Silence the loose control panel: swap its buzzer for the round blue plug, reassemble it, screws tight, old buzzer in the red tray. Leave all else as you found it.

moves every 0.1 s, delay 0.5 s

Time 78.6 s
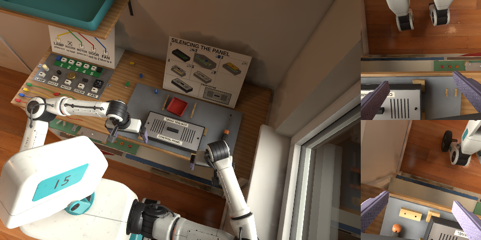C565 R534756311500600500402500518128e553705240 L449759347500600500402500518128e375704355

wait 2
R500501501500501501500
R501502503501501502500
R501503505502502504500e503510500
R502504506502503506500e504514502
R502506508502503507500e505517503
R501508511502503507500e505517505
R500509514502503508500e506520508
R499510516502503510500e506522511
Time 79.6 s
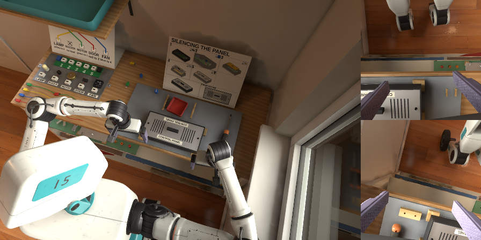C565 R534757311498600501402498519128e553705240 L449759347500600500402500518128e375704355

R498510519502503510500e506521514
R496511521501502509500e506520518
R494511524501501508500e505519522
R493511527500501508500e504519525
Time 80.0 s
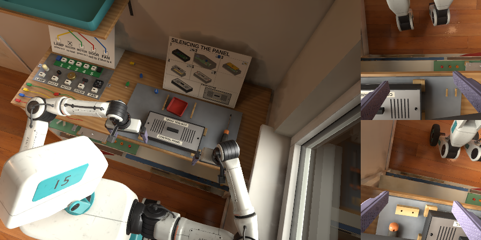C565 R535760316487599505404486524128e555712241 L449759347500600500402500518128e375704355

R492510528500500507500e503514529 Le500500500
R491508529499499505500e501507530 Le500502500
R490505532499498503500e501504534
R491504531499497500500e499499535
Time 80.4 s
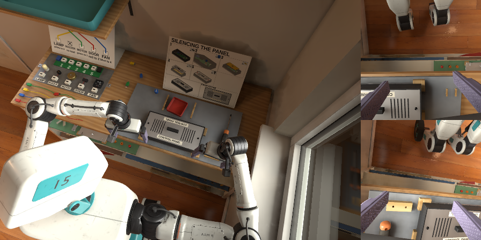C565 R533764323473596507408473527128e557722247 L449759347500600500402500518128e375704355

R495503528498497497500e497493531 Le499499500
R500501525499497495500e496487529 Le500501500
R504498524499497493500e494484526
R507496522499498491500e494483523
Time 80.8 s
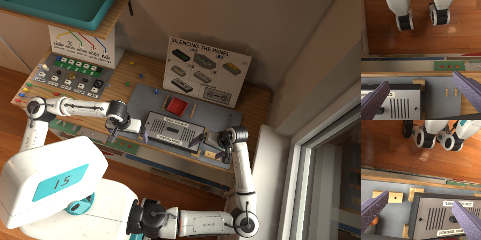C565 R529768337462592506411462527128e559728260 L449759347500600500402500518128e375704355

R510493520500499490500e493480521
R512491517500499490500e493480516
R514488515500500490500e492478515
R515487513500500489500e492478512
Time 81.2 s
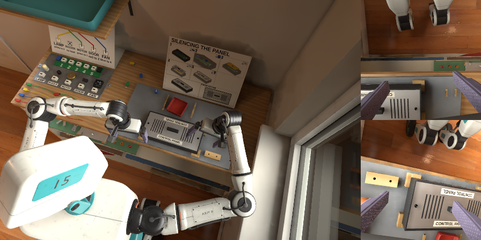C565 R528769350467594501408467523128e557726275 L449759347500600500402500518128e375704355

R515487510500500490500e493482508
R513488508500501492500e493482506
R512489507501501493500e494484504
R510490505501501494500
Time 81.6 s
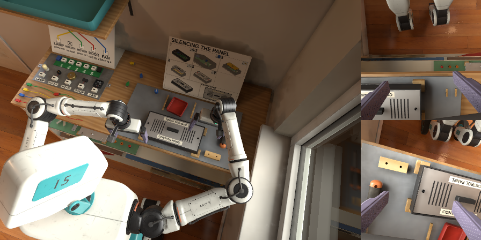C565 R532766358481598499404481521128e554717285 L449759347500600500402500518128e375704355

R507493503500501496500
R504496501500501498500
R501499500500500499500
R500500500
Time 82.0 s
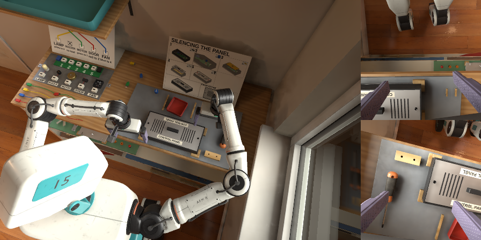C565 R539760362495600499403495522128e550708289 L449759347500600500402500518128e375704355

hold
hold
R500500500 B501500498
B506500487
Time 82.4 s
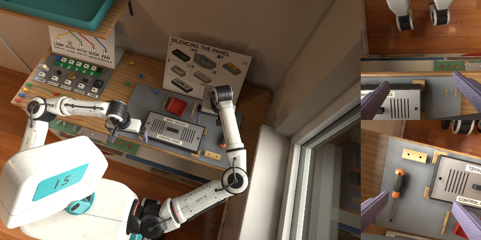C565 R542757364500600500403500523128e549705291 L449759347500600500402500518128e375704355

B514500470
R502501500 B521499458
B522499457
L501500500 B516499467
B507500485
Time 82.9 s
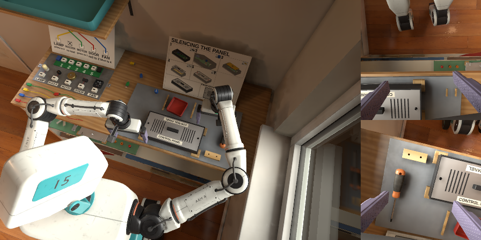C565 R542757363500600500403500523128e549705291 L449759347500600500402500518128e375704355

R498499500
hold
L499500500
hold
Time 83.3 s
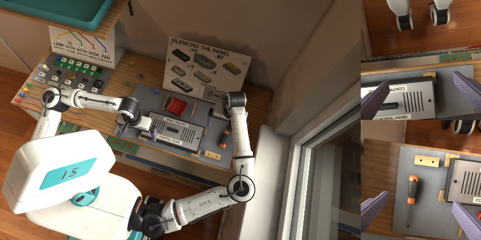C565 R555757357500600500406500534128e554705283 L460759352500600500404500529128e388704367

hold
hold
R503508505500499500460
R506516511500499500460
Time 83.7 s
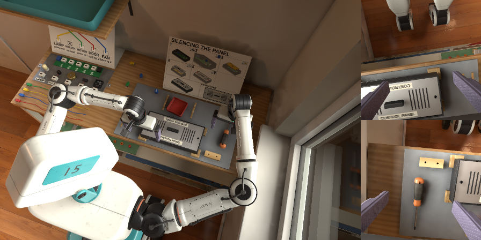C565 R557757355500600500407500536128e555705282 L463759352500600500405500531128e391704370

R508523516500499500460
R509527518500498500500
R508527515500497500460
R506523511501498500468
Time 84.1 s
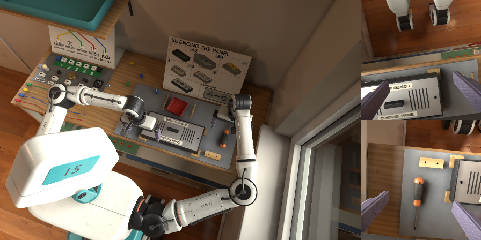C565 R557758355500600500407500536128e555705282 L463759352500600500405500531128e391704370

R503516506501499499500
R501510503
hold
hold
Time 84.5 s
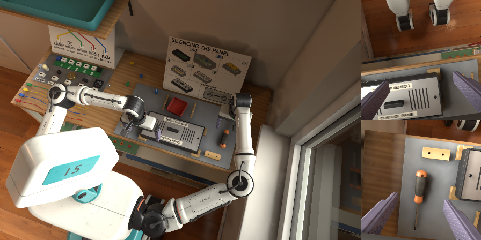C565 R561768362499600499406500534081e554708288 L463759352500600500405500531128e391704370

R500500500
hold
R501502500
R502510503
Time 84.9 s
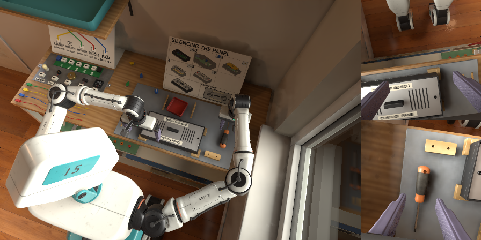C565 R562775365500600499405500532060e553711291 L463759352500600500405500531128e391704370

R502520505
R502529505
R502533504
R500533502
R500530501e500507502
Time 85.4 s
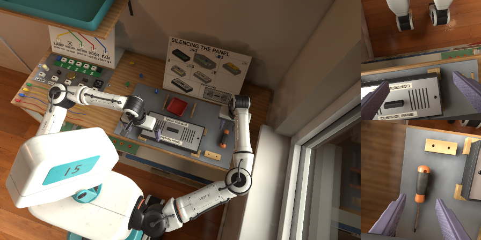C565 R562775365500600500405500532060e553711290 L463759352500600500405500531128e391704370

R500521500e500504501
R500510500
R500504500
hold
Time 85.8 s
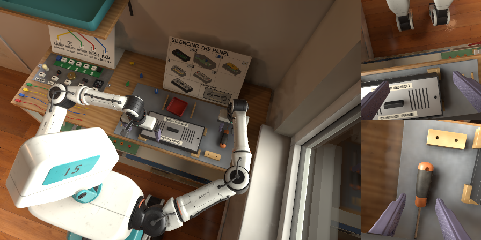C565 R563789367500600499405500532060e553716293 L463759352500600500405500531128e391704370

hold
R500500500500499500460
R500500500500499500460
R500500500500500500460
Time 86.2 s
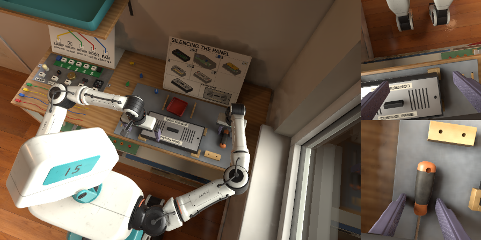C565 R563797367500600500405500532060e553719293 L463759352500600500405500531128e391704370

hold
hold
R500500500500500500460
hold
hold
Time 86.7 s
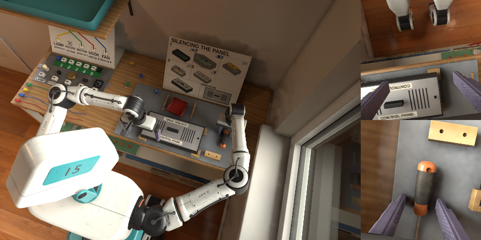C565 R563797367500600500405500531060e553719293 L463759352500600500405500531128e391704370

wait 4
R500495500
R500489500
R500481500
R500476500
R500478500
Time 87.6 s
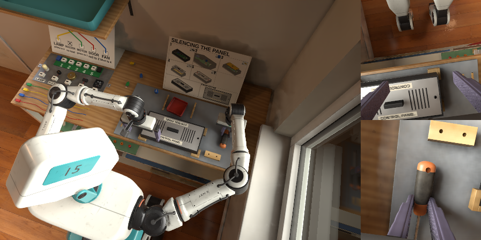C565 R563797367500600500405500532028e553719293 L463759352500600500405500531128e391704370

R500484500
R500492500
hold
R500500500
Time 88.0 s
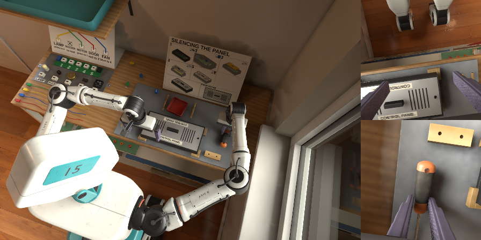C565 R563794367500600500405500532029e553717293 L463759352500600500405500531128e391704370

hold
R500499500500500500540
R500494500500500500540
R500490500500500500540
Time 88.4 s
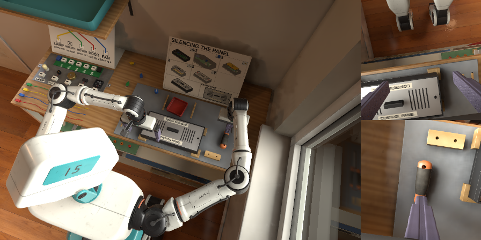C565 R563785367500600500405500532000e553715293 L463759352500600500405500531128e391704370

R500493500500500500540
R500498500500500500533
hold
hold
R500505499
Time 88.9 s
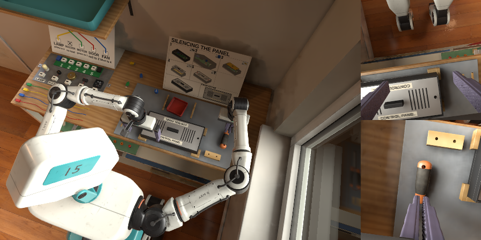C565 R563783367500600500405500532017e553714293 L463759352500600500405500531128e391704370

R501510499
R501514499
R501517499
R500524499
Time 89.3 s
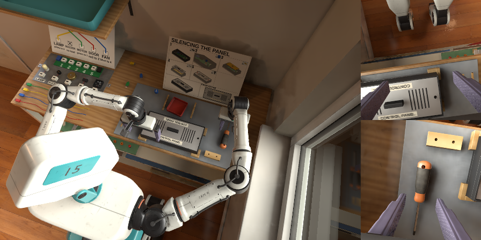C565 R563782367500600500405500532061e553714293 L463759352500600500405500531128e391704370

R500527499
R500521500
R500511500
R500504500
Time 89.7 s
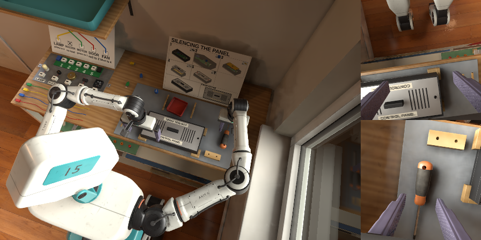C565 R563787367500600500405500532061e553715293 L463759352500600500405500531128e391704370

R500501500
hold
R500500500500500500460
R500500500500500500460
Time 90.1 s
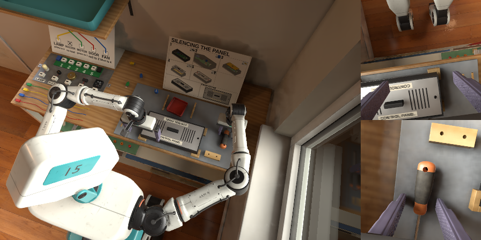C565 R563796366500600499405500532061e553719293 L463759352500600500405500531128e391704370

R500500500500500500460
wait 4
R500500500500500500460
R500500500500500500471
hold
hold
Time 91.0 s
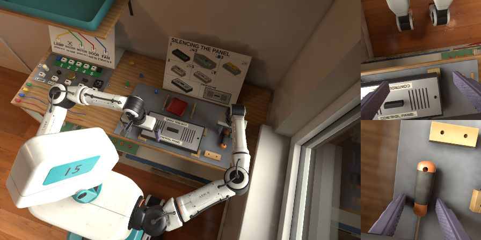C565 R563797366500600500405500532060e554720293 L463759352500600500405500531128e391704370

hold
R500498500
R500496500
R500493500
R500490500
R500484500
R500478500
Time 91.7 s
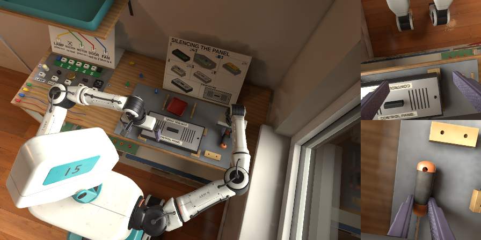C565 R563797366500600500405500532028e554720293 L463759352500600500405500531128e391704370

R500478500
R500482500
R499491500
R500497500
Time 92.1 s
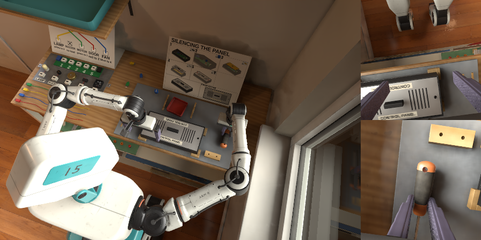C565 R563793366500600500405500532028e554719293 L463759352500600500405500531128e391704370

hold
hold
R488492502500504503500 L492495508500497494460
R476484505500509505500 L484489517500495488460
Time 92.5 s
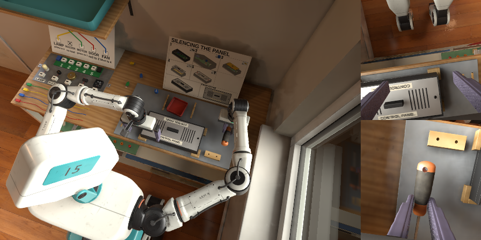C565 R563785366500600500405500532028e553716292 L463759352500600500405500531128e391704370

R462481508499512506500e495490506 L476483525499494485460
R454482508499513508500e495491508 L473480530499492483500
R451483509498514509500e494493508 L471479531498492482460
R449485509498514510500e494494510 L471479530498492482464
R449486509497514509500 L471478531497492482500
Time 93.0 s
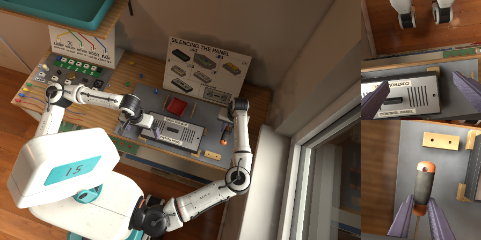C565 R560783367497600500407497536028e553715292 L461757354506600500404506528128e387704371

R449486509497514509500 L471478531497493482500
R449487509497514509500 L471478531496493481500
R449487510496514509500 L472478529496493482500
R449487510495513509500e489495514 L477482524496494484500
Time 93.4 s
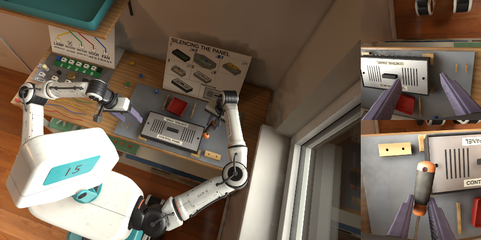C565 R540775371485599499417488555028e551711295 L449748367533594501407533517067e359709374

R449488509495513509500e489494513 L484487517496496487500
R449488509495513509500e489496513 L492493509498498493500
R449488510495513509500e488497514
R450488510494513509500 L501500501
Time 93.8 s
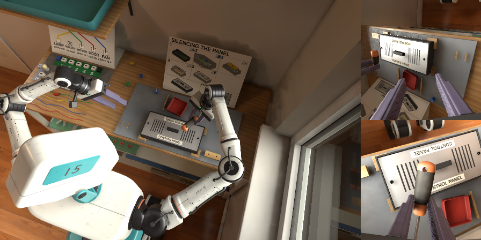C565 R520770374474597499431482570028e548710300 L437739379556583502417556506060e333718368

R450487510493513509500
R449488509493513509500 L500500500
R449488509493512509500
R449488509493512508500
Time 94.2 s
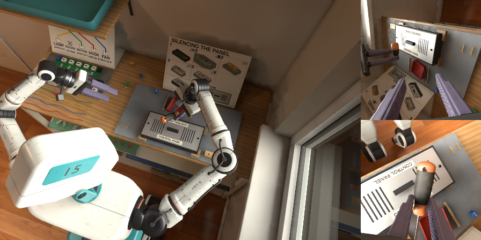C565 R494763379460591498452480585028e542707307 L429733387571570502430571498060e322723361

R450489510492512508500e481497515
R457490508492512509500e485498512
R465491507492511509500e489502509 L502502500
R477494505494507506500 L511510500
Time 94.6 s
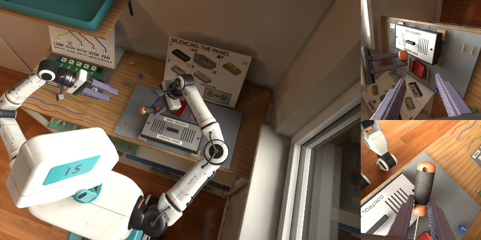C565 R471758383448585498472485595028e536707314 L430733387571571502429571498060e322723361

R487497503497504503500 L519519500
R494498501499502502500 L524524500
L523523501
L517517501e507504506
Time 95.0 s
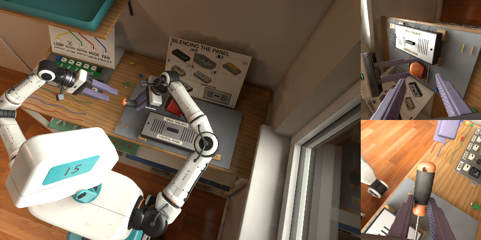C565 R450753387437578498491496600028e528706321 L430733387571571502429571498060e322723361

L510510500500500499460e503501503
L504504499500500500460
L500501500500500500460
hold
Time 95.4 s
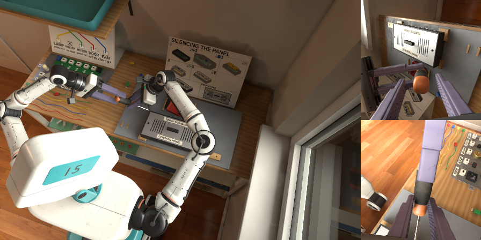C565 R445752388433574498497500600028e525707323 L438742387571571502429571498060e326726364

R500500500 L500499500500500500460
L500499500500500500463
hold
hold
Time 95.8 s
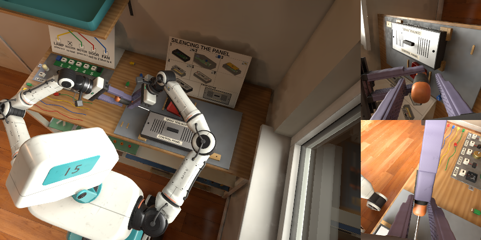C565 R445752388433574498497500600028e525707323 L442746388571571502429571498060e328727365

hold
hold
R500501500500500500532
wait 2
R500500500
hold
L500500500
R503496500
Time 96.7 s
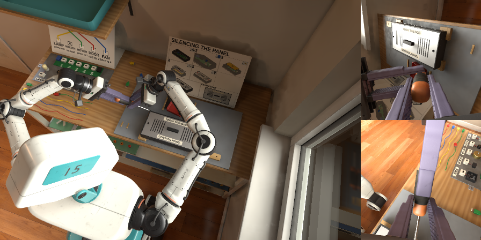C565 R445752388433574498497500600028e525707323 L442746388571571502429571498029e328727365

R509490500
R515484500
R518480501
R524484495501498498500
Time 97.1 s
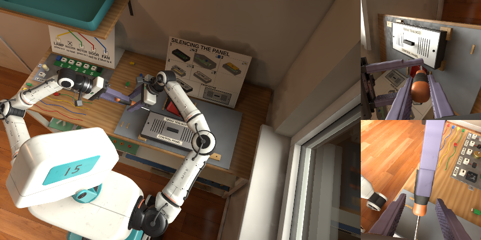C565 R445752388433574498497500600060e525707323 L442745388571570502430571498029e328727365

R535493486504496494500
R543504477506493491500 L501498500506505502500
R545513472506491488500e524493473 L503494503515516506500
R544519470506490487500e523494472 L504491506523526510500
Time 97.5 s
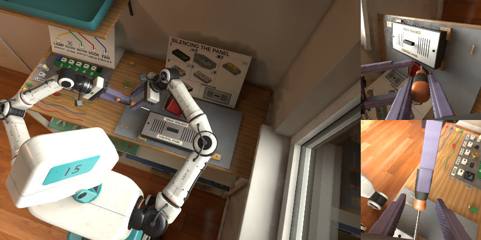C565 R450747388433574498497500600060e526706322 L442745388571570502430571498029e328727365

R543521469506489487500e523498471 L505490507528534512500
R542522468506489487500e522501471 L506490508529538512500
R542522468505489487500e520503471 L505491508528540513500
R541523469504489487500e518504472 L505492508526542513500
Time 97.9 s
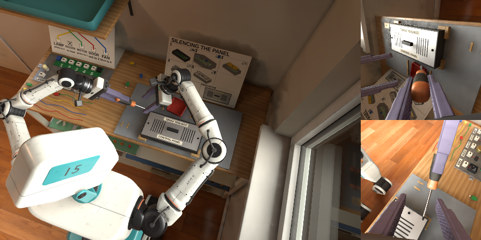C565 R466745381441581499489494599060e533703315 L442745388569572502428569508029e329726366

R541523469504488487500e516505472 L507492507524543513500
R541524468503488487500e515507471 L507493508522544512500
R541524468502488487500e514509471 L507494508520545512500
R539523470502488487500e512509472 L507496508518546512500
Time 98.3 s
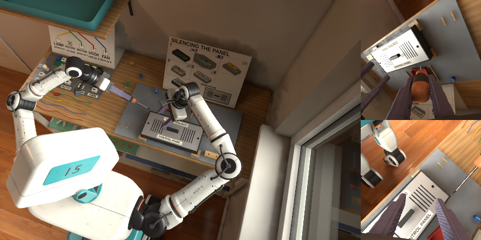C565 R485755367458591500472487595060e544702302 L444741391555583501439540569029e341720372

R536522472501488487500e510509474 L506497507515547512500
R530518476501489488500e507507479 L507498507513548512500e534479494
R523514482500490490500 L507499508511549512500e533475490
R515508489500493493500 L507499508508549512500e536478487
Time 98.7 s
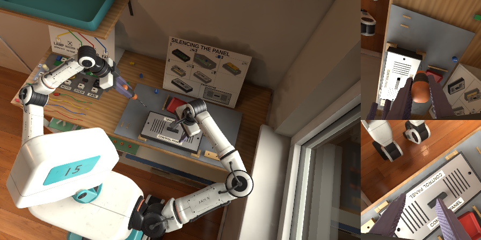C565 R503766353477597500453489587060e552705288 L447737395538593500495502600029e357713375

L508500507506549512500e540486486
R501500499 L508501505504541510500e535493488
L505502503502526506500e522497493
L502502502501513502500
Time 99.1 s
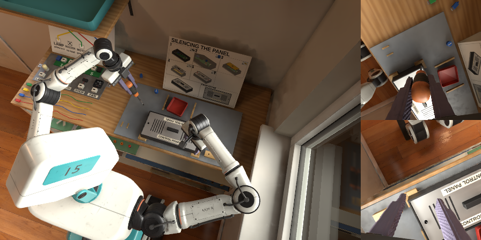C565 R518775341495600500436497577060e557709276 L450736398518598499565488575029e373705373

hold
L500500500500501500500
L500500500
hold
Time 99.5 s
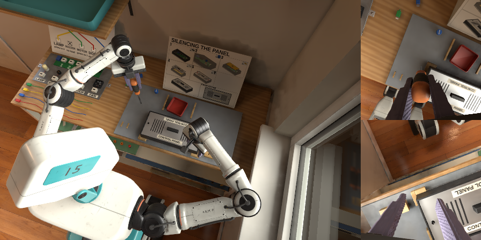C565 R521776339500600500433500574060e558710274 L453737400501600499598499519029e390698368

B500500497
B500500488
B500500475
L501499499 B500500462
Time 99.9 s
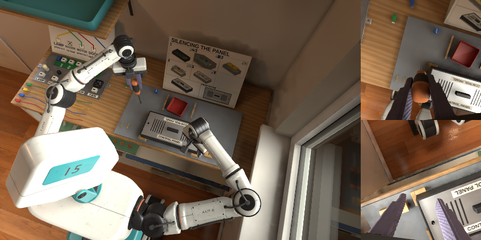C565 R521776339500600500433500574060e558710274 L454737401500600500599500512029e393698367

R501501499 L502499499 B500500451
B500500442
R500500499 B500500435
B500500430
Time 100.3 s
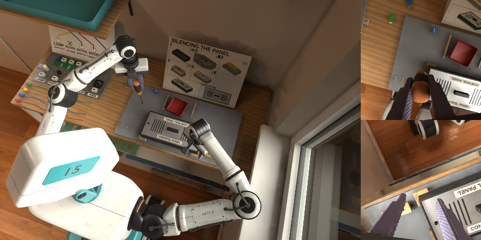C565 R522776337500600500435500576060e558710272 L457737400500600500600500509029e394698368

B500500428
B500500427
B500500429
B500500434
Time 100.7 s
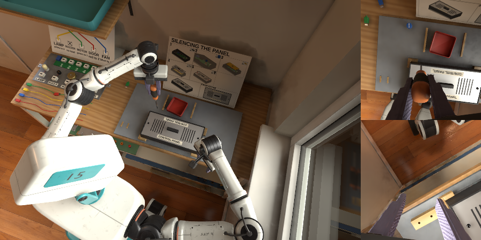C565 R532776320500600500448500586060e557710252 L478737393500600500600500493029e409698370

L500500500 B500500441
R500500500 B500500449
B500500460
B500500472
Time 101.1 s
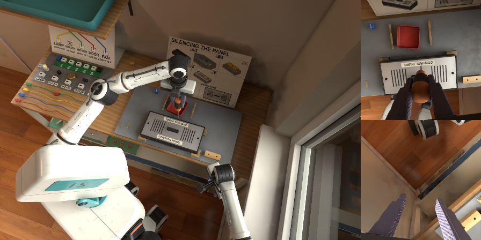C565 R541776293500600500469499595060e550710222 L505737377500600500596500471029e432698370

R500500501 L499500501 B500500485
R500500502
L499500501
hold
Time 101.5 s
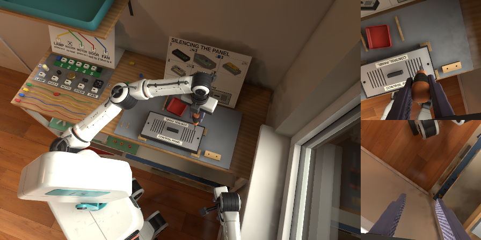C565 R544776272500600501486499599060e539710199 L522737361500600500589500455029e451698366

hold
hold
hold
L501510501e498502504
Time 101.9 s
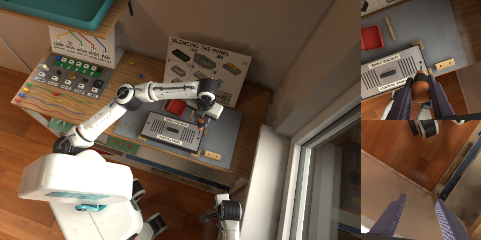C565 R544776268500600500490499599060e535710193 L526737357500600500587500451029e457698365

L501520502e496504509
L501520502e497506508
L500515501e498506506
L500510501
L500507500
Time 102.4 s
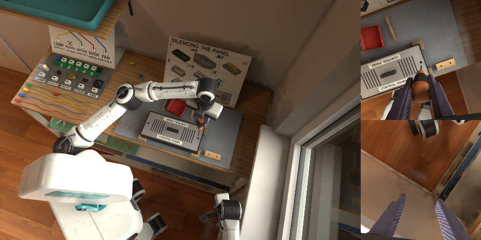C565 R544776268500600500490500599060e535710193 L525737357500600500587500451029e456698365

L500506500
L500505500
hold
hold
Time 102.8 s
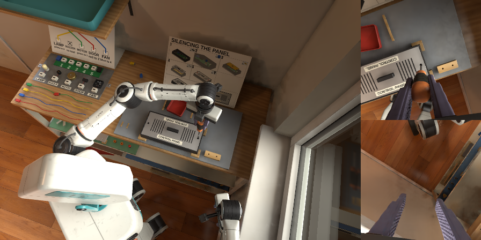C565 R544776268500600500490500599060e535710193 L526745358500600500587500451029e455700369

L500504500500479500500
L500504500500457500500
L499504500499450500500e499499502
L499503500499450500500e498497502
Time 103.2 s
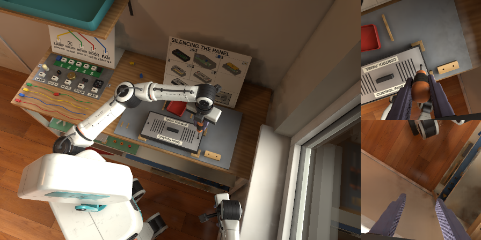C565 R544776268500600500490500599060e535710193 L526747358500600500587500452029e455701370

L499503499500450501500
L500503499500449501500
L499503499499449501500e499497500
L499503499499450500500
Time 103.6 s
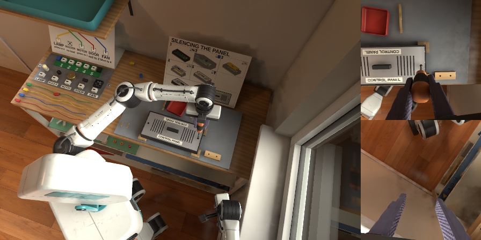C565 R544776268500600500490500599060e535710193 L526748358500600500600500491029e455702370

L499503499499450501500
L500503498499450501500
L500503498499450501500e501496497
L500503498499449501500
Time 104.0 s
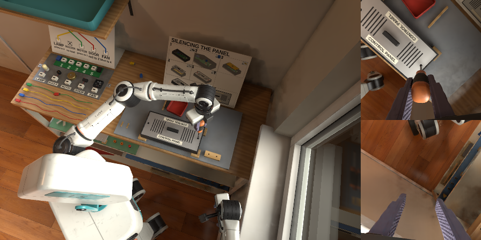C565 R544776268500600500490500599060e535710193 L526748357501600501583499556029e454700370

L500503498499449501500
L500503498499450501500e499497498
L500503498499450500500
L500503498499450500500
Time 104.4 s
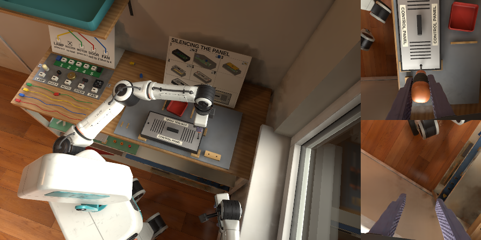C565 R544776268500600500490500599060e535710193 L525748357501600501511499599029e453699370

L501503499498450500500
L501503499498450501500e500496497
L501503499499450500500
L501503498499449500500
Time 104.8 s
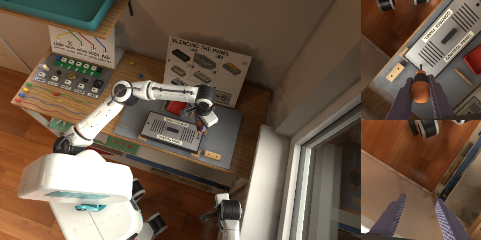C565 R544776268500600500490500599060e535710193 L526748357501600501438500579029e453697369

L501503499499449500500
L501503499499450500500e500496497
L501503500499450500500
L501502500499454500500
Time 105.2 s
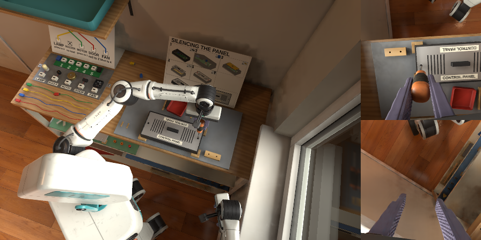C565 R544776268500600500490500599060e535710193 L526748357500600501401500513029e453695368

L501498500
L500494499499502500500
L500493499499528500500e499499499
L500497499500546499500e499500501
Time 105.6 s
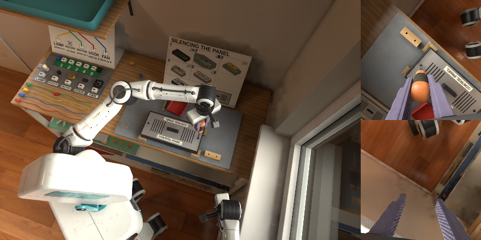C565 R544776268500600500490500599060e535710193 L526748357500600501420501440029e453693367

L499500499500552500500
L499500499500553500500
L499499500500553500500e500502502
L499500500500553500500
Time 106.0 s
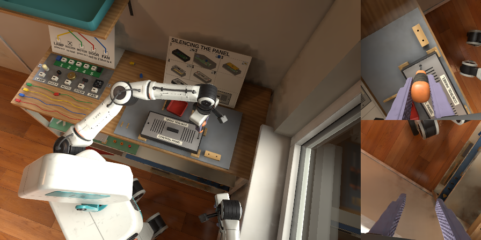C565 R544776268500600500490500599060e535710193 L526746357500600500434500425029e453693366

L499500500500554500500
L499500500500554500500
L499500500500553500500e500502501
L499500500501553500500
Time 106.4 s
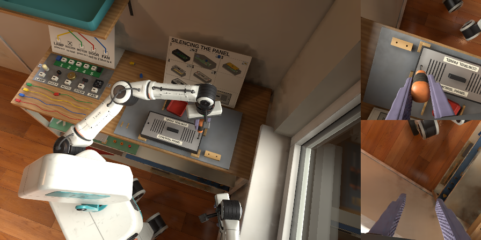C565 R544776268500600500490500599060e535710193 L526746356501600500400500495029e453694367

L499499501501554500500
L499500501500554501500
L500500501500554500500e501502501
L500500501500554500500
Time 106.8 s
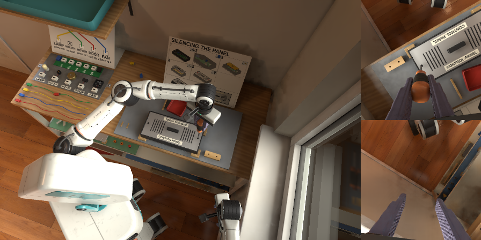C565 R544776268500600500490500599060e535710193 L526746357500600499429501570029e453696368

L500500501500554500500
L500501500500553500500e500502501
L500500501500553500500
L501499501500554500500
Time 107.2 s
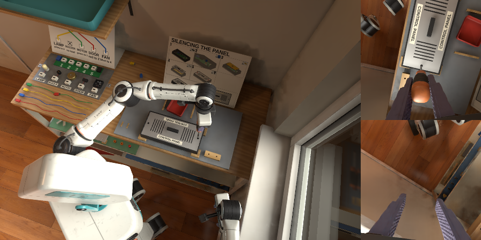C565 R544776268500600500490500599060e535710193 L525746357500600500504500600029e454698369

L501500500500554500500
L501500500500554499500e500501501
L501499501500554499500
L501499501500551500500
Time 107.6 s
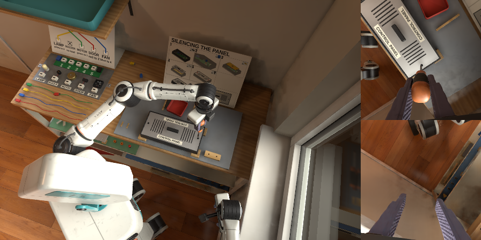C565 R544776268500600500490500599060e535710193 L525746357500600500576500565029e454699369

L501500500500538500500
L501501499500524500500
L500505500500512500500e498500502
L500508500
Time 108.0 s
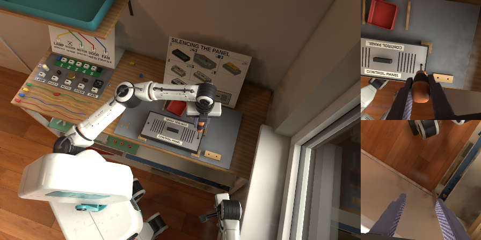C565 R544776268500600500490500599060e535710193 L526746357500600500600500497029e455700369

L500505500
hold
L500503500
hold
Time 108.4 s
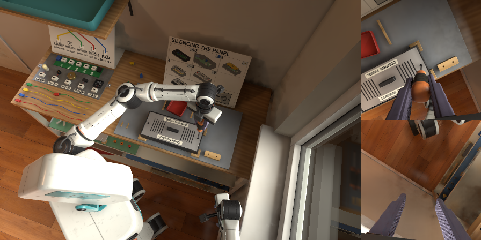C565 R544776268500600500490500599060e535710193 L526746358500600500580500440029e455702369

L500503500500496500500
L500503500500478500500
L499503500500458500500
L499503500500449500500e498498501
L499503500499447500500
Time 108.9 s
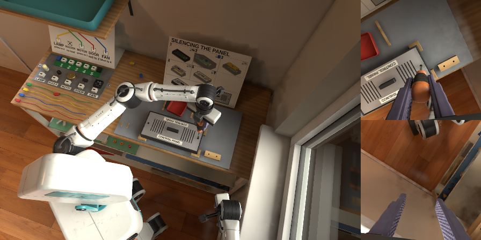C565 R544776268500600500490500599060e535710193 L526748358500600500579500439029e455702370

L499503500499447501500
L499503500499448501500e499497500
L499503499500448501500
L499503499500447501500
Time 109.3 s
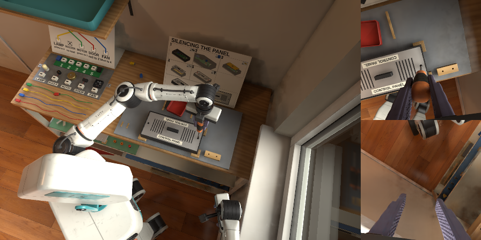C565 R544776268500600500490500599060e535710193 L526748358501600500595500468029e455702370

L499503499500447501500
L499503499499447501500e499496499
L499503499499447500500
L499503498499447501500
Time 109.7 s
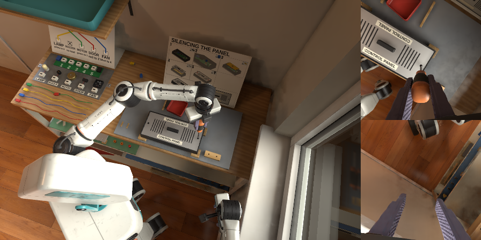C565 R544776268500600500490500599060e535710193 L525748358501600500589499545029e454700370

L500503498499448501500
L500503498499448501500e500496497
L500503498499447501500
L501503499499447501500
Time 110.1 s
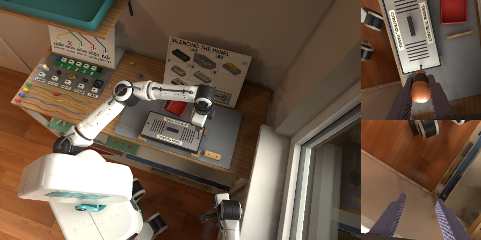C565 R544776268500600500490500599060e535710193 L525748357501600500529499596029e453699370

L501503499499447501500e501497497
L500503499499447500500
L500503499499448500500
L501503499499448500500e500496497
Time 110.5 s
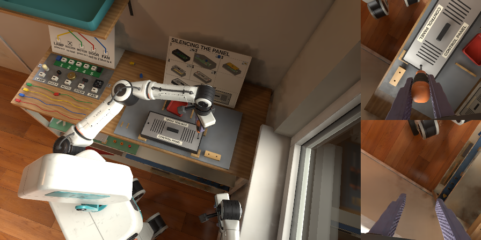C565 R544776268500600500490500599060e535710193 L525748357501600501452500588029e453697369

L501503499499447500500
L501503499499447500500
L501503500499447500500e501497497
L501503500499452500500
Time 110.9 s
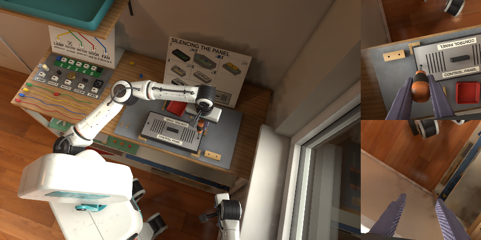C565 R544776268500600500490500599060e535710193 L526747357501600501404500526029e453695368

L501499500499475500500
L501495500499501500500
L500494499499527500500
L499497499500545500500e500501501
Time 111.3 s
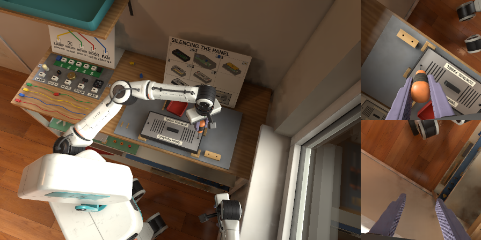C565 R544776268500600500490500599060e535710193 L526747357501600501414501449029e453694367

L499500499500552500500
L499500500500553500500
L499500500500553500500e500503503
L499500500500554500500
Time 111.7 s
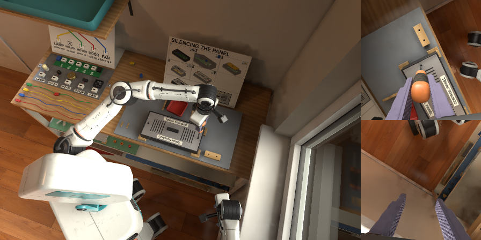C565 R544776268500600500490500599060e535710193 L526747357500600500439500421029e453693366

L499500499500554500500
L499500500500553500500e500503501
L499500501500553500500
L499499501501554500500
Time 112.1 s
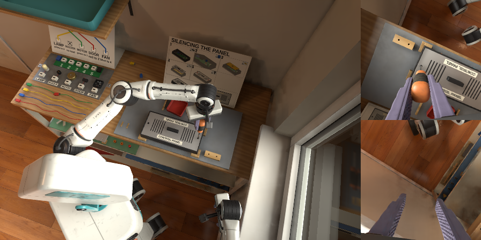C565 R544776268500600500490500599060e535710193 L526746357500600500401500485029e453694367

L499500501501554500500e501503502
L499500501500554500500
L499500501500554500500
L500500501500553500500e501502500
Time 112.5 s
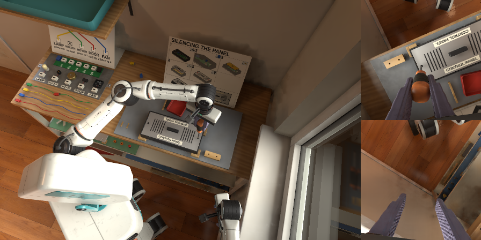C565 R544776268500600500490500599060e535710193 L526746357500600499422501562029e453696368

L501500501500553500500
L501499501501554500500
L500500501501554500500e501502500
L500500501500554500500
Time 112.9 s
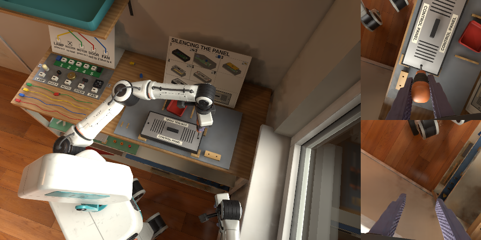C565 R544776268500600500490500599060e535710193 L525746357500600500494500600029e453698369

L501500501500554500500
L501500500500553500500e501502499
L502500500500553500500
L502499500500551500500
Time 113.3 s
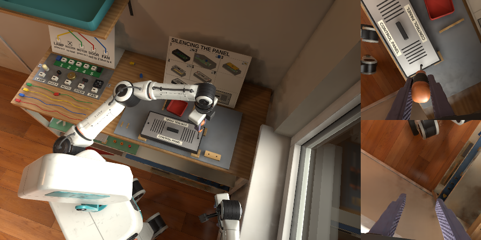C565 R544776268500600500490500599060e535710193 L525746358500600500569500572029e454699369

L501500500500539500500
L500501500500524500500e499499501
L500504500500512500500
L500507500
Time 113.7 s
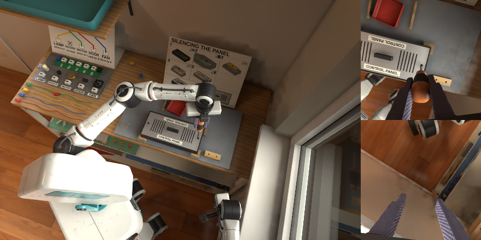C565 R544776268500600500490500599060e535710193 L525746358500600500600500498029e455701369

L500506500
L500504500
hold
hold
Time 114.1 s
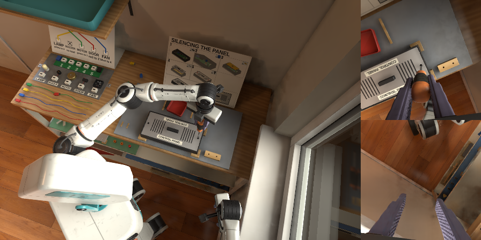C565 R544776268500600500490500599060e535710193 L526746358500600500581500442029e455701369

L500504500500478500500
L499504500500455500500
L499504500500448500500e498498502
L499504500499448500500e498497502
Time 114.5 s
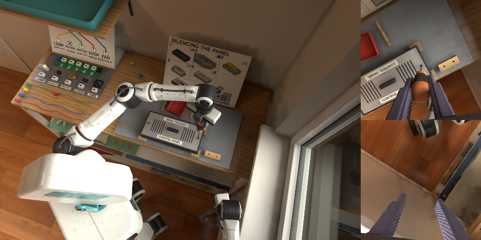C565 R544776268500600500490500599060e535710193 L526747358500600500579500439029e455702370

L499504500499447500500e498499502
L499504500499447501500e499499500
L499504499500447501500e499498500
L499504499500447501500e499498500
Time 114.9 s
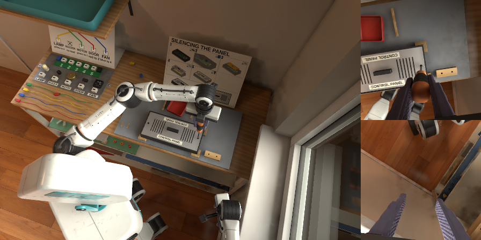C565 R544776268500600500490500599060e535710193 L526747358501600500595500468029e455702370

L499504499499447501500e499498500
L499504499499448501500e500499499
L500504498500448501500e500499498
L500504498499447501500e501498498
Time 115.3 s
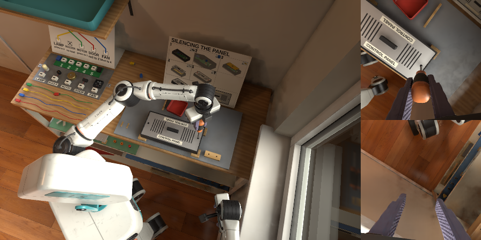C565 R544776268500600500490500599060e535710193 L525747358501600500589499546029e454700370

L500504499499447501500e499498499
L500504499499447501500e500498498
L500504498499447501500e501498498
L501504498499448501500e502498497
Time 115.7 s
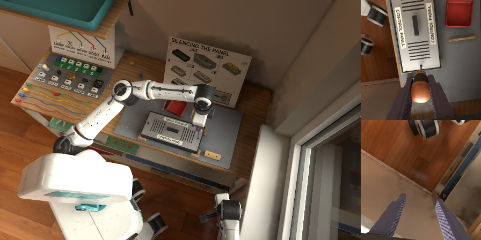C565 R544776268500600500490500599060e535710193 L525747357501600500520499598029e453699370

L501504499499448501500e501498497
L501504499499447500500e501497498
L501504499499447500500e500498499
L501504499499447500500e500498499
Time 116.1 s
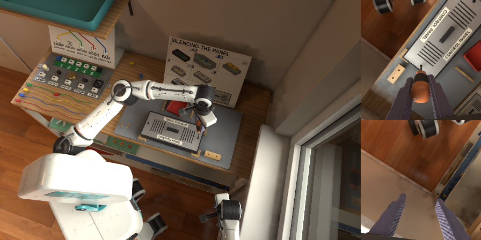C565 R544776268500600500490500599060e535710193 L525747357501600501443500582029e453697369

L501504499499447500500e500497498
L501504500499448500500e500497498
L501504500499448500500e501498498
L501504500499452500500e500498499
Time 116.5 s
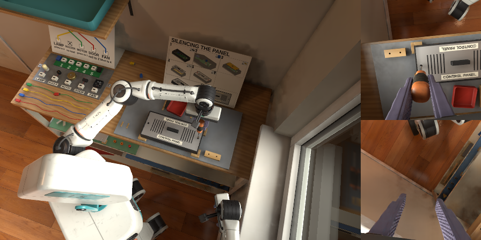C565 R544776268500600500490500599060e535710193 L526747357501600501401501516029e453695368

L501499500499474500500e501498498
L501495499499501500500
L500494499499527500500
L499497499500545500500
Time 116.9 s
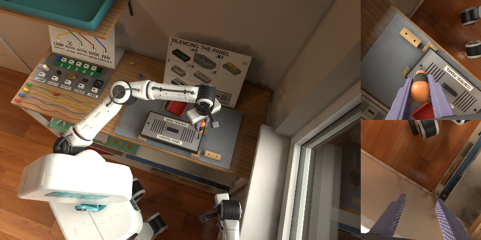C565 R544776268500600500490500599060e535710193 L526747357501600501419501441029e453693367

L499500500500552500500e500502502
L499500500500553500500
L499499499500553500500
L498500500500554500500
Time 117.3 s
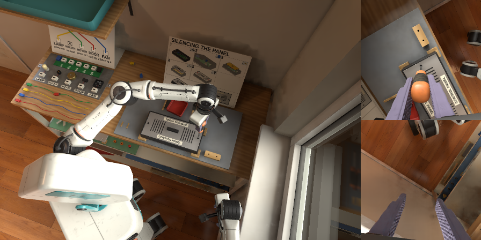C565 R544776268500600500490500599060e535710193 L526746357500600500434500425029e453692366

L499500500500554500500e500503502
L499500500500554501500
L499500500501553501500
L499501500500553500500e499502502
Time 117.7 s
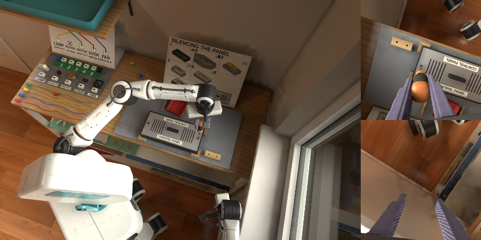C565 R544776268500600500490500599060e535710193 L526746357501600500400501495029e453694367

L499500501500554500500
L499499502500554500500
L500500501500554500500
L500500501500553500500e500502501
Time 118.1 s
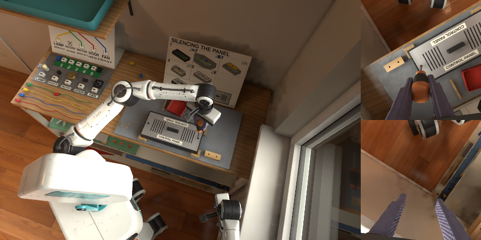C565 R544776268500600500490500599060e535710193 L525746357500600500429500570029e453696368

L500500501500553500500
L500499502500554500500
L501500502500554500500e500502500
L501500501500554500500
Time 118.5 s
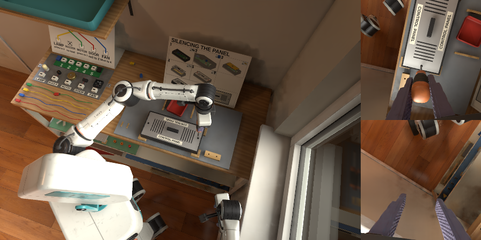C565 R544776268500600500490500599060e535710193 L525746357500600500504500600029e454698369

L501500500500554499500
L501500500500554499500
L501500500500553500500e500500499
L502500500500551500500
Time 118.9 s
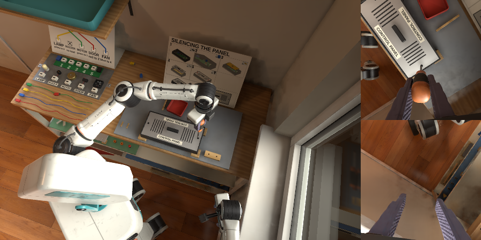C565 R544776268500600500490500599060e535710193 L525746358500600500576500565029e454699369

L502499500500539500500
L501500500500524500500
L500505499500511500500
L499508500500503500500
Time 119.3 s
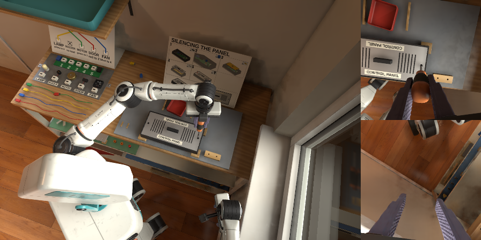C565 R544776268500600500490500599060e535710193 L526746358500600500599500487029e455701370

L499506501
L500504500500500500500
hold
hold
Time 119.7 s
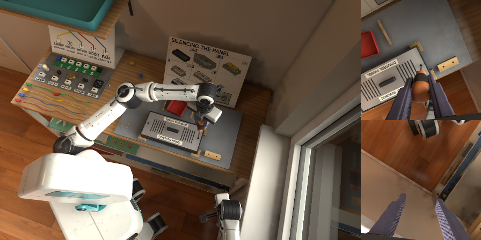C565 R544776268500600500490500599060e535710193 L526746358500600500580500440029e455701369

L500504501500478500500
L499504501500455500500e498498502
L499504501500448501500e498497500
L499504501500448501500e499498500
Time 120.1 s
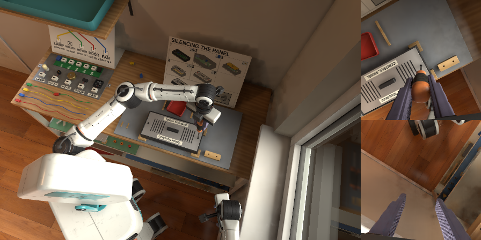C565 R544776268500600500490500599060e535710193 L526747358501600500579499439029e455702370

L499504500500447501500e500499500
L499504500500447501500e499499500
L499504500500447501500e498498500
L498504500500447501500e498499501
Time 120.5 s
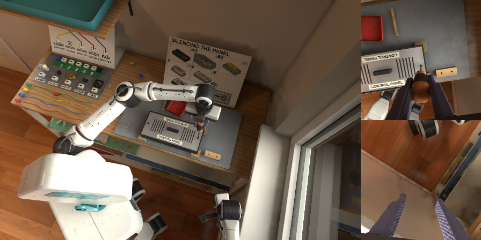C565 R544776268500600500490500599060e535710193 L526747358501600500597499478029e454702370

L499504500500447501500e499499500
L499504499499448501500e500498499
L499504499499448501500e500498499
L499504498499447501500e500498499
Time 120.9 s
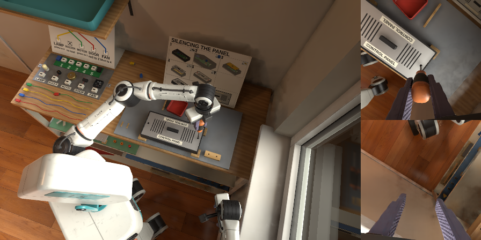C565 R544776268500600500490500599060e535710193 L525747358501600500584499554029e454700370

L500504498499447501500e501498498
L500504498499448501500e501498498
L500504498499447501500e501498498
L500504499499447501500e501498498
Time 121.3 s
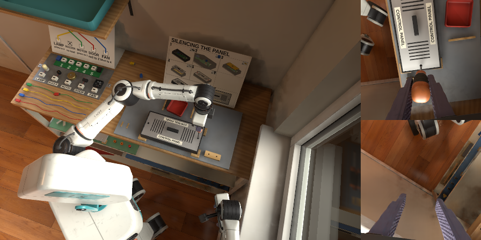C565 R544776268500600500490500599060e535710193 L525747357501600500520499598029e453699370

L501504499498448501500e501498498
L501504499498448501500e501498497
L501504499499447501500e501498497
L501504499499447500500e500498499
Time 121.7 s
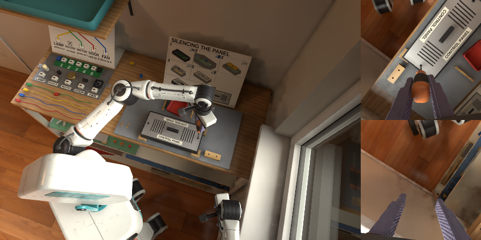C565 R544776268500600500490500599060e535710193 L525747357501600501444500583029e453697370

L501504499499447500500e500497498
L501504499499447500500e500498498
L501504500499448500500e501498499
L501504500499452500500e500496498
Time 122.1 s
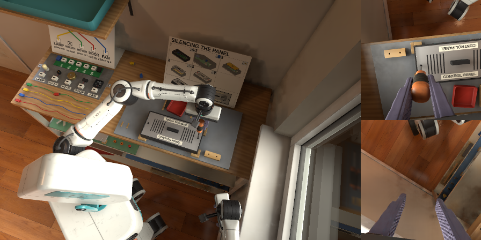C565 R544776268500600500490500599060e535710193 L526747357501600501401500517029e453695368

L501499500e501497497
L501495499499501500500
L500495499499527500500
L499497499500545500500
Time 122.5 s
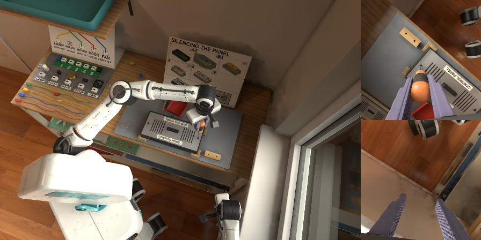C565 R544776268500600500490500599060e535710193 L526747357500600501419501441029e453694367

L499499499500552500500e500502502
L499500499500554500500
L499500500500554500500
L499500501500553500500
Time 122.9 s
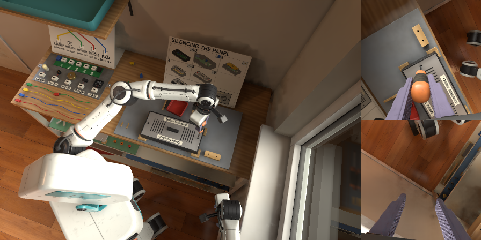C565 R544776268500600500490500599060e535710193 L526746357500600500434500425029e453692366

L499500500500553500500e499503502
L498500500500554500500
L499499500501554500500
L499500501500553500500e500502501
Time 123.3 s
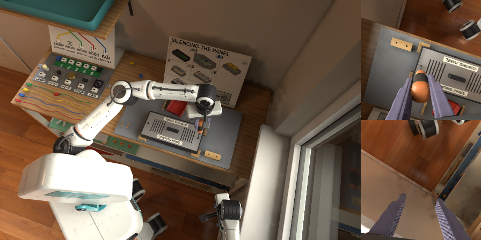C565 R544776268500600500490500599060e535710193 L526746356500600500400500496029e453694367

L499500501500553500500
L500499501500554500500
L500500501501554500500
L500501501501554500500e500502501
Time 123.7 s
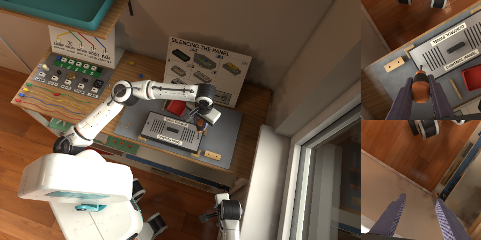C565 R544776268500600500490500599060e535710193 L525746357500600500429500571029e453696368

L500500501500554500500
L501499502500553500500
L501500501500553500500e501502500
L501500500500554500500
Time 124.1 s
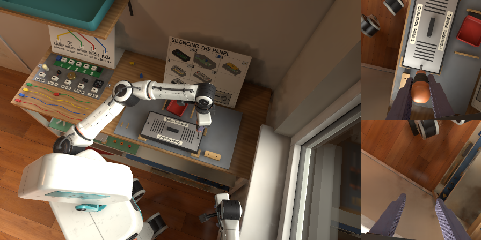C565 R544776268500600500490500599060e535710193 L525746357500600500504500600029e454698369

L501499500500554500500
L501500501500554500500e501502499
L501500501500554500500
L501499500500551499500
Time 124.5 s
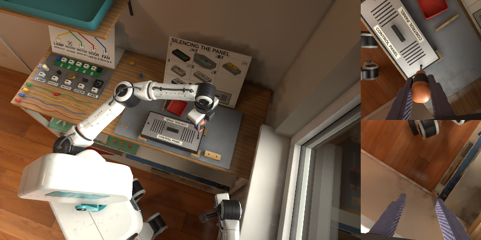C565 R544776268500600500490500599060e535710193 L525746358500600500576500564029e454700369

L501500499500538499500
L501501500500524500500e500499499
L500505500500512500500
L500508500
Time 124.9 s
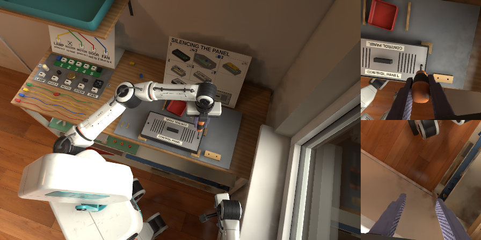C565 R544776268500600500490500599060e535710193 L526746358500600500599500487029e455701369

L500506500
hold
hold
hold
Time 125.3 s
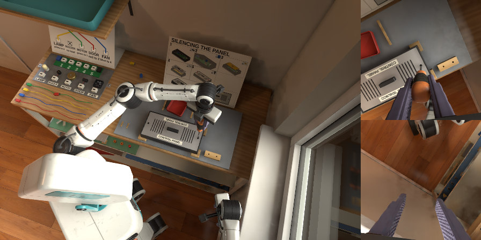C565 R544776268500600500490500599060e535710193 L526746358500600500580500440029e455701369

L500504500500478500500
L500504501500455500500
L499504501499448501500e499498501
L499504501499447501500e498497501
L499504500500447501500e499498500
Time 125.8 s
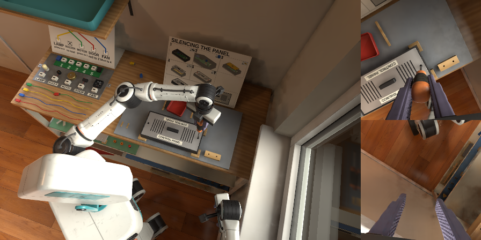C565 R544776268500600500490500599060e535710193 L526747358501600500579500439029e455702370

L499504499500447501500e499499500
L498504499500447501500e499499501
L498504499500448501500e499499501
L499504499499448501500e499499500
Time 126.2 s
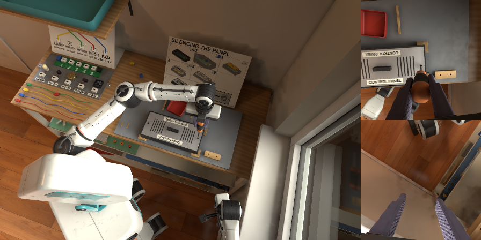C565 R544776268500600500490500599060e535710193 L526747358501600500599499487029e454701370

L499504499499447501500e500499499
L499504499499447501500e500499499
L499504498499447501500e500498499
L500504498499447501500e500498499
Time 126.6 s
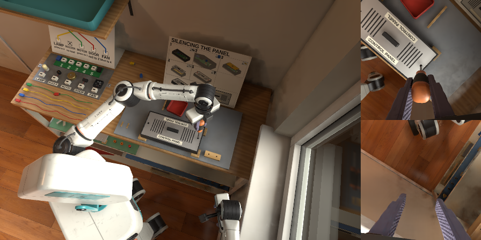C565 R544776268500600500490500599060e535710193 L525747358501600500578499562029e454700370

L500504498499447501500e501498498
L500504498499447501500e501498498
L500504498499448501500e501498498
L501504499498448501500e500499498
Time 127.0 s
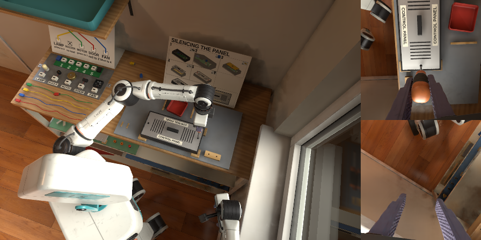C565 R544776268500600500490500599060e535710193 L525747357501600500510499599029e453698370

L501504499498447501500e501499497
L501504499499447500500e500498498
L501504498499447500500e500498499
L501504499499447500500e501497498
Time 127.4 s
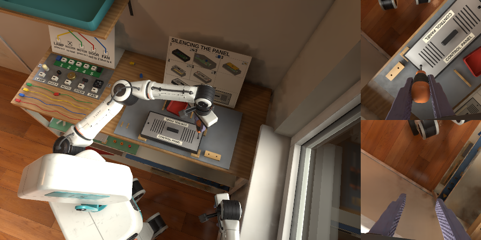C565 R544776268500600500490500599060e535710193 L525747357501600501435500576029e453697369

L502504500499448500500e500497498
L501504500499448500500e500498499
L501504500499451500500e500497498
L501499500
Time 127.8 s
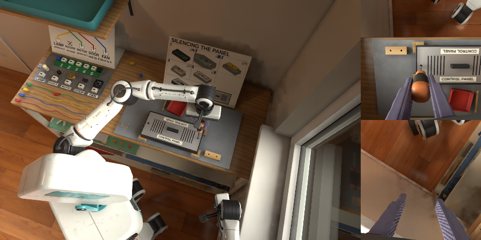C565 R544776268500600500490500599060e535710193 L526747357501600501400501507029e453695368

L501495499499501500500
L500494498499527500500
L499497499500545500500
L499500500500552500500
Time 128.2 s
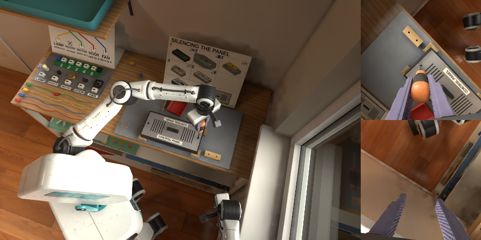C565 R544776268500600500490500599060e535710193 L526747357500600501425501434029e453693367

L498500500500554500500e500502503
L498500500500554500500
L499499500500553500500
L499500500500553500500e500503502
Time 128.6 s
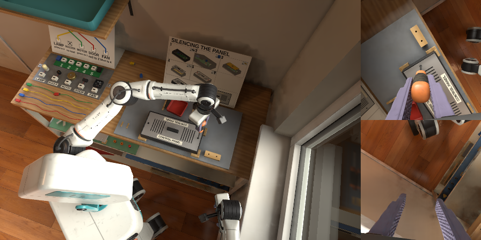C565 R544776268500600500490500599060e535710193 L526746357500600500434500425029e453693366

L499500500500554500500
L499500501501554500500
L499501501500553500500e501503501
L499500501500553501500
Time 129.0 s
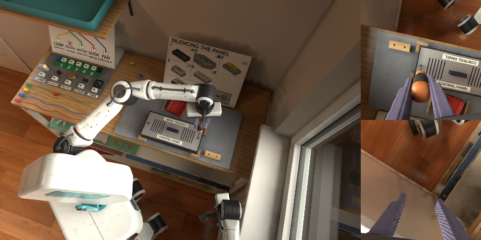C565 R544776268500600500490500599060e535710193 L526745356500600500400500506029e453695368

L499499501500554500500
L500500501500554500500
L500500502501554500500e500501501
L500500501500554500500
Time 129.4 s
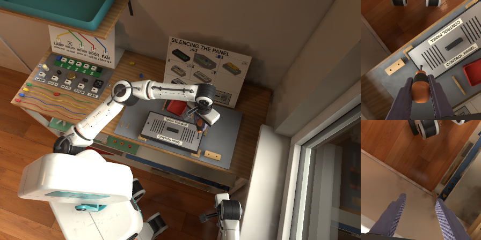C565 R544776268500600500490500599060e535710193 L525746357500600500437500578029e453697369

L501499501500553500500
L501500501500553500500e501502499
L501500501500554500500
L501500500500554499500
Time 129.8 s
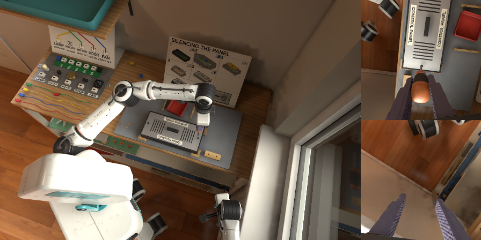C565 R544776268500600500490500599060e535710193 L525746357500600500514500599029e454699369

L502500500500554499500e501503501
L502500501500554500500
L501499500500551500500
L501500499500538500500e500499499
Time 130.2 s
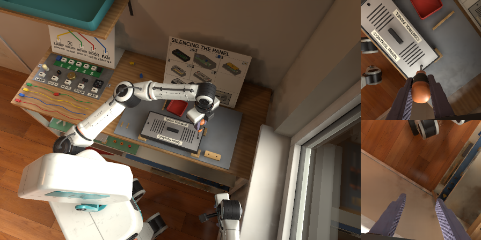C565 R544776268500600500490500599060e535710193 L525746358500600500576500565029e454699369

L500501500500524500500
L500504500500512500500
L500508500
L500506500
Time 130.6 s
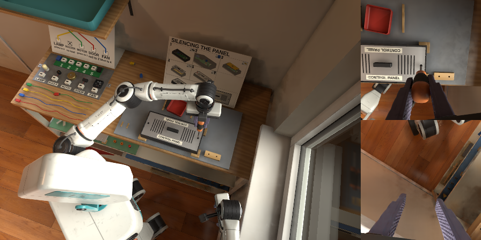C565 R544776268500600500490500599060e535710193 L526746358500600500599500487029e455701369

hold
hold
L500504500500477500500
L499504500500454500500
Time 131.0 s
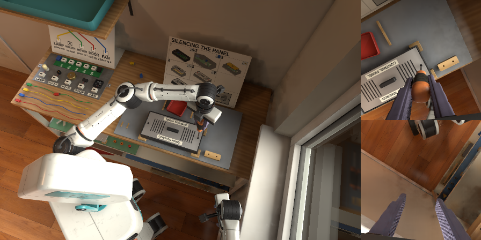C565 R544776268500600500490500599060e535710193 L526746358500600500580500440029e455701369

L499504501500447500500e497498502
L499504501499446501500e498497500
L499504500499445501500e500499500
L499504500500445501500e498499501
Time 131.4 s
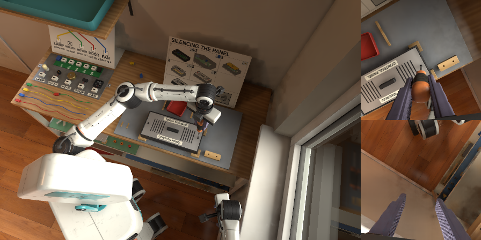C565 R544776268500600500490500599060e535710193 L526747358500600500579500439029e455702370

L498504499500446501500e499498501
L499504499500446501500e498499500
L499504499499445501500e500499499
L499504499499445501500e500499499
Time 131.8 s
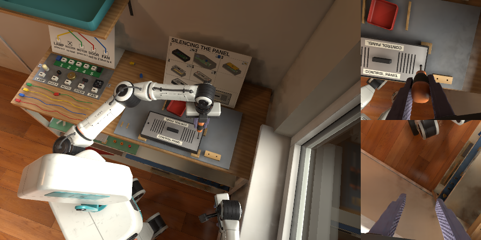C565 R544776268500600500490500599060e535710193 L526747358501600500600499509029e454701370

L499504498499446501500e500498499
L499504498499446501500e499498500
L500504498499446501500e500498499
L500504498499445501500e501498498
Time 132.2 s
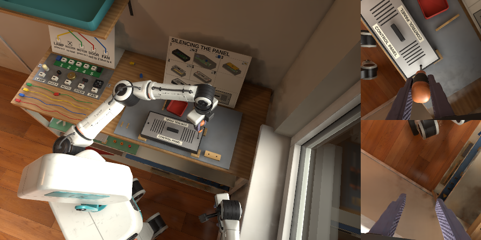C565 R544776268500600500490500599060e535710193 L525747357501600501561499579029e453699370

L501504498499445501500e501498497
L501504498499446501500e500498497
L501504499499446500500e499498499
L501504499499446500500e500498499
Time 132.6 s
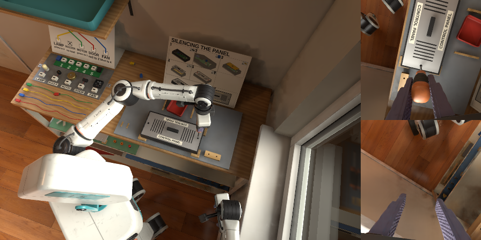C565 R544776268500600500490500599060e535710193 L525747357501600501483500598029e453698370

L501504499499446500500e501498498
L501504499499449500500e501498498
L501504499499468500500e500499499
hold
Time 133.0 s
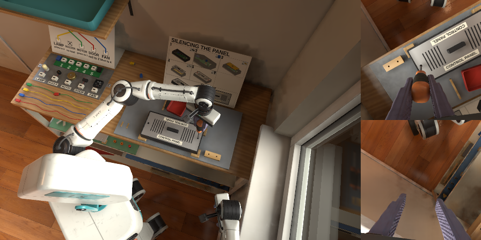C565 R544776268500600500490500599060e535710193 L525747357501600501416500554029e453696369

hold
hold
L501500499499491500500
L501495499499484500500
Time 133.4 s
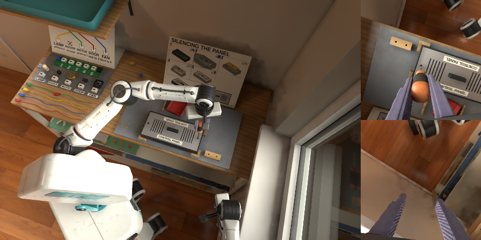C565 R544776268500600500490500599060e535710193 L526747357501600501403501477029e453694368

L500489499499489500500
L498485500499499500500
L493486503500516500500
L487489505500532500500
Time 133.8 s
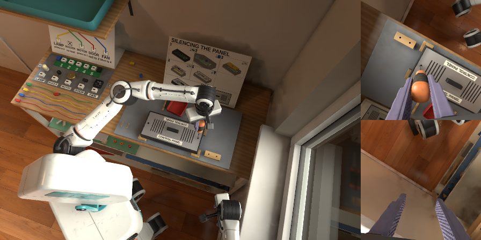C565 R544776268500600500490500599060e535710193 L526747357501600501405501468029e453694367

L479492507500543500500e482496519
L473494509500550501500e477497523
L470495510500553501500e477500524
L470496510499553501500e477504523
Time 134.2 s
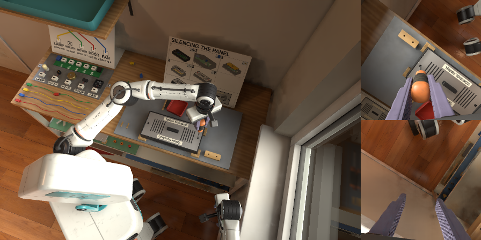C565 R544776268500600500490500599060e535710193 L526743356500600500411500455029e453693366

L470497510500553501500e477505521
L471497510500553501500e475499517
L471497510500553501500e474498515
L470497510500554501500e473497513
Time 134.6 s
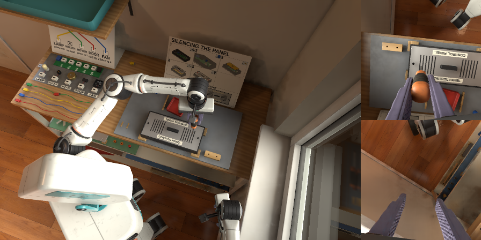C565 R544776268500600500490500599060e535710193 L517739359501600501401501516029e445691374

L470498510500554501500e473499513
L471498510500553500500e472498511
L471498510500553500500e473501511
L470499510500554501500e473501509
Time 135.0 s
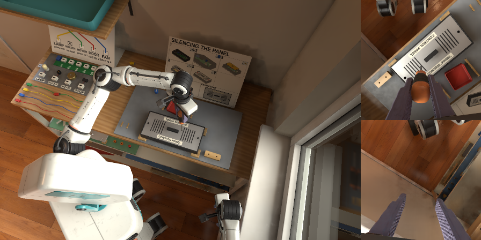C565 R544776268500600500490500599060e535710193 L504738364501600500445500584029e434692383

L470499510500554501500e473503509
L471499510500553500500e472502507
L471499510500553500500e473504507
L472500510500554500500e473504505
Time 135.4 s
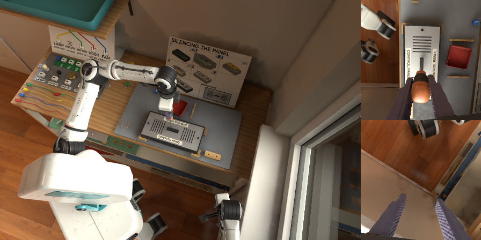C565 R544776268500600500490500599060e535710193 L490737368501600500524500597029e421691389

L475501509500554500500e476506505
L478501507500551501500e481506504
L484501505501536501500e485501501
L491502503500520500500e490500500
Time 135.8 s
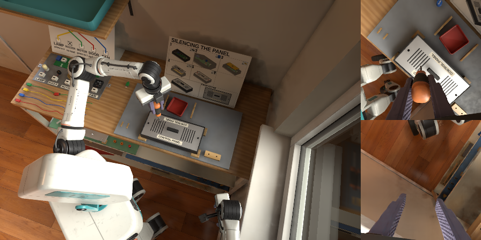C565 R544776268500600500490500599060e535710193 L477736373501600500588500548029e408693393

L496501501500509500500
hold
hold
L500511502
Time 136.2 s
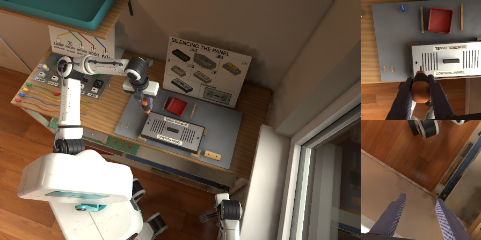C565 R544776268500600500490500599060e535710193 L466737377500600500595500469029e398695396

L500521503
L500521503
L501515502
L500510500
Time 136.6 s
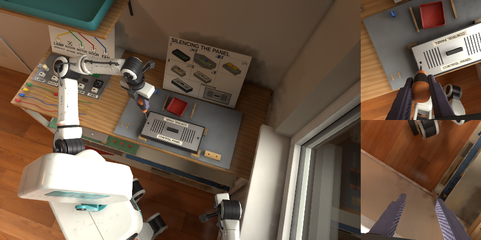C565 R544776268500600500490500599060e535710193 L463737377500600500587500451029e395695396

L500507500
L500506500
L500506500
hold
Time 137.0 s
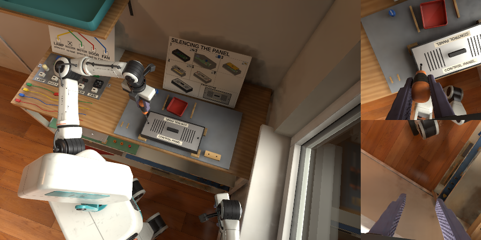C565 R544776268500600500490500599060e535710193 L463744378500600500588500452029e394699397

hold
L499505501500477500500e497498499
L499505501500454500500e495495498
L498505501500447500500e496494497
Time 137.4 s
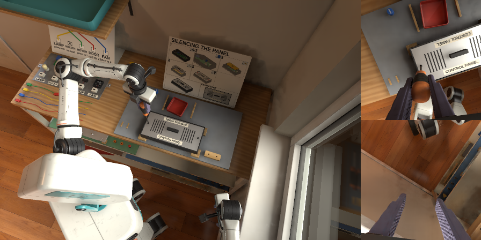C565 R544776268500600500490500599060e535710193 L463748378500600500588500452029e393700398

L498504501500446501500
L498504500500446501500
L498504500500446501500e498494497
L498504500500446501500e498493497
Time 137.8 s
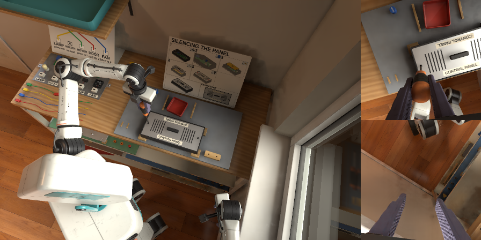C565 R544776268500600500490500599060e535710193 L463748378500600500594500465029e393700397

L499504499500446501500e499494497
L499504499500446501500e499493497
L499504499500446501500e499493497
L499504499499446501500e499494497
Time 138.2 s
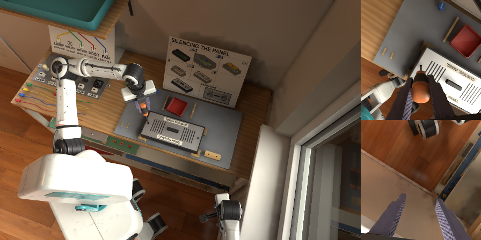C565 R544776268500600500490500599060e535710193 L463748378501600500590499544029e391698396

L499504499499446501500e499493496
L500504499499446501500e499492496
L500504498499446501500e500492496
L500504498499446501500e500492496
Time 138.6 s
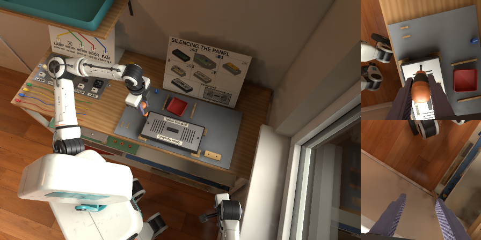C565 R544776268500600500490500599060e535710193 L462748378501600500528499596029e390694395

L500504499499446501500e500492495
L501504499499446501500e500492495
L501504499499445501500e501494496
L501504500499446500500e501500500
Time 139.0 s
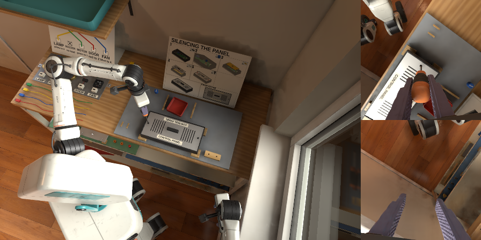C565 R544776268500600500490500599060e535710193 L462748378501600500448500586029e389691393

L501504500499446500500
L501504500499446500500
L501503500499450500500
L501499500
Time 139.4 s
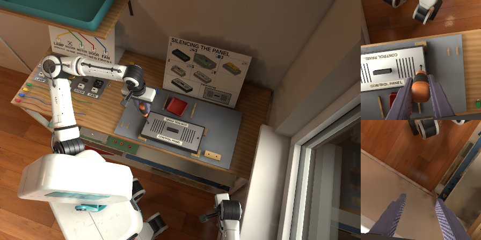C565 R544776268500600500490500599060e535710193 L463748377501600500405500530029e389687391

L500494499499501500500e499496498
L500493499500527500500e500501501
L499497499500546500500e500507505
L499500500500552500500
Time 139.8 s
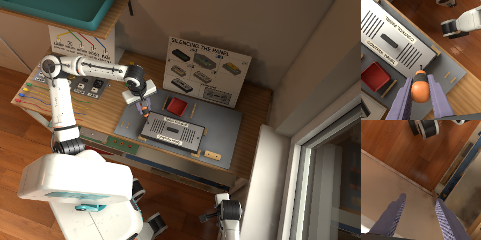C565 R544776268500600500490500599060e535710193 L463748377500600501414500450029e389685390

L499500500500553500500
L499500499500554500500e501509505
L498500500500554500500e500504502
L498499501500553500500
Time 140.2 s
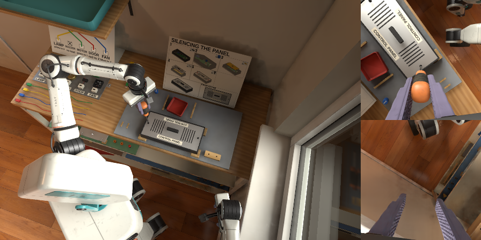C565 R544776268500600500490500599060e535710193 L464746377500600500422500438029e390684389

L499500501500553501500e501505503
L499500501500554501500
L500500501500554500500
L499500501500553500500e501508504
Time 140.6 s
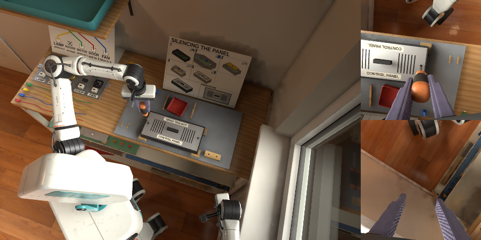C565 R544776268500600500490500599060e535710193 L463746377500600500401500515029e390689392

L499500501500553500500
L500500501500554500500e502506503
L501500502500554500500
L501500502500554500500
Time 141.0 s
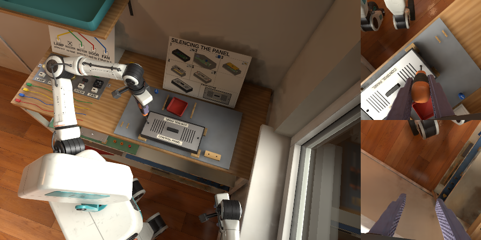C565 R544776268500600500490500599060e535710193 L462746377500600500436500577029e390691393

L501500501500553500500e502506503
L501500501500553499500
L501499500500554499500e502505502
L501500500500554500500
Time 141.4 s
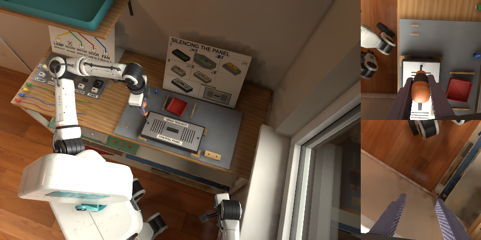C565 R544776268500600500490500599060e535710193 L462746378500600500513500599029e391695395

L502500500500554500500e504504502
L502500500500554500500
L502499500500551500500
L501500499500538500500
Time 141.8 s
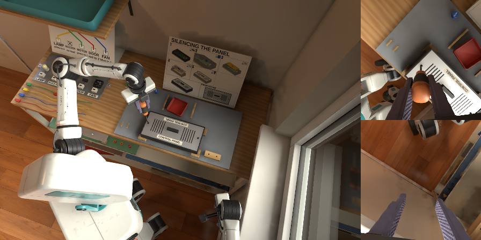C565 R544776268500600500490500599060e535710193 L463746378500600500582500557029e392698397

L500501499500524500500e500501500
L500504500500512499500
L500507500
L500506500500500500500
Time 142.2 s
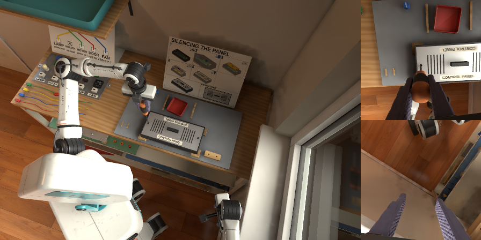C565 R544776268500600500490500599060e535710193 L463746378500600500595500468029e394700398

hold
L500503500
hold
L500503500500496500500
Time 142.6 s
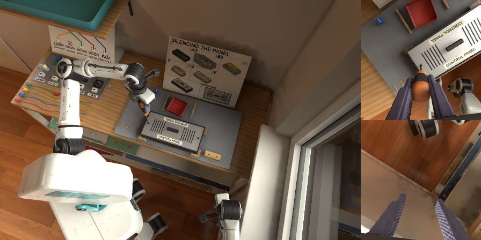C565 R544776268500600500490500599060e535710193 L464747378500600500573500432029e394702398

L500503501500478500500
L499503501500458500500e496496499
L499503501500449500500
L498503501500448500500
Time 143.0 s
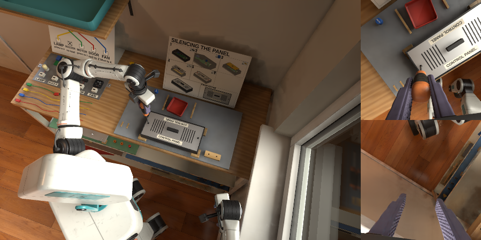C565 R544776268500600500490500599060e535710193 L464748378500600500573500432029e394702398

L498503500500447500500e496494497
L498503500500447500500
L498503500500448501500
L499503500499448501500e498495498
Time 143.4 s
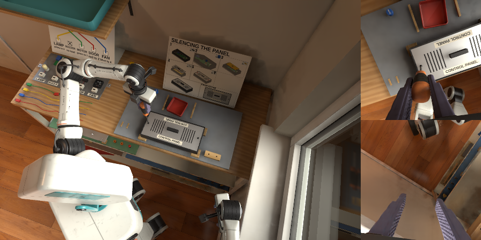C565 R544776268500600500490500599060e535710193 L463748378500600500587500451029e394701398

L499503499500447501500
L498503498500447501500
L498503499500448500500e497494497
L499503499499448501500
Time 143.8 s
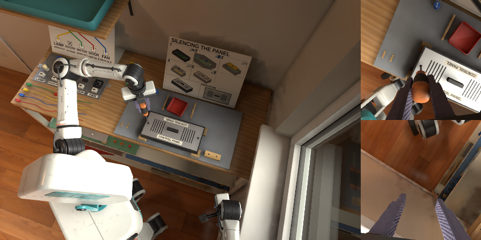C565 R544776268500600500490500599060e535710193 L463748378501600500593499537029e392699397

L500503498499447501500e499492496
L500503498499447501500
L500503498499447501500
L500503498499448500500e499492496
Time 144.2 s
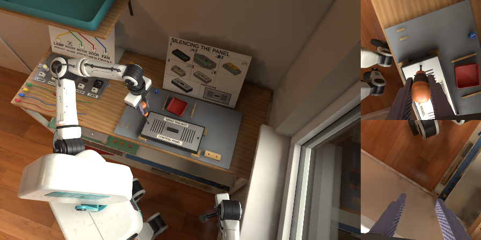C565 R544776268500600500490500599060e535710193 L462748378501600500547499588029e391697396

L500503498499448500500
L501503498499447500500
L501503499499447501500e500492496
L501503499499448500500
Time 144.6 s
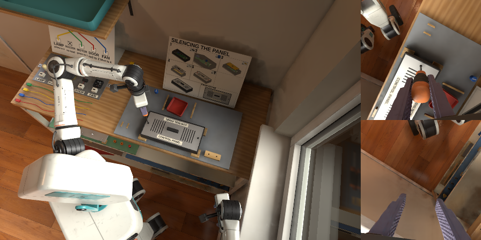C565 R544776268500600500490500599060e535710193 L462748378501600500470500595029e390693394

L501503499499448500500e499491495
L501503500499447500500
L501503500499447500500e499491494
L501503500499452500500
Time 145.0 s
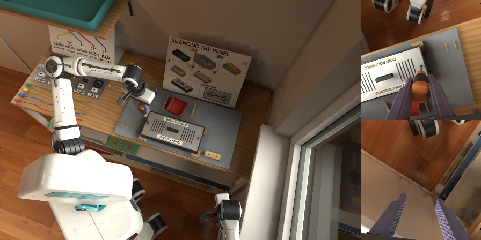C565 R544776268500600500490500599060e535710193 L463748377501600501407500536029e390690393

L501499500e501503502
L500495500499501500500
L500495500499526500500
L499497499500545500500
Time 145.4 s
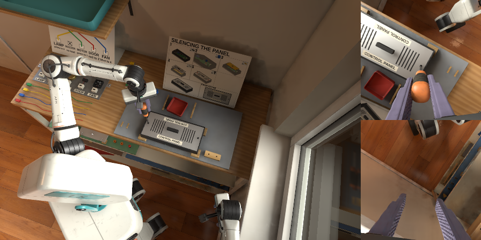C565 R544776268500600500490500599060e535710193 L463748377500600501409501459029e390686390

L499500499500552500500e501509505
L498500500500553500500e500506503
L498500500500554500500e500504502
L498500500500554501500
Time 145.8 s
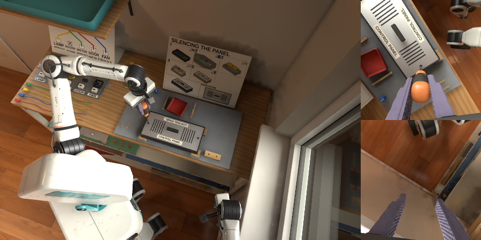C565 R544776268500600500490500599060e535710193 L464747377500600500430500428029e390685390

L499500500500554501500
L499500501500553500500e500507504
L499500501500553500500
L499499501500554500500
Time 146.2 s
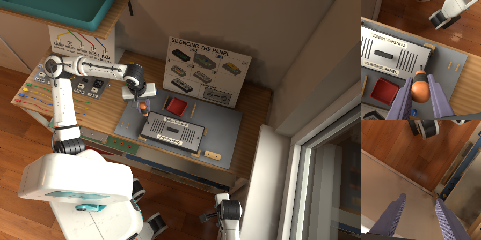C565 R544776268500600500490500599060e535710193 L463746377500600500400501495029e390689392

L500500502500554500500e501507503
L500500502500553500500
L500500502500553500500
L500500502500554500500e502505503
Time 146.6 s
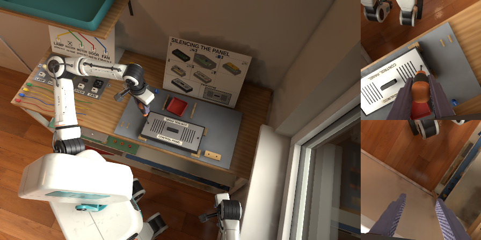C565 R544776268500600500490500599060e535710193 L462746377500600500429500570029e390692394

L501500501500554500500
L501500500500554500500
L501500501500554500500e503505502
L502500501500553500500
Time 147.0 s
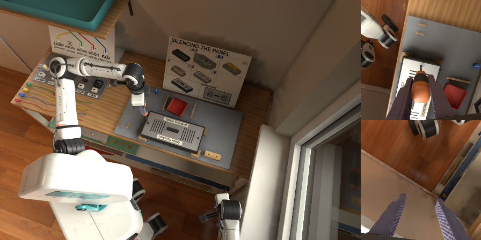C565 R544776268500600500490500599060e535710193 L462746378500600500504500600029e391696395

L502499500500553499500
L502500500500554499500e503504501
L501500500500554500500
L501499499500551500500
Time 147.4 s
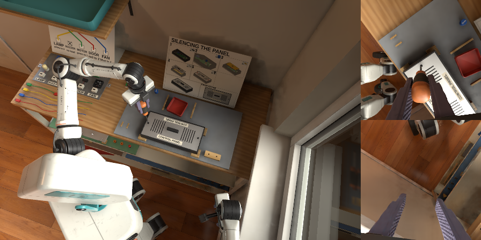C565 R544776268500600500490500599060e535710193 L462746378500600500570500572029e393699397

L501500499500539500500
L501501500500524500500
L500504500500511500500e499500500
L500508500500503500500
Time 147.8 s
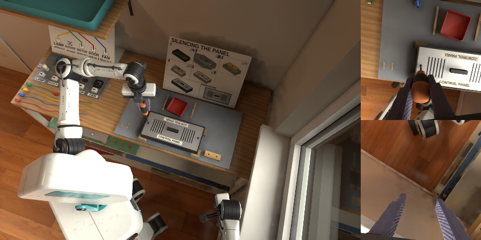C565 R544776268500600500490500599060e535710193 L463746379500600500599500487029e394701398

L500506500
L500504500
L500504500500500500500
hold
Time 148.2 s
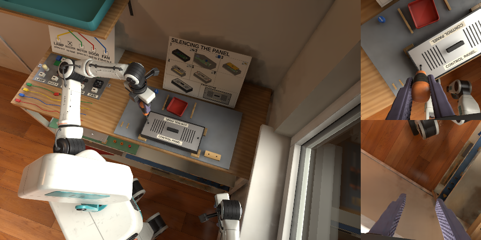C565 R544776268500600500490500599060e535710193 L464746378500600500574500433029e396703399

L500504500500496500500
L500504501500478500500
L499504501500458500500
L499504501500449500500e495497499
L498504501500447500500e494494498
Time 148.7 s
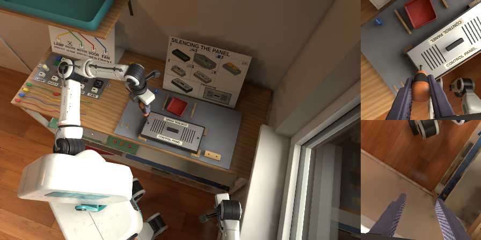C565 R544776268500600500490500599060e535710193 L464748378500600500572500431029e395703399

L498504501500447500500e495495498
L498504500500448500500e496496498
L499504500500448501500e497495498
L499504499500447501500e497495498
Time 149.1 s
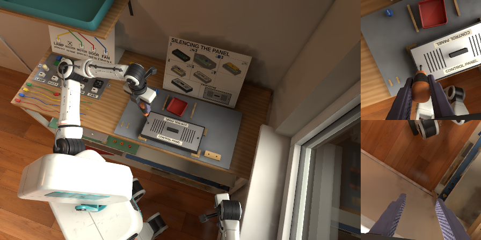C565 R544776268500600500490500599060e535710193 L463748378500600500591500458029e395703398

L498504499500447500500e497496498
L498504499500447500500e497496498
L499504499499447501500e498495498
L499504499499448501500e499495498
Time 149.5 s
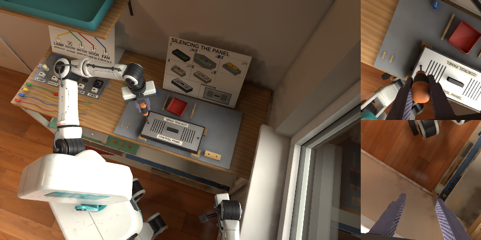C565 R544776268500600500490500599060e535710193 L463748378501600500597499526029e392700397

L499504498499448501500e499494497
L500504498500447501500e499493497
L500504498499447501500e500493497
L500504498499447500500e499494497
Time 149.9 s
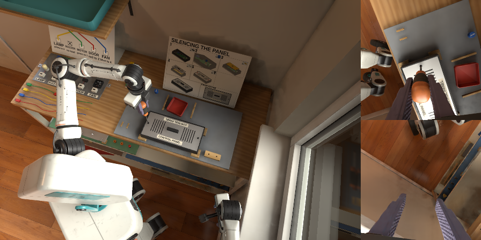C565 R544776268500600500490500599060e535710193 L462747378501600500539499592029e391698396

L500504498499447500500e499494497
L501504499499448500500e500494497
L501504499499448501500e500492496
L501504499499447500500e500493496
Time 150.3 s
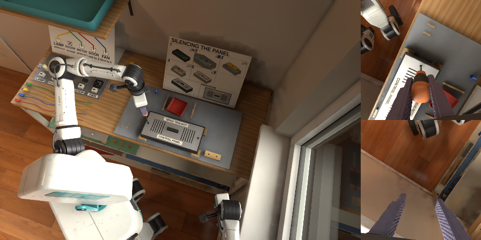C565 R544776268500600500490500599060e535710193 L462747377501600501462500592029e390695395

L501504499499447500500e499494496
L502504500499447500500e500493496
L502504500499447500500e499492496
L501504500499452500500e498493496
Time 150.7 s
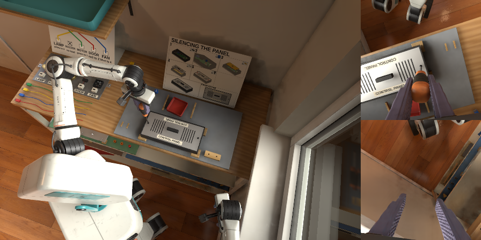C565 R544776268500600500490500599060e535710193 L463747377501600501407500537029e390691393

L500500500e498496497
L500495500499501500500
L500494499499526500500
L499497499500545500500
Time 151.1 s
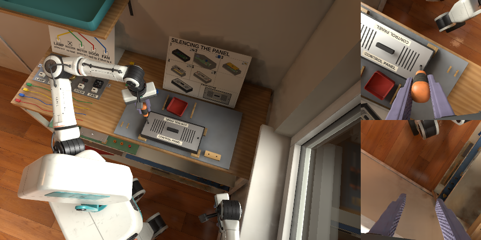C565 R544776268500600500490500599060e535710193 L463747377500600501409501459029e390687391

L498500500500553500500e500508505
L498501500500554500500
L499500499500553500500
L498500500500553501500e502507504
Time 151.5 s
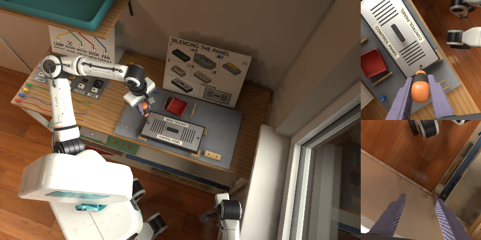C565 R544776268500600500490500599060e535710193 L464747377500600501432500427029e390685390

L498500501500554501500
L499499501500554500500
L499500502500553500500e500507504
L499500502500553500500
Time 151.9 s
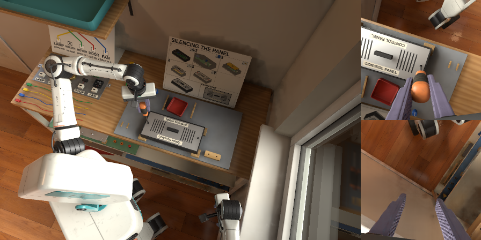C565 R544776268500600500490500599060e535710193 L463746377501600500400501496029e390689392

L499500501500554500500
L500500501500554500500e502506502
L501500502500554500500
L501500502500553500500
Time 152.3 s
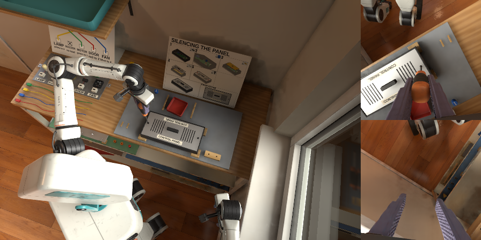C565 R544776268500600500490500599060e535710193 L462746377500600500423500564029e391693394

L501500502500553500500e502506503
L501500501500554500500
L501500500501554500500e503504502
L502500501500554500500
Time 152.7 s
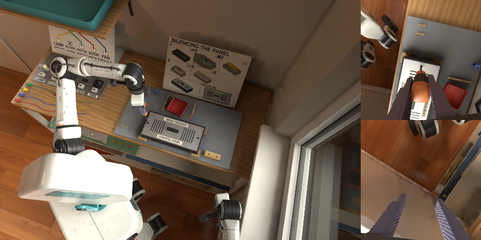C565 R544776268500600500490500599060e535710193 L462746378500600500505500600029e391696396

L502500500500554500500e503505502
L502500500500553500500
L502499499500553499500e503504501
L501500499500551500500
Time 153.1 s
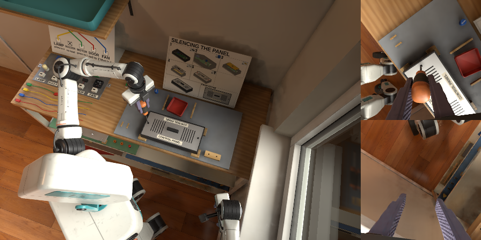C565 R544776268500600500490500599060e535710193 L462746378500600500577500564029e393699397

L500500500500539500500
L501501500500524500500
L501505500500511500500
L500508499500504500500
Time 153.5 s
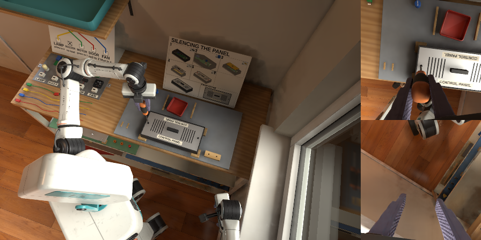C565 R544776268500600500490500599060e535710193 L463746379500600500600500496029e395702398

hold
L500504500
hold
hold
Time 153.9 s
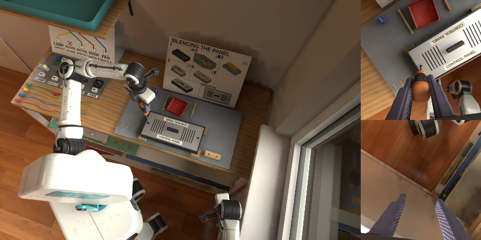C565 R544776268500600500490500599060e535710193 L464746378500600500574500433029e396704399

L500504501499477500500e496497499
L499504502499455500500e493496499
L498504501500448500500e494496499
L498504500500448500500e495497499
L498504500500447500500e497496498
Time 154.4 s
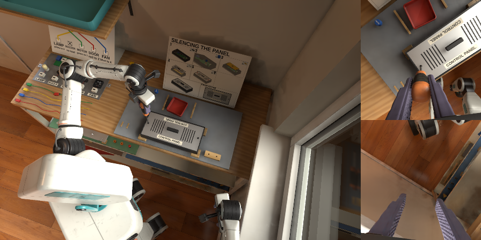C565 R544776268500600500490500599060e535710193 L464747378500600500572500430029e396704399

L498504500500447500500e496496498
L498504500500447500500e496496498
L498504500500447501500e496496499
L499504499499448501500e497494498
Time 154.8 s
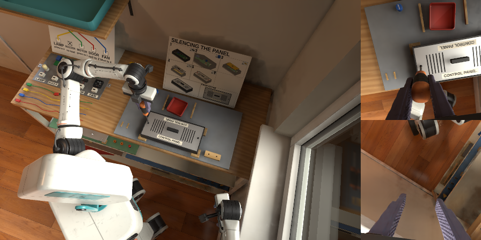C565 R544776268500600500490500599060e535710193 L463747379500600500597500476029e394702398

L498504499500448501500
L499504498500447501500
L499504498499447501500
L499504498499447500500e497494497
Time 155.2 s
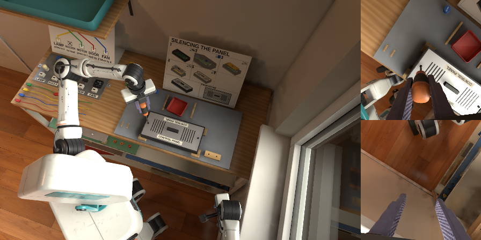C565 R544776268500600500490500599060e535710193 L463747378501600500590499544029e392700397

L499504498499447500500e497493497
L500504498499448501500e499493497
L501504498499448501500e500494497
L501504498499447500500e499494497
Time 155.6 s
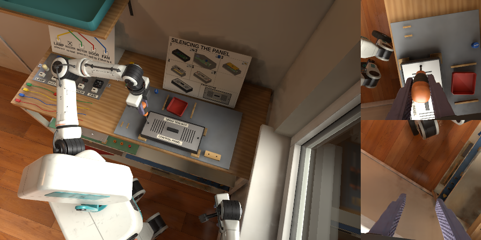C565 R544776268500600500490500599060e535710193 L462747378501600501521499598029e391698396

L501504499499447500500e499494497
L501504499499447500500e499494497
L501504499499447500500e499494497
L501504499499448500500e499493496
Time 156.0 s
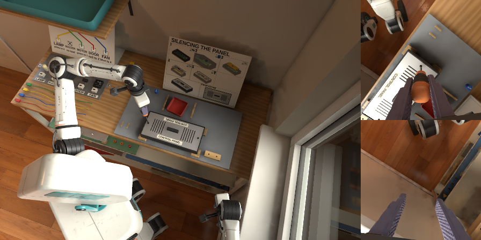C565 R544776268500600500490500599060e535710193 L462747377501600501445500584029e391695395

L501504500499448500500e499493496
L502504500499447500500e499493496
L502504501499451500500e499493496
L501500500e499495497
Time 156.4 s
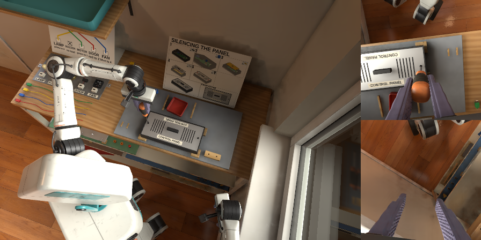C565 R544776268500600500490500599060e535710193 L463747377500600501402500519029e390691393

L500495500499501500500
L499494499499527500500
L498497499499545499500
L498500500500552500500e500508505
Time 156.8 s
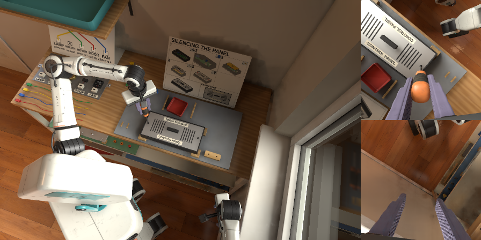C565 R544776268500600500490500599060e535710193 L463747377500600501413501452029e390687391

L498500500500553500500
L498500499500554500500
L498500500500554500500e501508504
L499500501500553501500
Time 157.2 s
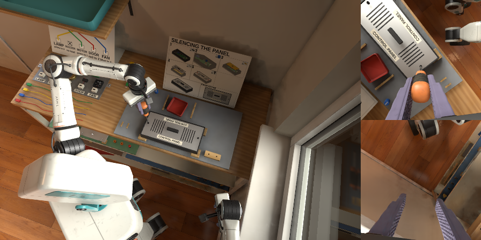C565 R544776268500600500490500599060e535710193 L464746377500600500425500434029e390687391

L499500501500553500500e502506503
L499500502500554500500
L499500502501554500500
L500500502500553500500e501506503
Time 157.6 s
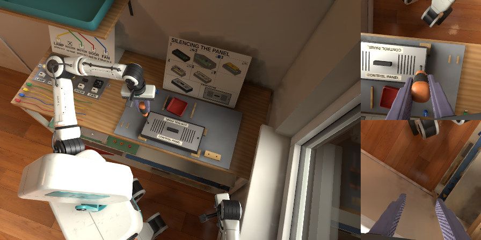C565 R544776268500600500490500599060e535710193 L463746377500600500400500507029e390692394

L500500502500553500500
L500500502500554500500
L500500501500554500500e502505502
L501500501500554500500
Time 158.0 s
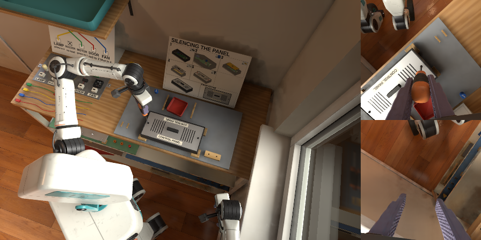C565 R544776268500600500490500599060e535710193 L462746377500600500447500585029e391695395

L502500501500554500500
L502500501500553500500e503505502
L502500501500553500500
L502499500500554499500
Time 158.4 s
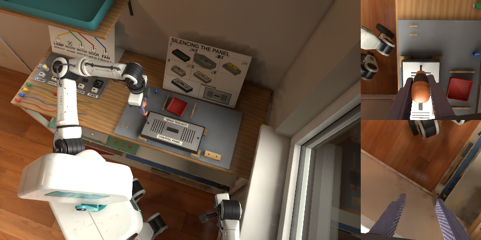C565 R544776268500600500490500599060e535710193 L462746378500600500516500599029e392698397

L502500500500554499500e502504501
L501500500500554500500
L501499499500551500500
L501500499500538500500
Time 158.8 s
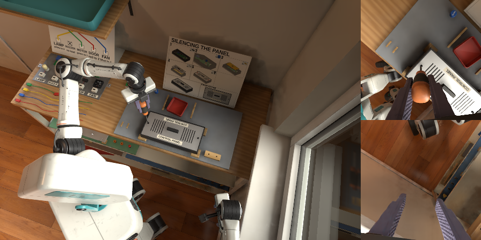C565 R544776268500600500490500599060e535710193 L463746379500600500584500555029e394700398

L501501499500524500500e501500500
L500505500500512500500
L500508500
L500506500
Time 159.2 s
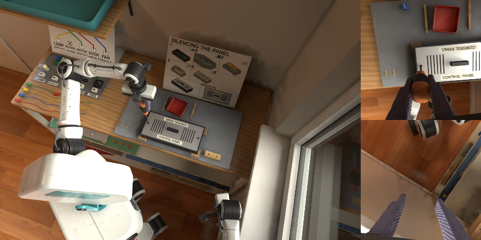C565 R544776268500600500490500599060e535710193 L463746379500600500594500465029e395703398

hold
hold
L500504501500478500500
L499504501500455500500
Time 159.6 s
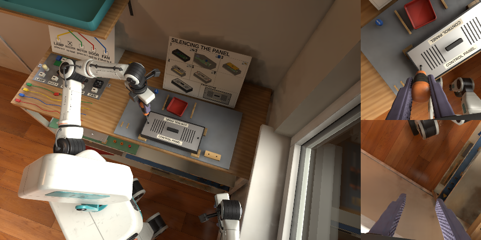C565 R544776268500600500490500599060e535710193 L464747378500600500572500430029e396704399

L498504501500448500500e494496499
L498504501500448500500e494496499
L498504501500447500500e495497499
L498504500500447500500e496495498
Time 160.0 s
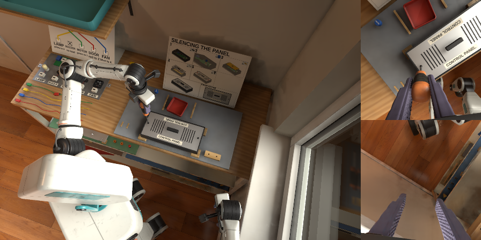C565 R544776268500600500490500599060e535710193 L464747378500600500571500430029e396704399

L498504500500447500500e496495498
L498504500500447500500e496496498
L498504500499447501500e497496498
L499504499499447501500e498495498
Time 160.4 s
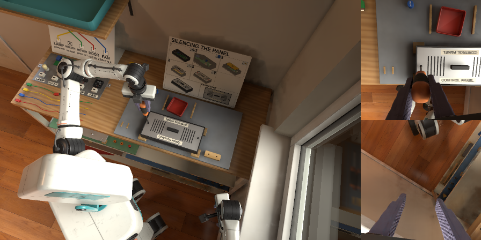C565 R544776268500600500490500599060e535710193 L463747379501600500600500495029e394703398

L499504498500447501500e498494498
L499504498500448501500e498495498
L499504498499448501500e498496498
L499504498499447501500e498495498
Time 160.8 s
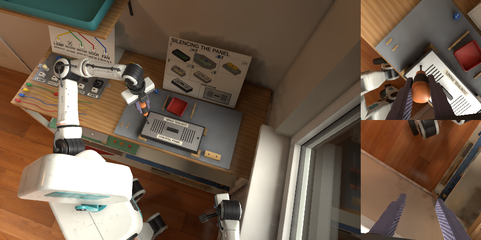C565 R544776268500600500490500599060e535710193 L462747378501600500573499568029e392700397

L500504498499447501500e499494498
L500504498499447501500e500494498
L501504498499447501500e500494497
L501504498499447500500e499494497
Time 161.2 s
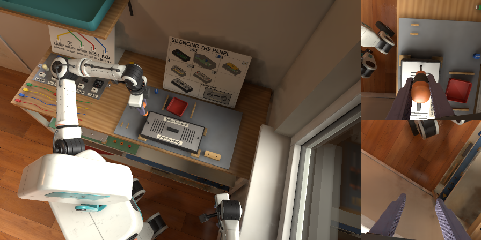C565 R544776268500600500490500599060e535710193 L462747378501600501502499600029e391698396

L501504499499447500500e499494497
L501504499499448500500e499494497
L501504499499448500500e500494496
L502504500499447500500e500493496
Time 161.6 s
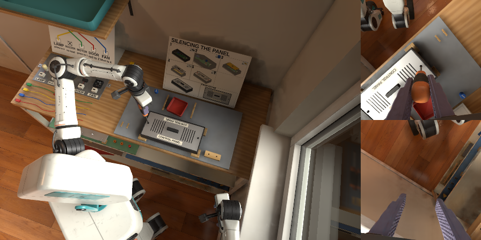C565 R544776268500600500490500599060e535710193 L462747377501600501430500571029e391695395

L502504500499447500500e499493496
L501504501499452500500e499493496
L501500500499474500500
L500495500499501500500
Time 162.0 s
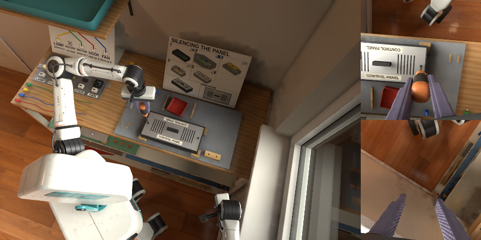C565 R544776268500600500490500599060e535710193 L463747377501600501400501509029e390691393

L499494499499527500500
L498497499499545500500
L498500500500552500500e500507504
L498501500500553500500
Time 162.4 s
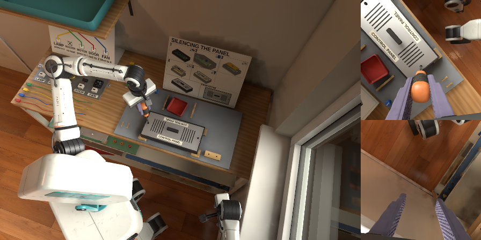C565 R544776268500600500490500599060e535710193 L464747377500600501429501430029e391688391

L499500500500553500500
L498500501500554500500e501507504
L498500501500554500500
L499500501500553500500
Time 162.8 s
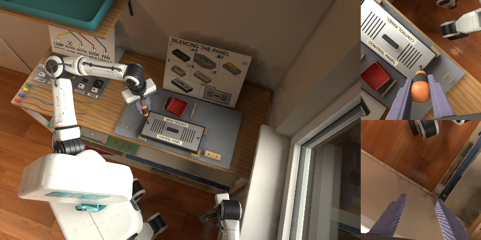C565 R544776268500600500490500599060e535710193 L463746377500600500410500457029e391690392

L499500501500553500500e502507503
L499499502500554500500
L499499502501554500500
L500500502501554500500e502505502
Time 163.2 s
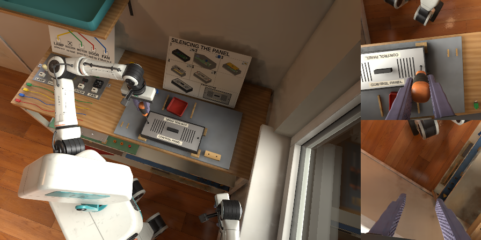C565 R544776268500600500490500599060e535710193 L463746377500600500407500537029e391693394

L501501502500554500500
L501500502500553500500
L501500502500553500500e503504502
L501500501500554500500
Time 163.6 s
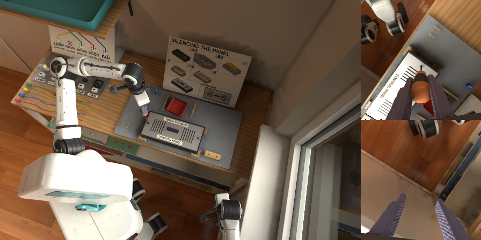C565 R544776268500600500490500599060e535710193 L462746377500600500465500594029e391697396

L502500500500554500500
L502500501500554500500e504504501
L502500501500554500500
L502499500500553499500
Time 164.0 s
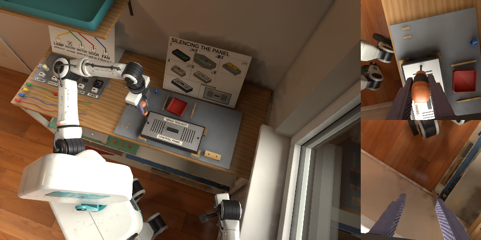C565 R544776268500600500490500599060e535710193 L462746378500600500545500589029e393700397

L502500499500553499500e503505502
L501500499500551500500
L501500499500539500500
L501501499500524500500
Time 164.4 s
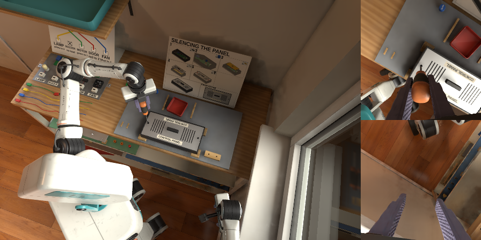C565 R544776268500600500490500599060e535710193 L463746379500600500597500526029e394702398

L500504500500511500500
L500507500500504500500
L500506500
hold
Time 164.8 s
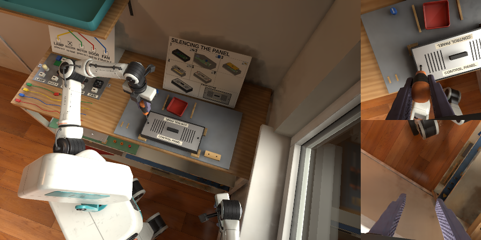C565 R544776268500600500490500599060e535710193 L464746379500600500585500448029e396704399

hold
L500504501500478500500e496497499
L499504501500456500500e495494498
L498504501500449500500e494496499
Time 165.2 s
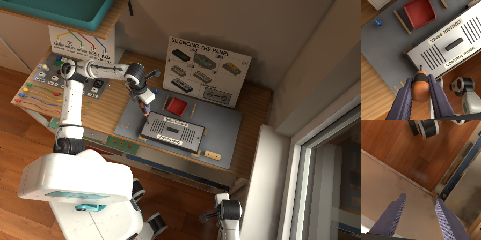C565 R544776268500600500490500599060e535710193 L464747378500600500571500430029e397706399

L498504501500449500500e495497499
L498504501500449500500e495497499
L498504500500449500500e496498499
L498504500500449500500e496496498
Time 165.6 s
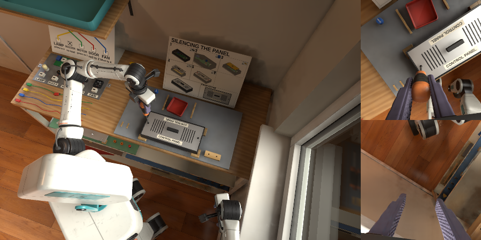C565 R544776268500600500490500599060e535710193 L464747378500600500580500440029e396705399

L498504500500449501500e496495498
L498504499500449501500e497496499
L498504499500449501500e497496499
L498504499500449501500e497495498
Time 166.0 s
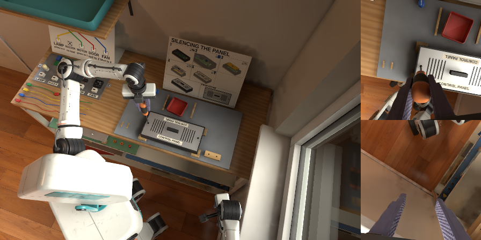C565 R544776268500600500490500599060e535710193 L463747379500600500600500503029e394703398

L499504499499449501500e498495498
L499504498499449501500e498495498
L499504498500449501500e499495498
L500504498500449501500e499495498
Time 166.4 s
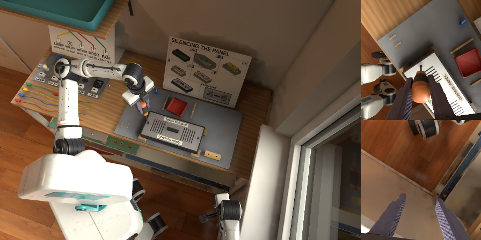C565 R544776268500600500490500599060e535710193 L462747378501600500563499578029e392701398

L500504498499449501500e499495498
L500504498499449500500e499494497
L501504498499449500500e499494497
L501504498499449500500e500494497
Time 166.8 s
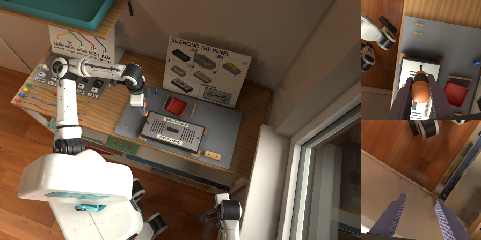C565 R544776268500600500490500599060e535710193 L462747378501600500500500600029e391698397

L502504499499449500500e500494497
L502504499499449500500e500494497
L502504500499453500500e500494497
L501504500499470500500
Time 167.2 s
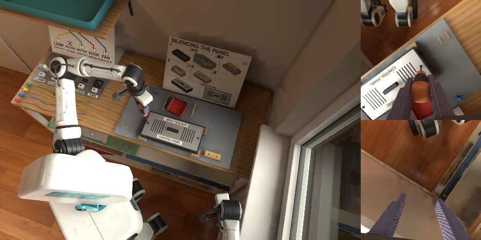C565 R544776268500600500490500599060e535710193 L462747377501600501430500572029e391695395

hold
hold
hold
L500500500499491500500
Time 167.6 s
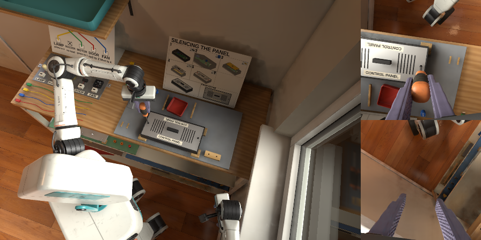C565 R544776268500600500490500599060e535710193 L463747377500600501400500493029e391692394

L500495500499485500500
L500489499499489500500
L499484499
L498482502
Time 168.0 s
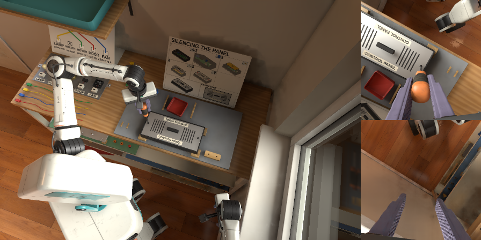C565 R544776268500600500490500599060e535710193 L463747377500600501405500468029e391691393

L496481505
L492479510
L489480514
L489485514
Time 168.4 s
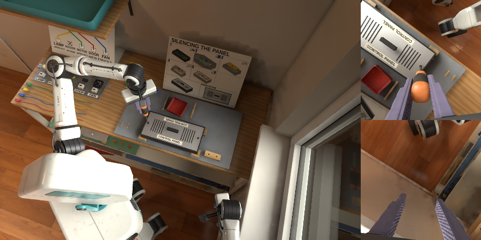C565 R544776268500600500490500599060e535710193 L463745377500600500411500454029e391690393

L492491511e493498498
L496496505
L499498501
hold
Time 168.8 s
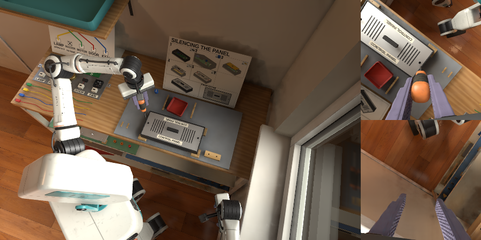C565 R544776268500600500490500599060e535710193 L461736379500600500411500454029e390688392

hold
hold
B500500505
B500500513
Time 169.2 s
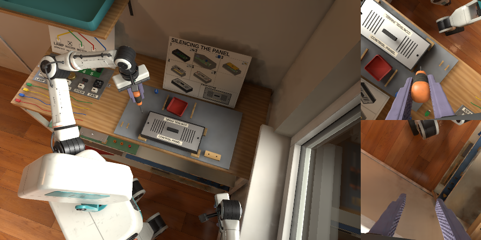C565 R544776268500600500490500599060e535710193 L458732383500600500411500454029e387688391

B500500521
B500500529
R500500501 B500500538
L499500500 B500500546
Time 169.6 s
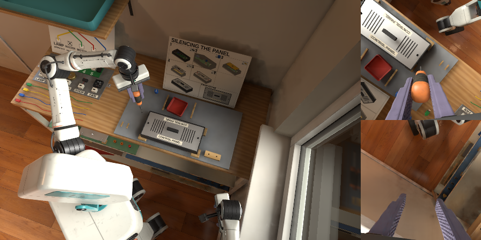C565 R544776268500600500489500599060e535710193 L457731384500600500411500454029e387688391

B500500552
B500500558
B500500564
L499500500 B500500569
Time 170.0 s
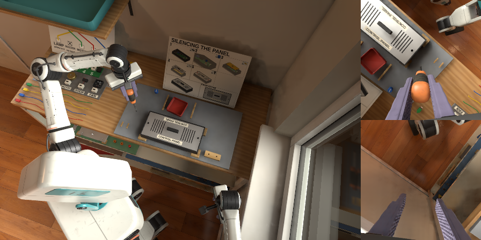C565 R543776277500600500482500598060e539710200 L449731386500600500415500447029e379688389

R499500501 B500500573
B500500576
B500500578
B500500579
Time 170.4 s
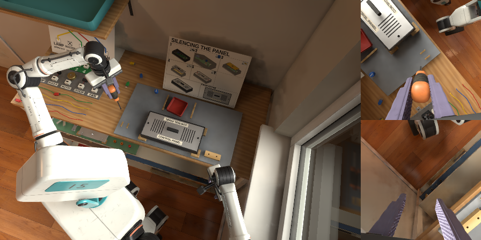C565 R540776298499600500466500594060e549710220 L428731389500600500425500434029e360688380

B500500580
B500500579
B500500577
B500500575
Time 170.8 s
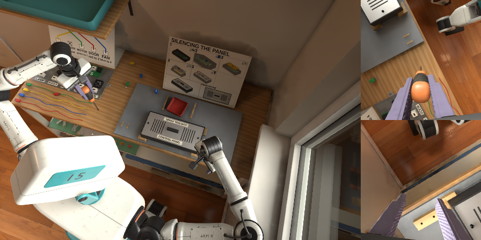C565 R530776325499600500445500583060e556710250 L400732387500600500442500418029e337688364

B500500571
B500500567
R501500500 B500500561
B500500555
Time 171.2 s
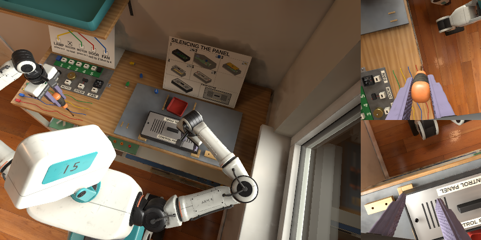C565 R513776349500600500426500567060e557710284 L372732378500600500464500407029e316688340

B500500549
B500500542
L500500501 B500500534
R501500499 B500500526
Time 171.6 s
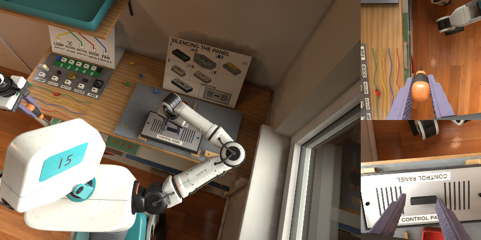C565 R493776367500600500413500550060e550710314 L349732364500600500485500401029e302688314

B500500517
R501500500 L501499501 B500500508
hold
L501500500
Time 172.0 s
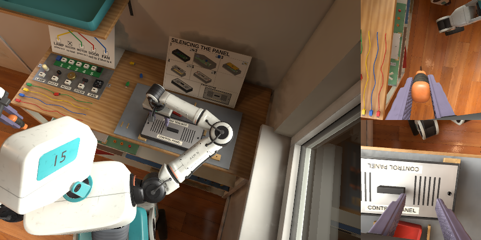C565 R478776376500600500407500537060e541710333 L336732353500600500500500400029e297688295

hold
hold
R501499499500500500520
R508495496
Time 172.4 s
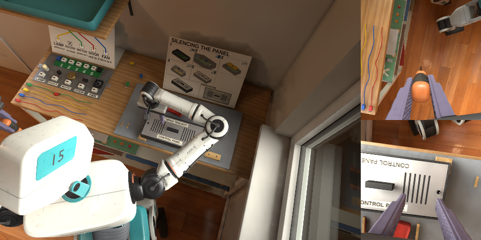C565 R474776379500600500405500532060e538710339 L332731349500600500504500400029e296688288

R517492491
R526492486
R532495482500499500500
R532497483
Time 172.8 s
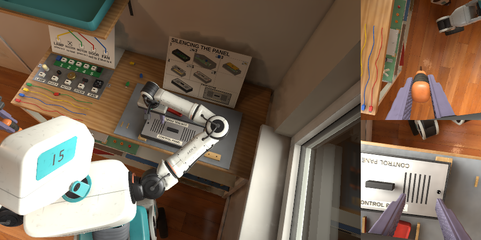C565 R474776379500600500405500533060e538710339 L332732349500600500504500400029e296688288

R527498485
R519499489
R512500493
R506500497
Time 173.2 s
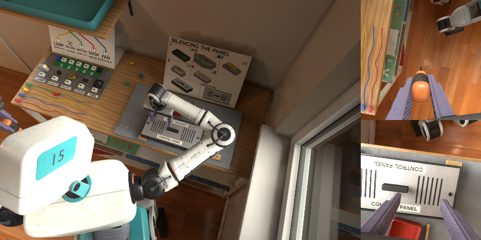C565 R481773375499600500405499533080e543712333 L332732349500600500504500400029e296688288

hold
hold
R501510500
R502520500
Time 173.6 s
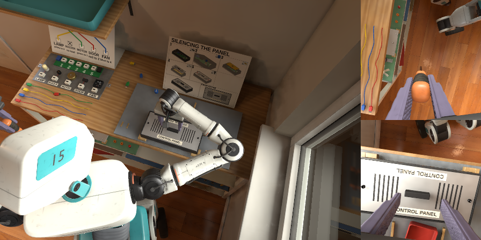C565 R493772368499600500405499532080e550719321 L332732349500600500504500400029e296688288

R501524500
R500524500
R500517500
R500509500
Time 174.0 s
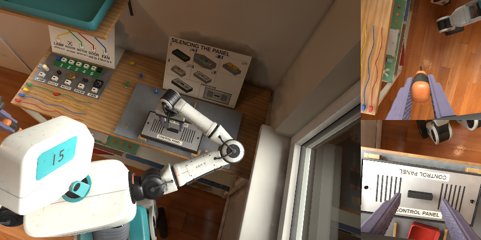C565 R494773368499600500405499532080e551719320 L332732349500600500504500400029e296688288

R500503500
R500501500
hold
R500500500500499500460
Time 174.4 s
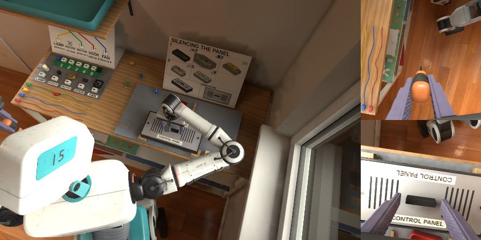C565 R495783368500600500405500532080e551722319 L332732349500600500504500400029e296688288

R500500500500499500460
R500500500500500500460
hold
hold
R501500500500500500460
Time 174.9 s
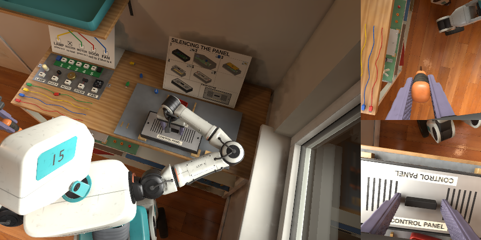C565 R494785368499600500405500532080e551722319 L332732349500600500504500400029e296688288

R500500500500500500490
R500500500500500500490
R500500500500500500490
hold
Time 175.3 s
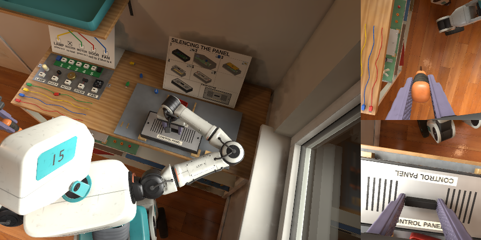C565 R494785368499600500405500531059e551722319 L332732349500600500504500400029e296688288

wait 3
R500497500
R500494500
R500491500
R500491500
R500493500
hold
hold
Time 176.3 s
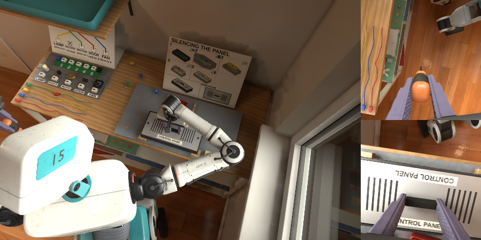C565 R495784368500600500405500531059e551722319 L332732349500600500504500400029e296688288

hold
R500493500
R501486501
R510486504
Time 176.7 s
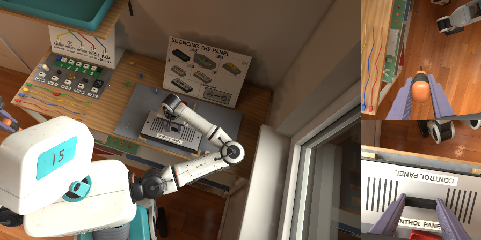C565 R495781367499600500405500531059e551722319 L332732349500600500504500400029e296688288

R520490508
R532494514
R541497518500500501500
R544499518
R545500518
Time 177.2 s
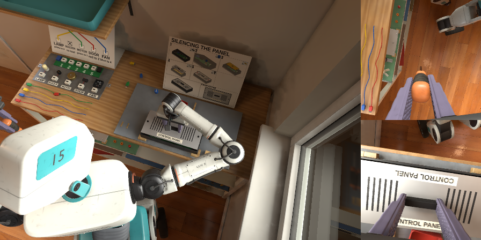C565 R495778368499600500405499531059e551721319 L332732349500600500504500400029e296688288

R545501519
R544502519501501500500
R544504519
R545505519501500500500
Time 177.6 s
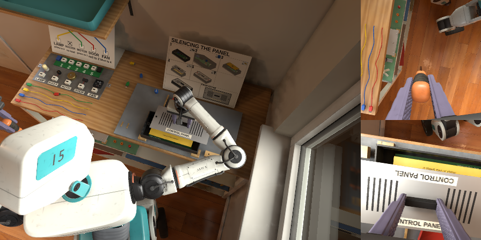C565 R508775374498600499405498531059e553723315 L332732349500600500504500400029e296688288

R544505519
R543507519
R539510517501500499500e496493511 Le500500500
R532514515
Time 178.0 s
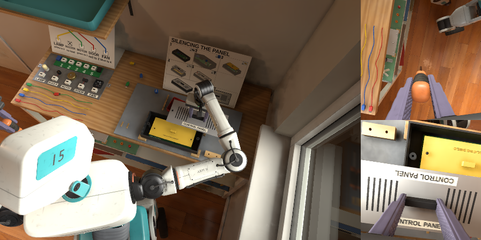C565 R528776382497600500405497531059e553725313 L332732349500600500504500400029e296688288

R518519510
R505526503
R500527501
R499525500
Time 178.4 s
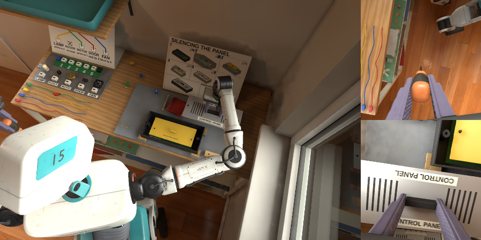C565 R545778389496600500405496531059e552724316 L333732349500600500504500400029e296688288

R500516500
R500508500500500501520
hold
R500501499500500500500
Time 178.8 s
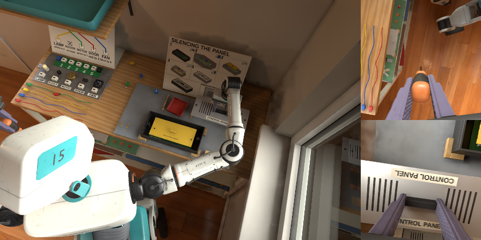C565 R557788394496600500405497531059e551723319 L332732350500600500504500400029e296688288

hold
R500500500
hold
hold
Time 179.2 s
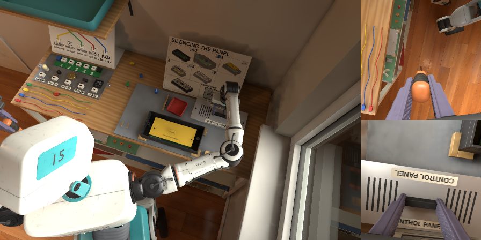C565 R557796394496600501405496531060e551724319 L333732350500600500504500400029e296688288

hold
R500492500
R500482500
R500473500
R497467499500500500471
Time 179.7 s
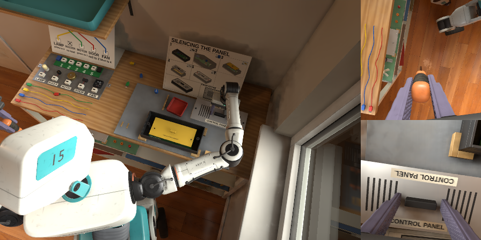C565 R557796394496600501405496531079e551724319 L332732349500600500504500400029e296688288

R483470493
R467476486
R458483482500500499500
R454489480499500499500
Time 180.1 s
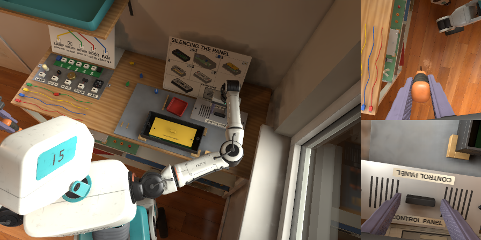C565 R557791394496600501405496531079e551724319 L332732349500600500504500400029e296688288

R452494480
R451496479499500500500
R451497479
R451498479
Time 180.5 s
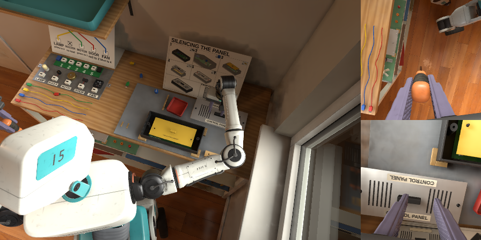C565 R547778390497600502405496531050e552723316 L332732349500600500504500400029e296688288

R451500480499500500500
R452501480
R456502482e495491511
R462503484498499501500e495490512
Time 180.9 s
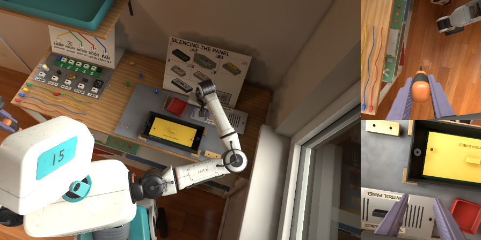C565 R526775381499600501405499531050e554725312 L332732349500600500504500400029e296688288

R473503488e496492510
R483503493
R492503497
hold
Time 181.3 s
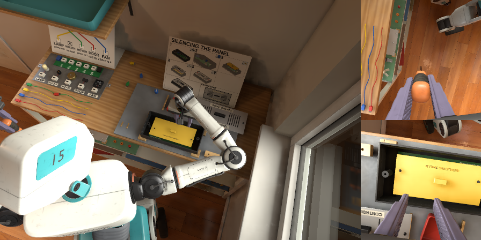C565 R505775372500600501405500532050e553724315 L332732349500600500504500400029e296688288

R499500499500500500500
hold
R500500500
R500502500
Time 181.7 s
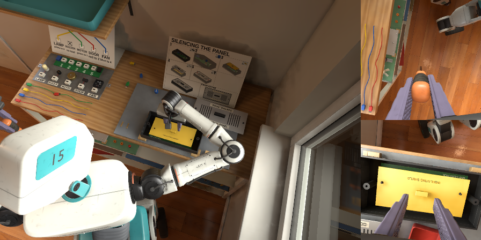C565 R495776368500600500405500531050e551720319 L332732349500600500504500400029e296688288

R500510500
R499518499
R500522499
R500523500
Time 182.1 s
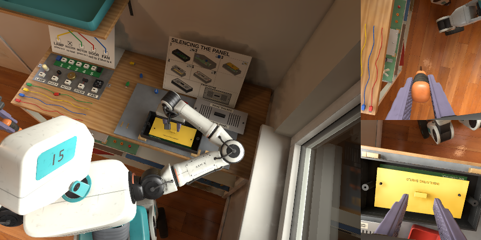C565 R494776368500600500405500531050e551720320 L332732349500600500504500400029e296688288

R500517500
R500509500
hold
hold
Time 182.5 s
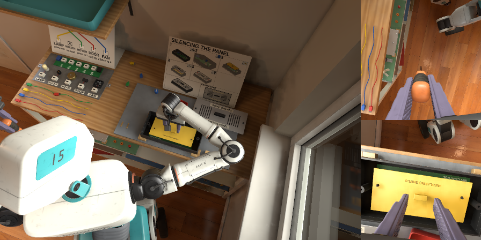C565 R494782367500600500405500531050e551721319 L332732349500600500504500400029e296688288

R500500501500500500460
R500500501500500500460
R500500500500500500460
hold
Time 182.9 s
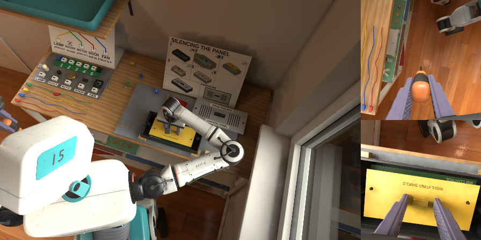C565 R494788367500600500405500531050e551722319 L332732349500600500504500400029e296688288

R500500500500500500470
hold
hold
hold
R500497500
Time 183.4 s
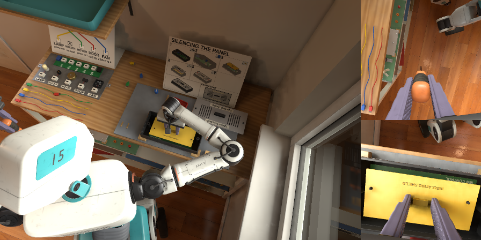C565 R494788368500600500405500531030e551722319 L332732349500600500504500400029e296688288

R500493500
R500485500
R499479501
R493481509
R485487518
R477493527e482481532
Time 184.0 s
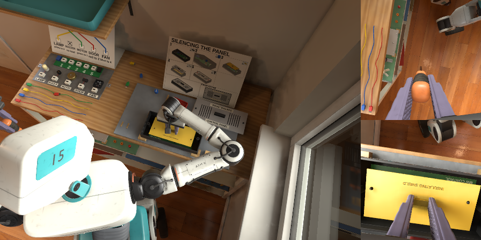C565 R494787368500600500405500531029e551722319 L332732349500600500504500400029e296688288

R472497534e477479536
R470499536e473481536
R470501536
R470502537
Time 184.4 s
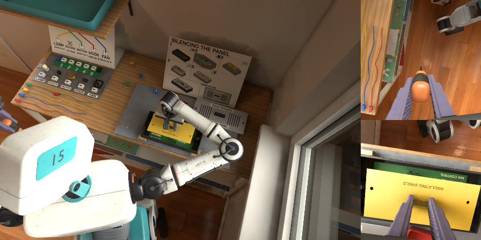C565 R492779370500600500405500531029e550720321 L333732349500600500504500400029e296688288

R470502537
R470504536
R470505536
R470506536
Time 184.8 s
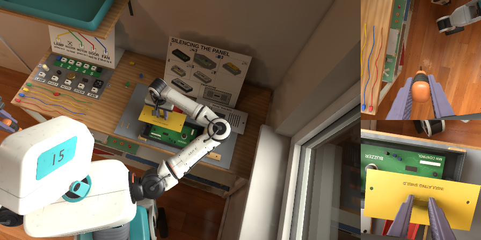C565 R481778383500600499405501531029e540711337 L332732349500600500504500400029e296688288

R471508536
R474511532e464504519
R478514526e470506514
R488520516e483509508
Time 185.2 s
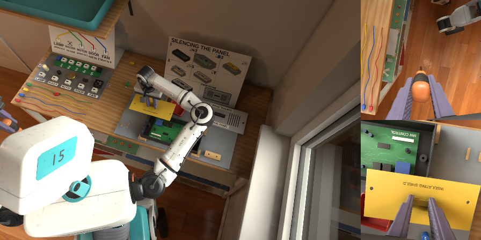C565 R466780401500600499405501531029e525708351 L332732349500600500504500400029e296688288

R497524506
R501525501
R501522499
R500515500
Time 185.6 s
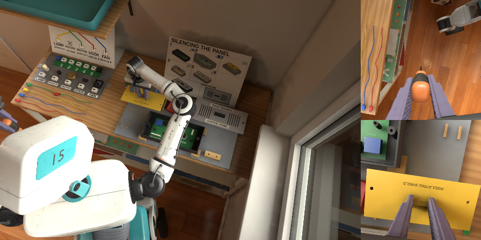C565 R454783416500600499405500531029e507710362 L332732349500600500504500400029e296688288

R501508500500500500521
hold
hold
hold
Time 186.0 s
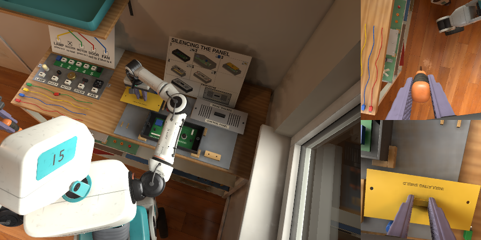C565 R452794418500600499405500531029e503714365 L333732349500600500504500400029e296688288

R500500500
hold
hold
hold
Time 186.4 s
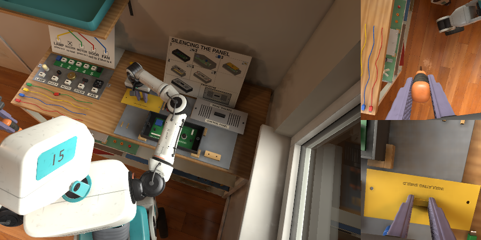C565 R452797418500600500405500531037e503716365 L332732349500600500504500400029e296688288

R500495500
R500490500
R500485500
R502481498500500500486
R512476488
R524473476
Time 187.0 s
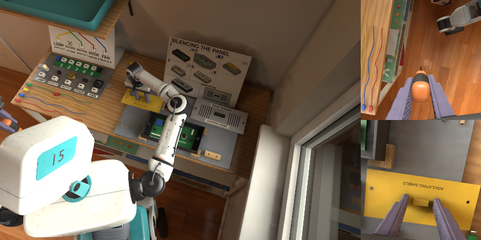C565 R452797418500600499405500531050e503716365 L332732349500600500504500400029e296688288

R533478468
R536484465
R537489464e542496470
R538491463e540499467
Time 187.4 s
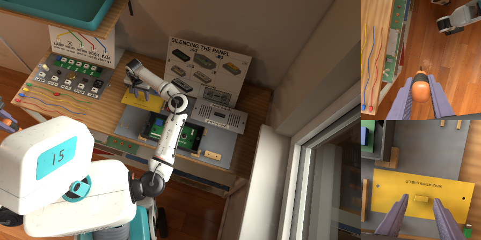C565 R453789417500600500405500531050e504714364 L332732350500600500504500400029e296688288

R538493462e538504465
R538494463
R538495463
R538496462
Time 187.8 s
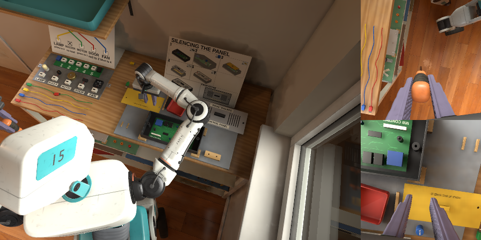C565 R467780404499600501405499531036e521709355 L332732349500600500504500400029e296688288

R539497462
R538498463
R534499466
R529501471
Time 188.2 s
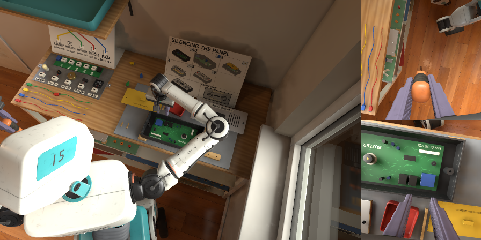C565 R482777389499600501405499531036e538711339 L332732349500600500504500400029e296688288

R521502480
R513503487
R506502494
hold
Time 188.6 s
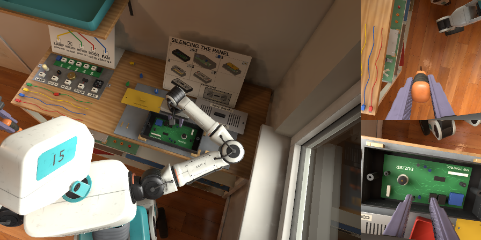C565 R501775371499600501405499531036e551720320 L332732349500600500504500400029e296688288

R501500500
hold
hold
hold
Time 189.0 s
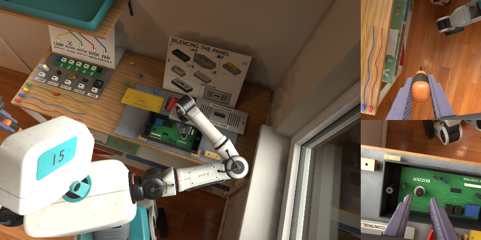C565 R508776363499600500405499531036e555728307 L332732349500600500504500400029e296688288

R500506500
R500513499
R500518499
R499520500
R500523500
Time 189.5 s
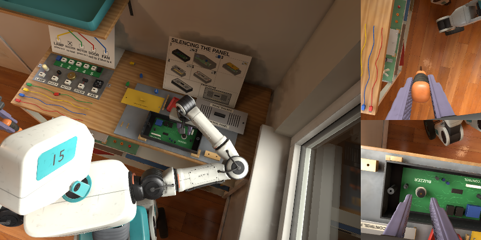C565 R509776363500600500405500531036e555728307 L332732349500600500504500400029e296688288

R500525499
R500518499
R500509500
hold
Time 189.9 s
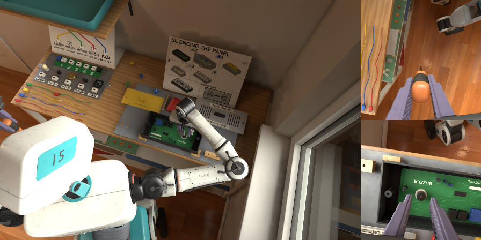C565 R509782363500600499405500531036e555729306 L332732349500600500504500400029e296688288

hold
R500500501501500500464
hold
hold
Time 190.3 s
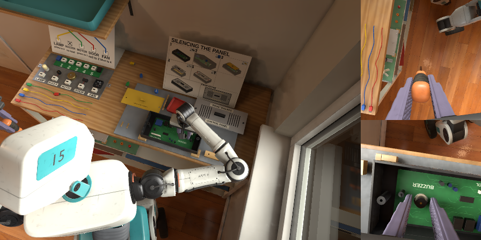C565 R509791363500600499405500531036e555730305 L332732349500600500504500400029e296688288

hold
hold
hold
hold
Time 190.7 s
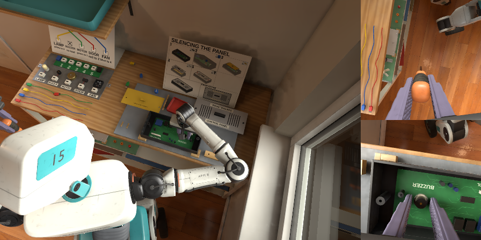C565 R509792363500600500405500531036e555730304 L332732349500600500504500400029e296688288

hold
R500497500
R500492500
R500485500
R500479501
R498477508
R496478518
R494483530
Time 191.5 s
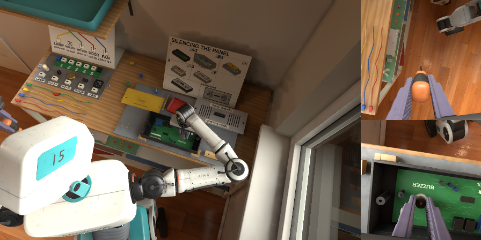C565 R509791363500600500405500531020e555730304 L332732349500600500504500400029e296688288

R492488540e488477535
R491494544
R490497545
R490500545
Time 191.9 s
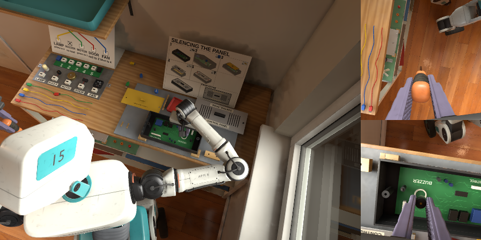C565 R508783364500600500405500531020e555728307 L332732349500600500504500400029e296688288

R491502544501500500500
R492504539e480488527
R493506533
R495506524
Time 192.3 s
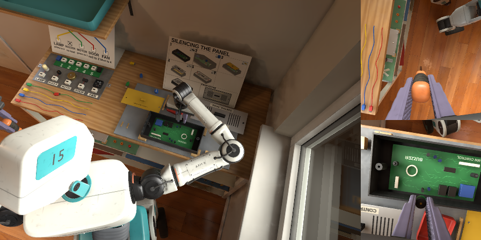C565 R505777381500600499405500531020e550719322 L332732349500600500504500400029e296688288

R497507514
R499504506
hold
hold
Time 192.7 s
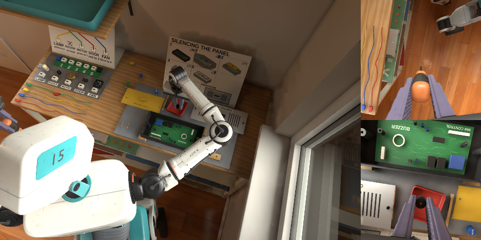C565 R501778399500600499405500531020e541713337 L332732349500600500504500400029e296688288

R500506500
R500513500
R500517499
R501519499
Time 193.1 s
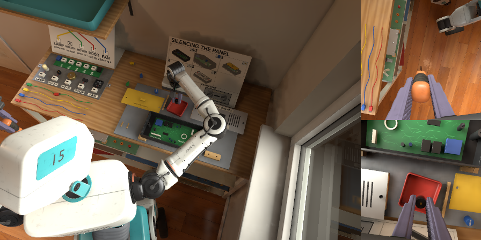C565 R499780407500600500405500531020e536712342 L332732349500600500504500400029e296688288

R501523500
R500525500
R500518500
R500509500500500501516
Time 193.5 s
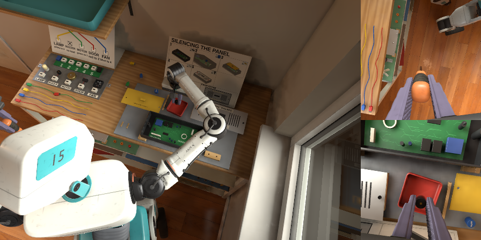C565 R499783407500600500405500531020e537713342 L332732349500600500504500400029e296688288

hold
hold
hold
hold
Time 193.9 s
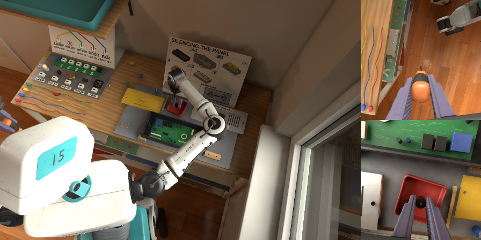C565 R499793406500600500405500531020e537716342 L332732349500600500504500400029e296688288

hold
hold
hold
R500492500
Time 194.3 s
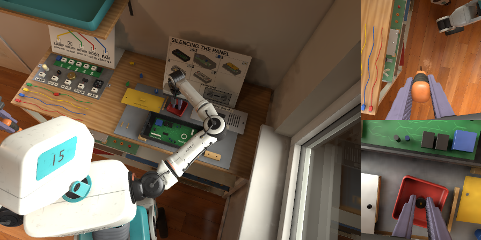C565 R499795406499600500405499531020e537717342 L332732349500600500504500400029e296688288

R500483500
R500474500
R498469502500500500497e498487499
R489469509
R479471518
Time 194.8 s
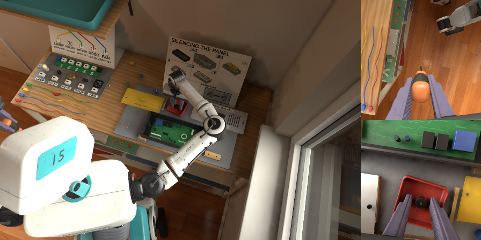C565 R499795406499600500405499531036e537717342 L332732349500600500504500400029e296688288

R471479525500500499500
R467487529
R465493530
R465497530
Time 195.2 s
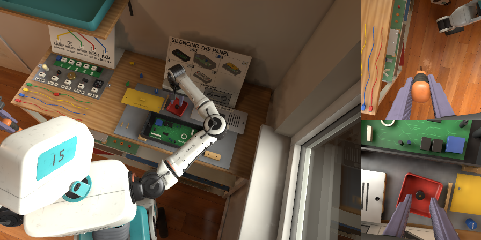C565 R499783407499600500405499531036e537714342 L333731349500600500504500400029e296688288

R469499527
R473501523
R481503516
R489504510
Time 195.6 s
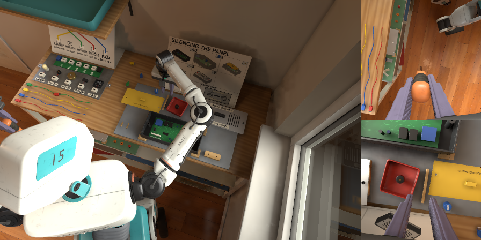C565 R485774419500600499405500531033e524709352 L332732349500600500504500400029e296688288

R496503505
R499501502
hold
hold
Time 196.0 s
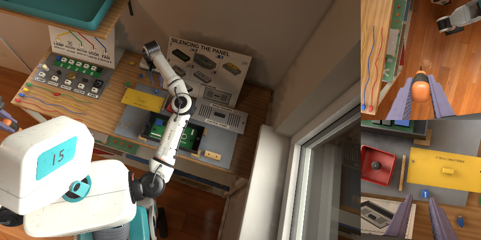C565 R472774430500600499405500531033e507709362 L332732349500600500504500400029e296688288

hold
hold
hold
R500499501
hold
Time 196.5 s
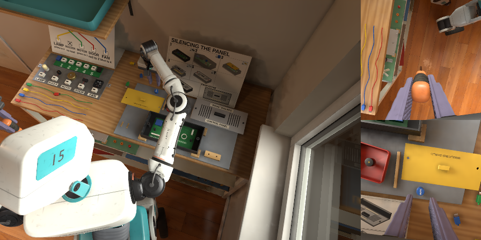C565 R470775431500600500405500531033e502710364 L332732349500600500504500400029e296688288

R500500500
hold
R501502500
R501510500
R500520499
R500529499
R501533500
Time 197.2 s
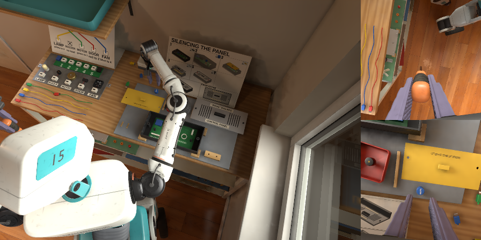C565 R470775432500600500405500531033e502710364 L332732349500600500504500400029e296688288

R501532500e501512502
R500527500e500508501
R499518500
R500509500
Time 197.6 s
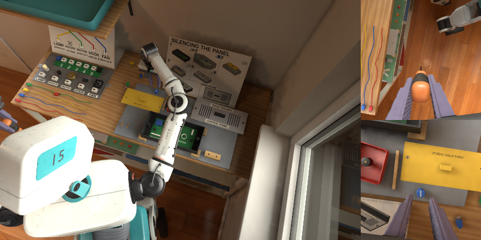C565 R470781431500600500405500531033e503712364 L332732349500600500504500400029e296688288

R500504500
hold
hold
R500499500500500500467
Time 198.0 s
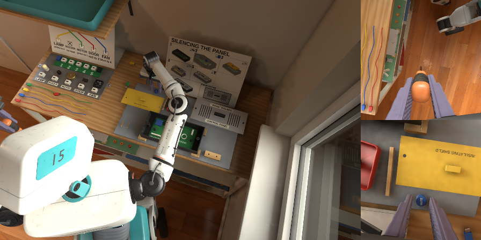C565 R471794432500600500405500531033e504717365 L332732349500600500504500400029e296688288

hold
hold
hold
hold
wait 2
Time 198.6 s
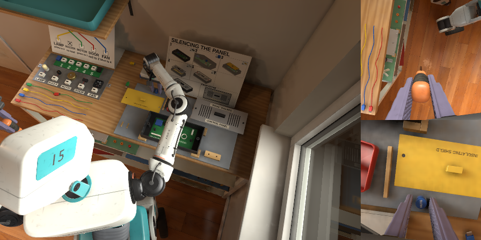C565 R471796431500600500405500531033e504718365 L332732349500600500504500400029e296688288

hold
R500493500
R500483500
R500469500
R502461497
R508470486
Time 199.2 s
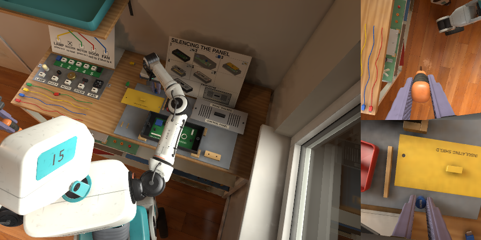C565 R471796431500600500405500531020e504718365 L332732349500600500504500400029e296688288

R515484473
R522493462
R525496455
R526498453e544499468
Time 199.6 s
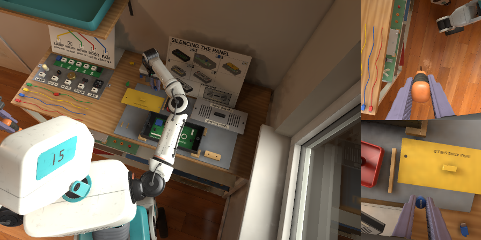C565 R471786432500600500405500531020e504715364 L332732349500600500504500400029e296688288

R526498453e540499465
R526499452
R526500452
R527501453
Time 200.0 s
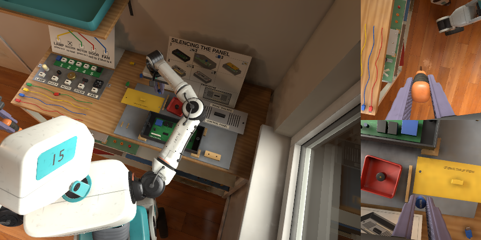C565 R478779418500600501405500531020e517710357 L332732349500600500504500400029e296688288

R527501453
R527502452
R526503453
R523503459
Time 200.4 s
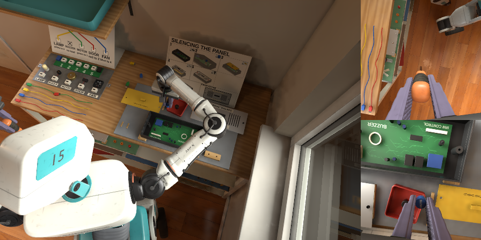C565 R489778397500600501405499531020e536710341 L332732349500600500504500400029e296688288

R519505466
R513505477
R508505487
R504503494
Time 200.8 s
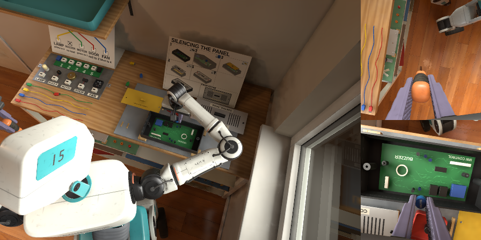C565 R501778377499600501405499531020e550719322 L332732349500600500504500400029e296688288

R501501498
hold
hold
R500509500
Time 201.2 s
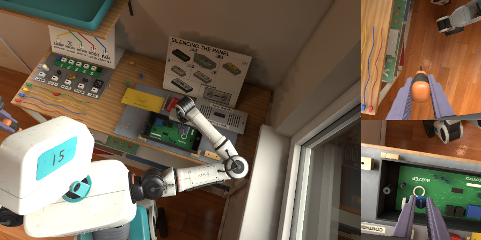C565 R508780364499600500405499531020e555728307 L332732349500600500504500400029e296688288

R500518500
R500518500
R500514500
R499510500
R500508500
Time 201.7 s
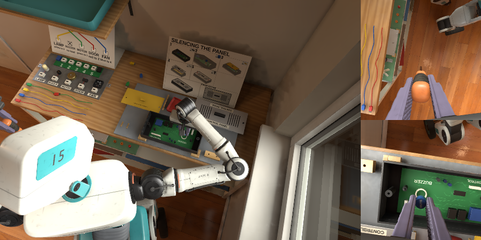C565 R509781363500600500405500531020e555729306 L332732349500600500504500400029e296688288

R500506500
R500505500
R500505500
R500505500
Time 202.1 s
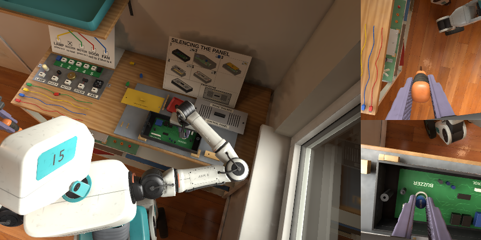C565 R509788363500600500405500531020e555729305 L332732349500600500504500400029e296688288

R500504500
hold
hold
R500501500
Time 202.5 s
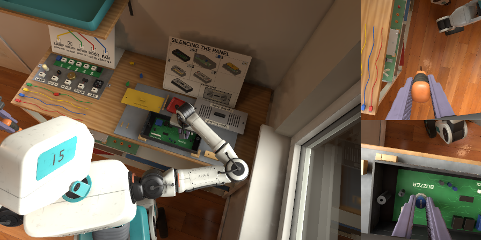C565 R509791363500600500405500531020e555730304 L332732349500600500504500400029e296688288

R500501500500500500516
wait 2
R500500500
R500497500
R500489500
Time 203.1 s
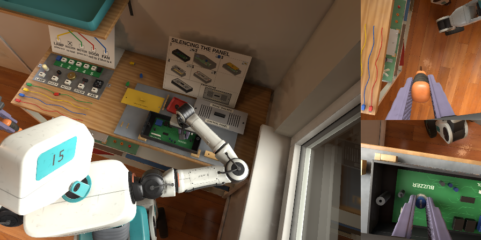C565 R509792363500600500405500531020e555730304 L332732349500600500504500400029e296688288

R498480502500500500514
R486479514
R472484528
R465490535e484471548
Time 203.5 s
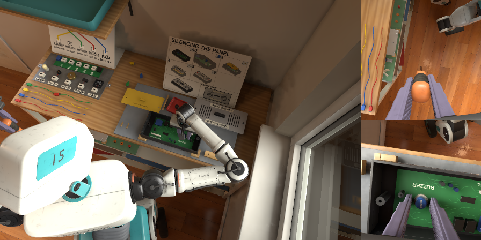C565 R509792363500600500405500531036e555730304 L332732349500600500504500400029e296688288

R464494536e479470547
R464495536
R463498535
R463498536
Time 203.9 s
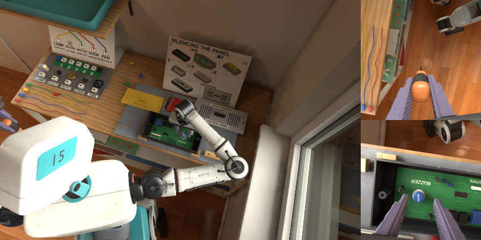C565 R508786364500600500405500531050e555727309 L333732349500600500504500400029e296688288

R464499536
R464500536
R463500537e462491532
R463500537e460493529
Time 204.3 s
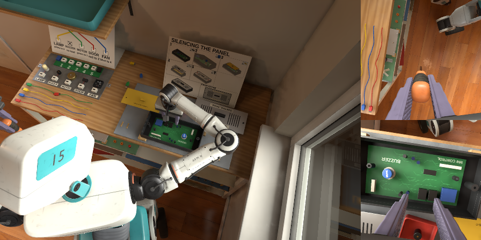C565 R490781381500600499405501531050e545715330 L332732349500600500504500400029e296688288

R464501536e459498526
R468502532e462502522
R473502527e467503517
R482503520e476503511
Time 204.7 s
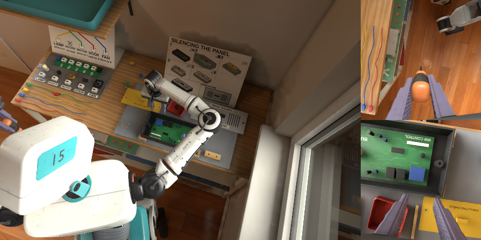C565 R474781397500600499405501531050e530709348 L332732349500600500504500400029e296688288

R489504513
R495503507
hold
hold
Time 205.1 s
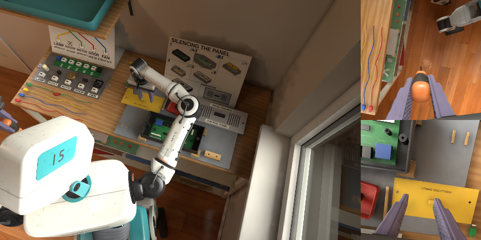C565 R458781412500600499405501531050e511707360 L332732349500600500504500400029e296688288

hold
hold
R500505500
R500511500
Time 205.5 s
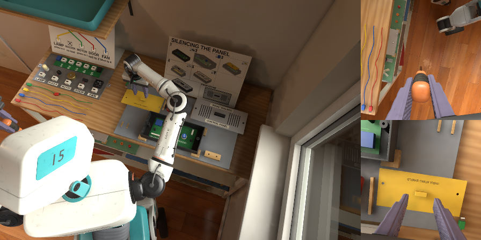C565 R452782418500600499405500531050e502709363 L332732349500600500504500400029e296688288

R501516500
R500518501
R500522500
R500524500
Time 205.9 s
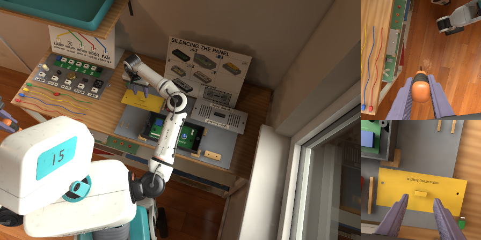C565 R452782418500600500405500531050e503709363 L332732349500600500504500400029e296688288

R500518500
R499509500
R500503500
hold
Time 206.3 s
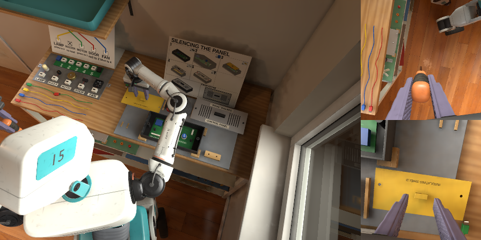C565 R452789418500600500405500531050e503712364 L332732349500600500504500400029e296688288

hold
R500500500500500500460
R500500500500500500460
R500500500500500500460
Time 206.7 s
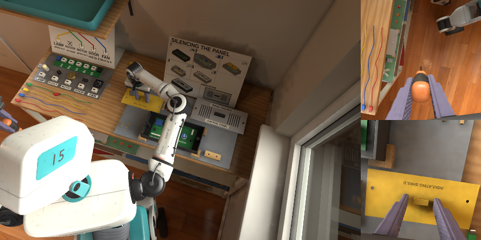C565 R452796418500600500405500531050e503715365 L332732349500600500504500400029e296688288

R500500500500500500460
hold
hold
hold
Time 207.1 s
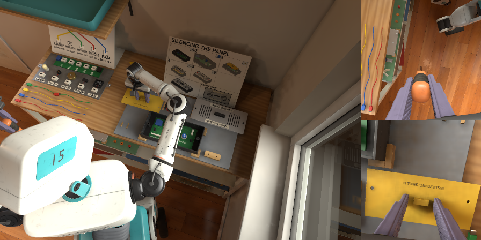C565 R452797419500600500405500531050e503715365 L332732349500600500504500400029e296688288

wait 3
R500493500
R500483500
R500467500
R501457498
R510467488e514481490
R520484476
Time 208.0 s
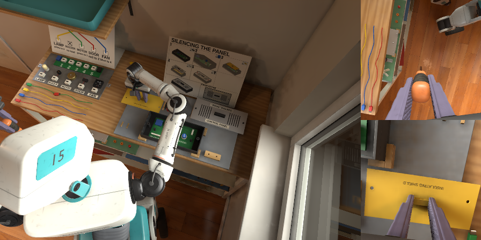C565 R452797418500600500405500531029e503715365 L332732349500600500504500400029e296688288

R528494467
R532497461
R534499459
R534500459
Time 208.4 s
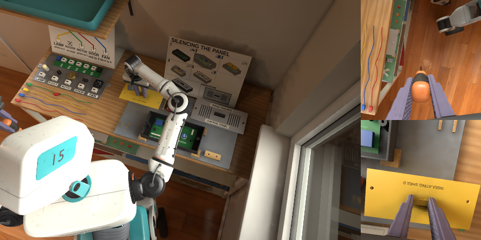C565 R453782418500600500405500531029e504710363 L332732349500600500504500400029e296688288

R534501458
R535501458e536509464
R534502459e533512462
R533503460e530518461
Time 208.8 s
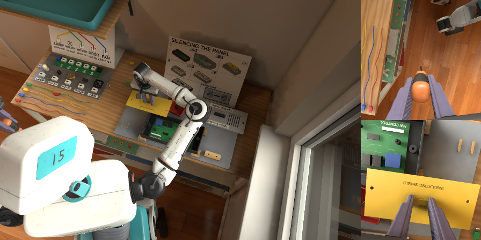C565 R465779402500600501405499531029e520707354 L332732349500600500504500400029e296688288

R530504464e525520463
R525504470e519517467
R517504480
R510504488
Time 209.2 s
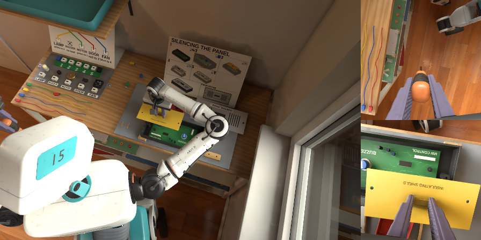C565 R481779384499600501405499531029e538710339 L332732349500600500504500400029e296688288

R504503495
R501501499
hold
hold
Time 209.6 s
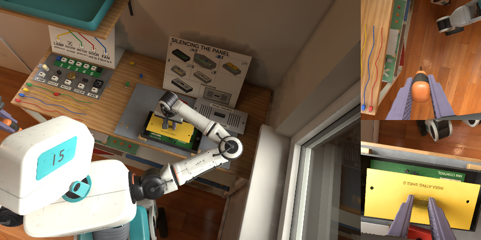C565 R492781371499600501405499531029e550718322 L333732349500600500504500400029e296688288

R500505501
R501510501
R501510500
R500507500
R500506500
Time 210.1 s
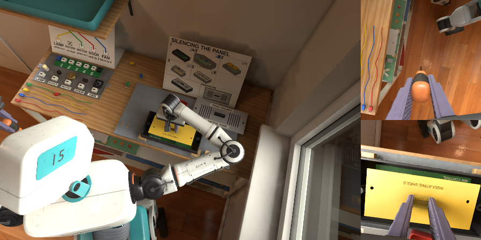C565 R494782367500600500405500531029e551720319 L332732349500600500504500400029e296688288

R500505500
R500505500
R500505500
hold
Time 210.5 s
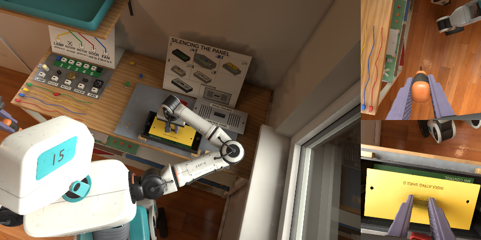C565 R495785368500600500405500531029e551721319 L332732349500600500504500400029e296688288

hold
hold
R500501500500500500521
hold
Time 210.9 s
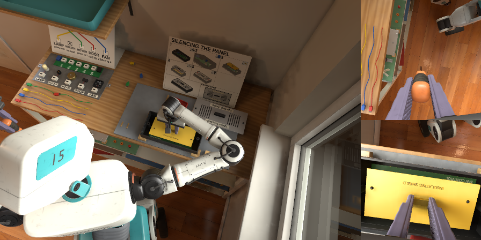C565 R495788368500600500405500531029e551722319 L332732349500600500504500400029e296688288

hold
hold
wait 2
R500498500
R500490500
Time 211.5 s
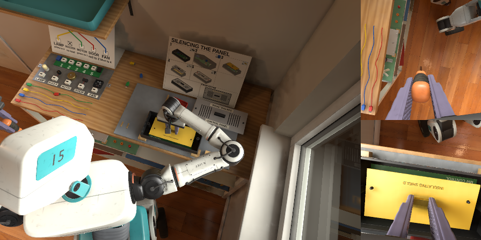C565 R495788368500600500405500531029e551722319 L332732349500600500504500400029e296688288

R503482501500500500530
R519482508
R536485515
R545490518
R547495519
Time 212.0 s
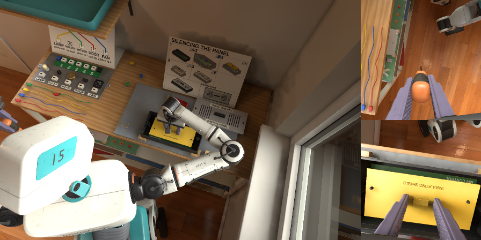C565 R495787368500600500405500531050e551722319 L332732349500600500504500400029e296688288

R547497520
R547498520
R547499520
R548500520
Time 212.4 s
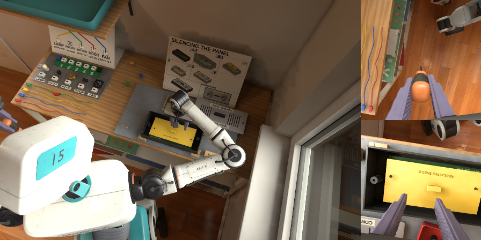C565 R505780372499600500405499531067e552723316 L332732349500600500504500400029e296688288

R547501520
R546501520
R542502518
R536503515e495492511
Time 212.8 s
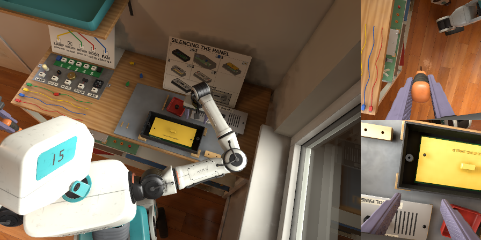C565 R526778381499600499405499531080e553725313 L332732349500600500504500400029e296688288

R526503511
R516503508
R507503504
hold
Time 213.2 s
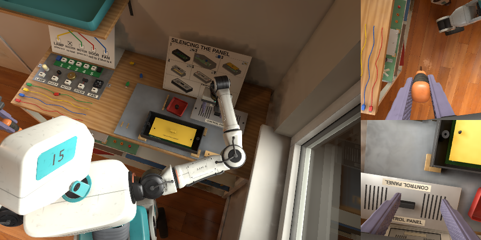C565 R547779389499600499405499531080e553723315 L332732349500600500504500400029e296688288

hold
hold
hold
R501506501500500501500
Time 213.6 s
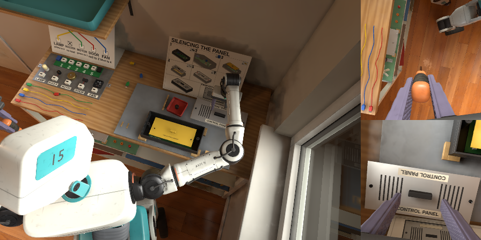C565 R557780394499600499405499531080e551721319 L332732349500600500504500400029e296688288

R501513501501500502500
R500518500501501503500
R500521500
R500523500
R500524500
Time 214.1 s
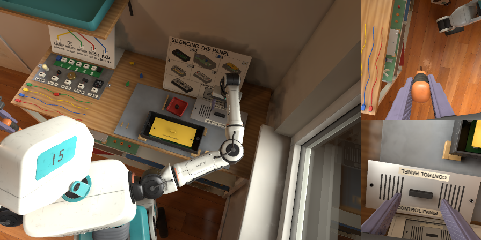C565 R557780394500600500405500531080e551721320 L332732349500600500504500400029e296688288

R500518500
R500510500
hold
hold
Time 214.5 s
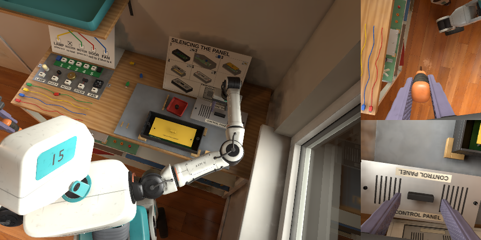C565 R557788394497600500405497532080e551722319 L332732349500600500504500400029e296688288

R500500500500500501460
R500500500500500501460
R500500500500500500460
hold
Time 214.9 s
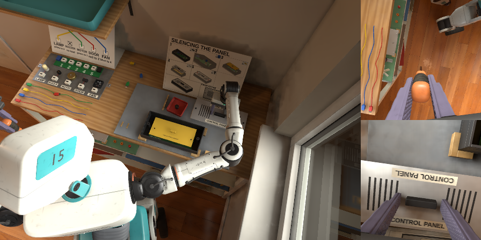C565 R557795394497600500405497532080e551723319 L332732349500600500504500400029e296688288

R500500500500500500460
R500500500500500500490
R500500500500500500490
R500500500500500500490
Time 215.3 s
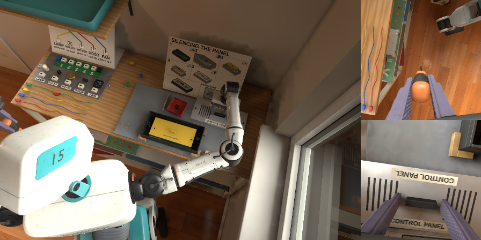C565 R557796394496600501405496532080e551723319 L332732349500600500504500400029e296688288

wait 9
R500495499
R500486499
R500469500
R497457500
R487464495
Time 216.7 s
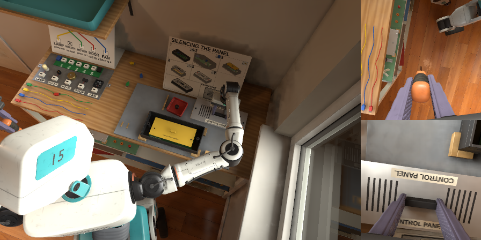C565 R557796394496600501405496532060e551723319 L332732349500600500504500400029e296688288

R476478490500499499500
R465487485
R457491482
R454495480499500500500
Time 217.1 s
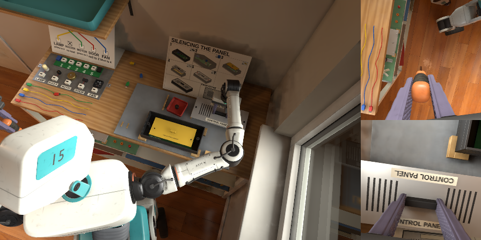C565 R557789394496600501405496532060e551723319 L333732349500600500504500400029e296688288

R453497480
R453498480
R453499480
R453500480499500500500
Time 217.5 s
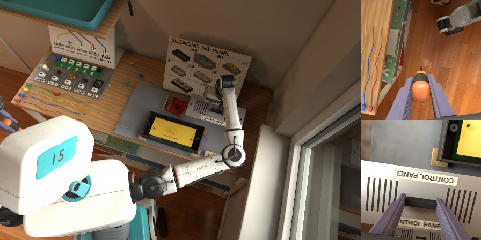C565 R547778390498600501405497531060e553723315 L333732349500600500504500400029e296688288

R453501481
R453502481
R456503482e496491512 Le501500500
R465505485499500500500
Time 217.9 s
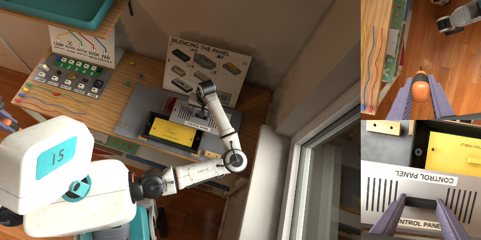C565 R527776381499600501405498531060e554725312 L332732349500600500504500400029e296688288

R475506490
R486509494
R495510498
R499506500
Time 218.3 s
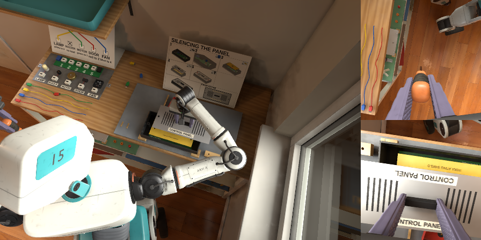C565 R506776372500600501405499531060e553723315 L332732349500600500504500400029e296688288

hold
hold
R500501500
R501502500500501500500
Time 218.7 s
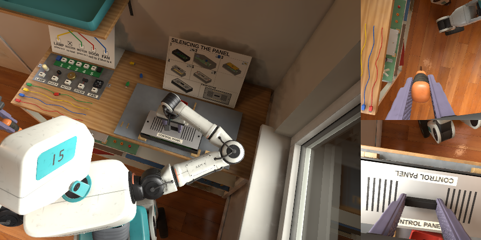C565 R495780367500600500405500531060e551720319 L332732349500600500504500400029e296688288

R501503500
R500502500
R500502500
R500502500
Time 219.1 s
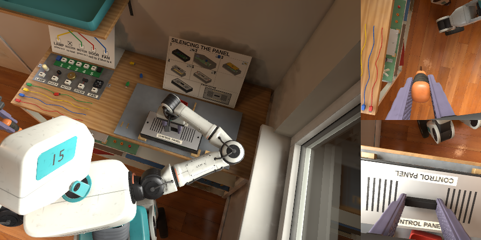C565 R494781368500600500405500531060e551721319 L332732349500600500504500400029e296688288

hold
hold
hold
hold
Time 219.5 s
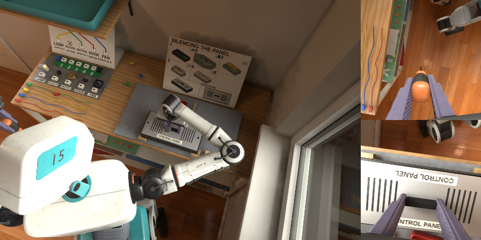C565 R495783368500600500405500532060e551721319 L332732349500600500504500400029e296688288

R499499500500499500500
R499500500
R500502500
R500503500
R500503500
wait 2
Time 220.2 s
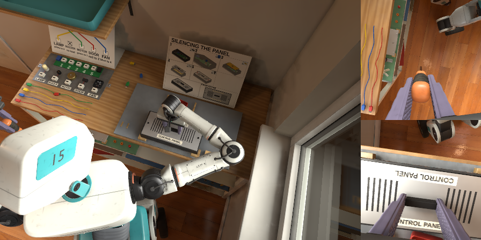C565 R495783368500600500405500532060e551721319 L332732349500600500504500400029e296688288

L506498502500502500500
R500500500500500500520 L513498504500505500500
L517505505500506500500
R500498500 L516513505500506500500
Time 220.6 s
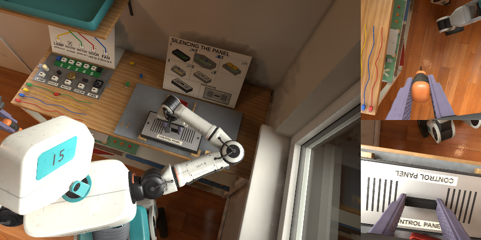C565 R494785368499600500405499531060e551722319 L332732349500600500504500400029e296688288

R500488500 L511513503500505500500
R499477501500500500482 L506509501
R492477504 L502505500
R484484507 L500502500
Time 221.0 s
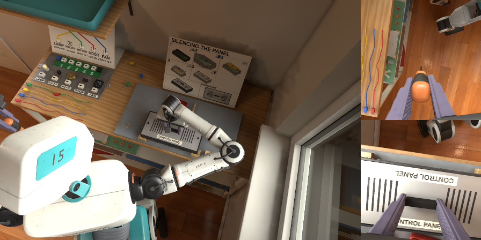C565 R494785368499600500405499531060e551722319 L334731350500600500502500400029e297687290

R476492512e487480523
R471498516500501500500
R470501515 L500499500500501500500
R472503514
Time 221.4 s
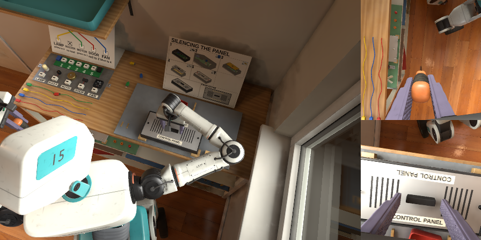C565 R494779368499600500405499531080e551721319 L340736352500600500494500400029e298687293

R478503511
R485502507
R493501504500501500500
hold
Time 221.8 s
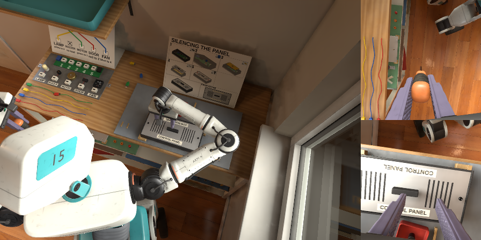C565 R484775373500600500405500532060e545713329 L340737352500600500494500400029e298687293

R500500500 L500500500
hold
hold
B500500495
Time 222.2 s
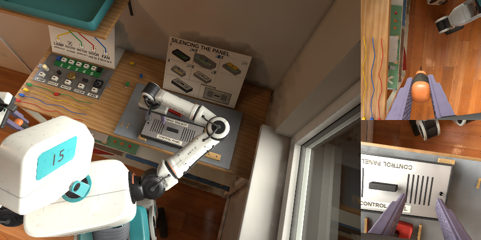C565 R474776378500600500405500532060e538709338 L340737352500600500493500400029e298687293

B500500487
B500500478
B500500470
B500500462
R501500499 L501500500 B500500455
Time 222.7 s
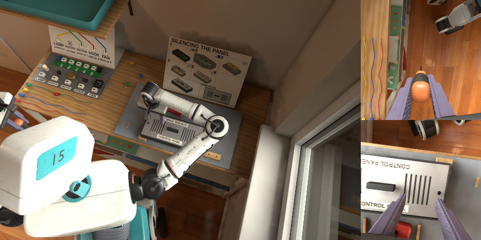C565 R474776378500600499406500533060e538708339 L340737352500600500493500400029e298687293

B500500447
B500500441
L501499501 B500500435
B500500431
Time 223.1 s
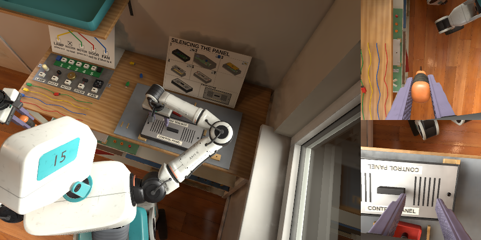C565 R481776374500600500408500539060e542708331 L346737357500600500487500401029e299687301

B500500427
B500500424
B500500422
R501500499 B500500421
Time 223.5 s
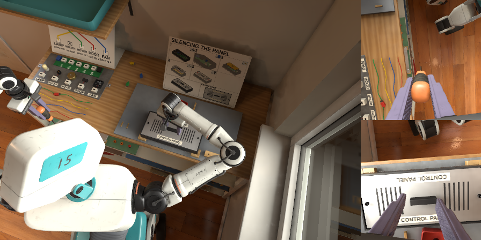C565 R497776363500600500415500553060e551708311 L361737368500600500471500404029e306687320

B500500420
R500500500 B500500421
B500500424
B500500427
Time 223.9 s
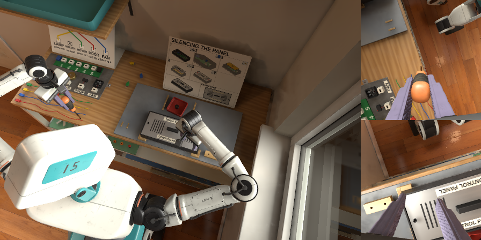C565 R517776344500600500430500571060e557708281 L385737379500600500450500413029e321687345

B500500430
B500500435
B500500441
R500500500500500500500 L499500500 B500500448
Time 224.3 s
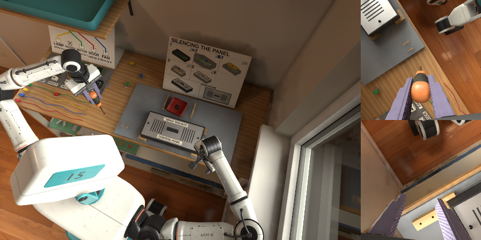C565 R533776318500600500449500586060e556709247 L414737385500600500430500428029e343687367

B500500454
R500500501 B500500462
B500500470
B500500478
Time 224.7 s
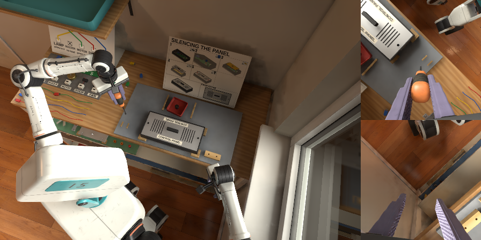C565 R541776293500600500469500595060e548709218 L440737384500600500416500445029e367687382

L499500500 B500500487
R499500501
L499500501
hold
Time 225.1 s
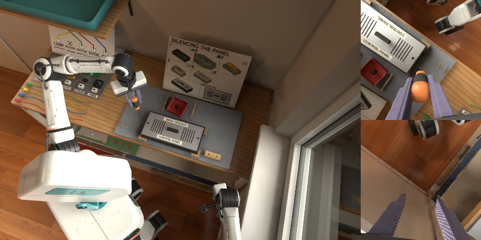C565 R543776275500600500483500599060e539709200 L456737380500600500409500458029e384687389

hold
L501501499
L504510498
L507519497
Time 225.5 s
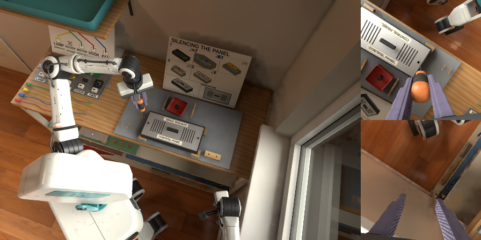C565 R543776270500600500488500599060e536709195 L461737378500600500407500462029e389687390

L507519498
L504515498
L502511499
L501508500
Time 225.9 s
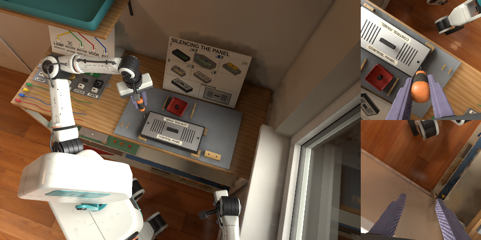C565 R543776270500600500488500599060e536708196 L461737378500600500408500462029e389687390

L500506500
L499505500
hold
hold
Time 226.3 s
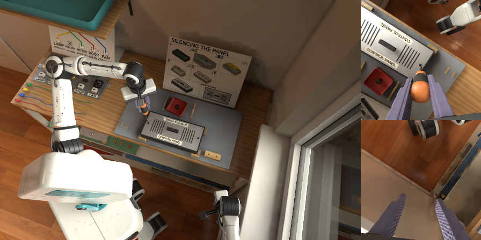C565 R543776270500600500488500599060e536708196 L463745377500600500407500462029e391689392

L499504500500521500500
L498504500500543500500e500506503
L498504501500550501500e500506503
L498504501500551501500e501508504
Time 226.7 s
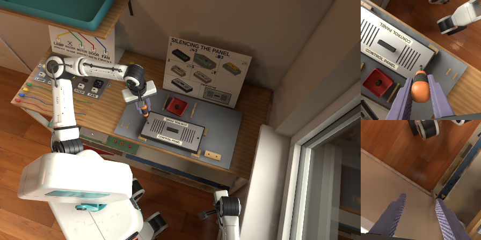C565 R543776270500600500488500599060e536708196 L463747377500600500407500462029e390690392

L498504501500551501500e501509504
L498504502500550501500e501509504
L498503502500550501500e501509504
L498503502500551501500
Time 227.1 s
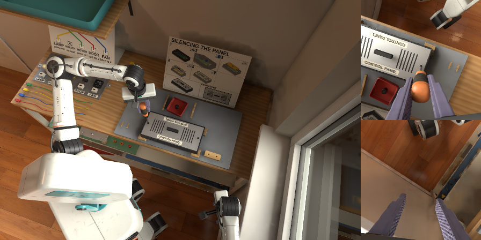C565 R543776270500600500488500599060e536708196 L463747377501600500400501493029e390692393

L498503502500551501500e501507503
L498503502500551501500
L499503503500551501500
L499503503500551501500e502506503
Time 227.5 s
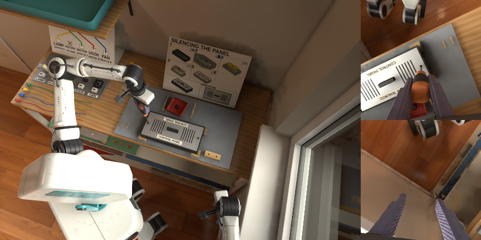C565 R543776270500600500488500599060e536709196 L462747377501600500418500557029e391695395

L499503503500551501500
L500503502501550501500
L500503502501550501500e504506502
L501503502501551501500
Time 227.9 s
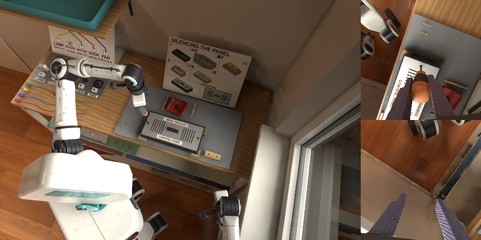C565 R543776270500600500488500599060e536709196 L462747378501600500491500600029e391698396

L501503502501551501500e504503501
L501503502500551501500
L501503502501551500500
L501503501501551500500
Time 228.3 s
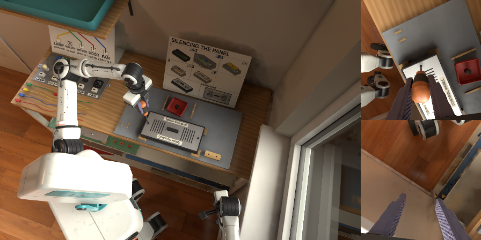C565 R543776270500600500488500599060e536708196 L462747379501600500563500578029e392701397

L501503501501550500500e504504501
L501503500501550500500
L501503500501551500500e502500500
L501503500501551500500e500496499
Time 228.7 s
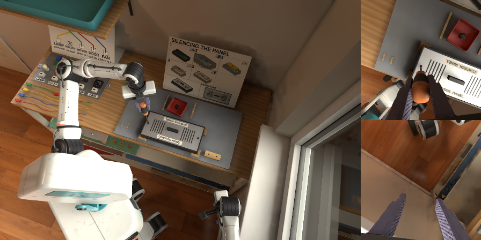C565 R543776270500600500488500599060e536709196 L463747379500600499598500521029e394703398

L501503500501551500500
L501502499501547500500
L501499500e501500500
L501495501500498500500e500494498
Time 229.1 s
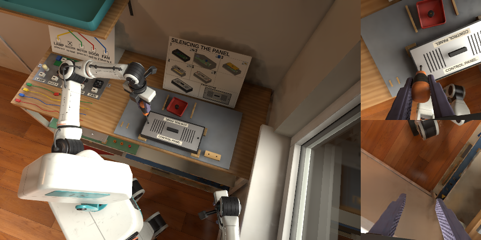C565 R543776270500600500488500599060e536709196 L463747379501600499585499447029e395706399

L500494501500473500500e499493498
L499497501501455500500e498494498
L499499502501448500500
L499500502500446500500
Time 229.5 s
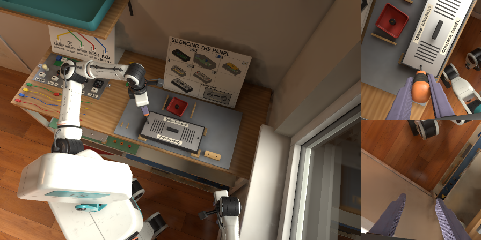C565 R543776270500600500488500599060e536708196 L464747378500600500516500401029e396706399

L499500501500446500500e495493498
L498500500500447500500
L498499500500447500500
L498500500500446500500e496493497
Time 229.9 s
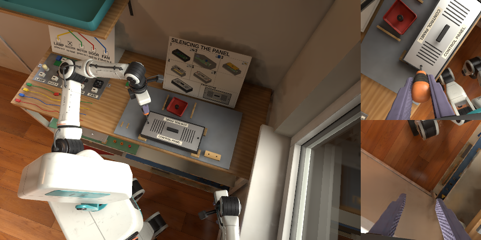C565 R543776270500600500488500599060e536709196 L464746378500600500539500408029e396703398

L498500500500446500500
L498499499500446500500
L498500499500446500500e497493497
L499500499500447501500
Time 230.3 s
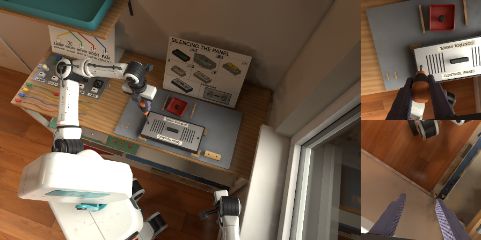C565 R543776270500600500488500599060e536708196 L463746379500600500597500476029e394701397

L499499498500447500500
L499500497500446500500e496492497
L499500498500446500500
L500499498500447500500
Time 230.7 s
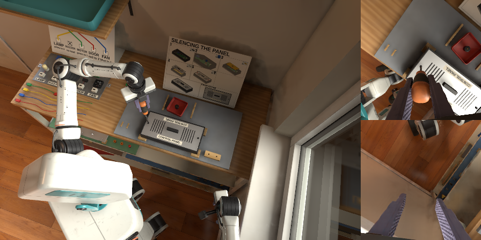C565 R543776270500600500488500599060e536709196 L463746379500600500588500547029e392699396

L501500498500447500500e498491495
L502500498500446500500
L502499499500446500500
L501500499500446500500e498491495
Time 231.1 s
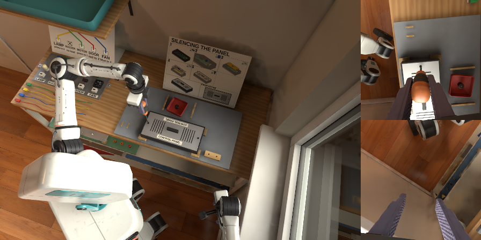C565 R543776270500600500488500599060e536708196 L462746378500600500515500599029e391695395

L501500499500446499500
L502499499500449499500
L502500500500462500500
L501501500500476500500
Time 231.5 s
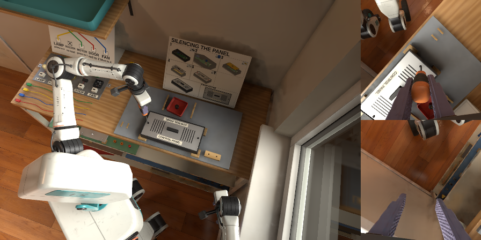C565 R543776270500600500488500599060e536709196 L462746377500600500437500578029e390692393

L500505500500488500500
L500508500
L500506500
hold
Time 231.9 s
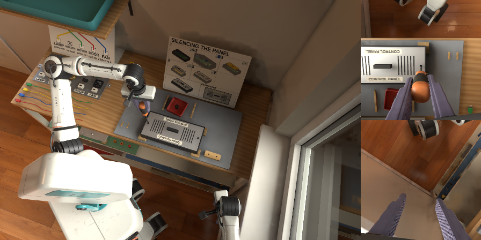C565 R543776270500600500488500599060e536709196 L463746377500600500400500507029e390688391

hold
L499505501499522500500
L498505501499545500500
L498505501500552500500e500510506
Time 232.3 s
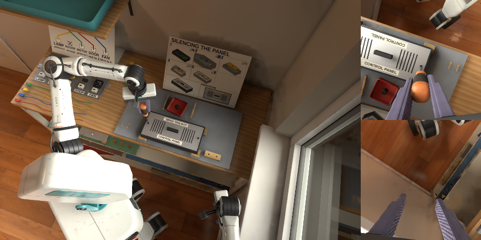C565 R543776270500600500488500599060e536709196 L463747377500600500401500485029e390688391

L498505501500552500500e500508504
L498505501500553500500e500509504
L498505502500553500500e501511505
L499505502499553501500e501509505
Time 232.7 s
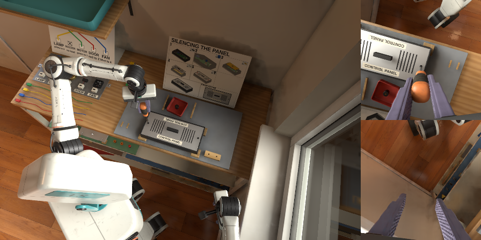C565 R543776270500600500488500599060e536709196 L463747377500600500400500498029e390689391

L499504503499552501500e502508504
L499504502500552501500e501509504
L499504502500553500500e501509504
L500504503500553500500e502507503
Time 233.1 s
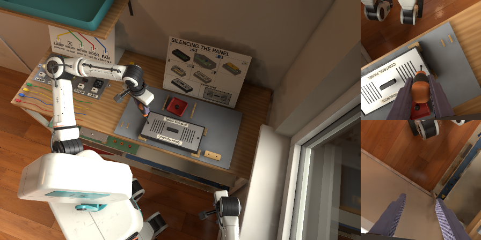C565 R543776270500600500488500599060e536709196 L462747377501600501428500570029e390693393

L500504503500553501500
L501504502500553501500
L501504502500552500500
L501504502500552500500e502506502
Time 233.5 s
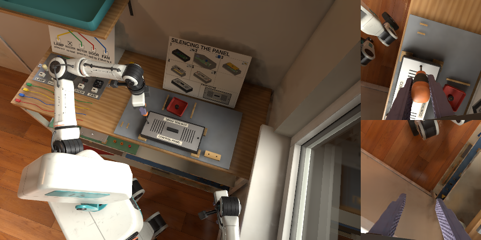C565 R543776270500600500488500599060e536709196 L462747378500600500499500600029e391696395

L501504502501553500500e502504501
L501504501501553500500e503505502
L502504501501553500500e503507503
L502504501501553500500e504506502
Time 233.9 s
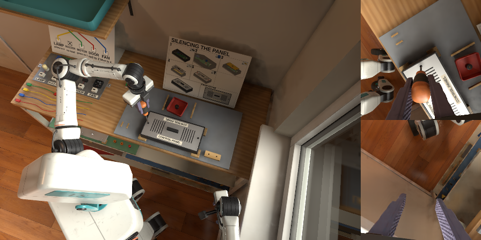C565 R543776270500600500488500599060e536708196 L463747379500600500572500570029e392699396

L502504501501552500500e504506502
L502504500500552500500e504506502
L501504500500553500500e503506502
L501504499500553500500e502507502
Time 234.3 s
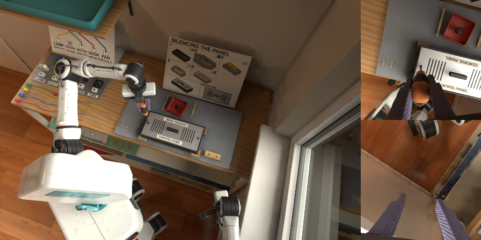C565 R543776270500600500488500599060e536708196 L463747379500600500600500498029e393701397

L501503499500548500500e502506502
L500499500
L500495501500499499500
L500494502500473499500
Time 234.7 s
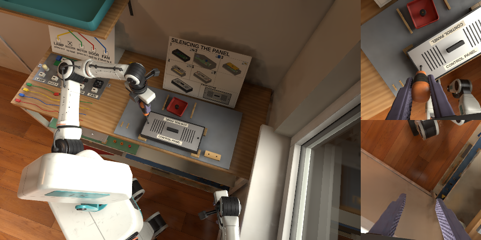C565 R543776270500600500488500599060e536708196 L464747379500600499569500427029e395703398

L499497502500455500500
L499500502500448501500e497494498
L499500501501447501500
L498499500501447500500e496494498
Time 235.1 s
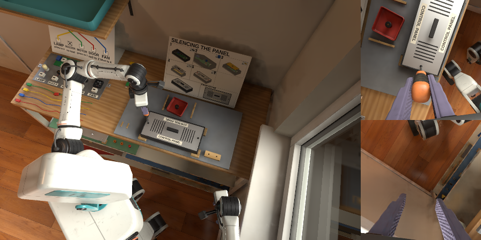C565 R543776270500600500488500599060e536708196 L464747378500600500514500401029e397705398

L498500500500446500500
L498500501500446500500e494493498
L498500500500446500500
L498499499500447500500
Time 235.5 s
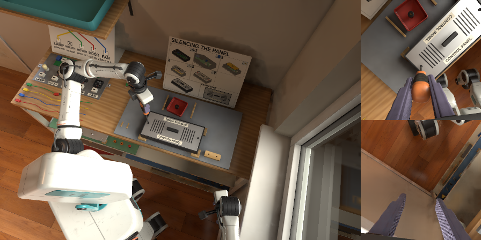C565 R543776270500600500488500599060e536708196 L464746379500600499558499419029e395703398

L498500499500447500500e496493497
L498500499500446500500
L499499498500446500500
L499500498500446500500e498492496
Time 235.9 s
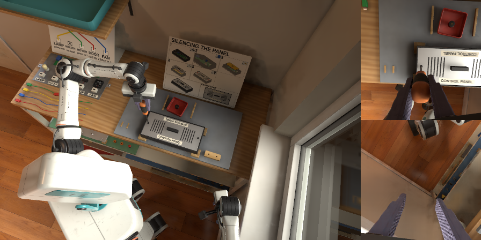C565 R543776270500600500488500599060e536708196 L463746379500600500599500488029e394700397

L500500498500447501500
L500499498500447500500
L500500498500446500500e497492496
L500500498500446500500
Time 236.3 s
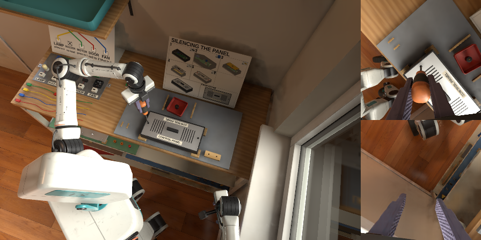C565 R543776270499600500488500599060e536708196 L462746379500600500569500573029e392698396

L501499498500446500500
L502500499500446500500e498491496
L502500499500447500500
L502499499500447500500
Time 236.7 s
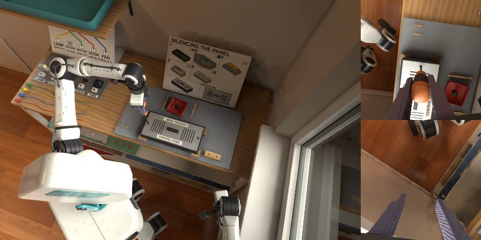C565 R543776270499600500488500599060e536709196 L462746378500600500493500600029e391695395

L502500500500449499500e498491495
L501500500500461499500
L501500499500476500500
L500505500500489500500
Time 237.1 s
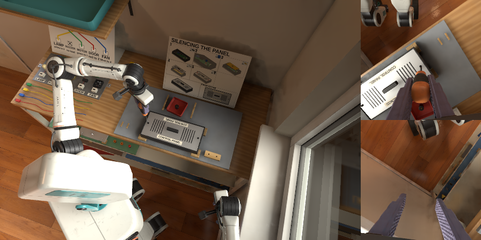C565 R543776270500600500488500599060e536708196 L462746377500600500428500569029e390691393

L500509500500497500500
L500507500500499500500
hold
hold
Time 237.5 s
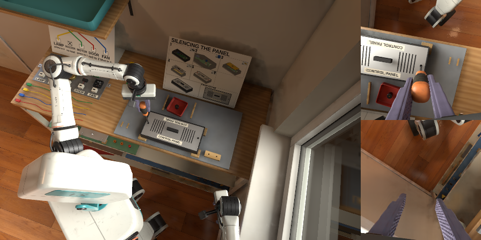C565 R543776270500600500488500599060e536708196 L463746377500600500400500494029e390687391

hold
L499505500499523500500
L498505501499545500500e499509504
L498505501499552500500e499509504
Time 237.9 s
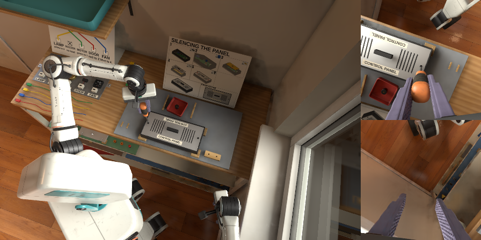C565 R543776270500600500488500599060e536708196 L463747377500600500401500483029e390687391

L498505501500553500500e499510505
L498505501500553500500e500511506
L498505502500553500500e500510505
L498505502500553500500e501509504
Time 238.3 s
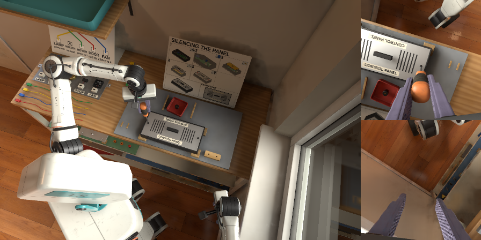C565 R543776270500600500488500599060e536708196 L463747377500600500400500497029e390688391

L499504503500552501500e502510505
L499504503500552501500e502509504
L499504503500553501500e502508504
L500504503500553500500e502508504
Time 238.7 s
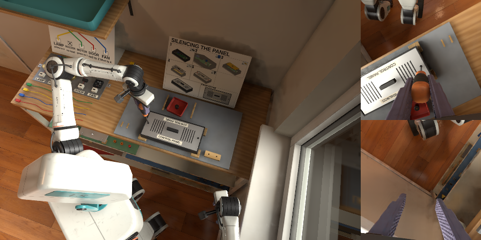C565 R543776270500600500488500599060e536709196 L462747377500600500427500569029e390692393

L500504503500553500500e503507503
L501504502500553501500e503507503
L501504502501553501500e504507503
L501504502501553500500e503507503
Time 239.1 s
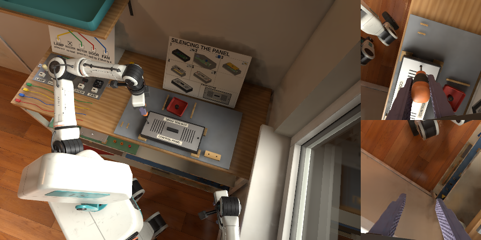C565 R543776270500600500488500599060e536709196 L462747378501600500498500600029e390695395

L501504502500553500500e502508503
L502504502500553500500e504507502
L502504501501553500500e504506502
L502504500501552500500e504505502
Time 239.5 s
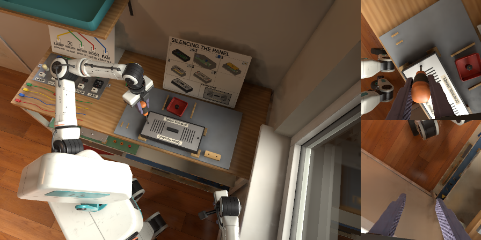C565 R543776270500600500488500599060e536708196 L462747379500600499571500571029e391698396

L502504500501552500500e504506502
L502504500500553500500e504507502
L501504500500553500500e503506502
L501504500500553499500e502506502
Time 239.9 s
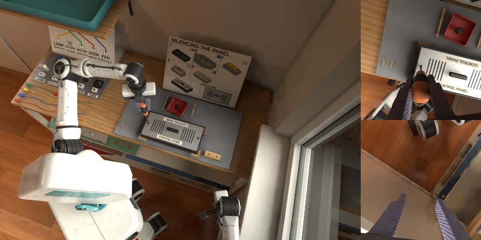C565 R543776270500600500488500599060e536709196 L463747379500600499600500498029e393701397

L501503500500548499500
L501499500500526500500
L501495501500499500500
L500494501501473500500
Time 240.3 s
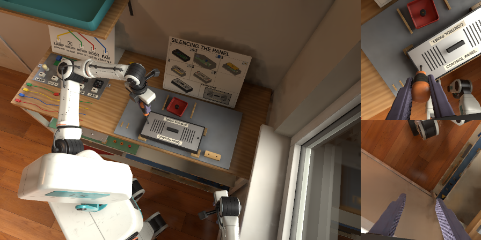C565 R543776270500600500488500599060e536709196 L464747379500600500569500427029e395703398

L499497501501455500500e497493498
L499500502500448500500
L498500502500447500500
L498500501500446500500e494494498
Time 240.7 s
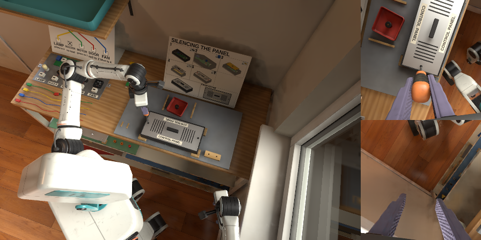C565 R543776270500600500488500599060e536709196 L464747378500600500513500401029e396705398

L498500500500446500500
L498499500500447500500
L498500500500447500500e495493497
L498500500500446500500
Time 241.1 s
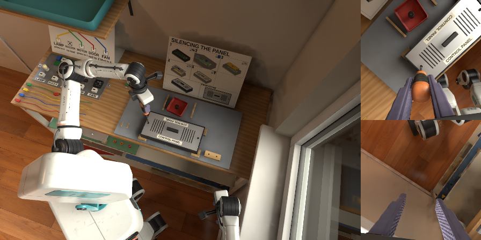C565 R543776270500600500488500599060e536708196 L464746379500600500566500425029e395702398

L498499499500446501500
L498500499500446501500e497492497
L499500498500446500500
L499499497500447500500
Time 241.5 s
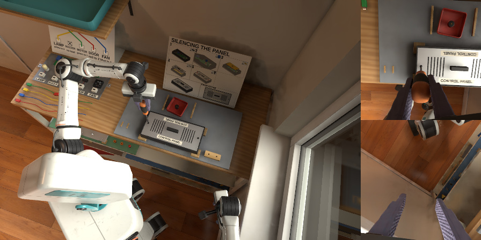C565 R543776270500600500488500599060e536708196 L463746379500600500600500498029e393700397

L499500498500447500500e497492496
L500500498500446500500
L500499498500446500500
L500500498500446500500e499492496
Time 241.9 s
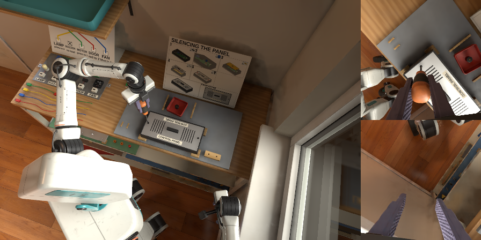C565 R543776270500600500488500599060e536708196 L462746379500600500568500573029e392697396

L501500498500447500500
L502500498500447500500e500490495
L502500499500446500500
L502499499500446500500
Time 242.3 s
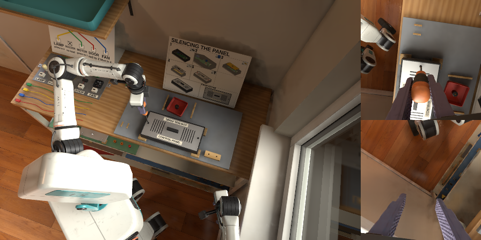C565 R543776270499600500488500599060e536709196 L462746378500600500493500600029e390694394

L502499500500449500500e499490494
L502499500500461499500
L501501500500476499500
L500506500500489500500
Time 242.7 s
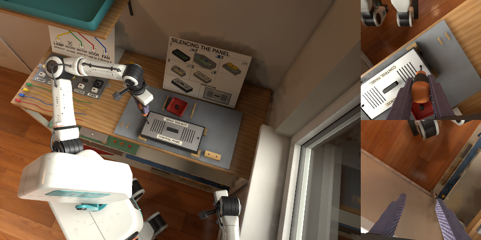C565 R543776270500600500488500599060e536708196 L462746377500600500422500562029e390690392

L500509500
L500506500
hold
hold
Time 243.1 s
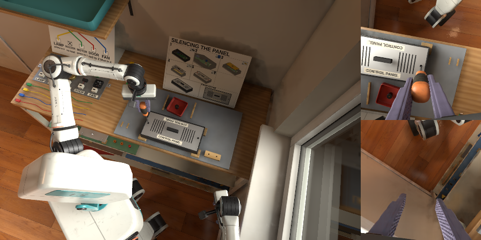C565 R543776270499600500488500599060e536709196 L463746377500600500400500493029e390686390

L499505501499522500500
L498505501499544500500e499509505
L498505501500552500500e499509505
L498505501500553500500e500510505
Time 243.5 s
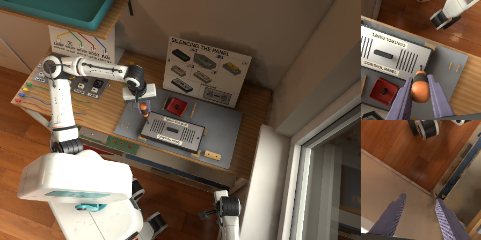C565 R543776270500600500488500599060e536708196 L463748377500600500401500483029e390687390

L498505501500552500500e500510505
L498505502500552500500e500510505
L498505502500553500500e501510505
L499504503500553501500e501510505
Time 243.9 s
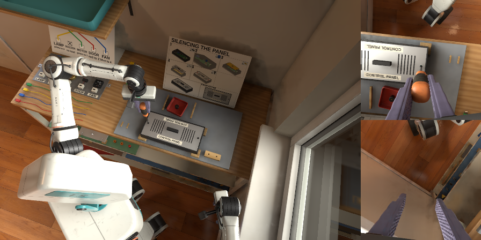C565 R543776270500600500488500599060e536709196 L463748377500600500400500506029e390688391

L499504503500553501500e502508504
L499504503500553500500e501509504
L499504503500553500500e502509504
L500504503500552500500e503507503
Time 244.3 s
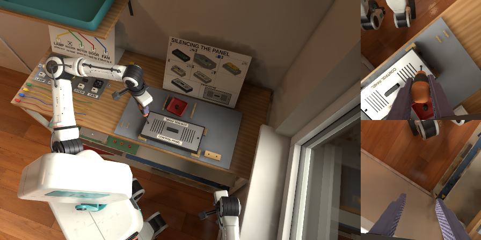C565 R543776270500600500488500599060e536709196 L462748377501600500442500581029e390692393

L501504502501552501500e504507503
L501504502501553500500e505507503
L501504502500553500500e504507503
L502504502500552500500e504507503
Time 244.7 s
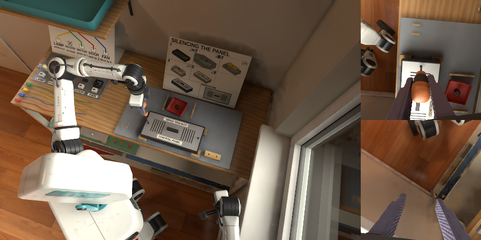C565 R543776270500600500488500599060e536709196 L462748378501600500518500598029e390696395

L502504501501553500500e504506502
L502504501501553500500e504506502
L502504501500553500500e505506502
L502504501500553500500e504506502
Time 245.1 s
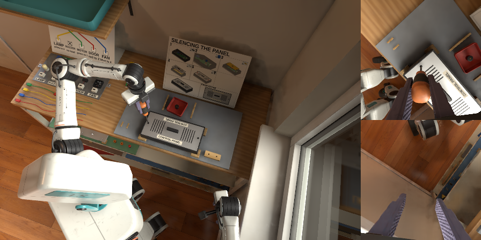C565 R543776270500600500488500599060e536708196 L462748379500600500583500556029e391698396

L502504500501552500500e503508503
L501504499501552500500e503508503
L501504499500553500500e502506502
L501503499500549500500e502506502
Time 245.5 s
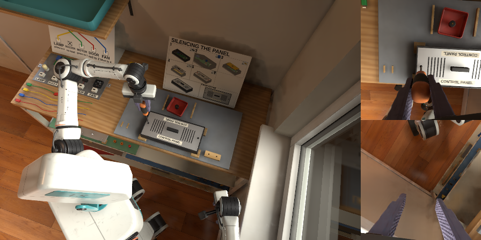C565 R543776270500600500488500599060e536709196 L463748379500600500598500480029e393701397

L501499500
L500495501500499500500
L500494502500473499500
L499497502501455499500e496494498
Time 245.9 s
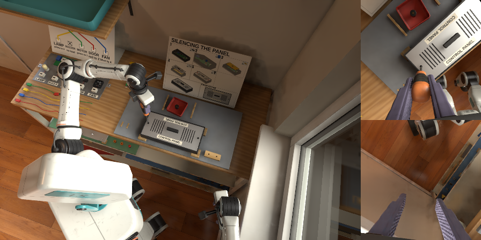C565 R543776270500600500488500599060e536708196 L464748378500600500554500416029e395703398

L498500501500448500500
L498500501500446500500e496492497
L498500501500446501500
L498499501500447500500
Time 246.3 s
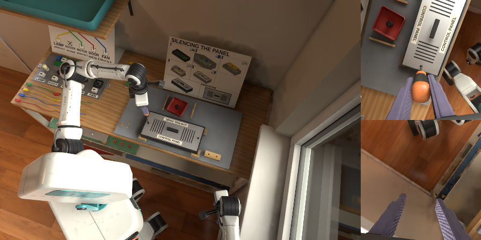C565 R543776270500600500488500599060e536708196 L464747378499600500516500401029e396704398

L498500501500447500500e495492497
L498500500500446500500
L498499498500446500500
L498500499500446500500
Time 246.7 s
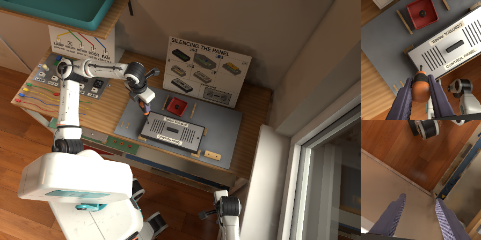C565 R543776270500600500488500599060e536709196 L464746379500600500581500442029e394701397

L498500499500447501500e497493497
L498500498500447501500
L499499497500446500500e497492496
L500500498500446500500
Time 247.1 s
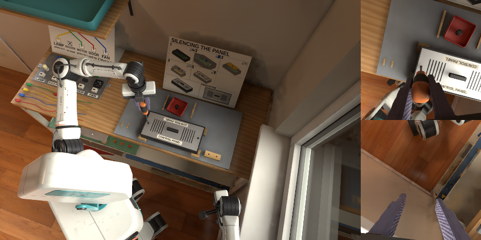C565 R543776270500600500488500599060e536708196 L463746379500600500598500520029e392698396

L500500498500446500500
L501500498500446500500e498491496
L501499498500447500500
L501499498500447500500e498490495
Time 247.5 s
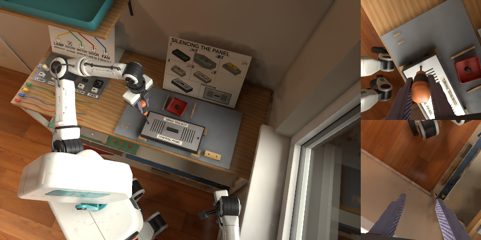C565 R543776270500600500488500599060e536709196 L462746379500600500560500580029e391696395

L501500498500446500500
L502500499500446500500
L502500500500446500500e499490494
L502499500500449500500
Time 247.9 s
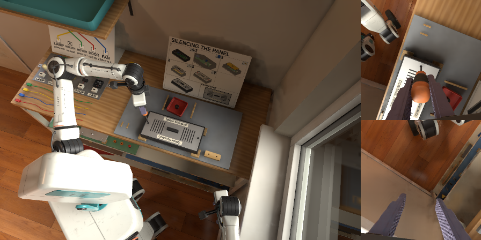C565 R543776270500600500488500599060e536708196 L462746378500600500471500596029e390693393

L502499499500462500500
L501501500500476499500
L500505500500488499500
L500509500
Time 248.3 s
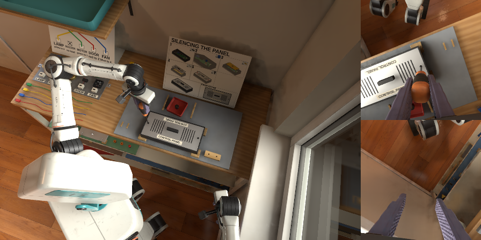C565 R543776270500600500488500599060e536708196 L463746377500600500415500552029e390689391

L500507500
hold
hold
hold
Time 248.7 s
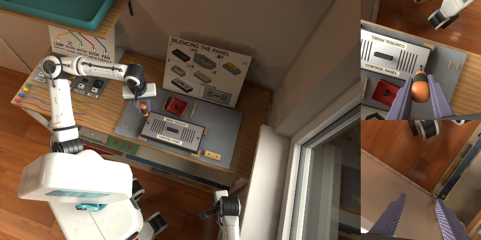C565 R543776270499600500488500599060e536709196 L463746377500600500401500485029e390686390

L499505500500523500500e500503502
L498505500500545500500e500507504
L498505501500552500500e500511506
L498505502500552500500e500511506
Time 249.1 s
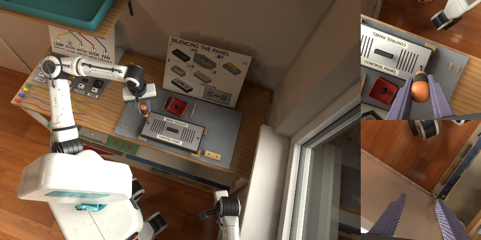C565 R543776270500600500488500599060e536708196 L463748377500600500402500482029e389686390

L498504502500553500500e500511506
L498504502500553500500e500510505
L498504503500553500500e501510505
L499504503500553500500e501510505
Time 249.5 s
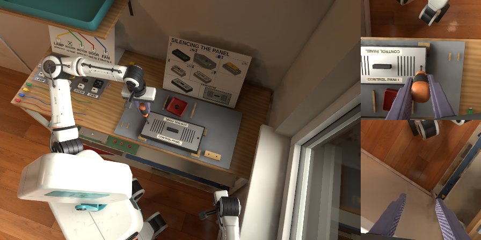C565 R543776270500600500488500599060e536708196 L463748377500600500403500524029e389687391

L499504503500553500500e502509504
L499504503500552500500e502509504
L500504503500552500500e502508504
L501504503501553500500e503507503
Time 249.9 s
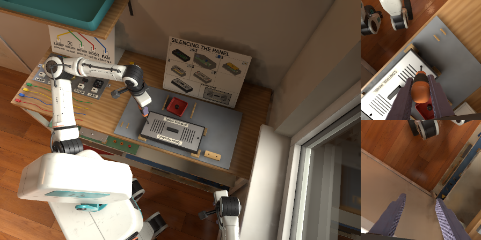C565 R543776270500600500488500599060e536709196 L462748377501600500441500581029e389691393

L501504503501553500500e504507503
L501504503500553500500e504508503
L502504503500553500500e504507503
L502504502501553500500e504507503
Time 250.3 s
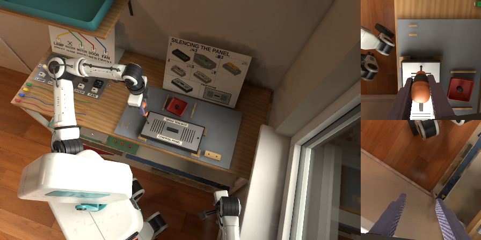C565 R543776270500600500488500599060e536708196 L462748378501600499527500596029e390695395

L502504501501553500500e504505502
L502504501501553500500
L502504501501553500500
L502504500500552500500
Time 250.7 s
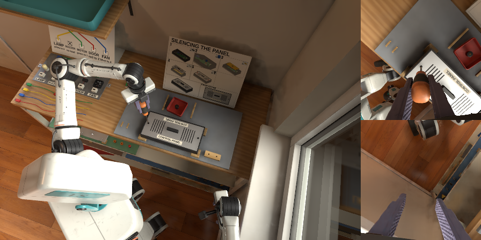C565 R543776270500600500488500599060e536708196 L462748379500600499588500548029e391698396

L502504500500552500500e503505502
L502504499500553500500e502503501
L501504499500553500500e503506502
L501503499500548500500e503506502
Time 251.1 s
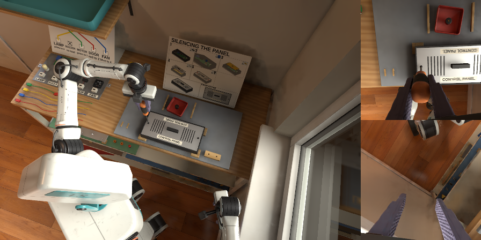C565 R543776270500600500488500599060e536709196 L463748379500600500595500470029e393700397

L500499499500526500500
L500495500500499500500
L500494501500473500500
L499497502501455500500
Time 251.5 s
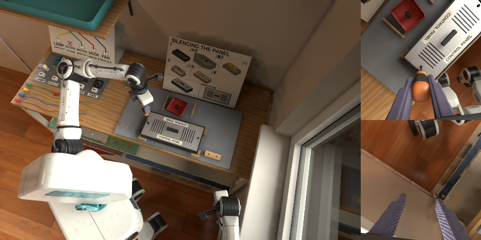C565 R543776270500600500488500599060e536708196 L464748379500600500545500411029e395702398

L499500502501448500500e495493498
L498500502500447500500
L498499501500447500500
L498500501500446500500e495494497
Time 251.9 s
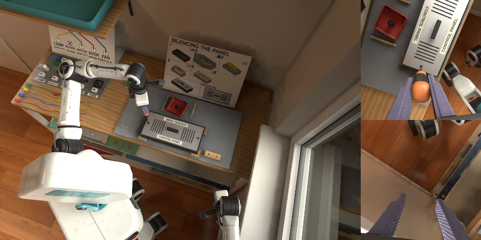C565 R543776270500600500488500599060e536708196 L464747378500600500525500403029e396703398

L497500500500446500500
L497499499500446500500
L498500499500447500500e496492497
L498500499500447500500
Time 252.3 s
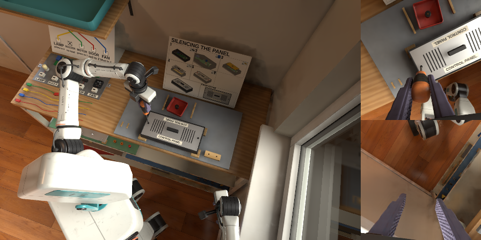C565 R543776270500600500488500599060e536708196 L464746379500600500587500450029e394701397

L498500498500446500500
L498500498500446501500e498492496
L499500498500447501500
L500499498500446500500
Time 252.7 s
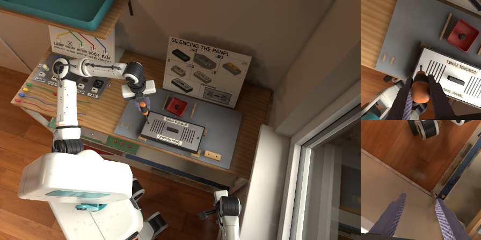C565 R543776270500600500488500599060e536709196 L463746379500600500595500531029e392699396

L500500497500446500500e497491496
L500500497500447500500
L501499498500447500500
L502500498500446500500e499491495
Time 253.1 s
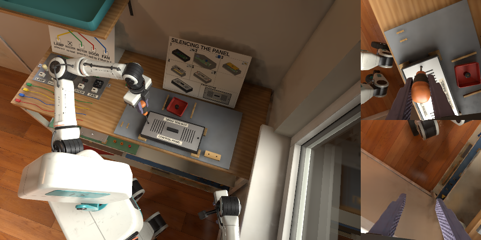C565 R543776270500600500488500599060e536709196 L462746379500600500542500591029e390695395

L502500498500446500500
L502499499500446500500e499489494
L503499500500446500500
L503500500500449500500
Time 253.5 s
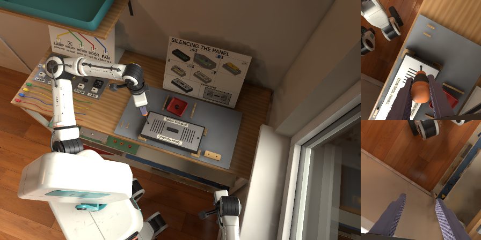C565 R543776270500600500488500599060e536708196 L462746377500600500461500592029e390692393

L502500500500462499500
L501500500500476499500e498494496
L500505499500488500500
L500509499
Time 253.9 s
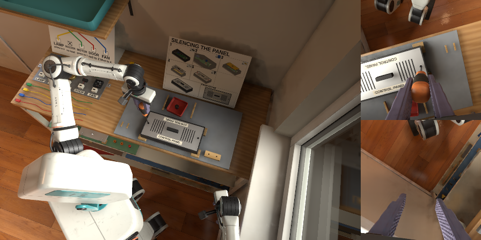C565 R543776270500600500488500599060e536708196 L463746377500600500406500533029e390688391

L499507500
hold
hold
hold
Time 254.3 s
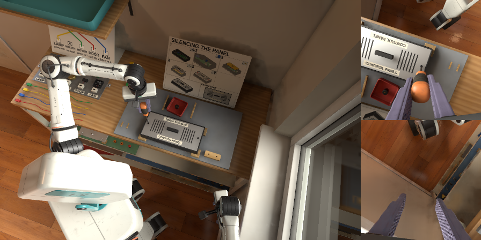C565 R543776270500600500488500599060e536708196 L464747377500600500402500483029e389685389

L499505501500521500500
L498505501500541500500
L498505501500547500500e499509505
L497505502500548500500e499508504
L497504502500549500500e499511506
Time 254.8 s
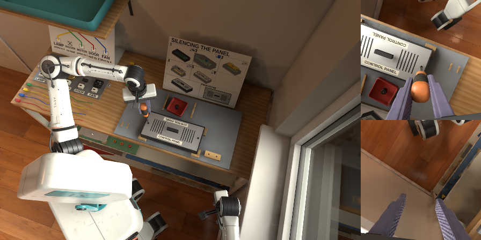C565 R543776270500600500488500599060e536708196 L464748376500600500402500481029e389685389

L498504502500549500500e500511506
L498504503500548500500e501509505
L499504503500548500500e500509505
L499504503500549500500e501509504
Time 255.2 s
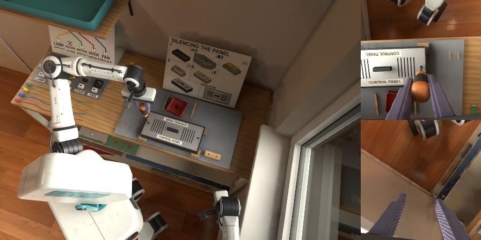C565 R543776270500600500488500599060e536708196 L463748376500600500404500529029e389687391

L499504503500549500500e501509504
L500504503500549500500e501509504
L500504504500549500500e502508504
L500504503500549500500e501508504
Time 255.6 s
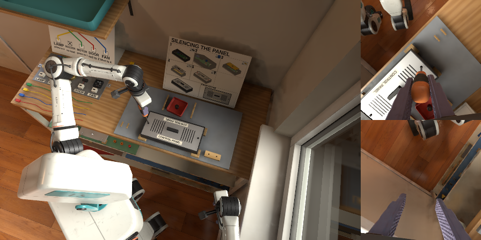C565 R543776270500600500488500599060e536708196 L462748377500600500449500586029e389691393

L501504503501549500500e502507503
L501504503501549500500e503507503
L502504503500547500500e503507503
L501504502500530500500
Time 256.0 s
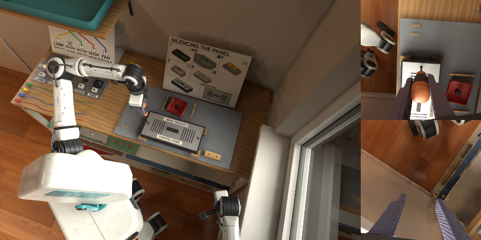C565 R543776270500600500488500599060e536709196 L462748378500600500519500598029e390694394

L500504501500512500500
hold
hold
L500504500500497500500
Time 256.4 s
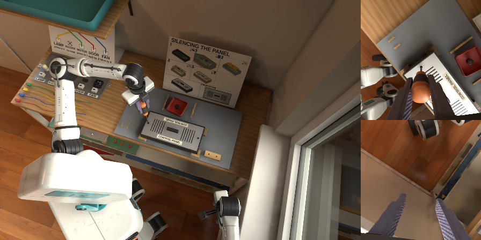C565 R543776270500600500488500599060e536708196 L462748379500600500573500568029e391697395

L500504499500491500500
L501504497500492500500
L502504496
L503504495
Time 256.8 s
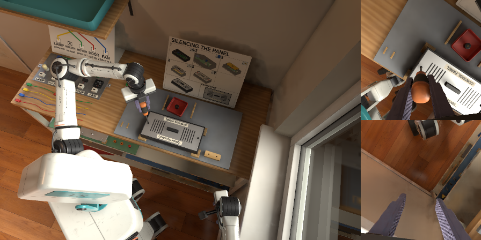C565 R543776270500600500488500599060e536709196 L462748379500600500591500540029e391698396

L503504495
hold
hold
hold
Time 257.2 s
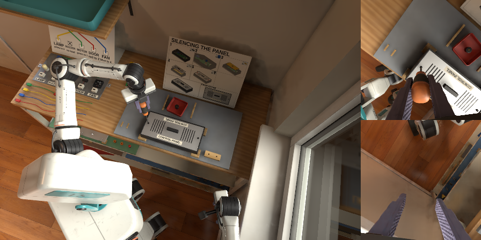C565 R543776270500600500488500599060e536709196 L462748379500600500588500548029e391697396

L501503500
L500501501
L500498501
L500494501
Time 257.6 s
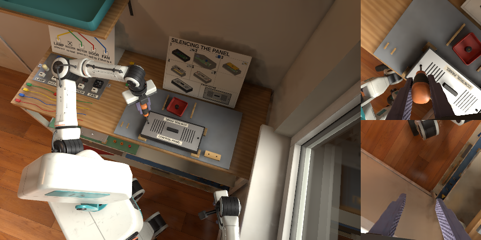C565 R543776270500600500488500599060e536709196 L463748378500600501587500549029e393697395

L500488500
L501486499500498500500
L509487497501485500500
L518489495501471500500e517483492
L527491491500461500500e524479489
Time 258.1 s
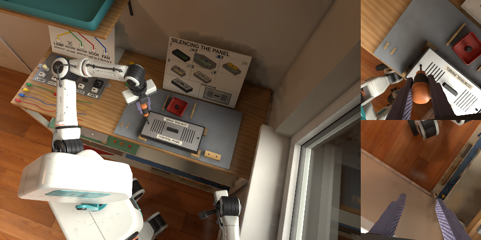C565 R543776270500600500488500599060e536709196 L463748378500600500587500549029e392697396

L534492489500455500500e530480487
L536493488500452500500e533481485
L537494487500451499500e532483483
L537495488500451499500e532485481
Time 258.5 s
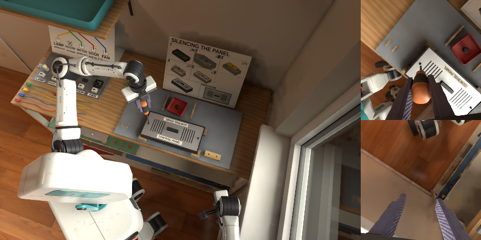C565 R543776270500600500488500599060e536709196 L465742377500600500582500557029e394695395

L537497488500452499500e532487479
L537497488500452499500e532488477
L537497488501451500500e533490475
L537497487501451499500e534493474
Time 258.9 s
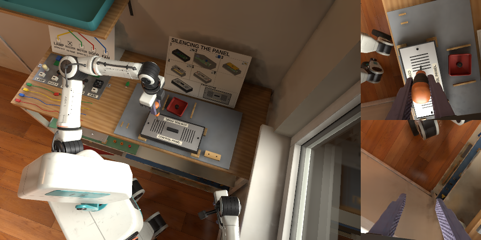C565 R543776270500600500488500599060e536708196 L479739373499600500529500596029e407686389

L537498487500452499500e533497473
L536498488500452499500e534500471
L536499488500452499500e535503470
L533500488501452499500e532510475
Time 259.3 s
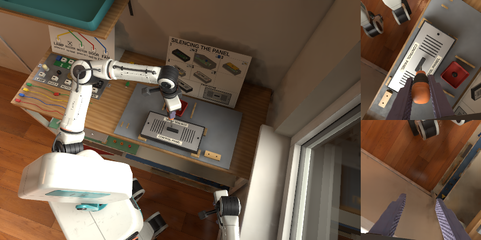C565 R543776270500600500488500599060e536709196 L495737368500600500456500590029e422679379

L528500490501454499500
L519501494500467499500
L512502496500482499500
L506502498500492500500
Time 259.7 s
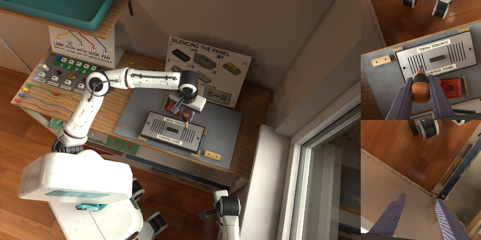C565 R543776270500600500488500599060e536709196 L512736362499600500406499535029e438678366

L502501500500498500500
hold
hold
L500510500
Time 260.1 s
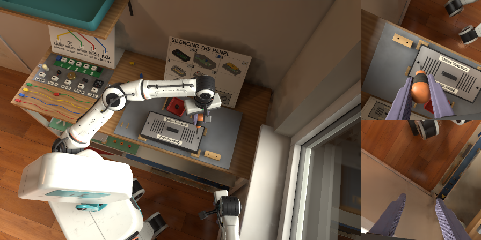C565 R543776270500600500488500599060e536708196 L524736358500600500403500475029e451683356

L500520500
L500520500
L500515500
L500511500
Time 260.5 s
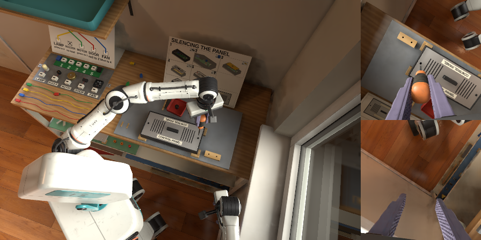C565 R543776270500600500488500599060e536709196 L526737357500600500407500464029e452684355

L500507500
L500505500
L500505500
hold
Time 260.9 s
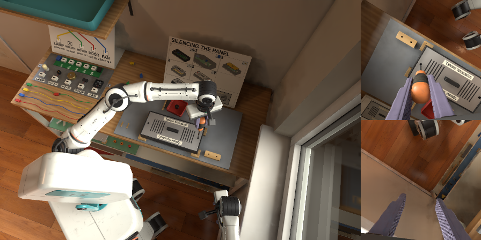C565 R543776270500600500488500599060e536709196 L526743357500600500406500465029e451685358

hold
L500503500500522500500
L500503500500545500500
L500503501500552500500
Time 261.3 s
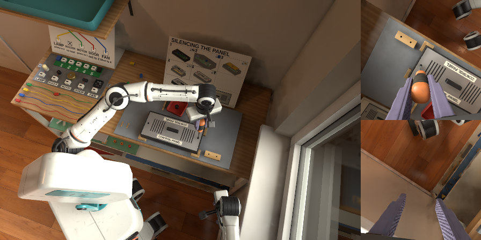C565 R543776270500600500488500599060e536709196 L526747357500600500406500465029e451686360

L500503501500552500500e502504504
L500503501500552500500
L500503501500553500500
L500503501500553500500e502506504
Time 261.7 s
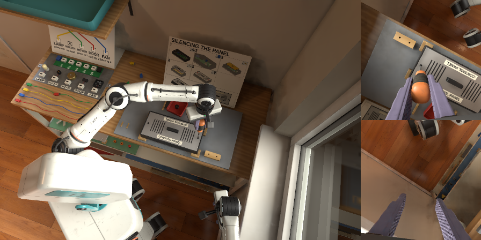C565 R543776270500600500488500599060e536709196 L526747357500600500405500469029e451687360

L500503501500553500500
L501503500500553500500
L501503501500552501500e503506501
L501503501500552500500
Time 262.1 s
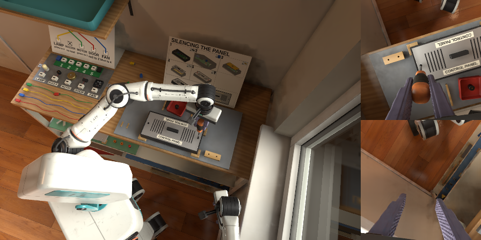C565 R543776270500600500488500599060e536708196 L526747357500600500416500554029e451689363

L500503500500553500500
L500502500500553500500e501504502
L500502501500553500500
L501502501500553500500
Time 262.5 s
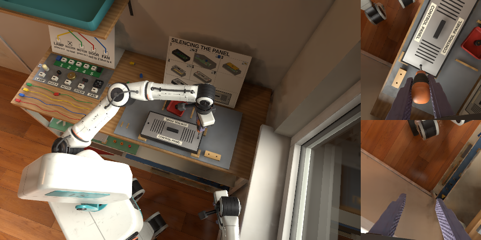C565 R543776270500600500488500599060e536709196 L526747357500600500481500598029e452692364

L501502501500552500500e501504501
L501502500500552500500
L500502500500553500500
L500502500500553500500e500503502
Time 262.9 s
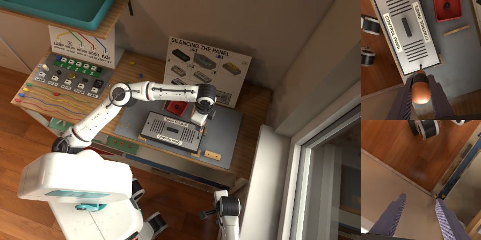C565 R543776270500600500488500599060e536708196 L526747358500600500557500582029e452694365

L500502500500552500500
L501502500500552500500
L501502500500553500500e500504501
L500502500500553500500
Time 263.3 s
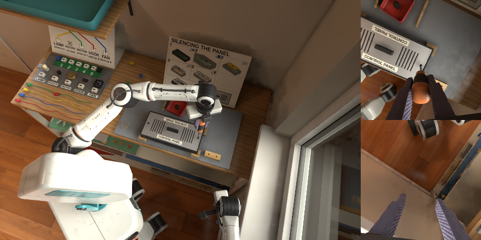C565 R543776270500600500488500599060e536708196 L526747358500600500599500516029e453696365

L500501500500548500500
L500498500
L500494501500498500500
L500493500500473500500e498494497
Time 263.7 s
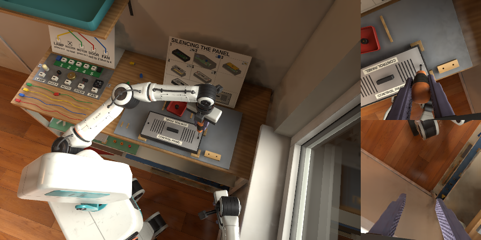C565 R543776270500600500488500599060e536708196 L526747358500600500580500440029e454697366

L500497500500455500500e498493497
L500500500500448500500
L499500500500447500500
L499499500500446500500e498495500
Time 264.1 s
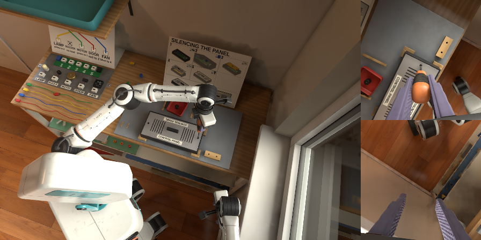C565 R543776270500600500488500599060e536708196 L526747357500600500530500405029e454699366

L500499500500446500500
L500500500501447500500
L499501500500447500500e499495499
L499500500500446500500
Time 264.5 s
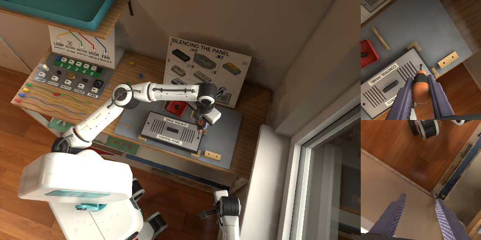C565 R543776270500600500488500599060e536709196 L526746358500600500578500437029e454697365

L500499500500446500500
L500500500500446500500e499495497
L499500500500446500500
L499499499500447500500
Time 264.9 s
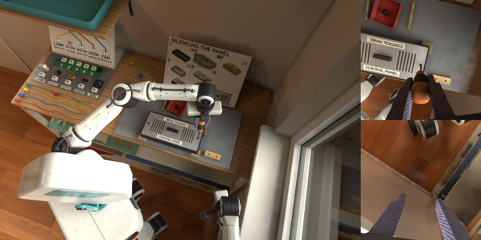C565 R543776270500600500488500599060e536708196 L526745358500600500600500505029e453695365

L500500500500447500500e499495497
L500500500500446500500
L500499499500446500500
L500500499499446500500e499494496
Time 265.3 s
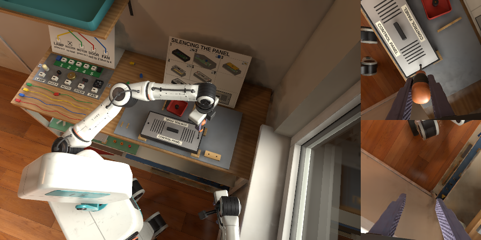C565 R543776270500600500488500599060e536709196 L526746358500600500555500583029e452693364

L500500500500446500500
L500499500500447500500
L500499500500447500500e499494496
L500500500500446500500
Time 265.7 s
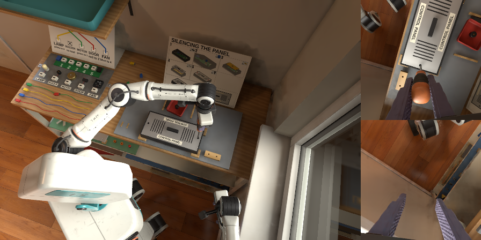C565 R543776270500600500488500599060e536708196 L526746358500600500476500597029e452691363

L501501499500449500500
L501505500500462500500
L500508500500476499500e498497501
L499506500500488499500e499497501
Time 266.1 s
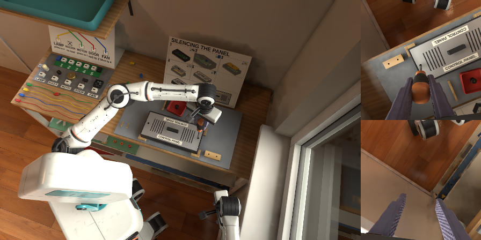C565 R543776270500600500488500599060e536709196 L526746357500600500412500548029e452689362

L500504500e501500500
hold
hold
L500504500500523500500
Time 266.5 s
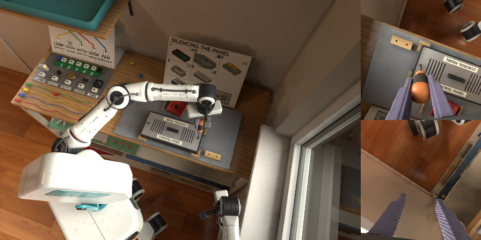C565 R543776270500600500488500599060e536708196 L526747357500600500403500477029e452688361

L500504500500545500500
L500504501500552501500e501506504
L500504501500553501500e501505503
L500504501500553500500e501506505
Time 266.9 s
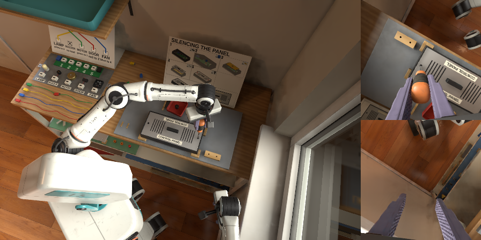C565 R543776270500600500488500599060e536709196 L526747357501600500406500467029e451686361

L499504501500553500500e501506505
L500504501500553500500e501506505
L500504501500554500500e502506505
L500504501500554500500e502507505
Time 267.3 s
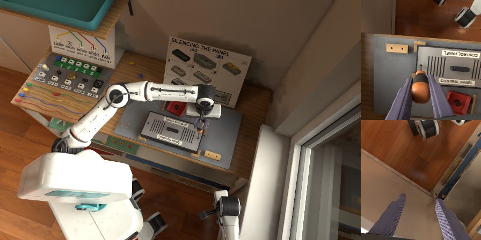C565 R543776270500600500488500599060e536708196 L526747357500600500402500519029e451688362

L500504501500553500500e503507504
L500504501500553500500e502506504
L500504501500553500500e502505503
L501504501500553500500
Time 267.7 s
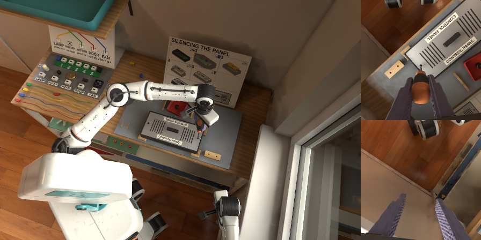C565 R543776270500600500488500599060e536709196 L526747357501600500437500578029e451690364

L501504501500553500500
L501503500500553500500
L501503500500553500500e501504501
L501503500500554500500
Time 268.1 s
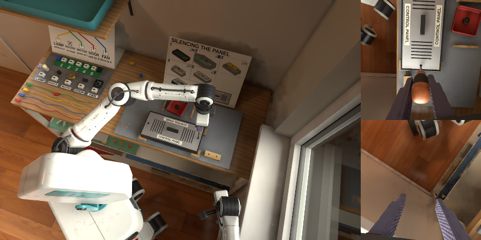C565 R543776270500600500488500599060e536708196 L526747358501600500522500598029e452692365

L500503500500554500500
L500503501500553500500e501504503
L500503501500553500500
L501503500500553500500
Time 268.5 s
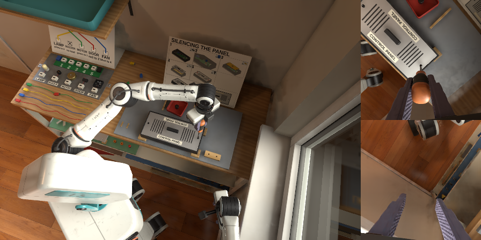C565 R543776270500600500488500599060e536709196 L526747358500600500585500552029e453695366

L501503500500553500500e502504501
L501503500500553500500
L500502500500549500500
L500498501
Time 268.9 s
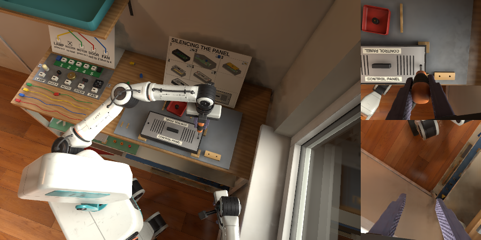C565 R543776270500600500488500599060e536709196 L526747358500600500597500474029e453696366

L500494501499499500500
L500494500500473500500e500493496
L500497500500455500500e499493497
L500499501500448500500
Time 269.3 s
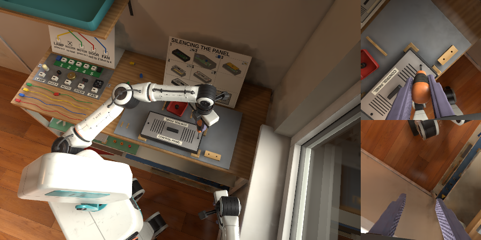C565 R543776270500600500488500599060e536708196 L526747357500600500549500413029e454698367

L500500501500447500500
L500500500500446500500e499495498
L499500500500446500500
L499499500500447500500
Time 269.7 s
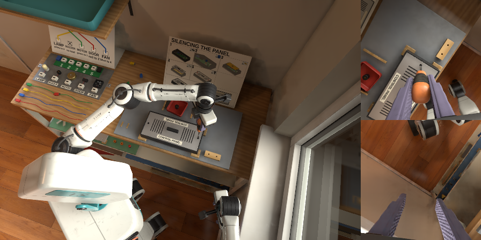C565 R543776270500600500488500599060e536708196 L526746358500600500538500408029e454697366

L499500500500447501500e500495497
L500500500500446501500
L500499500500446500500
L499500500500446500500e498495499
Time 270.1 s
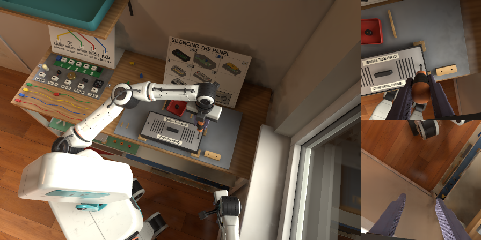C565 R543776270500600500488500599060e536709196 L526746358500600500596500473029e453696365

L499500500500446500500
L500500499500447500500
L500500499500447500500e499495497
L500500500500446500500
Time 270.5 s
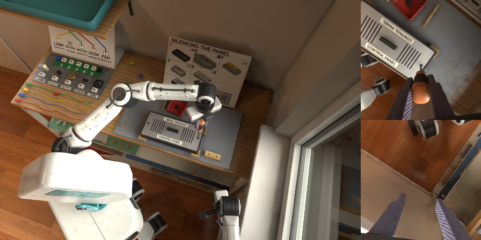C565 R543776270500600500488500599060e536708196 L526746358500600500585500553029e453694365

L500499499500446500500
L500500499500446500500e499494496
L500500500500446500500
L500499500500447500500
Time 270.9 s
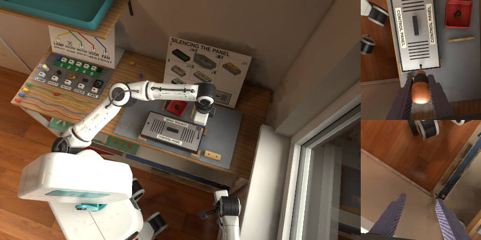C565 R543776270500600500488500599060e536708196 L526746358500600500519500598029e452693364

L500500500500447500500e499494496
L500500500500446500500
L500500499500449500500
L501505500500462499500e499497498
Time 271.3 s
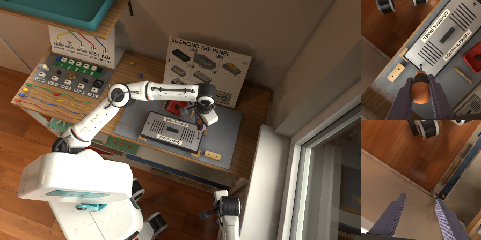C565 R543776270500600500488500599060e536709196 L526746357500600500440500580029e452690363

L501509500500476499500e498497499
L500506499500488500500e499499501
L500504500e501501501
Le500501501
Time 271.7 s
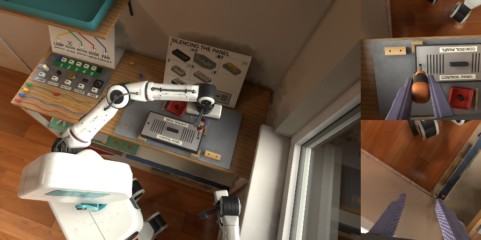C565 R543776270500600500488500599060e536708196 L526746357500600500400500509029e452688361

hold
L500504500500504500500
L500504500500523500500
L500504500500543501500
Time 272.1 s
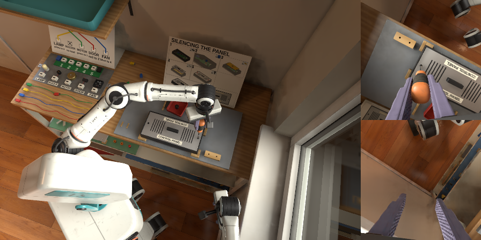C565 R543776270500600500488500599060e536708196 L526747357501600500405501468029e451687361

L500504501500551501500e501506504
L499504501499553500500e500504505
L499504501499553500500
L500504501500553501500
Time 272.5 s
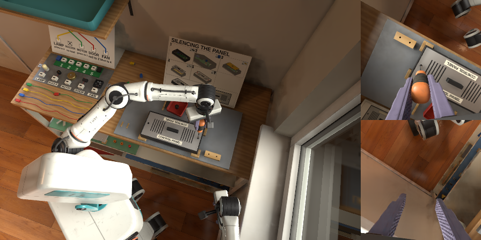C565 R543776270500600500488500599060e536708196 L526747357501600500405501470029e451687361

L500504500500553501500
L499504501500553500500e501505504
L499504501500553500500e500503503
L500504501500553500500e501505504
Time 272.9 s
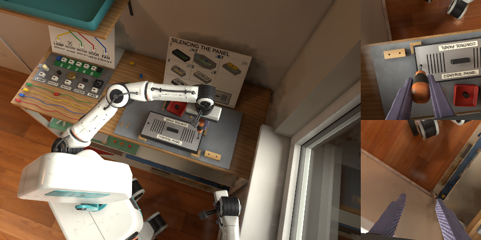C565 R543776270500600500488500599060e536708196 L526747357501600500408501539029e451689363

L500504501500554501500e502506503
L500504501500554501500e502507503
L500504501500553500500e502507503
L500503501500553500500e501506503
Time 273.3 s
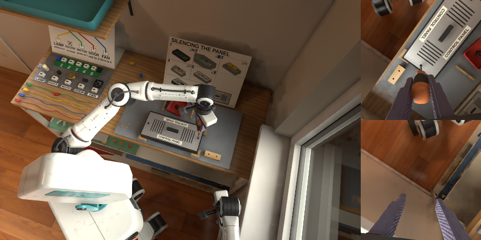C565 R543776270500600500488500599060e536709196 L526747357501600500464500593029e451691364

L500503501500553500500
L500503501500553500500
L501503501500553500500e502505501
L501503501500553500500
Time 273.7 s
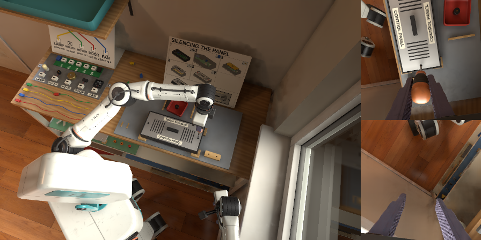C565 R543776270500600500488500599060e536708196 L526748357500600500542500591029e452693365

L501503500500553500500
L501503500500553500500e501504502
L500503500500553500500
L500503500500553500500
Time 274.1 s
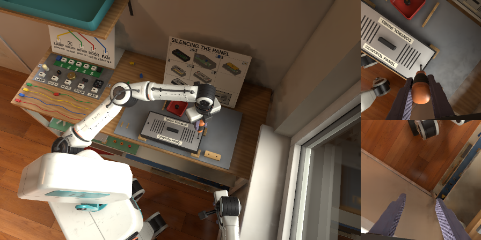C565 R543776270500600500488500599060e536708196 L526748358500600500591500542029e452696366

L501503501499553500500e501504501
L501502501499549500500
L500498500
L500494500500499500500
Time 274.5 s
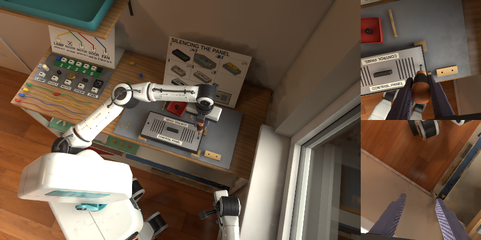C565 R543776270500600500488500599060e536708196 L526748358500600500589500455029e453697366

L500494500500473500500
L500497500500455500500e500495498
L500499501500448500500
L499500501500447500500
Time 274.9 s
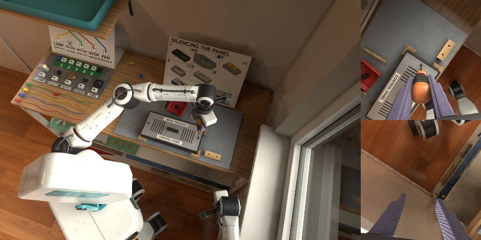C565 R543776270500600500488500599060e536709196 L526748358500600500533500405029e454699367

L499500500500446500500e499495499
L500500500500446500500
L500499500500447500500
L499500500500447501500e499495497
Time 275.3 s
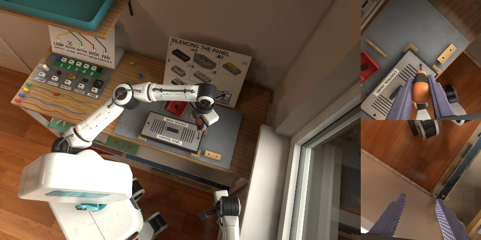C565 R543776270500600500488500599060e536708196 L526746358500600500562500421029e454697366

L499500500500446501500
L500499499500446500500
L500500500500446500500e498495498
L499500500500446500500
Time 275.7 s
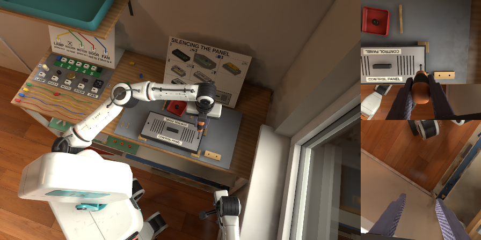C565 R543776270500600500488500599060e536709196 L526746358501600500600499493029e453696366

L499500499500447500500
L500500499500447500500e499495497
L500500500500446500500
L500499499500446500500
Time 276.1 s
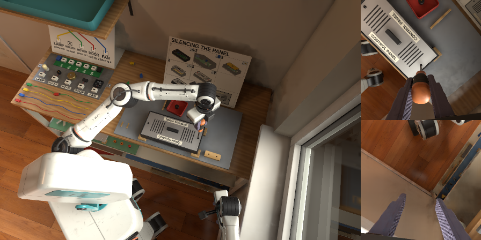C565 R543776270500600500488500599060e536708196 L526746358500600500573500568029e453694365

L500499499500446500500e499494496
L500500500500446500500
L501500500500447500500
L500500500500447500500e500495496
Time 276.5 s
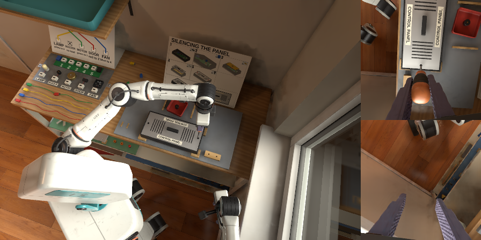C565 R543776270500600500488500599060e536709196 L526746357500600500509500600029e452692364

L500499500500446500500
L500500499500449500500e499494496
L501505500500462500500
L501509500500476499500
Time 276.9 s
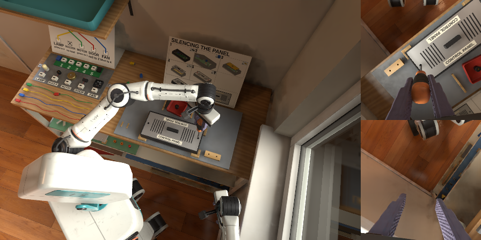C565 R543776270500600500488500599060e536709196 L526746357500600500425500566029e452690363

L500507500500488499500
hold
hold
L500504500500523501500
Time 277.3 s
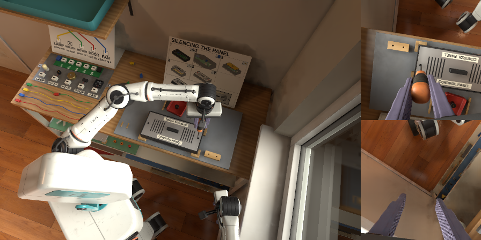C565 R543776270500600500488500599060e536708196 L526746357500600500400500500029e452688361

L500504500500545500500e501505503
L499504501500552500500e500504505
L500504501500553501500e500506504
L500504501500553501500e502507504
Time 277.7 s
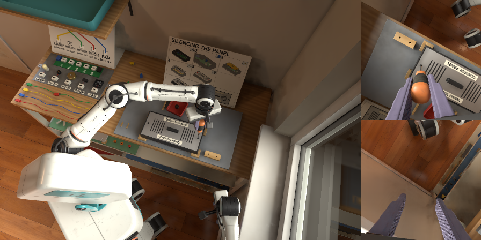C565 R543776270500600500488500599060e536708196 L526748357501600500405501469029e451687361

L500504501500553500500e501507505
L499504501500553500500e501507506
L500504501500553500500e502507505
L500504501500554501500e502506503
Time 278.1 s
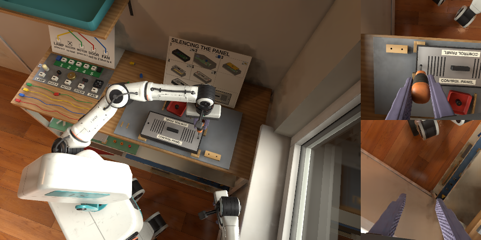C565 R543776270500600500488500599060e536709196 L526748357501600500402501521029e451689363

L500504501500554501500e502506502
L500503501500553500500e501506503
L500503501500553500500
L500503501500553500500
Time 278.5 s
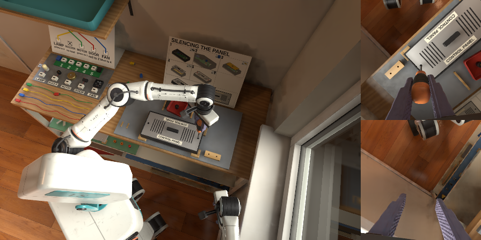C565 R543776270500600500488500599060e536709196 L526748357501600500447500585029e451691364

L500503501500553500500e502505503
L501503501500553500500
L501503501500553500500
L501503501500553500500e501504502
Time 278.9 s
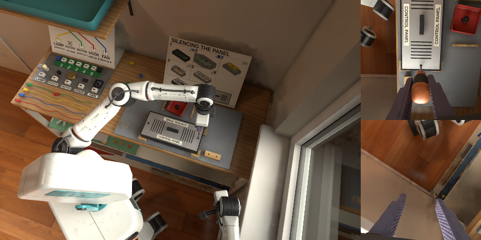C565 R543776270500600500488500599060e536709196 L526748357500600500524500597029e452693365

L501503501500553500500
L501503500500553500500
L501503500500553500500e501504501
L500503500500553500500
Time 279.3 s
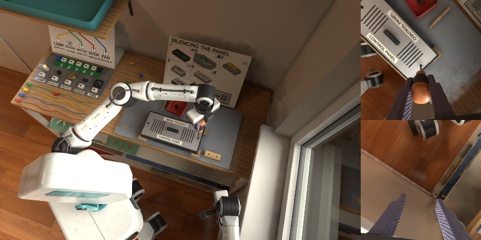C565 R543776270500600500488500599060e536709196 L526748358500600500586500550029e452696366

L500503500500553500500
L501503501499553500500e501504502
L501502501499549500500
L500498500
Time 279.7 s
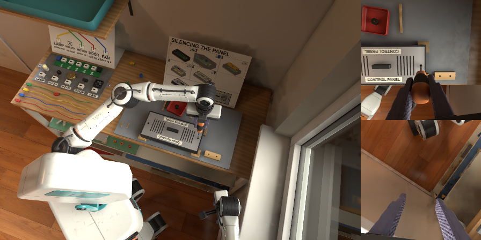C565 R543776270500600500488500599060e536708196 L526748358500600500598500483029e453697366

L500494500500499500500
L500493500500473500500
L500497500500455500500e499495497
L500500501500448500500
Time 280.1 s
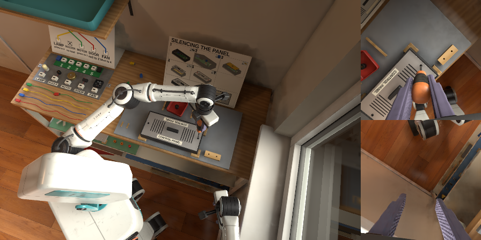C565 R543776270500600500488500599060e536708196 L526748358500600500548500412029e454699367

L499500501500447500500
L499500500500447500500e499495500
L500499500500446500500
L500499500500446500500
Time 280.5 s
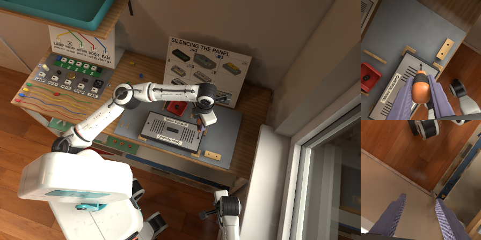C565 R543776270500600500488500599060e536708196 L526746358500600500545500411029e454698366

L499500500500446501500e499495497
L499500500500446501500
L499500500500447500500
L500500500500447500500e498495498
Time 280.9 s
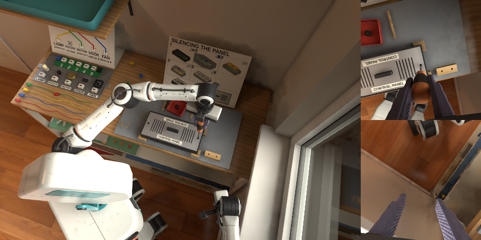C565 R543776270500600500488500599060e536708196 L526746358500600500596500471029e453697366

L500500500500446500500
L500499499500446500500
L499499499500447500500e499495498
L500500499500447500500
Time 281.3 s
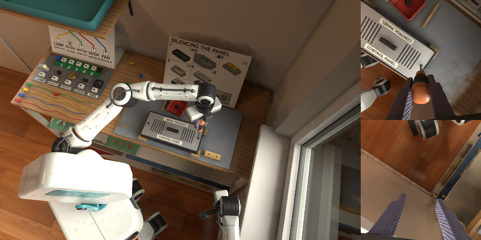C565 R543776270500600500488500599060e536708196 L526746358500600500591500542029e453695365

L500500499500446500500
L500500500500446500500e499494496
L500500500500446500500
L500499499500446500500
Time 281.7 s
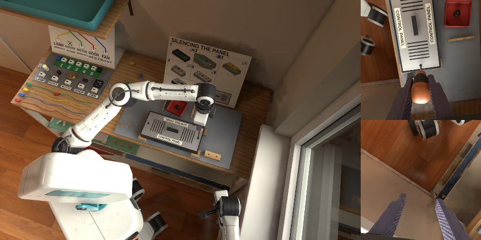C565 R543776270500600500488500599060e536709196 L526746358500600500530500595029e452693365

L500500500500447500500e499494496
L501500500500447500500
L501500500500449500500
L500505500500461499500e499496500
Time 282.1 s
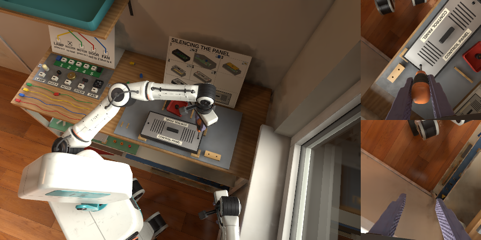C565 R543776270500600500488500599060e536709196 L526746357500600500441500581029e452691363

L500509500500476499500e498496501
L500506500500488500500
L500504500
hold
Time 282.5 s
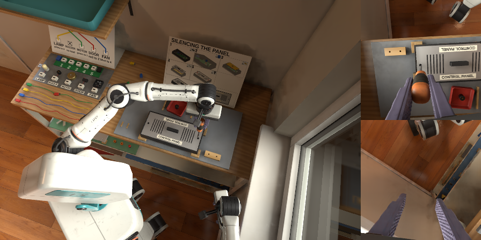C565 R543776270500600500488500599060e536708196 L526746357500600500401500512029e452689361

hold
L500504500500523500500
L500504500500545500500
L500504501500552501500e500506504
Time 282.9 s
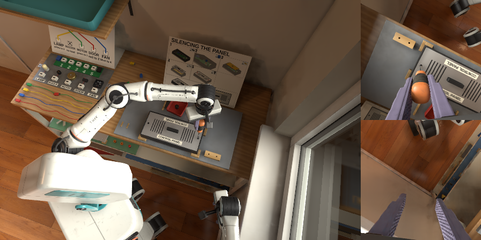C565 R543776270500600500488500599060e536708196 L526748357500600500405500470029e451687361

L500504501499553501500e501506503
L499504500500553500500e501506506
L499504500500553500500e500506506
L500504501500554501500e502507503
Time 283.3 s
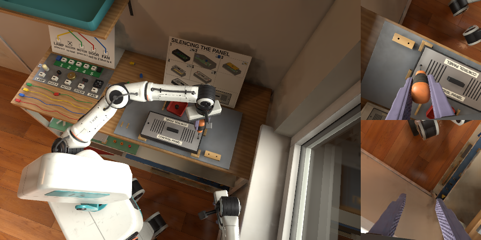C565 R543776270500600500488500599060e536709196 L526748357501600500402501483029e451688362

L500504501500554501500e502507503
L500504501500553500500e501507505
L500504501500553500500e501507505
L500504501500553500500e502506504
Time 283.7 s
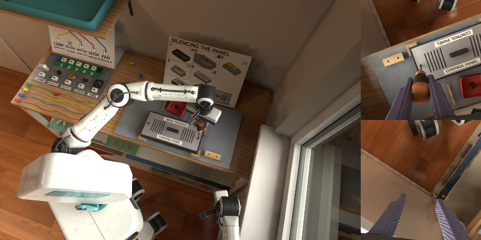C565 R543776270500600500488500599060e536709196 L526748357501600500418500558029e451690364

L500504501500553500500e502505503
L500504501500553500500e503506503
L500503501500553500500e502506503
L501503501500553500500
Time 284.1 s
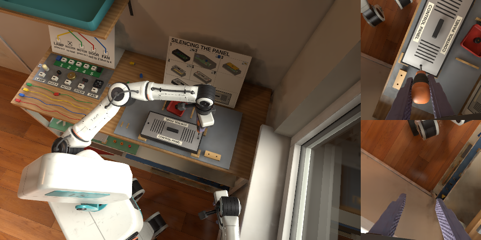C565 R543776270500600500488500599060e536709196 L526748357500600500475500597029e452692365

L501503501500553500500
L501503501500553500500e502505501
L501503501500553500500
L501503500500553500500
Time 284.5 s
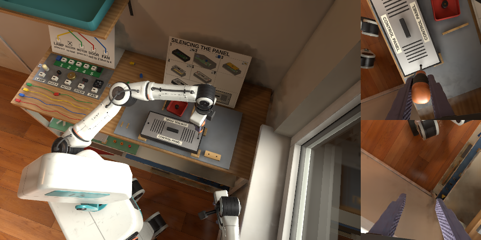C565 R543776270500600500488500599060e536709196 L526748358501600500552500585029e452694366

L500503500500553500500e501503502
L500503500500553500500
L500503500500553500500
L501503500500553500500e501504501
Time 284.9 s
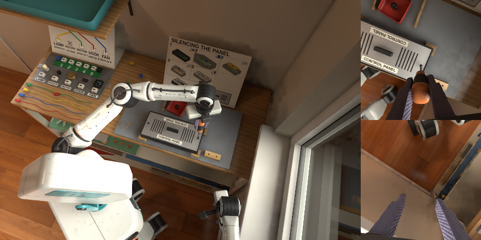C565 R543776270500600500488500599060e536709196 L526748358500600500598500522029e453697366

L500502500500548500500
L500498500500526500500
L500494501499499500500
L500494501500473500500
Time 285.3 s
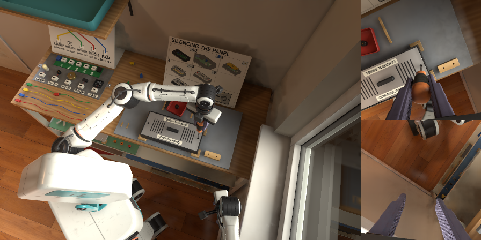C565 R543776270500600500488500599060e536708196 L526748358500600500584500445029e453698367

L500497500500455500500e499495498
L500499500500448500500
L499500501500447500500
L499500501500447500500e499495499
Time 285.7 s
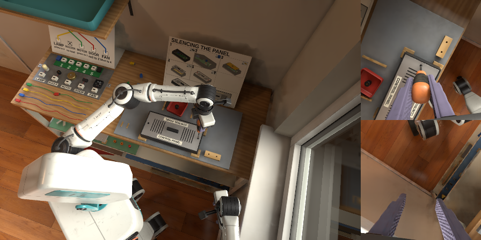C565 R543776270500600500488500599060e536709196 L526748357500600500527500404029e454699367

L500500500500446501500
L500499500500446500500
L499500500500447500500e498495500
L499500500500446500500
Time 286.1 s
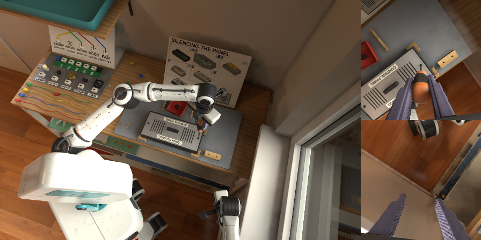C565 R543776270500600500488500599060e536708196 L526746358500600500569500428029e454698366

L499500499500446500500
L500500500500447500500e499495498
L500499500500446500500
L499499499500446500500
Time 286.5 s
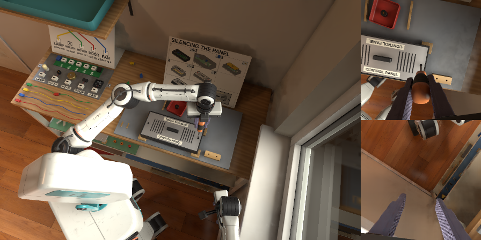C565 R543776270500600500488500599060e536709196 L526746358500600500600500502029e453696366

L499500499500447500500e500495498
L500500500500446500500
L501500499499446500500e499494496
L500500499499447500500
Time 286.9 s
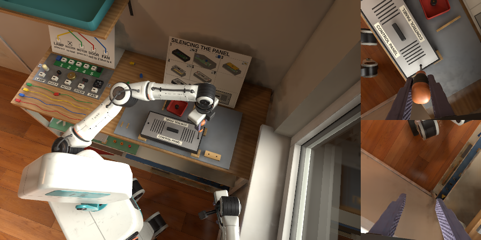C565 R543776270500600500488500599060e536709196 L526746358500600500558500581029e452694365

L500499500500446500500
L500499500500446500500e500494496
L501500499500447500500
L501500500500447500500
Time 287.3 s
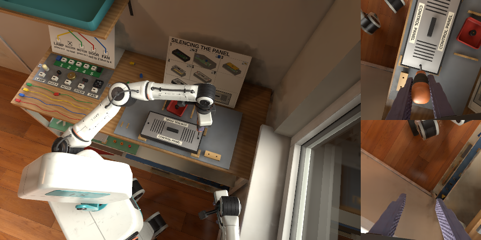C565 R543776270500600500488500599060e536708196 L525746358500600500489500599029e452692365

L500501500500449500500e499495496
L500505500500461500500
L500508500500476500500
L500506500500488500500
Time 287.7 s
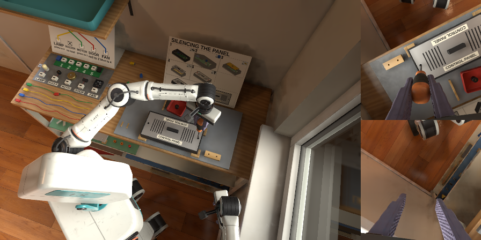C565 R543776270500600500488500599060e536708196 L526746357500600500419500559029e451690363

hold
L500504500
hold
L500504500500504500500
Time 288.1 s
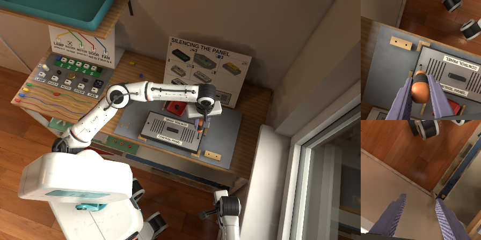C565 R543776270500600500488500599060e536709196 L526747357500600500402500480029e451688361

L500504500500522500500
L500504501500542501500e501505503
L500504501500550501500e501505504
L499504501500551500500e502506506
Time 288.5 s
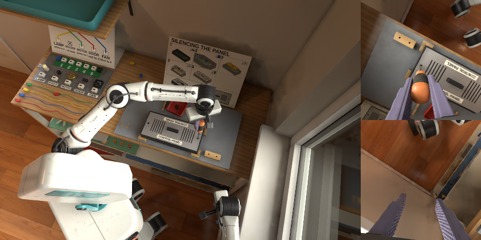C565 R543776270500600500488500599060e536709196 L526748357500600500405500469029e451688362

L499504501500551500500e500506506
L500504501500551500500e501505504
L500504501500551501500e502506502
L500504501500551501500e502507503
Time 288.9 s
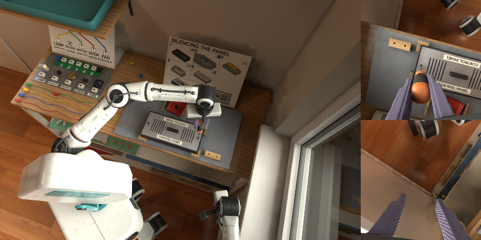C565 R543776270500600500488500599060e536709196 L526748357501600500400501492029e451689362

L500504501500551500500e501507505
L500504501500551500500e501506504
L500504501500552500500e501506503
L500504501500552500500e502506503
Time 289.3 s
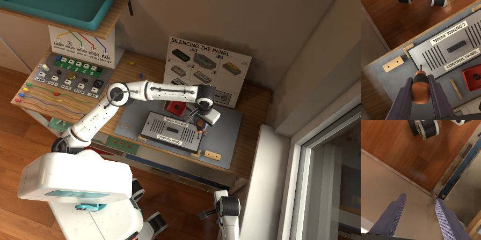C565 R543776270500600500488500599060e536708196 L526748357501600500429500570029e451691364

L500504501500552500500e502505503
L500504501500552500500
L500504500500553500500
L501504500500550500500
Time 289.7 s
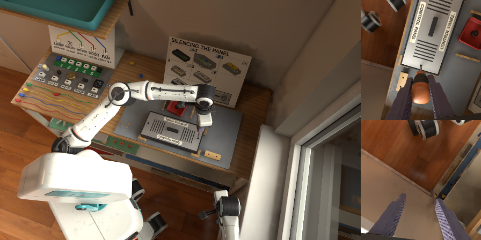C565 R543776270500600500488500599060e536708196 L526748357501600500497500600029e452693365

L501504500500532500500
hold
hold
L500503500501504501500
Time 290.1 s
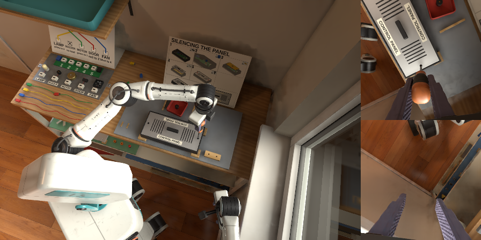C565 R543776270500600500488500599060e536709196 L526748358501600500567500574029e452695366

hold
L500503500500504500500
hold
hold
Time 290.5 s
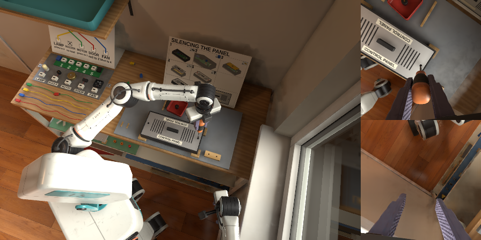C565 R543776270500600500488500599060e536709196 L526748358501600499592500539029e453697367

L500502500500496500500e500497499
L500501500500491500500
L500498500500493500500
L500494500
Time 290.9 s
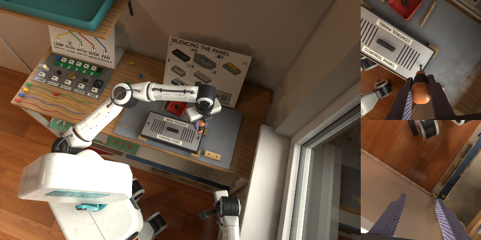C565 R543776270500600500488500599060e536709196 L526748358500600500593500538029e453697367

L500488500
L500485500
L500484500
L500485500
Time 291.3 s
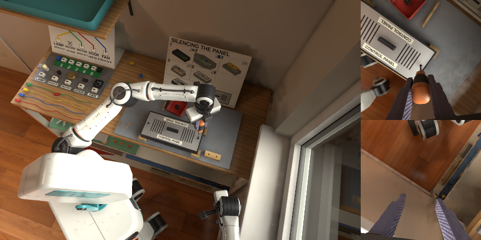C565 R543776270500600500488500599060e536709196 L526748358501600500590500544029e452696367

L500491500501499501500
hold
L500500500500500500500
hold
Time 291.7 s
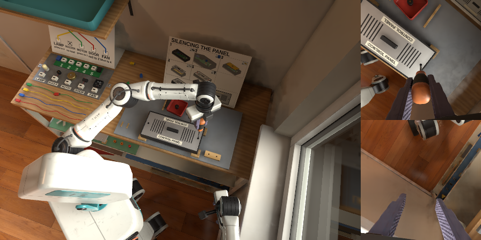C565 R543776270500600500488500599060e536709196 L526744358501600500589500546029e453694365

L500500500 B500500501
B500500507
B500500518
B500500531
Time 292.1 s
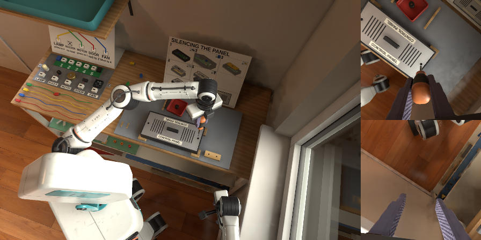C565 R543776270500600500488500599060e536709196 L526740358500600500588500547029e454693362

R500500501 L499500501 B500500542
R500500501 L499500501 B500500552
R499500501 B500500561
R499500501 L499500501 B500500568
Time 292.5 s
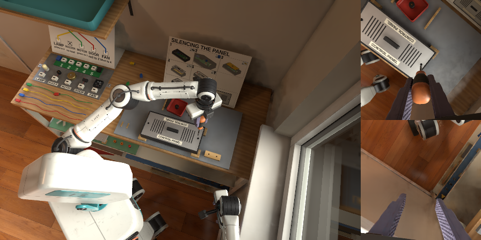C565 R543776271499600500487500599060e537709197 L525740358500600500588500547029e453693363

B500500572
B500500574
B500500573
B500500570
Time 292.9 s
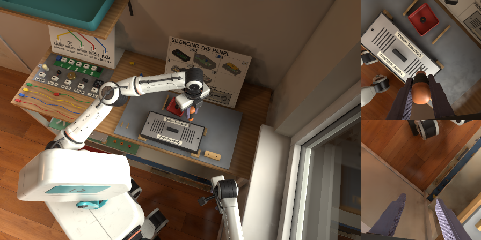C565 R542776287499600500475500597060e545709212 L513740371500600500582500558029e441693366

B500500565
B500500559
B500500550
B500500540
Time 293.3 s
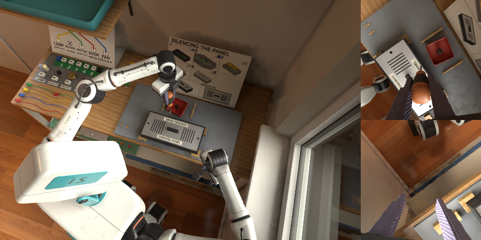C565 R536776309499600500457500590060e555708240 L491740387500600500569500572029e418693368

L501499499 B500500528
R501500499 B500500515
L502499499
hold
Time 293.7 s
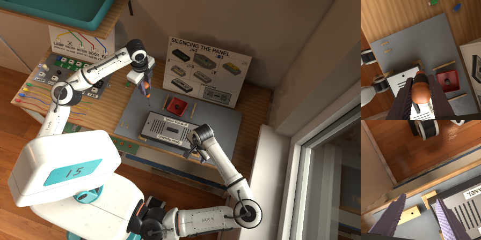C565 R523776335500600500437500577060e557708268 L462740400500600500550500587029e398693365

hold
hold
R491491507500504504500 L495497498500486495500
R480482514499508508500 L490495496499472489500
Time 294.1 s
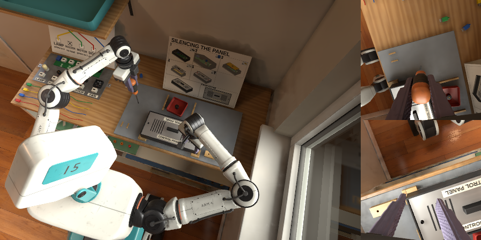C565 R517776344500600500430500571060e557709281 L450740403500600500542500591029e389693363

R469476522498510510500 L486495493497463485500e443495508
R463474527498511512500 L486497490494458483500
R460475529497512513500 L488499488491457483500
R459476530497512513500e483488530 L489501488488457483500e444506497
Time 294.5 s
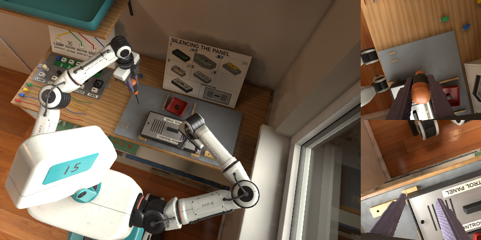C565 R517776344500600500430500571060e557709280 L450740402500600500542500591029e390693362

R459477530496511512500 L489504488484457482500e447509494
R459476530496511512500 L489505488482459482500e449513492
R458478530495512513500 L490508489480460482500e451515489
R458479529495512513500 L491510489477461482500e454517487
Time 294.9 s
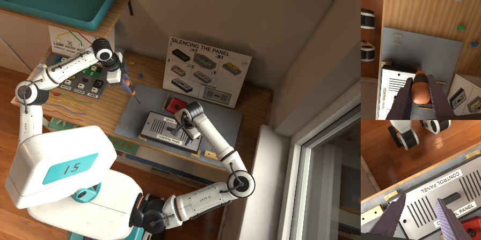C565 R507768351487599499440493580060e553704289 L446738400517599502498498600029e367692366

R457479529495511512500 L491511489475463482500e457520485
R456480530494510512500 L491511491474467482500e462521484
R455482530493510513500 L493508494481477487500
R456486528493510512500 L497505496489488493500
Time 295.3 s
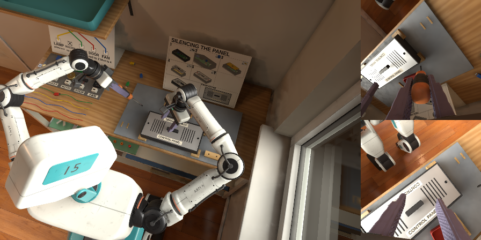C565 R486756366466594496459489591060e545700303 L440739394545589504435530570029e343696363

R460493522494509511500 L500502498495495497500
R465500516495507509500
R473508508498504505500
R481515501500502502500
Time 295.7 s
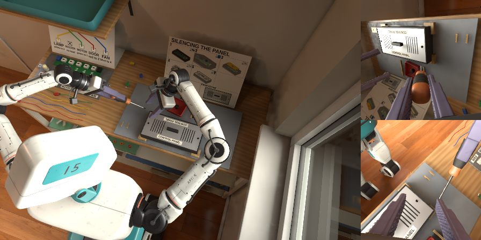C565 R467746379448585495477492597060e534699316 L436744389566575505425566510029e323704356

R484518499
R485518499e497503503
R488513499
R494507499500500500460
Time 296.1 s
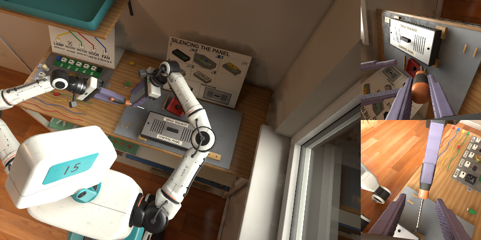C565 R448743389434575494491500600060e524703326 L436745389571571506430571494029e320706354

R498503500500500500460
R500501500500500500460
R500500500500500500460
R500500500500500500467
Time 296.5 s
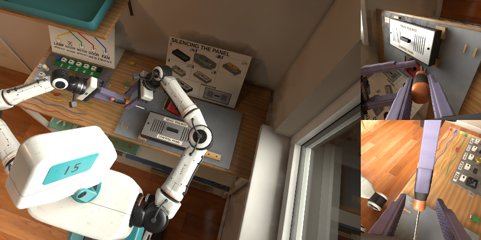C565 R440750389433574494492501600060e522705328 L436745389571571506430571495029e320706354

hold
hold
hold
hold
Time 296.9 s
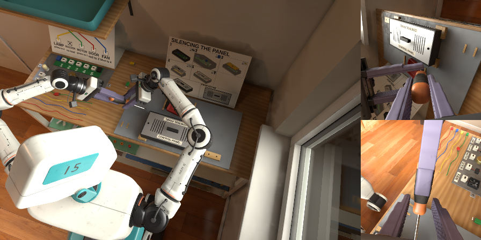C565 R439752389433574494492501600033e522706328 L436745389571571506430571495029e320706354

hold
L500500499500500500531
hold
hold
L500500500
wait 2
L496497500
L490490499
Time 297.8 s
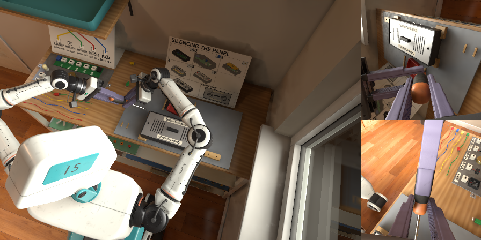C565 R439752389433574494492500600027e522706328 L436745389570571506430571495029e320706354

L484483498
L479479498
R507501499502498499500 L479478499500500500540
R518503497505496496500 L483480499499500500540
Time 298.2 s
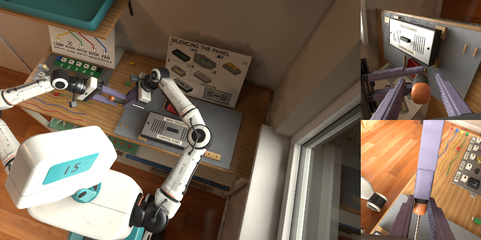C565 R439752389433574494492501600027e522706328 L435745388570571506429571495060e320706354

R531506495507493495500 L486480499499500500540
R542510493507490493500 L485477499500501500540e496493493
R548512492507489492500 L485478499500501501540
R551512490508489492500 L488483499
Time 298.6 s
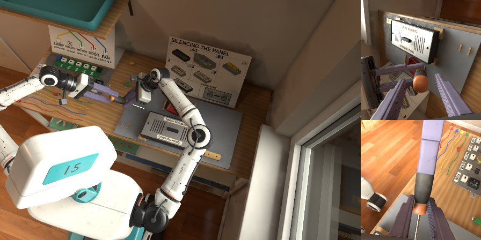C565 R439752389433574494492500600027e522706328 L428737388571570506430571495060e316707351

R552513490508489492500e520500483 L493490500
R551513490507489492500e518499482 L498496500
R551513490506489492500e517502483
R552513490506488492500e516503483
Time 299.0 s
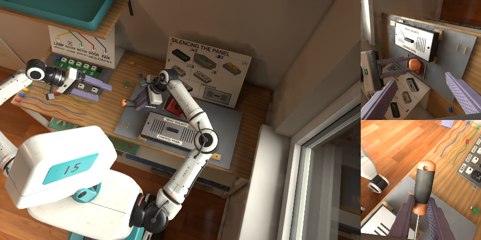C565 R454756387441580495480491597027e528706324 L421728387571571505430571495100e313705347

R552513491506488492500
R551513491506488492500
R551514490505488491500
R551514490505488491500
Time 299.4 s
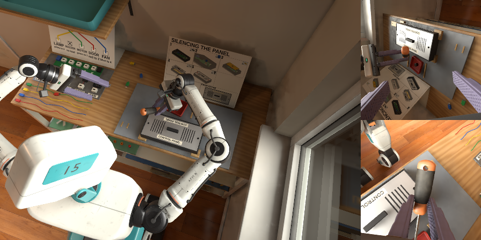C565 R477761382451587496462483591027e537706316 L418724387570571505429570495127e312704346

R551514491505488492500e511502483
R551514490504488492500
R551514490504487492500
R550514491504487491500
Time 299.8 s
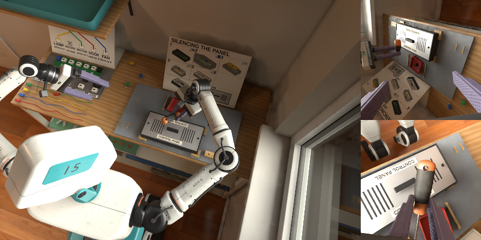C565 R500767378462593497444480580027e544708309 L418724387570571505429570495127e312704346

R550515491503487491500
R551516490502487491500
R550517490502487492500e506505488
R548518491502487492500e505504489
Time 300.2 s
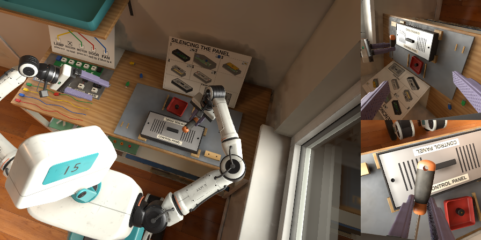C565 R523774374475597498427482566027e549710302 L418724387570571505429570495127e312704346

R541517492502488492500e504504492
R530517495501490493500
R518515497501493495500
R507514499
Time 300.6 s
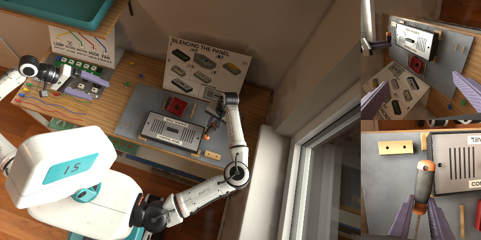C565 R543780370486599498415489551027e553714296 L418724387570571505429570495127e312704346

R501515500
R499517500500500499500
R499514500
R499508500
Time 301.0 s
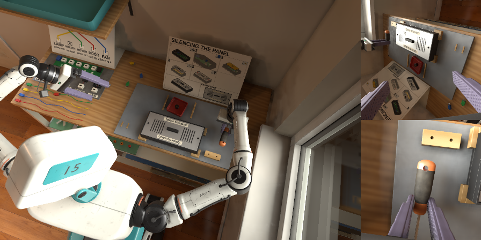C565 R561788367497600499406497535027e555716293 L418724387570571505429570495127e312704346

hold
hold
R500501500500500500533
hold
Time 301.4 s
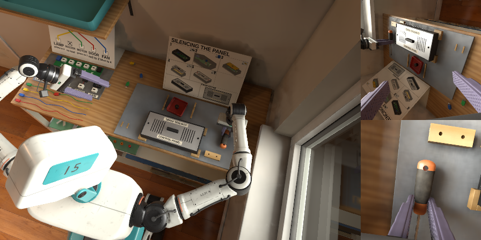C565 R563795366500600500405500532027e555718293 L418724387570571505429570495127e312704346

hold
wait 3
R500498500
R500492501
R500484501
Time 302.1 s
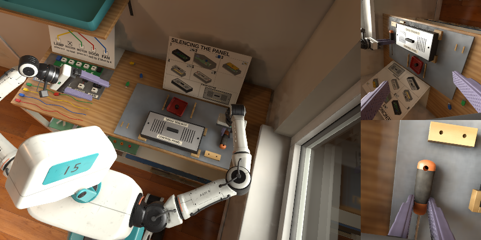C565 R563797366500600500405500532027e555719293 L418724387570571505429570495127e312704346

R500475500
R499467499500500500540
R492463496500500500540
R486463492500500500540
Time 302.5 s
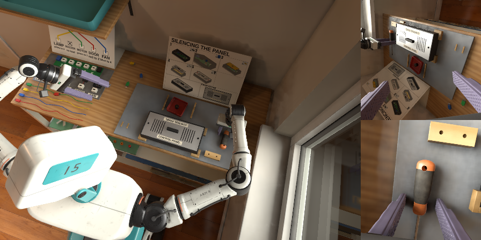C565 R563797366500600500405500532060e555719293 L418724387570571505429570495127e312704346

R484464491499500500540e500486491
R484466492499500501540e499486494
R486473494499500501540e498488496
R491482496
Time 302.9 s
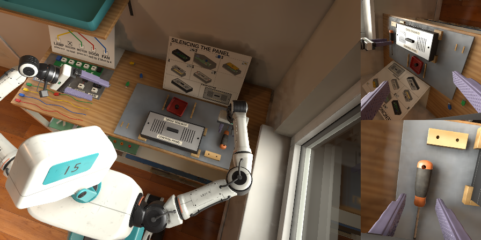C565 R563789366500600500405500532060e555716292 L418724387570571505429570495127e312704346

R495491498
R499497499500500500500
hold
hold
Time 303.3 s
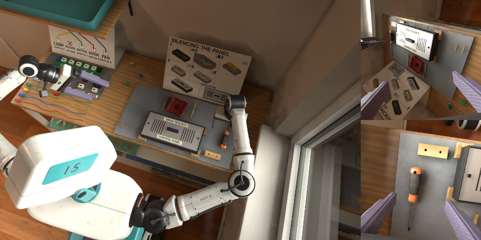C565 R557772363500600500405500532098e555710288 L418724387570571505429570495127e312704346

hold
hold
hold
hold
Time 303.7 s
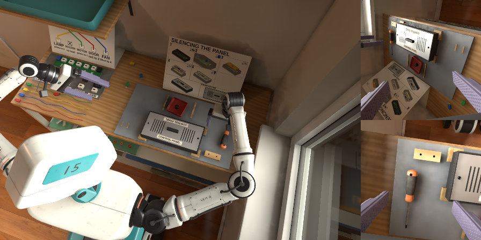C565 R554765362500600500405500532128e555708287 L418724387570571505429570495127e312704346

hold
hold
hold
hold
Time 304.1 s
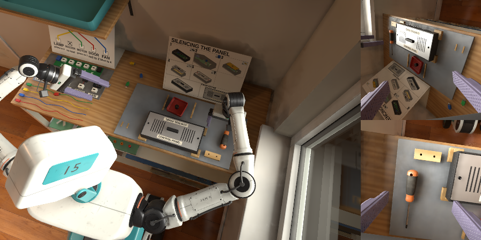C565 R554765362500600500405500532128e555708287 L418724387570571505429570495127e312704346

hold
hold
hold
hold
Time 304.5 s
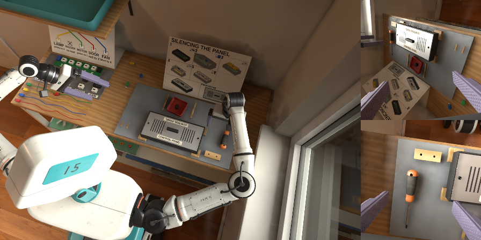C565 R554765362500600500405500532128e555708287 L418724387570571505429570495127e312704346

done
